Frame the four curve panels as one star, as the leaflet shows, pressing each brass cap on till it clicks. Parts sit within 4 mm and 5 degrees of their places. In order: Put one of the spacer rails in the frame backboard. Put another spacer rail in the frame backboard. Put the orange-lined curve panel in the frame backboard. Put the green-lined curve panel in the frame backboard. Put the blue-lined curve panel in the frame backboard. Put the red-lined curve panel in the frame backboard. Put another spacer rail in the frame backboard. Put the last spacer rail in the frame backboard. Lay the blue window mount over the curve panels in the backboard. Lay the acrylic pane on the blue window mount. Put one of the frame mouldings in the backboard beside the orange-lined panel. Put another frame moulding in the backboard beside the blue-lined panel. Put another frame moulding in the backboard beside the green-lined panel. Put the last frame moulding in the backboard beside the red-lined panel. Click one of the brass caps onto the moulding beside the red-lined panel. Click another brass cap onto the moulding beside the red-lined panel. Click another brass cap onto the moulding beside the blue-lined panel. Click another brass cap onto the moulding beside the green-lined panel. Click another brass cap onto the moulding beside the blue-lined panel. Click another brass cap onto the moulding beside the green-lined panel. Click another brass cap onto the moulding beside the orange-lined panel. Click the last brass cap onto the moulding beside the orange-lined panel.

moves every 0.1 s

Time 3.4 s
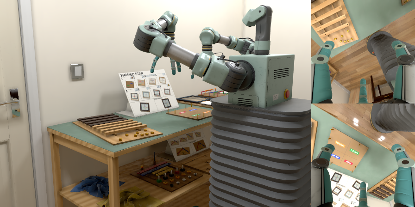C511 R577547696500600500429500429142t500418647i571541647m429541647e642506714 L518531627500600500571500571142t500582647i571459647m429459647e494493564

R501499499 L501499499
B502497499
B506488495
B513476490
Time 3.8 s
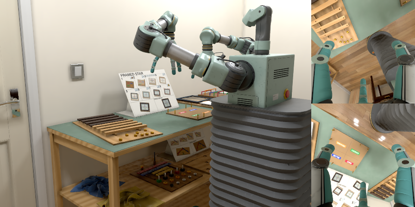C511 R578546697500600500429501430142t500418647i571541647m429541647e643506716 L518531629501600500571499570142t500582647i571459647m429459647e495493566

B519465485
B524455481
B528448478
B531443476
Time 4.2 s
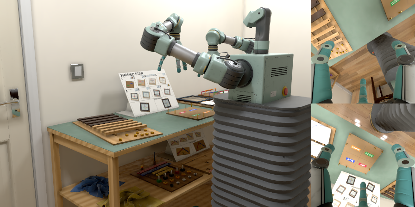C511 R590547719500600500425500434142t500418647i571541647m429541647e657506733 L527531653500600500575500567142t500582647i571459647m429459647e500492592

B531442475
B530443475
B528447477
B525454480
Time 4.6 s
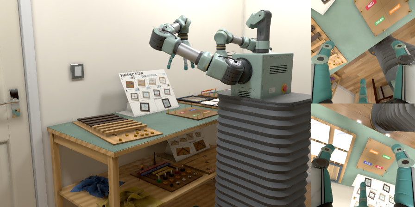C511 R610547749500600500421500439142t500418647i571541647m429541647e675506756 L542531688500600499580500561142t500582647i571459647m429459647e509493625

B520463484
B514473489
B508485494
hold
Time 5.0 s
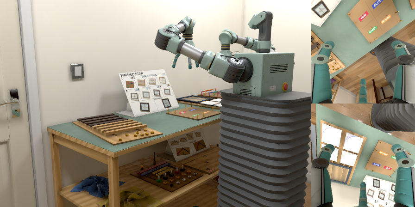C511 R618547760500600499419499442142t500418647i571541647m429541647e684506767 L549531701500600499581501558142t500582647i571459647m429459647e514493641

hold
hold
hold
hold
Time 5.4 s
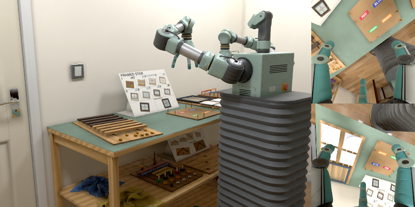C511 R617546758500600500419500442142t500418647i571541647m429541647e685506767 L547531699500600500581500558142t500582647i571459647m429459647e515493642

hold
hold
hold
hold
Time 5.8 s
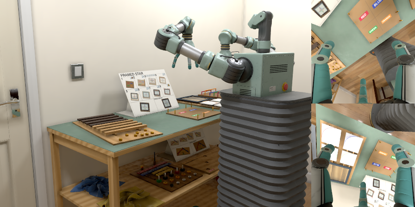C511 R617547759500600500419500442142t500418647i571541647m429541647e685506767 L548531701500600500581500558142t500582647i571459647m429459647e515493642

hold
hold
hold
Lt500499499i496502500m504502500
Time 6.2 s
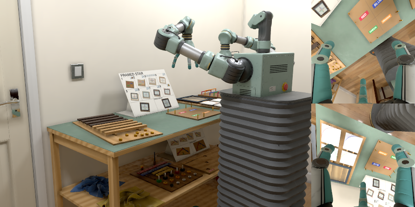C511 R617547759500600500419500442142t500418647i571541647m429541647e685506767 L548531700500600500581500558142t500582647i571459647m429459647e515493642

Lt500482505i492505502m508505502
Lt500472507i491505502m509505502
Lt500472506i491505502m509505502
Lt500472503i492505501m508505501
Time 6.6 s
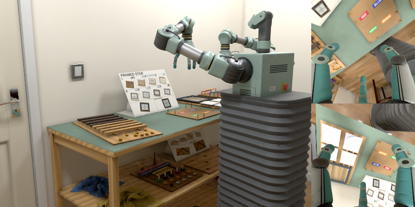C511 R617547759500600500419500442142t500418647i571541647m429541647e685506767 L548531700500600500581500558113t500554653i561465649m439465649e515493642

Lt500472500i493504500m507504500
Lt500476498i494504500m506504500
Lt500484497i494504499m506504499
Lt500489496i494504499m506504499
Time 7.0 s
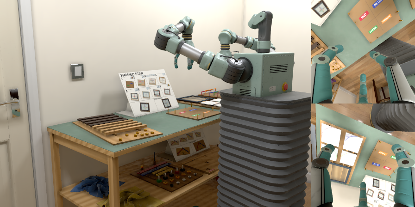C511 R617547759500600500419500442142t500418647i571541647m429541647e685506767 L548531700500600500581500558082t500526651i552470648m448470648e515493642

Lt500490495i494503499m506503499
Li494503499m506503499
Li496502499m504502499
hold
hold
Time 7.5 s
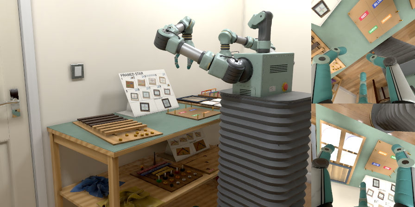C511 R617547759500600500419500442142t500418647i571541647m429541647e685506767 L548531700500600500581500558066t500518647i546474647m454474647e515493642

hold
L501498498
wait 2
R502494498 L501494497
R505492498500498500500 L498492496500498500500
R514496499500495500500 L492496490500495500500
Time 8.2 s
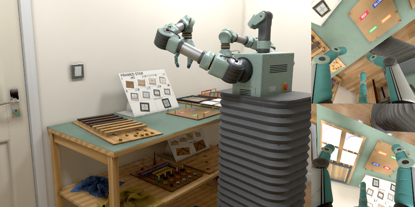C511 R618545759500600500419500441142t500418647i571541647m429541647e685505767 L548529700500600500581500559066t500518647i546474647m454474647e515492642

R525506500500490500500 L484506483500490500500
R539516501500485500500 L473516474500485500500
R550523501500480500500 L465523467500480500500
R558527501500477500500 L459527462500477500500
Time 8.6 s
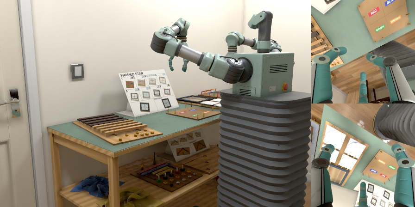C511 R632551760500600500432500427142t500418647i571541647m429541647e697508766 L538535691500600500568500573066t500518647i546474647m454474647e510496632

R562529501500476500500 L457530459500475500500
R563529502500476500500 L456530458500475500500
R563529502500476500500 L456530458500474501500
R562529502500475499500 L456530459500475501500
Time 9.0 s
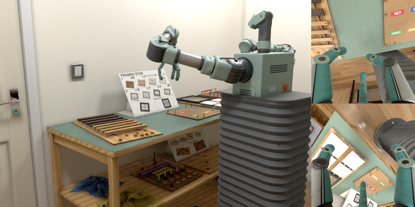C511 R654562761499600500457500410142t500418647i571541647m429541647e720516761 L522546676500600500542500591066t500518647i546474647m454474647e505506613

R561529502500475499500 L456530459500475501500
R557526502500477499500 L455530459500475500500
R551523502501480500500 L455530458500474500500
R538517501501485500500 L456530458500474500500
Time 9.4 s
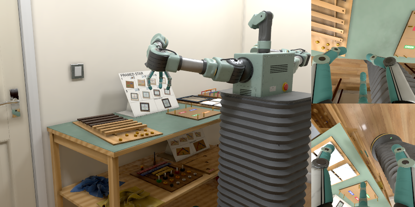C511 R673571762500600500482500402142t500418647i571541647m429541647e740524749 L506557662501600501512499599066t500518647i546474647m454474647e505516596

R526512501500490500500 L456530459500475501500
R513506500500494499500 L456530459499475501500
L455530459499475501500
R501499499 L455530459500474500500
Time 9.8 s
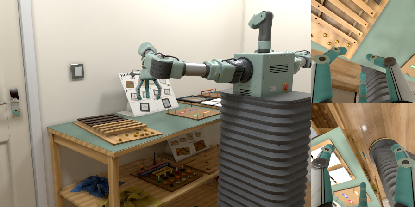C511 R678574762500600500490500401142t500418647i571541647m429541647e745526745 L490568648500600500481500598066t500518647i546474647m454474647e508523583

L455530459500475500500
L456529459500475501500
L457530460500476501500
L463533465500479501500
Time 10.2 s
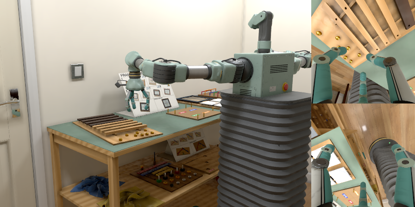C511 R678574762500600500490500401142t500418647i571541647m429541647e745526745 L476578635500600500456500590066t500518647i546474647m454474647e512528575

L471537472500483501500
R501499500 L483534483500489501500
L493528492
L500516498
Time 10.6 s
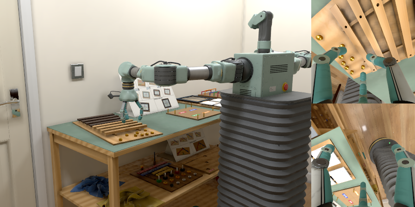C511 R678574762500600500490500401142t500418647i571541647m429541647e745526745 L468591628500600500442500581066t500518647i546474647m454474647e512530573

hold
hold
L501498500
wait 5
L501498500
R502498499
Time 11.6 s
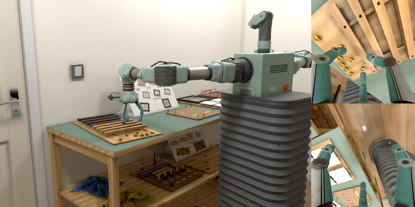C511 R678574762500600500490500401142t500418647i571541647m429541647e745526745 L468592628500600500442500581066t500518647i546474647m454474647e513531573

hold
L501498500
hold
hold
L501506499
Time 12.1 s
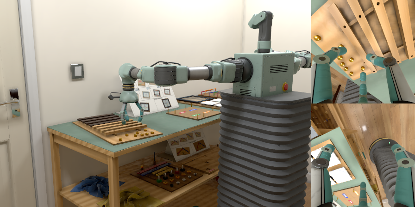C511 R678573762500600500490500401142t500418647i571541647m429541647e745526744 L468592628500600500442500581066t500518647i546474647m454474647e513531573

L501513499
L501518499
L501519499
L501517499
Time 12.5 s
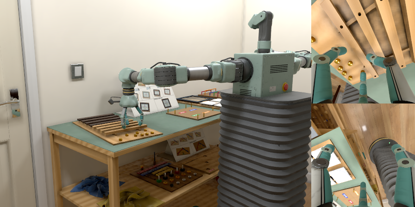C511 R678573762500600500490500401142t500418647i571541647m429541647e745526744 L468599628500600500442500581066t500518647i546474647m454474647e512531573

L501515499
L501509499
hold
hold
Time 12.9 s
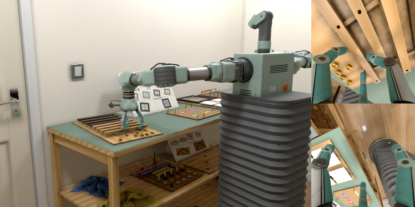C511 R678573762500600500490500401142t500418647i571541647m429541647e745526744 L468602628500600500442500581066t500518647i546474647m454474647e512532574

hold
L501498500t500491500i493504500m507504500
Lt500490499
Lt500489498
Lt500491497
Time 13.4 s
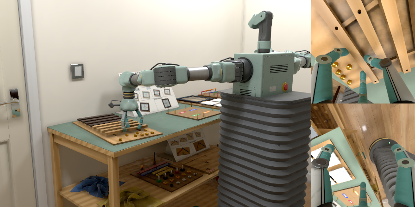C511 R678573762500600500490500401142t500418647i571541647m429541647e745526744 L468602628500600500442500581053t500510647i540476647m460476647e512532574

Lt500488494i497502499m504503499
Lt500485493i497504499m505505499
Lt500485491i496506498m505507498
Lt500485492i495510498m505510498
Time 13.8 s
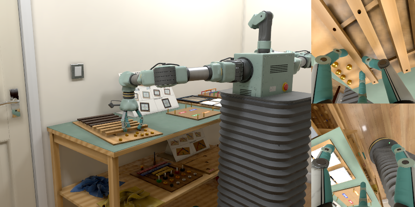C511 R678573762500600500490500401142t500418647i571541647m429541647e745526744 L468602628500600500442500581051t500505645i540474647m461474647e512532574

Lt500487492i495514498m505513498
Li494514499m506515499
hold
hold
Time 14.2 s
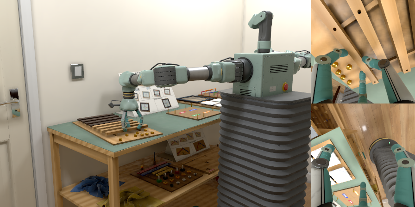C511 R678573762500600500490500401142t500418647i571541647m429541647e745526744 L468602628500600500442500581050t500506646i539475646m461476647e512532574

L501486499
L502473500
L509456505
L520450512500499500500
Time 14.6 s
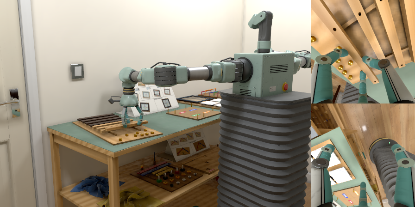C511 R678573762500600500490500401142t500418647i571541647m429541647e745526744 L469595628500600500442499581050t500506646i539475646m461476647e513531573

L535457524
L547472533500498500500
L555487540500498500500
L558495542500497499500
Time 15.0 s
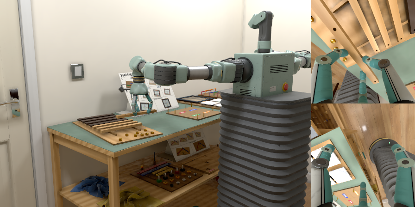C511 R678573762500600500490500401142t500418647i571541647m429541647e745526744 L481584637499600501441499580050t500506646i539475646m461476647e512530574

Re499500500 L560498543500497499500e488493525
L560499542
L559498542500498500500
L559499542500497499500
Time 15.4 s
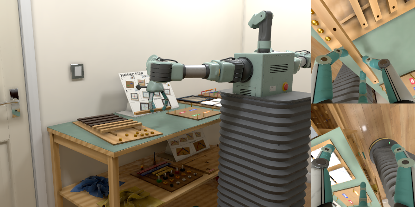C511 R678573762500600500490500401142t500418647i571541647m429541647e745526745 L501583652499600500438499579050t500506646i539475646m461476647e508527584

L559499542500497499500
L559499542500497499500
L559499542e489495562
L559499542501497500500
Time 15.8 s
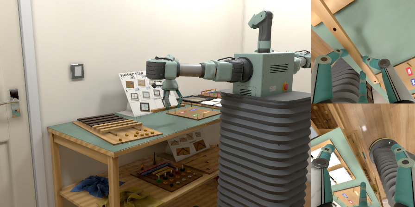C511 R678573762500600500490500401142t500418647i571541647m429541647e745526744 L522583667499600500436500576050t500506646i539475646m461476647e503526603

L559499542501497500500
L559498541501497499500
L558499541500497499500
L558499541500497499500
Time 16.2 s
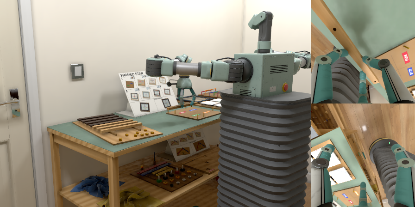C511 R678573762500600500490500401142t500418647i571541647m429541647e745527745 L545583684499600500433500574050t500506646i539475646m461476647e503526628

L558499542
L559499542501497500500
L559499542
L558498542501497499500
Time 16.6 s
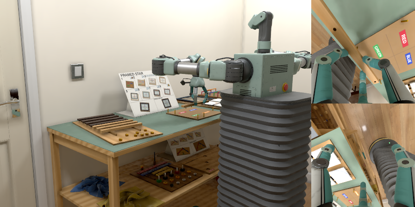C511 R678574762500600500490500401142t500418647i571541647m429541647e745527744 L566583700499600500430499572050t500506646i539475646m461476647e511527656

L558499541500498499500
L556501539
L548511533
L537521526
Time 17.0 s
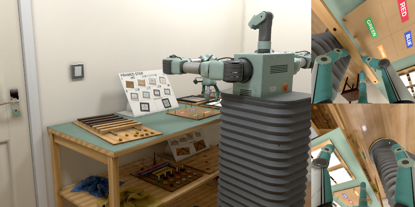C511 R679574762500600500490500401142t500418647i571541647m429541647e745527744 L586584714500600499429500571050t500506646i539475646m461476647e526529678

L521528515
L509526506
L501517500
hold
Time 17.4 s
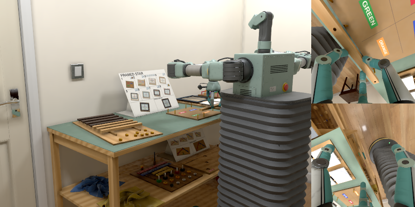C511 R679574762500600500490500401142t500418647i571541647m429541647e745527745 L591593718500600499429500571050t500506646i539475646m461476647e531535683

hold
hold
hold
hold
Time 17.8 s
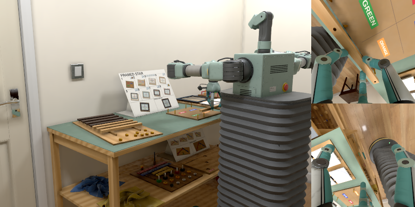C511 R679574762500600500490500401142t500418647i571541647m429541647e745527744 L591594718500600500429500571050t500506646i539475646m461476647e531536683

hold
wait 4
L499499498
hold
hold
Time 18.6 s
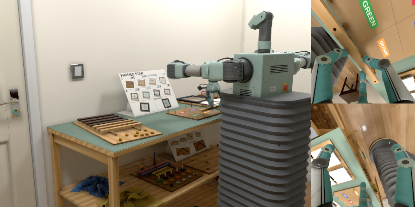C511 R679574762500600500490500401142t500418647i571541647m429541647e745527745 L591594718500600500429500571050t500506646i539475646m461476647e531536682

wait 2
L498500500
L497502501499501499500
L495503502498501498500
L496503502498502498500
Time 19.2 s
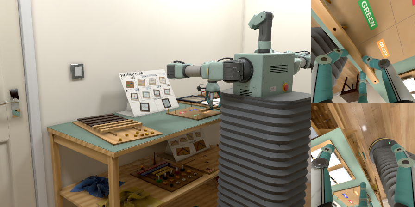C511 R679574762500600500490500401142t500418647i571541647m429541647e745527745 L590595719500600499430501571050t500506646i539475646m461476647e530536682

L497503501
L498504500499501499500
L499505499
L499504499
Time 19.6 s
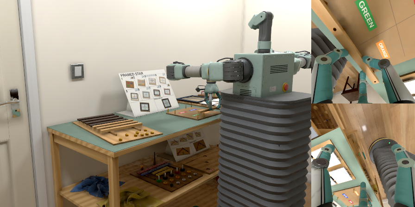C511 R678574762500600500490500401142t500418647i571541647m429541647e745527745 L589597719502600497431504572050t500506646i539475646m461476647e530538681

L500503499
L500503499
L500503498
L500503498
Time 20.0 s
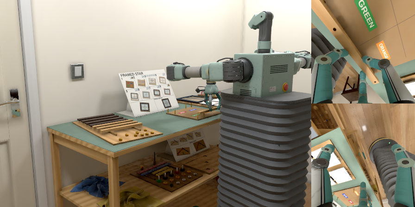C511 R678574762500600500490500401142t500418647i571541647m429541647e745527745 L589598719502600497431504572050t500506646i539475646m461476647e530538681

L500499499
hold
hold
L500499498
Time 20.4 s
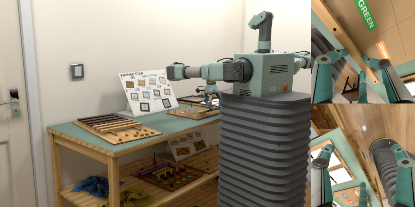C511 R678574762500600500490500401142t500418647i571541647m429541647e745527745 L589598720502600497431504572050t500506646i539475646m461476647e530538682

hold
hold
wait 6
L500497499
L500496499
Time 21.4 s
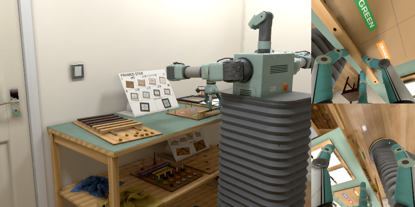C511 R679574762500600500490500401142t500418647i571541647m429541647e745527745 L589598719502600497431504572050t500506646i539475646m461476647e530538681

hold
L500498499
L500500499
L500501499
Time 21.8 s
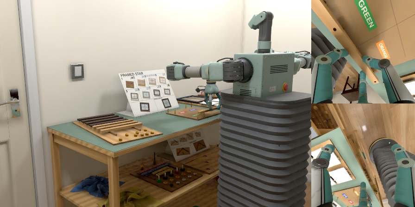C511 R678574762500600500490500401142t500418647i571541647m429541647e745527745 L589598720502600497431504572050t500506646i539475646m461476647e530538682

L500502499
hold
L499500499
hold
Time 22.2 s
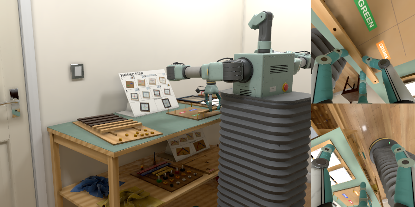C511 R679574762500600500490500401142t500418647i571541647m429541647e745527745 L589598720502600497431504572050t500506646i539475646m461476647e530538682

hold
L499499498
hold
L500499497
hold
L501499498
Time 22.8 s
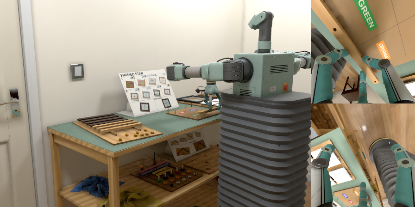C511 R679574762500600500490500401142t500418647i571541647m429541647e745527745 L589598720502600497431504572050t500506646i539475646m460476647e530539681

L501499499
hold
L500499500
L499499501
L498499500
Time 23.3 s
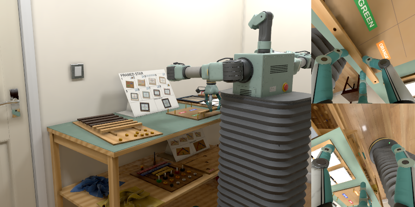C511 R678574762500600500490500401142t500418647i571541647m429541647e745527745 L590598720502600497431504572050t500506646i539475646m461476647e530539682

hold
L497499498
L497499497
L498499496
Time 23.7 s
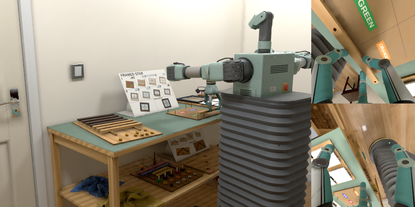C511 R679574762500600500490500401142t500418647i571541647m429541647e745527745 L589599720502600497431504572050t500506646i539475646m460476647e530539681

L500499496
L502499497
L504499498
L504498500
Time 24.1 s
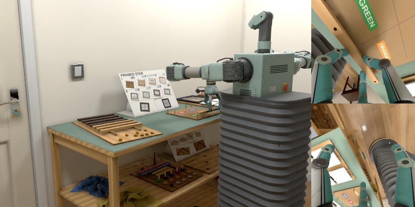C511 R678574762500600500490500401142t500418647i571541647m429541647e745527745 L589599719502600497431504572050t500507646i539476647m461477647e530539681

L503499501
L500500500
L498501499
L498503499
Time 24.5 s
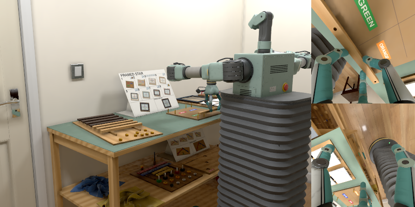C511 R679574762500600500490500401142t500418647i571541647m429541647e745527744 L590599720502600497431504572050t500507646i539476647m461477647e530539682

L498504499
L499505499
L499505499
L499506499
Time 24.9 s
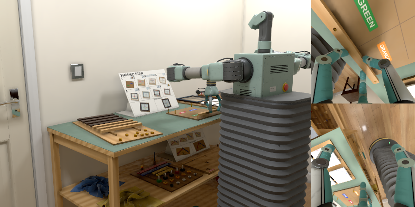C511 R679574762500600500490500401142t500418647i571541647m429541647e745527745 L590601720502600497431504572050t500507646i539476647m461477647e530540682

L499506499
L499506499500500500500
L499505499
L500505499
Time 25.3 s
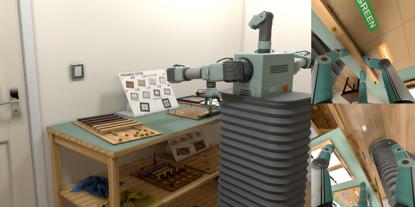C511 R679574762500600500490500401142t500418647i571541647m429541647e745527745 L590603720503600497431504572050t500506646i539476647m461477647e530542681

L500505499
hold
hold
hold
Lt500504500i503498500m497498500
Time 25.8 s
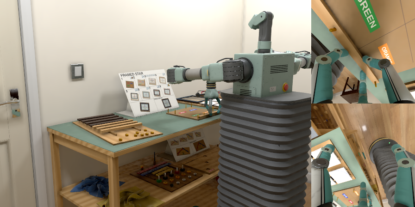C511 R678574762500600500490500401142t500418647i571541647m429541647e745527745 L590605720503600497431504572050t500507646i539476647m461477647e530543681

Lt500506499i509495500m491495500
Lt500506499i512493500m488493500
Lt500506498i513494499m487494499
L500499498t500508501i502500500m498499500
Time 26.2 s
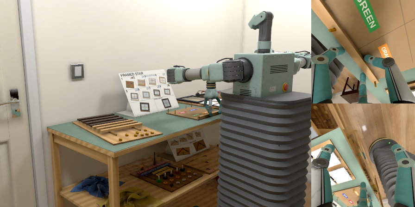C511 R678574762500600500490500401142t500418647i571541647m429541647e745527745 L589605720502600497431504572070t500513645i550469647m450470647e530543681

Lt500505502i496503500m504503500
Li494504500
Lt500500501i496503500m504503500
hold
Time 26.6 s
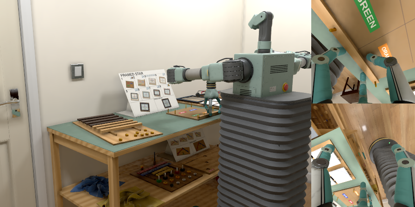C511 R679574762500600500490500401142t500418647i571541647m429541647e745527745 L590605720502600497431504572067t500518647i546473646m454474647e530543681

Lt500498500
Lt500498501
Lt500497501
hold
L500498498t500499499i499501500
L500491497t500499498i499502500
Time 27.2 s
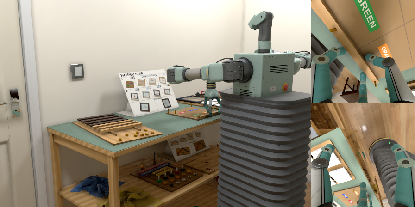C511 R678574762500600500490500401142t500418647i571541647m429541647e745527745 L590604720502600497431504572065t500516647i545473646m454474647e530542681

L501480497t500501498
L500463497t500502500i500501500
L497451496
L485450489
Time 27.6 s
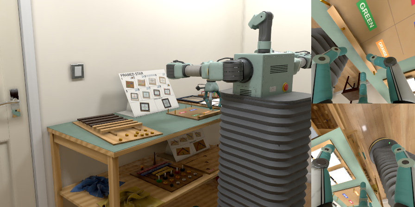C511 R679574762500600500490500401142t500418647i571541647m429541647e745527745 L589592719502600497431504572065t500517646i545474646m454474647e530536682

L470459480500501500500i500499500
L455476470
L446488464501502500500
L442497461
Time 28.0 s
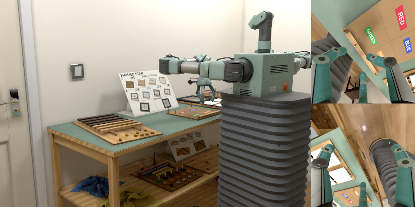C511 R679574762500600500490500401142t500418647i571541647m429541647e745527745 L576584711502600497432504573065t500518647i545474646m454474647e519528669

L441499461500502501500
L442499461500502501500
L442499461500502501500
L442499461500502501500
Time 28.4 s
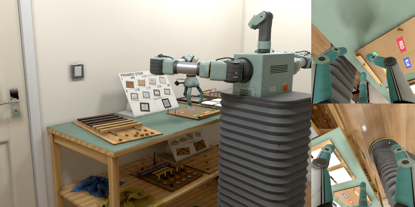C511 R679574762500600500490500401142t500418647i571541647m429541647e745527744 L553584696502600498434503575066t500518647i545474646m454474647e507526646

L441499461500502501500
L441499461
L441499461500502500500
L442499461500502500500
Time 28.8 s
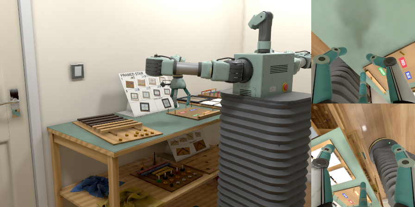C511 R678573762500600500490500401142t500418647i571541647m429541647e745527744 L532584682502600498435502576066t500518647i545474646m454474647e502525622

L442499461501502501500
L442499462501502501500
L442499462500502501500
L442499462500502501500
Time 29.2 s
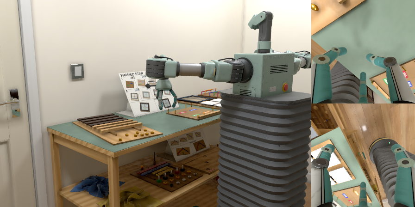C511 R678573762500600500490500401142t500418647i571541647m429541647e745527744 L511584669501600499437502578066t500518647i545474646m454474647e503526601

L442499461500502501500
L441499461500502501500
L441499461500502501500
L442499462500502501500
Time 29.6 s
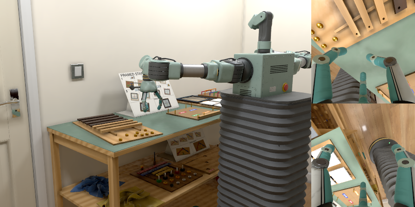C511 R678573762500600500490500401142t500418647i571541647m429541647e745527744 L490584656501600499439501579066t500518647i545474646m454474647e506527589

L442499462500502501500
L442499462500502501500
L444500462500502501500
L451507467
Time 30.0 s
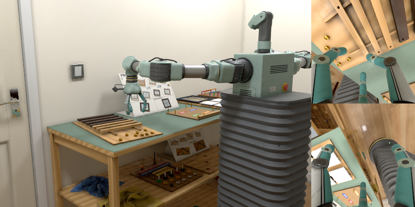C511 R678573762500600500490500401142t500418647i571541647m429541647e745527745 L472584644501600500440501580066t500518647i545474646m454474647e508528584

L461515473500502501500
L476521484
L489522492
L498515498
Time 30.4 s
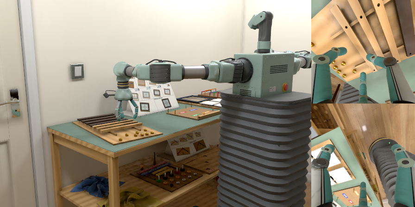C511 R678573762500600500490500401142t500418647i571541647m429541647e745527745 L461592637501600500442501581066t500518647i545474646m454474647e508529584

hold
hold
L501498500
hold
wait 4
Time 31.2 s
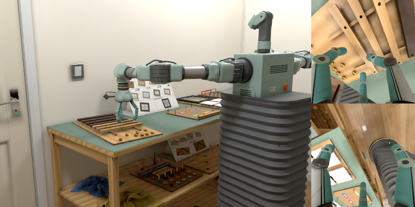C511 R678573762500600500490500401142t500418647i571541647m429541647e745527745 L461593637500600500442500581066t500518647i545474646m454474647e508530584

hold
L502498500
hold
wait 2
L501506500
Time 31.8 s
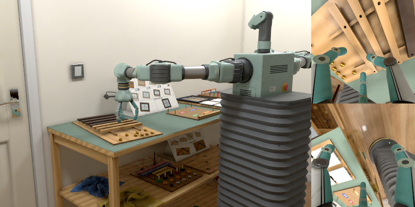C511 R678573762500600500490500401142t500418647i571541647m429541647e745527745 L461593637500600500442500581066t500518647i545474646m454474647e508530584

L502513500
L502518500
L502519500
L501517500501500500500
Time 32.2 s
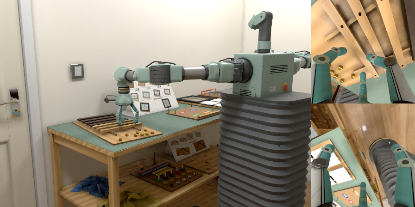C511 R678573762500600500490500401142t500418647i571541647m429541647e745527745 L462598638500600500442500581066t500518647i545474646m454474647e507531585

L501515499
L501509499
hold
hold
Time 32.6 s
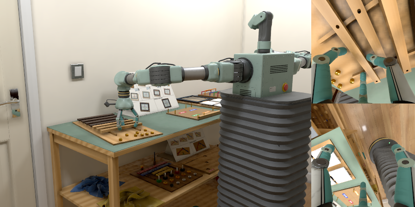C511 R678573762500600500490500401142t500418647i571541647m429541647e745527745 L462603638500600500442500581065t500518647i545474646m454474647e507532585

hold
Lt500491499i494504500m507504499
Lm512507499
Lt500490499
Lt500491498m505503500
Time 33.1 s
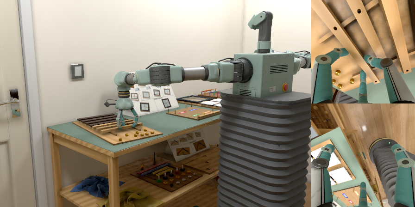C511 R678573762500600500490500401142t500418647i571541647m429541647e745527745 L462603637500600500442500581052t500511646i540476647m462478646e507532585

Lt500489497i498502500m501501501
Lt500488496i497504500m498501501
Lt500486494i496507500m496503501
Lt500486492i496510499m495505500
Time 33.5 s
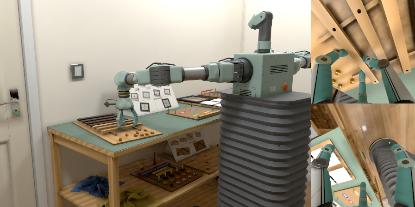C511 R678573762500600500490500401142t500418647i571541647m429541647e745527745 L462602638500600500442500581050t500506647i539474647m462475647e507532585

Lt500486491i496513499m494507499
Lt500487490i495514498m495508498
hold
hold
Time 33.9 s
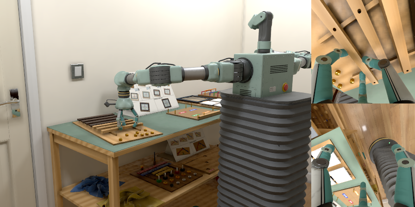C511 R678573762500600500490500401142t500418647i571541647m429541647e745527745 L462603637500600500442500581050t500505645i539475647m459474646e507532585

hold
L501487500
L502474501
Re499500500 L507457506500497500500e500486500
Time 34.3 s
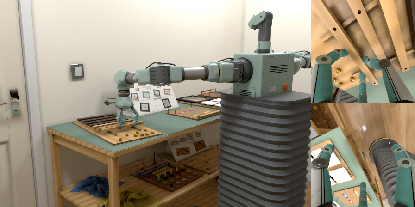C511 R678573762500600500490500401142t500418647i571541647m429541647e745527745 L462599638500600500442500581051t500506645i539475647m459475646e508532584

L515450513500493500500
L528456526500488500500
L539470538500483500500
L546486546500479500500
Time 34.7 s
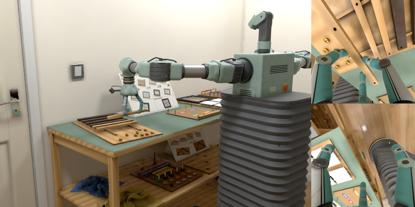C511 R678573762500600500490500401142t500418647i571541647m429541647e745527744 L470585645500600501432500574051t500506645i539475647m459475646e507527585

L548494549500477500500
L550498550500477499500
L550498550500477499500
L550499549500477499500
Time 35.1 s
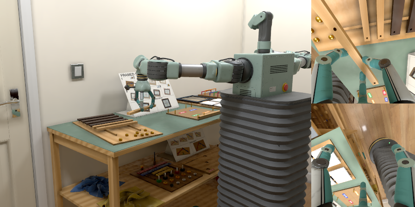C511 R678573762500600500490500401142t500418647i571541647m429541647e745527745 L484584661500600500417500555051t500506645i539475647m459475646e504527595

L550499549500477500500
L550499550500477500500
L550499550501477500500e496499552
L549499550501477499500e498500554
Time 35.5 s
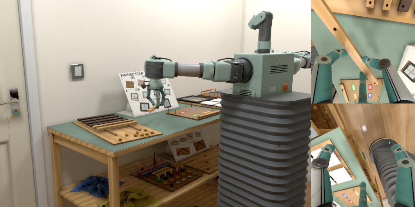C511 R678573762500600500490500401142t500418647i571541647m429541647e745527744 L504584681499600500404499527051t500506645i539475647m459475646e502527611

L549499549501477499500
L549497549500477499500
L549499549500477500500
L549499549500477500500
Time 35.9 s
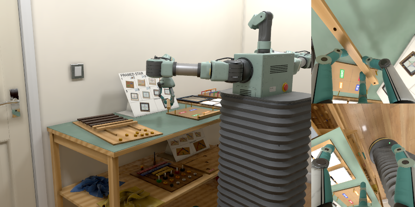C511 R678573762500600500490500401142t500418647i571541647m429541647e745527744 L521584699500600500400500499051t500506645i539475647m459475646e503528631

L549499549501477500500
L549499549501477500500
L549499549501477500500
L549498549500477500500
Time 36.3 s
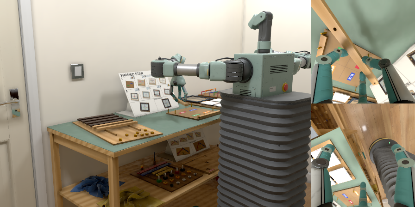C511 R678574762500600500490500401142t500418647i571541647m429541647e745527744 L536584714500600500403499475051t500506645i539475647m459475646e510530653

L549498549500477499500
L548499549500477499500
L548499549501477500500
L548499548501478500500
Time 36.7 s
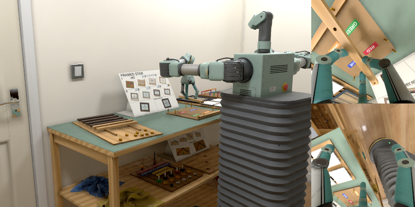C511 R679574762500600500490500401142t500418647i571541647m429541647e745527744 L554584732500600499414500449051t500506645i539475647m459475646e522532673

L549498548501480500500
L548499548501486500500
L547501547501491500500
L539512539
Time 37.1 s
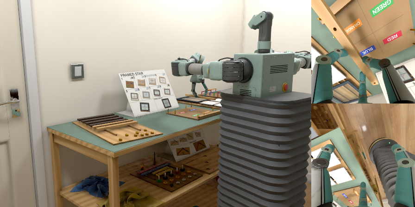C511 R679574762500600500490500401142t500418647i571541647m429541647e745527744 L573584752500600499428499431051t500506645i539475647m459475646e540532690

L529523529
L516530515
L506527506
L501517500
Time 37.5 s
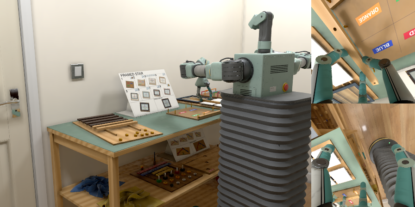C511 R679574762500600500490500401142t500418647i571541647m429541647e745527745 L581592760500600500429499430051t500506645i539475647m459475646e550537697

hold
L500500498
hold
hold
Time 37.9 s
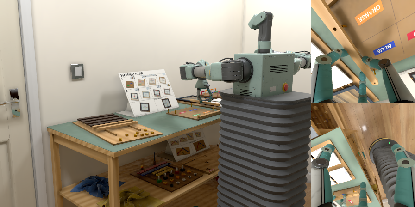C511 R678573762500600500490500401142t500418647i571541647m429541647e745527744 L581595760500600500429500430051t500506645i539475647m459475646e550539696

hold
hold
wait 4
L499498497
hold
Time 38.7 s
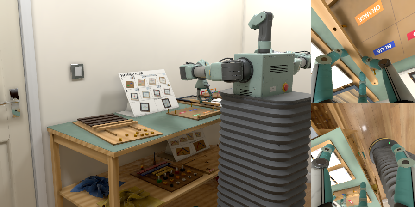C511 R679574762500600500490500401142t500418647i571541647m429541647e745527745 L581595760500600500429500430051t500506645i539475647m459475646e550539696

hold
L499499498
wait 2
L499499497
L498500496501499498500
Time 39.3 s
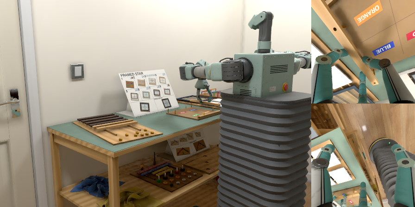C511 R679574762500600500490500401142t500418647i571541647m429541647e745527745 L580595760500600500429500430051t500506645i539475647m459475646e550539696

L497501494502499497500
L497502494503499496500
L497503495502500497500
L498504497501500498500
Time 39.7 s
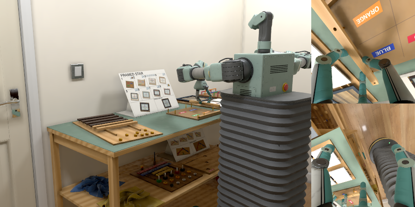C511 R678574762500600500490500401142t500418647i571541647m429541647e745527745 L579597759504600503430505429051t500506645i539475647m459475646e546541694

L500505498
L500504498
L500503498
L500502498
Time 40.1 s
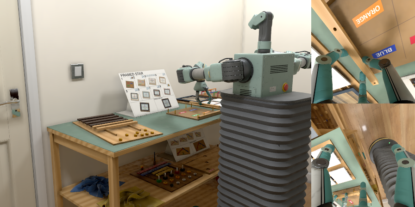C511 R679574762500600500490500401142t500418647i571541647m429541647e745527744 L579598759504600503430505429051t500505645i539475647m459475646e546543693

L500502498
L500502498
L500503499
L499504499
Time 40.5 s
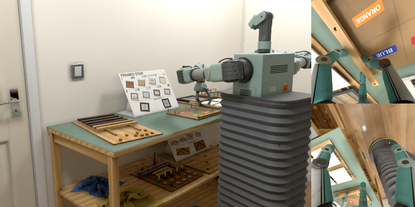C511 R679574762500600500490500401142t500418647i571541647m429541647e745527745 L579600759504600503430505429051t500505644i539475647m458474646e546544693

L499505499
L499505499
L499504500
L499504500
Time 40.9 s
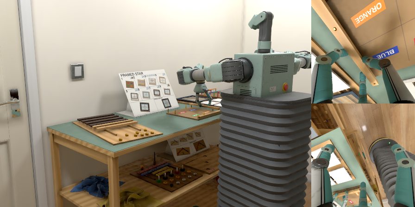C511 R679574762500600500490500401142t500418647i571541647m429541647e745527745 L579602759504600502430505429051t500505644i539475647m458474646e546545693

L499503499
L499504499
L500504499
L500505498
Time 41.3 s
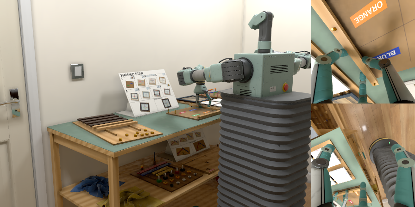C511 R679574762500600500490500401142t500418647i571541647m429541647e745527745 L579604759505600503430505429051t500505644i539475647m458474646e547546693

L500504498
hold
hold
hold
Lt500506499i506497500m498499500
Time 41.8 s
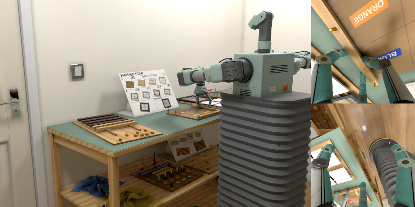C511 R679574762500600500490500401142t500418647i571541647m429541647e745527745 L579605759504600503430505429052t500505644i539475647m458474646e547547693

Li510494500m496498500
Lt500506499i512493500m495497500
Lt500508500m495498500
Lt500505501i499500500m499500500
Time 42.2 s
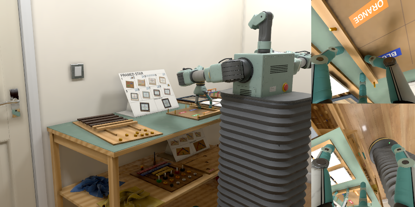C511 R678574762500600500490500401142t500418647i571541647m429541647e745527745 L579605759504600503430505429070t500514643i551469647m453471646e547547693

Lt500503502i495503500m501502500
Lt500501502i495504500
Li497503500
Lm503503501
Lm504503501
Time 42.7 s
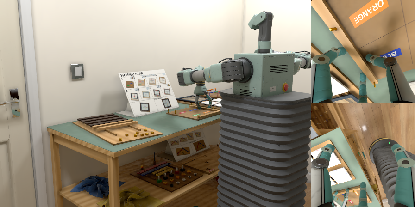C511 R679574762500600500490500401142t500418647i571541647m429541647e745527745 L579605759504600503430505429065t500516645i545473647m455473646e547547693

Lm505504501
Lm504504501
hold
Rt500498498i500500499m500500499 Lm501504500
Rt500505502 Lm500503499
Rt500518506i499499499m501499499 Lm498502498
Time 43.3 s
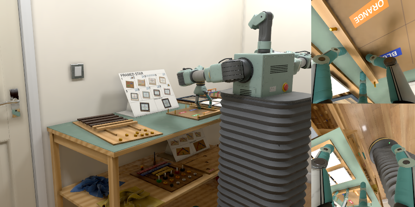C511 R679574762500600500490500401142t500417646i570541646m430541646e745527745 L580605759504600503429505429063t500516645i545473647m457474647e547547693

Rt500518506i497498500m503498500 Lm496501497
Rt500519505i496498501m504498501 Lm495501497
Rt500520503 Lm495501499
Rt500520502 Lm497501501
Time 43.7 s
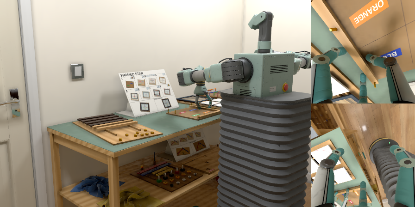C511 R679574762500600500490500401126t500442653i567539647m433539647e745527745 L580605759504600503429505429066t500516645i545473647m453473644e547547693

Rt500520501 Lm501502502
Rt500521499 Lm505502503
Rt500521497 Lm505501503
Rt500522495 Lm507501502
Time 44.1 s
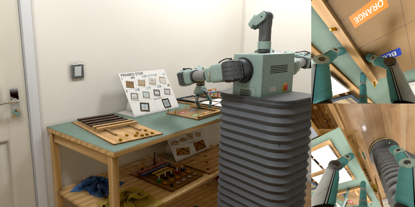C511 R678574762500600500490500401109t500465654i566538647m434538647e745527745 L579605759504600503430505429066t500516645i545473647m453473647e547547693

Rt500522493 Lm507502501
Rt500522491 Lm506503499
Rt500521489 Lm500503498
Rt500520487 Lm494502497
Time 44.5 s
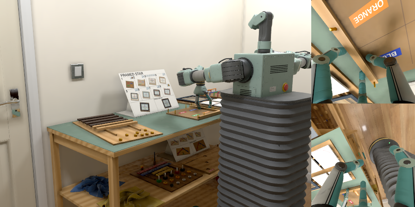C511 R679574762500600500490500401089t500496643i566538647m434538647e745527745 L579605759504600503430505429062t500516645i545473647m460474647e547547693

Rt500518486 Lm492503497
R499498498t500513489 Lm491503497
R498498497 Lm492503498
Lm495502500
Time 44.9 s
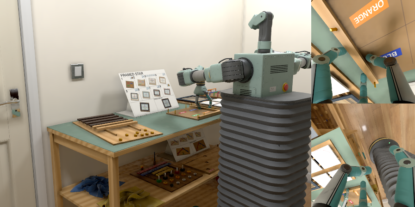C511 R678574762500600500490500401096t500514630i566538647m434538647e745527745 L580605759504600503429505429066t500516645i545473647m452474644e547547693

R499498498 Lm501503502
Lm505501503
Lm507498503
Lm509497503
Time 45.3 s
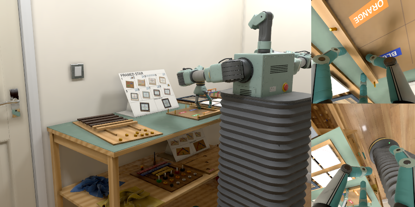C511 R678573762500600500490500401097t500515628i566538647m434538647e745527745 L579605759504600503429505429066t500516645i545473647m452473647e547547693

R499496499 L500493499m510498501
R497491499500499500500 L501483499m503501500
R490491503500497500500 L501468499m498503499
R479495509500493500500 L499453495500501500500t500500501m495503499
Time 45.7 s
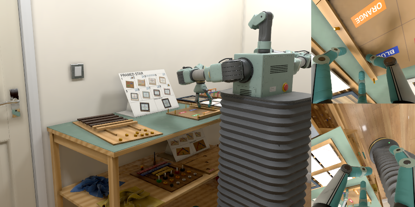C511 R678572762500600500490500400097t500516628i566538647m434538647e744526746 L579602759504600503430505429063t500516645i545473647m460472648e546544693

R464502516500489500500 L492450484500505500500t500501501i500501500e485472493
R450506523500485500500 L482458467500510501500
R441508527500482500500 L473473451500515501500
R436508529501480500500 L467483440500517501500
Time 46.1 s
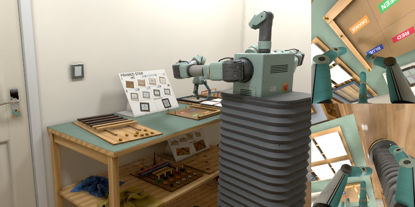C511 R662573770500600499507499400097t500516628i566538647m434538647e730523756 L575585750504600503423504436065t500517646i546474647m455474647e537535688

R435508529501480500500 L465488436500518501500
R436508529501480500500 L465490434499519501500
R437508530501480501500 L466490434499520501500
R437508530501480501500 L466490434499520501500
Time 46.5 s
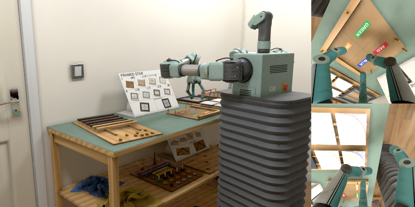C511 R639577781501600500531499405097t500516628i566538647m434538647e708522766 L562582728503600502411503456065t500517646i546474647m455474647e520532670

R436508530501480501500 L466490435499519501500
R436508530501480500500 L465491435499519501500
R436508530501480500500 L465491435499519501500
R436508530501480500500 L465491435499519501500
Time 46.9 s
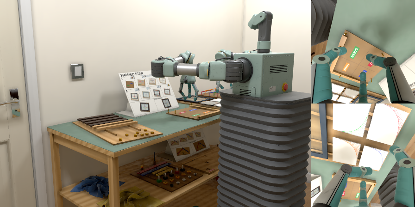C511 R617580792501600500553499415097t500516628i566538647m434538647e683521770 L550579705502600501403502478065t500517646i546474647m455474647e508529648

R440511528501481501500 L466490435499519501500
R448517525501483501500 L466490435499519501500
R464523518501488501500 L468490438499518501500
R481526510 L471491442499517501500
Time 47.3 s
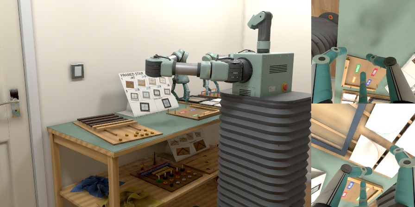C511 R597586801501600500570499429097t500516628i566538647m434538647e660524767 L537576683501600501400501501065t500517646i546474647m455474647e502525622

R494521504 L476492452500514501500
R500512501500499501500 L483494465500511501500
L491495479499507501500
hold
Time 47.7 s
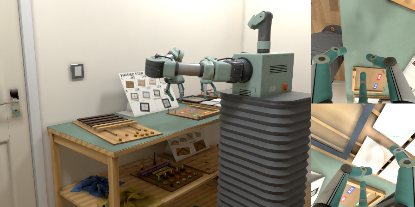C511 R595592802500600500572500430097t500516628i566538647m434538647e657528767 L530574669500600501401500515065t500517646i546474647m455474647e503524604

R502499500 L499498497
hold
L501499500
hold
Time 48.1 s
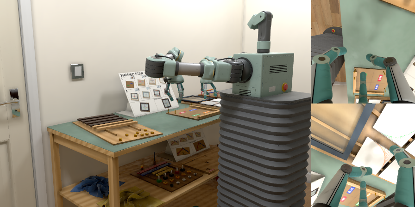C511 R595592802500600500572500430097t500516628i566538647m434538647e657528767 L529574668500600500401500516065t500517646i546474647m455474647e503524604

hold
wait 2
R503499500 L502499501
L503499501
R503499500
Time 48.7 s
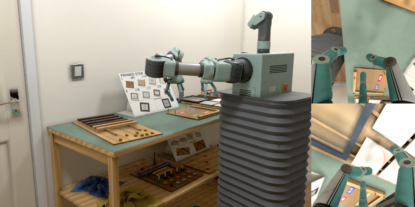C511 R595592802500600500572500430097t500516628i566538647m434538647e657528767 L530574668500600500401500516065t500517646i546474647m455474647e503524604

L502498500
hold
hold
R503507499
R504515500
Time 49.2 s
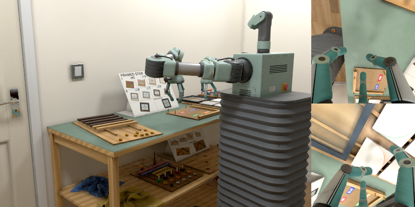C511 R596593802500600500572500430097t500516628i566538647m434538647e657528767 L530574668500600500401500516065t500517646i546474647m455474647e503524604

R505522500
R504522500
R503520499
R502517499
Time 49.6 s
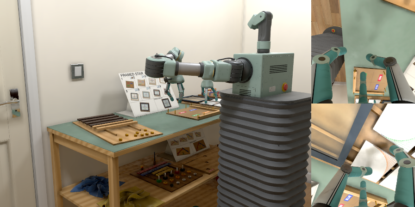C511 R597601803500600500572500430097t500516628i566538647m434538647e658533767 L530574668500600500401500516065t500517646i546474647m455474647e503524604

hold
R501504499
hold
hold
hold
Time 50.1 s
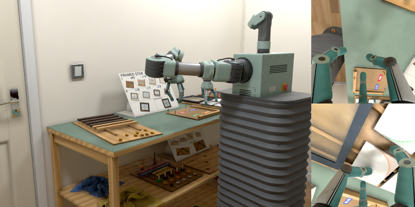C511 R597604803500600500572500430096t500516628i566538647m434538647e658535767 L530574668500600500401500516065t500517646i546474647m455474647e503524604

Ri498499500m502499500
Ri493496502m507496502
hold
Ri493496501m507496501
hold
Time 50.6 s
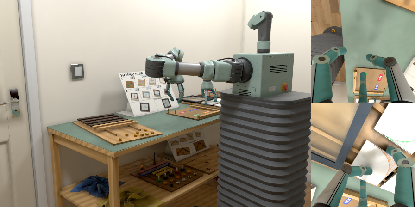C511 R597604803500600500572500430088t500516629i561534648m439534648e658535767 L530574668500600500401500516065t500517646i546474647m455474647e503524604

Rt500501497i495497500m505497500
Rt500500499i493497501m507497501
Rt500499499i491497501m509497501
Rt500499499i492498501m508498501
Ri492499501m508499501
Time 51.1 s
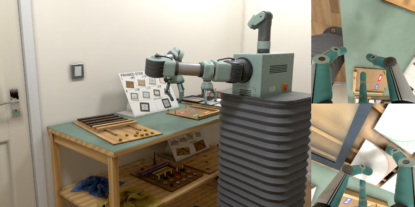C511 R597604803500600500572500430085t500515626i560532648m440533648e658535767 L530574668500600500401500516065t500517646i546474647m455474647e503524604

Rt500500498
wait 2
R501487499
R501474498501499500500
R501457493501493500500
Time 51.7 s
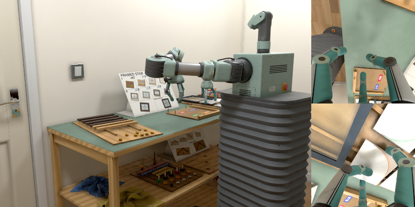C511 R597602803500600500572500430085t500515624i560533648m440533648e658533767 L530574668500600500401500516065t500517646i546474647m455474647e503524604

R500449486500485500500
R498454475499473500500
R497467467499463500500
R496484461500456499500
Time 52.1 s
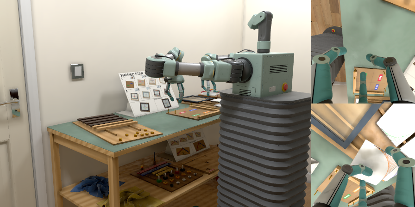C511 R596585796500600500588500453085t500515625i560533648m440533648e661522768 L530574668500600500401500516065t500517646i546474647m455474647e503524604

R495493460500454499500
R495498460500453500500
R495498460499454500500
R496499459499454500500
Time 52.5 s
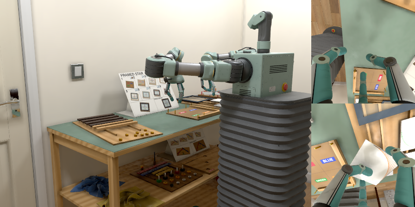C511 R593584782500600501600500508085t500515624i560533648m440533648e663519768 L530574668500600500401500516065t500517646i546474647m455474647e503524604

R496499459499454500500
R496499460500453500500
R495499460500454500500
R495499459500454500500
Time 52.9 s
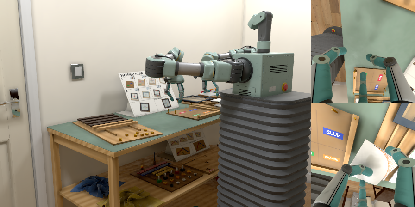C511 R591584768500600501580499560085t500515624i560533648m440533648e662516767 L530574668500600500401500516065t500517646i546474647m455474647e503524604

R495499459499454500500
R496499460499454500500
R496499460499454500500
R496499460500454500500
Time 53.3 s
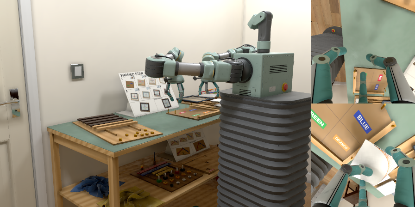C511 R589584753500600500535500594085t500515624i560533648m440533648e658514766 L530574668500600500401500516065t500517646i546474647m455474647e503524604

R496499460500453500500
R495499460500453500500
R495499460499454500500
R495499460499454500500
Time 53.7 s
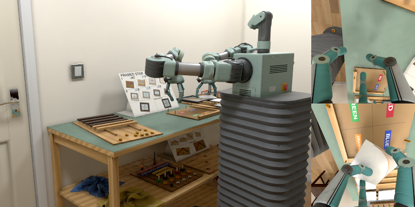C511 R587584741500600501486499599085t500515625i560533648m440533648e652511763 L530574668500600500401500516065t500517646i546474647m455474647e503524604

R496503461500455500500e479501492
R497515466500461500500
R498527473500469500500
R500532484499482500500
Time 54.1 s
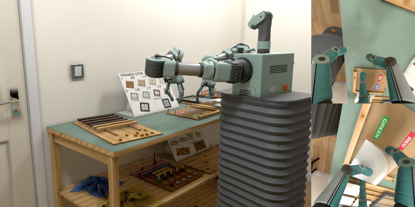C511 R585588727500600501435500576085t500515624i560533648m440533648e645513761 L530574668500600500401500516065t500517646i546474647m455474647e503524605

R500528493500491500500
R502517499
R501507500
hold
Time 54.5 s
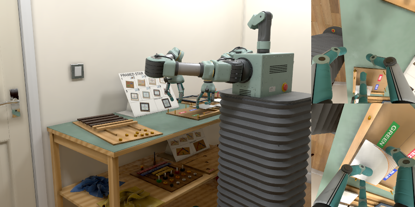C511 R585596725500600500429500570085t500515624i560533648m440533648e643518761 L530574668500600500401500516065t500517646i546474647m455474647e503524605

hold
hold
hold
hold
hold
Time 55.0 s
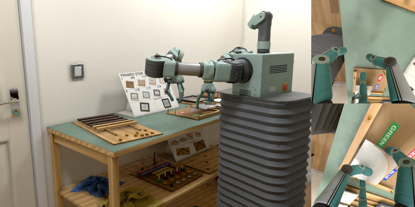C511 R585596725500600500429500571085t500515625i560533648m440533648e643518761 L530574668500600500401500516065t500517646i546474647m455474647e503524605

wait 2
R502507500503500503500
R502514500506499506500
R503520500507499506500
R502518500505499505500
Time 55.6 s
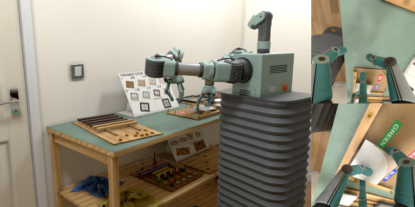C511 R585599726496600505429494570085t500515624i560533648m440533648e643520761 L530574668500600500401500516065t500517646i546474647m455474647e503524605

R502515499
R503511498
R504507497
R505503496
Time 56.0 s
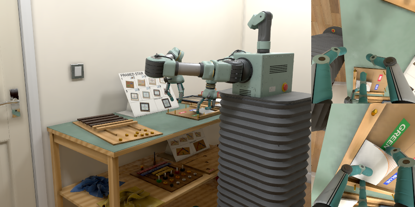C511 R586605725493599508429490570085t500515624i560533648m440533648e642523761 L530574668500600500401500516065t500517646i546474647m455474647e503524605

hold
hold
hold
Rt500503496i503502500m497502500
Rt500502496i502501500m498501500
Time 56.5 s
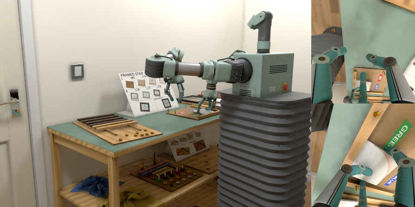C511 R586605725493599508429490570086t500515624i560533648m440533648e642523761 L530574668500600500401500516065t500517646i546474647m455474647e503524605

Rt500501498i501501501m499501501
Rt500500499i502501501m498501501
Rt500500499i504503500m496503500
Ri504503499m496503499
Rt500500498
Rt500500498
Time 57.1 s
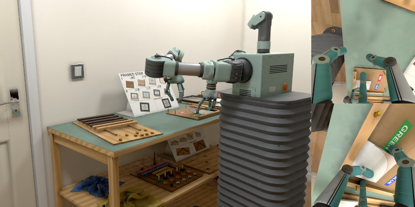C511 R586605725493599508429490570097t500518619i566537647m434537648e642523761 L530574668500600500401500516065t500517646i546474647m455474647e503524605

Rt500500498i500501499m500501499
Rt500501498
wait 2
R502493497503501493500t500500501
R502488495506501485500
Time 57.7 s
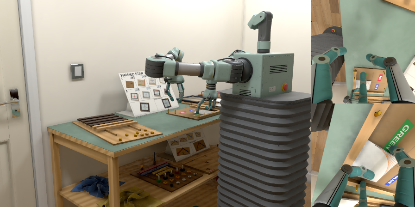C511 R587605724497600509429492570098t500518618i566538647m434538647e641522761 L530574669500600500401500516065t500517646i546474647m455474647e503524605

R501485494508501481500t500500502
R501487495507501482500
R501491497
R503495499502500495500t500500499
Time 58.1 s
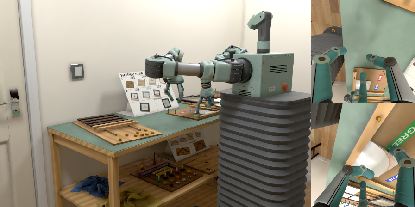C511 R587601723516597517429500570098t500518619i566538647m434538647e629515752 L529574668500600500401500516065t500517646i546474647m455474647e503524605

R505498503t500499499
R508499506
R509499508t500500499
R509499508t500500498
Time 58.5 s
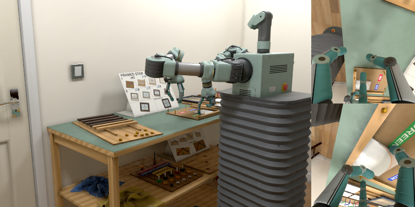C511 R589601725517597517429500570097t500518618i566538647m434538647e631514753 L530574668500600500401500516065t500517646i546474647m455474647e503524605

R509499507
R508499506t500500499
R507499505
R506499504
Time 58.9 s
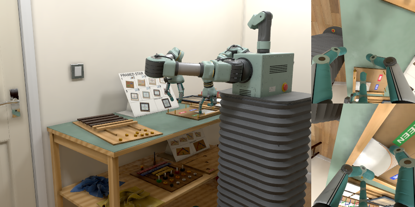C511 R591601727517597517428500570098t500518616i566538647m434538647e633514755 L530574668500600500401500516065t500517646i546474647m455474647e503524605

Rt500500501
R503499501
Rt500500502
hold
Rt500500502
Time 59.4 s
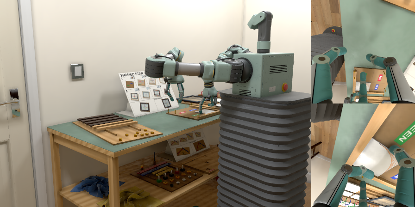C511 R592601728517597517428500570098t500518618i566538647m434538647e634514755 L530574668500600500401500516065t500517646i546474647m455474647e503524605

Rt500500501
Rt500500498
Rt500500499
Rt500500499
Rt500500498
Rt500500498i500501500
R501498500
R500491498 L501494498500501500500
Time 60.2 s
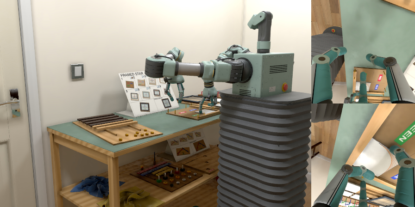C511 R592601728517597517428500570098t500518616i566539647m434538647e634514755 L530574668500600500401500516065t500517646i546474647m455474647e503524605

R499480497i500499500 L499491495500504500500
R500464498500501500500t500500501i500499500 L494492487500511500500
R502454503500505500500 L488496478500520500500
R506458516500516501500t500500502 L481500467500531500500
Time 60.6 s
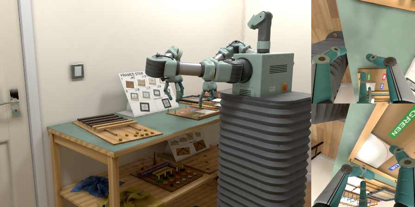C511 R591591728517597517430500571098t500518617i566538647m434538647e636507754 L528572665500600500404500527065t500517646i546474647m455474647e504523600

R510471531500528502500 L476502460500538500500
R513485544500539504500t500500502e534504519 L475503458500540501500
R515493551500545504500t500500502e537512521 L477502462500537501500
R517498554500548504500t500500501 L483501471500529501500
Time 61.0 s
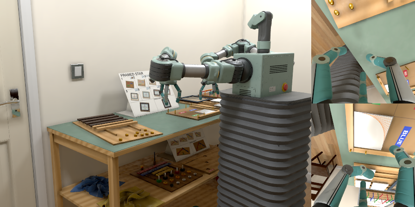C511 R595583740519598509464498593098t500518619i566538647m434538647e647505760 L519573651500600500426500567065t500517646i546474647m455474647e508526582

R517499555500548504500t500500498 L489500480500520500500
R517499554501548504500t500499499 L495499489500511500500
R517499554501548504500t500499499 L498499495
R517499554501548504500t500500498
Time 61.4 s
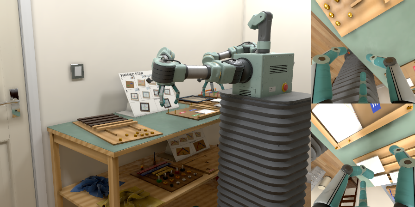C511 R601583762516599497530498595097t500517618i566538647m434538647e660510765 L515574646500600501439500579065t500517646i546474647m455474647e511527576

R517499554502548504500
R517499553502548503500
R517499553503548502500
R517499553503548502500
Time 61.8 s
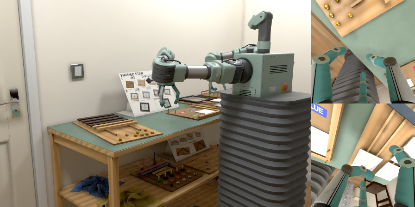C511 R606583781509599492578498562098t500518616i566538647m434538647e668514768 L515574646500600500439500579065t500517646i546474647m455474647e511527576

R517499553504548502500t500500501
R517498553505548502500
R517498552505548501500t500500502
R517498552505548500500
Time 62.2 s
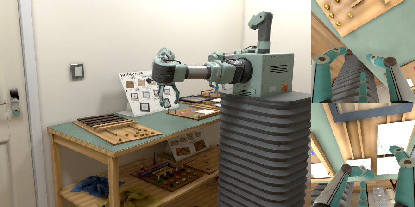C511 R611583797503600493599498515098t500518617i566538647m434538647e672517769 L515574646500600500439500579065t500517646i546474647m455474647e511527576

R517499552505548500500t500500502
R516499552505548500500t500500502
R516500551505547500500t500500501
R514506545504542500500t500500498
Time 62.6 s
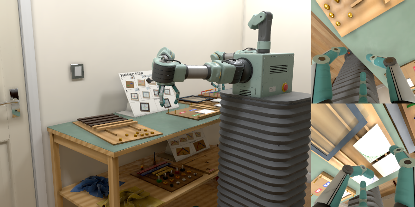C511 R617583818501600497587498451098t500518619i566538647m434538647e667520769 L515574646500600500439500579065t500517646i546474647m455474647e511527576

R512514537504535500500t500499499
R509522523503522500500t500499499
R505523511502511500500t500500498
R503516502
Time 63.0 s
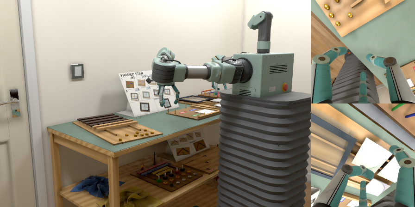C511 R619591827500600500572499430097t500518617i566538647m434538647e657527767 L515574646500600500439500579065t500517646i546474647m455474647e511527576

hold
R502501498
hold
Rt500500501
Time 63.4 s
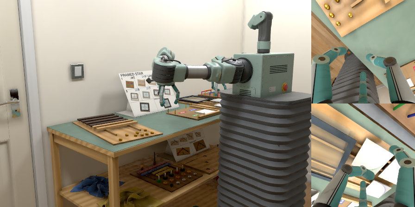C511 R619592827500600500572500430098t500518616i566538647m434538647e657528767 L515574646500600500439500579065t500517646i546474647m455474647e511527576

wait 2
Rt500500502
hold
R503499496t500500502
hold
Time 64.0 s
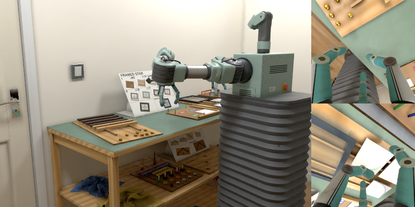C511 R619592827500600500572500430098t500518619i566538647m434538647e657528767 L515574646500600500439500579065t500517646i546474647m455474647e511527576

Rt500500498
Rt500499499
Rt500499499
Rt500500498
R502500498
R503507497
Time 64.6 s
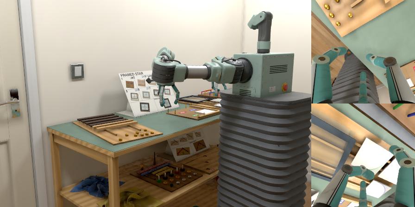C511 R619592827500600500572500430097t500518617i566538647m434538647e658528767 L515574646500600500439500579065t500517646i546474647m455474647e511527576

R504515497
R505521497t500500501
R504521498
R503520499
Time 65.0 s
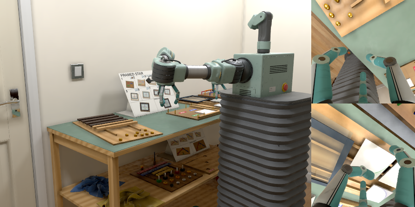C511 R620599826500600500572500430098t500518616i566538647m434538647e660532768 L515574646500600500439500579065t500517646i546474647m455474647e511527576

R502517499500501500500t500500501
R502510498t500500502
hold
Rt500500502
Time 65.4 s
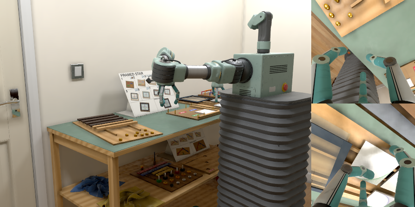C511 R620603826501600500571499430098t500518618i566538647m434538647e658535767 L515574646500600500439500579065t500517646i546474647m455474647e511527576

R502499498
Rt500500498
Rt500499499
Rt500499499
Rt500500498
Ri492496502m508496502
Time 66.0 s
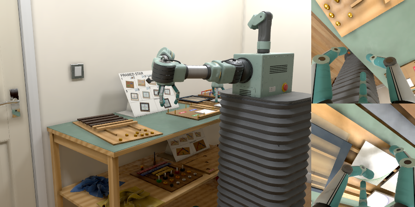C511 R620604826501600500571500430097t500517617i566538647m434538647e658535767 L515574646500600500439500579065t500517646i546474647m455474647e511527576

hold
Ri492496502m507496502
Ri494497501m505497501
Rt500500501i493496501m506497501
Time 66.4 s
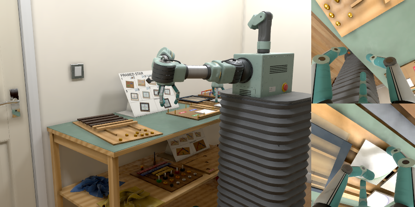C511 R620604826501600500571500430089t500518616i560534648m439534648e658535767 L515574646500600500439500579065t500517646i546474647m455474647e511527576

Ri494497501
Rt500500502i494499501
hold
Rt500500502
Rt500500502
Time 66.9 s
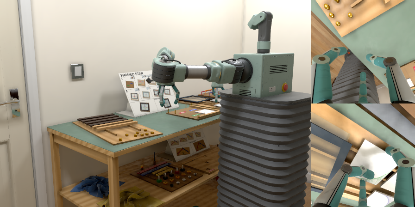C511 R620604826501600500571500430088t500518618i560533648m440533648e658535767 L515574646500600500439500579065t500517646i546474647m455474647e511527576

hold
hold
hold
R502486498
R501473496500499500500
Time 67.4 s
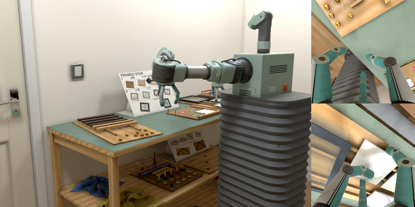C511 R620603826501600500571499430088t500518619i560533648m440533648e658534767 L515574646500600500439500579065t500517646i546474647m455474647e511527576

R499455490500494500500
R495449481500488500500
R488454466500476500500
R482468452500466500500
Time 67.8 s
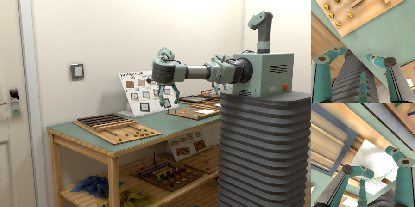C511 R619589823501600500577500436088t500518619i560533648m440533648e666523769 L515574646500600500439500579065t500517646i546474647m455474647e511527576

R477484441499458500500
R474493437499455500500
R472498436499453500500
R472499436499452500500
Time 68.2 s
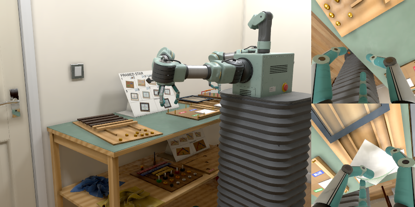C511 R609583800501600501599499489088t500518619i560533648m440533648e672517769 L515574646500600500439500579065t500517646i546474647m455474647e511527576

R472499436499452500500
R472499435499453500500
R473499435499453500500
R472499436500453500500
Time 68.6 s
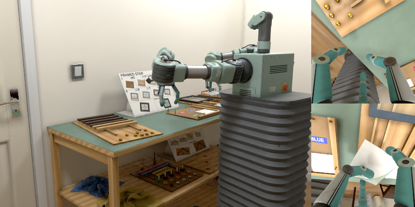C511 R599583778501600501589499545088t500518620i560533648m440533648e668514768 L515574646500600500439500579065t500517646i546474647m455474647e511527576

R473499437500453500500
R473499437499453500500
R473499436499452500500
R473499436499452500500
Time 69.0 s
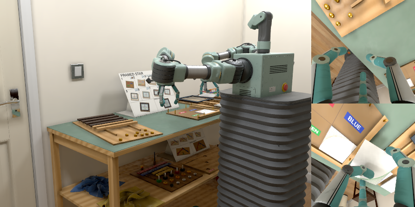C511 R590583758501600501556499583088t500518619i560533648m440533648e657511765 L515574646500600500439500579065t500517646i546474647m455474647e511527576

R473499436499453500500
R473499437499453500500e458500483
R473499437499453501500
R473499437500453501500
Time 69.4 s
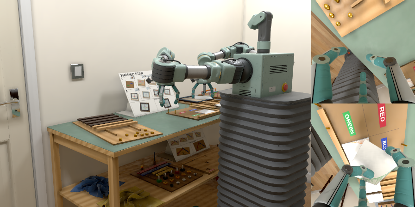C511 R579583736500600501500499600088t500518619i560533648m440533648e642510759 L515574646500600500439500579065t500517646i546474647m455474647e511527576

R473499437500453500500
R473501438500454500500
R478512448499462500500
R484525461499471500500
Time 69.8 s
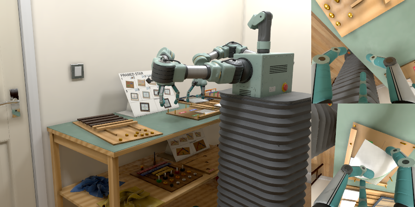C511 R569584714500600501446499584088t500518619i560533648m440533648e626509749 L515574646500600500439500579065t500517646i546474647m455474647e511527576

R492532478499483500500
R497530490500492501500
R500519498
hold
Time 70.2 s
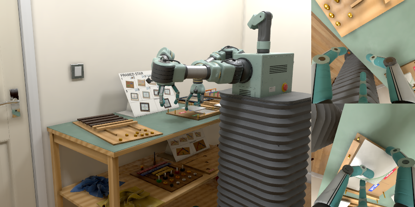C511 R566594706500600500430500571088t500518620i560533648m440533648e621516746 L515574646500600500439500579065t500517646i546474647m455474647e511527577

hold
hold
hold
hold
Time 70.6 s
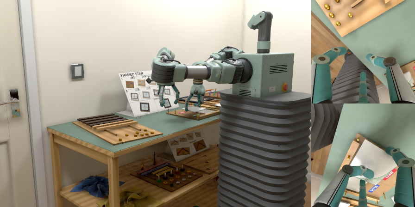C511 R566596706499600500430499571088t500518619i560533648m440533648e621517746 L515574646500600500439500579065t500517646i546474647m455474647e511527576

hold
R502499500
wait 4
R501499501
R501499502
hold
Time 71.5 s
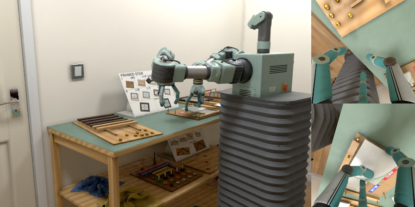C511 R566596706499600500430499572088t500518620i560533648m440533648e621517746 L515574646500600500439500579065t500517646i546474647m455474647e511527577

hold
R501498500
hold
R501499500
R502505500502499502500
R502512500504499504500
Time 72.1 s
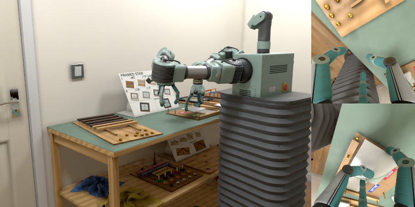C511 R566596707499600501430499571088t500518619i560533648m440533648e621517746 L515574646500600500439500579065t500517646i546474647m455474647e511527577

R502518500505499505500
R502519500
R502516499
R503512498
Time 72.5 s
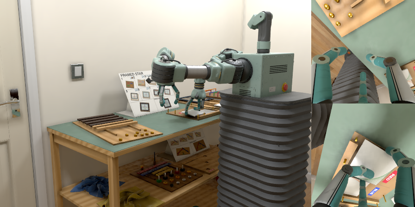C511 R566603707495600505430493571088t500518619i560533648m440533648e620520746 L515574646500600500439500579065t500517646i546474647m455474647e511527577

R505507497
R506503496
hold
hold
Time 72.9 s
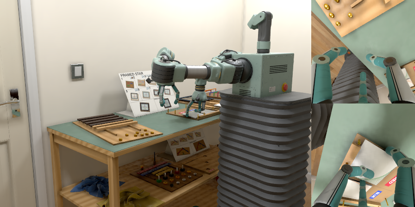C511 R567605706495600505430493571088t500518620i560533648m440533648e620521746 L515574646500600500439500579065t500517646i546474647m455474647e511527577

hold
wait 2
Rt500499499i503501500m498501500
Ri502501501m498501501
Rt500500499
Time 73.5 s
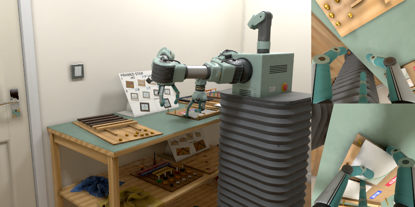C511 R567605706495600505430493571089t500518619i561534648m439534648e620521746 L515574646500600500439500579065t500517646i546474647m455474647e511527577

Rt500501498i503502500m498502500
Ri504503499m497503499
Ri504503498m497503498
hold
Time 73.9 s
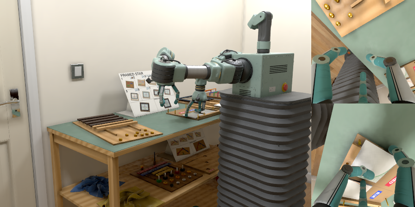C511 R567605706495600505430493571097t500519617i566537647m435537647e620521746 L515574646500600500439500579065t500517646i546474647m455474647e511527577

Rt500500501i501501499
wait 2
R504495497500500495500t500500502
R506492496500500490500
R508492498500500490500t500500501
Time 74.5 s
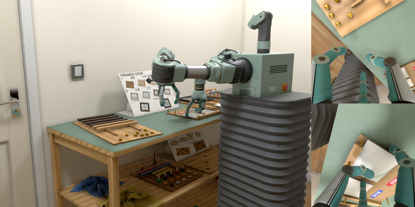C511 R568604705502600505429498571098t500518619i566538647m434538647e619520745 L515574646500600500439500579065t500517646i546474647m455474647e511527577

R509495502t500499499
R510498506t500499499
R510499508t500499499
R510499508t500500498
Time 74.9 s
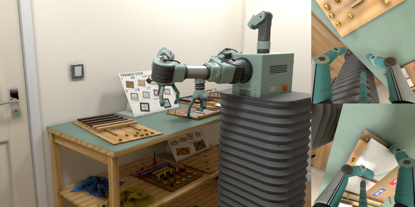C511 R571603707505600505429500571097t500517618i567538647m434538647e619519745 L515574646500600500439500579065t500517646i546474647m455474647e511527577

R508499507
R507499506
R506499504
hold
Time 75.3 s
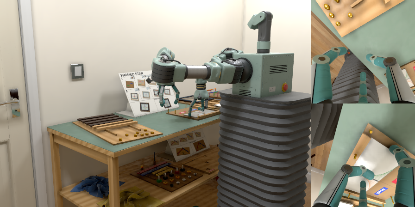C511 R573603709505600505429500571098t500518617i567538647m434538647e622519747 L515574646500600500439500579065t500517646i546474647m455474647e511527576

R503499501
Rt500500501i499501500
Ri498501499
Rt500500501
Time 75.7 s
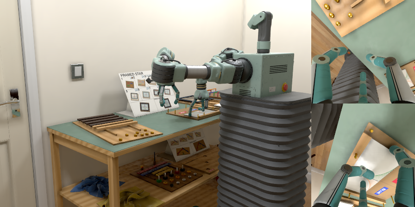C511 R573603709505600505429500571097t500518617i566539647m434538647e622519747 L515574646500600500439500579065t500517646i546474647m455474647e511527576

Rt500500502
Ri501500500
hold
Rt500500498
Rt500500499
Rt500500499
R501497500t500500498
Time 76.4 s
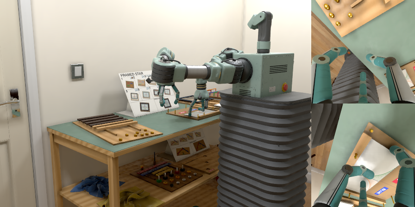C511 R573603709505600505429500571098t500518618i566539646m434538647e622519747 L515574646500600500439500579065t500517646i546474647m455474647e511527577

R500491499
R499481497
R500466498
R502454500500502500500
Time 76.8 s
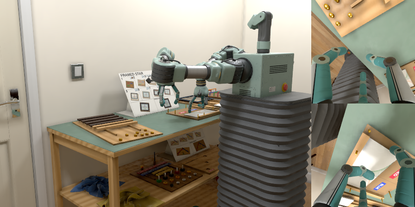C511 R573596709505600505429500571098t500518616i566539646m434538647e622515747 L515574646500600500439500579065t500517646i546474647m455474647e511527577

R510452511500509501500t500500501e518473507
R520460523500518501500
R531476538500528501500t500500502
R538488549500535501500
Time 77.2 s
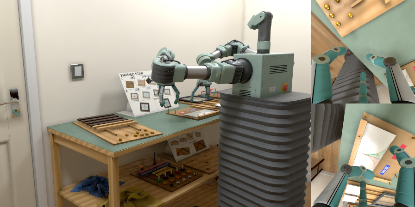C511 R579584717504600504448499585098t500518617i566539646m434538647e632506751 L515574645500600500439500579065t500517646i546474647m455474647e511527577

R542497555500540502500t500500502
R544499556500542502500t500500502
R544499556500542502500t500500501
R544499555500542502500t500500498
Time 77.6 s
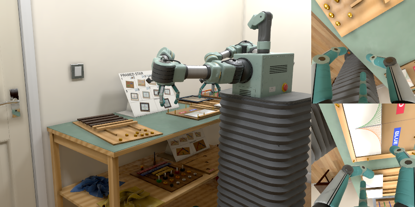C511 R592583735503600502489498599098t500518619i566539646m434538647e653508762 L515574646500600500439500579065t500517646i546474647m455474647e511527576

R543499555500542502500t500499499
R544499556500542502500t500500499
R543499556500541502500t500500498
R542500554500539502500
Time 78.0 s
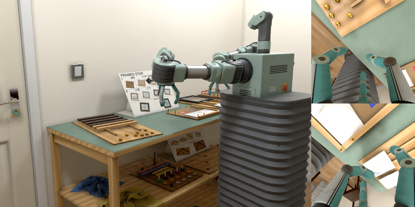C511 R609583757501600500545500589098t500518617i566539646m434538647e675510768 L515574646500600500439500579065t500517646i546474647m455474647e511527576

R536507545500533501500
R528515535500526501500
R517522520501516500500
R508523510t500500501
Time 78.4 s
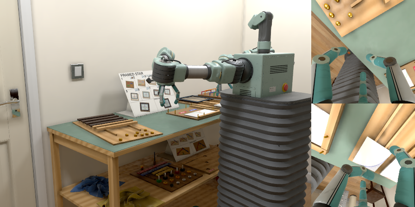C511 R618588768500600500569500572098t500518616i566539646m434538647e687515769 L515574646500600500439500579065t500517646i546474647m455474647e511527576

R503516502
R501508499500500500500t500500502
hold
R501499499t500500502
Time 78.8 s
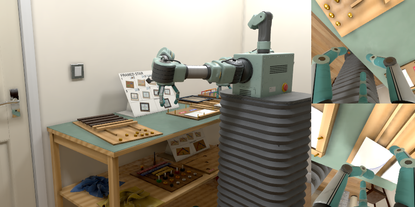C511 R618592769500600500570500571098t500518618i566539646m434538647e687518769 L515574646500600500439500579065t500517646i546474647m455474647e511527576

Rt500500502
Rt500500501
Rt500500498
Rt500499499
Rt500500499
Rt500500498
hold
R501500499
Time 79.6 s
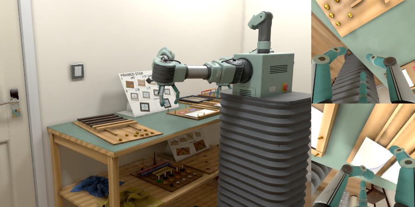C511 R618592769500600500570500571098t500518616i566539646m434538647e687518769 L515574646500600500439500579065t500517646i546474647m455474647e511527576

R501507500
R501515501
R501521502t500500501
R501522501
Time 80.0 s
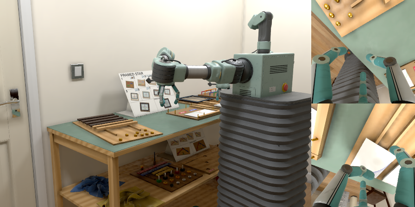C511 R618597769500600500570500571098t500518616i566539646m434538647e686520770 L515574646500600500439500579065t500517646i546474647m455474647e511527576

R501520501t500500502
R502517500
R501510500t500500502
R501504499t500500502
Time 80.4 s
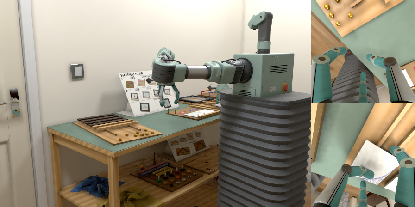C511 R618603770500600500570500571098t500518619i566539646m434538647e686524770 L515574646500600500439500579065t500517646i546474647m455474647e511527576

Rt500500501
Rt500500498
Rt500500499
Rt500500499i496497501m503499500
Rt500500498i491494502m507496501
Rt500500498m507496501
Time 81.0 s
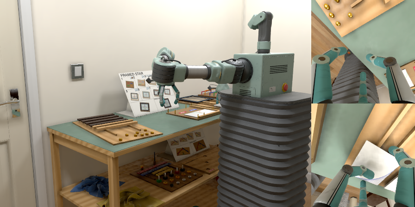C511 R618603770500600500570500571093t500518617i563536647m437536647e686524770 L515574646500600500439500579065t500517646i546474647m455474647e511527576

Ri492495501m507496501
Ri491496501m509495501
Ri490496502m511495502
Rt500500501m511497502
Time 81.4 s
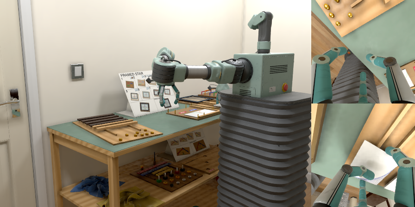C511 R618603770500600500570500571087t500518616i559532648m440532648e686524770 L515574646500600500439500579065t500517646i546474647m455474647e511527576

hold
Rt500500501i490498501m509499501
Rt500500501
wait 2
R502488500
R500475499
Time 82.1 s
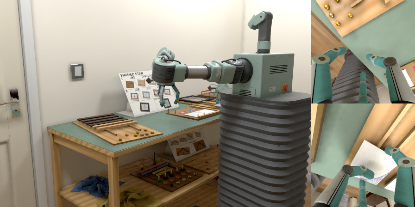C511 R618603770500600500570500571086t500518618i559531648m439532648e686524770 L515574646500600500439500579065t500517646i546474647m455474647e511527576

R494458498500505500500
R486450495500511500500
R470454492500523500500
R455466489500534500500
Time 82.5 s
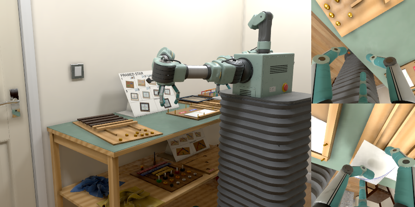C511 R613588769500600500578500562087t500518618i559531648m439532648e683516769 L515574646500600500439500579065t500517646i546474647m455474647e511527576

R444482487500542500500
R440492486500545500500
R439497485500545500500
R439499485500546500500
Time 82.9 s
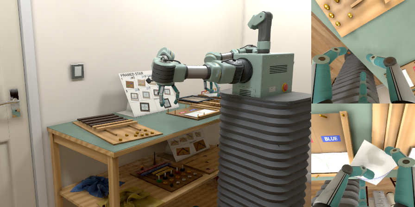C511 R595583765501600500598499521086t500518618i559531648m439532648e663515767 L515574646500600500439500579065t500517646i546474647m455474647e511527576

R440499485500546501500
R440499485501546501500
R440500485501545501500
R442502486501544501500
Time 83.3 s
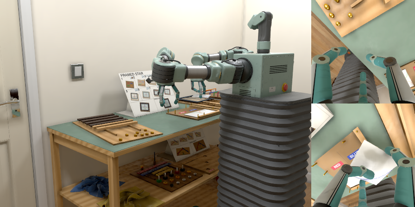C511 R573583760501600499594499466086t500518618i559531648m439532648e641518760 L515574646500600500439500579065t500517646i546474647m455474647e511527576

R453514488500536501500
R467526491500527501500
R483532496500515500500
R494528499
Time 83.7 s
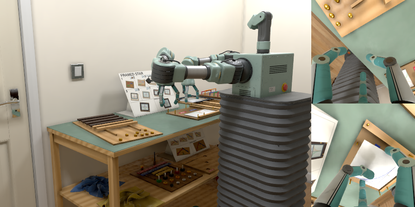C511 R557589756500600499572499431086t500518618i559531648m439532648e627525752 L515574645500600500439500579065t500517646i546474647m455474647e511527576

R500517500
hold
R502500499501500501500
hold
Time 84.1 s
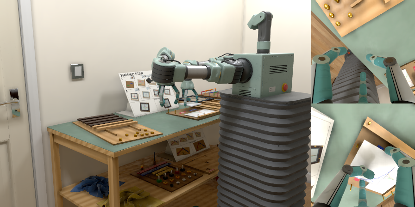C511 R556596756500600500570499428086t500518618i559531648m439532648e626528752 L515574646500600500439500579065t500517646i546474647m455474647e511527576

hold
hold
hold
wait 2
R503504498502500502500
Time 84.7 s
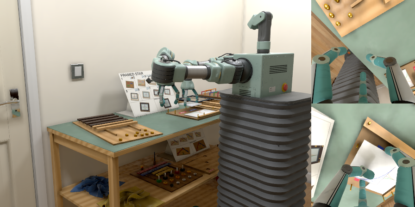C511 R556596756500600500570500428086t500518618i559531648m439532648e627528752 L515574646500600500439500579065t500517646i546474647m455474647e511527576

R504510497505500505500
R504515497505500505500
R503516498504500504500
R503514498
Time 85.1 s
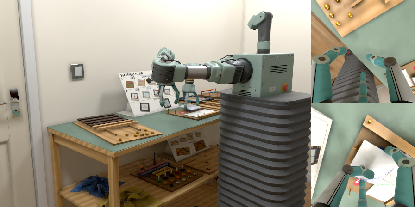C511 R556601755495600506570508429086t500518618i559531648m439532648e630531754 L515574646500600500439500579065t500517646i546474647m455474647e511527576

R503512498
R504507497
R504503497
R504499497
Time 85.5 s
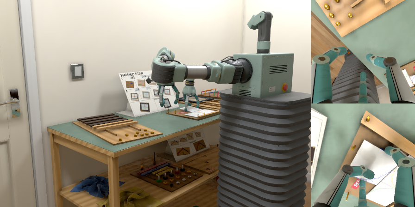C511 R557604754494600506570508429086t500518618i559531648m439532648e630533755 L515574646500600500439500579065t500517646i546474647m455474647e511527576

hold
hold
hold
Ri503502500m497502500
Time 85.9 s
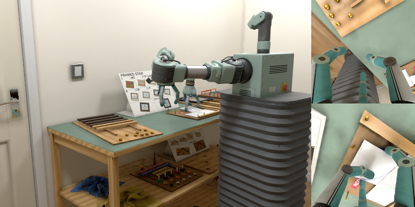C511 R557604754495600506570508429087t500518618i559531648m439532648e631533755 L515574646500600500439500579065t500517646i546474647m455474647e511527576

Rm498501501
Ri502501501
Rt500500501i502501501m498501501
Ri504503499m496504499
Rt500500502i504504499
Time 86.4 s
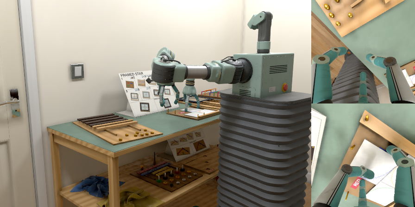C511 R557604754495600506570508429092t500518618i563534649m436534648e631533755 L515574646500600500439500579065t500517646i546474647m455474647e511527576

Rt500500501i503504498
Rt500500498m499502499
Rt500499499m500501499
Rt500499499
R502499500t500500498
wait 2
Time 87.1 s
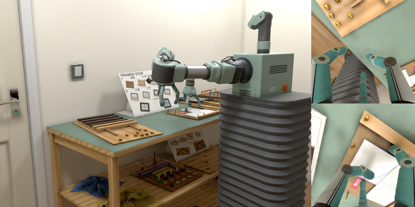C511 R557604754495600506570508429097t500518617i566538647m434538647e631533755 L515574646500600500439500579065t500517646i546474647m455474647e511527576

R498496501503500493500
R495493502507501486500
R492490502509501482500t500500501
R493491501509501483500
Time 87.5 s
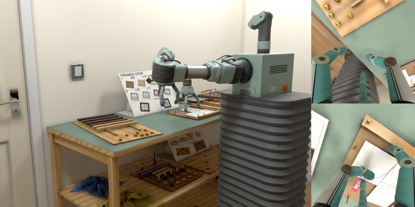C511 R557603755505599510570504429098t500518616i566538647m434538646e621530748 L515574646500600500439500579065t500517646i546474647m455474647e511527576

R497493501t500500501
R501495501503500495500t500500501
R506498504t500500502
R508499506t500500502
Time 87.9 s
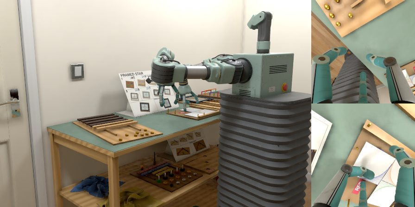C511 R555601756517597517570500428098t500518618i566538647m434538646e615529742 L515574646500600500439500579065t500517646i546474647m455474647e511527577

R510499508
R510499508t500500498
R509499507t500499499
R508499505t500499499
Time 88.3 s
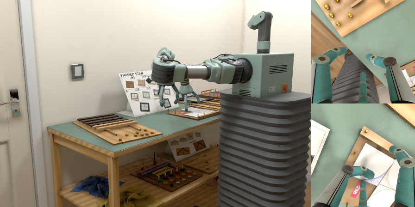C511 R558601759517597517570500428098t500518618i566538647m434538646e617528744 L515574646500600500439500579065t500517646i546474647m455474647e511527576

R507498505t500500498
R507499504m501501501
hold
R503499501
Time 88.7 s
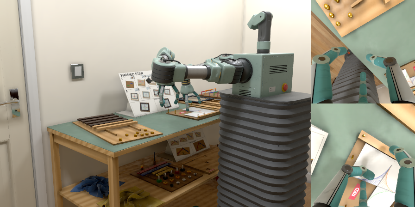C511 R560601760517597517570500428098t500518616i566538647m433539647e619528746 L515574646500600500439500579065t500517646i546474647m455474647e511527576

Rt500500501m501499500
hold
Rm501498499
Rt500500501m500499500
Rt500500502
Rm500501500
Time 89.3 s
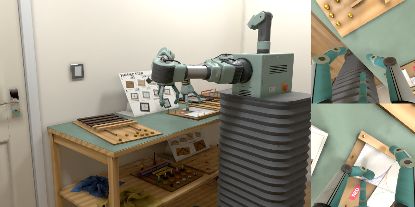C511 R560601760517597517570500428098t500518617i566538647m434538646e619528746 L515574646500600500439500579065t500517646i546474647m455474647e511527576

Rt500500502
hold
Rt500500498
R502497499t500499499
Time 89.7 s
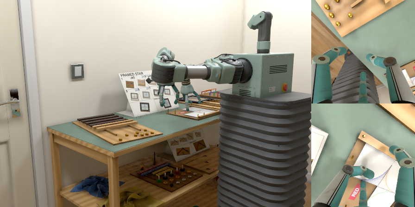C511 R560601760517597517570500428098t500518618i566538647m434538646e619528746 L515574646500600500439500579065t500517646i546474647m455474647e511527576

R501490498t500499499
R499480497t500500498
R500465498
R505455501
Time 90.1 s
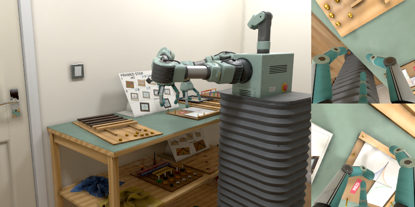C511 R559594760517597517570500428098t500518616i566538647m434538646e619524745 L515574646500600500439500579065t500517646i546474647m455474647e511527576

R521458509499500501500e522476515
R539469519498500502500e540481529
R555483527497500503500t500500501
R563492532496500504500
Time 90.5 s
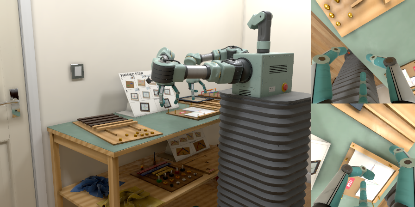C511 R569584765515598515570501429098t500518616i566538647m434538646e631516754 L515574645500600500439500579065t500517646i546474647m455474647e511527576

R566497532496499504500t500500501
R566499532496499504500t500500502
R565499531496499503500
R565499532496500503500t500500502
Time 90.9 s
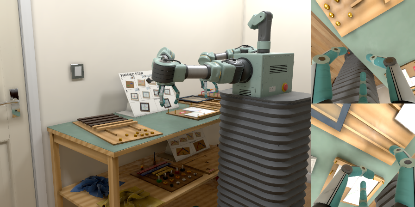C511 R595583778509599510571501429098t500518618i566538647m434538646e657515766 L515574646500600500439500579065t500517646i546474647m455474647e511527576

R566499533496500503500
R567499533496500503500t500500498
R567499533496499503500t500499499
R566499532496499504500t500499499
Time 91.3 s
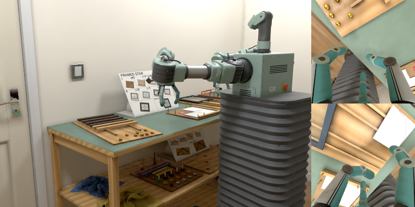C511 R615583788506600506571500429098t500518617i566538647m434538646e680516769 L515574646500600500439500579065t500517646i546474647m455474647e511527576

R566499532496499504500t500500498
R564500532496500503500
R558507529497500503500
R547515523498500502500
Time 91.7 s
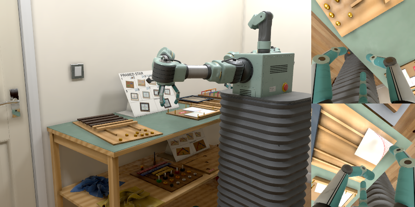C511 R637584799501600501571500430098t500518616i566538647m434538646e700518768 L515574646500600500439500579065t500517646i546474647m455474647e511527576

R530522514t500500501
R515523507499500500500
R504516501
R501507499500500500500t500500501
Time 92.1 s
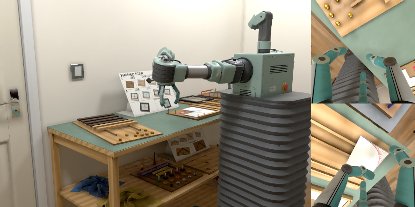C511 R645592803500600499571499430098t500518616i566538647m434538646e705523767 L515574646500600500439500579065t500517646i546474647m455474647e511527576

Rt500500502
R501499499
Rt500500502
hold
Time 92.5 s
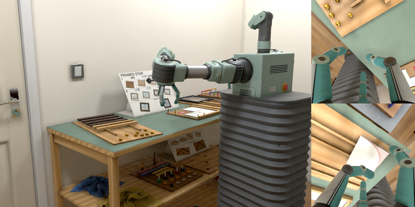C511 R645592803500600500572500430098t500518619i566538647m434538646e705523767 L515574646500600500439500579065t500517646i546474647m455474647e511527576

Rt500500498
Rt500499499
Rt500499499
Rt500500498
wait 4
R500499499t500500501
hold
Rt500500502
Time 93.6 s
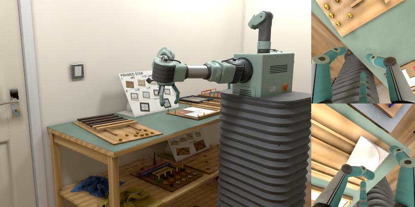C511 R644592803500600500572500430098t500518617i566538647m434538646e705523767 L515574646500600500439500579065t500517646i546474647m455474647e511527576

hold
Rt500500502
Rt500500502
R500503499t500500501
R500510498t500500498
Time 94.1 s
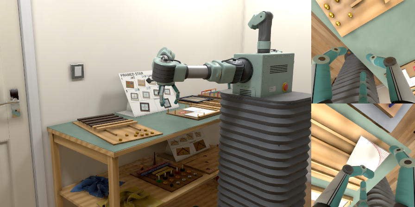C511 R644593803500600500572500430098t500518619i566538647m434538646e705523767 L515574646500600500439500579065t500517646i546474647m455474647e511527576

R500517498t500499499
R500521498t500499499
R500521499t500500498
R500519499
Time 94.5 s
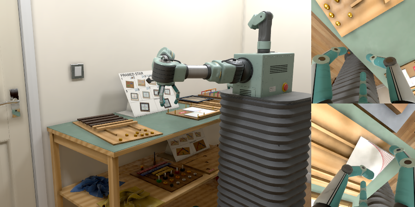C511 R644601803500600500572500430097t500518617i566538647m434538646e704527768 L515574646500600500439500579065t500517646i546474647m455474647e511527576

R501514499
hold
hold
Rt500500501
hold
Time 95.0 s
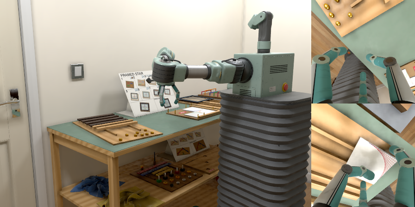C511 R644603803500600500572500430098t500518616i566538647m434538646e704529768 L515574646500600500439500579065t500517646i546474647m455474647e511527576

Rt500500502
Ri492495502m509495502
Rt500500502
Rt500500502i492496502m508495502
Rt500500501i493497501m507495501
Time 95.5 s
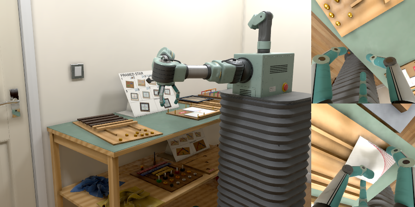C511 R644603803500600500572500430089t500518619i561534648m440534648e704529768 L515574646500600500439500579065t500517646i546474647m455474647e511527576

Rt500500498i491497501m509495501
Rt500499499m510496501
Rt500499498m509498501
Rt500500498m509500501
hold
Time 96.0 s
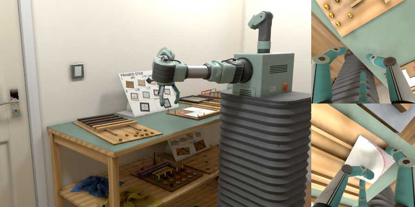C511 R644603803500600500572500430086t500518617i560533648m441531648e704529768 L515574646500600500439500579065t500517646i546474647m455474647e511527576

hold
R500487499
R499474498
R493457495
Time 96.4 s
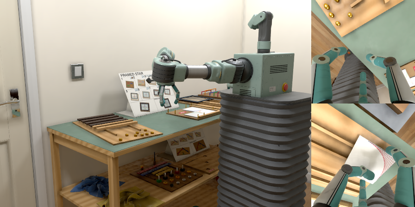C511 R644598803500600500572500430087t500518616i561533648m441532648e704527768 L515574646500600500439500579065t500517646i546474647m455474647e511527576

R485450489
R470455479
R457467470
R447482464
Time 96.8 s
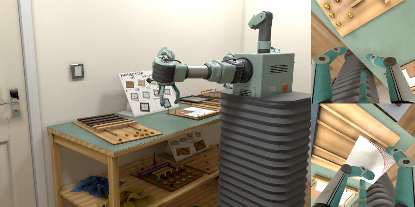C511 R633584795500600500572500430087t500518616i561533648m441532648e699519768 L515574646500600500439500579065t500517646i546474647m455474647e511527576

R443492462
R442497461
R443499461
R443499461
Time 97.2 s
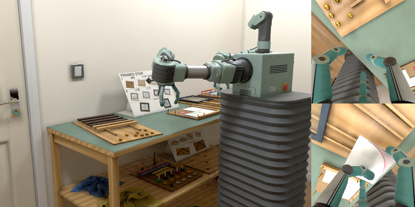C511 R612583782501600500572500430087t500518616i561533648m441532648e683518769 L515574646500600500439500579065t500517646i546474647m455474647e511527576

R443499461
R442499461500501501500
R442499461
R443499461
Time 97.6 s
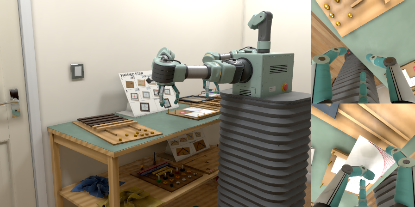C511 R591583768500600500571500430087t500518616i561533648m441532648e664518768 L515574646500600500439500579065t500517646i546474647m455474647e511527576

R443498462
R443499462
R443499461
R443499461
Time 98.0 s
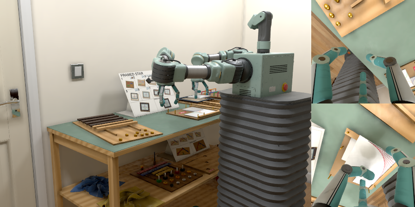C511 R570583755500600500571500429087t500518616i561533648m441532648e643519761 L515574646500600500439500579065t500517646i546474647m455474647e511527576

R443498461
R443499462
R445502463
R454514468
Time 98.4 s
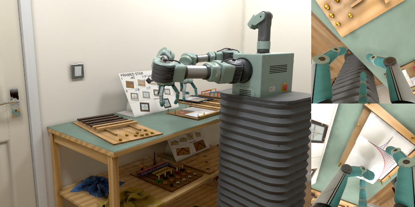C511 R550584742500600500571500430087t500518616i561533648m441532648e623520748 L515574646500600500439500579065t500517646i546474647m455474647e511527576

R465526475
R481532486
R492528494
R500517499
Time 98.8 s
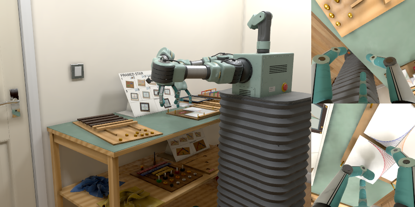C511 R542595737500600500571500430087t500518616i561533648m441532648e613527739 L515574646500600500439500579065t500517646i546474647m455474647e511527577

hold
hold
R502498500500501500500
hold
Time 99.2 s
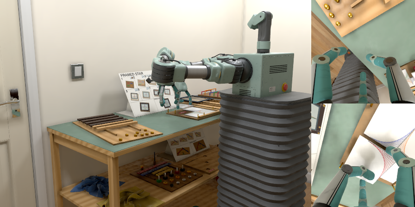C511 R542596737500600500571500429087t500518616i561533648m441532648e613528739 L515574646500600500439500579065t500517646i546474647m455474647e511527576

hold
hold
hold
hold
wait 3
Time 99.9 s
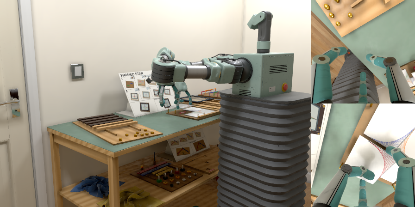C511 R542596737500600500570500429087t500518616i561533648m441532648e613528739 L515574646500600500439500579065t500517646i546474647m455474647e511527576

R503498500
hold
hold
R502499499
hold
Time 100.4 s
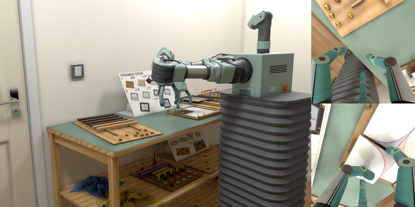C511 R542595737500600500570500429087t500518616i561533648m441532648e613528740 L515574646500600500439500579065t500517646i546474647m455474647e511527576

R502499499501500501500
R502501498506499504500
R503504497511499507500
R504508496513499508500
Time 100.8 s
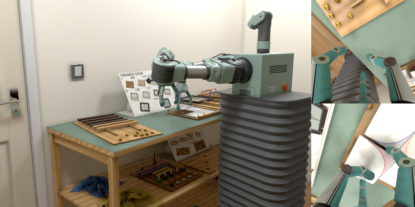C511 R542596737497600506571507430087t500518616i561533648m441532648e615528741 L515574646500600500439500579065t500517646i546474647m455474647e511527576

R504511496512499508500
R503513497
R502513497
R503509497
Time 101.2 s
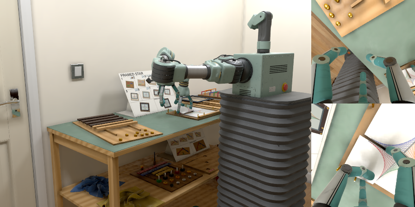C511 R543601736490598516570519432087t500518616i561533648m441532648e617530743 L515574646500600500439500579065t500517646i546474647m455474647e511527576

R504504497
R505500497
hold
hold
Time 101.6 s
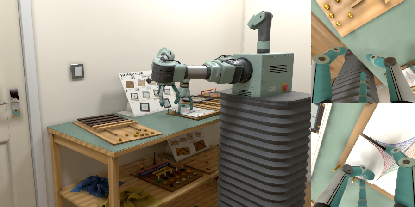C511 R544602735490598516570519432087t500518616i561533648m441532648e617531744 L515574646500600500439500579065t500517646i546474647m455474647e511527576

hold
Rt500500499i503502500m497502500
Ri502501501m498501501
hold
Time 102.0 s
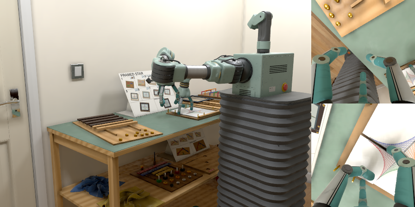C511 R544602735490598516570519432090t500518615i563534648m439533648e617531744 L515574646500600500439500579065t500517646i546474647m455474647e511527576

Rt500500501i502501500m498501500
Ri503503499m495504499
hold
Rt500500501i502503499
Rt500500501i501502499m499502499
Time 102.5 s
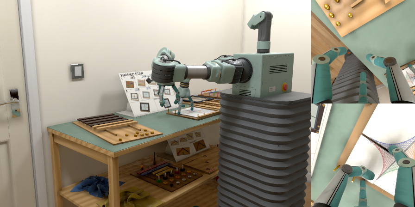C511 R544602735490598516570519432097t500518616i566537647m434537647e617531744 L515574646500600500439500579065t500517646i546474647m455474647e511527576

Rt500500501
Rt500500502
Rt500500502
Rt500500502
hold
Rt500500498
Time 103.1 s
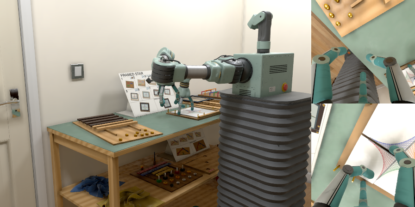C511 R544602735490598516570519432098t500518619i566538647m434538647e617531744 L515574646500600500439500579065t500517646i546474647m455474647e511527576

R502499502499500497500t500499499
R503500504496501494500t500499499
R503501505494501492500t500500498
R504501505493501492500
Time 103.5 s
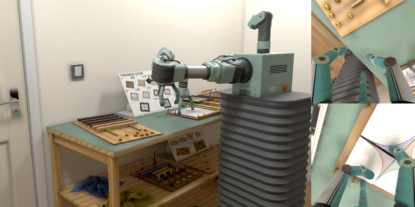C511 R544603736497599511571510430097t500518617i566538647m434538647e615531742 L515574646500600500439500579065t500517646i546474647m455474647e511527576

R504501504494500492500
R504500504494500493500
R503500502496500495500t500500501
hold
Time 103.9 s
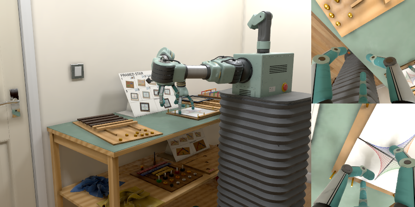C511 R545603737505600505571500430098t500518616i566538647m434538647e613532739 L515574646500600500439500579065t500517646i546474647m455474647e511527576

hold
Rt500500501
Rt500500502
hold
Rt500500502
hold
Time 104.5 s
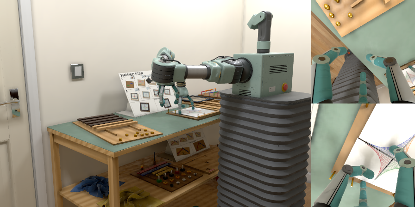C511 R545603737505600505571500430098t500518619i566538647m434538647e612532739 L515574646500600500439500579065t500517646i546474647m455474647e511527576

Rt500500498
Rt500499499
Rt500499499
R501497499t500500498
R500490498 L500494499
R499481497 L496491499
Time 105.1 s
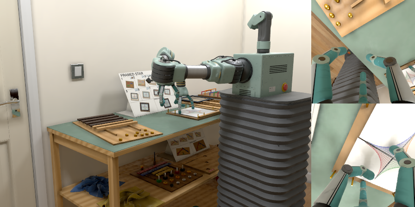C511 R545602737505600505571500430098t500518616i566538647m434538647e612531739 L515573645500600500439500579065t500517646i546474647m455474647e511527576

R501466498 L486494500
R506456499500499500500t500500501 L474500501
R522455503500495500500 L458506501500501500500
R539464506499491500500 L447510501
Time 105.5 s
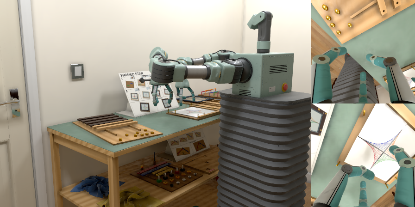C511 R548588737505600506573500432098t500518617i566538647m434538647e614522740 L504574646501600500439500580065t500517646i546474647m455474647e511527577

R556476510499487500500t500500502 L439511501500501501500
R565485512498485500500 L438512501500501501500
R570490512498483500500t500500502e561492541 L436511501
R571491512498483500500t500500502 L435512501500501501500
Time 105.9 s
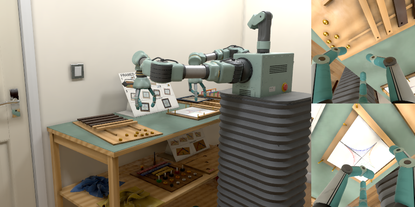C511 R570583741503600505585500447098t500518619i566538647m434538647e633515755 L482578646501600500440500580065t500517646i546474647m455474647e509527581

R570491511498483500500t500500501 L435512501500501501500
R570491511499483500500t500500498 L437513501
R570491511498483500500t500500498 L445519501500501502500
R570492512498483500500 L457525501500501502500
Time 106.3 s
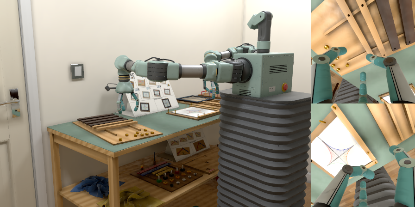C511 R594580745501600504594500466098t500518618i566538647m434538647e657513765 L460584647501600500441500581065t500517646i546474647m455474647e505527591

R570492512498483500500t500500498 L474527501
R570491512499483499500 L489524500
R570491511499483499500t500500499 L498515500
R570491511499483500500
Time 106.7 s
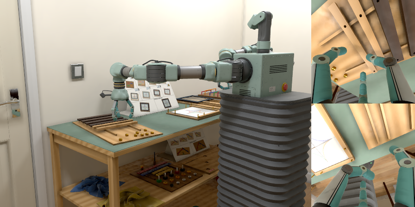C511 R618577750501600503599500486098t500518616i566538647m434538647e682510768 L455593647500600500442500581065t500517646i546474647m455474647e504530595

R570491511498483500500t500500501
R569491512498484500500
R564492511499485500500t500500501
R557493510499486500500t500500501
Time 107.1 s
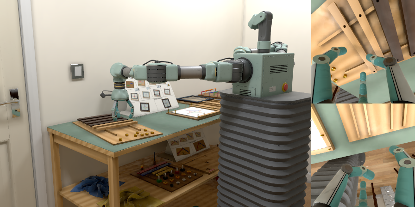C511 R642575754499600501600501505098t500518617i566538647m434538647e709511764 L455593647500600500442500581065t500517646i546474647m455474647e504530595

R544494507499489499500t500500502
R530496505499492499500
R516497502t500500502
hold
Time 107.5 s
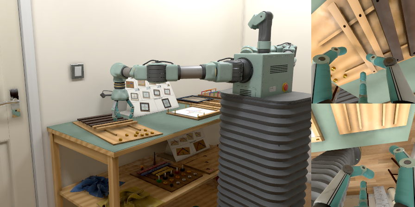C511 R652573755500600500599500515098t500518619i566538647m434538647e722513759 L455593647500600500442500581065t500517646i546474647m455474647e504530596

R502499500t500500498
Rt500499499
Rt500499499
Rt500500498
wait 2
L501498499
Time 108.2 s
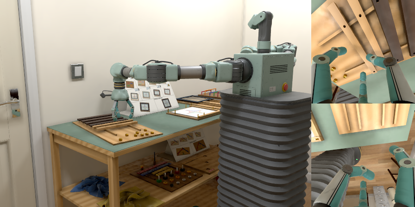C511 R652573756500600500599500514098t500518616i566538647m434538647e722513759 L455593647500600500442500581065t500517646i546474647m455474647e504530596

Rt500500501
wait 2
Rt500500501 L501505499
Rt500500502 L501512499
L501518499
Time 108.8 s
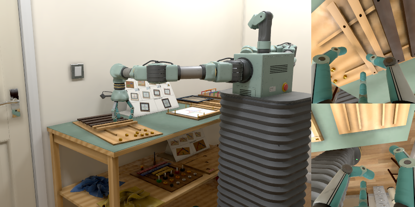C511 R652573756500600500599500514098t500518618i566538647m434538647e722513759 L455595647500600500442500581065t500517646i546474647m455474647e504531596

Rt500500502 L501519499
L501517499
Rt500500498 L501514500
Rt500499499 L501509500
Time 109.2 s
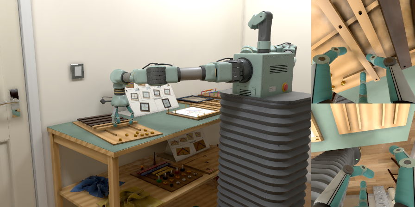C511 R652573756500600500599500514098t500518619i566538647m434538647e722513759 L455601647500600500442500581065t500517646i546474647m455474647e504534596

Rt500499499
Rt500500498
Lm499500500
hold
Lt500492500i493504500
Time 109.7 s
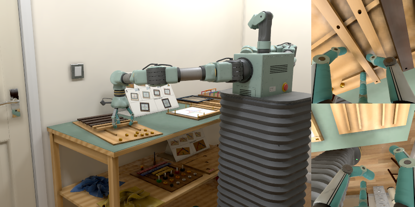C511 R652573756500600500599500514098t500518616i566538647m434538647e722513759 L455603647500600500442500581065t500517646i545474647m455474647e504534596

Lt500491500m508505500
Rt500500501 Lt500490499m512507499
Lt500493498m512507499
Rt500500502 Lt500489495m512507498
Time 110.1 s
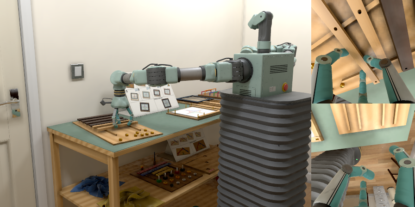C511 R652574756500600500599500514098t500518617i566538647m434538647e722513759 L455603647500600500442500581049t500509647i539476647m464478646e504534596

Lt500485493i498503500m508506499
Rt500500502 Lt500484492i498505499m503506499
Rt500500502 Lt500484491i498508499m498507500
Rt500500501 Lt500484491i497512499m494508500
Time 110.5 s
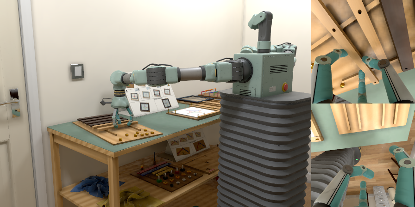C511 R652573756500600500599500514098t500518619i566538647m434538647e722513759 L455603647500600500442500581047t500506646i539474647m466475646e504534596

Rt500500498 Lt500484490i496513498m492506500
Rt500499499
Rt500499499
Rt500500498
hold
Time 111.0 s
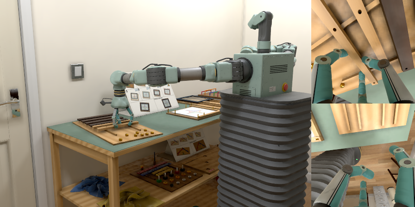C511 R652573756500600500599500514098t500518617i566538647m434538647e722513759 L455603647500600500442500581050t500504645i539474646m461473646e504534596

L501496499
L501486499
L501473499
Rt500500501 L502458500
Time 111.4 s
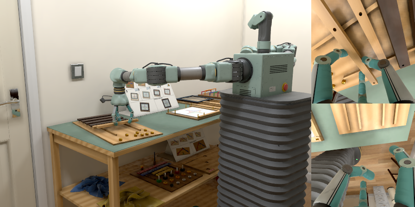C511 R652573756500600500599500514098t500518616i566538647m434538647e722513759 L455597646500600500441500581050t500504645i539474646m461473646e504533596

L503450501e500480502
Rt500500502 L511457508500501500500e500481503
L520470517500504500500
Rt500500502 L532485527500516500500
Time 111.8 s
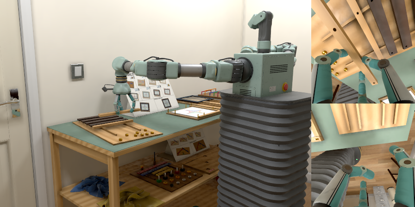C511 R652574755500600500599500514098t500518618i566538647m434538647e722513759 L459584650500600500444499583050t500504645i539474646m461473646e504527595

Rt500500502 L540493535500529500500
Rt500500501 L545497540500539500500
Rt500500498 L547498541500544500500
Rt500499499 L547498541500546500500
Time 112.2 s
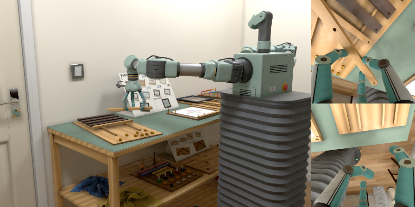C511 R652574756500600500599500514098t500518619i566538647m434538647e722513759 L474583664499600500487500599050t500504645i539474646m461473646e504526598

Rt500499499 L548498542500547500500
Rt500500498 L546498543500547500500
L545498544500547499500
L541499546500547499500
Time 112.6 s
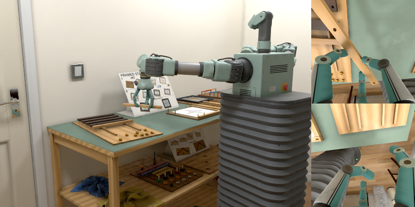C511 R652574756500600500599500514098t500518616i566538647m434538647e722513759 L490583679500600500543500590050t500504645i539474646m461473646e503524608

L539499548500547500500
L538499550500547500500
Rt500500501 L537498550500547500500
L537498551500547500500
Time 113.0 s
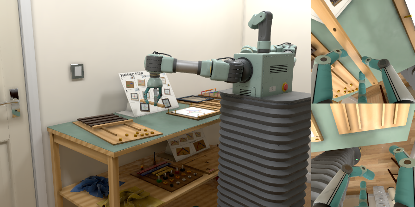C511 R652574756500600500599500514098t500518617i566538647m434538647e722513759 L503583697500600500586500552050t500504645i539474646m461473646e503522624

Rt500500502 L537498550501547500500
L537498550501547500500
Rt500500502 L536498550501547500500
R500499499t500500502 L536499550500547500500
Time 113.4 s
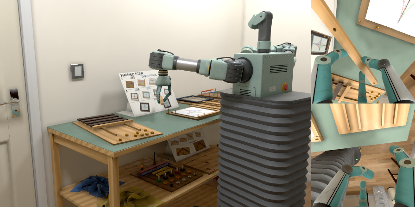C511 R652574756500600500599500514098t500518619i566538647m434538647e722513759 L516583715500600500600500496050t500504645i539474646m461473646e507519643

Rt500500501 L536499550500547500500
Rt500500498 L537499550500547500500
Rt500499499 L537498551501545500500
Rt500499499 L538498552501537500500
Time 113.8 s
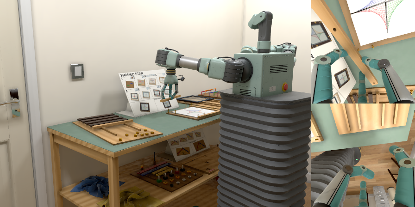C511 R652574756500600500599500514098t500518618i566538647m434538647e722513759 L527583731500600499586500449050t500504645i539474646m461473646e516517662

Rt500500498 L537501551501527500500
L532512543
L523524532501506500500
L513529517
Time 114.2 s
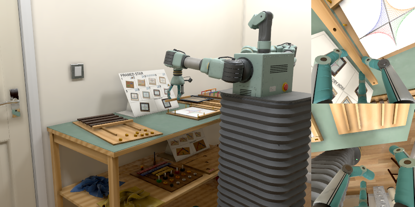C511 R652574756500600500599500514098t500518616i566538647m434538647e722513759 L539589749500600500571500430050t500504645i539474646m461473646e527519678

L505527506
Rt500500501 L500517499
hold
Rt500500502
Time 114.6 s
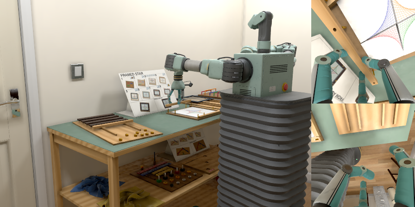C511 R652574756500600500599500514098t500518617i566538647m434538647e722513759 L540595750500600500571500430050t500504645i539474646m461473646e529524680

hold
Rt500500502
Rt500500502
Rt500500501
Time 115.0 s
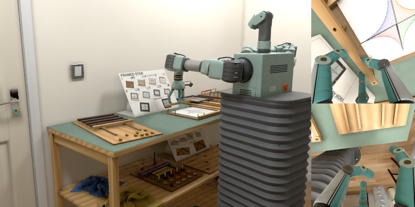C511 R652574756500600500599500514098t500518620i566538647m434538647e722513759 L540595750500600500571500430050t500504645i539474646m461473646e528525680

Rt500500498
Rt500499499
Rt500499499
Rt500500498
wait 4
Rt500500501
L499499498
Rt500500502
hold
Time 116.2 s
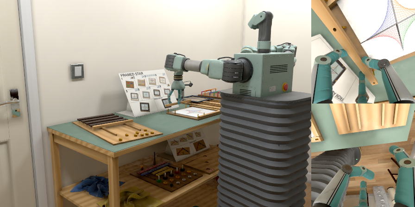C511 R652574756500600500599500514098t500518617i566538647m434538647e722513759 L540595750500600500571500430050t500504645i539474646m461473646e528525680

Rt500500502
Rt500500502
Rt500500501
Rt500500498 L501499497500500501500
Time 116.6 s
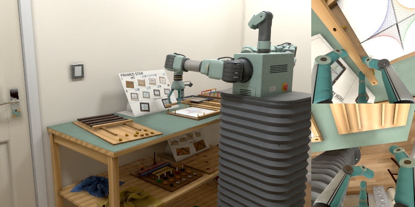C511 R652574756500600500599500514098t500518620i566538647m434538647e722513759 L540595750500600500571500430050t500504645i539474646m461473646e528525680

Rt500499499 L502501496502500502500
Rt500499499 L503502495503500502500
Rt500500498 L504503495503500502500
L503503496502500502500
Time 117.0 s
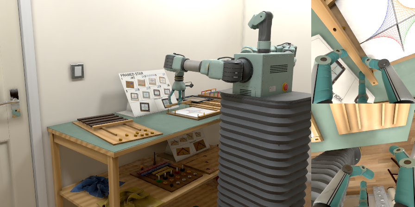C511 R652574756500600500599500514097t500517618i566538647m434538647e722513759 L540596749498600502571503430050t500504645i539474646m461473646e527525679

L502504497
L501505498
L500505499
Rt500500501 L500503499
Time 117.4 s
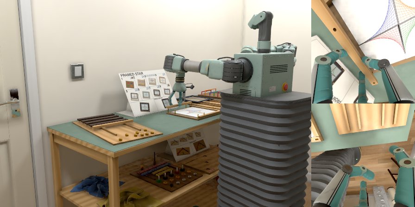C511 R652574756500600500599500514098t500518616i566538647m434538647e722513759 L541598748497600503571505430050t500504645i539474646m461473646e527526678

L499502498
Rt500500502 L500502498
L500502498
Rt500500502 L500503498
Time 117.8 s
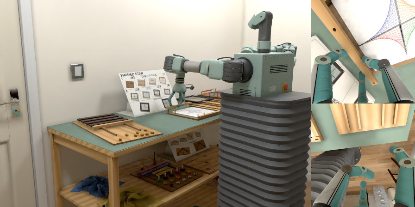C511 R652574756500600500599500514098t500518618i566538647m434538647e722513759 L541599748497600503571505430050t500504645i539474646m461473646e527527679

Rt500500502 L499504498
Rt500500501 L499504498
Rt500500498 L499505498
Rt500499499 L499504498
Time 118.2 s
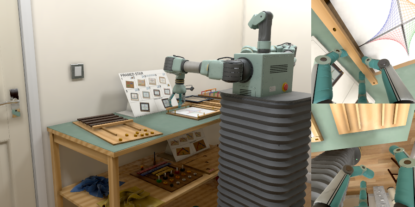C511 R652574756500600500599500514098t500518620i566538647m434538647e722513759 L541601749497600503571505430050t500504645i539474646m461473646e527528679

Rt500499499 L499504497
Rt500500498 L499503498
L500504498
L500504498
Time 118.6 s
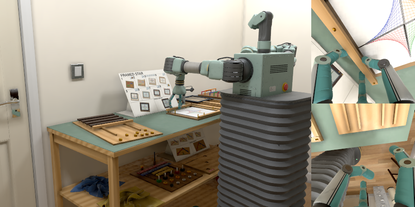C511 R652574756500600500599500514098t500518617i566538647m434538647e722513759 L541603749497600503571505430050t500504645i539474646m460473646e527529679

L500502498
hold
Rt500500501
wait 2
Rt500500502 Lt500507499i508495500m495497500
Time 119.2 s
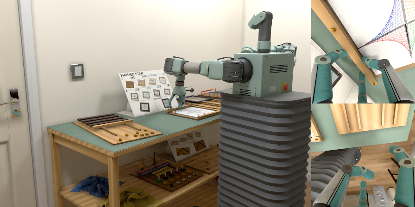C511 R652574756500600500599500514098t500518617i566538647m434538647e722513759 L541603748497600503571505430050t500504645i539474646m460473646e527529679

Li512493500m492495500
Rt500500502 Li512493500m490494500
Lt500510501i506497499m495497499
Rt500500498 Lt500508503i498503500m500503500
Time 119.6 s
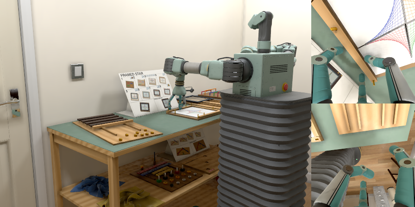C511 R652574756500600500599500514098t500518620i566538647m434538647e722513759 L541603748497600503571505430072t500514644i550468646m452468646e527529679

Rt500500498 Li495505500m503505500
Lt500501502
Rt500500498 Li497503500m502503500
hold
Rt500500499
Lm501502501
Rt500500501 Lm501503501
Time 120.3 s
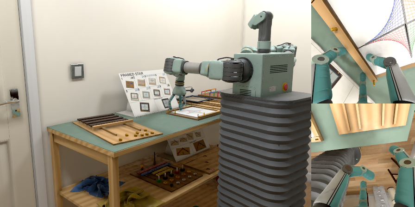C511 R652574756500600500599500514098t500518616i566538647m434538647e722513759 L541603748497600503571505430066t500517647i545473646m454473647e527529679

Lm502504501
Rt500500501 L500497498m502504500
Rt500500501 L500489498m502504500
Rt500500502 L499478499m502504499
L498461498500499500500m501502499
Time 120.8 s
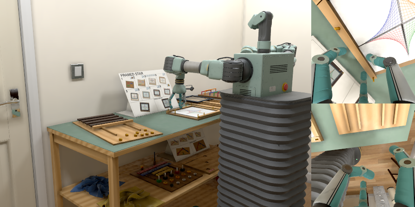C511 R652574756500600500599500514098t500518618i566538647m434538647e722513759 L541601748497600503571505430064t500517647i545473646m456477647e527527679

Rt500500502 L495450495500496500500m499498500
L486454485500487500500m498497500
Rt500500498 L474466473500477499500m498497500
Rt500499499 L462482460500465499500
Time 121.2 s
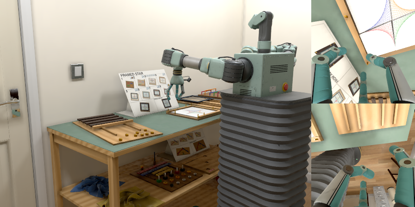C511 R652574756500600500599500514098t500518618i566538647m434538647e722513759 L535585743496600503583505444065t500517647i545473646m455475647e524518674

Rt500499499 L454491452500458499500e469502457
Rt500500498 L450497448500454499500
L449499448500453499500
L449499448500453499500
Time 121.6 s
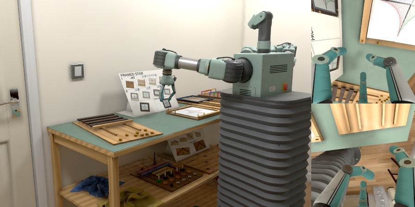C511 R652574756500600500599500514098t500518616i566538647m434538647e722513759 L517584726497600501600503496065t500517647i545473646m455474646e513518657

L450499448500453499500
Rt500500501 L450499448500453499500
L450499447500453499500
L449499448500453499500
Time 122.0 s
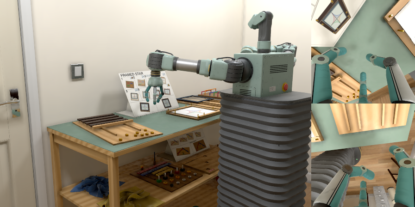C511 R652574756500600500599500514098t500518617i566538647m434538647e722513759 L499584707498600500586502551065t500517647i545473646m455474646e506520639

Rt500500501 L449499448500453500500
Rt500500502 L450499448500453500500
L450499448500453500500
R501499499t500500502 L450498448501453500500
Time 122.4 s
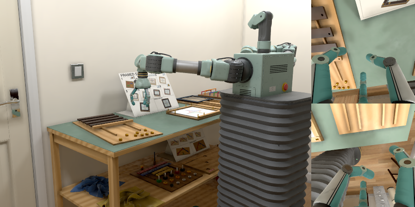C511 R652574756500600500599500514098t500518619i566538647m434538647e722513759 L481584689499600499544501590065t500517647i545473646m455474646e503522624

L450498448501453500500
Rt500500498 L450499448501453500500
Rt500499499 L450499448500453500500
Rt500499499 L451499448500453500500
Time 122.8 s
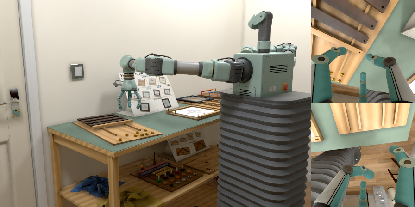C511 R652574756500600500599500514098t500518618i566538647m434538647e722513759 L463584671500600500487500599065t500517647i545473646m455474646e502524613

Rt500500498 L453500450500455500500
L460506458501462500500
L469514467500470501500
L482520480500482501500
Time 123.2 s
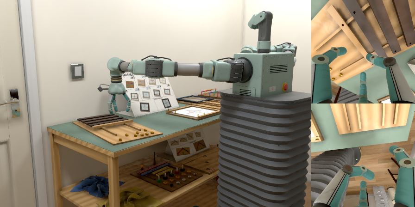C511 R652574756500600500599500514098t500518616i566538647m434538647e722513759 L450586658500600501448500585065t500517647i545473646m455474646e502526610

L492522490
Rt500500501 L499516497
hold
Rt500500502
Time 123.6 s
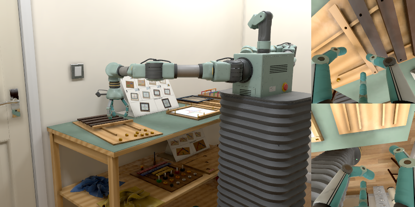C511 R652574756500600500599500514098t500518617i566538647m434538647e722513759 L448593656500600500442500581065t500517647i545473646m455474646e502529610

L502498500500500500500
Rt500500502
Rt500500502
Rt500500501
Rt500500498
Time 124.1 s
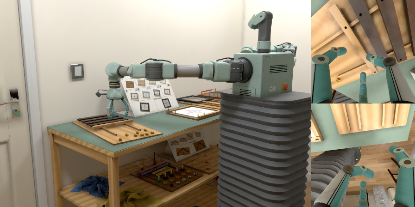C511 R652574756500600500599500514098t500518618i566538647m434538647e722513759 L448593656500600500442500581065t500517647i545473646m455474646e502529610

Rt500499499
Rt500499499
Rt500500498
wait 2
L502498500
L502498501
Rt500500501
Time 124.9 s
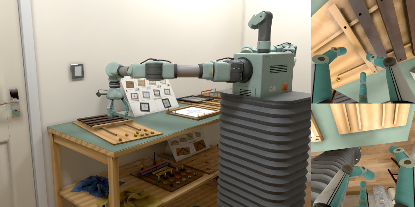C511 R652574756500600500599500514098t500518616i566538647m434538647e722513759 L448593656500600500442500581065t500517647i545473646m455474646e502529610

hold
Rt500500502
hold
Rt500500502
Rt500500502 L502502500
Rt500500501 L502509500
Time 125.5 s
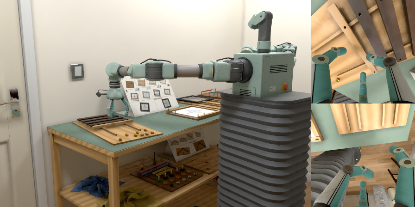C511 R652574756500600500599500514098t500518620i566538647m434538647e722513759 L448593656500600500442500581065t500517647i545473646m455474646e502529610

Rt500500498 L502515500
Rt500499499 L502518500
Rt500499499 L502518500
Rt500500498 L502517500
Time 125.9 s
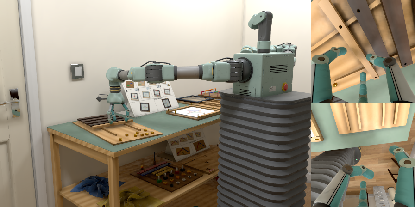C511 R652574756500600500599500514097t500518618i566538647m434538647e722513759 L448600656500600500442500581065t500517647i545473646m455474646e502532611

L502512499
L501506499
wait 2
Rt500500501
hold
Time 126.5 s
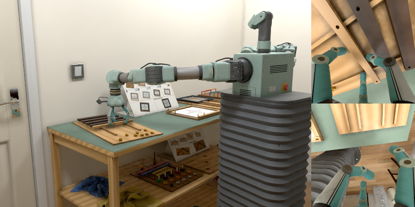C511 R652574756500600500599500514098t500518617i566538647m434538647e722513759 L448603656500600500442500581065t500517647i545473646m454474646e502534611

Rt500500502 Lt500490499i494504500m507504500
Lm510506500
Rt500500502 Lt500490498m511506499
Rt500500502 Lt500491497m511506499
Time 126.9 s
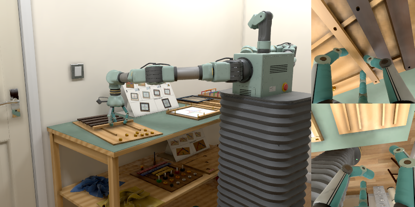C511 R652574756500600500599500514098t500518619i566538647m434538647e722513759 L448603656500600500442500581051t500509647i541476646m463477646e502534611

Rt500500501 Lt500487495i496503501
Rt500500498 Lt500486494i494506501m505505500
Rt500499499 Lt500486493i494508501m500506500
Rt500499499 Lt500485492i494511500m496508500
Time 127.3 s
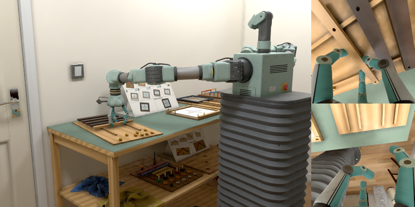C511 R652574756500600500599500514098t500518618i566538647m434538647e722513759 L448602656500600500442500581048t500506646i540474648m465476647e502534611

Rt500500498 Lt500485491i494514498m494508500
hold
hold
hold
L502486500
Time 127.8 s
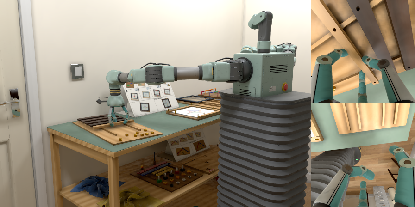C511 R652574756500600500599500514098t500518616i566538647m434538647e722513759 L448603656500600500442500581049t500505646i539475647m462475647e502534611

Rt500500501 L503472500
L511455504500504500500
Rt500500502 L522449509500509500500
L539457519500517500500
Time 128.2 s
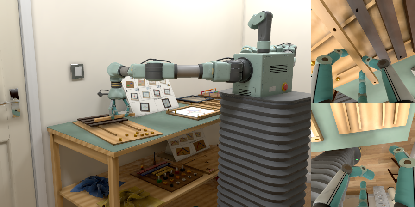C511 R652574756500600500599500514098t500518617i566538647m434538647e722513759 L451591658500600500445500584049t500505646i539475647m462475647e502528608

Rt500500502 L553472526500523500500
Rt500500502 L563487531500527500500
Rt500500501 L566495533500529500500
Rt500500498 L566498533500529500500
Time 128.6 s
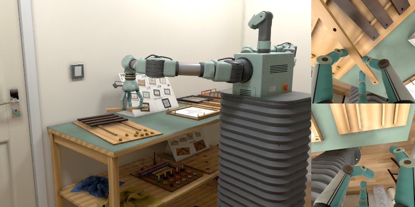C511 R652574756500600500599500514098t500518620i566538647m434538647e722513759 L471584668499600500473500596049t500505646i539475647m462475647e503525604

Rt500499499 L566499533500529499500
Rt500499499 L567499533500529499500
Rt500500498 L567499533500529499500
L567499533500529499500
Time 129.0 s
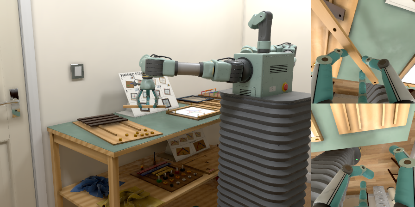C511 R652574756500600500599500514097t500518618i566538647m434538647e722513759 L494584680499600500508500600049t500505646i539475647m462475647e502525609

L566498532500529500500
L566498532500529500500
L566498532500529500500
Rt500500501 L566499533500529499500
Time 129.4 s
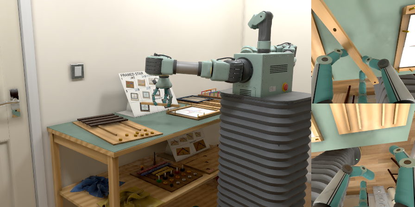C511 R652574756500600500599500514098t500518616i566538647m434538647e722513759 L517584691499600500543501590049t500505646i539475647m462475647e502524623

L565499533500528499500
Rt500500502 L565499532500524499500
L562501530500519499500
Rt500500502 L551511525
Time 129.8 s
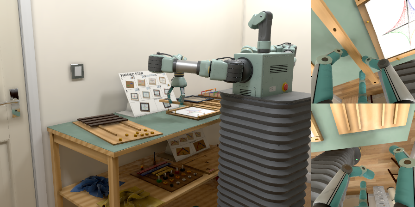C511 R652574756500600500599500514098t500518618i566538647m434538647e722513759 L540584703500600499568501573049t500505646i539475647m462475647e506523642

Rt500500502 L537522518501505500500
Rt500500501 L520528509
Rt500500498 L509527502
Rt500499499 L501518499
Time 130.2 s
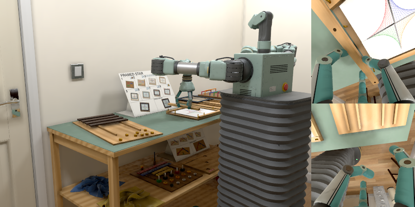C511 R652574756500600500599500514098t500518620i566538647m434538647e722513759 L550591708499600500571501570049t500505646i539475647m462475647e509528651

Rt500499499
Rt500500498
hold
hold
hold
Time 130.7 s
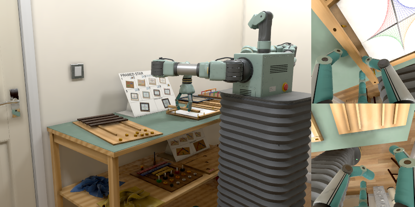C511 R652574756500600500599500514098t500518616i566538647m434538647e722513759 L550595708500600500571500570049t500505646i539475647m462475647e509530651

hold
Rt500500501
hold
Rt500500502
hold
Rt500500502
Rt500500502
Rt500500501
Rt500500498
Rt500499499
Rt500499499 L499499498
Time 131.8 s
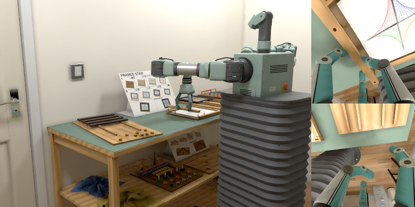C511 R652574756500600500599500514098t500518618i566538647m434538647e722513759 L550595708500600500571500570049t500505646i539475647m462475647e509530651

Rt500500498
hold
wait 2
L501500500
Rt500500501 L502501502499500500500
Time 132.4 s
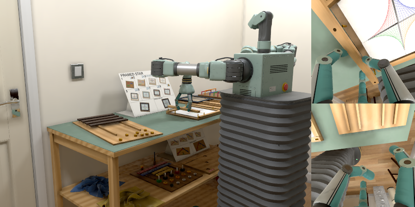C511 R652574756500600500599500514098t500518616i566538647m434538647e722513759 L549595708500600500571500570049t500505646i539475647m462475647e509530651

L502502503498500501500
Rt500500502 L503502504
L502503503498500502500
Rt500500502 L502504501499500501500
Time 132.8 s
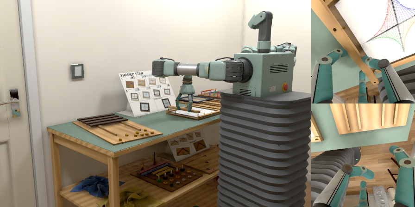C511 R652574756500600500599500514098t500518618i566538647m434538647e722513759 L550596709499600498571502570049t500505646i539475647m462475647e510530654

Rt500500502 L500505499
Rt500500501 L500504499
Rt500500498 L500503499
Rt500499499 L500503499
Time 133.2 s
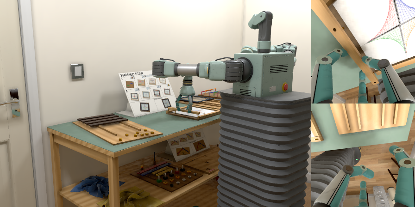C511 R652574756500600500599500514098t500518620i566538647m434538647e722513759 L550598710498600497571503570049t500505646i539475647m462475647e510531654

Rt500499498 L501503498
Rt500500498 L500503498t500499498i500503499m499504499
L500498499t500498497m499506499
Lm498509499
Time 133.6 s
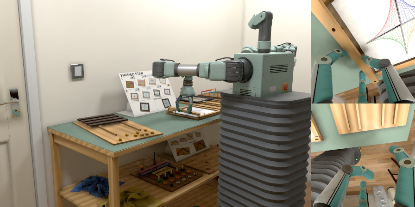C511 R652574756500600500599500514098t500518617i566538647m434538647e722513759 L550599709498600497571503570050t500507646i539475646m461475647e510531654

L500496500t500495497m498510499
Lt500492497m499510499
Rt500500501 Lt500490497m500510499
hold
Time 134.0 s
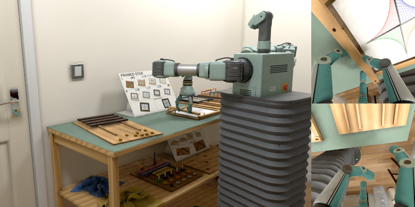C511 R652574756500600500599500514098t500518616i566538647m434538647e722513759 L550598710498600497571503570050t500507646i539475646m460477646e510531654

Rt500500502
hold
Rt500500502
Rt500500502
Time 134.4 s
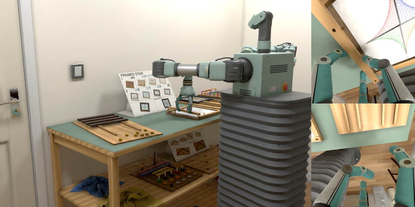C511 R652574756500600500599500514098t500518619i566538647m434538647e722513759 L550598710498600497571503570050t500507647i539474646m460477646e510531655

Rt500500501
Rt500500498 L500499499501500499500
Rt500499499 L500498499504501496500
Rt500500498 L499498498507501492500
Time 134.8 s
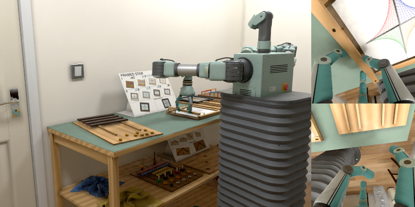C511 R652574756500600500599500514098t500518618i566538647m434538647e722513759 L550598710499600499572501569050t500507647i539474646m460477646e510532653

Rt500500498 L499498498507501493500
L499499498504500495500
hold
L500500500499499498500
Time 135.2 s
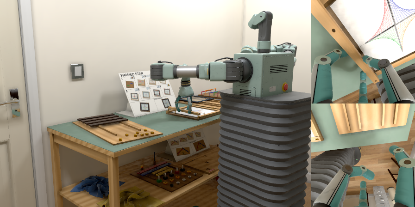C511 R652574756500600500599500514098t500518616i566538647m434538647e722513759 L550598710506600505573492568050t500507647i538474646m460477646e508534648

L501500500
Rt500500501 L501500499499500499500
hold
Rt500500502 L501499499
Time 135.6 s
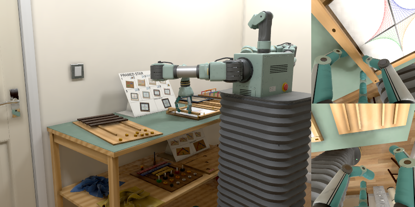C511 R652574756500600500599500514098t500518617i566538647m434538647e722513759 L550599710507600504573492568050t500507647i539474646m460477646e508534648

L501499500500501500500
Rt500500502
Rt500500502 L501499500500500500500
Rt500500501 L500499499500498500500t500496496m501501500
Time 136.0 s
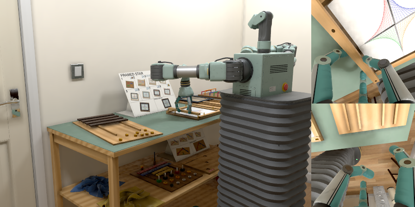C511 R652574756500600500599500514098t500518620i566538647m434538647e722513759 L550599710507600503573492568050t500507647i539473646m460477646e508534649

Rt500500498 L499499498500497500500t500494495i500504500m502501501
Rt500499499 L499499498500497500500t500493494m503503501
Rt500500498 Lt500492494m503505501
Rt500500498 Lt500492495m503509499
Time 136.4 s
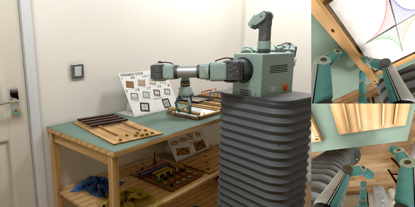C511 R652574756500600500599500514098t500518618i566538647m434538647e722513759 L550599710507600503572493570050t500505643i539473646m461474648e508534648

Lt500492497i500503499m503512498
L500499500500501499500
hold
L500500500499501499500t500498500m500503500
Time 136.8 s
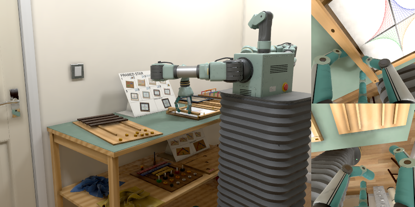C511 R652574756500600500599500514098t500518616i566538647m434538647e722513759 L550599710508600503572492569050t500506645i539473645m461476647e508535648

Rt500500501 L500501499t500496499m500504499
L501503499t500495498m500505499
Rt500500502 L501504498t500493497m500507499
L501505498t500491496m501508499
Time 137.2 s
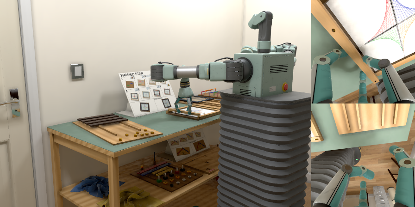C511 R652574756500600500599500514098t500518617i566538647m434538647e722513759 L550600710509600502572492569051t500507646i539474645m461476646e508535649

Rt500500502 L501504497t500490495m501510499
Rt500500502 L500504498
Rt500500501 L500504498500499500500
Rt500500498 L500504499
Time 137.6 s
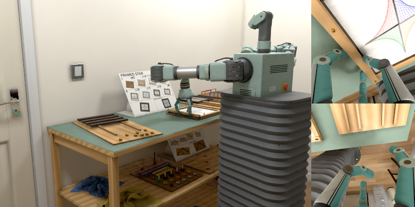C511 R652574756500600500599500514098t500518620i566538647m434538647e722513759 L550602710508600502572492569050t500507646i539474645m461477646e508536649

Rt500500498 Lt500497498m501501501
Lt500495496m501502501
Rt500500498 L500500499t500494495m501504502
Lt500492494m501506501
Rt500500499 Lt500491495m501508500
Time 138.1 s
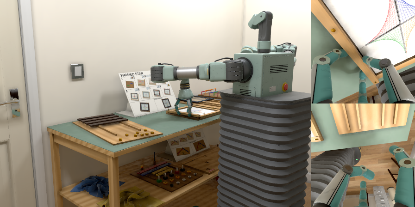C511 R652574756500600500599500514098t500518616i566538647m434538647e722513759 L550603710509600502572493569051t500506645i539474645m461475648e508537649

Lt500499496i506497500m495502500
Lt500505498i510494500m491500500
Rt500500501 Li512493500m487497500
Lt500506498i505497500m487495499
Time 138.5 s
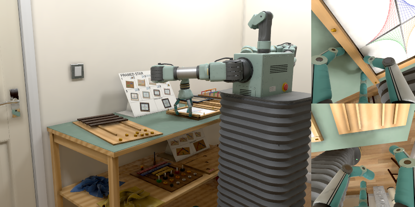C511 R652574756500600500599500514098t500518617i566538647m434538647e722513759 L550603710508600502572493569067t500511642i549468646m451474648e508537649

Lt500506502i498501500m493495499
Rt500500502 Lt500504503i496504500m503499499
Lt500503504i497504501m507502500
Rt500500502 Li499504501m507503500
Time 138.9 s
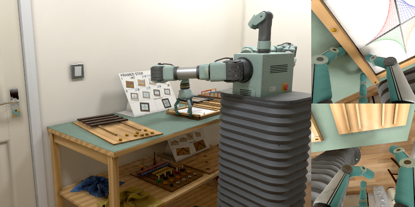C511 R652574756500600500599500514098t500518619i566538647m434538647e722513759 L550603710508600502572492569068t500516645i546471646m452472647e508537649

hold
Rt500500498 Lt500501501
Rt500499499
Rt500499499
Rt500500498
hold
L500498499i499501501
L500491498i499502501
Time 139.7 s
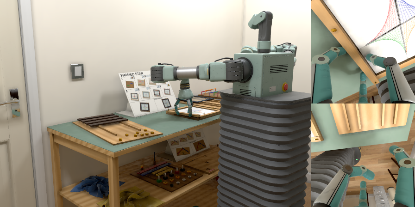C511 R652574756500600500599500514098t500518616i566538647m434538647e722513759 L550603710508600502572492569066t500517647i546473647m454474647e508537649

Rt500500501 L500483498i498503501
L505477497503500504500i498503500
L513477497505500508500i499501499
Rt500500501 L522481496508500514500i501499499
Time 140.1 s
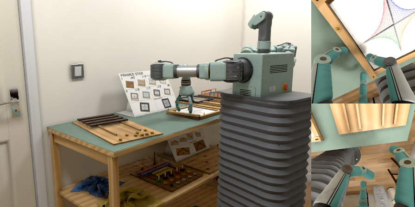C511 R652574756500600500599500514098t500518617i566538647m434538647e722513759 L551596709505600505572493569064t500517647i544476647m454473647e508533649

Rt500500502 L528487496509499517500
L523497496508499515500
Rt500500502 L515504498505500509500
L506509498502500504500
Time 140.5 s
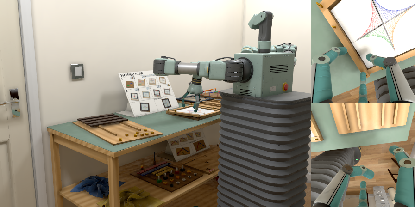C511 R652574756500600500599500514098t500518619i566538647m434538647e722513759 L559594709487598514572500569065t500517647i545474646m454474647e512529657

Rt500500498 L501509498
Rt500499499 L499507497
Rt500499499 L498505497
Rt500500498 L497504496
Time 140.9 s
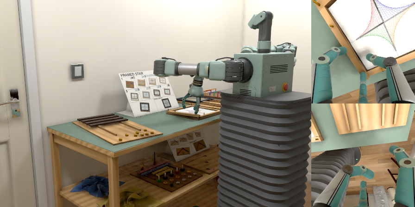C511 R652574756500600500599500514097t500518618i566538647m434538647e722513759 L559597708486598514572500569065t500517647i545474646m455474646e512530658

L496505496m499499500
L497506497
L497508498m497495501
L498510498m498494501
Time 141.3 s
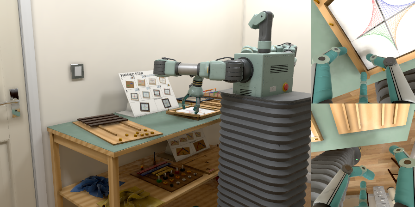C511 R652574756500600500599500514098t500518616i566538647m434538647e722513759 L559597708487598513572501569063t500517647i545474646m456477645e512530657

Rt500500501 L498511498m500493502
Lm501492502
Rt500500502 L497510499m503493502
L496507499m504493502
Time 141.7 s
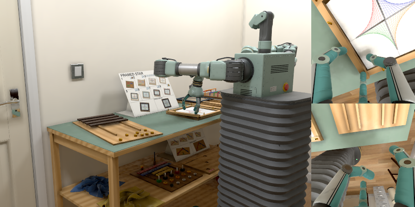C511 R652574756500600500599500514098t500518617i566538647m434538647e722513759 L559598707487598512572501569062t500517647i545474646m458476644e512531657

Rt500500502 L496503500m505494502
Rt500500502 L496499500m506494502
Rt500500501 L498495499m503498502
Rt500500498 L499494498m498502502
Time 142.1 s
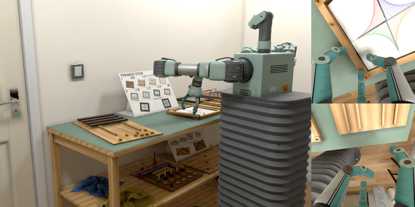C511 R652574756500600500599500514098t500518620i566538647m434538647e722513759 L558598708487598513572501569061t500517647i545474646m464471645e512530657

Rt500499499 Lm491506502
Rt500499499 Lm490503501
Rt500500498 Lm494500500
Lm496497499
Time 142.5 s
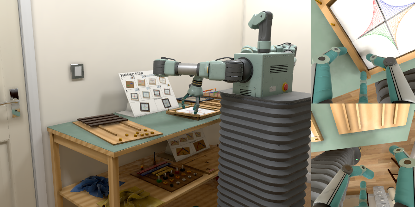C511 R652574756500600500599500514097t500518618i566538647m434538647e722513759 L558596707486598514572500569064t500517647i545474646m455476647e511530657

Lm496495499
Lm499498500
L500499499m501500500
Rt500500501 Lm502502500
Lm504503500
Rt500500502 Lm502501500
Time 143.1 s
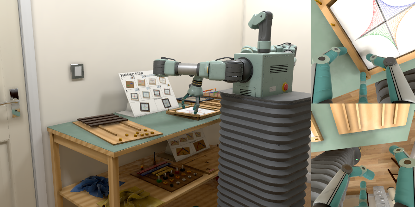C511 R652574756500600500599500514098t500518617i566538647m434538647e722513759 L558596707486598514572500569064t500517647i545474646m456474646e511530657

Lm500500501
Rt500500502 L500494499m499499500
Rt500500502 L499490500
Rt500500501 L499493500
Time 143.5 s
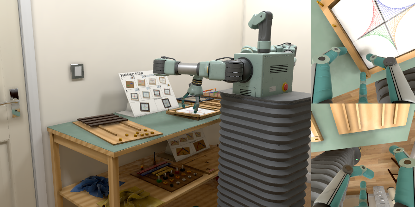C511 R652574756500600500599500514098t500518620i566538647m434538647e722513759 L558595708486598514572500569065t500517647i545474646m455474647e511529657

Rt500500498 L499501499
Rt500499499 L499507499
Rt500499499 L499508499
Rt500500498 L499507498
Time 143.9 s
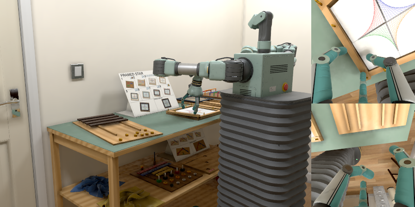C511 R652574756500600500599500514097t500518618i566538647m434538647e722513759 L558597708486598514572500569065t500517647i545474646m455474647e511530656

L499506498
L498506497m499500501
L497506497501500500500m497500502
L497506497m498500502
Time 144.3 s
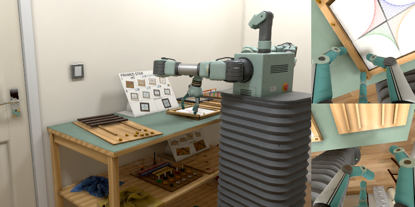C511 R652574756500600500599500514098t500518616i566538647m434538647e722513759 L558597707487598513572501569063t500517647i545474646m457476646e511530656

Rt500500501 L497508497m498500502
L497509498m499499502
Rt500500502 L497511498m499497502
L498511499m499495502
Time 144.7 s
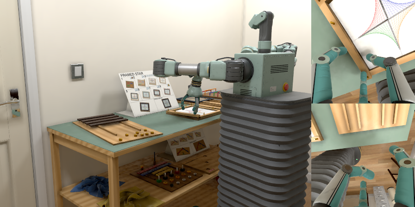C511 R652574756500600500599500514098t500518617i566538647m434538647e722513759 L557597707487598512572501569062t500517647i545474646m458477645e511530656

Rt500500502 Lm499494502
Rt500500502 L497507500m500493502
Rt500500501 L497503500m500493502
Rt500500498 L497499499m501493502
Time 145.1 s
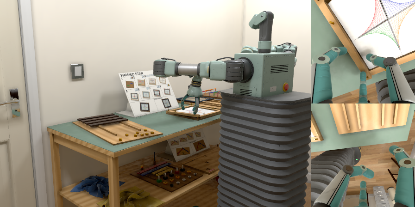C511 R652574756500600500599500514098t500518620i566538647m434538647e722513759 L558598707487598512572501569062t500517647i545474646m459475645e511531656

Rt500499499 L497496499
Rt500499498 L498495498m499496502
Rt500500498 Lm496500502
Lm494502501
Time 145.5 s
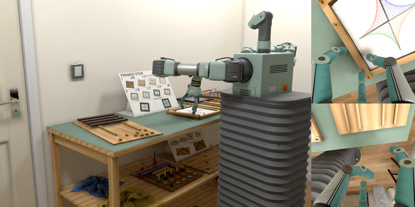C511 R652574756500600500599500514098t500518617i566538647m434538647e722513759 L557597707486598514572500569065t500517647i545474646m457471647e511530655

Lm496503500
Lm496505499
Lm496505498
Rt500500501 Lm496505498
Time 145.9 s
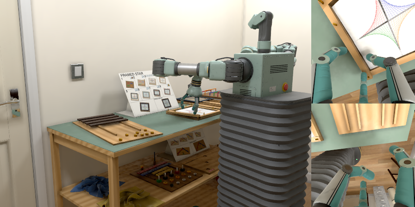C511 R652574756500600500599500514098t500518616i566538647m434538647e722513759 L557597707486598514572500569065t500517647i545474646m453476646e511530655

Lm499501499
Rt500500502 Lm502498501
Lm503496501
Rt500500502
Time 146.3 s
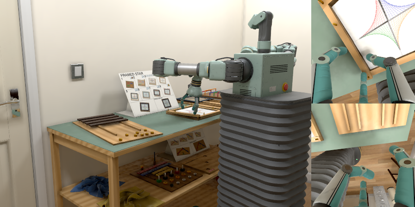C511 R652574756500600500599500514098t500518618i566538647m434538647e722513759 L557597707486598515572500569065t500517647i545474646m454475646e511530655

Rt500500502 L500499498
Rt500500501 L500499491
Rt500500498 L501499482
Rt500499499 L503503478
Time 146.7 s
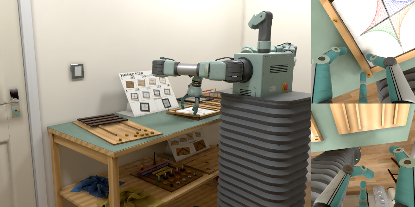C511 R652574756500600500599500514098t500518619i566538647m434538647e722513759 L557597704486598515572500569065t500517647i545474646m454474646e510530653

Rt500500498 L504507481
Rt500500498 L504512487
L503513492
L502511495
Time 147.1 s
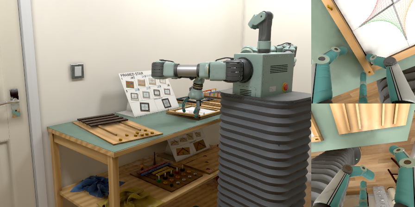C511 R652574756500600500599500514098t500518616i566538647m434538647e722513759 L558600700486598515572500569065t500517647i545474646m454474646e509532652

L500507497
L498503497
Rt500500501 L497501496
L498502497
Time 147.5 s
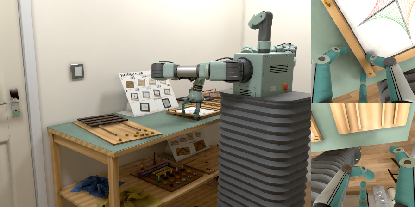C511 R652574756500600500599500514098t500518617i566538647m434538647e722513759 L558602699486598515572500569065t500518647i545474646m454474646e509534651

Rt500500502 L500502498
L502502500
Rt500500502 L503501502t500499499
Rt500500502 L503500502
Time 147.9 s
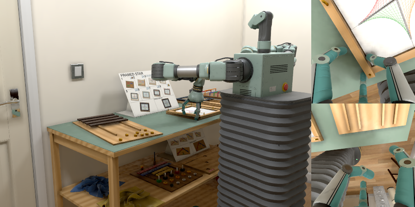C511 R652574756500600500599500514098t500518619i566538647m434538647e722513759 L558603699486598515572500569065t500517646i545474646m454474646e509534651

Rt500500501
Rt500500498
Rt500499499
Rt500500498
Rt500500498
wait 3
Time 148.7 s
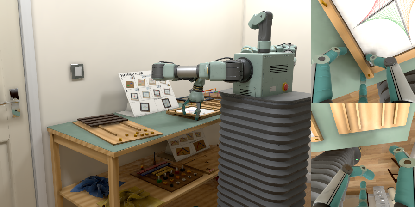C511 R652574756500600500599500514098t500518616i566538647m434538647e722513759 L559603699486598515572500569065t500517646i545474646m454474646e509534652

hold
Rt500500501 L499499498
hold
Rt500500502 L498499497
L498499497
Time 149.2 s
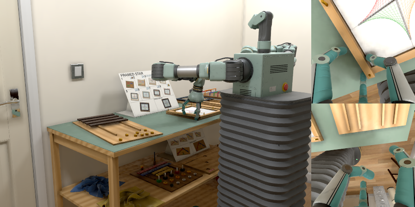C511 R652574756500600500599500514098t500518618i566538647m434538647e722513759 L558603699486598515572500569065t500517646i545474646m454474646e509534652

Rt500500502 L498499497
Rt500500502 L498499497
Rt500500501 Lt500500501
Rt500500498 L498499497t500500501
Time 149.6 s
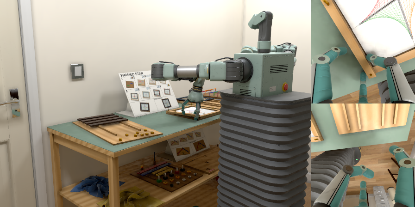C511 R652574756500600500599500514098t500518620i566538647m434538647e722513759 L558603699486598515572500569066t500518647i545474646m454474646e509534651

Rt500500498 L498499497t500500501
L497500497
Rt500500498 L497500497t500497499
Lt500496498
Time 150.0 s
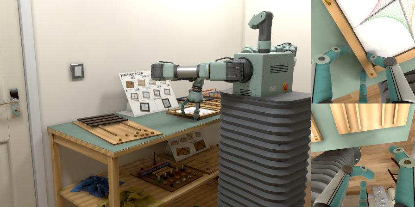C511 R652574756500600500599500514098t500518617i566538647m434538647e722513759 L557603698486598515572500569067t500519648i545474646m454474646e508534650

Rt500500499 L500499499500500500500t500494497
Lt500492496
Lt500491496
Rt500500501
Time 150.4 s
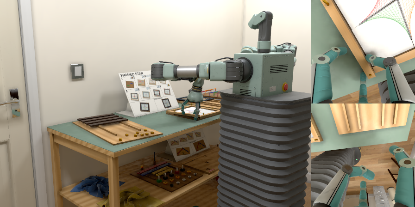C511 R652574756500600500599500514098t500518616i566538647m434538647e722513759 L557603699487598515572500569063t500515645i545474646m454474646e508534650

Lt500496498
Rt500500502 Lt500500501
Lt500504502
Rt500500502 Lt500507503
Rt500500502
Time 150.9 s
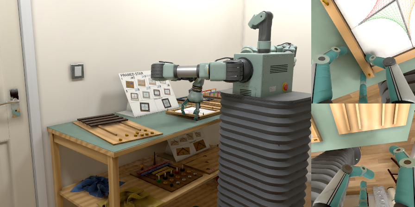C511 R652574756500600500599500514098t500518619i566538647m434538647e722513759 L557603698486598515572500569065t500517647i545474646m454474646e508534650

Rt500500501 L500500499t500502500
Rt500500498 Lt500498499
Rt500499499 L501501500t500497498
Rt500499499 Lt500496499
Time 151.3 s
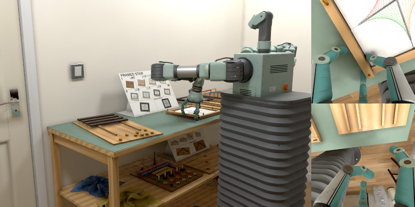C511 R652574756500600500599500514098t500518618i566538647m434538647e722513759 L557604698486598515572500569065t500517646i545474646m454474646e508534650

Rt500500498 L502500501t500496499
L502499500t500497500
Lt500500501
L501499499t500503502
Lt500506502
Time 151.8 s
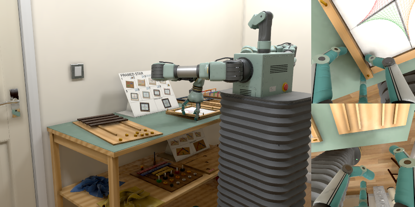C511 R652574756500600500599500514098t500518616i566538647m434538647e722513759 L558604699486598515572500569063t500514646i545474646m454474646e509535651

Rt500500501 Lt500509502
Lt500511502
Lt500510502
Rt500500502 Lt500506501
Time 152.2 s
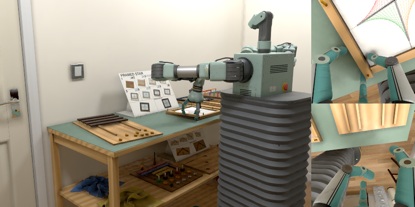C511 R652574756500600500599500514098t500518617i566538647m434538647e722513759 L558603699486598515572500569068t500522647i545474646m454474646e509534651

Lt500501501
Rt500500502 Lt500495500
Lt500490499
Rt500500498 Lt500489498
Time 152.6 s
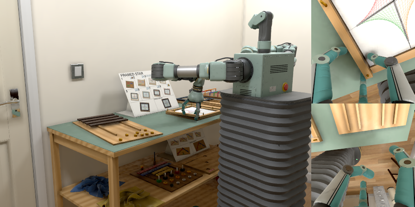C511 R652574756500600500599500514098t500518620i566538647m434538647e722513759 L558603699487598515572499569066t500519647i545474646m454474646e509535651

Rt500499499 L499498499t500488497
Rt500499499 L499490499t500494498
Rt500500498 L500481499t500502500
L500475500t500509501
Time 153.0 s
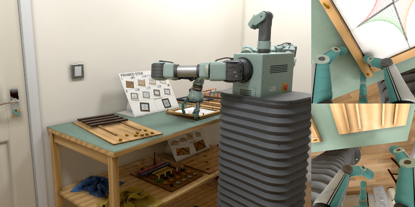C511 R652574756500600500599500514097t500518618i566538647m434538647e722513759 L558601699486598515572500569061t500510645i545474646m454474646e509533651

L500475504t500510501
L500482511t500506501
Rt500500501 L500491517t500501500
L500498520
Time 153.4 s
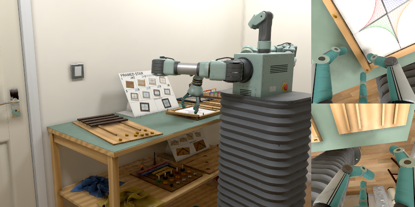C511 R652574756500600500599500514098t500518616i566538647m434538647e722513759 L558595702486598515572500569066t500519646i545474646m454474646e510528653

L500501517t500498500
Rt500500501 L500503510
Rt500500502 L500505503
L499506499
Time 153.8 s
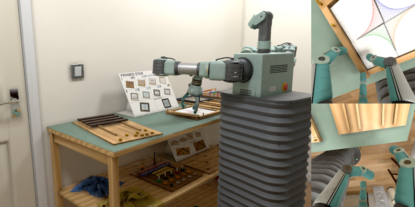C511 R652574756500600500599500514098t500518618i566538647m434538647e722513759 L558596707486598515572500569065t500517646i545474646m454474646e511529656

Rt500500502 L499505498
L499505498
Rt500500498 L499505498
Rt500499499 L499506498
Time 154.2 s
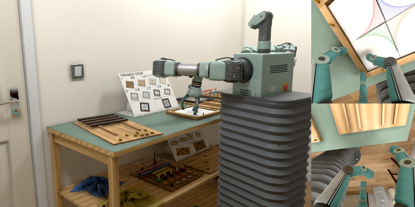C511 R652574756500600500599500514098t500518619i566538647m434538647e722513759 L557598707486598515572500569065t500517646i545474646m454474646e511531655

Rt500499499 L499505498
Rt500500498
L499499498
L500495498m500500501
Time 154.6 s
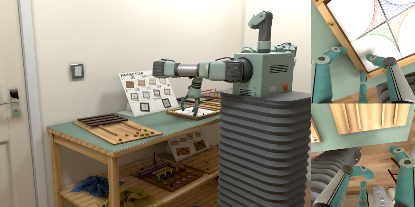C511 R652574756500600500599500514098t500518617i566538647m434538647e722513759 L557599707486598515572500569065t500517646i545474646m455474646e511531655

L500492499
L500490499
Rt500500501 L500490499
hold
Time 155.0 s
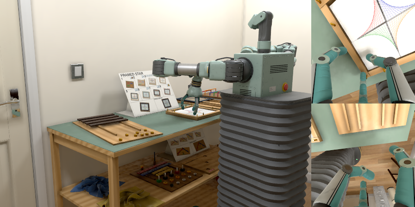C511 R652574756500600500599500514098t500518616i566538647m434538647e722513759 L557597707486598515572500569065t500517646i545474646m454474647e511530655

Rt500500502
hold
Rt500500502
Rt500500502
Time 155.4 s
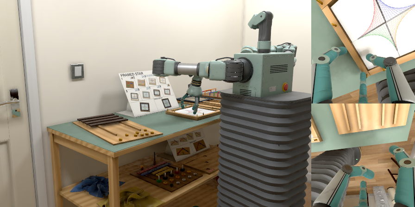C511 R652574756500600500599500514098t500518619i566538647m434538647e722513759 L557596707486598515572500569065t500517646i545474646m454474647e511529655

Rt500500501
Rt500500498
Rt500499499
Rt500499499
Rt500500498
hold
L500497498
L500491498499500499500
L499485499497500497500
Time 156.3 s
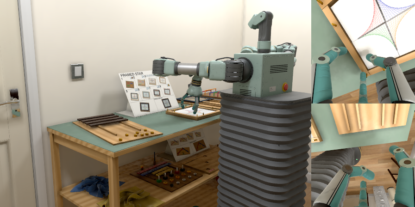C511 R652574756500600500599500514098t500518616i566538647m434538647e722513759 L557596707487598514572500569065t500517646i545474646m454474647e511529655

Rt500500501 L499479499493500493500
L498477500490500491500
Rt500500502 L499478500489500490500
L499483500491500492500
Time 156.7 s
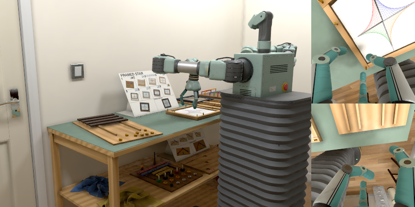C511 R652574756500600500599500514098t500518617i566538647m434538647e722513759 L557589707494600506572500569065t500517646i545474646m454474647e510525654

Rt500500502 L500489499
Rt500500502
Rt500500501
Rt500500498
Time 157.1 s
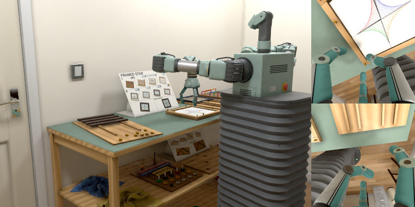C511 R652574756500600500599500514098t500518619i566538647m434538647e722513759 L557586707500600500572500569065t500517646i545474646m454474647e511524654

Rt500499499
Rt500499498 B500499500
Rt500500498 B501494501
B501486504
B502476507
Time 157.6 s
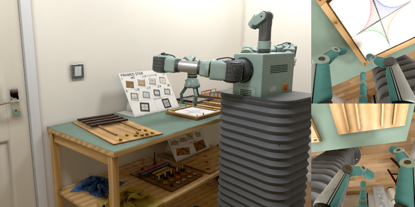C511 R653573757500600500599500515098t500518617i566538647m434538647e724513761 L558586707500600500572500569065t500517646i545474646m454474647e512524655

B503466509
B505457510
Rt500500501 B506450512
B507445515
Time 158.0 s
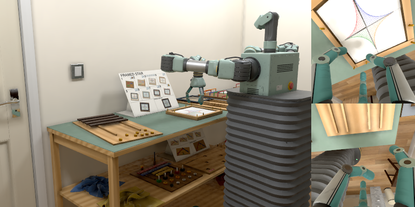C511 R662574769500600500598500518098t500518616i566538647m434538647e733513774 L569586716500600500570500571065t500517646i545474646m454474647e524524663

Rt500500502 B507440516
B507436517
Rt500500502 B507433517
Rt500500502 B508432518
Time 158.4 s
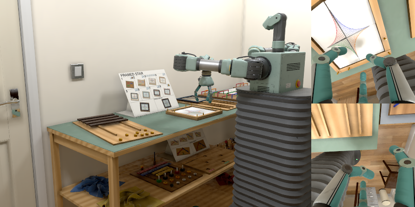C511 R675574787500600500597500522098t500518619i566538647m434538647e745513796 L584586730500600500566500575065t500517646i545474646m454474647e542524674

Rt500500501 B508432518
Rt500500498 B508434517
Rt500499499 B507437516
Rt500500498 B507441515
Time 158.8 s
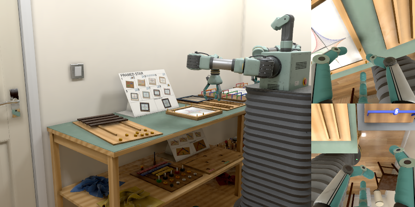C511 R687574805500600500596500527098t500518619i566538647m434538647e757513819 L599586745500600500563500578065t500517646i545474646m454474647e561524688

Rt500500498 B506446515
B505453513
B504461510
B503469508
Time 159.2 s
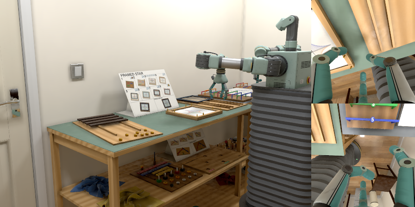C511 R697574823500600499595500531098t500518616i566538647m434538647e765513837 L612586758500600500560500580065t500517646i545474646m454474647e574524698

B502478506
Rt500500501 B501488503
hold
Rt500500502
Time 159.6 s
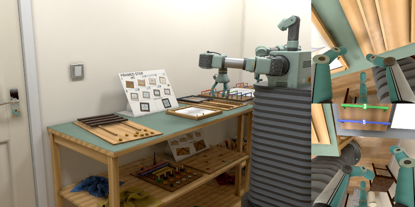C511 R700574827500600500595500532098t500518617i566538647m434538647e768512843 L615586762500600500559500581065t500517646i545474646m454474647e578524701

hold
Rt500500502
Rt500500502
Rt500500501
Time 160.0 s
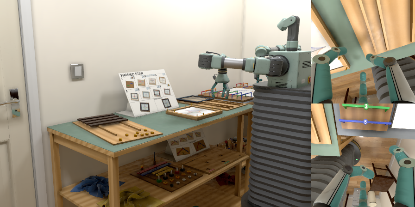C511 R699574827500600500595500532098t500518619i566538647m434538647e768513842 L615586761500600500559500581065t500517646i545474646m454474647e578524702

Rt500500498
Rt500499499
Rt500500498
Rt500500498
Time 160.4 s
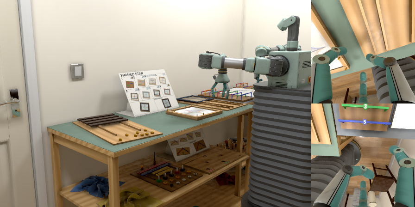C511 R700574827500600500595500532097t500518618i566538647m434538647e768513842 L615586762500600500559500581065t500517646i545474646m454474647e578524702

hold
hold
Lt500508499i494503500m507504499
Lt500509499
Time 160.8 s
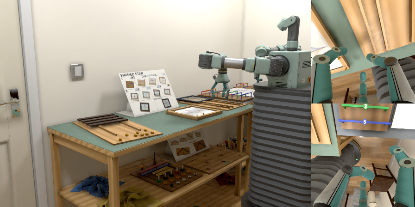C511 R700574827500600500595500532098t500518616i566538647m434538647e768513842 L615586762500600500559500581065t500518646i545475646m455474647e578524702

Rt500500501 Lt500510500
Lt500513501m502501500
Rt500500502 Lt500514501
Lt500513500
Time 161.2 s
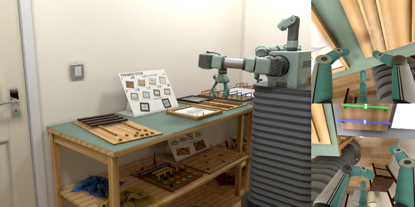C511 R700574827500600500595500532098t500518617i566538647m434538647e768513842 L615586762500600500559500581067t500534647i540477646m461477646e578524702

Rt500500502 Lt500511500
Rt500500502
Rt500500501
Rt500500498
Rt500500498
hold
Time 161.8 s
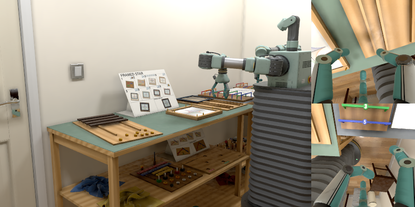C511 R700574827500600500595500532098t500518618i566538647m434538647e768513842 L615586762500600500559500581074t500545647i540477646m461477646e578524702

Rt500500498
Rt500498501i496498500m504498500
Rt500488514i487493503m513493503
Rt500492506i487493503m513493503
Rt500493504i487493502m512493502
Rt500493502i491494501m509494501
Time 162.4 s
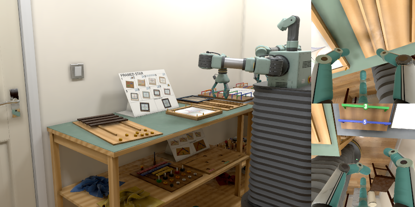C511 R700574827500600500595500532073t500510625i553531649m446531649e768513842 L615586762500600500559500581074t500545647i540477646m461477646e578524702

Rt500492504i493496500m507496500
Rt500491505i494496500m506496500
Rt500491505i495497499m505497499
Rt500490505i496498499m504498499
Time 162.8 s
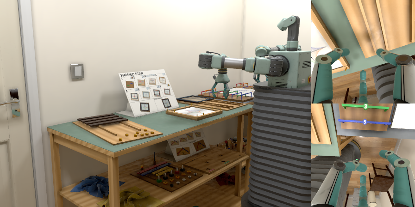C511 R700574827500600500595500532054t500499630i545526649m454526649e768513842 L615586762500600500559500581074t500545647i540477646m461477646e578524702

Rt500490505i497498499m504498499
Rt500490505i497498499m504498499
Rt500486506i497498498m504498498
Rt500480509i497498498m503498498
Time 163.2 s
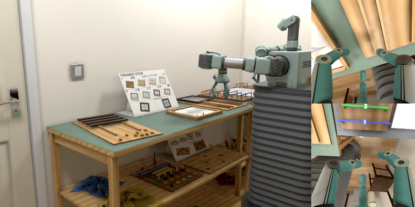C511 R700574827500600500595500532056t500486637i541524648m459524648e768513842 L615586762500600500559500581074t500545647i540477646m461477646e578524702

Rt500480508i498499499m502499499
Rt500480506
Rt500482503
R500498498
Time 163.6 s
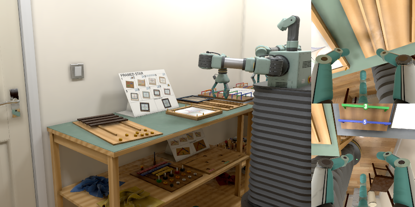C511 R700574827500600500595500532070t500461646i539523647m461523647e768513842 L615586762500600500559500581074t500545647i540477646m461477646e578524702

R499498498
hold
hold
R500499498
hold
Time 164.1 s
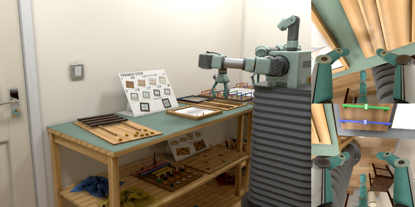C511 R699574827500600500595500532074t500455646i539523647m461523647e768513842 L615586762500600500559500581074t500545647i540477646m461477646e578524702

hold
R499494498 L500496499
R495491498500499500500 L499493499
R482493497499498501500 L497491499501500499500
R468499496499496502500 L495492499502501498500
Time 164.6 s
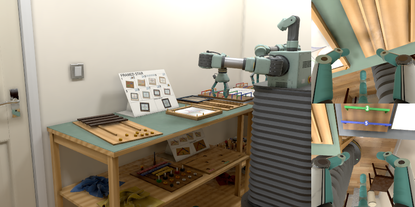C511 R697572826500600499595500533074t500455646i539523647m461523647e766511843 L614584762500600500559500581074t500545647i540477646m461477646e578523701

R451506494498494503500 L491494500504501497500
R439509493498492504500 L486496501505502496500
R432511491498491505500 L481497501506502495500
R430511491498490505500 L478498502507503494500
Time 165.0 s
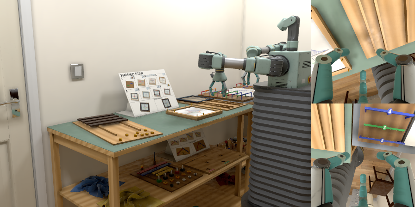C511 R678575825496600497591505541074t500455646i539523647m461523647e748511846 L610583763505600505560493579074t500545647i540477646m461477646e577524696

R430511491497490506500 L475498502509503493500
R429510492497491506500 L472497503511504492500
R430511492497491506500 L470496504511504491500
R430511492498491505500 L469497504511504491500
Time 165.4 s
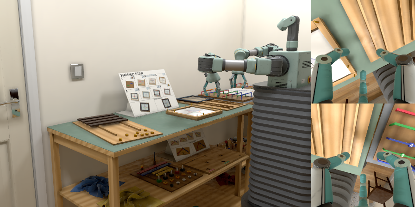C511 R656579822492599493586511549074t500455646i539523647m461523647e726514845 L602583764513598515562480576074t500545647i540477646m461477646e575528686

R430511492498491505500 L469497504511504491500
R430511492498491505500 L470497504511503491500
R430511492497491506500 L473497504510503492500
R431511492497490506500 L478497503509503493500
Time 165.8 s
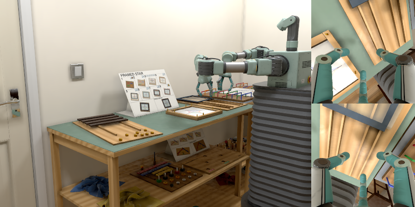C511 R627584819487598488578518559074t500455646i539523647m461523647e704519839 L590582766526592528562462568074t500545647i540477646m461477646e575532680

R431511493497491506500 L482498502507502495500
R434510493498491505500 L486498502506502496500
R443509494498493505500 L490500502504501497500
R455507495499494504500 L495502501502501498500
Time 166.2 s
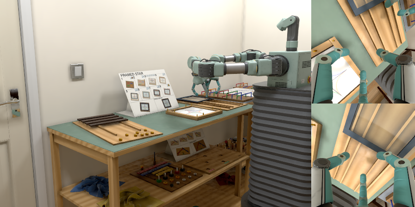C511 R603588816483597482570524567074t500455646i539523647m461523647e684525827 L584582767533588534561453563074t500545647i540477646m461477646e575534677

R473508498499496503500 L499504501
R488510499 L501505501
R498508501
hold
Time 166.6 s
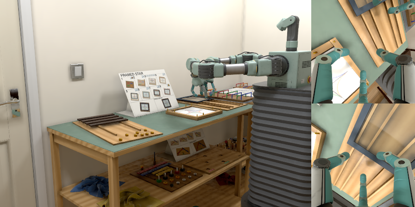C511 R595592816482596480567527569074t500455646i539523647m461523647e677528820 L583584768534588534561452563074t500545647i540477646m461477646e575535678

hold
hold
hold
hold
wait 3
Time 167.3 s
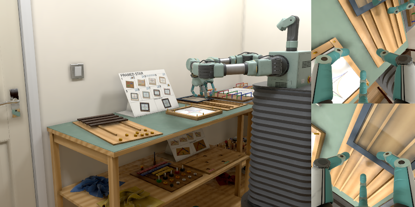C511 R595592816482596481567527569074t500455646i539523647m461523647e676529820 L583584768533588534561452563074t500545647i540477646m461477646e575536678

R504498500 L503498501
hold
hold
R503499500
hold
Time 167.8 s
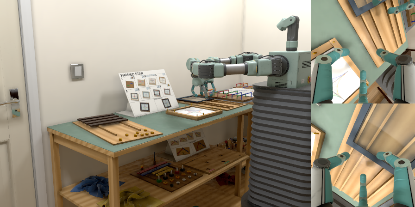C511 R595592816482596481567527569074t500455646i539523647m461523647e677529821 L584584768533588534561452563074t500545647i540477646m461477646e575536678

hold
R504506499 L503499501
R506513500 L504499502
R506517500 L505499503
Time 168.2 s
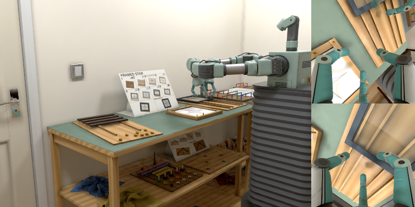C511 R596595816482596481567527569074t500455646i539523647m461523647e678530821 L584584768533588534561452563074t500545647i540477646m461477646e575536678

R505516500 L505499503
R504514499 L505500502
R504512499 L505500502
L505500502
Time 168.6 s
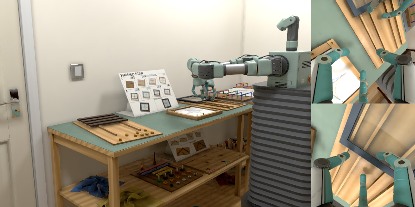C511 R597600816482596481567527569074t500455646i539523647m461523647e678533822 L585584769533588534561452563074t500545647i540477646m461477646e575536679

R503502499 L505499503
R505499497 L504499503
R509499493 L504499503
R511499491i499500500 L506500504
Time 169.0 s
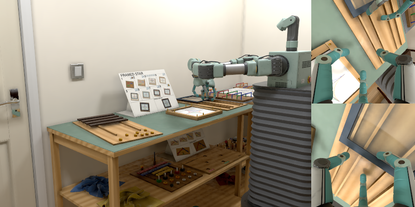C511 R598600815482596481567526569074t500455646i540522647m461523647e679533823 L586584770533588534561452563074t500545647i540477646m461477646e575536680

R512499489i498501500 L507501505
R512499490 L509501506
R513500489i497501500 L508501506
R515502487i498501500 L508501507
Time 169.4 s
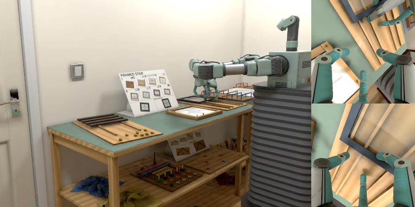C511 R601600812481596481567526569074t500455646i538523647m461523647e683533826 L588585772533588534561452563074t500545647i540477646m461477646e575537682

R519504483 L508501507
R526504476i501500500 L508500507
R532503471 L509500506
R536500467 L509500506
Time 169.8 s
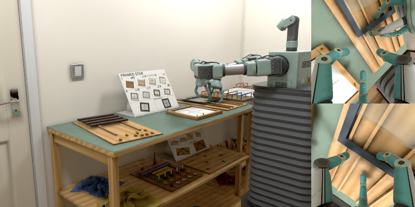C511 R611602803481596481567527569074t500455646i538523646m461523647e689533831 L591586775533588534561452563074t500545647i540477646m461477646e575537684

R537499466 L509501506
R537498465500500500500 L508501506
R537499465 L508501507
R537499465 L508501507
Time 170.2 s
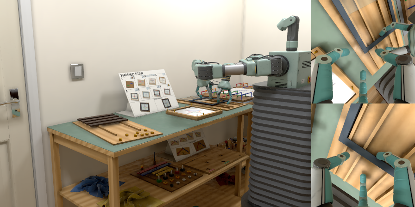C511 R623602791481596481567527569074t500455646i539523646m461523647e695532835 L593587777533588534561452563074t500545647i540477646m461477646e576538686

R537499465 L509502507
R535499466 L509502506
R532498470 L509502506
R523494479 L508501506
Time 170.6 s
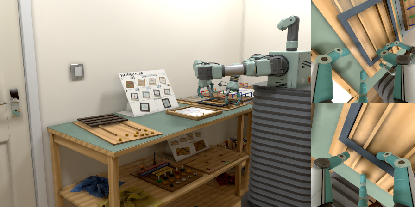C511 R635602779481596481567527569074t500455646i539523646m461523647e698533836 L596588779533588534561452563074t500545647i540477646m461477646e576539689

R513489488 L508501506
R504480496 L508501506
R500474502 L508501506
R500475511499500501500 L507501505
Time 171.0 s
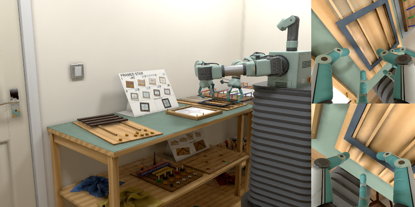C511 R636597778481596481567527569074t500455646i539523647m461523647e698529837 L598589781533588534561452563074t500545647i540477646m461477646e576540691

R501481522498500502500 L505502503
R503490539496500504500 L503502502
R503495554494500506500 L503502502
R504499565492500507500 L503502502
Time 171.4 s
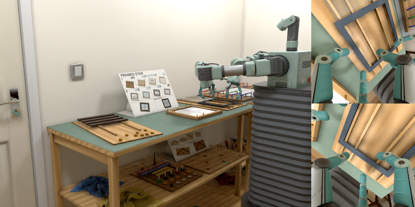C511 R637592792477594476566533567074t500455646i539523647m461523647e708528841 L599590783533588534561452563074t500545647i540477646m461477646e577540692

R504499570492500508500 L503502501
R504499568493500508500 L503502501
R503499561494500507500 L503502500
R502499546495500505500 L503502500
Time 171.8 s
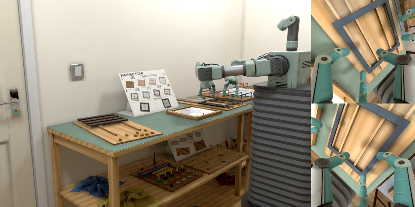C511 R637592815468589468562545564074t500455646i539523647m461523647e724533846 L600591783533588534561452563074t500545647i540477646m461477646e577541692

R502499532497500503500 L502502500
R501499516499500502500
hold
hold
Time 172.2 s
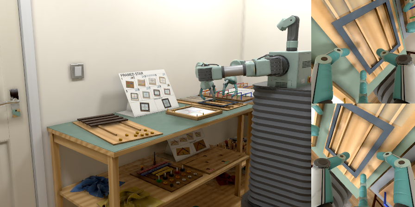C511 R637592821466588466561548563074t500455646i539523647m461523647e728534847 L600592783533588534561452563074t500545647i540477646m461477646e577541693

R501498499500500500500
hold
R501499499
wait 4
R499499498
L500499498
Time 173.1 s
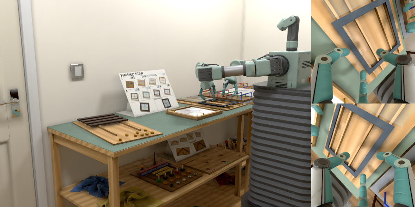C511 R637592821466588466561548563074t500455646i539523647m461523647e728534847 L600592783533588534561452563074t500545647i540477646m461477646e577541693

hold
hold
hold
R500507500 L500507501
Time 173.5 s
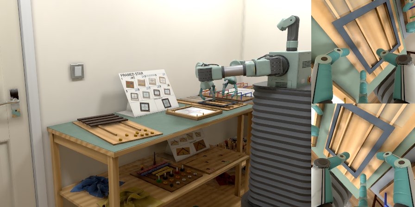C511 R637592821466588466561548563074t500455646i539523647m461523647e727534847 L600592783533588534561452563074t500545647i540477646m461477646e577541692

R499515501 L499515503501501500500
R498520501 L499521503
R499518501 L499519502
R499514499 L500515501500500500500
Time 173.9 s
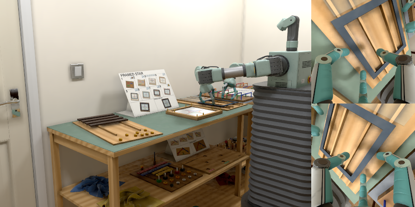C511 R636598822467588466561548563074t500455646i539523647m461523647e726538846 L599598784534588534562452562074t500545647i540477646m461477646e577545693

R499510498 L502510501
R498505496 L504505502
R497502495 L505501503
R496499494 L506499504
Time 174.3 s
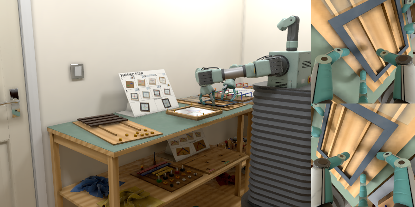C511 R635601821466588466561548563074t500455646i539523647m461523647e725539846 L600601785534588534562452562074t500545647i540477646m461477646e578547694

R496499494 L506499504
R497498495
Ri501498500m500498500 Li499502500
Ri501495500m500496500 L503499501i499504501m500504501
Ri501492500m500493499 Li498506501m500506501
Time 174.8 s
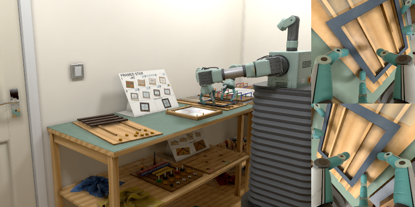C511 R634601820467588466562547563076t500455646i539525646m461524646e724539846 L601601786533588534562452563075t500545647i539476647m461476647e578547695

Ri501490500m500491499 Li498507501m501508501
Ri501488500m500490499 Li498509500m501510501
Ri501488500m499489500 Li498510499m502510500
hold
hold
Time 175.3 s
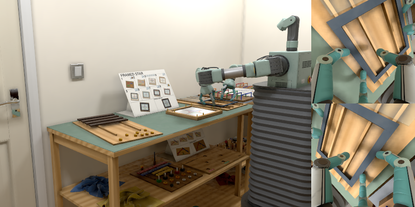C511 R635601821467588467562547563074t500455646i540521647m461521646e724539846 L600601786533588534562453563074t500545647i538478647m460478648e578546695

R498495495 L505495502
R498491495499500501500 L505491502
R498486495 L505485503
R498482495 L505482503
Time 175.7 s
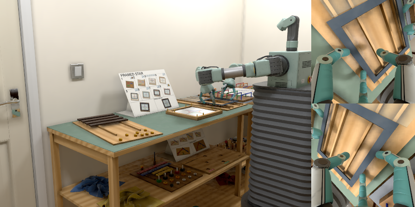C511 R635599821467588467562547563073t500455646i540520647m461521646e725538846 L600599786533588534562453563074t500545647i538478647m460478648e578545695

R498480494 L505479503
R498479494 L505479502
R498482494 L506482502i501500500m501500499
R498486495 L506486502i501499499m502499498
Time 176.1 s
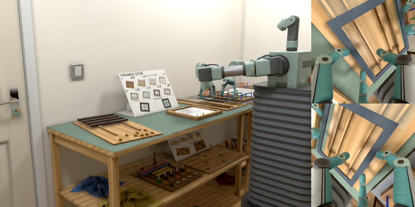C511 R635593820466588467562547562073t500455646i540519647m461520646e725535846 L600593786533588534562453563076t500545647i539475647m461475647e577542695

R498491495 L505491502i502500499m502500497
Li501506499m502506497
Li500512499m501512498
Li498517499m500517500
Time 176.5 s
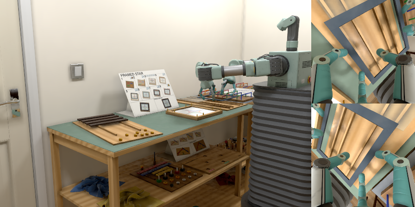C511 R635591820467588466562547562072t500455646i540518647m461518646e725534846 L600591786533588534562453563077t500545647i541474646m462474644e577541695

hold
hold
B499505500
Ri498506499m500505500 B498515499
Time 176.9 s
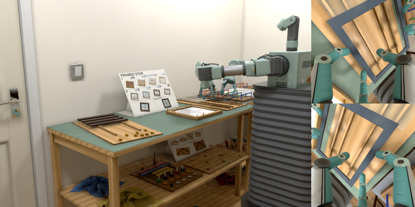C511 R635592820466588466562548562073t500455646i540520647m461520646e725534846 L600591785533588533562453563073t500545647i540479646m461479645e577541695

Ri497508499m500507500 B497526499
Ri497508498m499507500 B495536498
Ri498500499m500498500 B494546498
Ri499490500m500488500 B493554498
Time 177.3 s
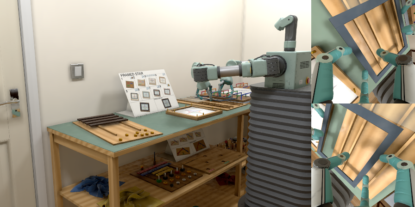C511 R625591807466588466562548562081t500455646i538532645m460532646e716534835 L591591773533588534562453562070t500545647i540485645m461484645e569541684

Ri499483501m503481500 Li499487502m500488502 B492561498
Li500483502m500483502 B491565497
Li500483502m501483502 B491569496
Li499492500m501493501 B491570497
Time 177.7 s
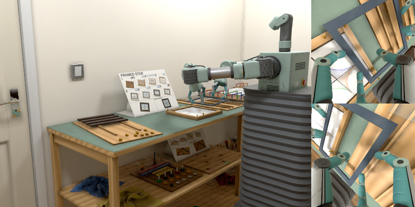C511 R609591785466588467563548562070t500455646i538518646m461517647e702534813 L575591752534588533563452562085t500545647i540464647m461464647e552541665

Ri502505500m501506500 Li499506500m501508500 B491570497
Ri503511500m500512499 Li498518499m502518499 B491567497
Ri504515500m500516499 B491564497
Ri503510500m499511499 L503498501 B492558498
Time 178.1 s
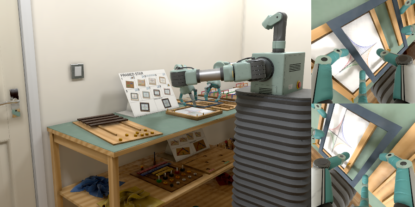C511 R593591763466588467563548561081t500455646i540532646m462532646e685534791 L559591731534588533563452561074t500545647i540476647m462477647e535541643

Ri502500501m499501500 B493551498
Ri500488501m498489501 B495543498
B496534498
B497523499
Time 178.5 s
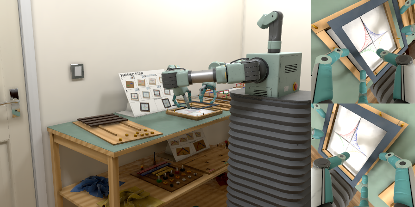C511 R584591751466588467564547561080t500455646i541529647m461529646e675534776 L549591719535588533563452561074t500545647i539476647m462477647e523541630

Rm501487500 B498512500
Rm501484500 Li499505500m500504500
Rm502482499
Rm503482499
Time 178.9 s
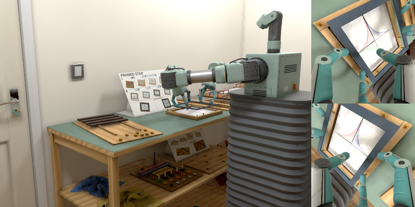C511 R583591750466588467564548561076t500455646i540524647m460522647e673534773 L548591717534588533564453561075t500545647i540475647m463475647e522541627

Rm504483498
Rm505485498
hold
hold
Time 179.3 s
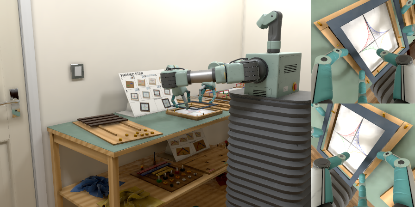C511 R582591750466588467563547561074t500455646i540523647m461520647e673534774 L547591717534588533563453561076t500545647i540474647m463475647e522541627

hold
R498499497 L505499502
R496502497 L503502502
R494505496 L502506503
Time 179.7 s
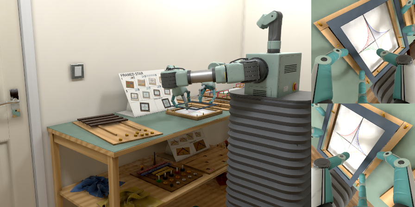C511 R582592750466588467563547561074t500455646i540523647m461520647e673534773 L547592717534588533564453561076t500545647i540474647m463474647e522541627

R494508496 L502509503
R495509496 L503510502
R497509496500501501500 L504509502
R498507496 L505507502
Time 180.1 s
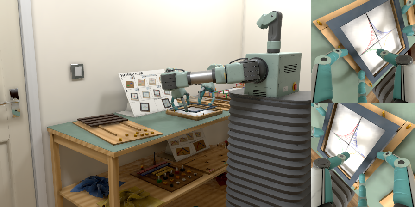C511 R581596750466588467563547561074t500455646i540523647m461520647e672536773 L546596717534588533564453561077t500545647i540473647m463473647e522543627

R498504496 L505504502
hold
hold
hold
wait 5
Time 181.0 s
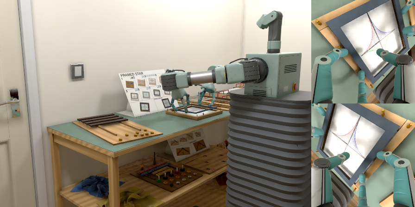C511 R581597750466588468563547561074t500455646i540523647m461520647e672537773 L546597717534588533564453561077t500545647i540473647m463473647e522544627

R499499496497500500500 L508498501499500498500
R500500497496499499500 L510497500498500497500
R501501497495499499500 L511498500497499497500
R500501497496500499500 L509499501498499498500
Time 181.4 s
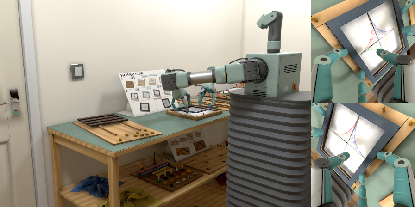C511 R582597750468588465563548561074t500455646i540523647m461520647e672537773 L547597717535588530562454563077t500545647i541473647m463473647e522543628

R499502496497500500500 L507500501
R498502496 L506501502500500499500
R498502496 L505501502
R497501496 L505502502
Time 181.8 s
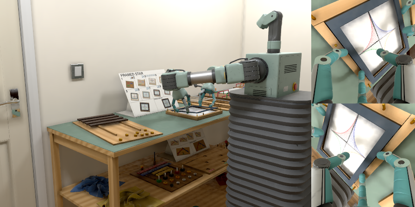C511 R582598750469587463563548560074t500455646i540523647m461520647e671538773 L548597717535589529562455564077t500545647i541473647m463473647e522544629

R497501497m500504500 L504500503
R496501498m500507500 L503500503
Rm501509499
hold
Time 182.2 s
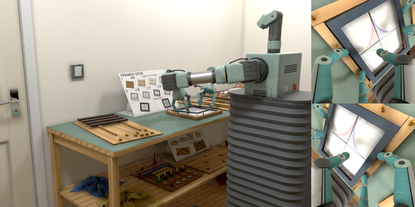C511 R582598750468587463564549560077t500455646i539525647m461528646e671538773 L548598717535589529562454564076t500545647i539474647m461475647e523544629

Rm501500500
Rm500495501
R501499499500500500500 L501499500500500500500
Rm499490501
Rm499487500
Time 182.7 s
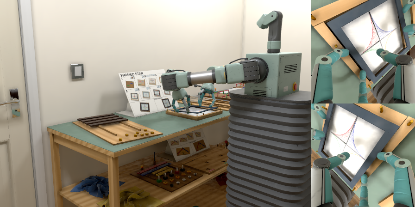C511 R582598751468588464564548559076t500455646i539524647m461526647e671538773 L548598717535589529561455565074t500545647i539476647m461477647e523544629

R500499498m499484499
Rm499484498
Rm503490498 Li499504500
Ri501500500m501496500 L503498500i499502500m500503500
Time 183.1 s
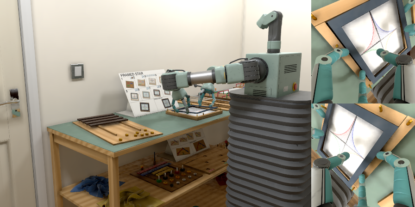C511 R582598751468588464564548560075t500455646i540522647m460520646e671538773 L547598717535589529562455565075t500545647i540476647m462476647e523544629

R500498498i500501500m501503501 L502498499i500500499m499501500
Rt500499500m499503501 Lt500502500i501499500m498500500
R501499500i500501500 L500498498i501500500
R503499501 L499499497
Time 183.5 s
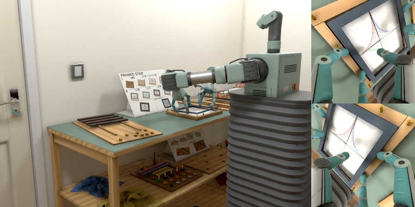C511 R582598751468587463564549560077t500454646i540524647m459524647e671538773 L548598717536589529562454564078t500546647i540475647m461475647e523544629

R504499502t500499500 L498499496
R505499503 L497499495
R505498503i501500500 L496498495i500501500
R506498504 L495497494m499501500
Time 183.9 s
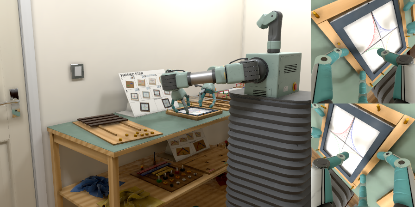C511 R583598752468587463564549559077t500454646i540523647m459523647e673538773 L546598715536589529561454564078t500547647i540475647m460475647e522544628

R507496505 L495496494
R506493505 L495493494i500501500
R505489503 L497489495
R504484502 L498484496
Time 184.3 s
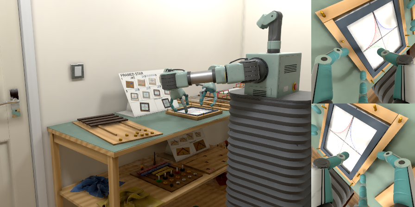C511 R585597754468587463564549559078t500453646i540523647m459523647e675537774 L545597714536589529561454564078t500547647i541476647m460476647e522543626

R503479501m501500499 L499478497
R502473501 L500473498
R501470499 L500470498
R501470499 L501471499
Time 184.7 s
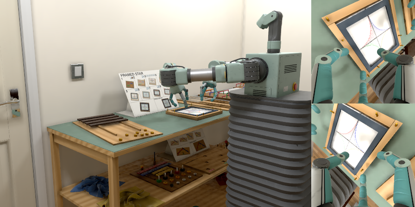C511 R586587755468587463564549559077t500453646i540523647m460523646e675533774 L544587713536589529561454564078t500547647i541476647m460476647e521538625

R501473499 L501473499
R501480499 L501481499
L501489499
hold
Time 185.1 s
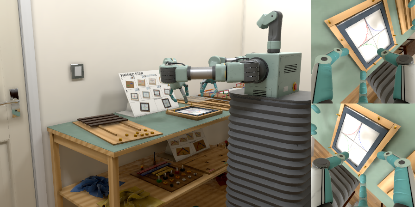C511 R586581755468587463564549559077t500453646i540523647m460523646e676529774 L544581713536589529561454564078t500547647i541476647m460476647e521534626

hold
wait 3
Rt500514500i515508499m486508500
Rt500510504i516509499
Rt500520499i514508500m487508500
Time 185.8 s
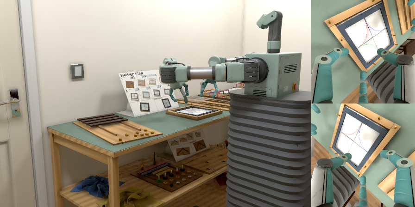C511 R586581754468587463564549559086t500463647i550529647m451528647e676529774 L544581713536589529561454564078t500547647i541476647m460476647e521534626

Rt500524494i509505500m491506500
Rt500527491i507504500m493504500
Rt500523492i507504500m493504500
Rt500519492i506504500m494503500
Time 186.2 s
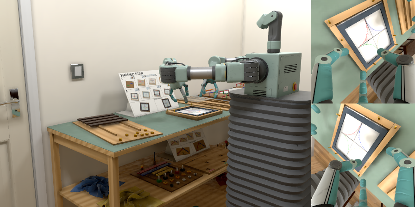C511 R586581755468587463564549559083t500488642i560534647m442534647e676529774 L544581713536589529561454564078t500547647i541476647m460476647e521534626

Rt500518491i506503500m494503500
Rt500517490i503502500m495503500
Rt500514492
hold
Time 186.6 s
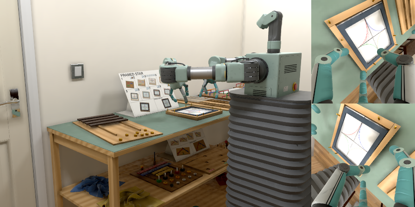C511 R586581755468587463564549559094t500512630i566538647m434538647e676529774 L544581713536589529561454564078t500547647i541476647m460476647e521534626

Rt500504497
hold
R500498499 L500499498
R500494498 L494499493
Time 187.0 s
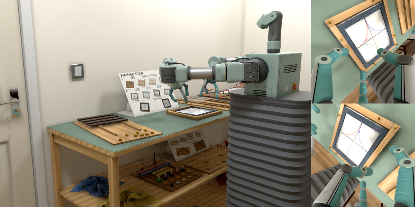C511 R586581755468587463564549559097t500516626i566538647m434538647e676529774 L544581713536589529561454564078t500547647i541476647m460476647e521534626

R498491495501500500500 L486499485
R495493487504500498500 L477499476
R491500476507500495500 L472498471
R486508463512500492500 L473498472
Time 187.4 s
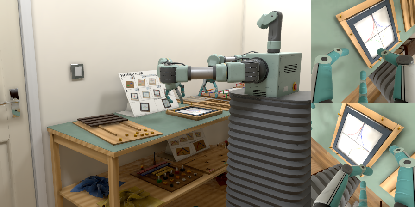C511 R583580750471590468566543562097t500516627i566538647m434538647e673527773 L536581705536589529561454564078t500547647i541476647m460476647e520534619

R482513454516500490500t500501499 L479499478
R479516446519501488500t500501498 L488499487
R478517443520501487500 L495499494
R479517445519501487500t500500499
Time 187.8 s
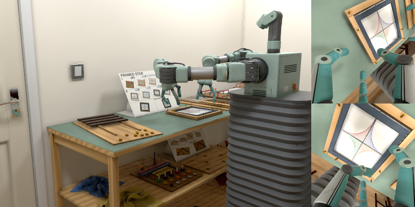C511 R576587732485598489571518568097t500517625i566538647m434538647e653521767 L531581701536589529561454564078t500547647i541476647m460476647e519533614

R481516451517501489500t500499501
R486516464513500492500t500500501
R492516476508500495500t500501496
R498517489t500501497
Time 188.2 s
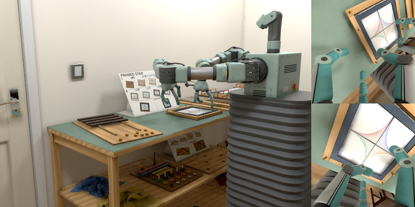C511 R571593720495600504572501570098t500518623i566538647m434538647e633517755 L531581701536589529561454564078t500547647i541476647m460476647e519533614

R501516496t500501497
R502516500500500500500t500500497
R501515500
Rt500500499
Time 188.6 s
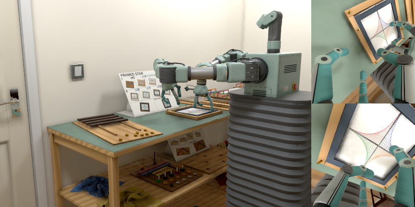C511 R571599720495600504572501569098t500518620i566538647m434538647e631521754 L531581701536589529561454564078t500547647i541476647m460476647e519533614

R501504499
hold
Rt500500501
hold
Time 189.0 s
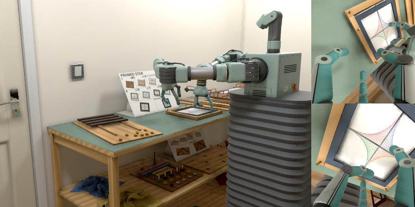C511 R571599719495600504572501570098t500518621i566538647m434538647e631522754 L531581701536589529561454564078t500547647i541476647m460476647e519533614

Rt500500502
Rt500500501
Rt500500498
R502499501t500500497 L502499501
Rt500500497
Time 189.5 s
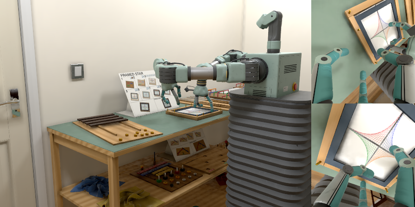C511 R571599720495600504572501570098t500518620i566538647m434538647e631522754 L531581701536589529561454564078t500547647i541476647m460476647e519533614

Rt500500498
L502498500
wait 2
Rt500500501
R501500500
R501502500t500500501
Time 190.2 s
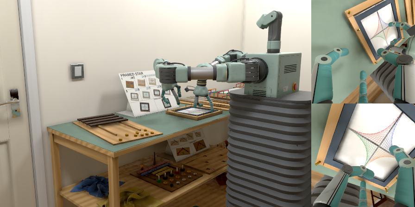C511 R571600720495600504572501570098t500518619i566538647m434538647e631522754 L531581701536589529561454564078t500547647i541476647m460476647e519533614

R501503500t500500501
R502503500t500500502
R502503500
R502502500t500500502
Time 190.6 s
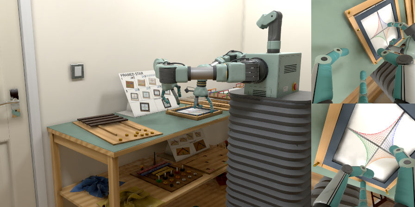C511 R571601720495600504572501570098t500518621i566538647m434538647e631523754 L531581701536589529561454564078t500547647i541476647m460476647e519533614

R502499500
Rt500500498
Rt500500497
Rm500500499
Rt500500498
Rt500500499
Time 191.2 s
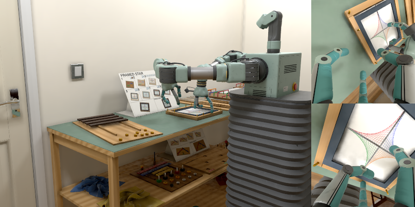C511 R571601720495600504572501570098t500518618i566538647m434538646e631523754 L531581701536589529561454564078t500547647i541476647m460476647e519533614

hold
R500498501m500500501
R499498502t500500501
R497498503
R497498504t500500501
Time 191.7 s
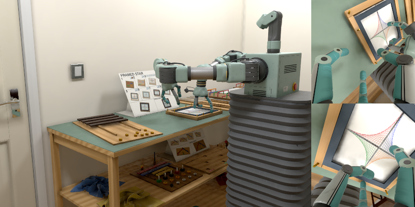C511 R571601721495600504572501570098t500518619i566538647m434538647e631523754 L531581701536589529561454564078t500547647i541476647m460476647e519533614

R497498505t500500502
R497498505
R497498504
R497498504t500499502
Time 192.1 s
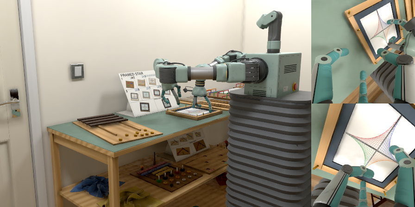C511 R569601722495600504572501570098t500518621i566538647m434538647e631523754 L531581701536589529561454564078t500547647i541476647m460476647e519533614

R498497504t500500501
R499496503t500500498
R500490501
R501484500t500500497
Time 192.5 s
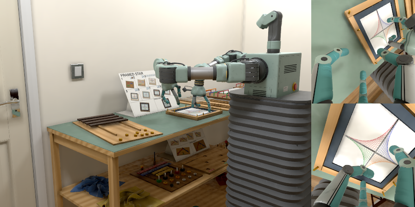C511 R568600723495600504572501570098t500518620i566538647m434538647e631522754 L531581701536589529561454564078t500547647i541476647m460476647e519533614

R502472499
R502463500
R501460500
R501465500
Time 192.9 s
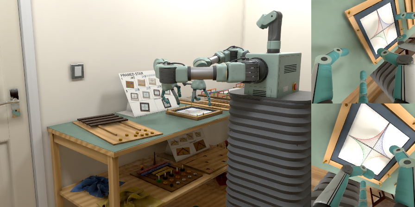C511 R568589723495600504572501570098t500518618i566538647m434538647e632515754 L531581701536589529561454564078t500547647i541476647m460476647e519533614

R501477500
Rt500500501
hold
Rt500500502
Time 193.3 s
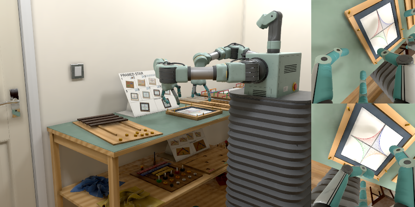C511 R568583723495600504572501570098t500518619i566538647m434538647e632511753 L531581701536589529561454564078t500547647i541476647m460476647e519533614

hold
R502498500t500500502
hold
hold
Rt500500498
Rt500500497
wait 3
B500499500
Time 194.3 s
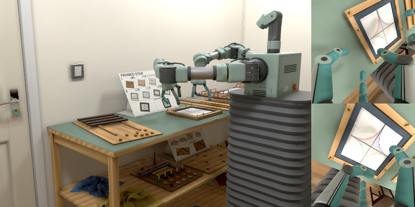C511 R568583723495600504572501570098t500518618i566538647m434538647e633511753 L531581701536589529561454564078t500547647i541476647m460476647e519533614

B501493500
B502483501
Rt500500501 B503472502
B505462502
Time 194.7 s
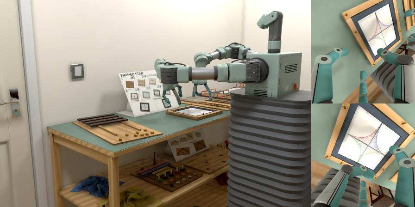C511 R571583727495600505572500570098t500518619i566538647m434538647e637511758 L534581705536588530561454564078t500547647i541476647m460476647e523533619

B506453502
Rt500500502 B507445502
B507438503
Rt500500502 B508434503
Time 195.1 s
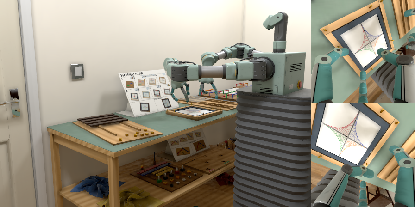C511 R585583745495600504571501570098t500518621i566538647m434538647e649511775 L548581722535589530561454565078t500547647i541476647m460476647e537533635

B509431504
Rt500500498 B509429503
Rt500500497 B509429503
B509432503
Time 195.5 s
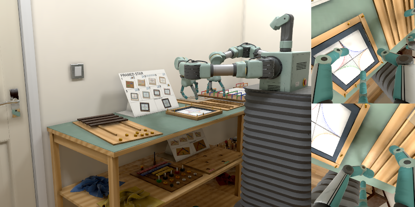C511 R600583764495600504571501571098t500518620i566538647m434538647e666511798 L564581741535589530560454565078t500547647i541476647m460476647e555533657

B508436503
Rt500500499 B507441503
B506448503
B506457502
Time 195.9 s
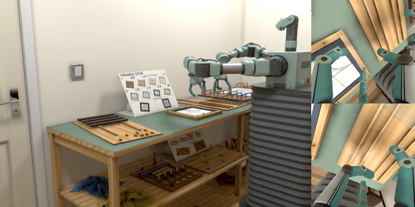C511 R617583786495600504570501572098t500518618i566538647m434538647e680511817 L581581763535589530560454566078t500547647i541476647m460476647e571533675

Rt500500501 B504466502
B503476501
B502487501
Rt500500502
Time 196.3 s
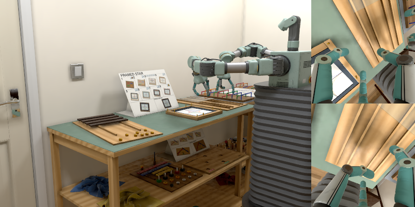C511 R623583795494600504570501572098t500518619i566538647m434538647e686511826 L587581772534589530559455566078t500547647i541476647m460476647e577533683

hold
hold
Rt500499502
Rt500500501
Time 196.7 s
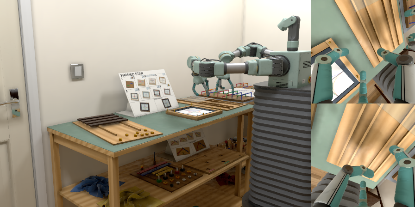C511 R622583793495600504570500572098t500518621i566538647m434538647e686511826 L586581770535589531559454566078t500547647i541476647m460476647e577533683

Rt500500498
Rt500500497
Rt500500497
hold
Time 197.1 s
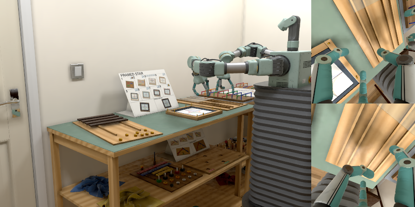C511 R622583794495600504570501572098t500518619i566538647m434538647e686511826 L587581771535589530559454566078t500547647i541476647m460476647e577533683

hold
hold
hold
Lt500498500i498501500m501501500
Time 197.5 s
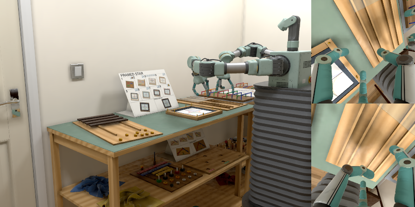C511 R622583794495600504570501572098t500518618i566538647m434538647e686511826 L587581771535589530559454566078t500547647i541476647m460476647e577533683

Rt500500501
hold
Rt500500502
hold
Rt500500502
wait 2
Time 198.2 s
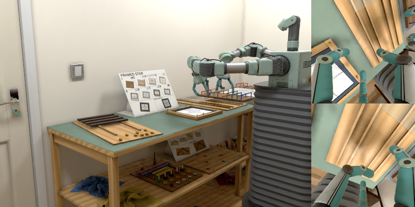C511 R622583794495600504570501572098t500518621i566538647m434538647e686511826 L587581771535589530559454566075t500545647i539477647m460477647e577533683

Rt500500498
Rt500500497
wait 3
Rt500491511i490494502m509495502
Rt500485513i484491503m516491503
Rt500488508i485491503
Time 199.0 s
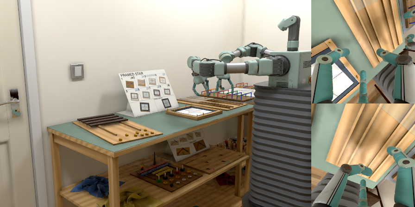C511 R622583794495600504570501572082t500511627i558534649m441534649e686511826 L587581771535589530559454566075t500545647i539477647m460477647e577533683

Rt500488505i488493501m512493501
Rt500487505i491495500m509495500
Rt500486506i493496499m507496499
Rt500486505i494497498m506496498
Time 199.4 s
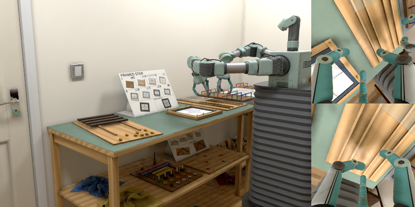C511 R622583794495600504570501572058t500495634i545526649m454527649e686511826 L587581771535589530559454566075t500545647i539477647m460477647e577533683

Rt500485505i495497498m505497498
Rt500481506i495497498m505497498
Rt500471509
Rt500475507
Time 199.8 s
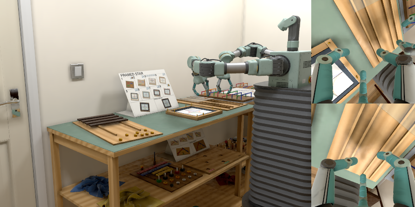C511 R622583794495600504570501572061t500477641i540523647m460523647e686511826 L587581771535589530559454566075t500545647i539477647m460477647e577533683

Rt500483504
hold
R502499501
R502500506499500501500 L501500504
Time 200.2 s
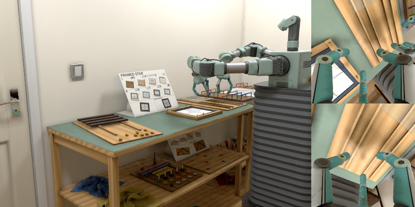C511 R622583794495600504570501572074t500456646i539523647m461523647e686511826 L587581771535589530559454566075t500545647i539477647m460477647e577533683

R502501514497500503500 L501501510
R501503528493500505500 L500504520501500501500
R501504542490500507500 L500506528
R502507555487500509500 L499508537502501501500
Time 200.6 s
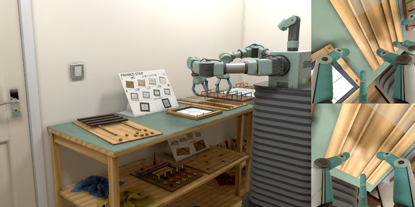C511 R622584802490599498569509572074t500455646i539523647m461523647e692515831 L586583776534589531560454566075t500545647i539477647m460477647e578534689

R502507563485499511500 L499509542
R502509567484499512500 L498510545503501501500
R501508567484499513500 L498510545
R501508563485500512500 L498510542503500501500
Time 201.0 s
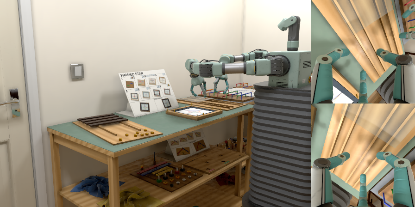C511 R622587821479596481567528569074t500455646i539522647m461523647e706525841 L585586790534588532561453564075t500545647i539477647m460477647e580536703

R501507557487500511500 L498510537502500501500
R501510541491500508500 L499511526
R501512526494500505500 L500511516501500501500m501500500
R501509510 L500508506
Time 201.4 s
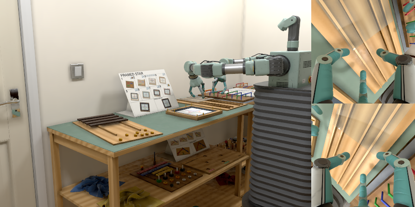C511 R621591841467588466562547563074t500455646i539522647m461523647e710533843 L584591803534588534561452563075t500545647i539477647m460477647e584538715

L500503501
hold
hold
hold
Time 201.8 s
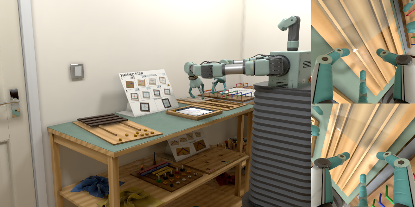C511 R621592842467588466562548563074t500455646i539522647m461523647e709534842 L584592804534588534561452563074t500545647i539477647m461477647e585539715

hold
R501499499
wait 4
R501498498 L501499498
hold
hold
R501498498 L501498498
hold
hold
R500507499 L501507500
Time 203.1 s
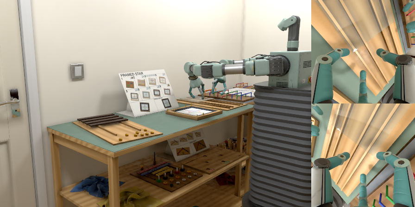C511 R621592841467588466562548563074t500455646i539522647m461523647e709534842 L584592803534588534561452563074t500545647i539477647m461477647e585539715

R500515499 L502515501
R500521499 L502520501
R500518500 L502518501
R500515499 L502515500
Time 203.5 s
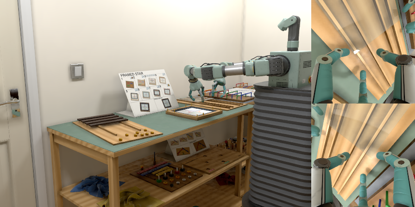C511 R621597842467588466562548563074t500455646i539522647m461523647e709538842 L584597804534588534561452563074t500545647i539477647m461477647e585542716

R500511498 L502511500
R499506496 L503506501
R498502495 L505502502
R497499494 L506500503
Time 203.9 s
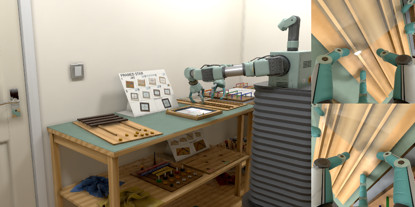C511 R620601841467588466562548563074t500455646i539522647m461523647e708540841 L585601805534588534561452563074t500545647i539477647m461477647e586544717

R497499494 L506499503
R498498495
L503498501i500502499
Ri501498499 Li500504499
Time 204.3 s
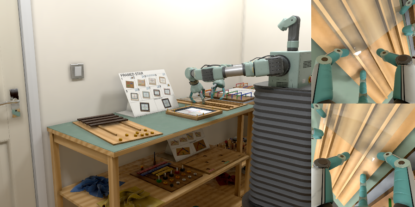C511 R619601840467588466562548563074t500455646i539524647m461523647e707540841 L586601806533588534561452563075t500545647i539476647m461477647e586544718

R500499498i501496499 Li501506499
Ri501494499 Li501507499
Ri500492500 Li501508500
Ri499490500 Li500508501
Ri498490501 Li499508501
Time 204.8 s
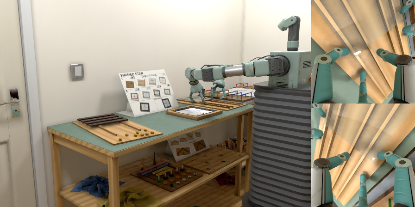C511 R619602840467588466562547562075t500455646i540523646m461523647e707540841 L585601806533588534561452564075t500545647i541478647m461477647e586544718

R504498494i497490501 L506498496i497508501
R511498486i496490501 L514498489i496508501
R519498478i496491500 L522499482i494508500
R524498472i495492499 L528499476i493508499
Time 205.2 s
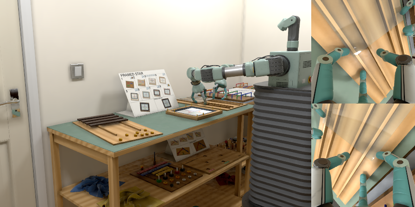C511 R622601838467588467562547562074t500455646i539521648m461523647e711539843 L588601803533588534561453564075t500545647i540477648m461477647e585544713

R527499470i496493498 L531499474i492508497
R527499470i496494497 L532499473i495507497
R527499470i498495497 L531499473i498507497
R527499470i501496497 L530498474i503507498
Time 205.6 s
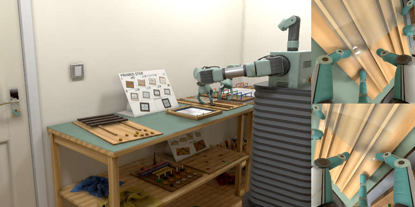C511 R633601827466588467562547562072t500455646i536522645m461523647e722540846 L599601793533588534561453564072t500545647i535478645m461477647e581546703

R528499471i503496499 L530498474i507506500
R528499471i505496501 L530498473i510506501
R528499471i505495503 L530498473i509506502
R528499471i501492503 L530498473i505506503
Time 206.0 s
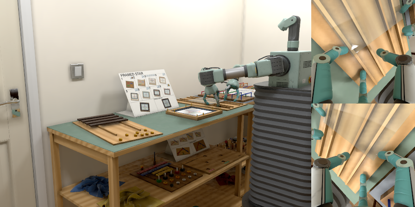C511 R642601817466588467562547562077t500455646i544524646m461523647e730540848 L609601783533588534561453564078t500545647i546477647m461477647e580547694

R528499471i497491503 L530499473i498505503
R528499471i492490502 L530499473i488505502
R528500471i487490500 L530500473i482506500
R527500471i485491497 L530500474
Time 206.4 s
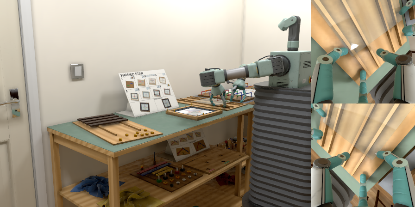C511 R652601808466588467562547562074t500455646i539522649m461523647e738540849 L618601774532588535561453564075t500545647i540475649m461477647e579548687

R525500475i489494497 L525500476
R520500484i496496497 L516500480
R511499496i503496497 L504499488
R500498509i510497497 L492498499
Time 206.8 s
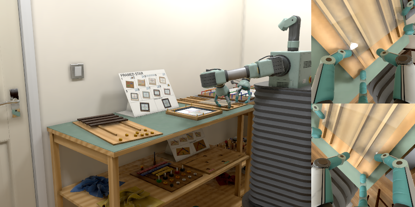C511 R658601804467588466562548563070t500455646i533520645m461523647e743541849 L623601768533588534561452563070t500545647i533480648m461477647e579548682

R487497521i515499498 L479497512
R473496532i518504499 L468496526
R464495539i505504502 L460495536
R459494542i496503502 L457494541
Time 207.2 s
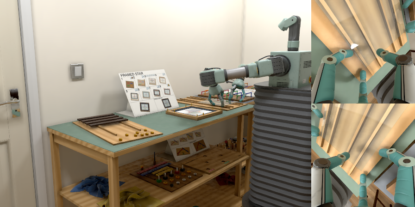C511 R648600815467588466562548563079t500455646i548522645m461523647e738540849 L611600777534588534561452563068t500545647i532482648m461477647e579547686

R461494538500500501500i491501502 L460494538
R469495530i493500501 L469494530
R480496519 L480496518
R491497509 L491497508
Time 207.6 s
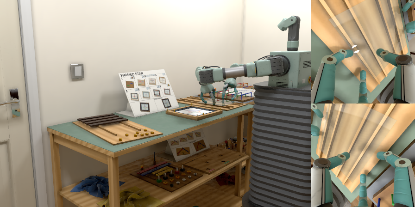C511 R638599825466587465561548562075t500455646i540523646m461523647e729539848 L601599787534588534561452563068t500545647i532482648m461477647e580545696

hold
hold
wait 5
R501498499 Li502499499
Li505497499
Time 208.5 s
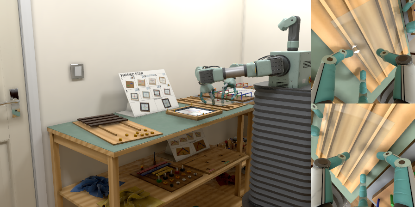C511 R637599826466588466561548563074t500455646i539522646m461523647e728539847 L600599788534588534561452563068t500545647i532482648m461477647e580545697

Li506496499
Li506496499
hold
hold
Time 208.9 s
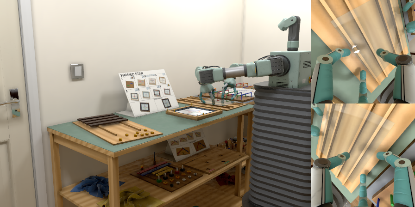C511 R637599826466588466561548563074t500455646i539522646m461523647e728539847 L600599788534588534561452563073t500545647i538478647m461477647e580545697

hold
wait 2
R500503500500499500500 L501503500
R498507500500498500500 L503507501500499500500
R496508498 L504508502
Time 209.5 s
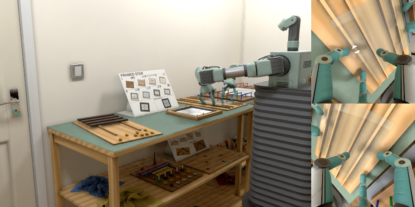C511 R637600826466588465561548563074t500455646i539522646m461523647e727540847 L600600788533588534561452563074t500545647i539478646m461477647e580546697

R495504496 L505504504
R495500493 L506500505
R496499493 L507499505
hold
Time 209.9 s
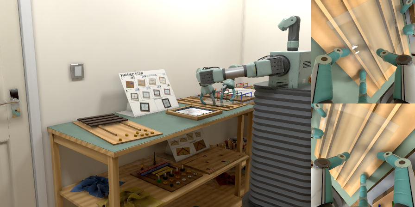C511 R635602825467588465560548564075t500455646i539524646m461524647e725540847 L602602790533588534560452564075t500545647i539476646m461476647e580547699

Li500502500m500502500
Ri499497501m500497500 Li499504501m500505500
Ri498496501m500495499 L503498501501500500500i499506501m499507500
Ri498494501m500494499 Li499508501m499509499
Ri498493500m500492499 Li499509500m500510499
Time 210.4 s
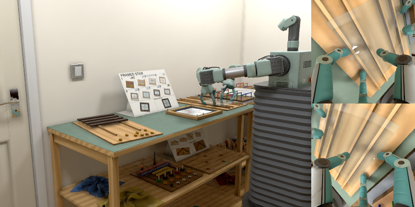C511 R635602825467588465561548564075t500455646i539524647m461524646e725540847 L602601790532588535560452564074t500545647i539477647m460477647e580546699

Ri498492499m500491499 Li499510499
R499498496
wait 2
R498494495 L505495502
R497490494 L505490502
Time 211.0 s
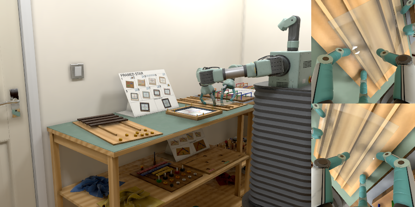C511 R635601825467588466561548564074t500455646i538522647m460522646e725540847 L602601790532588535560453564073t500545647i538479647m460479646e580546699

R497485494 L505485502
R497481494 L505480503
R498478495i502500500m503500501 L505478503
R498478495i503499500m504501502 L506478502i501497500m502498501
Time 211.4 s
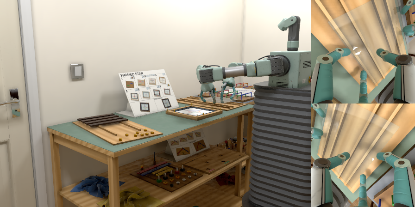C511 R635596825467588466561547564075t500455646i538524646m460524646e725537847 L602596790532588535560453564073t500545647i538479647m460479646e580543699

R498480496i503497500m505499502 L506481502i501496499m503497501
R499484496i502492500m504493502 L504485501i502495499m503497501
Ri500489500m503489500 L503490501i501500499m503502500
Ri497488500m500486499 Li500506500m502508500
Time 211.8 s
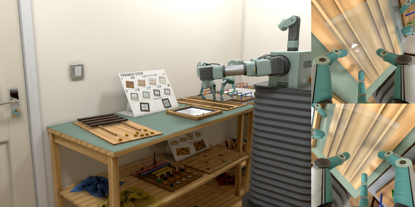C511 R635591824467588465560548564075t500455646i542523647m464524648e725535847 L602591790533588535561452564079t500545647i540471646m462471647e580541699

Li499513500m500514499
R499497497
Ri496504499m496503497 Li498507501m499508499
Ri495506499m495504497 Li497508501m498509499
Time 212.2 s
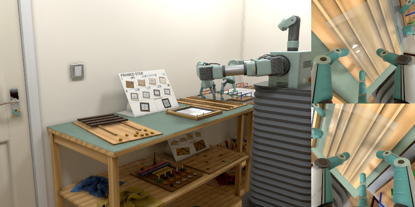C511 R635591825467588466561548564073t500455646i540522647m462522647e725535847 L602591790532588534560453564076t500545647i540475646m461475647e580540699

Ri495506498m495505496 Li496510501m498511499 B499505500
Ri497500499m497499498 Li496511500m498512499 B498514499
Ri500492500m501493500 Lm500511499 B497524498
Ri502485500m505485502 Li500506498m503507500 B495534497
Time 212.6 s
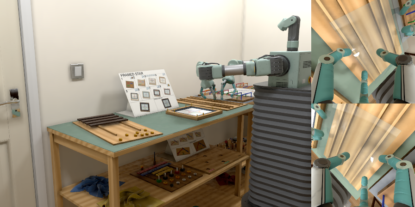C511 R633591822467588465561548563080t500455646i536531645m457530644e723535843 L600591787532588534561453564072t500545647i537481647m458481646e577541695

B493544497
B492552496
Ri501496501m502495501 Li502496500m502497500 B492558496
Ri501494502m503494501 Li503495501m503495500 B491563496
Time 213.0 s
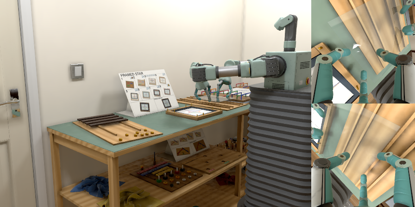C511 R622591805467588466561547563076t500455646i539525646m460525646e712534826 L588591771533588534561453563074t500545647i538478646m460478647e565541680

Ri501493502m503492501 Li503495501m504495500 B490568495
Ri499490501m503490500 Li502500501m503501500 B490570495
Ri498490500m501490500 Li500507500m501508500 B490571495
Ri496491499m500491499 Li497515499m499516500 B490571495
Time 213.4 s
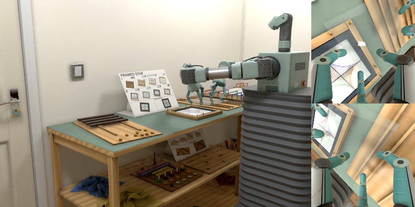C511 R606591783466588466562548562073t500455646i540521648m462521647e697535803 L572591749533588534562452562080t500545647i541470647m463470646e547541659

B490569495
B490565495
Ri499503498m499503499 Li498504500m499504500 B491560496
Ri499504497m499504498 Li498505500m500505500 B492554496
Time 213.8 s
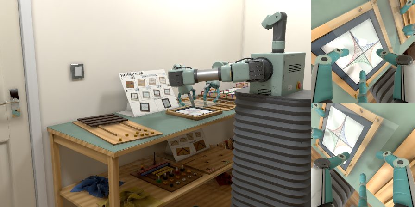C511 R591591762466588467563547561074t500455646i539522647m461522647e682534781 L556591728534588533563452561075t500545647i539476647m461476647e530540639

Ri499504497 Li498506500m500506500 B494546497
Ri500498497m500498498 Li498507499m500508499 B495537497
Ri500492499m501492499 L505498503500500500500i498508499m501509499 B496527498
Ri501486501m502486500 Li499507499m502509499 B497517499
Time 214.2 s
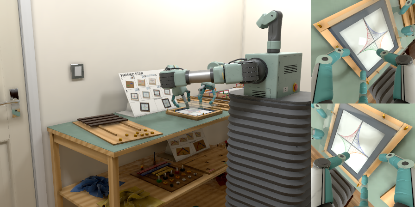C511 R582591750466588467564547561079t500455646i539529644m460529645e673535768 L547591717534588533563452561074t500545647i538478646m460477647e520541627

hold
hold
Ri498497502m500496502 Li501499500m501499500
Ri497497503m500495503 Li501499501m502499501
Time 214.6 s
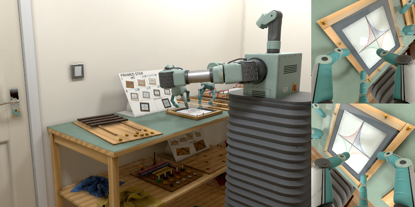C511 R581591749466588467564547561075t500455646i540523646m461524646e672535767 L546591715534588533563453561074t500545647i538478646m460478646e519540626

Ri496496503m501493503 L503498500i502500501m502500501
Ri496493502m501491502 Li501504501m502505501
Ri497491500m502490500 Li500509500m501510500
Ri498490498m502489497 Li499513500m500515499
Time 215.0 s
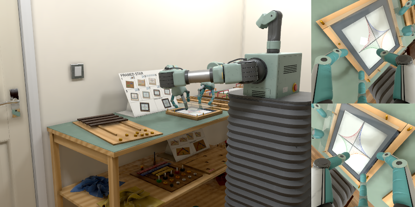C511 R581591748466588467564548561074t500455646i538524649m460523649e672535767 L546591715534588533563453561077t500545647i540473647m462472647e519540626

hold
hold
hold
hold
R500498498 L507498505
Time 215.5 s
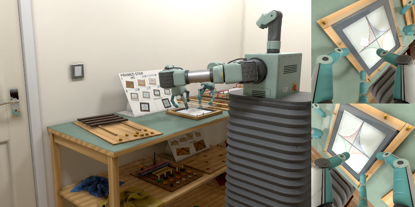C511 R581591749466588467564547561074t500455646i538523647m460522647e672534767 L546591715534588532564453561074t500545647i540477647m461477647e519540626

R502500502 L510500509
R504503504 L511503511
R503506503 L511505510
R501507500 L508506507
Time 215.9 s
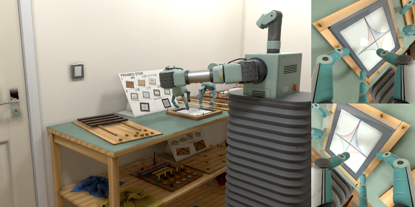C511 R582592751466588467564547561074t500455646i538523647m460522647e674535767 L547592717534588532564453561074t500545647i540477647m461477647e520541628

R499507497 L507506504
L505504502
L505501502
hold
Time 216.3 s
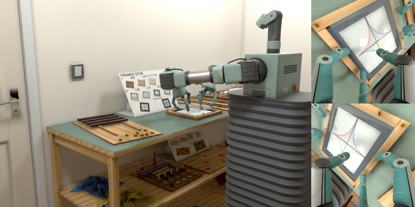C511 R583595752466588467564547561074t500455646i538523647m460522647e674536767 L548595718534588532564453561074t500545647i540478647m461477647e520542629

hold
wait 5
R496499493498499500500 L504499500500501498500
R495500492497499499500 L504500499499501497500
R495501491496499498500 L503502498498500496500
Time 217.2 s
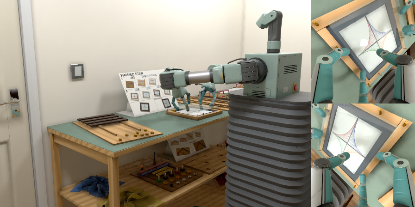C511 R583596751467588466564547560074t500455646i538523647m460522647e673537767 L548595718535588531563453562074t500545647i540477647m461477647e520542629

R495501491496500497500i501499499m501500500 L503502498497500496500i499500499m501500500
R495502491496500498500i502499498 L503502499498500496500i499500498
R496502492497500499500i502498497m502500499 L503502499499501497500i498501497m500501500
R498502495i502495497m501496499 L502503499i498505497m500506500
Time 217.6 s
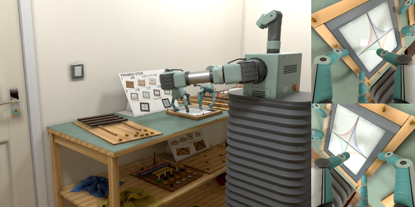C511 R581597749470588463566548558077t500455646i540525645m462526646e670537766 L547597717538588528561453563076t500545647i539474645m461474647e521543630

R498502496i501492499m501492499 L502502499500500499500i498508498m500510499
R498502497499499500500i499490500m500489499 L502502500i498511500m500513499
R498502497 L502501501
R497500497
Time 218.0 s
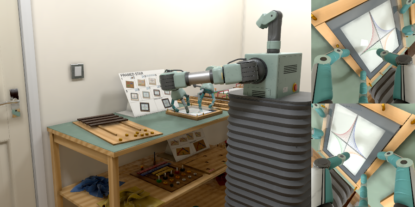C511 R581598750470588462566547558075t500455646i541523645m462524646e669538766 L547598717538588528561453564074t500545647i538478645m460478646e521544629

R497499497i498499502m499497501 L503499503
Ri496499503m498496502 Li502500502m502500500
Ri494497503m498494502 Li503499503m504499501
Ri494494503m499490502 L504498502i502500503m505499501
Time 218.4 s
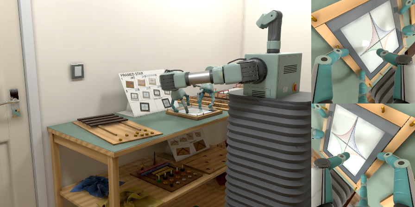C511 R581598750470588463566547559076t500455646i538525648m459525648e669538766 L547598717538588528561453564076t500545647i540474647m461474647e521544630

R499500496i495491502m500488500 Li502504502m504504501
Ri498489500m503487498 Li501508501m503509500
Ri499490498m505490497 Li499509500m503511499
Ri500496499m502495499 L503500501i499504500m501504500
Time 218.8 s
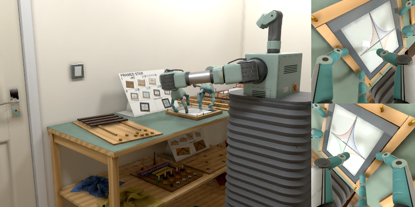C511 R581598750470588463566547559073t500455646i537522648m459521647e669538766 L547598717538588528561453564076t500545647i540475648m463474647e521544630

R499499495i500502500m499502501 L503500500i500499500m499499500
R500499496t500498500i501503501m497503501 Lt500501500m499498500
R501499497i502502501 L502500499i501499500
R502500499499500500500 L500500497
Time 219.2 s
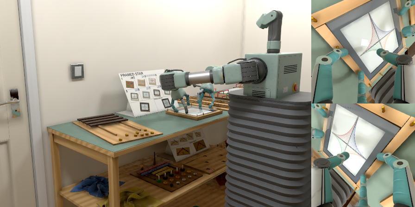C511 R581598750470588462565548559078t500454646i537526648m457525648e669538766 L547598717538588528561453563078t500545647i540473648m462471647e521544630

R503500501 L499500496
R504500502i502500501 L497500495
R506500504m501499500 L496499495
R507499504m502499500 L495498494
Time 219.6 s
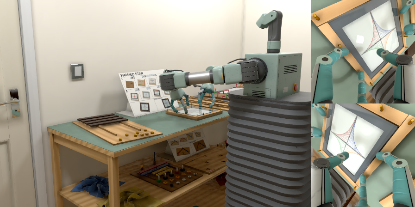C511 R582598751470587462565548558077t500453646i538523649m457524648e670538766 L545598716539588529561452563078t500545647i540475648m462471647e521544629

R507498505i502504500 L495497494i501497500
R506494504i502504500 L496494494
R505490503i502505500 L497490495
R504484502i502503500 L498484496t500501500i500501500m500502500
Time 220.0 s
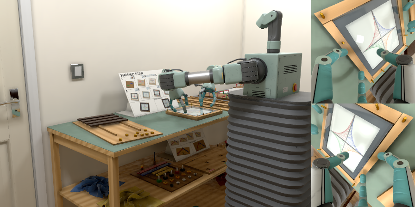C511 R584596753470587462566548558079t500453646i539527649m458524648e672537766 L544596714539588528561452563079t500546647i541472648m462471647e520543627

R503479501i503500499 L499479497i499503499m499503500
R502473500i502498498m501500499 L500474497m498504500
R502470499i501497498 L500470498i500503499
R501470499 L500470499
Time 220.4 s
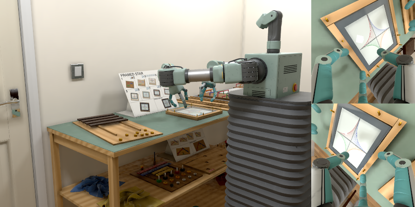C511 R585587753470587462566548558078t500453646i541525647m459523647e673533767 L543587714539588529561452563077t500546647i540476647m460475647e519539626

R501473499m500500499 L500472499m500501500
R500480499i500499500 L501480499
R500488499 L501488499
hold
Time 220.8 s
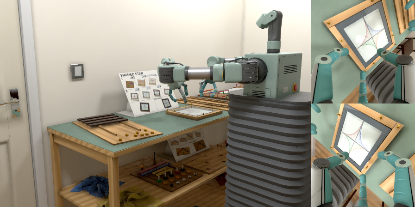C511 R585581753470587462566548558078t500453646i541524647m459523647e673529767 L543581714539588528561452563077t500546647i541477647m460476647e519534626

hold
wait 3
Lt500488500i513493500m487493500
Lt500488504i515491500m484492500
Lt500481500i514492500m485492500
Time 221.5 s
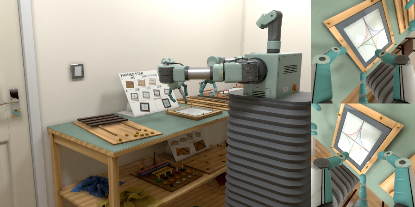C511 R584581753470587462566548558078t500453646i541524647m459523647e673529767 L543581714539588528561452563085t500538648i549472647m451471648e519534626

Lt500475494i510494500m489494499
Lt500473491i508495500m491495500
Lt500476491i507496500m493496500
Lt500480491i507496499m493496499
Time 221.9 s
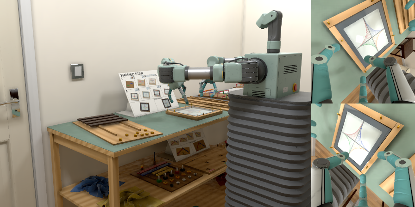C511 R584581753470587462566548558078t500453646i541524647m459523647e673529767 L543581714539588528561452563084t500508641i561465647m438464647e519534626

Lt500481490i505497499
Lt500482490
Lt500487492i502499500m499499500
hold
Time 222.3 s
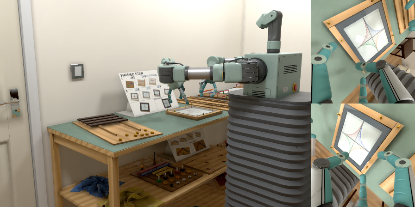C511 R585581753470587462566548558078t500453646i541524647m459523647e673529767 L543581714539588528561452563093t500488630i565462646m434462646e519534626

hold
L503494500501501500500
L506490501502503500500
L510492500502511503500
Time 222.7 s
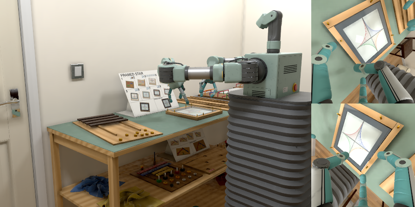C511 R584581753470587462566548558078t500453646i541524647m459523647e673529767 L544580714539587529561452563097t500484627i566462647m434462647e519534627

L514499499503519507500t500500499
L519505497503529511500
L523508497504536514500
L525510496504540515500
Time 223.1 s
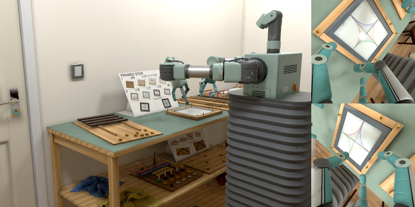C511 R584581753470587462566548558078t500453646i541524647m459523647e673529767 L548580714538590522579456544097t500483626i566462647m434462647e520531631

L526510496505541515500
L526510495505542515500
L527510495505542515500
L526510495505542516500
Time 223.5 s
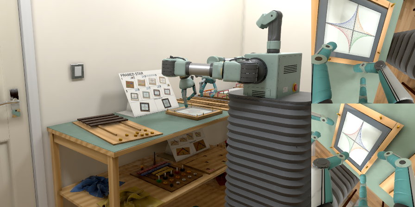C511 R585581753470587462566548558078t500453646i541524647m459523647e673529767 L558585712527596509596474490097t500484626i566462647m434462647e523527638

L526510495505541516500
L526510495505541515500
L525511495504539514500
L520513495503532512500
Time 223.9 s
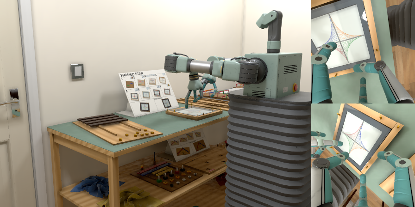C511 R585581753470587462566548558078t500453646i541524647m459523647e673529767 L566589711514599506585491448097t500484626i566462647m434462647e527523645

L514515496503522508500
L507516497502512504500
L503517498
L501517499
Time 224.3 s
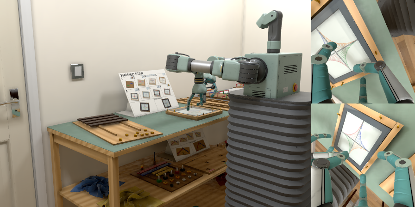C511 R585581753470587462566548558078t500453646i541524647m459523647e673529767 L570594710506600506569500427097t500484626i566462647m434462647e529523649

L501515499
L501510499
hold
hold
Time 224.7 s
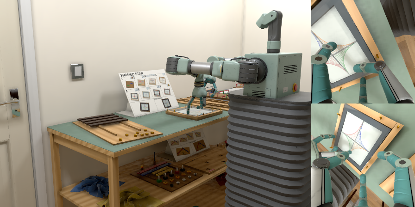C511 R585581753470587462566548558078t500453646i541524647m459523647e673529767 L570600710506600506569500427097t500484626i566462647m434462647e529526649

hold
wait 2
L499499499
hold
hold
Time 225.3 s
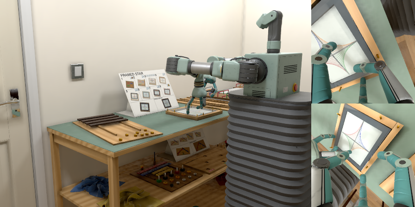C511 R585581753470587462566548558078t500453646i541524647m459523647e673529767 L570600710506600506569500427097t500484626i566462647m434462647e529526649

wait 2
L500500498
L500502498
L500503498
L500503499
L501503499m500501500
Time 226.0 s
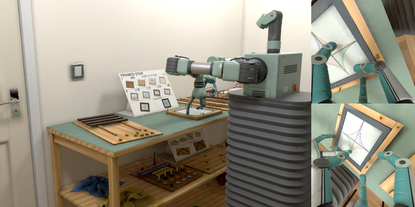C511 R585581753470587462566548558078t500453646i541524647m459523647e673529767 L570601710506600506569500427097t500484626i566462647m434461646e529527649

L500499499
hold
Lm502502501
Lm502501502
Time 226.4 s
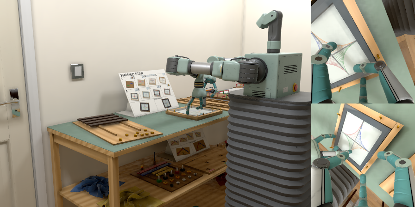C511 R585581753470587462566548558078t500453646i541524647m459523647e673529767 L570601710505600506569501427097t500484626i566462647m433462646e529527649

Lm503501502
hold
Lm503500501
L502500500500500500500m503500500
L504499501m502500499
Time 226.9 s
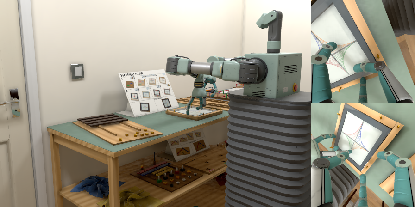C511 R585581753470587462566548558078t500453646i541524647m459523647e673529767 L570600710505600506569501427097t500484626i566462647m434462647e529527649

L505499503t500499499
L506499503m501500499
L505498503m498500500
L505498503
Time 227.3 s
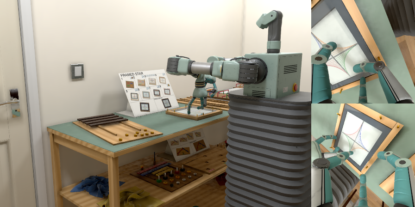C511 R585581753470587462566548558078t500453646i541524647m459523647e673529767 L571601711505600506569500427096t500483625i566462647m436462646e530527651

L504497503
L504497503t500499496
L503492501t500500497
L501486499t500500497
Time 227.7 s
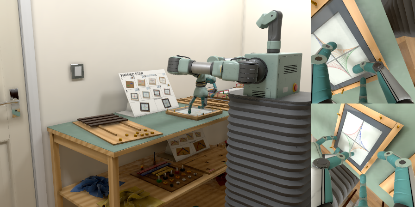C511 R585581753470587462566548558078t500453646i541524647m459523647e673529767 L573600713505600506569500427098t500482622i566462647m434462647e531526652

L500475498t500500497
L500464499
L501459500t500500499
L501462500
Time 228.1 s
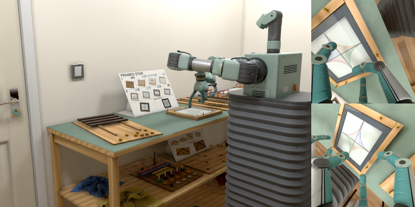C511 R585581753470587462566548558078t500453646i541524647m459523647e673529767 L573589713505600506569501427098t500482620i566462647m434462647e531519652

L501473499t500500501
Lt500500501
Lt500500501
hold
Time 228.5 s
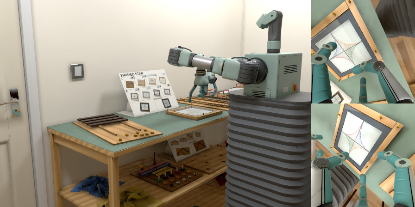C511 R585581753470587462566548558078t500453646i541524647m459523647e673529767 L573583713505600506569500427098t500482621i566462647m434462647e532515651

Lt500500498
Lt500500497
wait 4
B500501498
Lt500500501 B498504491
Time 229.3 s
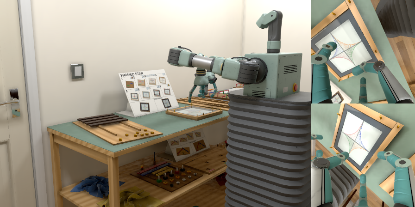C511 R585581753470587462566548558078t500453646i541524647m459523647e673529767 L573583713505600506569500427098t500482618i566462647m434462647e532515651

B496509481
B494514471
Lt500500501 B493518462
Lt500500502 B492522454
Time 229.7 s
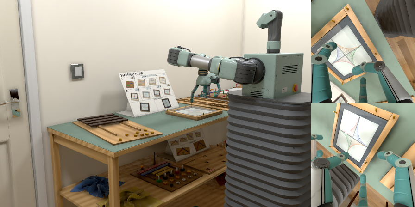C511 R590581753468587464569548554078t500453646i541524647m459523647e681529760 L577583714506600505564500423098t500482619i566462647m434462647e531515655

B490526446
Lt500500502 B489529438
B488532431
Lt500500498 B488535426
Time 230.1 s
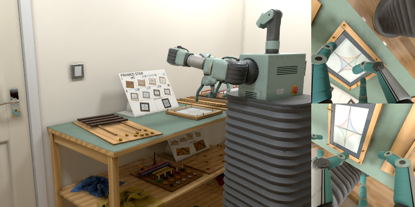C511 R608581751461587470578548540078t500453646i541524647m459523647e696529742 L587583715507600504549500413098t500482622i566462647m434462647e531515665

Lt500500497 B487537422
B487539418
Lt500500498 B486540416
Lt500500499 B486541414
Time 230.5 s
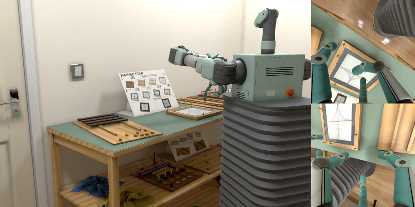C511 R626581745456587479584548524078t500453646i541524647m459523647e712529715 L598583714507600503530500405098t500482619i566462647m434462647e534515678

B486541414
B486540415
Lt500500501 B486539417
B487538420
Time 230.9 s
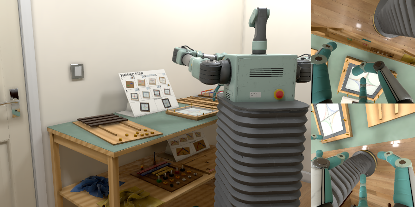C511 R647581731452587491588548500078t500453646i541524647m459523647e722529683 L612583709508600501503500400098t500482618i566462647m434462647e540515690

Lt500500501 B487536425
Lt500500501 B488533430
Lt500500502 B489530436
B490527443
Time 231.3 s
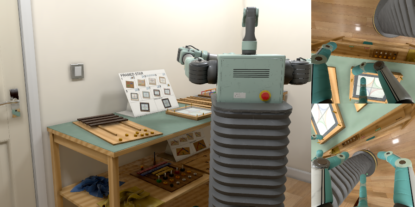C511 R660581718451587502586548482078t500453646i541524647m459523647e724529655 L621583703508600499483500402098t500482620i566462647m434462647e547515700

Lt500500502 B491523451
B493519459
Lt500500498 B494515468
Lt500500497 B496510478
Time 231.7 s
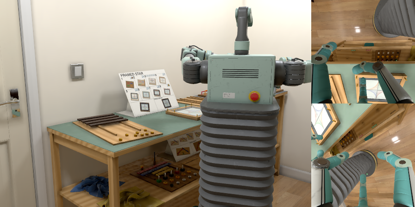C511 R666581709452587507583548472078t500453646i541524647m459523647e722529638 L626583699508600498471500404098t500482622i566462647m434462647e552515704

B498506488
hold
hold
hold
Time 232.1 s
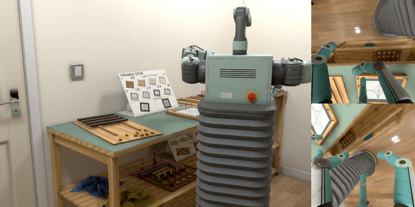C511 R668581707452587508582548470078t500453646i541524647m459523647e721529636 L627583698508600498469500405098t500482619i566462647m434462647e553515705

hold
hold
Lt500500501
hold
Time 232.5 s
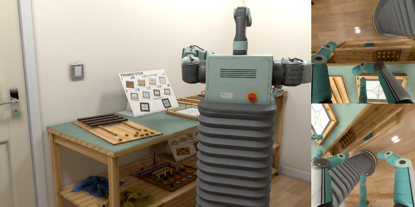C511 R668581707452587508582548470078t500453646i541524647m459523647e721529636 L627583698508600498469500405098t500482619i566462647m434462647e553515705

Lt500500501
Lt500500501
Lt500500502
hold
hold
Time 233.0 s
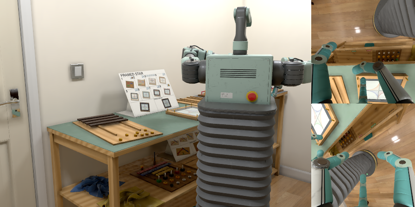C511 R668581707452587508582548470078t500453646i541524647m459523647e721529636 L627583698508600498469500405098t500482621i566462647m434462647e553515705

Lt500508507i492505501m509505501
Lt500514510i489507502m512507502
Lt500511505i489506502m511506502
Lt500511503i490505500m510506500
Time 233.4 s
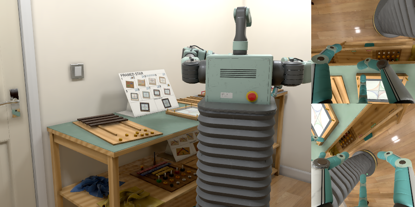C511 R668581707452587508582548470078t500453646i541524647m459523647e721529636 L627583698508600498469500405074t500494629i556468648m445468648e553515705

Lt500511503i492504499m508504499
Lt500512505i493504499m507504499
Lt500517508i494504499m505503499
Lt500525513
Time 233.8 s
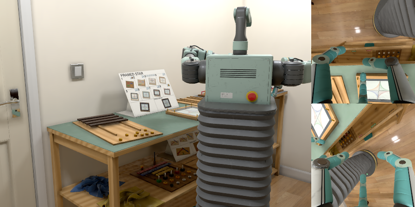C511 R668581707452587508582548470078t500453646i541524647m459523647e721529636 L627583698508600498469500405062t500507634i548472647m452472647e553515705

Lt500521512
hold
hold
R499494498 L497494499500499500500
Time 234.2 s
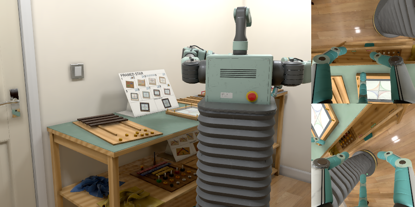C511 R668581707452587508582548470078t500453646i541524647m459523647e721529636 L627583698508600498469500405073t500528646i546474647m454473647e553515705

R501489495500500499500 L494490499500497500500
R504488486500499497500 L484490498500491500500
R508491476500498494500 L473494497500484500500
R514493463499497490500 L457498496500475500500
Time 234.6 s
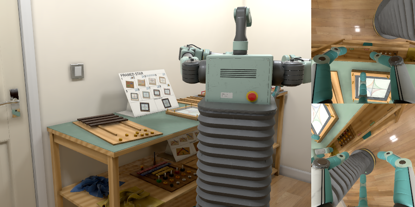C511 R670578702456589508585544471078t500453646i541524647m459523647e723526633 L621580698508600499481500402073t500528646i546474647m454473647e548514705

R518494453499496488500 L445499496499467500500
R521493445499495486500 L435500495499461501500
R522493442498495485500 L431500494499458501500
R523493441498495485500 L430500494499457501500
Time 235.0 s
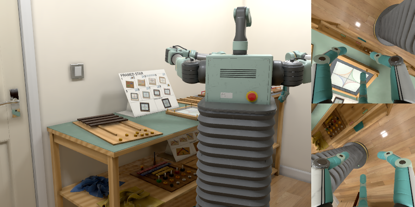C511 R678576683471596505592529475078t500453646i541524647m459523647e730521620 L599581696507600502527500404073t500528646i546474647m454473647e528515704

R524493441498495485500 L430500494499457501500
R524493441498495485500 L429501494499457501500
R523493441498495485500 L430501494499457501500
R521494446498495486500 L430500494499457501500
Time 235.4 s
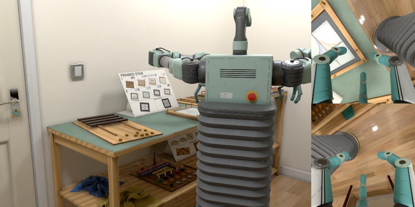C511 R687575662489599502597512481078t500453646i541524647m459523647e735517606 L574581695505600504572499431073t500528646i546474647m454473647e504518696

R518495453498495488500 L430500495499457501500
R514496465498497491500 L430500495499457502500
R509497476499498494500 L430501495499458502500
R505498487499499496500 L434500495499460502500
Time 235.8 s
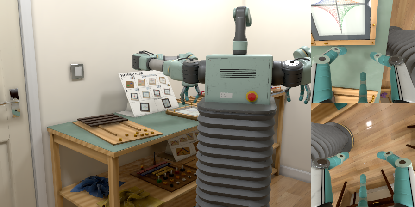C511 R693574650499600501599501484078t500453646i541524647m459523647e737515595 L549582693502600504597499476073t500528646i546474647m454473647e482522681

L439500495499463501500
L450500495499469501500
L460500496500475501500
L468499495500480501500
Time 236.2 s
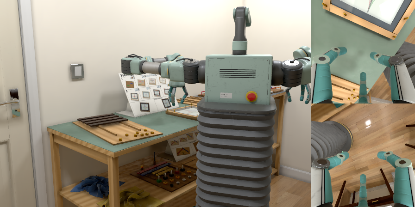C511 R693573650501600500599499485078t500453646i541524647m459523647e737515595 L532582692500600504599500513073t500528646i546474647m454473647e468527664

L470499493500481500500
L462499489500476500500
L452500485500469500500
L442500481499463500500
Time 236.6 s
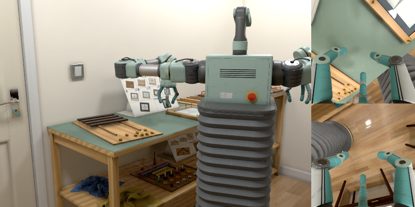C511 R693574650500600500599500485078t500453646i541524647m459523647e737515595 L518582688499600503590499543073t500528646i546474647m454473647e461530651

L436500480499460499500
L434500479499458499500e484519433
L433500479500457499500e490519436
L434500479500457500500e495516442
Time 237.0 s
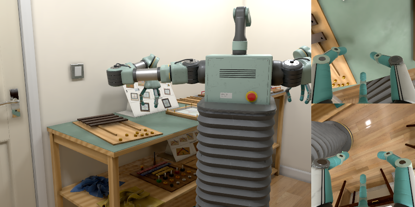C511 R693573650500600500599500485078t500453646i541524647m459523647e737515595 L494583681500600502557498582073t500528646i546474647m454473647e455537627

L433500479500457500500e499511449
L433500479499457500500e501508455
L433500479499457500500
L433500479499458500500
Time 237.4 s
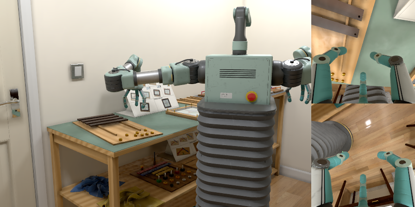C511 R693573650500600500599500485078t500453646i541524647m459523647e737515595 L471583674500600501508499600073t500528646i546474647m454473647e454541609

L433500479500458500500
R500499499 L434500480500458500500
L437501481500459500500
L446510483499465500500
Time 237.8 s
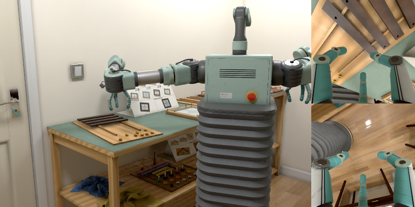C511 R693573650500600500599500485078t500453646i541524647m459523647e737515595 L448584667501600500458500591073t500528646i546474647m454473647e456541600

L459520486499474500500
L476525492500485500500
L490524496500493501500
L498516499
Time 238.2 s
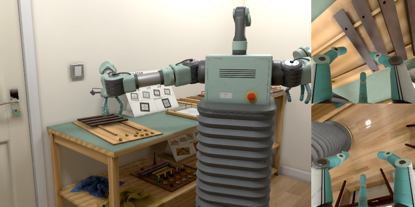C511 R693573650500600500599500485078t500453646i541524647m459523647e737515595 L439592665501600500442501581073t500528646i546474647m454473647e456544598

hold
hold
hold
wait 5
R502500499 L502498498
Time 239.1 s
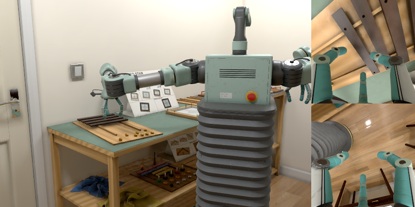C511 R693573650500600500599500485078t500453646i541524647m459523647e737515595 L439594665500600500442500581073t500528646i546474647m454473647e457545598

hold
hold
hold
hold
L502505499
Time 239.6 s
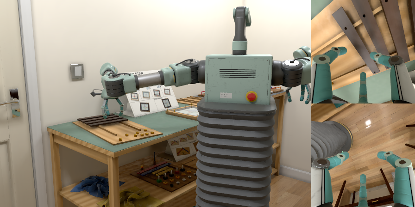C511 R693574650500600500599500485078t500453646i541524647m459523647e737515595 L440594665500600500442500581073t500528646i546474647m454473647e457545597

L504512499
L505518499
L504519500
L502518500
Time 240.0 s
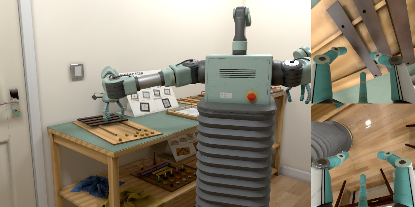C511 R693574650500600500599500485078t500453646i541524647m459523647e737515595 L441599665500600500442500581073t500528646i546474647m454473647e457548597

L501515499
L501509499
hold
hold
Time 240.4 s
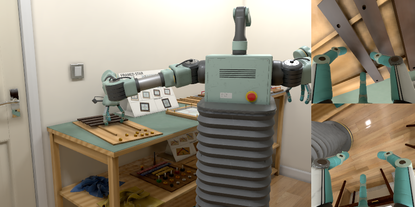C511 R693574650500600500599500485078t500453646i541524647m459523647e737515595 L441603665500600500442500581072t500528646i546474647m455474647e458550597

hold
Lt500492501i493504500m504503500
L500499499m511507499
Lt500491501m512508499
Lt500492499m505503499
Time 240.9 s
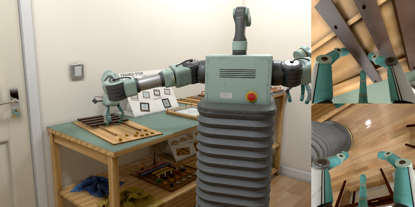C511 R693574650500600500599500485078t500453646i541524647m459523647e737515595 L441603665500600500442500581058t500521648i540477647m463478646e458550597

Lt500488497m501501500
Lt500486496i498502499m497500501
Lt500485495i498504499m495501501
Lt500485493i498507498m494504500
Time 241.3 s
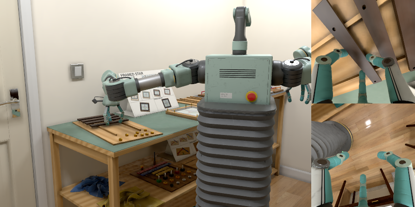C511 R693574650500600500599500485078t500453646i541524647m459523647e737515595 L441603665500600500442500581056t500516648i539474647m462475647e458550597

Lt500485492i498511498m494507500
Lt500487491i497513498m496509499
hold
hold
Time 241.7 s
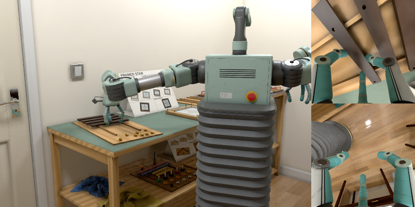C511 R693574650500600500599500485078t500453646i541524647m459523647e737515595 L441603665500600500442500581057t500515646i539474646m459475647e458550597

hold
L501487499
L502474499
L509457502
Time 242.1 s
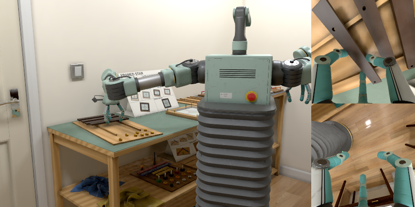C511 R693574650500600500599499485078t500453646i541524647m459523647e737515595 L441602665500600500442500581057t500515646i539474646m459475646e457548597

L519449505
L537454511500499500500e495481513
R501499499 L552468516e496490517
L562483520500498500500e496497524
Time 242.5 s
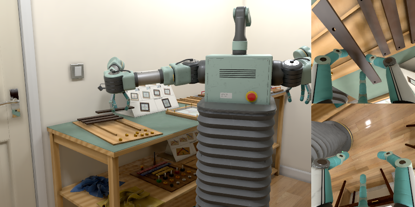C511 R693574650500600500599500485078t500453646i541524647m459523647e737515595 L452585668500600500441500581057t500515646i539474646m459475646e456541600

L566492521e496499529
L567498521500498499500e497504536
L568499521500498499500
L568498521500498499500
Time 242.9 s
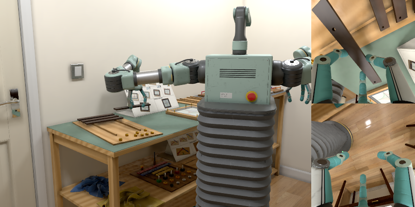C511 R693573650500600500599499485078t500453646i541524647m459523647e737515595 L475584676500600500439500580057t500515646i539474646m459475646e454542611

L568499521500498499500
L567498521
L567498521500498500500
L567498521501498500500
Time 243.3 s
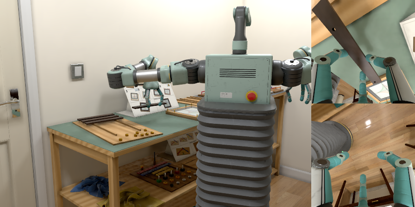C511 R693574650500600500599499485078t500453646i541524647m459523647e737515595 L499584684500600500438500578057t500515646i539474646m459475646e455539631

L568498521
L568498520500498499500
L568498521500498499500
L567499521500497499500
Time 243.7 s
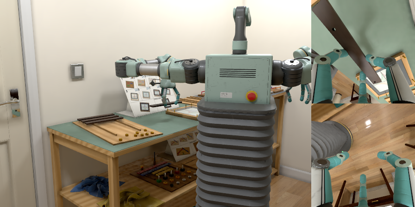C511 R693574650501600500599499485078t500453646i541524647m459523647e737515595 L520583691499600500436500577057t500515646i539474646m459475646e463528656

L568499522e545469567
L568499522e552473564
L568499522500498499500e555477559
L568499521
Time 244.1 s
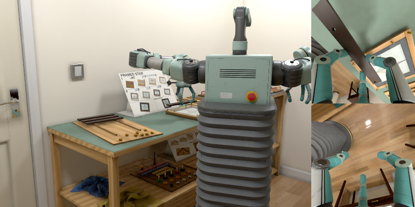C511 R693574650500600500599499485078t500453646i541524647m459523647e737515595 L546584700499600500435500576057t500515646i539474646m459475646e480518678

L568498521501498499500
L567498521501498499500
L567499521
L567499521
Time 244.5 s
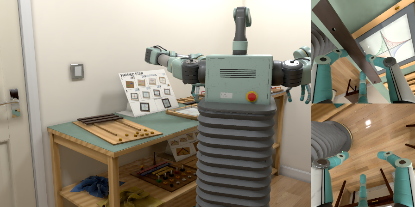C511 R693574650500600500599500485078t500453646i541524647m459523647e737515595 L570584708499600500433499574057t500515646i539474646m459475646e502515695

L565502520500499499500
L553513517
L539526512
L520531507
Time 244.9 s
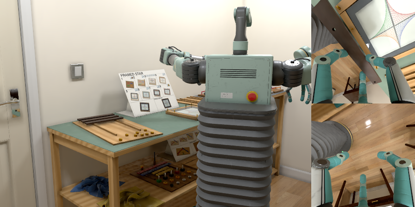C511 R694574650500600500599500485078t500453646i541524647m459523647e737515595 L589586714499600499432500573057t500515646i539474646m459475646e522517703

L507528502
L500517500
hold
L499501499
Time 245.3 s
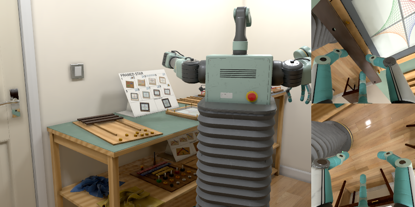C511 R693574650500600500599500485078t500453646i541524647m459523647e737515595 L593596715500600500432500573057t500515646i539474646m459475646e525522704

hold
hold
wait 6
L498499500
hold
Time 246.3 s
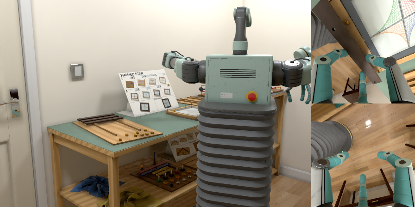C511 R693574650500600500599500485078t500453646i541524647m459523647e737515595 L593596715500600500432500573057t500515646i539474646m459475646e525522704

hold
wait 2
L497499500
L495499502
L494500504
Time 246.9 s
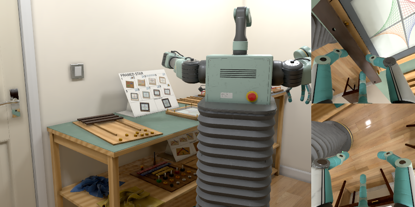C511 R693574650500600500599500485078t500453646i541524647m459523647e737515595 L592596715500600500432500573057t500515646i539474646m459475646e524522704

L494500504
L494500504500500499500
L494500504
L494500504
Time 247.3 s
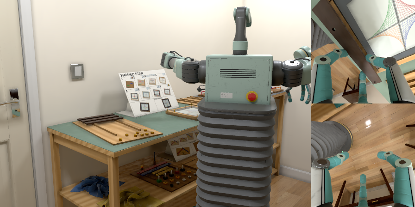C511 R693574650500600500599500485078t500453646i541524647m459523647e737515595 L590596717501600500432501573057t500515646i539474646m459475646e522523704

L495501504
L495501503499500500500e500500500
L495501503e500500500
L496502502
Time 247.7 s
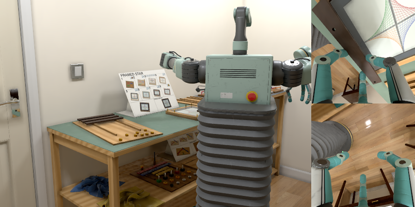C511 R693574650500600500599500485078t500453646i541524647m459523647e737515595 L589597719501600499432501573057t500515646i539474646m459475646e521523703

L497504501
L498505499
L499504499
L499503499
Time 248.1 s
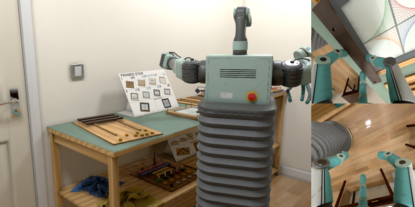C511 R693574650500600500599500485078t500453646i541524647m459523647e737515595 L588599719501600499432501573057t500515646i539474646m459475646e521524703

L500503499
L499502499
L499503499
L499504500
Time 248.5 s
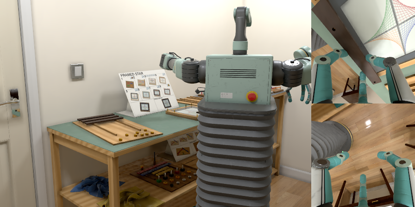C511 R693574650500600500599500485078t500453646i541524647m459523647e737515595 L588600719501600499432501573057t500515645i539475645m458475646e521524703

L500505500
hold
hold
L499500499
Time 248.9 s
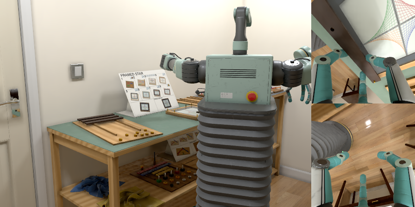C511 R693574650500600500599500485078t500453646i541524647m459523647e737515595 L588601719500600498432501573057t500515645i538475645m458475647e522525704

L499500499
hold
L499500499501500499500
L499498499501499498500
L499497498502499498500
L499496498502499498500
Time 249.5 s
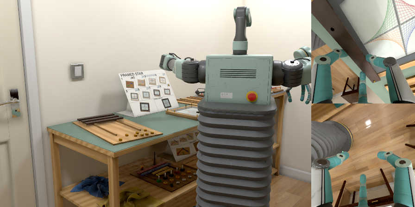C511 R693574650500600500599500485078t500453646i541524647m459523647e737515595 L588601719502600500431501573058t500515645i538475645m458474647e521525703

L499496498503499498500
hold
hold
L499499499501499499500
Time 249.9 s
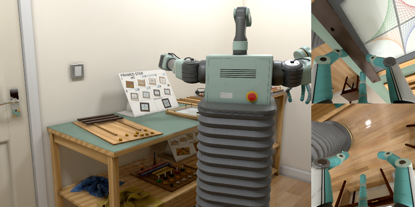C511 R693574650500600500599500485078t500453646i541524647m459523647e737515595 L589600719503600502431501572058t500515645i539475645m458475647e519525703

L499499499502500498500
L499500499
hold
hold
L499499500500501499500
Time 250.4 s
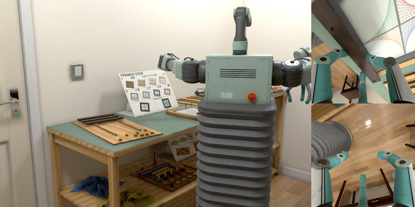C511 R693574650500600500599500485078t500453646i541524647m459523647e737515595 L589601719505600503431501572058t500515645i539475645m458475647e518526703

hold
hold
L499499499t500500502i501504502m504504500
L499499498500499500500t500500503i501507503m507506500
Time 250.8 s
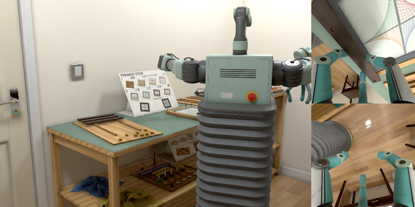C511 R693574650500600500599500485078t500453646i541524647m459523647e737515595 L589601719505600503431502573058t500516646i539474646m458475647e518526703

L500499498500498500500t500498502i500510502m509508499
L500499498500497500500i499512501m509510499
Lt500493497i499512499m508510498
L498500500501500500500t500490494i498510498m506510498
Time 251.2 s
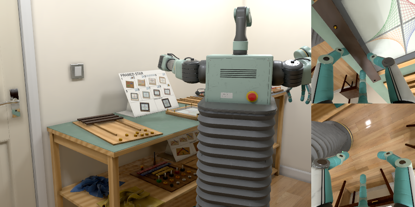C511 R694574650500600500599500485078t500453646i541524647m459523647e737515595 L589600718505600503429502571056t500520650i540479648m463478647e518526703

hold
L497500501501502500500
L497500500501501499500
Lt500494498i498498499m495500501
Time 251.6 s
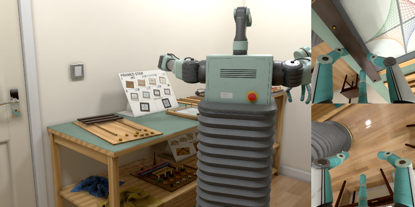C511 R694574650500600500599500485078t500453646i541524647m459523647e737515595 L589601718506600504431501572055t500519648i540478647m464478646e518526703

L497500500t500491497i498498498m493499500
Lt500488496i498498498m491500500
Lt500487494i499501498m492503499
L500499499t500487494i499505499m496507499
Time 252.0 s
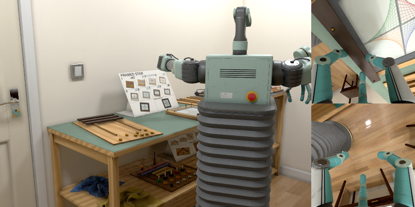C511 R693574650500600500599500485078t500453646i541524647m459523647e737515595 L588601719506600504431501572059t500515647i539473645m457473647e517526702

Li500510500m501511499
hold
hold
Lt500501500i500506502m508506501
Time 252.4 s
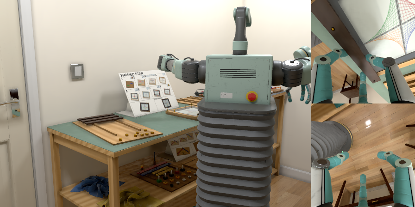C511 R693574650500600500599500485078t500453646i541524647m459523647e737515595 L589601719506600504431501572059t500516647i539475646m457475646e518526703

Li500509502m508506500
Lt500506498i508499501m503503501
Lt500506498i510496499m498501500
Lt500506498i506495498m492498499
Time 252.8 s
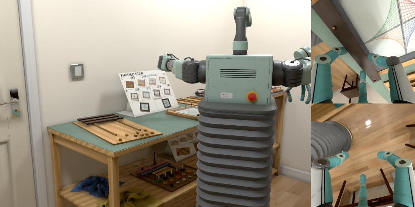C511 R694574650500600500599500485078t500453646i541524647m459523647e737515595 L589601718506600504431501572066t500523646i546474647m460476647e518526703

Lt500509499i504494497m491498498
Lt500506501i498498499m492498498
Lt500503501i498500500m493498498
Li497501500m498499499
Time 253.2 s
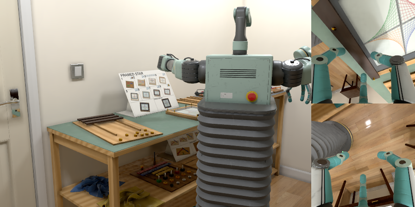C511 R693574650500600500599500485078t500453646i541524647m459523647e737515595 L589601719506600504431501572077t500529646i546471646m450473645e518526703

Lt500499501i498502501m502500501
Li500502501m505501502
hold
hold
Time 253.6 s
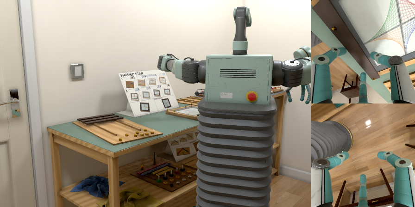C511 R693574650500600500599500485078t500453646i541524647m459523647e737515595 L589601719506600504431501572073t500528647i545473646m454474647e518526703

Li500501500
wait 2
L500489498
L500477498
L497461497
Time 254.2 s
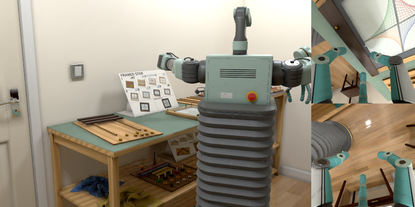C511 R693574650500600500599500485078t500453646i541524647m459523647e737515595 L589597718506600504431501572073t500528647i545474646m454474647e517525702

L490454496
L472460491e475475487
L454473487500501500500
L439488483499502501500
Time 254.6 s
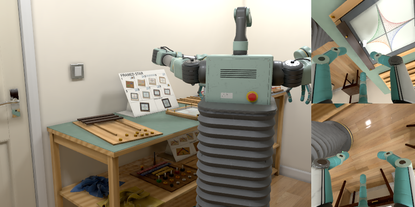C511 R694574650500600500599500485078t500453646i541524647m459523647e737515595 L579584715506600505431501572073t500528647i545474646m454474647e509516698

L432495481499502501500
L430499480499502501500
L429499480499502501500
L430499480
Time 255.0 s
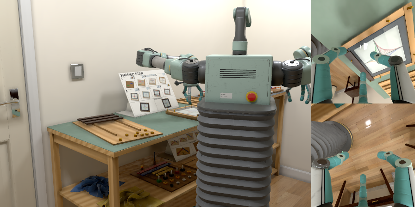C511 R693574650500600500599500485078t500453646i541524647m459523647e737515595 L554584709506600503433501574073t500528647i545474646m454474647e487518685

L430499480500502502500
L430499480500502502500
L430499480
L430499480499502501500
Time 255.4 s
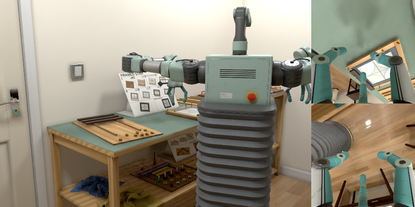C511 R693574650500600500599500485078t500453646i541524647m459523647e737515595 L529584702505600503434501575073t500528647i545474646m454474647e469524665

L431499480499502501500
L431499480499502502500
L431499480499502502500
L430499480500502502500
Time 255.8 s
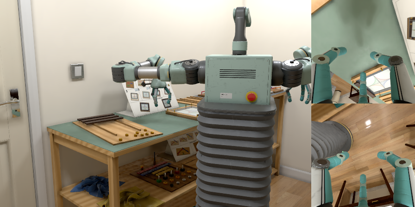C511 R693574650500600500599500485078t500453646i541524647m459523647e737515595 L505584695504600502436501577073t500528647i545474646m454474647e458535644

L430499480500502502500e489524448
L430499480500502502500
L431499481499502502500
L430499481499502502500
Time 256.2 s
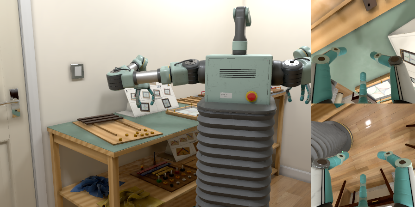C511 R693574650500600500599500485078t500453646i541524647m459523647e737515595 L483584689503600502438501578073t500528647i545474646m454474647e455542625

L430499480499502502500
L430498480500502502500e499497471
L431498480500502502500
L431498480500502501500
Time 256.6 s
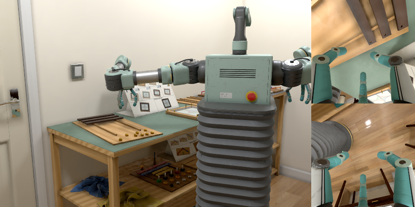C511 R693574650500600500599500485078t500453646i541524647m459523647e737515595 L455584682502600501440500580073t500528647i545474646m454474647e454540614

L432500480500502501500
L440508482500502501500
L451517485500502502500e500503497
L470524491
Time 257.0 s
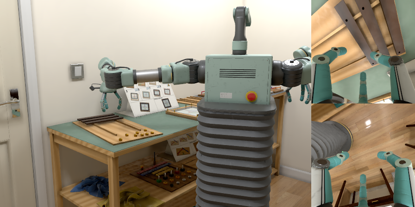C511 R693574650500600500599500485078t500453646i541524647m459523647e737515595 L436587677502600501441500581073t500528647i545474646m454474647e454538609

L486525496
L497517499500500501500
hold
hold
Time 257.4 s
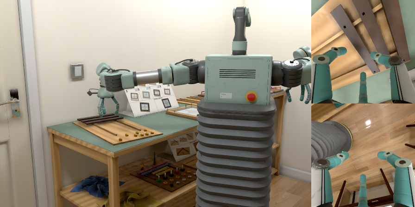C511 R693574650500600500599500485078t500453646i541524647m459523647e737515595 L433594676501600500442500581073t500528647i545474646m454474647e454541609

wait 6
L501498498
hold
L501498498
hold
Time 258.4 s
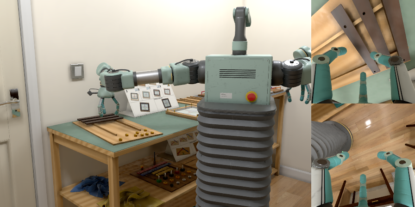C511 R693574650500600500599500485078t500453646i541524647m459523647e737515595 L433594676500600500442500581073t500528647i545474646m454474647e454541609

hold
L500505498
L498512498
L497518497
L498519498
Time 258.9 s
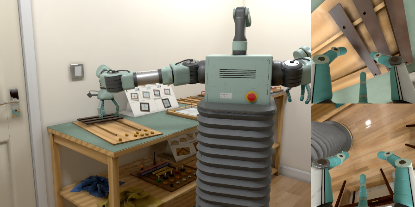C511 R693574650500600500599500485078t500453646i541524647m459523647e737515595 L432597675501600500442500581073t500528647i545474646m454474647e455542609

L499517498e501511502
L500515499
hold
L501504499
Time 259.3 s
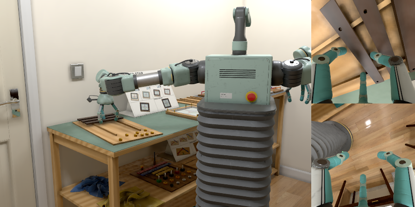C511 R693574650500600500599500485078t500453646i541524647m459523647e737515595 L432604675501600500442500581073t500528647i545474646m454474647e455546609

hold
hold
hold
Lt500491500i494504500m507504500
hold
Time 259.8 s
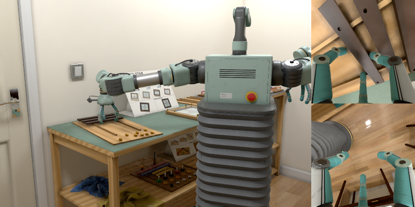C511 R693574650500600500599500485078t500453646i541524647m459523647e737515595 L432604675501600500442500581066t500524647i543475646m457476647e455546609

Lt500490500
Lt500493499
Lt500489498i497501500m502502499
Lt500488498i496503501m503503500
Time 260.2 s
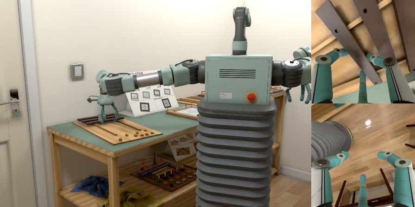C511 R693574650500600500599500485078t500453646i541524647m459523647e737515595 L432604675500600500442500581058t500518647i540476646m460476647e455546609

Lt500488497i495505500m504504499
Lt500487495i495508500m504507499
Lt500487493i494511499m505510499
Lt500489493i494513498m505513499
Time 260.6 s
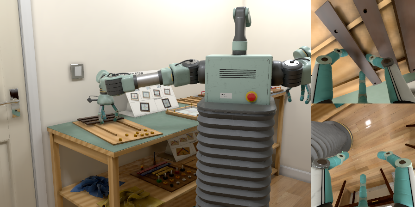C511 R693574650500600500599500485078t500453646i541524647m459523647e737515595 L432604675500600500442500581057t500516648i539475647m461475647e455546609

hold
hold
hold
L501486499
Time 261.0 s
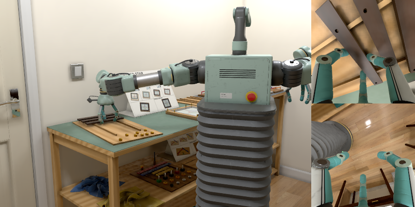C511 R693574650500600500599500485078t500453646i541524647m459523647e737515595 L432604675501600500442500581056t500518647i539477647m461477647e455546609

L502472499
L509456503500497500500
L519449508500494500500e497480508
L535455518500488500500e498488515
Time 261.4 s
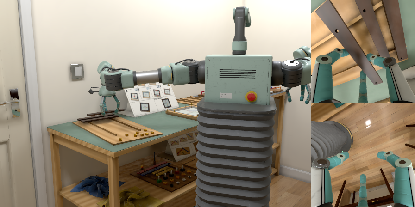C511 R693574650501600500599499485078t500453646i541524647m459523647e737515595 L436590677500600501438500579056t500518647i539477647m461477647e454540609

L548468526500483500500e499497522
L558483532500479500500
L561493534500478500500
L563497534500478499500
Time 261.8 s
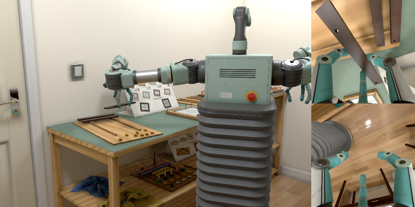C511 R693574650500600500599499485078t500453646i541524647m459523647e737515595 L455584689500600501421499561056t500518647i539477647m461477647e454540618

L563498534500477499500
L563498533500477499500e506500546
L563498533500477499500
L562497534501477500500
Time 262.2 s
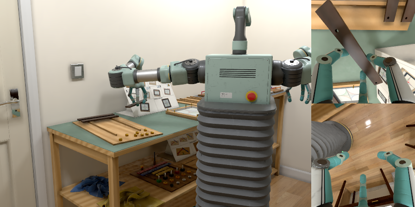C511 R693574650501600500599499485078t500453646i541524647m459523647e737515595 L475584699500600500409500540056t500518647i539477647m461477647e456540633

L562498534500477500500
L562498534500477499500
L563498533500477499500
L563498534501477499500
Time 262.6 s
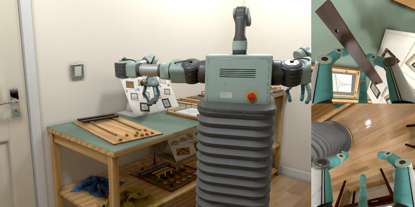C511 R693574650501600500599499485078t500453646i541524647m459523647e737515595 L497584712500600500401500514056t500518647i539477647m461477647e461530651

L563498534501477499500
L563498534501477499500
L563498534500477499500
L563499534500477499500
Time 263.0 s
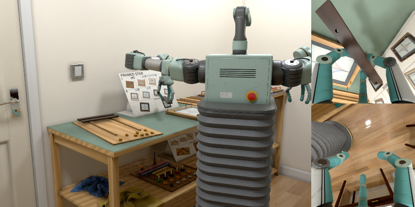C511 R693574650500600500599499485078t500453646i541524647m459523647e737515595 L521584726500600500401500483056t500518647i539477647m461477647e473521671

L563498534500477499500
L563498534501477499500
L562498533501477499500e555493544
L562498533501477499500
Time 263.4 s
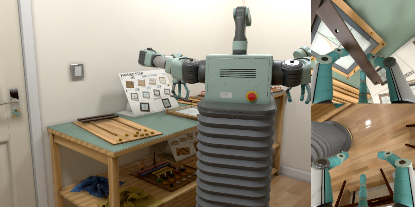C511 R693574650500600500599500485078t500453646i541524647m459523647e737515595 L544584738500600500410500456056t500518647i539477647m461477647e490518688

L562498534500478500500
L562498534500479500500
L562499534500480500500
L562499533501485499500
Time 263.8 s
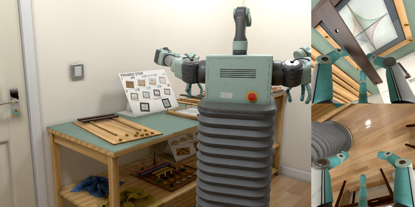C511 R693574650500600500599500485078t500453646i541524647m459523647e737515595 L566584751500600499424499435056t500518647i539477647m461477647e513517700

L560502532501491499500
L550514526
L536527519501499500500
L519533511
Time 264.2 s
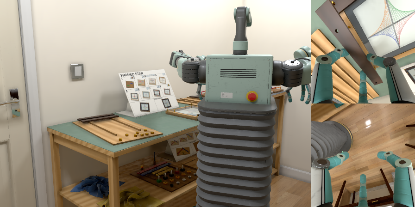C511 R694574650500600500599500485078t500453646i541524647m459523647e737515595 L582588759500600499428500431056t500518647i539477647m461477647e535522706

L507529505
L500517500
L498507499
hold
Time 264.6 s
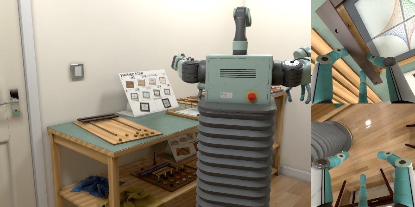C511 R693574650500600500599500485078t500453646i541524647m459523647e737515595 L584596761500600500428500431056t500518647i539477647m461477647e539527707

hold
hold
hold
L499499498
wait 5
L498499499
hold
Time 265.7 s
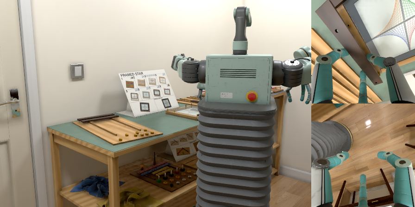C511 R693574650500600500599500485078t500453646i541524647m459523647e737515595 L584596761500600500428500431056t500518647i539477647m461477647e538527707

hold
L497499498
L496499496
L495499495
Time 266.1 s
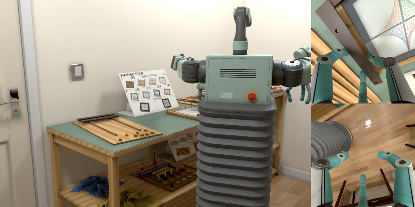C511 R693574650500600500599500485078t500453646i541524647m459523647e737515595 L583596760500600500428500431056t500518647i539477647m461477647e538527707

L495499494
L495500494
L495500494500500501500
L495500494
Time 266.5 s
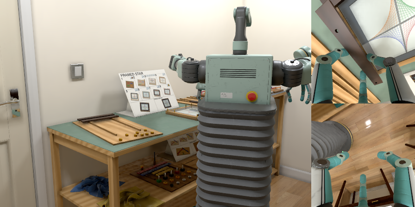C511 R693574650500600500599500485078t500453646i541524647m459523647e737515595 L582597759499600500428500431056t500518647i539477647m461477647e535527706

L495500494
L495501495
L496502496
L498504497
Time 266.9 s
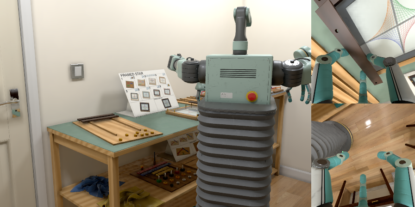C511 R693574650500600500599500485078t500453646i541524647m459523647e737515595 L580598757499600500428500431056t500518647i539477647m461477647e533527706

L499504498
L499504499
L499503499
L499502499
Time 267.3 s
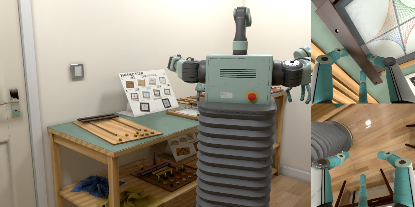C511 R693574650500600500599500485078t500453646i541524647m459523647e737515595 L580600757499600500428499431056t500518647i539477647m461477647e533528706

L500502498
L499502499
L499502500
L499502500
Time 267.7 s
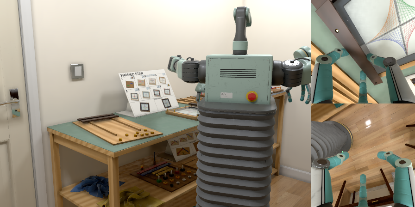C511 R693574650500600500599500485078t500453646i541524647m459523647e737515595 L580601757499600500428499431056t500518647i539477647m461477647e533529706

L499501499
L499501498
hold
hold
hold
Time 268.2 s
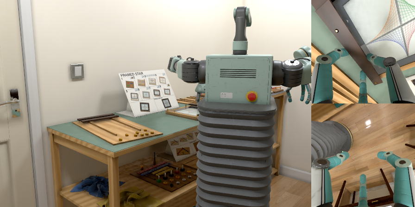C511 R693574650500600500599500485078t500453646i541524647m459523647e737515595 L580601757499600500428500431056t500518647i539477647m461477647e533529706

Lt500509499i506497500m494497500
Lt500506498i510494500m490494500
Lt500506498i512493500m488493500
Lt500509499m492495499
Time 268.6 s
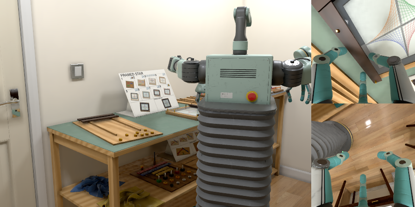C511 R693574650500600500599500485078t500453646i541524647m459523647e737515595 L580601757499600500428500431069t500524646i545474647m455474647e533529706

Lt500507501i500500499m500500499
Lt500504501i496502500m504502500
Lt500499501i495503500m504503500
hold
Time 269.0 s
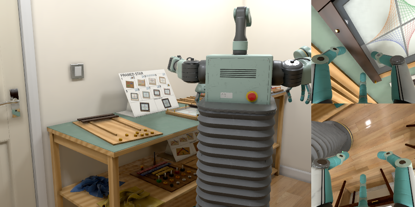C511 R693574650500600500599500485078t500453646i541524647m459523647e737515595 L580601757499600500428500431076t500530646i547473647m453473646e533529706

hold
hold
hold
L500489499
L500477499
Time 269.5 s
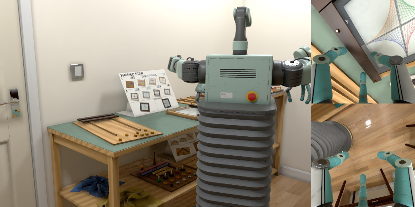C511 R693574650500600500599500485078t500453646i541524647m459523647e737515595 L580600757499600500428499431073t500529646i545474647m454474646e533529706

L498460498500501500500
L492453495500502500500
L477458487500507500500
L460472479500512500500
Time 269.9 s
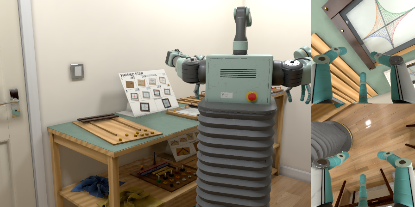C511 R694574650500600500599500485078t500453646i541524647m459523647e737515595 L577586755499600501424500434073t500529646i545474647m454474646e529520705

L445487472500517500500
L438495468500519500500
L435498466500521500500
L436499466499521500500
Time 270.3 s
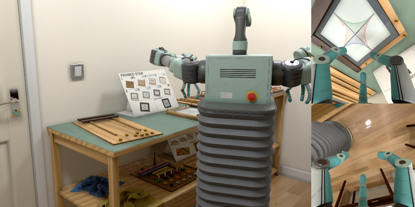C511 R693574650500600500599500485078t500453646i541524647m459523647e737515595 L558584746499600501413500451073t500529646i545474647m454474646e507517697

L436499466499521500500
L437499466499520500500
L436499466500520500500
L436499466500520500500
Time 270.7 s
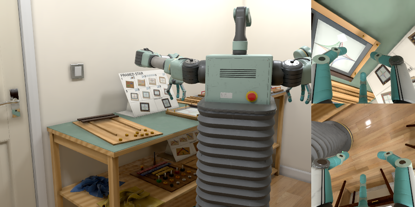C511 R693574650500600500599500485078t500453646i541524647m459523647e737515595 L536584734500600501403500474073t500529646i545474647m454474646e486518684

L436499467500521501500
L436499467499521501500
L436499468499521501500
L436499469499520501500
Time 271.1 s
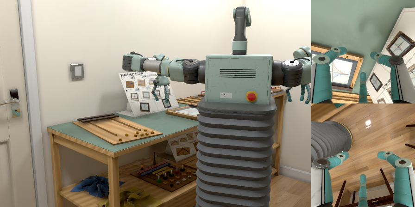C511 R693574650500600500599500485078t500453646i541524647m459523647e737515595 L510584722500600501400500503073t500529646i545474647m454474646e470523666

L435499470500521501500
L435499470500521501500
L434499471500521500500
L435499471500521500500e485528457
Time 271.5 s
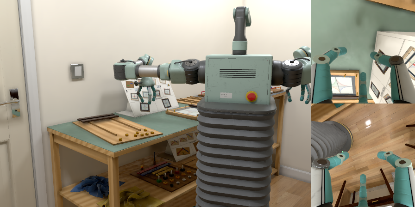C511 R693574650500600500599500485078t500453646i541524647m459523647e737515595 L487584712501600501404500527073t500529646i545474647m454474646e460532648

L434499472499521501500e489525462
L435499472500521501500
L434499473500521501500
L434499473500521501500
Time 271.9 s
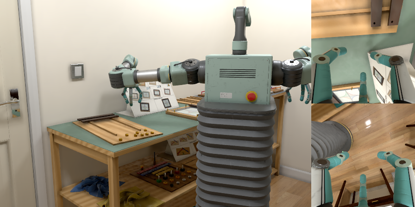C511 R693574650500600500599500485078t500453646i541524647m459523647e737515595 L463584702501600501414500550073t500529646i545474647m454474646e456540634

L434499473499521501500
L434498473499521501500
L434498472500521501500
L436500473500521501500
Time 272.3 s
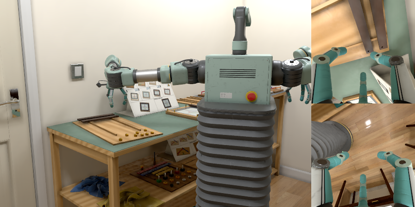C511 R693574650500600500599500485078t500453646i541524647m459523647e737515595 L440584693501600500429501570073t500529646i545474647m454474646e455539626

L444508476500518501500
L455517481500515501500
L472523488
L487524494501505501500
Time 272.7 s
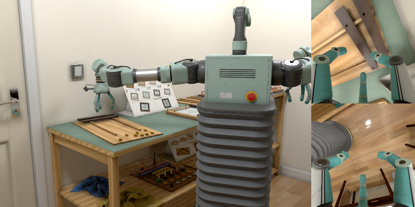C511 R693574650500600500599500485078t500453646i541524647m459523647e737515595 L425590687501600500441501581073t500529646i545474647m454474646e454538624

L498516498
hold
hold
hold
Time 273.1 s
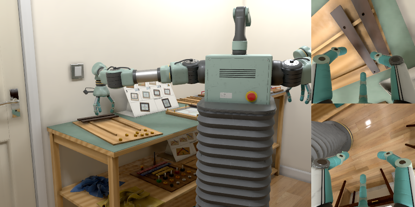C511 R693574650500600500599500485078t500453646i541524647m459523647e737515595 L425594687500600501442500582073t500529646i545474647m454474646e454539623

hold
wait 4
L502498499
hold
hold
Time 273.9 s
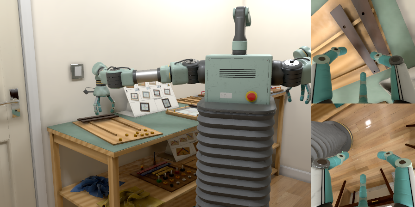C511 R693574650500600500599500485078t500453646i541524647m459523647e737515595 L425594687500600501442500582073t500529646i545474647m454474646e454539623

hold
L500505498
L499512498
L499518498e501511502
L499519498
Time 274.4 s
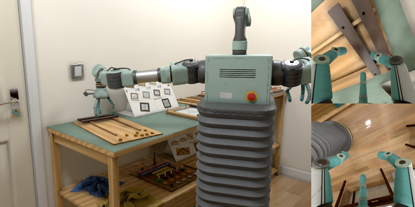C511 R693574650500600500599500485078t500453646i541524647m459523647e737515595 L424598687500600501442500582073t500529646i545474647m454474646e455541623

L500517498
L500514498
L501509499
hold
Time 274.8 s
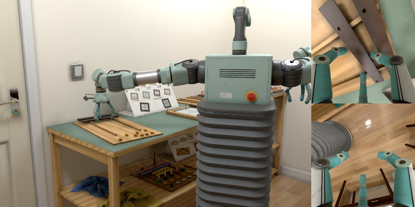C511 R693574650500600500599499485078t500453646i541524647m459523647e737515595 L424604687500600501442500582073t500529646i545474647m454474646e455544623

hold
hold
Lt500491501i494504500m507504500
Lt500492501
Lt500491500
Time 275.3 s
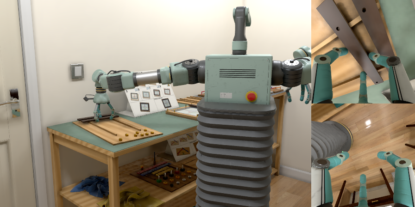C511 R693574650500600500599500485078t500453646i541524647m459523647e737515595 L424604687500600501442500582063t500523647i542476647m459476646e455544623

Lt500492499
Lt500489498m502501500
Lt500489498i497502500m503502501
Lt500488497i497503500m504504501
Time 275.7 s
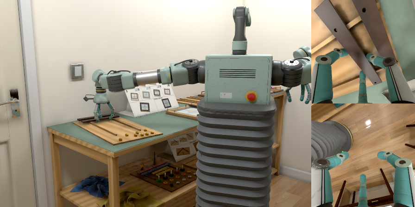C511 R693574650500600500599500485078t500453646i541524647m459523647e737515595 L424604687500600501442500582058t500517648i540475647m460475647e455544623

Lt500487495i496506499m504507500
Lt500487494i495509499m505510500
Lt500487492i495512498m505513498
hold
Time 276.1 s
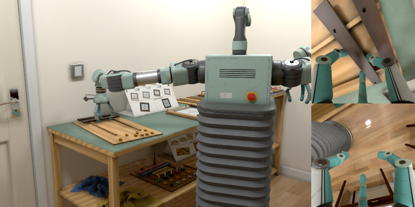C511 R693574650500600500599500485078t500453646i541524647m459523647e737515595 L424604687501600501442500582057t500516648i539474647m461475647e455544623

hold
hold
L501486499
L502472499
L510455500500504500500
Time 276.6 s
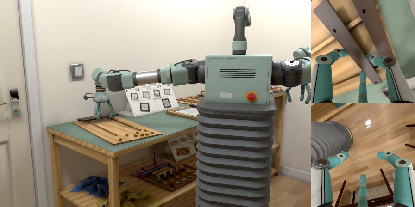C511 R693574650501600500599499485078t500453646i541524647m459523647e737515595 L424601687500600501442500582056t500517647i539476646m461477647e455542623

L522448502500508500500e498483498
L540455505500515500500e499489495
L556469508500520500500
L566484510500525500500
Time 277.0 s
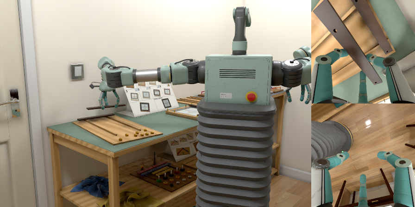C511 R693574650500600500599499485078t500453646i541524647m459523647e737515595 L433586688500600501452499588056t500517647i539476646m461477647e454538621

L570493510500526500500
L572497510500527500500e501502510
L572498510500527499500
L572498510500527499500
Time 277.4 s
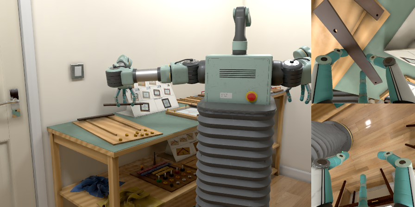C511 R693573650501600500599499485078t500453646i541524647m459523647e737515595 L461584693500600501486499599056t500517647i539476646m461477647e454538623

L572499510500527499500
L572499510500527500500
L572498510500527500500
L572498510500527500500
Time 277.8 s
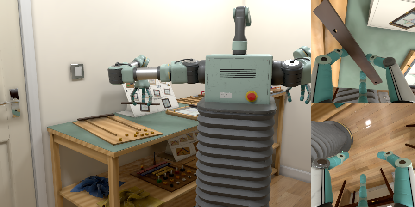C511 R693574650500600500599499485078t500453646i541524647m459523647e737515595 L486584696500600501519499598056t500517647i539476646m461477647e456535633

L571498510500527499500
L571498510500527499500
L571498510500526499500
L572498510500526500500
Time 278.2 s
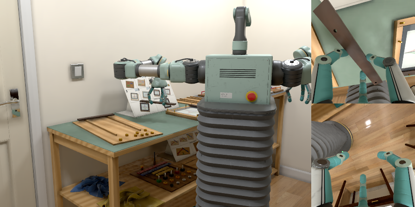C511 R693574650500600500599499485078t500453646i541524647m459523647e737515595 L511584700500600500550500587056t500517647i539476646m461477647e461530651

L572499510500525500500e533482560
L570499509500521500500
L566501509500514499500
L552514506500507499500
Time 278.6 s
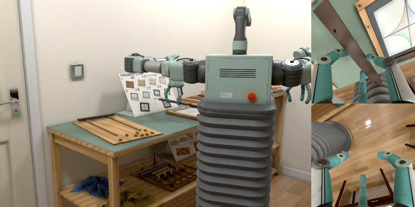C511 R693574650500600500599499485078t500453646i541524647m459523647e737515595 L533584704499600500570500572056t500517647i539476646m461477647e474525672

L536527504
L517533501
L506529500
L500518500
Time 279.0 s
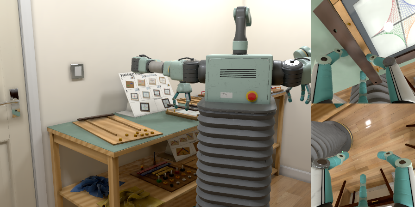C511 R693574650500600500599500485078t500453646i541524647m459523647e737515595 L545593706500600500572500569056t500517647i539476646m461477647e480528680

hold
hold
hold
hold
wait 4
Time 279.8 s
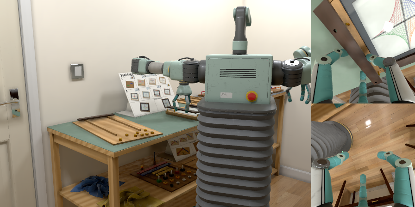C511 R693574650500600500599500485078t500453646i541524647m459523647e737515595 L545596706500600500572500569056t500517647i539476646m461477647e480529680

hold
hold
L499499499
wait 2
L500499500
L502500502
L504500503
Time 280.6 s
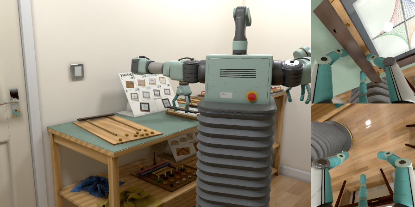C511 R693574650500600500599500485078t500453646i541524647m459523647e737515595 L545597706500600500572500569056t500517647i539476646m461477647e480529680

L505500504500501500500
L504499504
L504500504
L504500504499500500500
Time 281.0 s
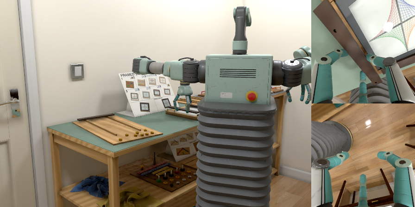C511 R693574650500600500599500485078t500453646i541524647m459523647e737515595 L547597708500600500573500568056t500517647i539476646m461477647e482529681

L504500504
L503500504
L502502502
L501504500
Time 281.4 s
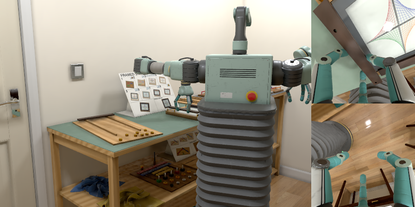C511 R693574650500600500599500485078t500453646i541524647m459523647e737515595 L548598709500600499573501569056t500517647i539476646m461477647e484529683

L500504499
L500504499
L500503499
L500503499
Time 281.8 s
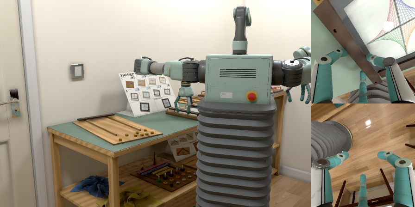C511 R693574650500600500599500485078t500453646i541524647m459523647e737515595 L548600709500600499573501568056t500517647i539476646m461477647e484530683

L500502499
L500502499
L500502498
L500502498
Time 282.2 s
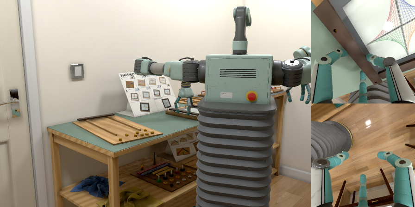C511 R693574650500600500599500485078t500453646i541524647m459523647e737515595 L548601709500600499573501568056t500517647i539476646m461477647e484530683

L500502499
hold
hold
hold
Lt500509499i506497500m494497500
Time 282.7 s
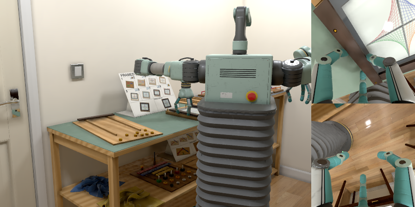C511 R693574650500600500599500485078t500453646i541524647m459523647e737515595 L548602709500600499573501568056t500517647i539476646m461477647e484531683

Lt500506498i510494500m490494500
Lt500506498i512493500m488493500
Lt500509499
Lt500507501i500501500m500500499
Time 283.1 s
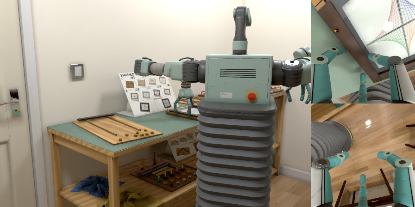C511 R693574650500600500599500485078t500453646i541524647m459523647e737515595 L548602709500600499573501568075t500523645i549470646m451471647e484531683

Lt500504502i496503500m504503500
L499499499m505503500
Li497502500m503502500
Lt500499500i499502500
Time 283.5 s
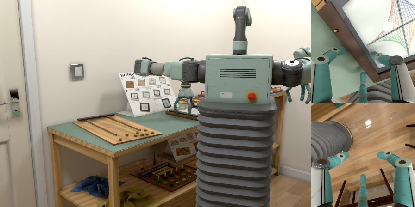C511 R693574650500600500599500485078t500453646i541524647m459523647e737515595 L548602709500600499573500568074t500529647i546473646m454473647e484531683

hold
hold
L499489498
L498477498
L496461498
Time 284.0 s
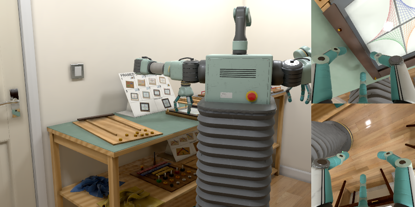C511 R693574650500600500599500485078t500453646i541524647m459523647e737515595 L548597709500600499573500569073t500528647i546474646m455473647e484530683

L491453497500498500500
L475459495500492500500
L458472493500486500500
L441486491500481500500
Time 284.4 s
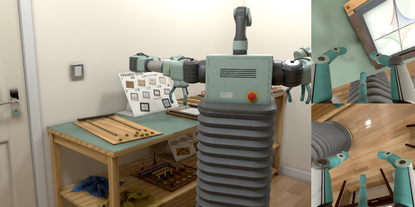C511 R693574650500600500599500485078t500453646i541524647m459523647e737515595 L541585708500600499567500574073t500528647i546474646m455473647e478525677

L433494491500479500500
L430498490500478500500
L430499490500478501500
L430499490500478501500
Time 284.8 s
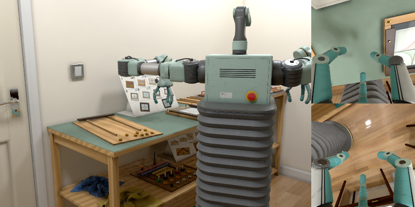C511 R693574650500600500599500485078t500453646i541524647m459523647e737515595 L514584705501600500543500590073t500528647i546474646m455473647e464529658

L430499491500478501500
L430499492500478500500e484513456
L430499492500478501500e488514460
L430499492500478501500e491513467
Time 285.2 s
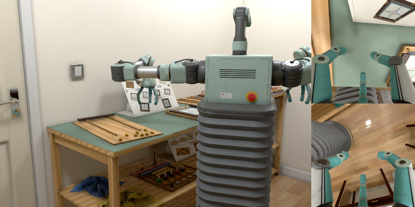C511 R693574650500600500599500485078t500453646i541524647m459523647e737515595 L489584702501600500517500599073t500528647i546474646m455473647e457533641

L430499493500478501500
L430499494500478501500
L430499494500478501500
L430499495500478501500
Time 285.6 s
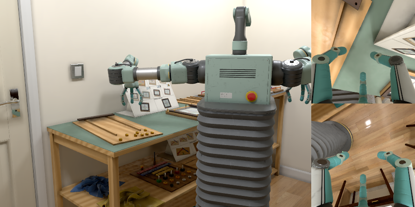C511 R693574650500600500599500485078t500453646i541524647m459523647e737515595 L464584700501600500490500599073t500528647i546474646m455473647e455536632

L430499495500478501500e499500495
L430499496500478501500e501502501
L430498496501477501500
L431498496501478501500
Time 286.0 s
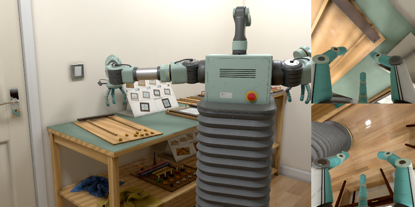C511 R693573650500600500599500485078t500453646i541524647m459523647e737515595 L439584699501600500463500593073t500528647i546474646m455473647e455536631

L432500496500478501500
L441508497500481501500
L454516498500485501500
L472523499500491502500
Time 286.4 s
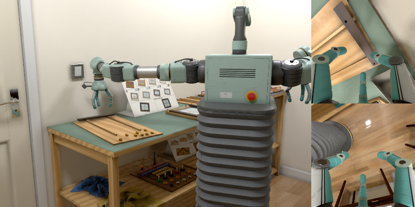C511 R693574650500600500599500485078t500453646i541524647m459523647e737515595 L419588698501600500444501583073t500528647i546474646m455473647e457533639

L487523499
L497515499
hold
L501500499
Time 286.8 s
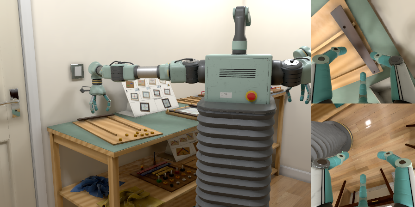C511 R693574650500600500599500485078t500453646i541524647m459523647e737515595 L417594698500600500442500581073t500528647i546474646m455473647e457534640

hold
hold
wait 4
L502497499
hold
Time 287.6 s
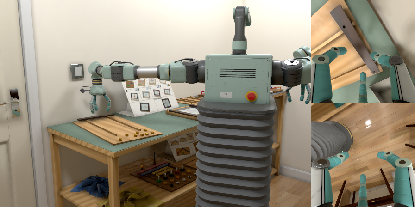C511 R693574650500600500599500485078t500453646i541524647m459523647e737515595 L417594699500600500442500581073t500528647i546474646m455473647e457534640

hold
L501498498
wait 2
L499505497
L498513497
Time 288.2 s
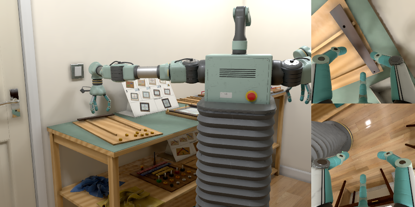C511 R693574650500600500599500485078t500453646i541524647m459523647e737515595 L417594698500600500442500581073t500528647i546474646m455473647e457534640

L497518496
L498519497
L499517498
L500515498e501505504
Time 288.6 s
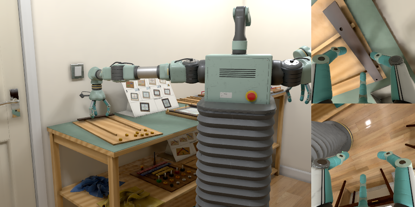C511 R693574650500600500599499485078t500453646i541524647m459523647e737515595 L416602698500600500442500581073t500528647i546474646m455473647e457535641

hold
L501503499
hold
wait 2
Lt500492501i493504500m506504500
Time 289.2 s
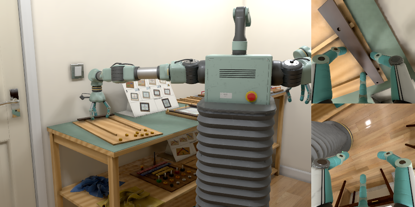C511 R693574650500600500599500485078t500453646i541524647m459523647e737515595 L416604698500600500442500581073t500528647i546474646m455473647e458536641

hold
Lt500491500
Lt500492499
Lt500491498m502501500
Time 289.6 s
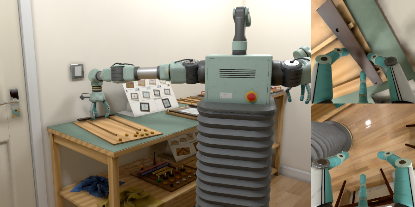C511 R693574650500600500599499485078t500453646i541524647m459523647e737515595 L416604698500600500442500581059t500520648i540477646m460476647e458536641

Lt500488497i498501500m503503500
Lt500487496i497503500m504504499
Lt500486495i497505500m505507499
Lt500486494i496509500m506510499
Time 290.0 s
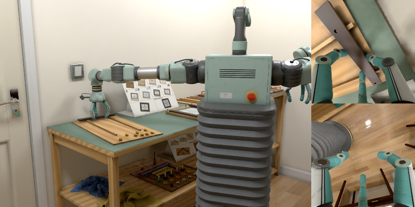C511 R693574650500600500599500485078t500453646i541524647m459523647e737515595 L416604698500600500442500581057t500515648i540474647m460474647e458536641

Lt500487493i496512500m506513499
hold
hold
L500487499
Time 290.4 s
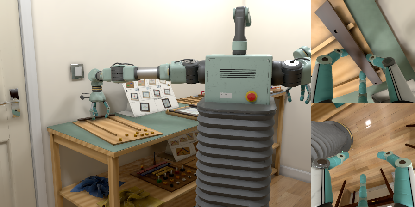C511 R693574650500600500599500485078t500453646i541524647m459523647e737515595 L416604698500600500442500581057t500516647i539475647m461476647e458536641

L500474499
L501457499
L503449498
L514454496
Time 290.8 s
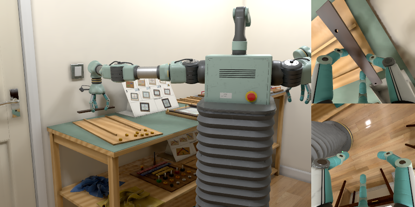C511 R693574650501600500599499485078t500453646i541524647m459523647e737515595 L416592698500600500442500581057t500516647i539476647m461476647e457534640

L526467492500502500500
L542482488500512500500e494508466
L555492484500524500500e494512461
L564497482500534499500
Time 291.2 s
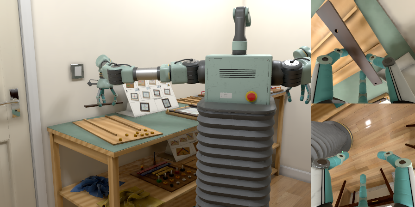C511 R693574650500600500599499485078t500453646i541524647m459523647e737515595 L428584695499600501452499588057t500516647i539476647m461476647e455535630

L568499481500540499500
L569499481499543499500
L569499481499544500500e499503479
L569499481499544499500e500504486
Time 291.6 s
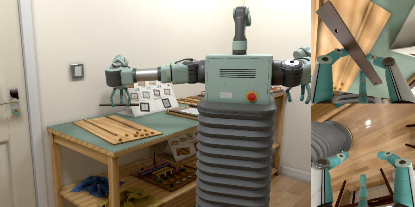C511 R693574650500600500599500485078t500453646i541524647m459523647e737515595 L455584687499600500506500600056t500516647i539476647m461476647e454537619

L569499481500543499500
L569499481500543499500
L567500481500543499500e500499502
L560499483500539499500e500499507
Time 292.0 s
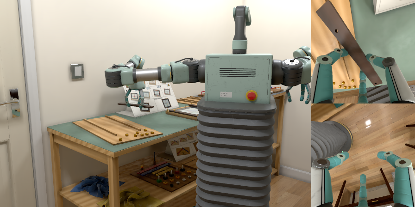C511 R693574650500600500599499485078t500453646i541524647m459523647e737515595 L478584681499600501555500583056t500516647i539476647m461476647e454537616

L552499487499533499500e499500511
L539499493499525499500
L528499501499520499500
L522499513500520499500
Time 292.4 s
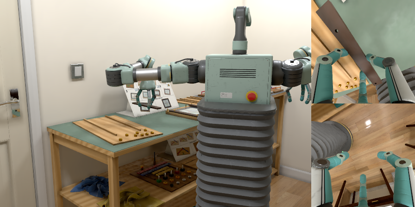C511 R693574650500600500599500485078t500453646i541524647m459523647e737515595 L492584679499600500578500563056t500516647i539476647m461476647e454536620

L522499526500524499500
L526499540500531499500
L531498550500536500500
L535498556500540500500
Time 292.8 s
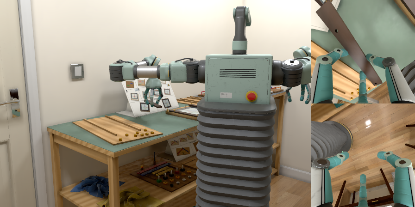C511 R693574650500600500599499485078t500453646i541524647m459523647e737515595 L501584694500600500596500529056t500516647i539476647m461476647e456533637

L537498558500542500500
L537498558501543500500
L536498558501543500500
L536498558501543500500e536491559
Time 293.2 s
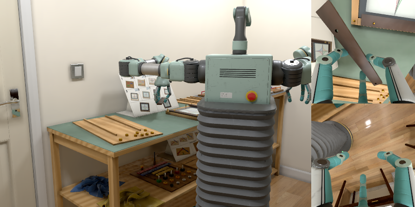C511 R693574650500600500599499485078t500453646i541524647m459523647e737515595 L514584715500600500597500477056t500516647i539476647m461476647e465529660

L536498558501543500500e540489557
L536497558501542500500
L536498558501538500500
L536498558501528500500
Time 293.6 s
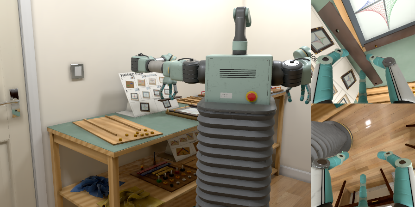C511 R693574650500600500599500485078t500453646i541524647m459523647e737515595 L527584736500600500575500434055t500517647i539476648m463477647e480526679

L535502555501517500500
L529514545
L521527532
L510533517
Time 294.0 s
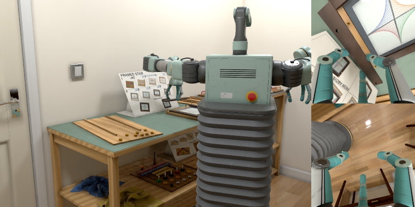C511 R693574650500600500599500485078t500453646i541524647m459523647e737515595 L536588751500600499568500427055t500517647i538476648m463477647e496526692

L503528506
L499517500
hold
hold
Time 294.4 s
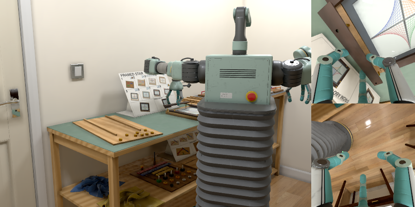C511 R693574650500600500599500485078t500453646i541524647m459523647e737515595 L537596752500600500568500427055t500517647i538476648m463477647e498530694

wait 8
L499499499
hold
hold
L501499498
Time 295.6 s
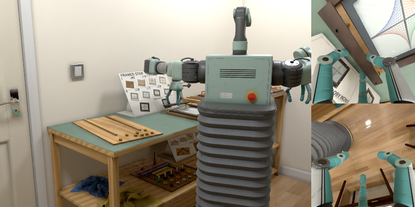C511 R693574650500600500599500485078t500453646i541524647m459523647e737515595 L537596753500600500568500427055t500517647i538476648m463477647e498530694

L502499497
L504499495501500499500
L505498494
L505498494501500498500
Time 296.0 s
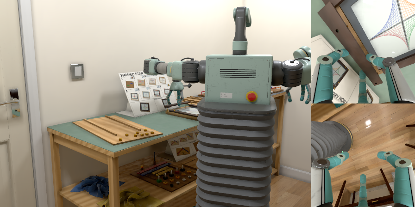C511 R693574650500600500599500485078t500453646i541524647m459523647e737515595 L538597751501600501568500427055t500517647i538476648m463477647e497531693

L505498494
L504499494
L505500494500500499500
L504501495
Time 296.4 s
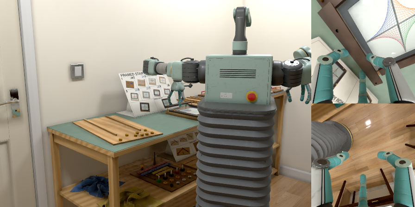C511 R693574650500600500599500485078t500453646i541524647m459523647e737515595 L540597750502600501568499427055t500517647i538476648m463477647e496531693

L502502497
L501503498
L500504498
L500504498
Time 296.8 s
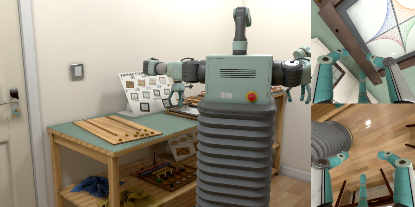C511 R693574650500600500599500485078t500453646i541524647m459523647e737515595 L540598749503600501568499427055t500517647i538476648m463477647e496532692

L500503499
L500502499
L500502499
L500502499
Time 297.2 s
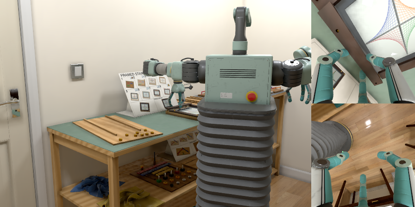C511 R693574650500600500599500485078t500453646i541524647m459523647e737515595 L540600749503600501568499427055t500517647i538476648m463477647e496533693

L499502498
L499502498
L499502499
L500502499
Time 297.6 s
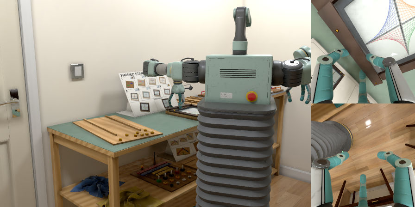C511 R693574650500600500599500485078t500453646i541524647m459523647e737515595 L540601749503600501568499427055t500517647i539476648m463477647e496533692

hold
hold
hold
Lt500509499i506497500m492496500
Lt500506498i510494500m488493500
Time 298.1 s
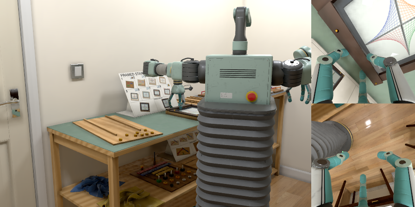C511 R693574650500600500599500485078t500453646i541524647m459523647e737515595 L540601749503600501568499427060t500520647i540475648m460476647e496533693

Lt500506498i512493500m488493500
Lt500509499
Lt500507501i500501499m500501500
Lt500504501i497503499m503503500
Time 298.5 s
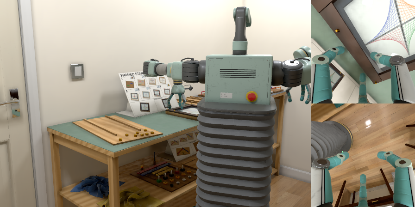C511 R693574650500600500599500485078t500453646i541524647m459523647e737515595 L540601749503600501568499427079t500529646i548471647m452471647e496533693

Li496504499
hold
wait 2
L499491499t500497500i496502500m503502499
L498482500t500496500i490506500m510506499
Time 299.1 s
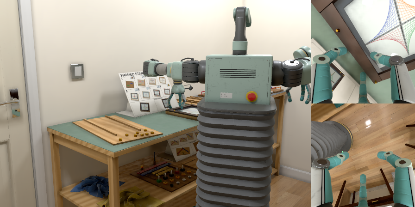C511 R693574650500600500599500485078t500453646i541524647m459523647e737515595 L540600749503600501568499427070t500528646i544474647m456474647e496533693

L499471500500500501500t500496500i490506500m510506500
L499465499499500502500t500496500i490506500m510506500
L500466499t500497500i490506500m510506500
L500471499i490506500m510506500
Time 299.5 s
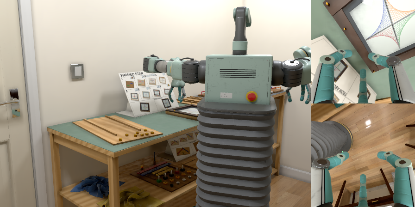C511 R693574650500600500599500485078t500453646i541524647m459523647e737515595 L540589749501600501568500427048t500523646i532482647m468481646e496528693

L500482499500500501500i490506500m510506500
Li489506500m510506500
Lt500498499i498501499m502501499
Lt500491497i491505496m508505496
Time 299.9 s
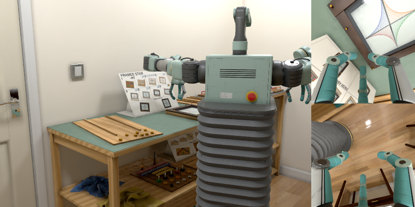C511 R693574650500600500599500485078t500453646i541524647m459523647e737515595 L540586749500600501568500427034t500522646i522487647m477486646e497525693

Lt500501500i499501500m502502500
Lt500496498i490506497m509506497
Lt500505502i502499502m497498502 B502497504
Lt500500501i499500500m501500500 B507491514
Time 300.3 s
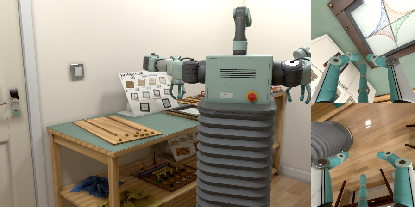C511 R693574650500600500599499485078t500453646i541524647m459523647e737515595 L540586749500600501569500427022t500519645i516491645m482490644e497525693

Lt500493498i493504497m508504497 B513484526
Lt500501501i500500501m499499501 B518477538
Lt500504501i502499502m499499502 B524470549
Lt500506502m496498503 B529464559
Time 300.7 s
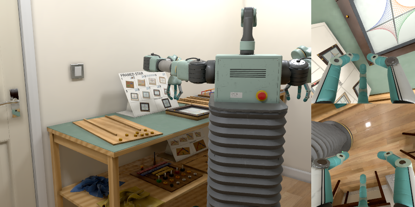C511 R698574667501600500600499497078t500453646i541524647m459523647e746515614 L533586747500600501577500436025t500521646i517490646m482489646e498525687

B534460567
B537457573
B540454578
B541452582
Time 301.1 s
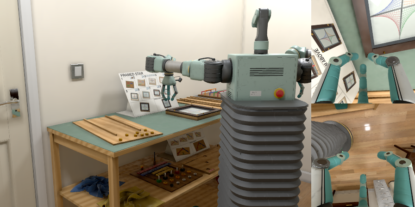C511 R701574697500600500598500518078t500453646i541524647m459523647e759515654 L523586740500600501589500454027t500522646i519489647m481489647e501525674

B542451583
B542452582
B541453579
B538456575
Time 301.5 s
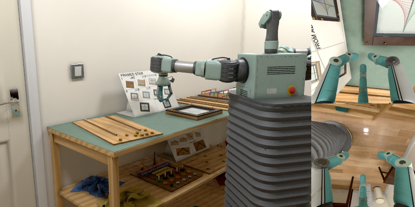C511 R697574730500600500591500541078t500453646i541524647m459523647e763515702 L514586731500600501597500476027t500522646i519489647m481489647e507525661

B534459568
B530464560
B526469551
B520476541
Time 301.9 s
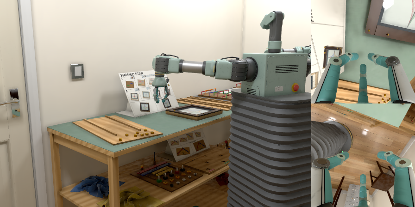C511 R689574753500600500583500555078t500453646i541524647m459523647e759515738 L508586723500600500600500492027t500522646i519489647m481489647e514525652

B514482530
B508490517
hold
hold
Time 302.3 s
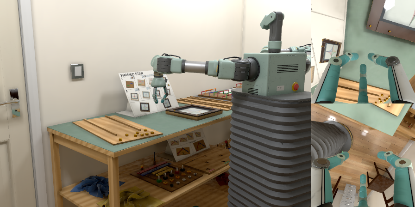C511 R686574758500600500581500559078t500453646i541524647m459523647e756515750 L507586721500600500600500496027t500522646i519489647m481489647e516525649

hold
hold
hold
hold
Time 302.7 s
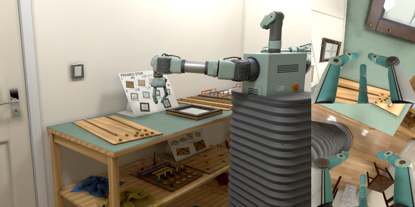C511 R686574757500600500581500559078t500453646i541524647m459523647e756515749 L507586720500600501600500496027t500522646i519489647m481489647e516525650

hold
hold
hold
Lt500502501i502499501m498499501
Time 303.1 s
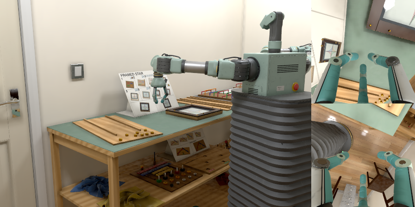C511 R686574758500600500581500559078t500453646i541524647m459523647e756515749 L507586720500600501600500496027t500522646i519489647m481489647e516525650

Lt500514504i512493504m488493504
L501499500t500530505i530483505m470483505
Lt500546502i542476501m457475501
Lt500544497i541477496m462478497
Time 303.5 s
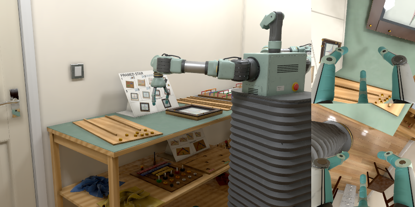C511 R686574758500600500581500559078t500453646i541524647m459523647e756515749 L507586720500600501600500496103t500559652i551470652m448470652e516525650

Li527484494m473485494
Lt500515496
Lt500508498i505497498
hold
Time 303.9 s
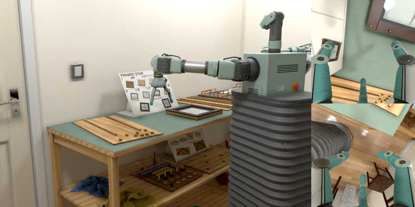C511 R686574758500600500581500559078t500453646i541524647m459523647e756515749 L507586720500600501600500496142t500581647i570459647m430460647e516525650

Lt500500499i500501500m501500500
R501496500 L500496498t500487500i492505500m508504500
R503492500500501500500 L500491496500499500500i490506500m510506500
R510491500500504500500 L497490487500496500500t500489500i490505500m509505500
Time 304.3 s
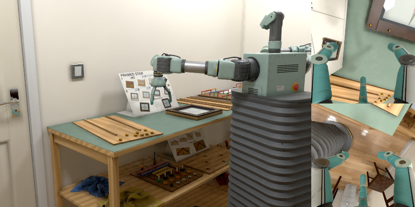C511 R686572758500600500581500558078t500453646i541524647m459523647e756515749 L507585720500600501600500497127t500571647i562464647m438464647e516525649

R520495500500507500500 L493494475500491500500t500493499i491505499m509505499
R534500501500512500500 L488500459500485500500t500494500i491505500m509505500
R547503502500517500500 L484503446500480500500t500495500i491505500m510505500
R553503502500519500500 L480504437500477500500t500494500i490506500m510506500
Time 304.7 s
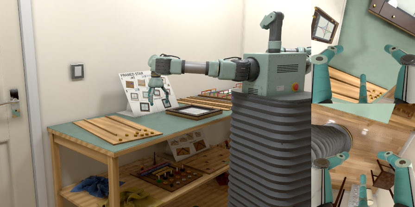C511 R698572759500600500589500545078t500453646i541524647m459523647e765518743 L502585706500600501599500515106t500564647i552470647m448470647e514525638

R552503502500519500500 L479504432500476500500t500493500i490506500m510506500
R542503502500515500500 L478505431500475500500t500492500i490506500m510506500
R530502502500511500500 L478505431500475500500t500492500i490506498m510506498
R517501501500507500500 L477506432500475500500t500492500i490506494m510506494
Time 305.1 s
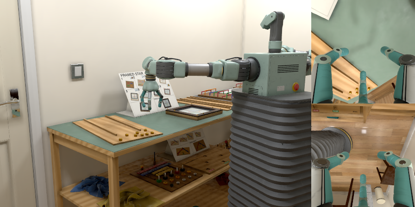C511 R712574759499600500596501528078t500453646i541524647m459523647e776525731 L494587682499600501590500544081t500554647i540477646m461477646e515528616

L478505432499475499500t500492500i490506490m510506490
L478505431499475499500t500492500i489506488m511507488
L478505431499475500500t500488494i490506491m510506491
R501499499 L478505431500475500500t500488491i490506495m510505495
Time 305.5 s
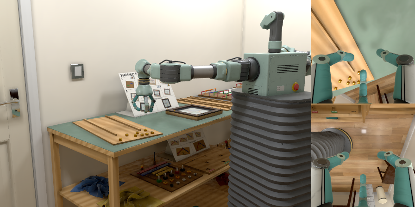C511 R713574760500600500596501526078t500453646i541524647m459523647e777525730 L486589657500600500572500569052t500542644i526485633m474485633e519531598

L479505431500475500500t500489489i492505499m508504499
L479504431500475500500t500488491i495503500m505503500
L478505431500474500500t500491494i497502500m503502500
L478505432499475500500t500493498e518505472
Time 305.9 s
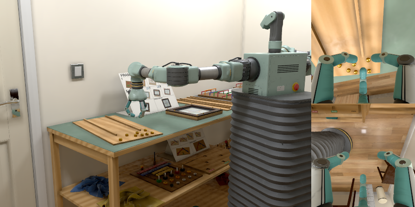C511 R714574759500600500596500526078t500453646i541524647m459523647e777525730 L478592633500600501547499588033t500528633i520489633m480489633e526532583

L478505432499475500500t500495499e515506477
L481506437499477500500t500495500e513506481
L483510444500479501500t500503500i497501499m503501499e509504486
L488515461500485501500t500498500i499500500m501500500e506505492
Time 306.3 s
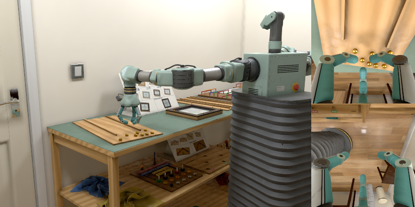C511 R713574759500600500596500526078t500453646i541524647m459523647e777526730 L472594614500600500524500597030t500524633i519489633m481489633e531534576

L494520478
L498518492i501499500m499500500
L501511498
Lt500499500
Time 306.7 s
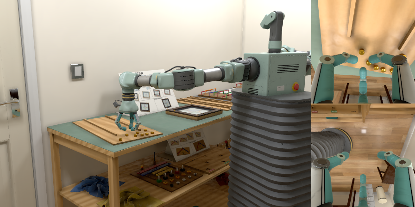C511 R713574760500600500596500526078t500453646i541524647m459523647e777525730 L470601608500600500517500599028t500523633i519489632m481489632e531536575

L501498500500500500500
hold
L501498500
hold
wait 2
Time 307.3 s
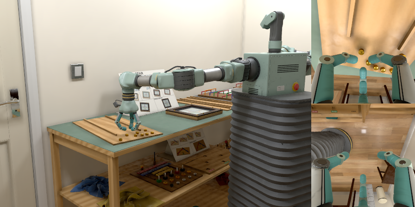C511 R713574759500600500596500526078t500453646i541524647m459523647e777525730 L470601608500600500517500599028t500522633i519489632m481489632e531536575

L495505501
L489512503
L489518503
L494518502
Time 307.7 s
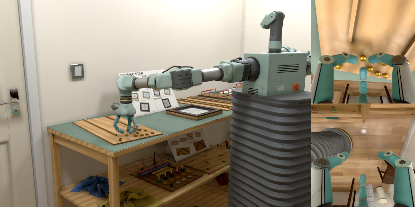C511 R713574760500600500596500526078t500453646i541524647m459523647e777525730 L467605609500600500517500599028t500522633i519489632m481489632e529536578

L499512500
hold
hold
hold
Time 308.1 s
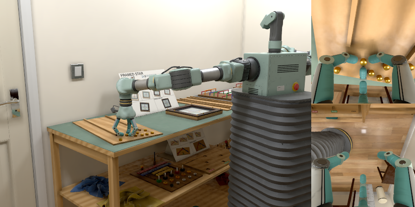C511 R713574759500600500596500526078t500453646i541524647m459523647e777525730 L466608609500600500517500599028t500522633i519489632m481489632e528536579

hold
L501499500t500496500i497502500m503502500
Lt500495500i496503500m504502500
Lt500495500m504502500
Lt500496500i496503500m504502500
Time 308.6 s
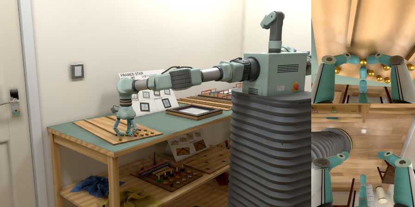C511 R713574760500600500596500526078t500453646i541524647m459523647e777525730 L466608609500600500517500599020t500518633i516491633m484491632e528536579

Lt500496500i496502500m504502500
Lt500496500i496502500m504502500
Lt500496500i496502500m504503500
Lt500500499i499501499m501501499
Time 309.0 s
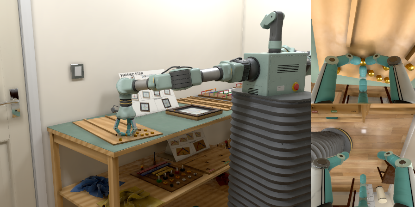C511 R713574759500600500596500526078t500453646i541524647m459523647e777525730 L466608610500600500517500599013t500514633i513493633m487493633e528536579

Lt500498497i495503496m505503496
Lt500495496i492504494m508504494
Lt500494496i491505494m509505494
Li492504495m508504495
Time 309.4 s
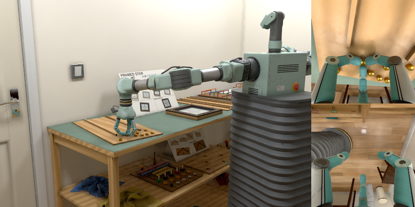C511 R713574759500600500596500526078t500453646i541524647m459523647e777525730 L466608610500600500517500599010t500514632i511494632m489493632e528536579

Li493504495m507504495
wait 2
L501487500
L502474502
L506461511
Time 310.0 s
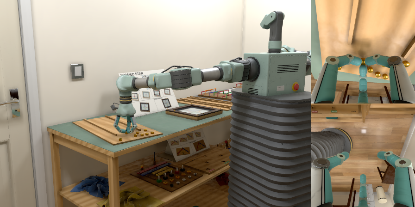C511 R713574759500600500596500526078t500453646i541524647m459523647e777525730 L466603610500600500517500599010t500514632i511494631m489493632e529535579

L512457523e500497500
L519466539
L525479552
L528491560
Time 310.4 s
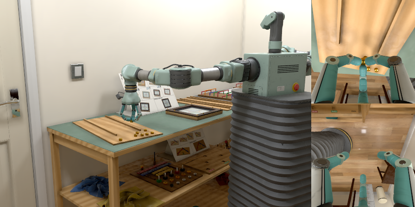C511 R713574759500600500596500526078t500453646i541524647m459523647e777526730 L473593624500600500517500599010t500514632i511494631m489493632e528534579

L530497563
L530499563
L530499563
L530498563
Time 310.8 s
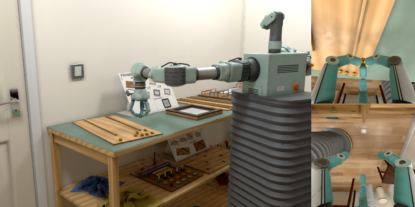C511 R713574760500600500596500526078t500453646i541524647m459523647e777526730 L482593644500600500517501599010t500514632i511494631m489493632e524533587

L530498563
L530498563
L530499562
Re499501501 L530499562e486491548
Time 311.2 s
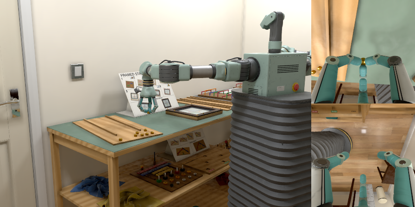C511 R713574760500600500596500526078t500453646i541524647m459523647e777526730 L493593669500600499517501599010t500514632i511494631m489493632e518531601

L530499562
L529497563
L529498562
L529499562
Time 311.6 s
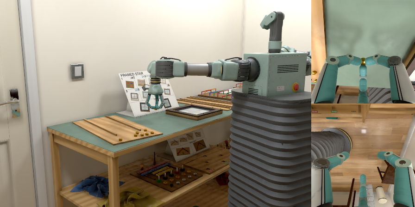C511 R714574760500600500596500526078t500453646i541524647m459523647e777526730 L504592691500600499517501599010t500514632i511494631m489493632e514528619

L530499562
L530498563
L530498562
L529498562
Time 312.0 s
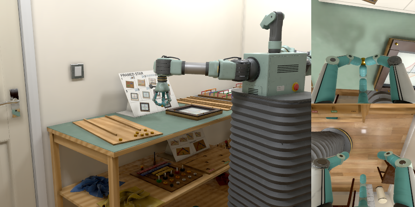C511 R714574760500600500596500526078t500453646i541524647m459523647e777526730 L514592714500600499517501599010t500514632i511494631m489493632e514527641

L528499560i494505496m507505495
L524500552
L520501542
L512506526
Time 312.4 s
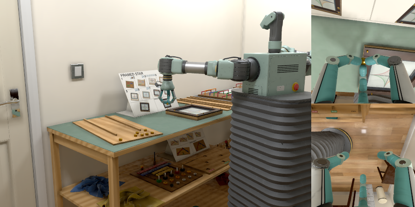C511 R714574760500600500596500526078t500453646i541524647m459523647e777526730 L522593732500600499517501599010t500514632i511494632m489494632e519528660

L507512512
L502511502
hold
hold
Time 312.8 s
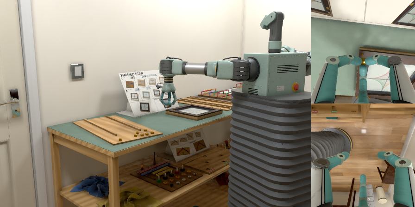C511 R714574760500600500596500526078t500453646i541524647m459523647e777526730 L523596734500600500517500599010t500514632i511494632m489494632e520530664

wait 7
L500499499
L499499499t500494496i494505495m506506495
hold
hold
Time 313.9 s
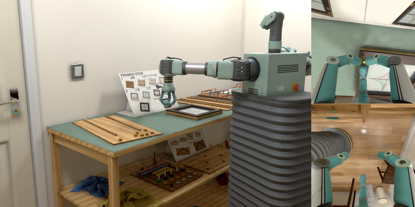C511 R714574760500600500596501526078t500453646i541524647m459523647e777526730 L523596734500600500517500599010t500514632i511494632m489494632e520530664

hold
L498502499502500500500
L496505499503500500500
L496507499
L497506499
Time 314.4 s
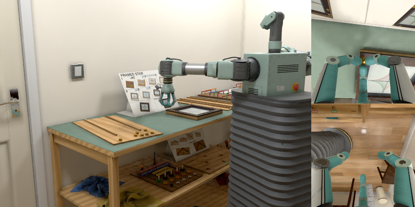C511 R714574760500600500596501526078t500453646i541524647m459523647e777526730 L522598734500600502517498599010t500514632i511494632m489494632e520531662

L499506499
L500506499
L501505499
L500504499
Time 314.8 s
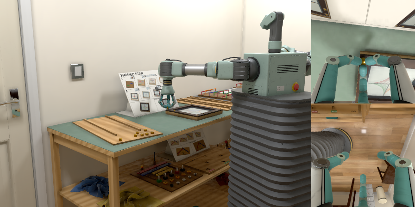C511 R714574760500600500596501526078t500453646i541524647m459523647e777526730 L522600734500600502517498599010t500514632i511494632m489494632e520532663

L500503499
hold
hold
hold
L500502499t500491494i490508492m510508491
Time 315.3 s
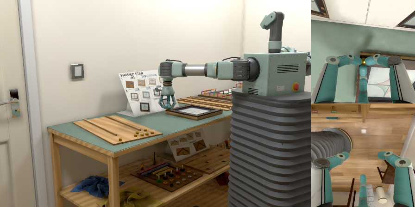C511 R714574760500600500596501526078t500453646i541524647m459523647e777526730 L522602734500600502517498599010t500514632i511494632m489494632e520533663

L500505499t500489492i488509490m512510489
L500508499
L500511498
L500513498t500489493i488509490
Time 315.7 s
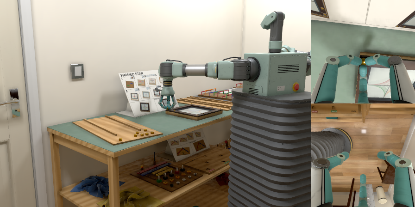C511 R714574759499600500596501526078t500453646i541524647m459523647e777526730 L522602734500600503517497599010t500514632i511494631m489494631e520533663

L500515498
L499515498i486507489m514508489
L499514498
L499510498
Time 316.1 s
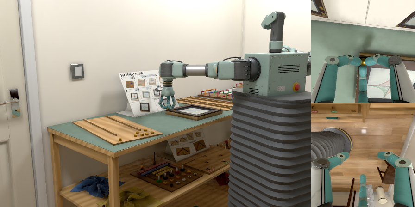C511 R714574759499600500596501526078t500453646i541524647m459523647e777526730 L522602734500600504517496599011t500513631i511493630m489493630e520534663

L499505498
L499501498
L499498498
hold
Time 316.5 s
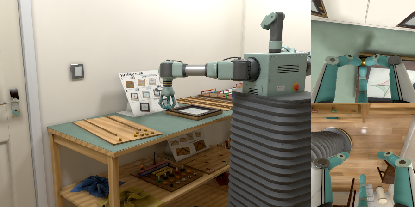C511 R714574760500600500596501526078t500453646i541524647m459523647e777526730 L522602735500600503517498599010t500513631i511493631m489493631e520533663

hold
hold
R499494499500499500500 L500498498t500495497i493504495m508505495
R496491499500498500500 Lt500500499i499500500m501500500
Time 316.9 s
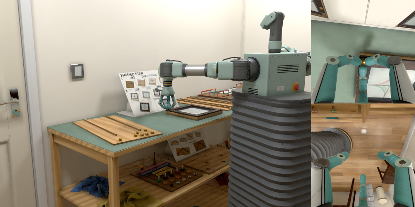C511 R714574760500600500596501527078t500453646i541524647m459523647e777526730 L522602734500600502517498599010t500513632i511493631m489493631e520533663

R487492499500495500500e489489512 Lt500501500i501499500m499499500
R476496497500492500500e483485519 L500498498t500503500i503498500m497498500
R462500496500487500500 Lt500504500i504497500m496497500
R452502495501483500500 L500496498t500507500i506497500m494497500
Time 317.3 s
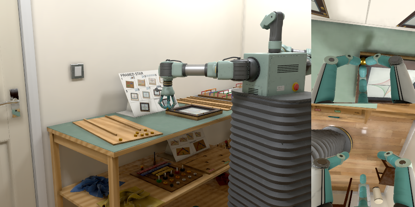C511 R707572760500600500594500535078t500453646i541524647m459523647e772522735 L522602734500600502517498599015t500516632i513492631m487492631e520533663

R449503494501481500500 L500486499i505497501m495498501
R453503494500483500500 L499476497500499500500t500504501i504498501m496498501
R464502496500487500500 L496475487500497500500
R476501497500491500500 L493482472500494500500
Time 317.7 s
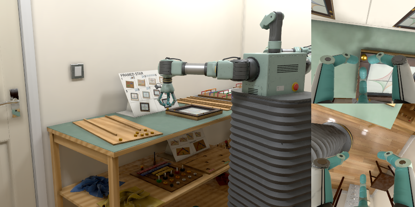C511 R690574758501600500584500554078t500453646i541524647m459523647e759516747 L521596733500600502516498599027t500522632i518489632m482489632e519530661

R488500498 L488490453500490500500
R495499497500498501500 L484495440500486500500
L482498431500484500500
L481499429499483499500
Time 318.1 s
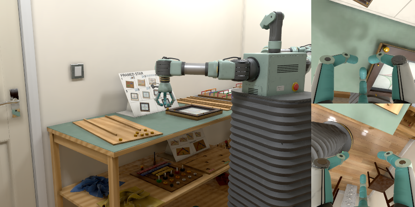C511 R687574758500600500582500557078t500453646i541524647m459523647e757516749 L516594715499600503501497600027t500522633i518489632m481489632e515529643

L481499429499483499500
R501499500 L480499430499483500500
L481499429499484500500
L481499429499484500500
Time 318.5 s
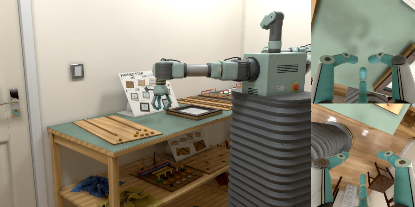C511 R687574758500600500582500557078t500453646i541524647m459523647e757516749 L509594690499600502480498598027t500522633i519489632m481489632e514530618

L481499428499484499500
L481499429499483500500
L481499429499483500500
L481498429499483500500
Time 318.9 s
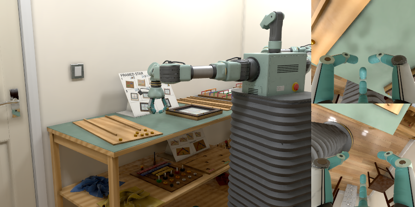C511 R687574758500600500582500557078t500453646i541524647m459523647e757516749 L503594668499600501463499593027t500522633i519489632m481489632e520532596

L481498429500484500500
L482499430499484500500e526506454
L484503437499486500500e525507461
L487507447499488500500
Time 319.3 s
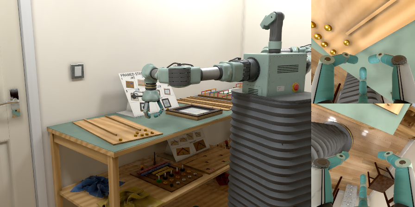C511 R687574758500600500582500557078t500453646i541524647m459523647e757516749 L496594643500600501445499584027t500522633i519489632m481489632e529533578

L492514466500492500500
L496520483
L499516495
hold
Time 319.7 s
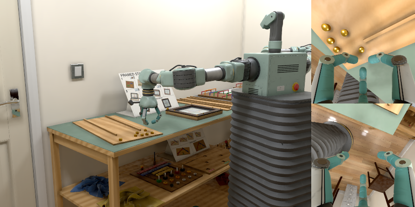C511 R687574758500600500582500557078t500453646i541524647m459523647e756516749 L493599632500600501438500578027t500522633i519489632m481489632e532535573

hold
L502499500500500500500
hold
hold
L501498500
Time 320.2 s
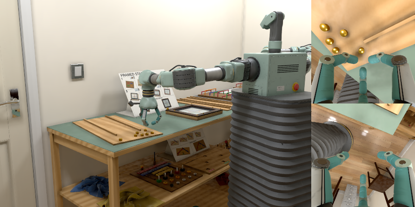C511 R687574758500600500582500557078t500453646i541524647m459523647e756516749 L493601632500600500438500578027t500522633i519489632m481489632e532535574

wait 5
L502498500
hold
hold
hold
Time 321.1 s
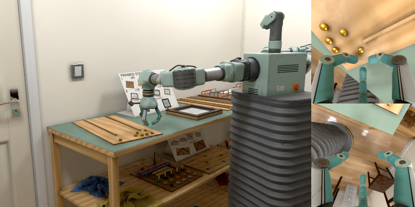C511 R687574758500600500582500557078t500453646i541524647m459523647e756516749 L493601632500600500438500578027t500522633i519489632m481489632e532535574

L496503497
L491507495
L489511494
L491513494
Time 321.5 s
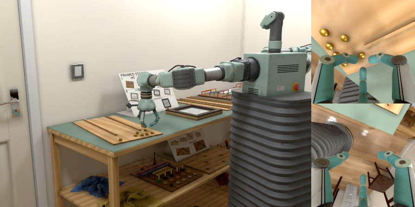C511 R687574758500600500582500557078t500453646i541524647m459523647e756516749 L490604631500600500438500578027t500522633i519489632m481489632e532535574

L495513496
L498512498
hold
hold
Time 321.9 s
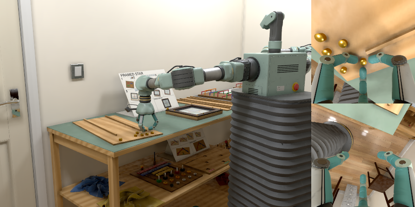C511 R686574758500600500582500557078t500453646i541524647m459523647e756516749 L489608630500600500438500578027t500522633i519489632m481489632e531535575

hold
L501499499
hold
Lt500495500i497502500m503502500
Lt500494500i496502500m504503500
Li496502500
L501498500t500496500i496503500m504502500
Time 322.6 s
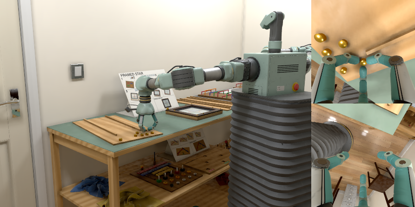C511 R686574758500600500582500557078t500453646i541524647m459523647e756516749 L489608630500600500438500578019t500516633i515491632m484491632e531535575

Lt500496500i496503500m504502500
Li496503500m504502500
Lt500496500i496502500m504503500
Lt500499499i498501499m502501499
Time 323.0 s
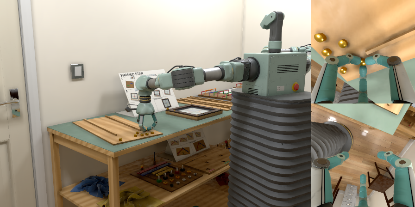C511 R687574758500600500582500557078t500453646i541524647m459523647e756516749 L489608630500600500438500578012t500513633i512493633m487493633e531535575

Lt500497497i495503496m505503496
Lt500495495i491505493m508505493
Lm508505493
Lm507504495
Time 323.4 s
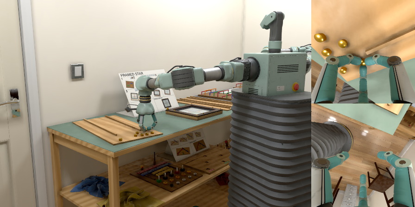C511 R687574758500600500582500557078t500453646i541524647m459523647e756516749 L489608630500600500438500578010t500513632i512494632m488494632e531535575

hold
Lt500495497
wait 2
L501487500
L502474502e501500499
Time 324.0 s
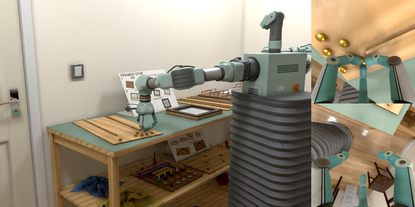C511 R686574758500600500582500557078t500453646i541524647m459523647e756516749 L489606630500600500438500579010t500513632i511494632m488494632e531535575

L507461511e498498502
L514457524e494497508
L522466540
L527480553
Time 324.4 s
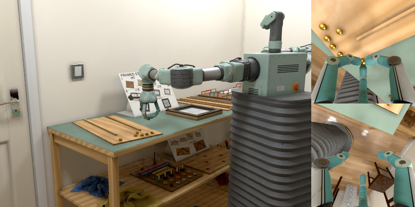C511 R687574757500600500582500557078t500453646i541524647m459523647e756516749 L492594637500600501438499578010t500513632i511493632m488493632e530534577

L530492561
L532497563
L532499563
L533499562
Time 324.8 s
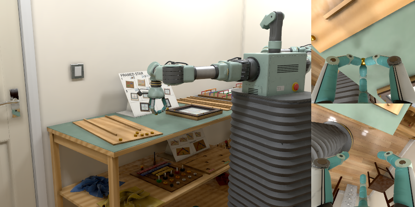C511 R686574758500600500582500557078t500453646i541524647m459523647e756516749 L503593659500600500438500578010t500513632i511493632m488493632e522532591

L532499562
L532498563
L532498563i493505494e486494563
L532498563e489493565
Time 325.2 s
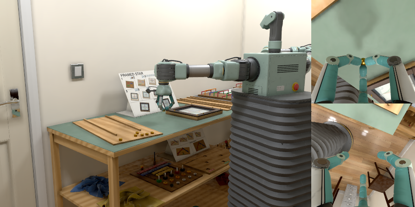C511 R687574758500600500582500557078t500453646i541524647m459523647e757516749 L515593684500600500438500578010t500513632i511494632m488493632e515530611

L532498562
L532499563
L532499563
L532499562
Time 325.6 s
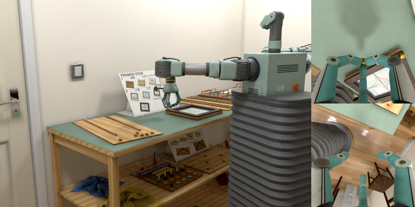C511 R687574758500600500582500557078t500453646i541524647m459523647e757516749 L526593707500600500438500578010t500513632i511494632m488493632e514529634

L532498562
L532498562
L532498562
L531499562
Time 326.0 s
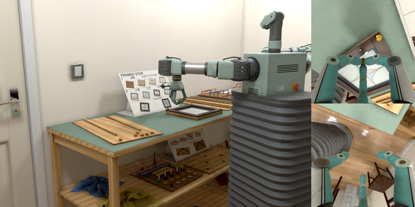C511 R687574758500600500582500557078t500453646i541524647m459523647e757516749 L537593729500600500438500578010t500513632i511494632m488493632e518529658

L531499562
L531499562i494506494
L531499562
L530499560
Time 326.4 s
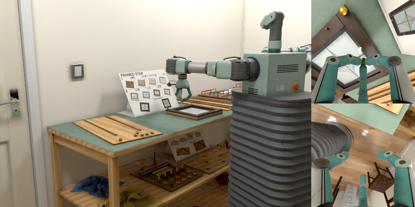C511 R687574758500600500582500557078t500453646i541524647m459523647e757516749 L548593751500600500438500578010t500513632i511494632m488493632e529529680

L527499552
L522500542
L513506526
L506511512
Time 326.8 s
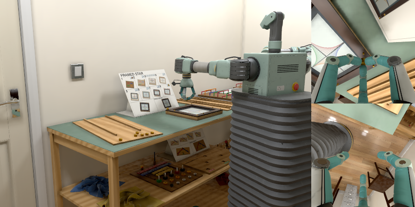C511 R687574758500600500582500557078t500453646i541524647m459523647e757516749 L555594766500600500438500578010t500513632i511494632m488493632e542530696

L501511502
hold
hold
hold
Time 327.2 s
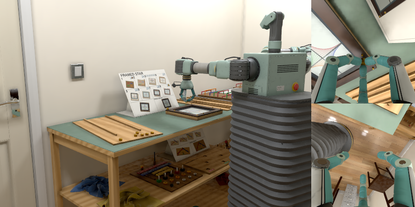C511 R687574758500600500582500557078t500453646i541524647m459523647e757516749 L555597766500600500438500578010t500513632i511494632m488493632e543532696

hold
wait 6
L499499498
hold
L499499497
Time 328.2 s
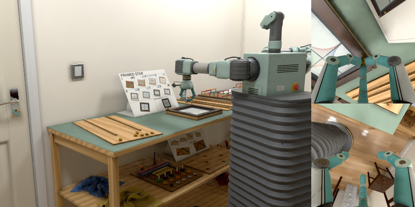C511 R687574758500600500582500557078t500453646i541524647m459523647e757516749 L555597766500600500438500578010t500513632i511494632m488493632e543532696

hold
hold
hold
L498501497
L497504496
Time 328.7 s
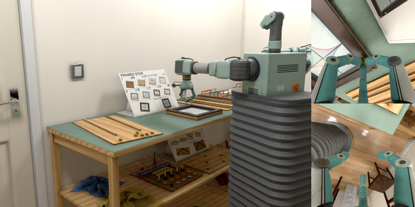C511 R687574758500600500582500557078t500453646i541524647m459523647e757516749 L555597766500600500438500578010t500513632i511494632m488493632e543532696

L497507496
L498507497
L499506498
L500505498
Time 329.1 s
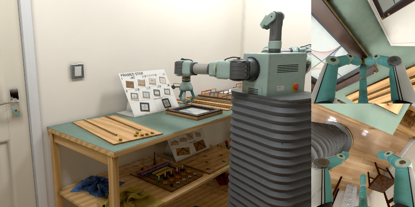C511 R687574758500600500582500557078t500453646i541524647m459523647e757516749 L554599765500600500438500578010t500513632i511494632m488493632e542533695

L500505498
L500505498i494507494m506505495
hold
hold
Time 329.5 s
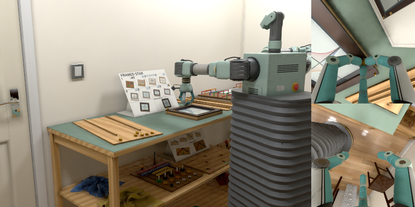C511 R687574758500600500582500557078t500453646i541524647m459523647e757516749 L554601765500600500438500578010t500513632i511494632m488494632e542535695

hold
L500502498t500493496i492508493m508506495
L500505498t500490493i488510489m512508491
L500508498t500489493i488510488m512508490
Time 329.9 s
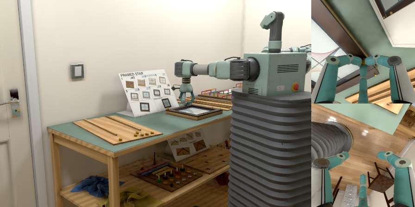C511 R687574758500600500582500557078t500453646i541524647m459523647e757516749 L554602765500600501438499578010t500513632i511494632m489494632e542535695

L500511498
L500514498
L500516498
Li486507490m514508490
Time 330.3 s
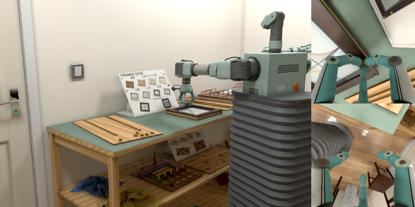C511 R687574758500600500582500557078t500453646i541524647m459523647e757516749 L554602765499600501438499578011t500513631i512494630m488494631e542536696

hold
L500510497
L500505497
L500502497
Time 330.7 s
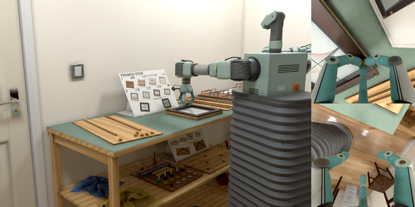C511 R687574758500600500582500557078t500453646i541524647m459523647e756516749 L554602765499600501438499578010t500513631i512494631m488493631e543536696

L500499497
L500499497
hold
hold
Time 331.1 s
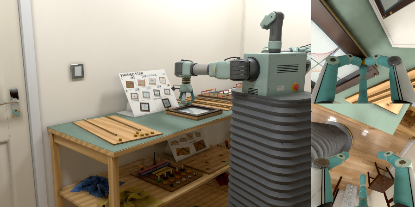C511 R687574758500600500582500557078t500453646i541524647m459523647e757516749 L554602765500600500438499579010t500513632i511494632m489493632e542535696

L500498498
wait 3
Lt500493495i491505493m509505493
L500499497t500499499i498501499m502501499
Lt500501500i501499500m499499500
Lt500503500i502498500m498498500
Lt500504500i504497500m496497500
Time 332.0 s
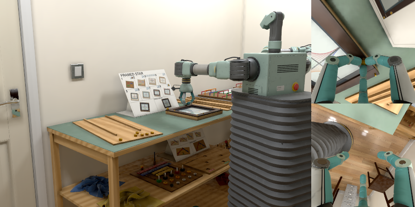C511 R687574758500600500582500557078t500453646i541524647m459523647e757516749 L554602765500600500438500578012t500514632i512493632m488493632e542535695

Lt500507500i506496500m494496500
Lt500506500i506497500m494497500
Li504498501m496498501
L500499499t500502501
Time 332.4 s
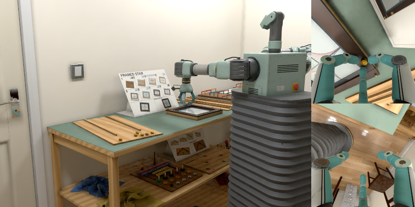C511 R687574758500600500582500557078t500453646i541524647m459523647e757516749 L554602765500600500438500578026t500521632i518490632m482489632e542535695

Li501499501
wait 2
L500498498
hold
L500493498
L500483498
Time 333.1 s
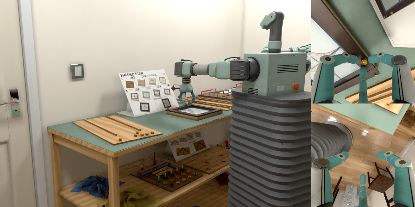C511 R687574758500600500582500557078t500453646i541524647m459523647e757516749 L554601765500600500438500578027t500522633i519489633m481489633e542535695

L497475494500499500500
L492476485500497500500
L484484471500493500500
L476492455500490500500
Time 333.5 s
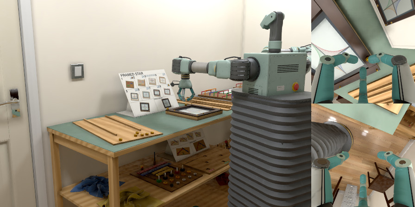C511 R687574758500600500582500557078t500453646i541524647m459523647e757516749 L552594761499600500435499576027t500522633i519489633m481489633e538530691

L469496444500487500500
L466498437500486500500
L465499435500485499500
L466499435500485499500
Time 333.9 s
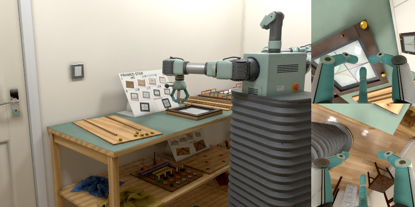C511 R687574758500600500582500557078t500453646i541524647m459523647e757516749 L539594738499600501422499563027t500522633i519489633m481489633e524530672

L466499435499485499500
L466499436499486500500
L466499436499486500500
L466499436500486500500
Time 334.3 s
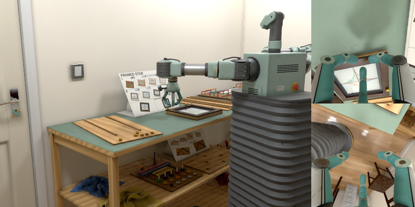C511 R687574758500600500582500557078t500453646i541524647m459523647e757516749 L527594715500600500412500548027t500522633i519489633m481489633e516530649

L466499436500485500500
L466499436500485500500
L466498436499485500500
L466498436499486500500
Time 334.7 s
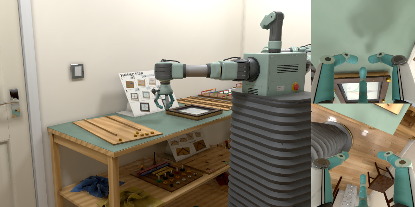C511 R687574758500600500582500557078t500453646i541524647m459523647e757516749 L515594693500600500405500531027t500522633i519489633m481489633e514531625

L466498436499486500500
L467499436500486500500
L467499436500485500500
L467499436500485500500
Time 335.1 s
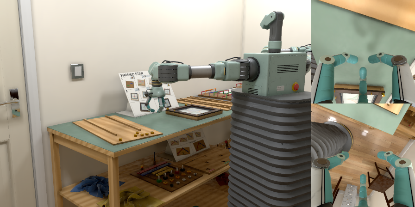C511 R687574758500600500582500557078t500453646i541524647m459523647e757516749 L504594673500600500401500517027t500522633i519489633m481489633e517531604

L466498436500485500500
L466498436499486500500
L466498436499486501500
L467499436499486501500
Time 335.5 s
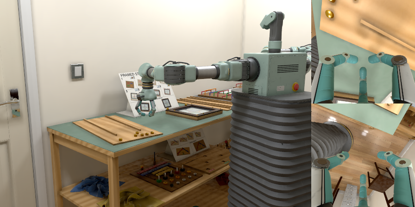C511 R687574758500600500582500557078t500453646i541524647m459523647e757516749 L490593648500600500400500497027t500522633i519489633m481489633e523531588

L467499436500485501500e515501471
L467499436500485500500e513502476
L466498437500485500500e511502481
L466498437500485500500e509501486
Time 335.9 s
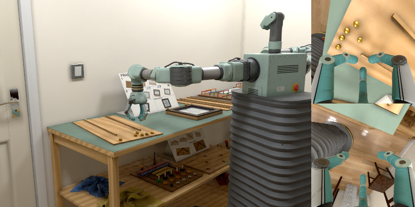C511 R687574758500600500582500557078t500453646i541524647m459523647e757516749 L478594626500600500402500478027t500522633i519489633m481489633e529532578

L467498436500486501500e507499489
L467498436499486501500e504499494
L469499439499486501500
L472504446499487500500
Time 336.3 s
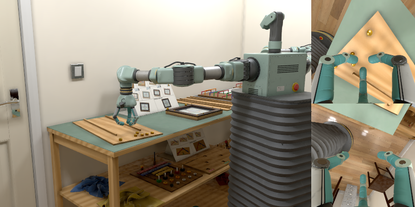C511 R686574758500600500582500557078t500453646i541524647m459523647e756516749 L466594604500600500408500462027t500522633i519489633m481489633e531531575

L479510459500490500500
L487517475
L495518489
L499512497
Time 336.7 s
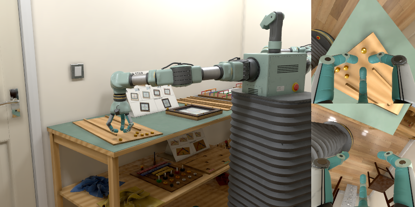C511 R686574758500600500582500557078t500453646i541524647m459523647e756516749 L461600595501600500410501456027t500522633i519489633m481489633e529532578

hold
hold
L502498500
hold
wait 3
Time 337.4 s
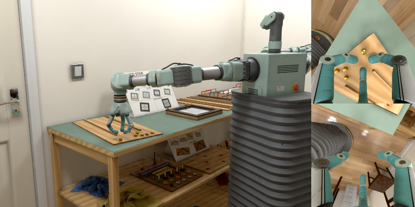C511 R686574758500600500582500557078t500453646i541524647m459523647e756516749 L461600595500600500410500456027t500522633i519489633m481489633e529532578

hold
L502498501
L503498501
hold
hold
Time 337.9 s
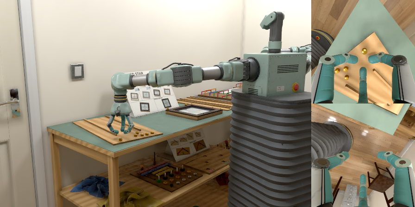C511 R686574758500600500582500557078t500453646i541524647m459523647e756516749 L462600596500600500410500456027t500522633i519489633m481489633e529532578

hold
L500505493
L500512487
L500518487
Re499500501 L500518492e499508502
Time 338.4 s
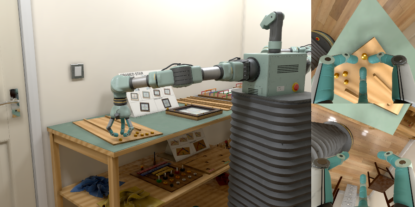C511 R686574758500600500582500557078t500453646i541524647m459523647e756516749 L461604592500600500410500456027t500522633i519489633m481489633e529533578

L501512497
L501504499
hold
hold
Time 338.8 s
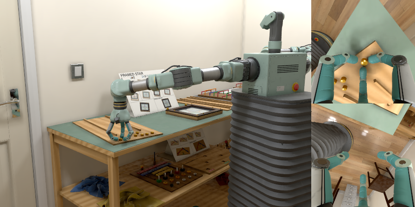C511 R686574758500600500582500557078t500453646i541524647m459523647e756516749 L461608592500600500410500456027t500522633i519489633m481489633e529535578

Lt500495500i496502500m504502500
Lt500494500i496503500m504503500
Li496503500m504503500
Lt500496500i495503500m505503500
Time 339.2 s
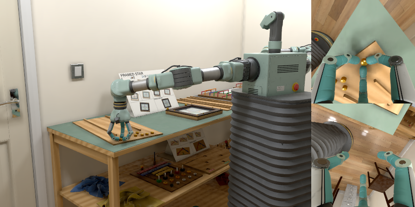C511 R686574758500600500582500557078t500453646i541524647m459523647e756516749 L461608592500600500410500456018t500517633i515492633m485492633e529535578

Lt500496500i495503500m505502500
Lt500496500i495503500m505502500
Lt500501500i495503500m500500499
Lt500499498i498501498m502502498
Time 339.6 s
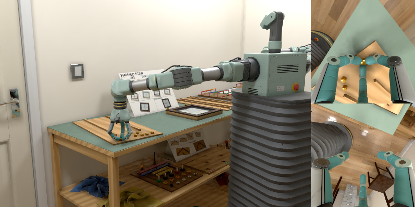C511 R687574758500600500582500557078t500453646i541524647m459523647e756516749 L461607592500600500410500456012t500514634i511494634m488492634e529535578

Lt500496497i495503496m505504496
Li497502496
hold
hold
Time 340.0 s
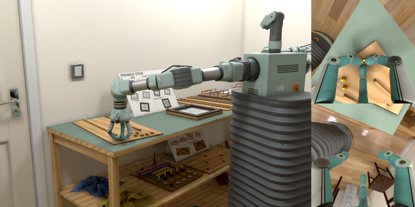C511 R687574758500600500582500557078t500453646i541524647m459523647e756516749 L461607592500600500410500456010t500514632i510494632m489493632e529535578

L502488500i496502498
L503475501
L508461510
L515456521i496503497
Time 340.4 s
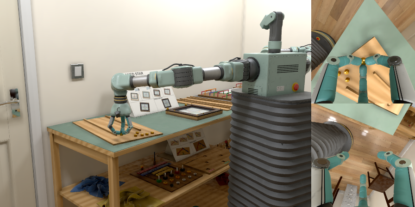C511 R686574758500600500582500557078t500453646i541524647m459523647e756516749 L463599594500600500410500456010t500514633i510494632m489494632e530533576

L524465538
L530480550
L534492559e500502499
L535497561e496504504
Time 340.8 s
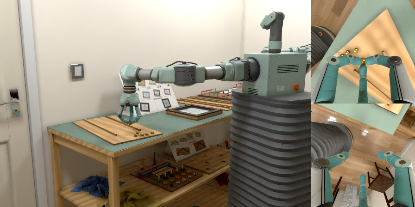C511 R687574758500600500582500557078t500453646i541524647m459523647e756516749 L473592611500600500410500456010t500514633i511494632m489494632e532531573

Re499501501 L535499561e494505509
L536499561e491503513
L536499561e488502518
L536499561
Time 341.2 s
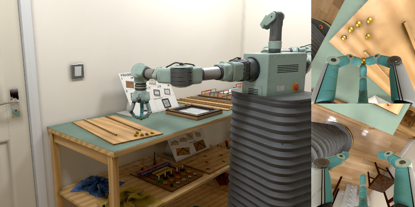C511 R686574758500600500582500557078t500453646i541524647m459523647e756516749 L485592633500600500410500456010t500514633i511494632m489494632e530532577

L536498561
L535498561
L535498561
L535499560
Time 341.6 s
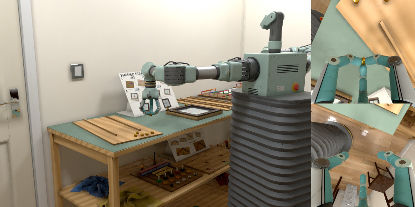C511 R686574758500600500582500557078t500453646i541524647m459523647e756516749 L497592655500600500410500456010t500514633i511494632m489494632e524532587

L536499560
L536499560
L535498561
Re498500501 L535498561e485496558
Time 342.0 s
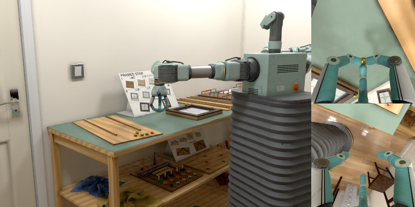C511 R687574758500600500582500557078t500453646i541524647m459523647e757516749 L508592674500600500410500456010t500514633i511494632m489494632e517531604

L535499561
L535499560
L535499560
L535498560
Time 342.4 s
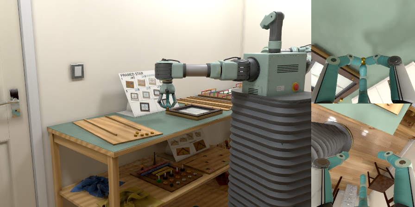C511 R687574758500600500582500557078t500453646i541524647m459523647e757516749 L521592698500600500410500456010t500514633i511494632m489494632e514530625

L536498560
L536498560
L535499561
L535499561
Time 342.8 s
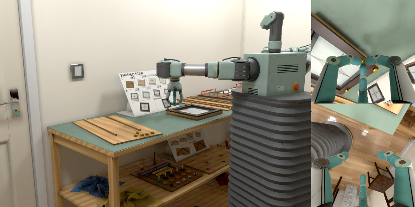C511 R687574758500600500582500557078t500453646i541524647m459523647e757516749 L533592720500600500410500456010t500514633i511494632m489494632e516531648

L535499560
L535499560i497504497m504502498
L534499560
L534499560
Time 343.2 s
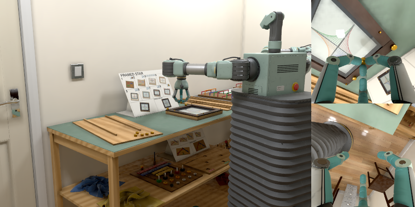C511 R687574758500600500582500557078t500453646i541524647m459523647e757516749 L546593741500600499410500456010t500514633i511494632m489494633e524532671

L535498560
L535498559
L534498559
L533499557
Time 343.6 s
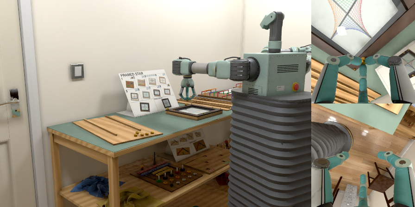C511 R687574758500600500582500557078t500453646i541524647m459523647e757516749 L558593763500600499410500456010t500514633i511494632m489494633e539531692

L529499550
L523500539
L514505524
L506510511
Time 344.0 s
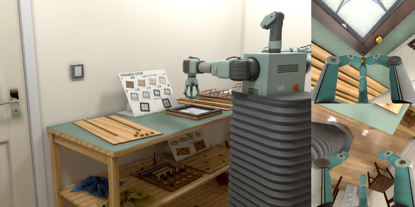C511 R687574758500600500582500557078t500453646i541524647m459523647e757516749 L566594777500600499410500456010t500514633i511494632m489494633e556531706

L501510502
hold
hold
hold
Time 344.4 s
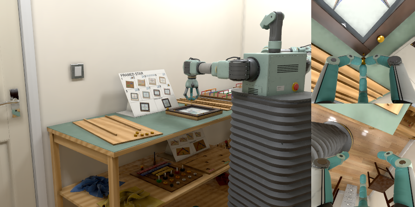C511 R687574758500600500582500557078t500453646i541524647m459523647e757516749 L566596777500600500410500456010t500514633i511494632m489494633e557533707

hold
hold
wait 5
L499499496
hold
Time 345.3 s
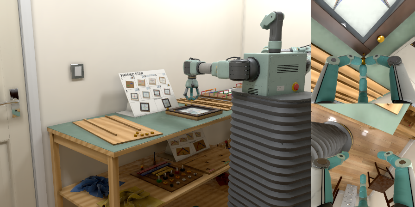C511 R687574758500600500582500557078t500453646i541524647m459523647e757516749 L566596777500600500410500456010t500514633i511494632m489494633e557533707

hold
hold
L499502496
L499505494
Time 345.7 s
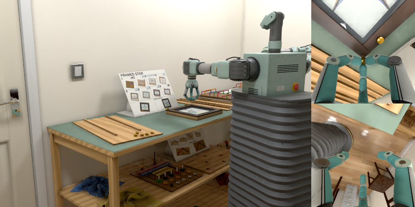C511 R687574758500600500582500557078t500453646i541524647m459523647e757516749 L565597776500600500410500456010t500514633i511494632m489494633e556533706

L499508494
L499507496
L499506497
L499505498
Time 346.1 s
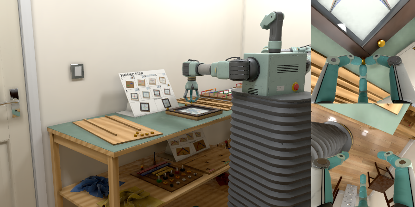C511 R687574758500600500582500557078t500453646i541524647m459523647e757516749 L565600776500600500410500456010t500514633i511494632m489494633e555535705

L500505498
L500505498
Lt500496497i497504498m503502498
hold
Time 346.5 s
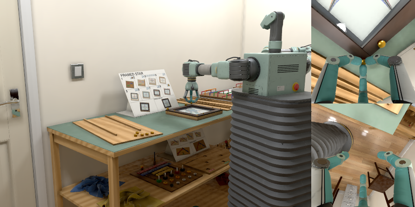C511 R687574758500600500582500557078t500453646i541524647m459523647e757516749 L565600776500600500410500456010t500514632i511494632m489494632e555536705

hold
L500499498
L500494498
L500488501
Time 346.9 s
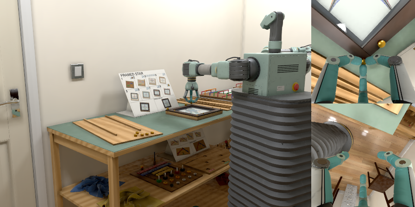C511 R687574758500600500582500557078t500453646i541524647m459523647e757516749 L565600776500600500410500456010t500514632i511495632m489494632e555536705

L501484503
L501486502
hold
hold
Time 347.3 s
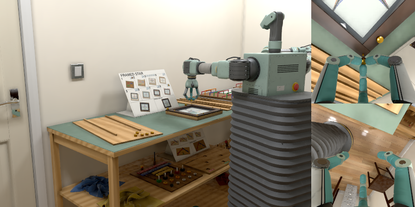C511 R687574758500600500582500557078t500453646i541524647m459523647e757516749 L565596777500600500410500456010t500514632i511495632m489494632e556533706

hold
hold
hold
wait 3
L500502497
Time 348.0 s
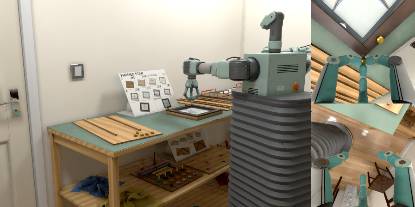C511 R687574758500600500582500557078t500453646i541524647m459523647e757516749 L565596777500600500410500456010t500514632i511495632m489494632e556533706

L501506495
L501508495
L500508496
L500506498
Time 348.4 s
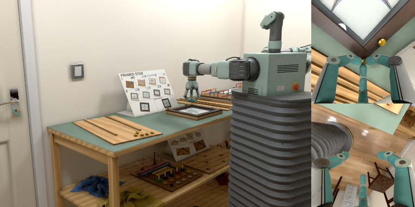C511 R687574758500600500582500557078t500453646i541524647m459523647e757516749 L566599776500600500410500456010t500514632i511495632m489494632e555535706

L500505498
L500505498
L500504498
L500503498
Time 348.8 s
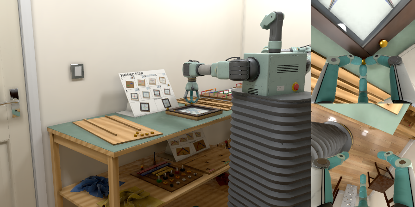C511 R687574758500600500582500557078t500453646i541524647m459523647e757516749 L566601776500600500410500456010t500514632i511495632m489494632e556536706

hold
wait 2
L500502498
L499505498
L499508498
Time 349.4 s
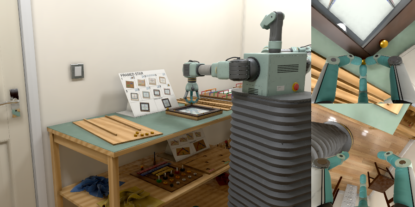C511 R687574758500600500582500557078t500453646i541524647m459523647e757516749 L566602776500600500410500456010t500514632i511495632m489494632e556537706

L499510498m502502499
L500513498
L500515498499500500500
Lt500496499i495502498m504502498
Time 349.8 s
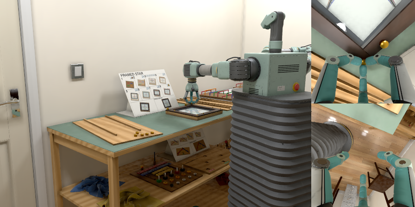C511 R687574757500600500582500557078t500453646i541524647m459523647e757516749 L566602776500600501410500456010t500515631i511495631m489494631e556537706

hold
L500509498t500495499i494502498m505503498
L500504498
L500501498t500494498i492503497m507504497
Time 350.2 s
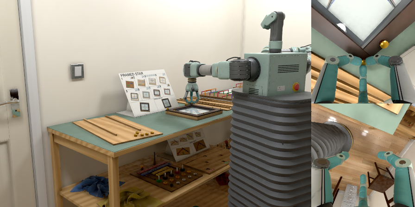C511 R687574758500600500582500557078t500453646i541524647m459523647e756516749 L566602776500600500410500456010t500515631i511494631m489494631e557537706

L500498498
L500498498
Lt500494497i492504495m508504495
hold
hold
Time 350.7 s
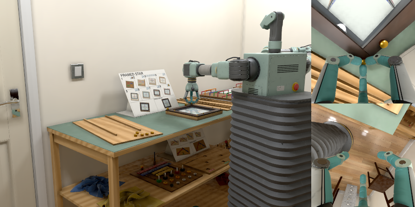C511 R687574758500600500582500557078t500453646i541524647m459523647e757516749 L566602776500600499410499456010t500514632i511495632m489494632e556537706

Lt500495497i493503496m506503496
Lt500498499i498501499m502501499
L500498498t500501500i501500500m499500500
Lt500502500i502499500m498499500
Lt500504500i503498500m497498500
Lt500505500i505497500m496497500
Lt500506500i507496500m494496500
hold
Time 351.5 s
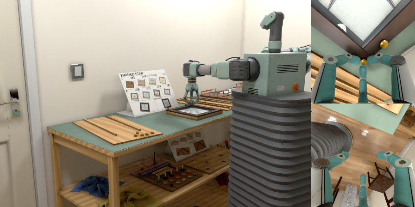C511 R687574758500600500582500557078t500453646i541524647m459523647e757516749 L566602776500600500410500456018t500519632i515493632m486492632e556537706

Li503497501m496498501
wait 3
L500498498
hold
L500496498
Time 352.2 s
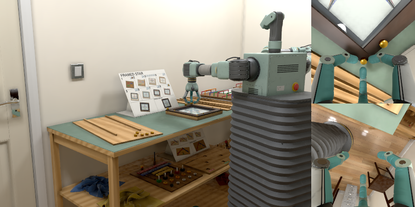C511 R687574758500600500582500557078t500453646i541524647m459523647e757516749 L566602776500600500410500456028t500522632i519489633m482489633e556537706

L500487498
L499477496
L495475487
L489481474500502500500
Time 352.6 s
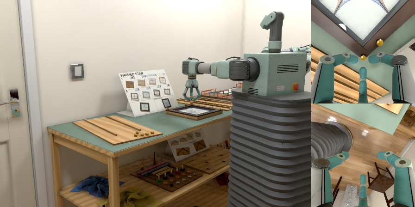C511 R687574758500600500582500557078t500453646i541524647m459523647e757516749 L565595774499600500410499456028t500522632i519489633m482489633e554533705

L481491457500503500500
L476495444500504500500
L473498436500505500500
L472498433500505499500
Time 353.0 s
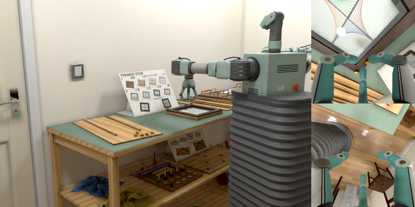C511 R687574758500600500582500557078t500453646i541524647m459523647e757516749 L557594755499600500408499461028t500522632i519489633m482489633e537531690

L472499432500505499500
L472499432499505499500
L472500432499505500500
L472499433499506500500
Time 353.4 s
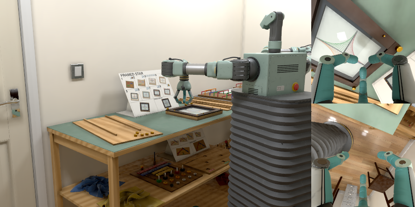C511 R687574758500600500582500557078t500453646i541524647m459523647e757516749 L547594732499600500406500466028t500522632i519489633m482489633e523531669

L472499433499505500500
L472499433499505500500
L472499433499505500500
L472499433500506500500
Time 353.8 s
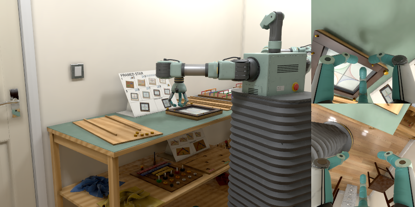C511 R687574758500600500582500557078t500453646i541524647m459523647e757516749 L536594708499600500404499472028t500522632i519489633m482489633e515531645

L473499433500505500500
L473499433500505500500
L472498434499505500500
L472498434499505500500
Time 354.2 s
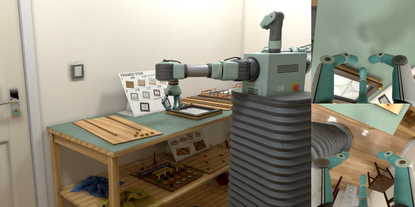C511 R687574758500600500582500557078t500453646i541524647m459523647e757516749 L528594688499600500402500478028t500522632i519489633m482489633e514531619

L472499434499505500500
L473499433500505500500
L473499433500505500500
L473498433500505500500
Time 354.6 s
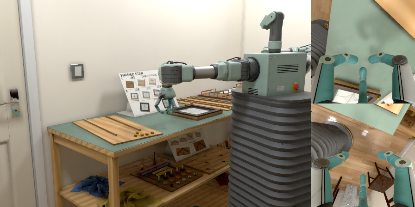C511 R687574758500600500582500557078t500453646i541524647m459523647e757516749 L516594662500600501401500485028t500522632i519489633m482489633e521532594

L473499434499505500500e529503446
L473499434499506500500e530504451
L472499434499506500500e530503455
L473499435500505500500e530501460
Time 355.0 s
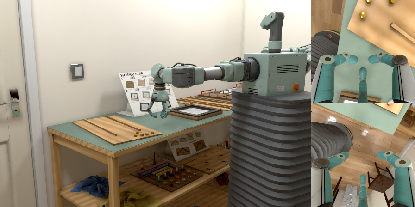C511 R687574758500600500582500557078t500453646i541524647m459523647e757516749 L506594638500600500400500491028t500522632i519489633m482489633e531533575

L476502441500504501500e526499469
L481507451500504501500e521501477
L488515468e513501486
L494520484e505503495
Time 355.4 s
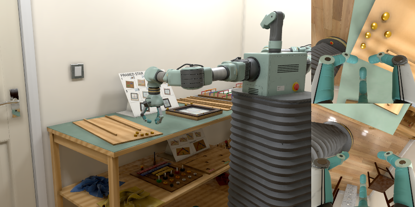C511 R687574758500600500582500557078t500453646i541524647m459523647e756516749 L500597623500600501400500496028t500522632i519489633m482489633e540533565

L498516495
L500507500
hold
L502498500
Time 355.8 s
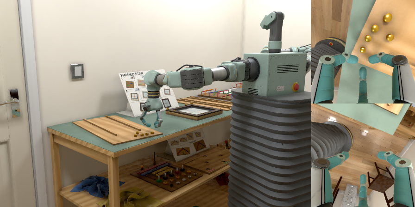C511 R686574758500600500582500557078t500453646i541524647m459523647e756516749 L499601622500600500400500496028t500522632i519489633m482489633e540534565

hold
hold
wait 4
L502499501
hold
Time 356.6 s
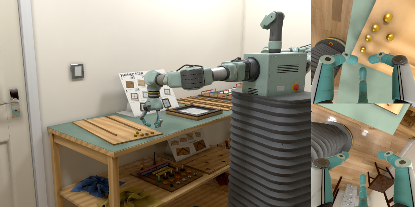C511 R687574758500600500582500557078t500453646i541524647m459523647e756516749 L500601622500600500400500495028t500522632i519489633m482489633e540534565

hold
L501498500
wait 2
L500501496500506500500
L498503493500512500500
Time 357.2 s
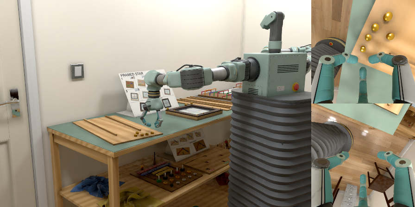C511 R687574758500600500582500557078t500453646i541524647m459523647e756516749 L500601623500600500400500497028t500522632i519489633m482489633e540534565

L497505490500517500500
L496505490500518500500
L496507490500517500500
L497509491500515500500
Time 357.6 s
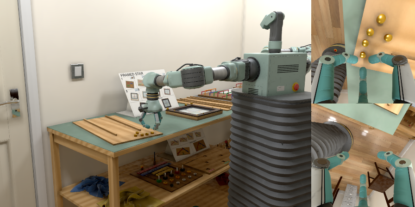C511 R687574758500600500582500557078t500453646i541524647m459523647e756516749 L498603619500600500402500518028t500522632i519489633m482489633e540532564

L499511494500510500500
L500512497e500506501
L500509499
hold
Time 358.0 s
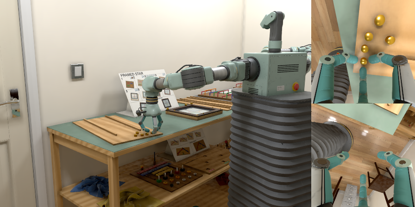C511 R686574758500600500582500557078t500453646i541524647m459523647e756516749 L497607618500600500404500527028t500522632i519489633m482489633e540534564

hold
hold
hold
Lt500495500i496503500m504503500
hold
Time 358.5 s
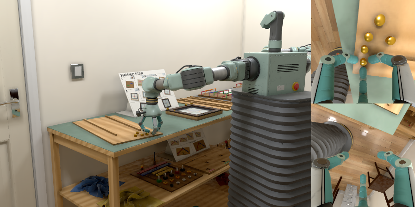C511 R687574758500600500582500557078t500453646i541524647m459523647e756516749 L497608618500600500404500526026t500521632i518489633m482490633e540534564

Lt500495501i496503500m504503500
Lt500496501i495503500m505502500
Lt500496500i495502500m505502500
Lt500496500i495502500m505502500
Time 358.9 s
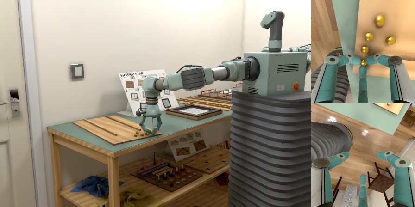C511 R687574758500600500582500557078t500453646i541524647m459523647e756516749 L497608618500600500404500526014t500515633i513493633m487493633e540534564

Lt500500499i499500499m501501499
Lt500498498i496502497m504503497
Lt500495496i493504494m507504494
Lt500493496i491505493m509505493
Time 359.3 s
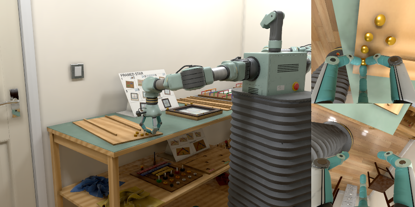C511 R687574758500600500582500557078t500453646i541524647m459523647e756516749 L497608618500600500404500526011t500514632i511494632m489494632e540534564

Lt500494496
Li492505495
hold
hold
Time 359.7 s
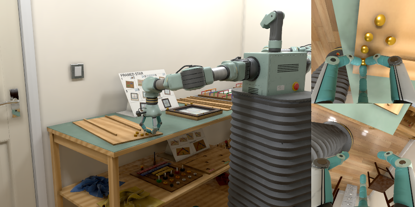C511 R687574758500600500582500557078t500453646i541524647m459523647e756516749 L497608618500600500404500526010t500514632i511494632m489494632e540534564

L502487500
L502474502
L506461511
L510457524
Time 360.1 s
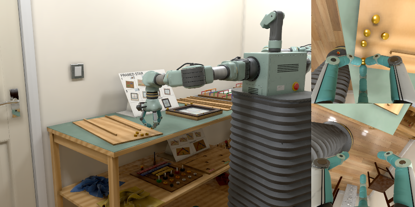C511 R686574758500600500582500557078t500453646i541524647m459523647e756516749 L498599620500600500403500526010t500514632i511494632m489494632e541532564

L516466541
L520480555e474501529
L522492563e469504537
L523497566e466505544
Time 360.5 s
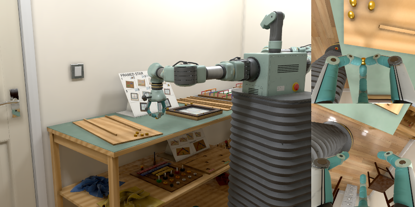C511 R687574758500600500582500557078t500453646i541524647m459523647e756516749 L505592639500600500404500526010t500514632i511494632m489494632e533531572

L523498565e468502548
L524499565
L524498565
L524498565
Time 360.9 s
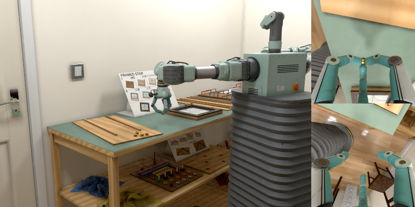C511 R687574758500600500582500557078t500453646i541524647m459523647e756516749 L513592662500600500404500526010t500514632i511494632m489494632e522531590

L524498565
L524499565
L524499566e484500569
L524499566e489500570
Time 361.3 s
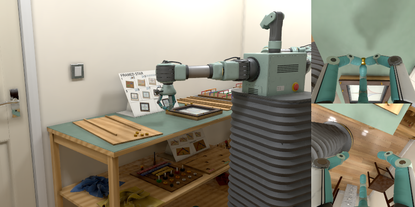C511 R687574758500600500582500557078t500453646i541524647m459523647e757516749 L521592686500600499404500526010t500514632i511494632m489494632e515532613

L524498565e494499571
L524499564e498499570
L523498564e504499570
L522498563e508500568
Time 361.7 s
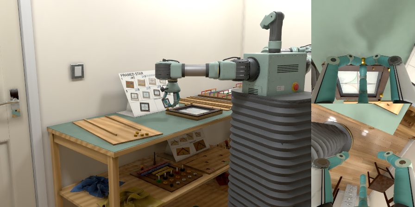C511 R687574758500600500582500557078t500453646i541524647m459523647e757516749 L528592706500600499404500526010t500514632i511494632m489494632e514531637

L520499555e510501559
L516501544e511503548
L510506527e508507530
L505511513
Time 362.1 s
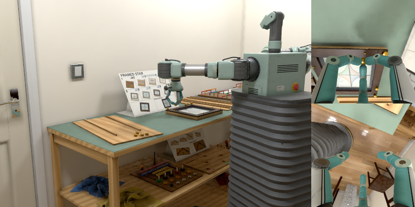C511 R687574758500600500582500557078t500453646i541524647m459523647e757516749 L534594724500600499404500526010t500514632i511494632m489494632e517532655

L502510503
L500506499
hold
hold
hold
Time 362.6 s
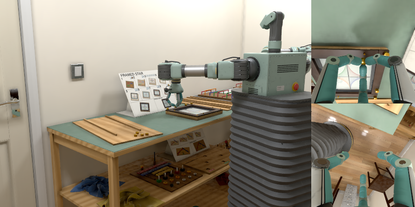C511 R687574758500600500582500557078t500453646i541524647m459523647e757516749 L534596724500600500404500526010t500514632i511494632m489494632e518534656

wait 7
L500499498
hold
hold
hold
L498501497
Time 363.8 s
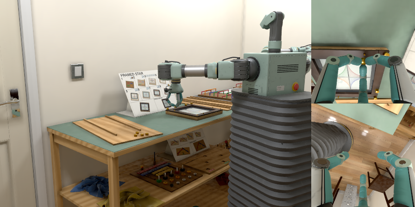C511 R687574758500600500582500557078t500453646i541524647m459523647e757516749 L534596724500600500404500526010t500514632i511494632m489494632e518534655

L495504496t500495497i493505495m508506494
L495507496
L497507497
L500506499
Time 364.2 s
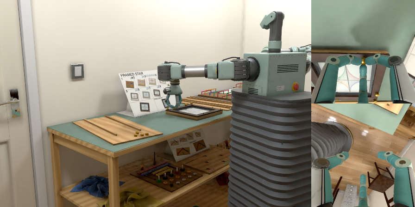C511 R687574758500600500582500557078t500453646i541524647m459523647e757516749 L533599723500600500404500526010t500514632i511494632m489494632e517535654

L500505499
L501505500
L501505499
hold
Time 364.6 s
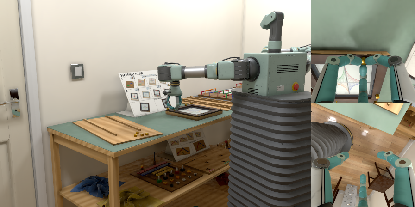C511 R687574758500600500582500557078t500453646i541524647m459523647e757516749 L533601723500600500404500526010t500514632i511494632m489494632e517536654

hold
L500499499
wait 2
L501502499t500493495i492506493m509506492
L500505499t500490493i488508489m513509488
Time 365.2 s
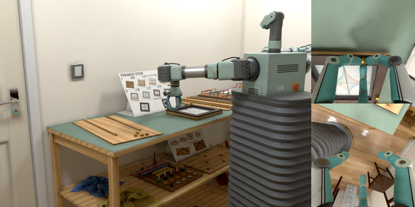C511 R687574758500600500582500557078t500453646i541524647m459523647e757516749 L533602723500600500404500526010t500514632i511494632m489494632e517537654

L500507499i487509489m514509488
L500510499
L500513499
L500515499t500489493i486507489m515508489
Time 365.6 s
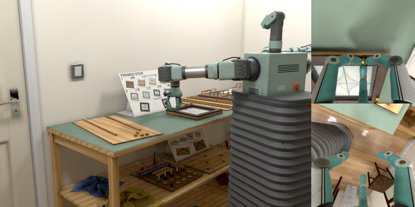C511 R687574758500600500582500557078t500453646i541524647m459523647e757516749 L533602723500600501403499526010t500515631i511495631m489494631e517537654

hold
hold
L500509498
L500504498
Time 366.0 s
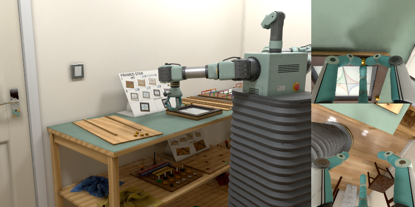C511 R687574758500600500582500557078t500453646i541524647m459523647e756516749 L533602723500600501403499526011t500514630i511494630m489494631e517538655

L500501498
L500498498
hold
L501498498
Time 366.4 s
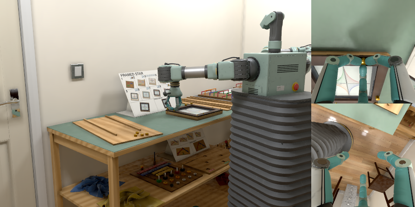C511 R687574758500600500582500557078t500453646i541524647m459523647e757516749 L533602723500600500404500526010t500514631i511494631m489494632e517537654

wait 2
Lt500492495i489506492m511506492
Lt500497498i496502497m504502497
L500498499t500501500i501500500m499500500
Lt500502500i502499500m498499500
Lt500504500i504498500m497498500
Lt500505500i505497500m496497500
Lt500505500i506496500m494496500
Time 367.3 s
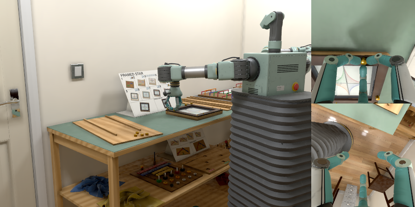C511 R687574758500600500582500557078t500453646i541524647m459523647e757516749 L533602723500600500404500526017t500518632i514493632m486492632e517537654

Lt500504501i505497501m495497501
Lm496498501
L501499499i502499501
Li501499500
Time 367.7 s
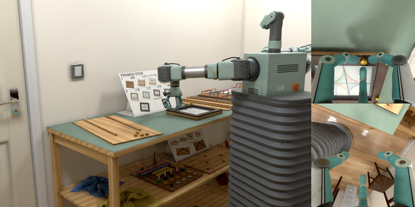C511 R687574758500600500582500557078t500453646i541524647m459523647e757516749 L533602723500600500404500526027t500522633i518490633m481489632e517537654

hold
L500498499
hold
L500496499
L501487499
L500477497
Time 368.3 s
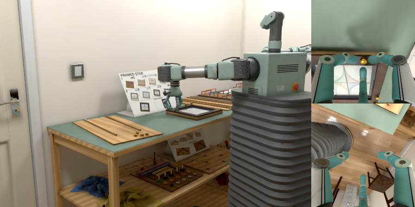C511 R687574758500600500582500557078t500453646i541524647m459523647e757516749 L533601723500600500404500526028t500522633i519489632m481489633e517536654

L496475488
L490481477
L482490460500499500500
L476495448
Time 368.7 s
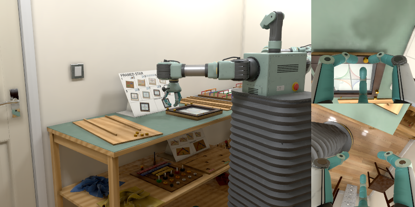C511 R687574758500600500582500557078t500453646i541524647m459523647e757516749 L530594717500600500403500526028t500522633i519489632m481489633e515533647

L472498439500498500500
L471499437
L471499436500498500500
L472499436
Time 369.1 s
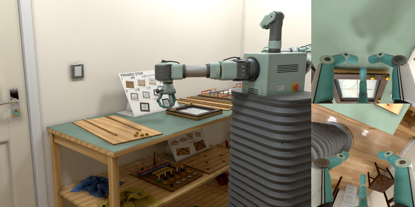C511 R687574758500600500582500557078t500453646i541524647m459523647e757516749 L521593698500600501403500524028t500522633i519489632m481489633e514532625

L472499436499498500500
L471499436
L471499436499498500500
L471499436
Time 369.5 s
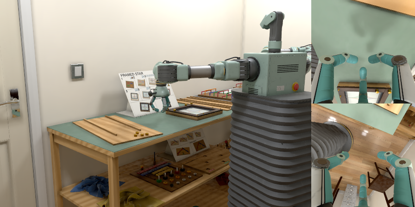C511 R687574758500600500582500557078t500453646i541524647m459523647e757516749 L509594673500600500403500522028t500522633i519489632m481489633e517532603

L471499437500498500500
L471498437
L472498437500498500500e520500457
L472498436e521500461
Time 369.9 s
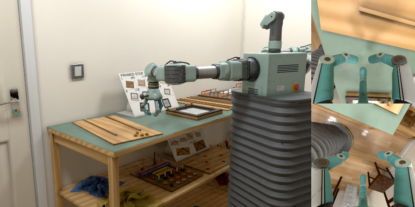C511 R687574758500600500582500557078t500453646i541524647m459523647e757516749 L498594651500600500402500520028t500522633i519489632m481489633e525531585

L472499436500498501500e520501466
L471498436e520500470
L471499437
L472499438499499500500
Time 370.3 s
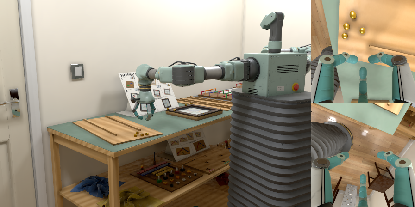C511 R687574758500600500582500557078t500453646i541524647m459523647e756516749 L489594631500600501402500519028t500522633i519489632m481489633e532531573

L475503444499498500500
L480508454
L488515471
L494518486e501506498
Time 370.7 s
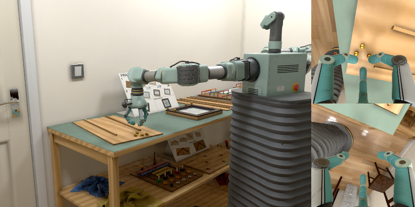C511 R686574758500600500582500557078t500453646i541524647m459523647e756517749 L480597611501600500401501517028t500522633i519489632m481489633e536530569

L499514496500500501500
hold
hold
hold
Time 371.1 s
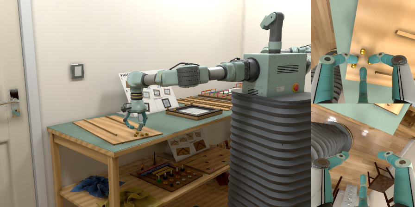C511 R686574758500600500582500557078t500453646i541524647m459523647e756517749 L479600610500600500401500517028t500522633i519489632m481489633e536532569

hold
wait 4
L502498501
hold
hold
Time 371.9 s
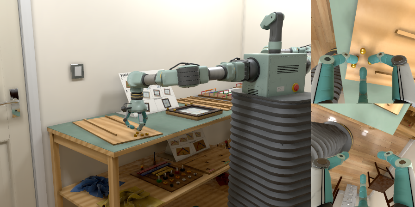C511 R686574758500600500582500557078t500453646i541524647m459523647e756517749 L479600611500600500401500517028t500522633i519489632m481489633e536532569

hold
L497506494
L494513490
L494518490
L497518494
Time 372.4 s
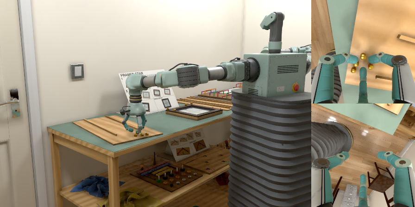C511 R687574758500600500582500557078t500453646i541524647m459523647e756517749 L478603609500600500401500517028t500522633i519489632m481489633e535532570

L500512498
L501505499
hold
hold
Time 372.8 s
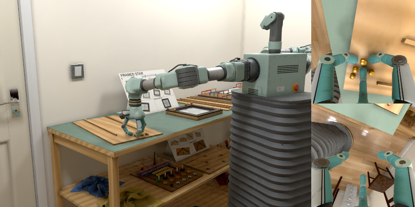C511 R686574758500600500582500557078t500453646i541524647m459523647e756517749 L477608608500600500401500517028t500522633i519489632m481489633e535533570

Lt500495500i497502500m504502500
Li496502500
Lt500495500i496502500m504502500
Lt500496500i496502500m504503500
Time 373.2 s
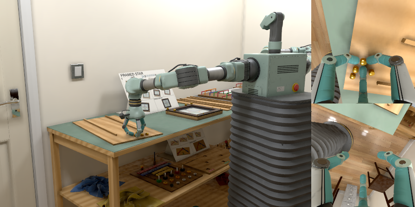C511 R686574758500600500582500557078t500453646i541524647m459523647e756517749 L477608608500600500401500517019t500517633i515491632m485491633e535533570

Lt500496500i496502500m504503500
Lt500496500i496502500m504503500
Lt500496500i496502500m505502500
Lt500500499i498501499m502501499
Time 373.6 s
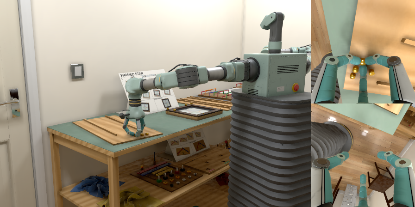C511 R687574758500600500582500557078t500453646i541524647m459523647e756517749 L477608608500600500401500517012t500513633i513492633m488493634e535533570

Lt500498497i495503496m505503495
Lt500495495i492505493m508505492
Lt500494496
Lt500496497i494503496m506503496
Lt500496498
hold
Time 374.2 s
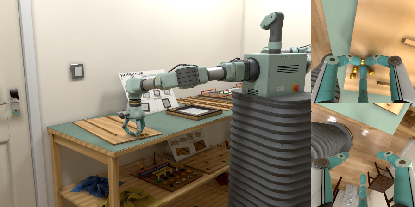C511 R686574758500600500582500557078t500453646i541524647m459523647e756517749 L477608608500600500401500517010t500513631i512493632m489494632e535533570

hold
L501486500
L503473502
L511460510e503494495
L521456521i494504496m506504496
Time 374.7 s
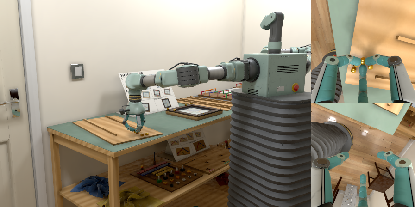C511 R686574758500600500582500557078t500453646i541524647m459523647e756517749 L478601609500600500401500517010t500514632i511493632m489494632e536531569

L533466535
L542481546t500498499i498503498m502502499
L547493553e492502508
L548497554e488505512
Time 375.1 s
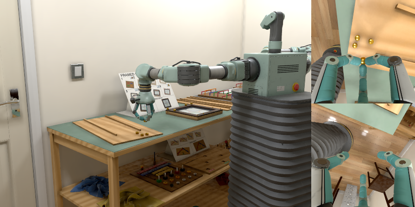C511 R687574758500600500582500557078t500453646i541524647m459523647e756516749 L491592623499600500401499517010t500514632i512493632m489494632e536530569

L548498554e486505517
L549499553e483503522
L549499554e479502529
L549499554e476501535
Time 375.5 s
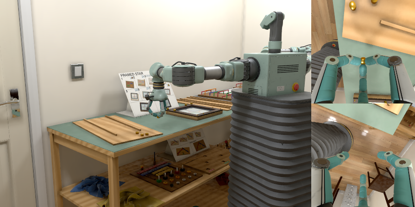C511 R687574758500600500582500557078t500453646i541524647m459523647e756516749 L508592642499600500401499517010t500514632i512493632m489494632e530531576

L549499554e474500542
L549498554e474500548
L549498554e474499555
L548498554e475500561
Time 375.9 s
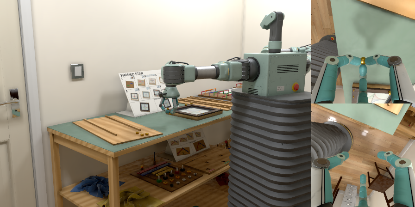C511 R687574758500600500582500557078t500453646i541524647m459523647e756516749 L523592659499600500401499517010t500514632i512493632m489494632e521532592

L548499554e476499567
L548499553e480499573
L548499553m501503499e485499577
L549499553e492500580
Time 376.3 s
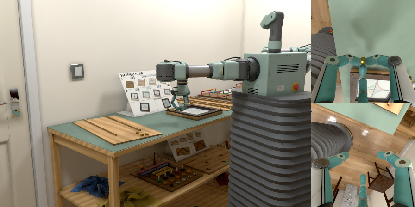C511 R687574758500600500582500557078t500453646i541524647m459523647e757516749 L541592681499600500401499517010t500514632i512493632m489494632e514531617

L549499553e498501582
L548499554e504501582
L548499554
L548499554
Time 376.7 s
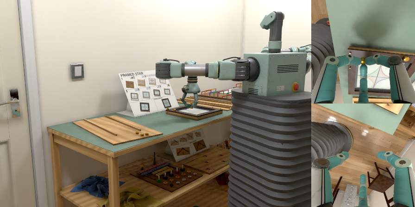C511 R687574758500600500582500557078t500453646i541524647m459523647e757516749 L558592700499600499401499517010t500514632i512493632m489495632e515531646

L548499553
L548498553
L548498553
L548498553
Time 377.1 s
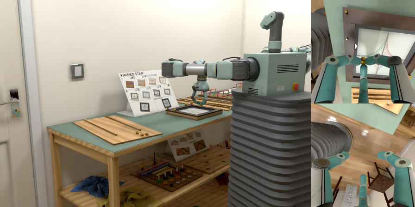C511 R687574758500600500582500557078t500453646i541524647m459523647e757516749 L575592720499600499401499517010t500514632i512493632m489495632e524532672

L547499553
L546499551
L541499545i498504498m502500499
L533500536
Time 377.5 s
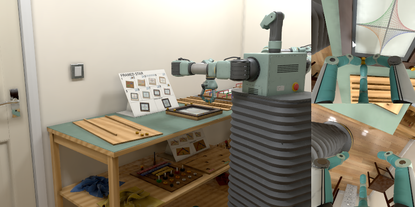C511 R687574758500600500582500557078t500453646i541524647m459523647e757516749 L592592738499600499401499517010t500514632i512493632m489495632e539533692

L521506523
L510512511
L503512502
L500506499
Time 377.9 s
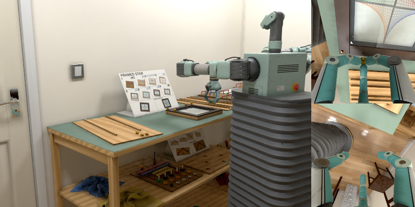C511 R687574758500600500582500557078t500453646i541524647m459523647e757516749 L597596745499600499401499517010t500514632i512493632m489495632e545535698

hold
hold
hold
hold
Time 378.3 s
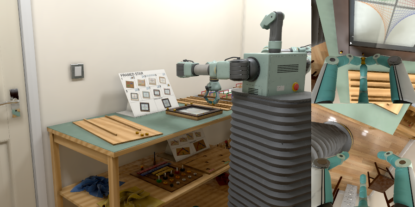C511 R687574758500600500582500557078t500453646i541524647m459523647e757516749 L597596745499600500401499517010t500514632i512493632m489495632e545536698

hold
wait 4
L498499498
hold
hold
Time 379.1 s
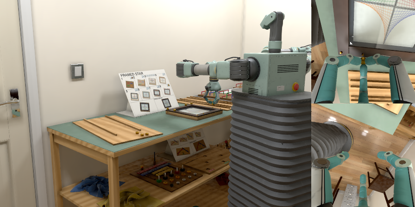C511 R687574758500600500582500557078t500453646i541524647m459523647e757516749 L597596744499600500401499517010t500514632i512493632m489495632e545536698

hold
L500499498
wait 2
L499501497
L498503495
L498506495
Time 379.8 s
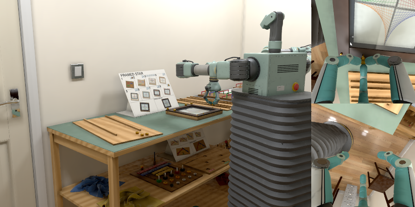C511 R687574758500600500582500557078t500453646i541524647m459523647e757516749 L597597744499600500401499517010t500514632i512493632m489495632e544536697

L499506497
L500506499
L500505499
L500505499
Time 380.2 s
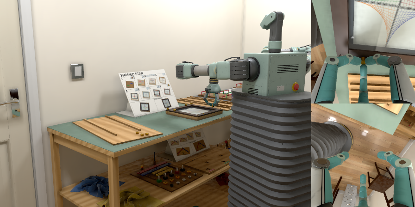C511 R687574758500600500582500557078t500453646i541524647m459523647e757516749 L597600743499600500401499517010t500514632i512493632m489495632e544538697

L499505498t500497498m501499500
L499503498501500500500
hold
hold
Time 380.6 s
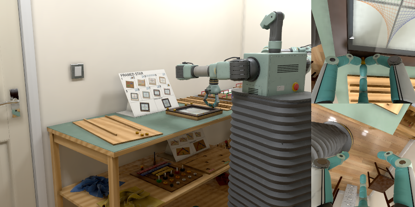C511 R687574758500600500582500557078t500453646i541524647m459523647e757516749 L597601743499600501401499517010t500514632i512493632m489494632e544539697

hold
L500502499t500497497i498504497
L500505499
L500508499
L500509499
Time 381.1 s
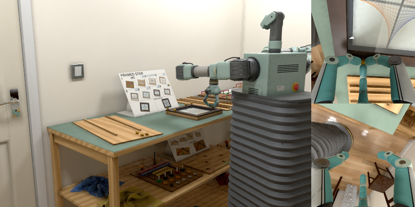C511 R687574758500600500582500557078t500453646i541524647m459523647e757516749 L597602743499600501401499517011t500514631i512493631m489494631e544539697

L500512499
L500513498
L500513498t500497500i496502499m503501499
L500512498
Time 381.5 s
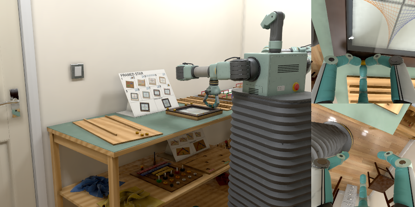C511 R687574758500600500582500557078t500453646i541524647m459523647e757516749 L597603744499600502401499517011t500514630i512493630m489494630e544540697

L500508498
L500503498
L500499498
L500497498
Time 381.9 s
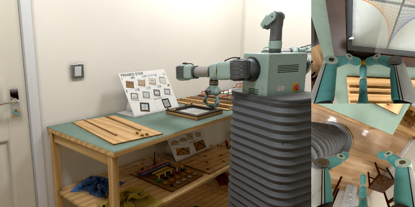C511 R687574758500600500582500557078t500453646i541524647m459523647e756516749 L597602743499600501401499517011t500514630i512493630m489494630e544540697

L500497498
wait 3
Lt500498499i497502498
Lt500499500i499501500m501500500
L500498498t500501500i501500500m499500500
Lt500502500i502499500m498499500
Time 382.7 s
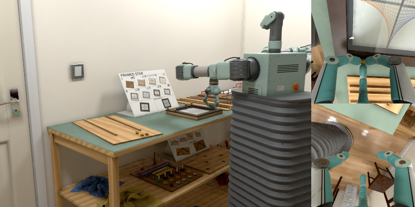C511 R687574758500600500582500557078t500453646i541524647m459523647e757516749 L597602743499600501401499517011t500514632i512493632m489494631e544539697

L500498499t500504500i503498500m496498500
Lt500505500i504497500m495497500
L499498499t500506501i505497501m494496501
Lm495497501
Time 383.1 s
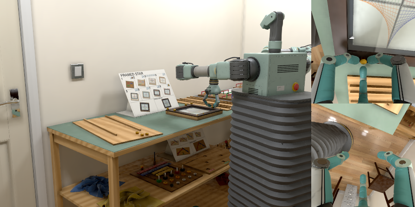C511 R687574758500600500582500557078t500453646i541524647m459523647e757516749 L597602743499600501401499517023t500520632i517490632m484491632e544539697

Li503498501
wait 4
L500498498
L500496498
L500486498
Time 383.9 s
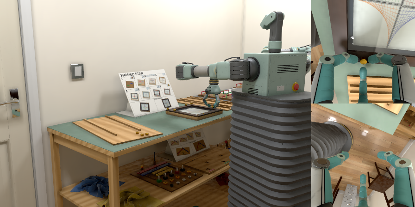C511 R687574758500600500582500557078t500453646i541524647m459523647e757516749 L597601743499600501401499517027t500522633i519489633m481490632e544539697

L498476497
L490475490500497500500
L480482479500494500500
L467492466500490500500
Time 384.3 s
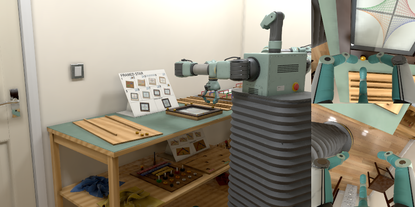C511 R687574758500600500582500557078t500453646i541524647m459523647e757516749 L594594741499600501401499514027t500522633i519489633m481490632e541535694

L457496455500488500500
L451498449500485500500
L449499447500485500500
L449499446499484500500
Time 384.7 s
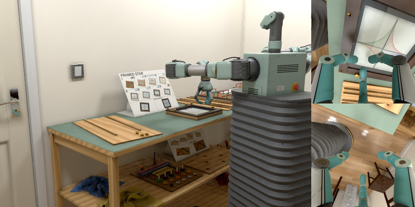C511 R687574758500600500582500557078t500453646i541524647m459523647e757516749 L578594725499600501400499498027t500522633i519489633m481490632e527535676

L449500446499485500500
L449499446499484500500
L449499447500485500500
L449499447500484500500
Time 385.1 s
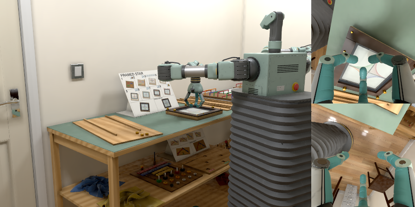C511 R687574758500600500582500557078t500453646i541524647m459523647e757516749 L562594708499600500402499481027t500522633i519489633m481490632e516535651

L449499447500485500500
L449499446499484500500
L449499446499485500500
L449499447500484500500
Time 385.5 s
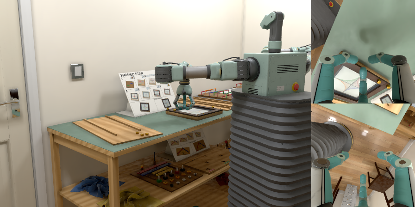C511 R687574758500600500582500557078t500453646i541524647m459523647e757516749 L542594687500600500408500460027t500522633i519489633m481490632e514534623

L449499447500485500500
L449499447500485500500
L449499447499485500500
L449499447500484500500
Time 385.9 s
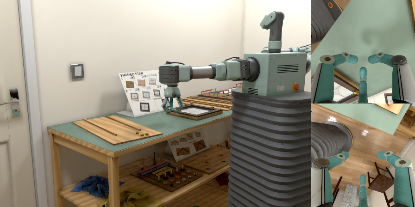C511 R687574758500600500582500557078t500453646i541524647m459523647e757516749 L526594671500600500416500446027t500522633i519489633m481490632e519532598

L450498447500484501500
L450499447500484501500e518496461
L450498447499485501500e516499467
L449499447500485500500
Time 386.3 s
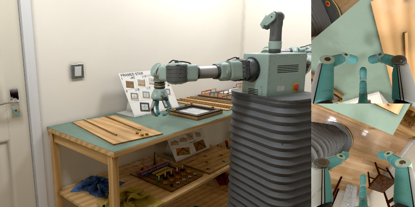C511 R687574758500600500582500557078t500453646i541524647m459523647e757517749 L507594653500600500428500431027t500522633i519489633m481490632e526530583

L449498447500485500500
L449499447500484500500
L451499448499485501500
L456502453499486501500
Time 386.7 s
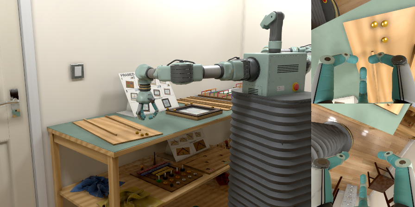C511 R686574758500600500582500557078t500453646i541524647m459523647e756516749 L487594632501600500444501417027t500522633i519489633m481490632e530529576

L464507461499488501500
L477515475
L489519487500496501500e497506503
L497515496
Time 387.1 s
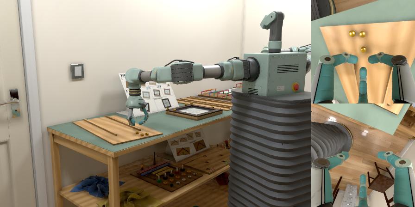C511 R686574758500600500582500557078t500453646i541524647m459523647e756516749 L477599621501600500453500412027t500522633i519489633m481490632e530529577

hold
hold
L502499500
hold
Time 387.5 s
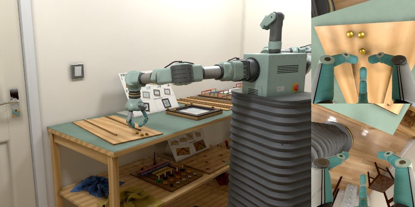C511 R687574758500600500582500557078t500453646i541524647m459523647e756517749 L476601621500600500454500411027t500522633i519489633m481490632e530530577

hold
hold
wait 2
L502497500
L503497501
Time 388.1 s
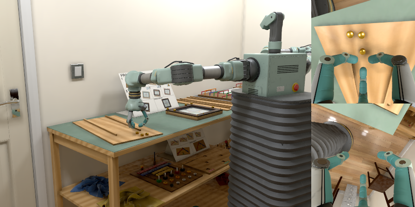C511 R686574758500600500582500557078t500453646i541524647m459523647e756517749 L476601621500600500454500411027t500522633i519489633m481490632e530530577

hold
hold
hold
L505506494
L509513489
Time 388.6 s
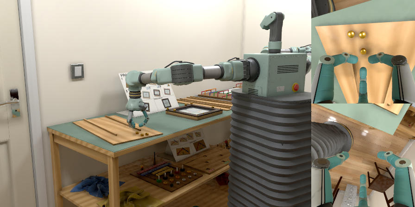C511 R686574758500600500582500557078t500453646i541524647m459523647e756517749 L477601621500600500454500411027t500522633i519489633m481490632e530530576

L509518489
L506517493
L503511498
hold
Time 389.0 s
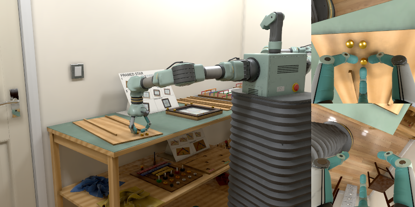C511 R687574758500600500582500557078t500453646i541524647m459523647e756517749 L479607618500600500454500411027t500522633i519489633m481490632e532531574

L501500500
hold
hold
Lt500494500i496502500m504502500
hold
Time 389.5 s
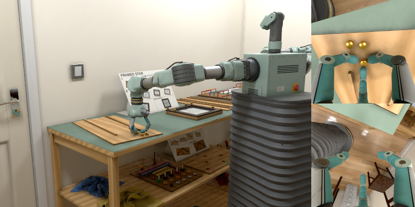C511 R686574758500600500582500557078t500453646i541524647m459523647e756517749 L479608618500600500454500411026t500521633i518489633m482490632e531531574

Lt500494500i496503500m504502500
Lt500496500i496503500m504502500
Lt500496500i496503500m504502500
Lt500496500i495502500m504502500
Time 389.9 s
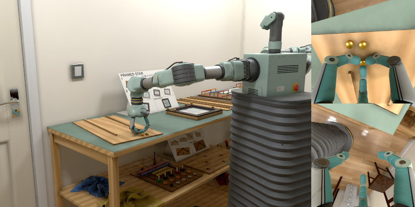C511 R686574758500600500582500557078t500453646i541524647m459523647e756517749 L479608618500600500454500411014t500514633i513493633m487492633e531531574

Lt500501500i495502500m499500500
Lt500499498i498501498m502502498
Lt500496497i495503496m506504496
Lt500495496i495503495m508504495
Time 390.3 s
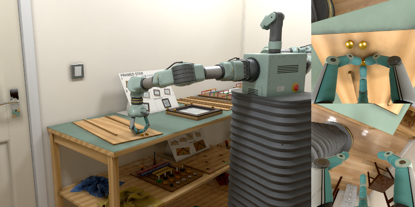C511 R686574758500600500582500557078t500453646i541524647m459523647e756517749 L479608618500600500454500411011t500513632i511494632m487493632e531531574

Lt500496497m507503496
Lt500496498
hold
Lt500498500i497502498m504502498
Lt500498499
hold
L501493500
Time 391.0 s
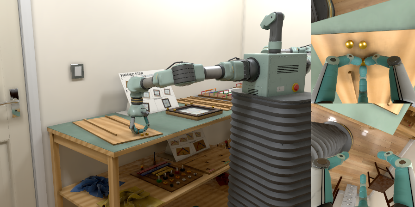C511 R687574758500600500582500557078t500453646i541524647m459523647e756517749 L479608618500600500454500411011t500513632i511494632m488493632e531531574

L502482500
L506469504500502500500
L515458511500504500500e504497494
L528460522500506500500
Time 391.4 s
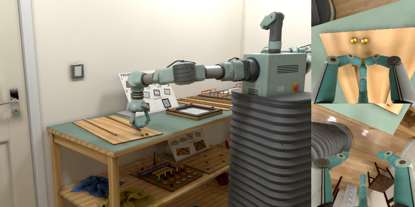C511 R686574758500600500582500557078t500453646i541524647m459523647e756517749 L481599620500600500452500412010t500513632i511494632m488493632e533529573

L540472534500509500500
L549487541500511500500m504502497
L553495545500512500500
L554498545500512500500
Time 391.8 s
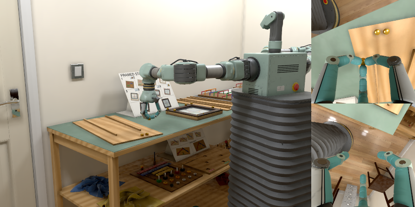C511 R687574758500600500582500557078t500453646i541524647m459523647e756516749 L496592633499600500442500418010t500513632i511494632m488493632e533529573

L554499545500513499500
L554499545500513499500m504503497
L554498545501513499500
L554498545501512500500i497501498
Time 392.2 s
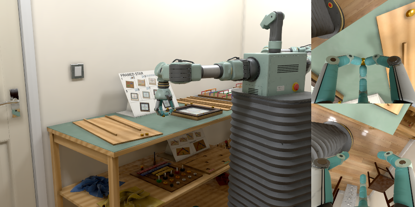C511 R687574758500600500582500557078t500453646i541524647m459523647e756516749 L512592647500600500431499427010t500513632i511494632m488493632e528529580

L554498545500512499500
L554499545500512499500t500498499
L553499545500513499500
L553499545501513500500e478507565
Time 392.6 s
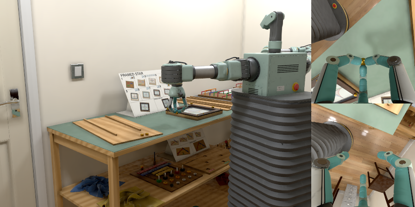C511 R687574758500600500582500557078t500453646i541524647m459523647e756516749 L533592665500600500420500440010t500513632i511494632m488493632e519532597

L553498545501513500500e481505572
L553498545500512500500e485505578
L553499544500512499500e491505581
L549499540500511499500
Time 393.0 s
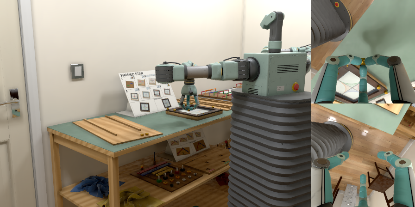C511 R687574758500600500582500557078t500453646i541524647m459523647e757516749 L549592679499600500413499451010t500513632i511494632m488493632e514534623

L541499534501510499500
L530503524500507500500
L517509513
L507512505
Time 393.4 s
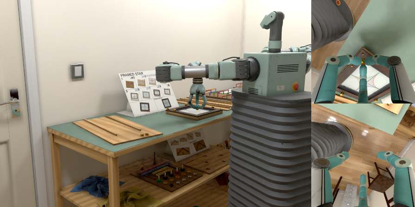C511 R687574758500600500582500557078t500453646i541524647m459523647e757516749 L563593691500600499408500461010t500513632i511494632m488493632e515536642

L501508500501500499500
L500503499
hold
hold
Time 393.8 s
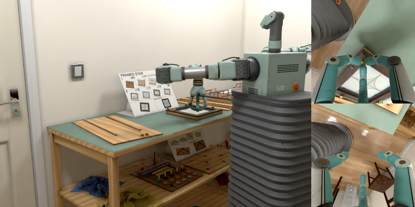C511 R687574758500600500582500557078t500453646i541524647m459523647e757516749 L564596692500600500408500462010t500513632i511494632m488493632e515537642

hold
hold
Lm505503496
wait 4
L499499498
hold
hold
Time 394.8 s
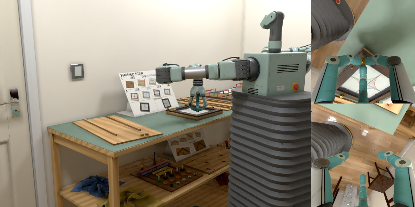C511 R687574758500600500582500557078t500453646i541524647m459523647e757516749 L564596692500600500408500462010t500513632i511494632m488493632e515537641

hold
hold
L499502497
L498505495
L498507495
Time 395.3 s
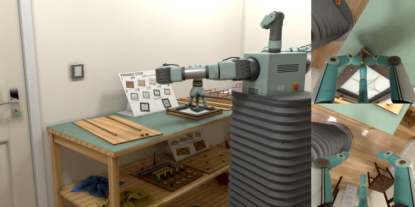C511 R687574758500600500582500557078t500453646i541524647m459523647e757516749 L563597691500600500408500462010t500513632i511494632m488493632e515538640

L500507497
L501506498
L501506499
L500505499
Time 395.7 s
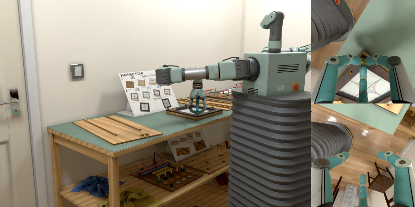C511 R687574758500600500582500557078t500453646i541524647m459523647e757516749 L563600690501600500408500462010t500513632i511494632m488493632e515539640

L500504500
L500503499
hold
hold
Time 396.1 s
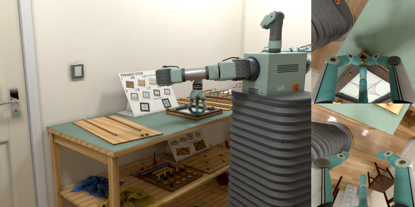C511 R687574758500600500582500557078t500453646i541524647m459523647e757516749 L563601691500600500408500462010t500513632i511494632m488493632e515540640

hold
L500502499
L500505499
L500507499
L500510499t500499500i497501499
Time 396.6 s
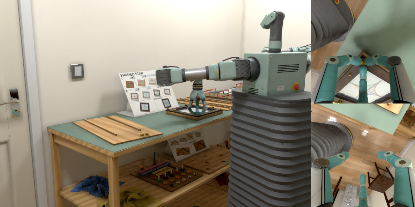C511 R687574758500600500582500557078t500453646i541524647m459523647e757516749 L563602691500600500408500462011t500513631i512494631m488493631e515540640

L500512499
L500513498t500498500i496502499m504502499
L500513498
hold
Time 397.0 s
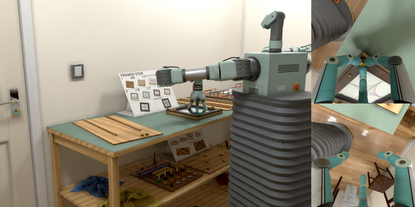C511 R687574758500600500582500557078t500453646i541524647m459523647e756516749 L563603691500600501408500461011t500513629i512494631m487493630e515541639

L500507498
L500503498
L500499498
L500496498
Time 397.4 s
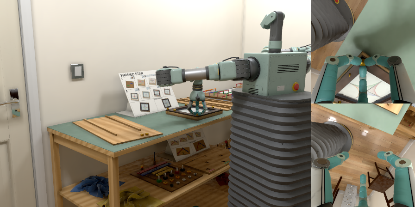C511 R687574758500600500582500557078t500453646i541524647m459523647e756516749 L563602691500600500408500461011t500512630i512494632m488492631e515541640

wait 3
Li497501498m503502498
L501498499t500499499i499500499m501501499
Lt500501500i501500500m499500500
Lt500502500i502499500m498499500
Lt500504500i504498500m497498500
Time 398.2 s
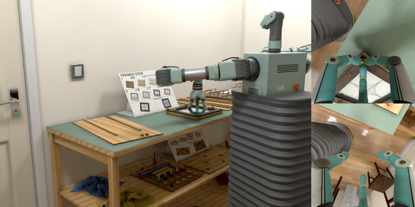C511 R687574758500600500582500557078t500453646i541524647m459523647e757516749 L563602690500600500408500462012t500513632i512494632m487492632e515540640

Lt500506500i506497500m495497500
Lt500507500i506496500m495497500
Lt500506501
L500499499
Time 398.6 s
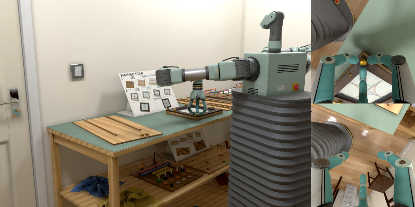C511 R687574758500600500582500557078t500453646i541524647m459523647e757516749 L563602691500600500408500462025t500520632i518490632m482489632e515540640

hold
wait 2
L500498499
hold
L500496499
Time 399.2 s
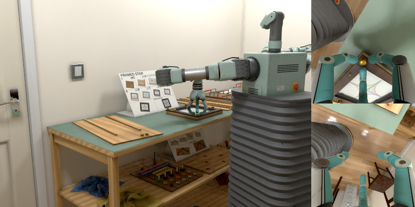C511 R687574758500600500582500557078t500453646i541524647m459523647e757516749 L563601690500600500408500462028t500522633i519489632m481489632e515540640

L500487499
L499478498
L493477492500499500500
L484482482
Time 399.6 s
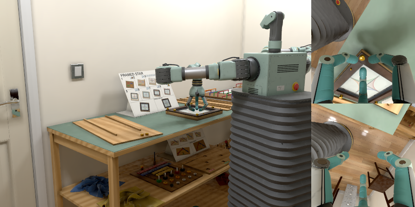C511 R687574758500600500582500557078t500453646i541524647m459523647e757516749 L562595689500600500408500461028t500522633i519489632m481489632e514537639

L471490470500497500500
L461495460500496500500
L454498454500495500500
L452499451500495500500
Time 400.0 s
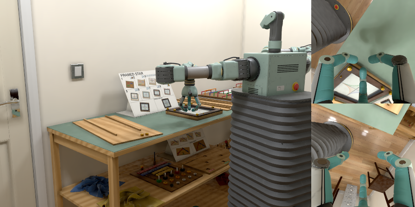C511 R687574758500600500582500557078t500453646i541524647m459523647e757516749 L550594678501600500409501457028t500522633i519489632m481489632e514534617

L451499450500495501500
L452499451500495501500
L452499451500495501500
L452499451499495500500e525495445
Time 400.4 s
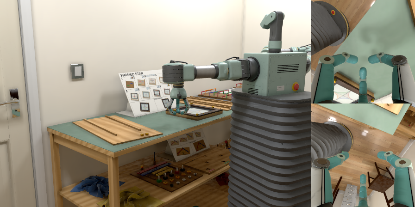C511 R687574758500600500582500557078t500453646i541524647m459523647e757516749 L531594659501600500413501451028t500522633i519489632m481489632e522531591

L451498451499495501500e525497451
L451499451500495501500e525498461
L452498451500495501500e523496467
L452499451500495500500e521496471
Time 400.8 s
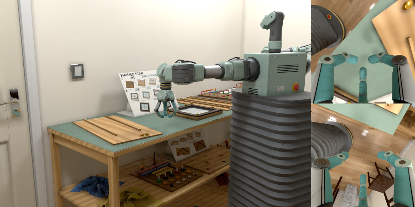C511 R687574758500600500582500557078t500453646i541524647m459523647e757516749 L513594641500600500416501446028t500522633i519489632m481489632e531529575

L452499451500495500500
L452499451500495501500
L452499451499495501500
L453499452499496501500
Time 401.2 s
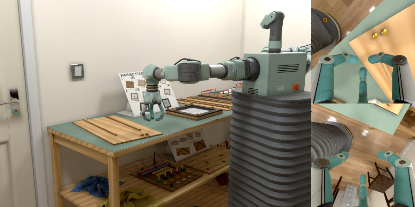C511 R687574758500600500582500557078t500453646i541524647m459523647e756516749 L498594626501600500419501442028t500522633i519489632m481489632e537528568

L458503457499496501500e502499498
L466508465500497501500e500502500
L479515478e498505502
L490518489500499501500e496507503
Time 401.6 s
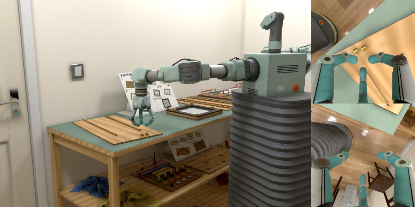C511 R686574758500600500582500557078t500453646i541524647m459523647e756517749 L484598613500600500421501438028t500522633i519489632m481489632e537528567

L498514497e498505502
hold
L502501500
hold
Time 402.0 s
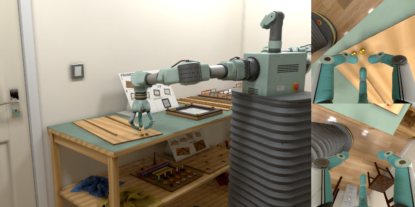C511 R686574758500600500582500557078t500453646i541524647m459523647e756516749 L484601613500600500421500438028t500522633i519489632m481489632e537529568

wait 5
L502498500
hold
hold
hold
L503505493
L504512487
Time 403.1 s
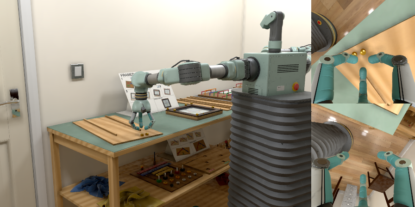C511 R686574758500600500582500557078t500453646i541524647m459523647e756516749 L485602612500600500421500438028t500522633i519489632m481489632e537529568

L504518487
L503518492
L502512497
hold
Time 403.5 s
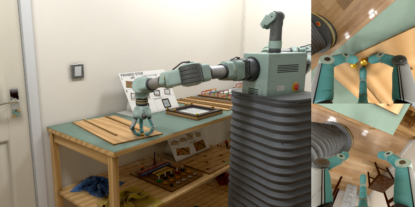C511 R686574758500600500582500557078t500453646i541524647m459523647e756516749 L485608609500600500421500438028t500522633i519489632m481489632e538530566

hold
hold
Lt500495500i497502500m503502500
Lt500494500i496502500
Li496502500m504502500
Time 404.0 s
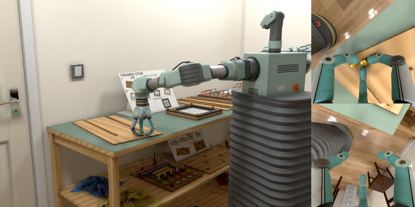C511 R687574758500600500582500557078t500453646i541524647m459523647e756516749 L485608609500600500421500438023t500518633i517490632m483490632e538530566

Lt500496500i496502500m504502500
Lt500497500i496502500m504502500
Lt500496500i496502500m504502500
Lt500496500i496503500m504502500
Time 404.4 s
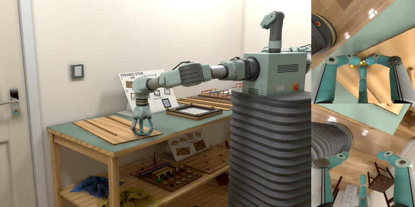C511 R686574758500600500582500557078t500453646i541524647m459523647e756516749 L485608609500600500421500438013t500514633i513492632m487492632e538530566

Lt500501500i496503500m499500500
Lt500499498i498501498m502502498
Lt500496497i495503496m505504496
Lt500494496i494503495m508505495
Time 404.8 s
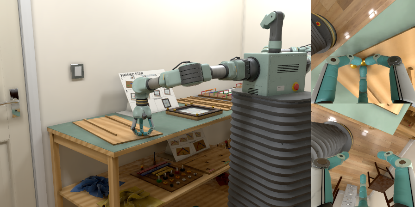C511 R687574758500600500582500557078t500453646i541524647m459523647e756516749 L485608609500600500421500438012t500514632i511494632m487493632e538530566

Lt500497499i497501498m504502498
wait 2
L501487500
L503475502
L510461510500501500500t500498498i497502498
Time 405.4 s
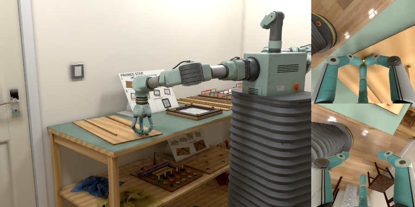C511 R686574758500600500582500557078t500453646i541524647m459523647e756516749 L485604609500600500422500438010t500513632i511494632m488493632e539529566

L520457520500502500500t500497498i496502497m505503497e503493497
L532466534500504500500i496503497
L542480544500505500500t500496497i495503496m506504496
L547493551500506500500i494503496
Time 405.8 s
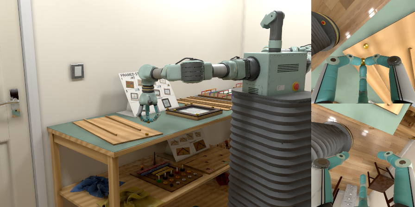C511 R687574758500600500582500557078t500453646i541524647m459523647e756516749 L495593620500600500419500441010t500513632i511494632m488493632e539527565

L549497553500505500500t500495496i493504495m507504495
L549499553500505500500m508505494e481506522
L549499553500505499500e477510527
L549499552501506499500
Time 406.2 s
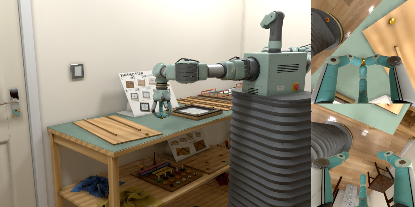C511 R687574758500600500582500557078t500453646i541524647m459523647e756516749 L509592636499600499416499446010t500513632i511494632m488493632e534528572

L549498552501506499500
L550498551501506499500
L551499551500506499500
L551499551500506500500
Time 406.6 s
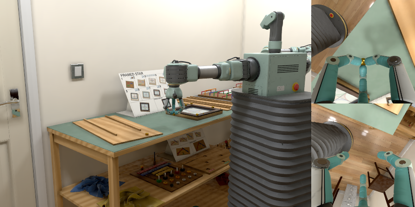C511 R687574758500600500582500557078t500453646i541524647m459523647e756516749 L529592657500600500412500453010t500513632i511494632m488493632e524531587

L551499551500506500500
L551499550500505500500
L551499549501505499500e482506579
L552498549501505499500
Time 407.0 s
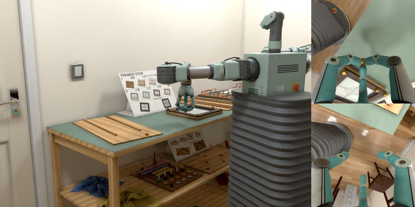C511 R687574758500600500582500557078t500453646i541524647m459523647e756516749 L544592673499600499409499458010t500513632i511494632m488493632e515534613

L552498549501506499500
L552498549500506500500
L550499547500506500500
L544499541500505500500
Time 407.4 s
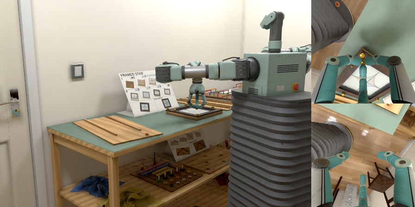C511 R687574758500600500582500557078t500453646i541524647m459523647e757516749 L565592693500600499406499465010t500513632i511494632m488493632e515536644

L536500533
L523506520501502499500
L512511510
L503511502
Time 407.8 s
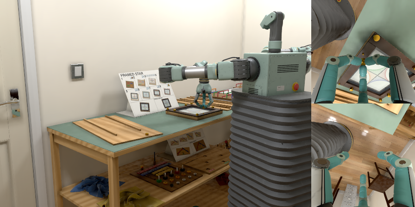C511 R687574758500600500582500557078t500453646i541524647m459523647e757516749 L574594702500600499405500468010t500513632i511494632m488493632e519538659

hold
hold
hold
hold
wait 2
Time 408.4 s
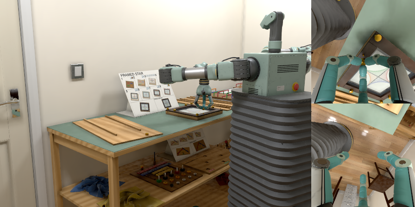C511 R687574758500600500582500557078t500453646i541524647m459523647e757516749 L575596702500600500405500468010t500513632i511494632m488493632e519540659

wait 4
L499499498
hold
hold
hold
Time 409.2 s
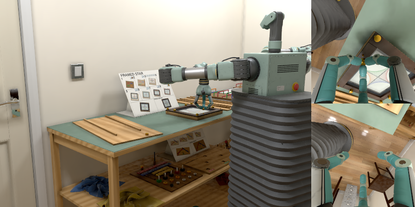C511 R687574758500600500582500557078t500453646i541524647m459523647e757516749 L574596702500600500405500468010t500513632i511494632m488493632e519540659

L500502497
L499506495
L499508495
L499508497
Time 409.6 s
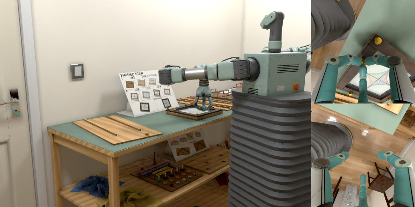C511 R687574758500600500582500557078t500453646i541524647m459523647e757516749 L574598701500600500405500468010t500513632i511494632m488493632e519541658

L500506499
L500505499
L501505499
L501505499
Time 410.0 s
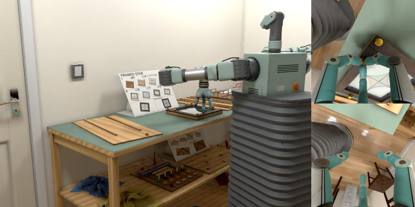C511 R687574758500600500582500557078t500453646i541524647m459523647e757516749 L574600701500600500405500468010t500513632i511494632m488493632e519542657

hold
L500503499
hold
hold
hold
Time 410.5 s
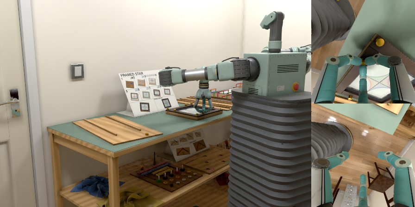C511 R687574758500600500582500557078t500453646i541524647m459523647e757516749 L574601701500600500405500469010t500513632i511494632m488493631e519543657

L500501498t500493496i491505493m509506493
L499505498t500490494i487507490m513509490
L499507498i486507489m514509489
L499510498
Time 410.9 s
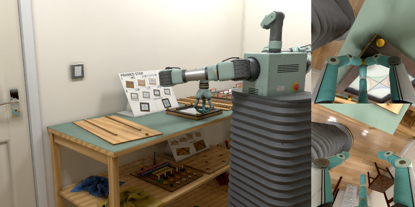C511 R687574758500600500582500557078t500453646i541524647m459523647e757516749 L574602701500600501405500468010t500513631i511494631m488493631e519543657

L499512498499500500500t500490494i486508489
L499514498t500489493m514508489
L499514498
hold
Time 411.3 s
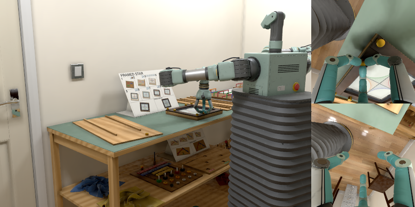C511 R687574758500600500582500557078t500453646i541524647m459523647e756516749 L574603701500600500405500468011t500513630i511493630m488492630e519544657

L499508498
L500503498e500497502
L500500498e500496502
L500497498
L500497498
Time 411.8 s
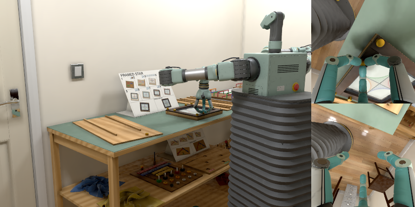C511 R687574758500600500582500557078t500453646i541524647m459523647e756516749 L574602701500600499405500469010t500512631i511493631m488492631e519542658

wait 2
Lt500492495i489507492m511507492
Lt500497498i496502497m504503497
Lt500501500i501500500m499500500
L500498498t500502500i502499500m498499500
Lt500504500i503498500m497498500
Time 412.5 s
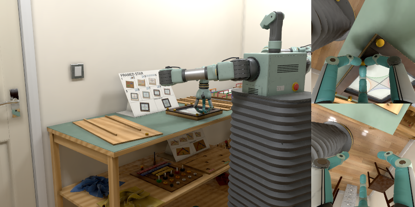C511 R687574758500600500582500557078t500453646i541524647m459523647e757516749 L574602701500600499405500469011t500513632i511493632m487492632e519542658

Lt500505500i505497500m496497500
L500498500t500507500i506497500m493496500
Lt500506501i505497501m495498501
Lm497499501
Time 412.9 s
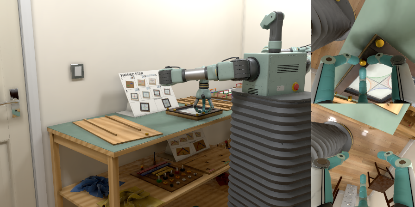C511 R687574758500600500582500557078t500453646i541524647m459523647e757516749 L574602701500600499405500468025t500520632i517490632m481489632e519542658

Li502499501
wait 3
L500498499
L500496499
L500487499
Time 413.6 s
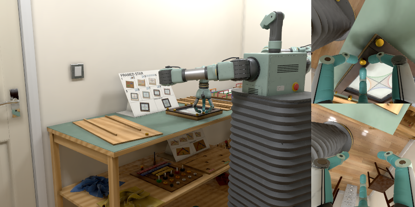C511 R687574758500600500582500557078t500453646i541524647m459523647e757516749 L574601701500600499405500469028t500522633i519489633m481489633e519542658

L499479498
L492477492500498500500
L484482483500496500500
L471489472500493500500
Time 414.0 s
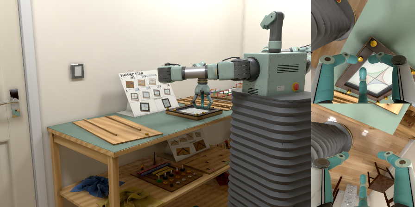C511 R687574758500600500582500557078t500453646i541524647m459523647e757516749 L572595699500600500406500467028t500522633i519489633m481489633e517538654

L461495462500490500500
L453498456500488500500
L451499453500488500500
L450499453500488500500
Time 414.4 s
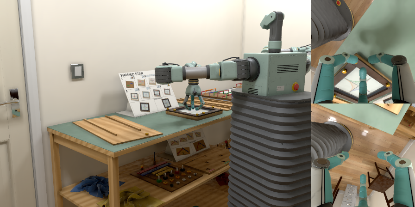C511 R687574758500600500582500557078t500453646i541524647m459523647e757516749 L554594683501600500412501453028t500522633i519489633m481489633e514536629

L450499453500488501500
L451499453500488501500
L451499452500487501500
L452499451500487500500
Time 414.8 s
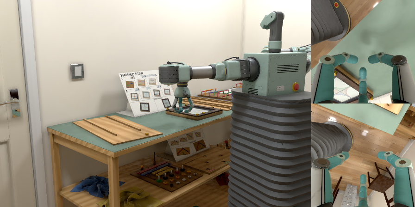C511 R687574758500600500582500557078t500453646i541524647m459523647e757516749 L537594666500600500420500440028t500522633i519489633m481489633e518533601

L452499451500487500500
L453499451499488500500e524492449
L453498451499488501500e524495456
L453498450500488501500
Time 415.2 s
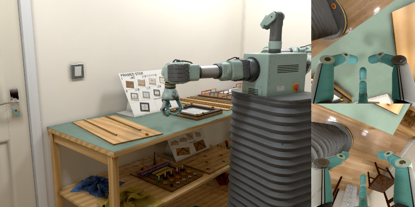C511 R687574758500600500582500557078t500453646i541524647m459523647e757517749 L520594649501600500430500429028t500522633i519489633m481489633e527529581

L454498450500487501500
L455499449500487501500
L455499449499487500500
L455499449500488501500e514497484
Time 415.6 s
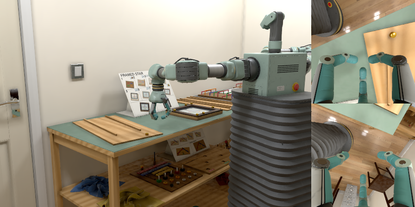C511 R687574758500600500582500557078t500453646i541524647m459523647e756516749 L503594631501600500442500419028t500522633i519489633m481489633e535527570

L456499451500488501500e511501487
L462503456500489501500
L469508464500491501500
L482516477
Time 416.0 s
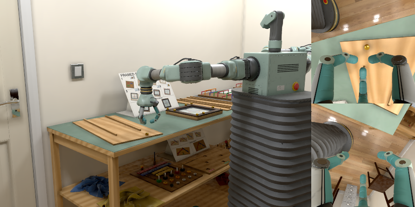C511 R686574758500600500582500557078t500453646i541524647m459523647e756516749 L490596617500600501453501412028t500522633i519489633m481489633e538527566

L491519489
L499514497499499500500
L501506500
hold
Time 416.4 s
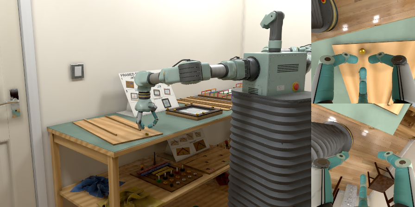C511 R686574758500600500582500557078t500453646i541524647m459523647e756516749 L488601615500600500454500411028t500522633i519489633m481489633e538528567

hold
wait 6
L502498500
hold
hold
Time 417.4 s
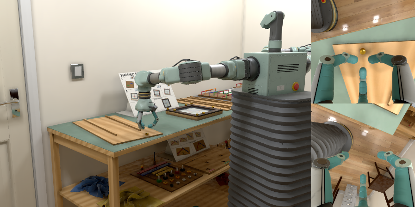C511 R686574758500600500582500557078t500453646i541524647m459523647e756516749 L489600615500600500454500411028t500522633i519489633m481489633e538528567

hold
L505506494
L509513489
L509518489
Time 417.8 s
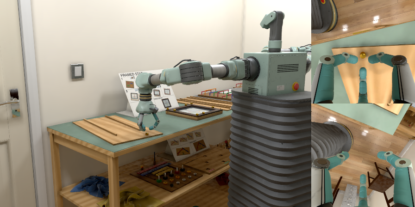C511 R686574758500600500582500557078t500453646i541524647m459523647e756516749 L490603613500600499454500411028t500522633i519489633m481489633e539528566

L506518494
L502512498
hold
hold
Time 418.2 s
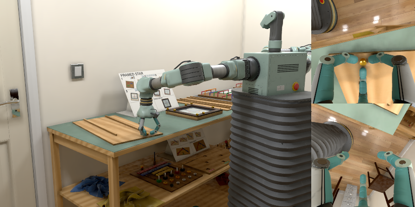C511 R686574758500600500582500557078t500453646i541524647m459523647e756516749 L491608612500600500454500411028t500522633i519489633m481489633e539529565

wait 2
Lt500494500i496503500m504503500
hold
Li496503500m504503500
Lt500496500i495503500m505503500
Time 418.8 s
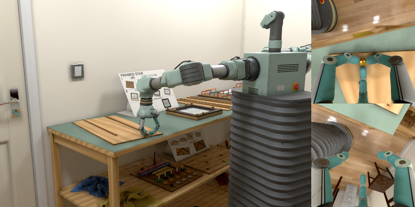C511 R686574758500600500582500557078t500453646i541524647m459523647e756516749 L491608612500600500454500411019t500516633i515491633m484491633e539529565

Lt500496500i495502500m505502500
Li495502500m505502500
Lt500501500i499500500m502501500
Lt500499498i496502497m504502497
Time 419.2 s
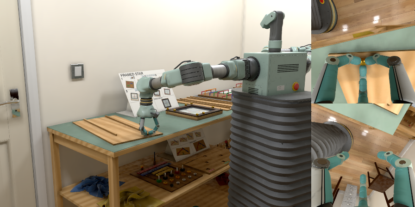C511 R687574758500600500582500557078t500453646i541524647m459523647e756516749 L491608612500600500454500411012t500514633i512493634m488493634e539529565

Lt500496496i493504494m507504494
Lt500493496i491506493m509505493
Lt500496498i494504496m506504496
Lt500498499i497502498m504502498
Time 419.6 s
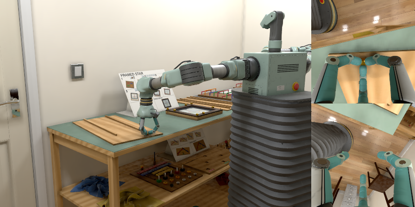C511 R687574758500600500582500557078t500453646i541524647m459523647e756516749 L491608612500600500454500411010t500513632i511494632m488493632e539529565

hold
hold
L502487500
L503474501500502500500
L507461506500510500500e504491497
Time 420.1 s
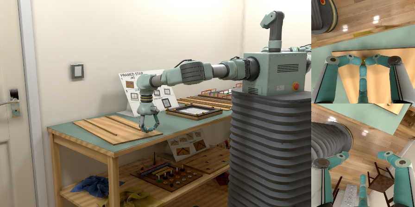C511 R686574758500600500582500557078t500453646i541524647m459523647e756516749 L491603613500600500453500412010t500513632i511494632m489493632e540528565

Re499499500 L513457514500519500500t500497499i496502498m504503497e503490498
L522467524500531500500t500497498i495503497m505504496e499492502
L528479532500540500500e496493504
L532493536500546500500t500495497i494503496m506504495
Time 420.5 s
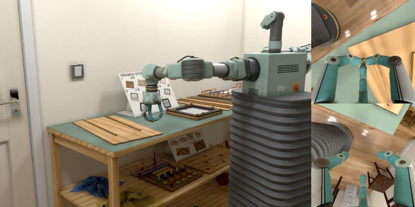C511 R687574758500600500582500557078t500453646i541524647m459523647e756516749 L497593620500600499428500431010t500514632i511494632m489494632e540525565

L532497538500547500500i493504495m507505494
L532499537500547500500
L533499537500547500500
L533499536500547500500e484504519
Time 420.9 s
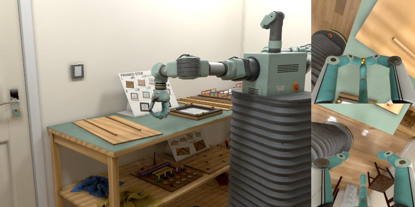C511 R687574758500600500582500557078t500453646i541524647m459523647e756516749 L510592635499600499401499489010t500514632i511494632m488494632e536523569

L533499536500547500500
L532499536501547500500
L533499537501548499500
L533499537500548499500
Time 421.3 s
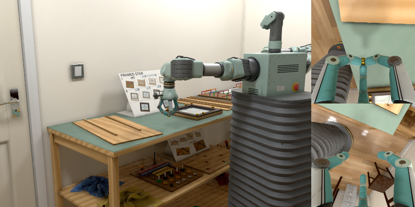C511 R687574758500600500582500557078t500453646i541524647m459523647e756516749 L519592646499600500408499539010t500514632i511494632m488494632e530525577

L533499537500547500500
L533499535500547500500
L534498534500547500500
L535498533500547500500
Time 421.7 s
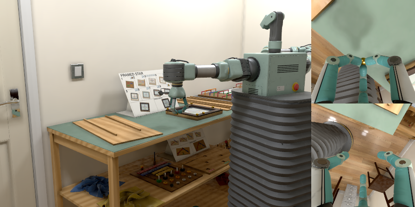C511 R687574758500600500582500557078t500453646i541524647m459523647e756516749 L533592661499600500451500587010t500514632i511494632m488494632e523529589

L536499534500547500500
L536499534500547499500
L536499534501547499500e486515555
L536498533501547500500e488511555
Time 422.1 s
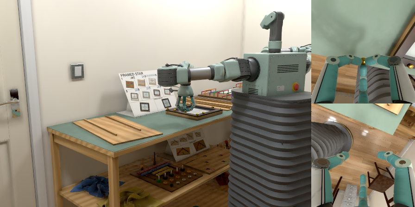C511 R687574758500600500582500557078t500453646i541524647m459523647e756516749 L545592673500600500506500600010t500514632i511494632m488494632e516536607

L535499533501547500500
L535499533500548500500
L536499533500548500500
L536498534500547500500
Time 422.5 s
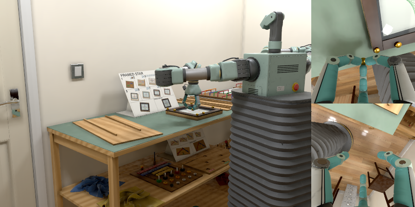C511 R687574758500600500582500557078t500453646i541524647m459523647e757516749 L557592685500600500560500580010t500514632i511494632m488494632e514538627

L536499533500547500500
L535499533500547500500
L535499533500547500500
L535498533500547500500
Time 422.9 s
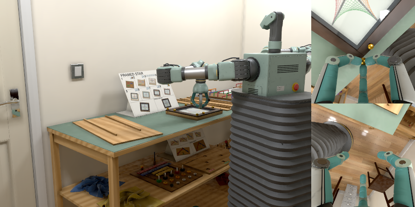C511 R687574758500600500582500557078t500453646i541524647m459523647e757516749 L570592697500600500594500534010t500514632i511494632m488494632e516538649

L535499533500547500500
L535499533501548500500
L535499533501548499500
L535498533500548499500
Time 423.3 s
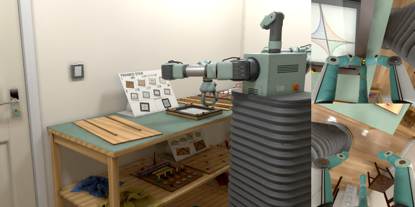C511 R687574758500600500582500557078t500453646i541524647m459523647e757516749 L582592709500600500597500476010t500514632i511494632m488494632e523535668

L535498533500547500500
L535499533500547500500t500494496i493505495m507506493
L535499533501547500500
L535499533501547500500
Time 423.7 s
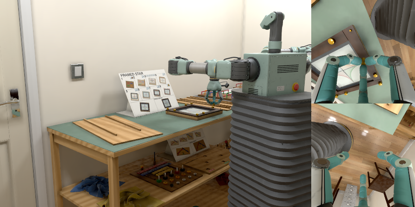C511 R687574758500600500582500557078t500453646i541524647m459523647e757516749 L593592720500600500574500432010t500514632i511494632m488494632e533531685

L534499531501546500500e533491537
L530499527500541500500e530492531
L524500522500533499500e524495523
L515506514500521499500e515501514
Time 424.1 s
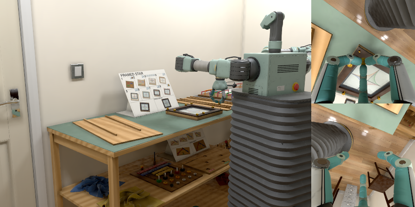C511 R687574758500600500582500557078t500453646i541524647m459523647e757516749 L605593731500600500527500404010t500514632i511494632m488494632e543527696

L507511507501511499500e509508508
L501510501501504500500e503508503
Le501505501
hold
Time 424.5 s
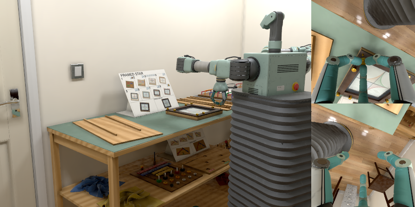C511 R687574758500600500582500557078t500453646i541524647m459523647e757516749 L606596732500600500521500402010t500514632i511494632m488494632e545529698

L500499498
L500499498500500500500
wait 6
L499498498
hold
hold
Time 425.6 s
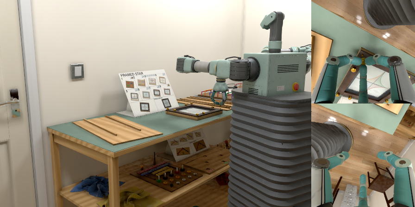C511 R687574758500600500582500557078t500453646i541524647m459523647e757516749 L606596732500600500521500402010t500514632i511494632m488494632e545529698

L499499498
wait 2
L502502499
L504505500
L504507500
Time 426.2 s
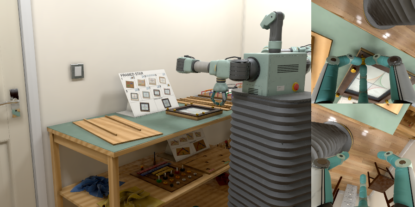C511 R687574758500600500582500557078t500453646i541524647m459523647e757516749 L606597732500600500521500402010t500514632i511494632m488494632e545529698

L502507499
L500506499
L500506498
L500505499
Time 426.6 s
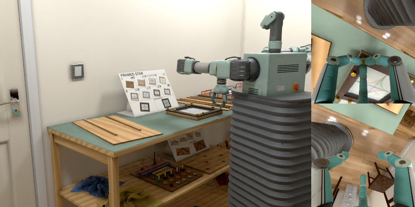C511 R687574758500600500582500557078t500453646i541524647m459523647e757516749 L607600732500600500521500402010t500514632i511494632m488494632e546531699

L500505499i494505496m507507494
hold
hold
hold
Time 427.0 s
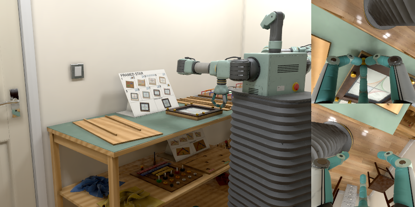C511 R687574758500600500582500557078t500453646i541524647m459523647e757516749 L607600732500600501521501402010t500514632i511495632m488494632e546532699

L500498498
L500493498
L498488499
L495484500
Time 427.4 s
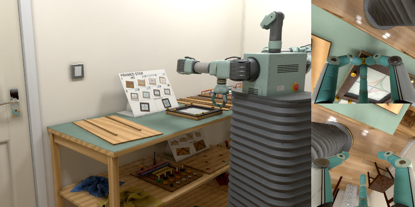C511 R687574758500600500582500557078t500453646i541524647m459523647e757516749 L607599732500600500522500402010t500514632i511495632m488495632e546531699

L495488500
L497493499
hold
hold
hold
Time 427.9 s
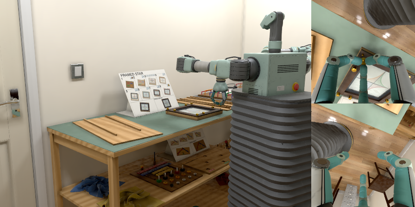C511 R687574758500600500582500557078t500453646i541524647m459523647e757516749 L606596733500600500522500402010t500514632i511495632m488495632e545528698

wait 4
L502502498
L504505498
L504507498
L502507499
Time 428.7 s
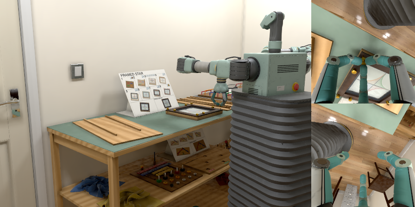C511 R687574758500600500582500557078t500453646i541524647m459523647e757516749 L607597732500600500521500402010t500514632i511495632m488495632e546530699

L500506499
L499506499
L499505499
L499504499
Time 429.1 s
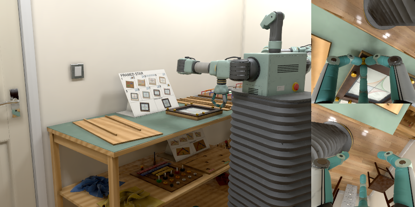C511 R687574758500600500582500557078t500453646i541524647m459523647e757516749 L607600732500600500521500402010t500514632i511495632m488495632e546531699

L500502498
L500501498
Lt500493495i495505496m506506495
hold
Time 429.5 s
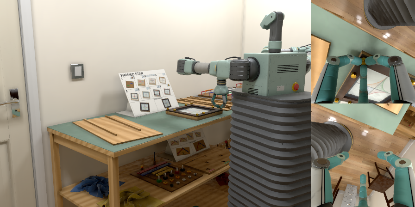C511 R687574758500600500582500557078t500453646i541524647m459523647e757516749 L607601733500600500522500402010t500514632i511495632m488495632e546532699

hold
L500502498t500490493i491508492m510509491
L500505498t500488492i488509490m513510489
L500508498
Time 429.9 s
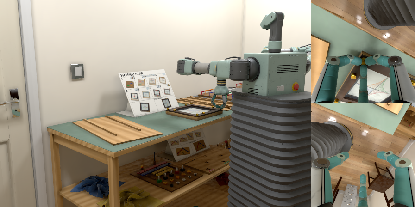C511 R687574758500600500582500557078t500453646i541524647m459523647e757516749 L607602733500600500522500402010t500514632i511495632m488495632e546532699

L500509498
L500512498
L500515499t500489493i486508488m515507488
hold
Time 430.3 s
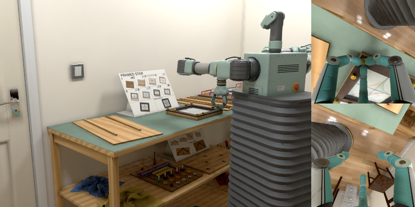C511 R687574758500600500582500557078t500453646i541524647m459523647e757516749 L607602733500600501522501402010t500514631i511494631m488494631e546533699

L500513498
L500508498
L500503499
L500500499
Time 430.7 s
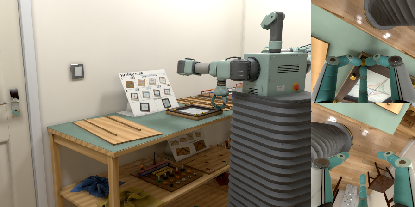C511 R687574758500600500582500557078t500453646i541524647m459523647e756516749 L607602732500600501522501402011t500513630i511494630m487494630e546533699

L500497499
L500497498
hold
hold
L500498499t500492495i489507492m512506492
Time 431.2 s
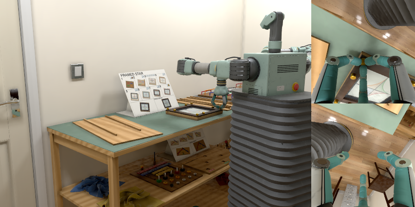C511 R687574758500600500582500557078t500453646i541524647m459523647e757516749 L607602732500600500522500402010t500513632i511493632m488494632e546532699

Lt500497498i496503497m504502497
L500497499t500501500i501500500m499500500
Lt500503500i502499500m498499500
Lt500504500i503498500m497498500
Lt500505500i504497500m496497500
Lt500512501i511493500m489493500
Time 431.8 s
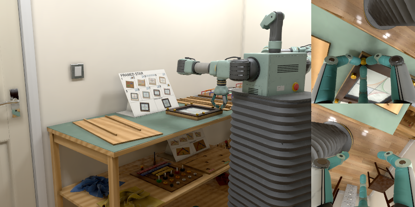C511 R687574758500600500582500557078t500453646i541524647m459523647e757516749 L607601733500600500521500402017t500517632i513492632m485492632e546532699

Lt500517504i518490506m483490507
Lt500519510i520489513m479487514
Lt500526513i524487513m481488512
Lt500520510i517490509m484491508
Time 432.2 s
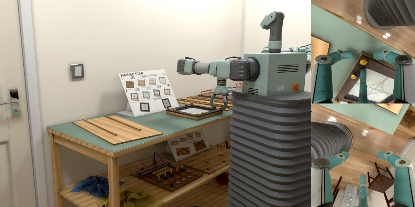C511 R687574758500600500582500557078t500453646i541524647m459523647e757516749 L607601733500600500521500402062t500540642i535480643m468482642e546531699

Lm484491505
Li504498501m484491504
Lm485491503
Lm486491502
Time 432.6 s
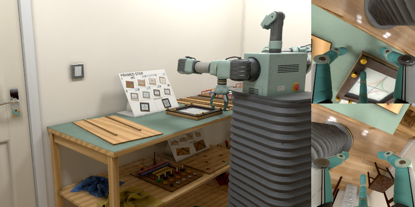C511 R687574758500600500582500557078t500453646i541524647m459523647e756516749 L607600733499600501521501402086t500552647i545474647m458476646e547531699

Lm488492502
Lm490493501
Lm499499500
Lm506504499
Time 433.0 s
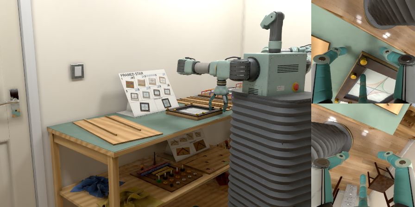C511 R687574758500600500582500557078t500453646i541524647m459523647e756516749 L607602733499600500522500402095t500552646i545474647m447469648e546532699

L500497498m508505499
L500495498e500501500
L500487499m504502500e500496500
L500476499m503501500e499488499
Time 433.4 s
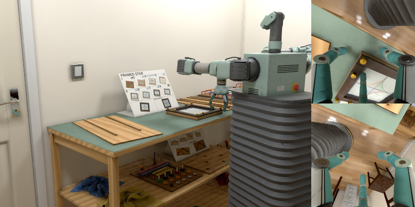C511 R687574758500600500582500557078t500453646i541524647m459523647e757516749 L607600732500600500521500402089t500552646i545474647m454473647e546532699

L498460498e499476498
L495451495m501500500
L483452486m499500500
L470462476
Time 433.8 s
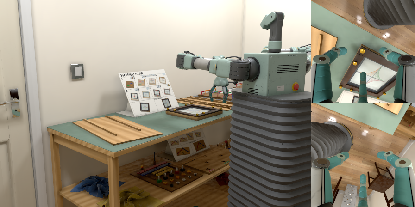C511 R687574758500600500582500557078t500453646i541524647m459523647e757516749 L606588732500600500521500402088t500552646i545474647m455474647e544522697

L457475467
L450484463
L447490461
L447492460
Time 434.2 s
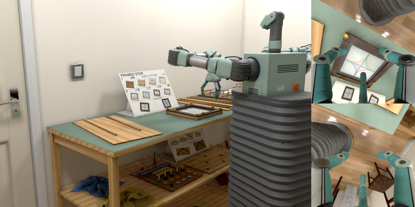C511 R687574758500600500582500557078t500453646i541524647m459523647e757516749 L589579720500600501521501402088t500552646i545474647m454474647e531517680

L448492460
L448492460
L448492460
L448492460
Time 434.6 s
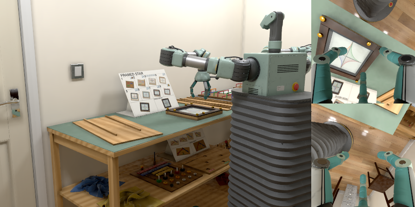C511 R687574758500600500582500557078t500453646i541524647m459523647e757516749 L570576706500600501521501402088t500552646i545474647m454474647e519515657

L451492463
L457493467
L468494475
L479496483
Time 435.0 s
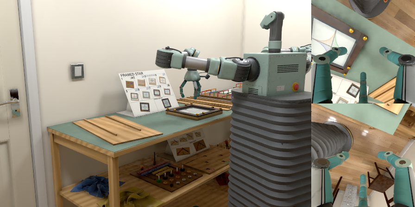C511 R687574758500600500582500557078t500453646i541524647m459523647e757516749 L556574695500600501521501402088t500552646i545474647m454474647e515516636

L489497492
hold
hold
hold
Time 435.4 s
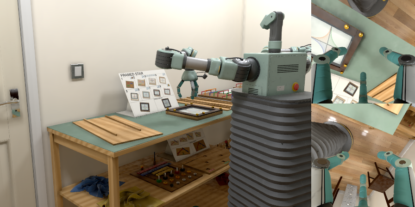C511 R687574758500600500582500557078t500453646i541524647m459523647e757516749 L552574692500600500522500402088t500552646i545474647m454474647e515517632

hold
hold
hold
hold
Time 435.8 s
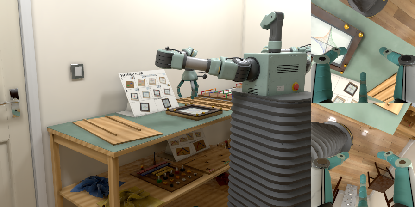C511 R687574758500600500582500557078t500453646i541524647m459523647e757516749 L552574692500600500522500402088t500552646i545474647m454474647e515517632

L501499499
hold
hold
hold
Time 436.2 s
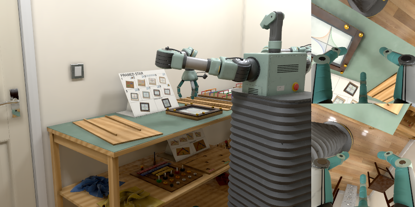C511 R687574758500600500582500557078t500453646i541524647m459523647e757516749 L552574692500600500522500402088t500552646i545474647m454474647e515517632

done
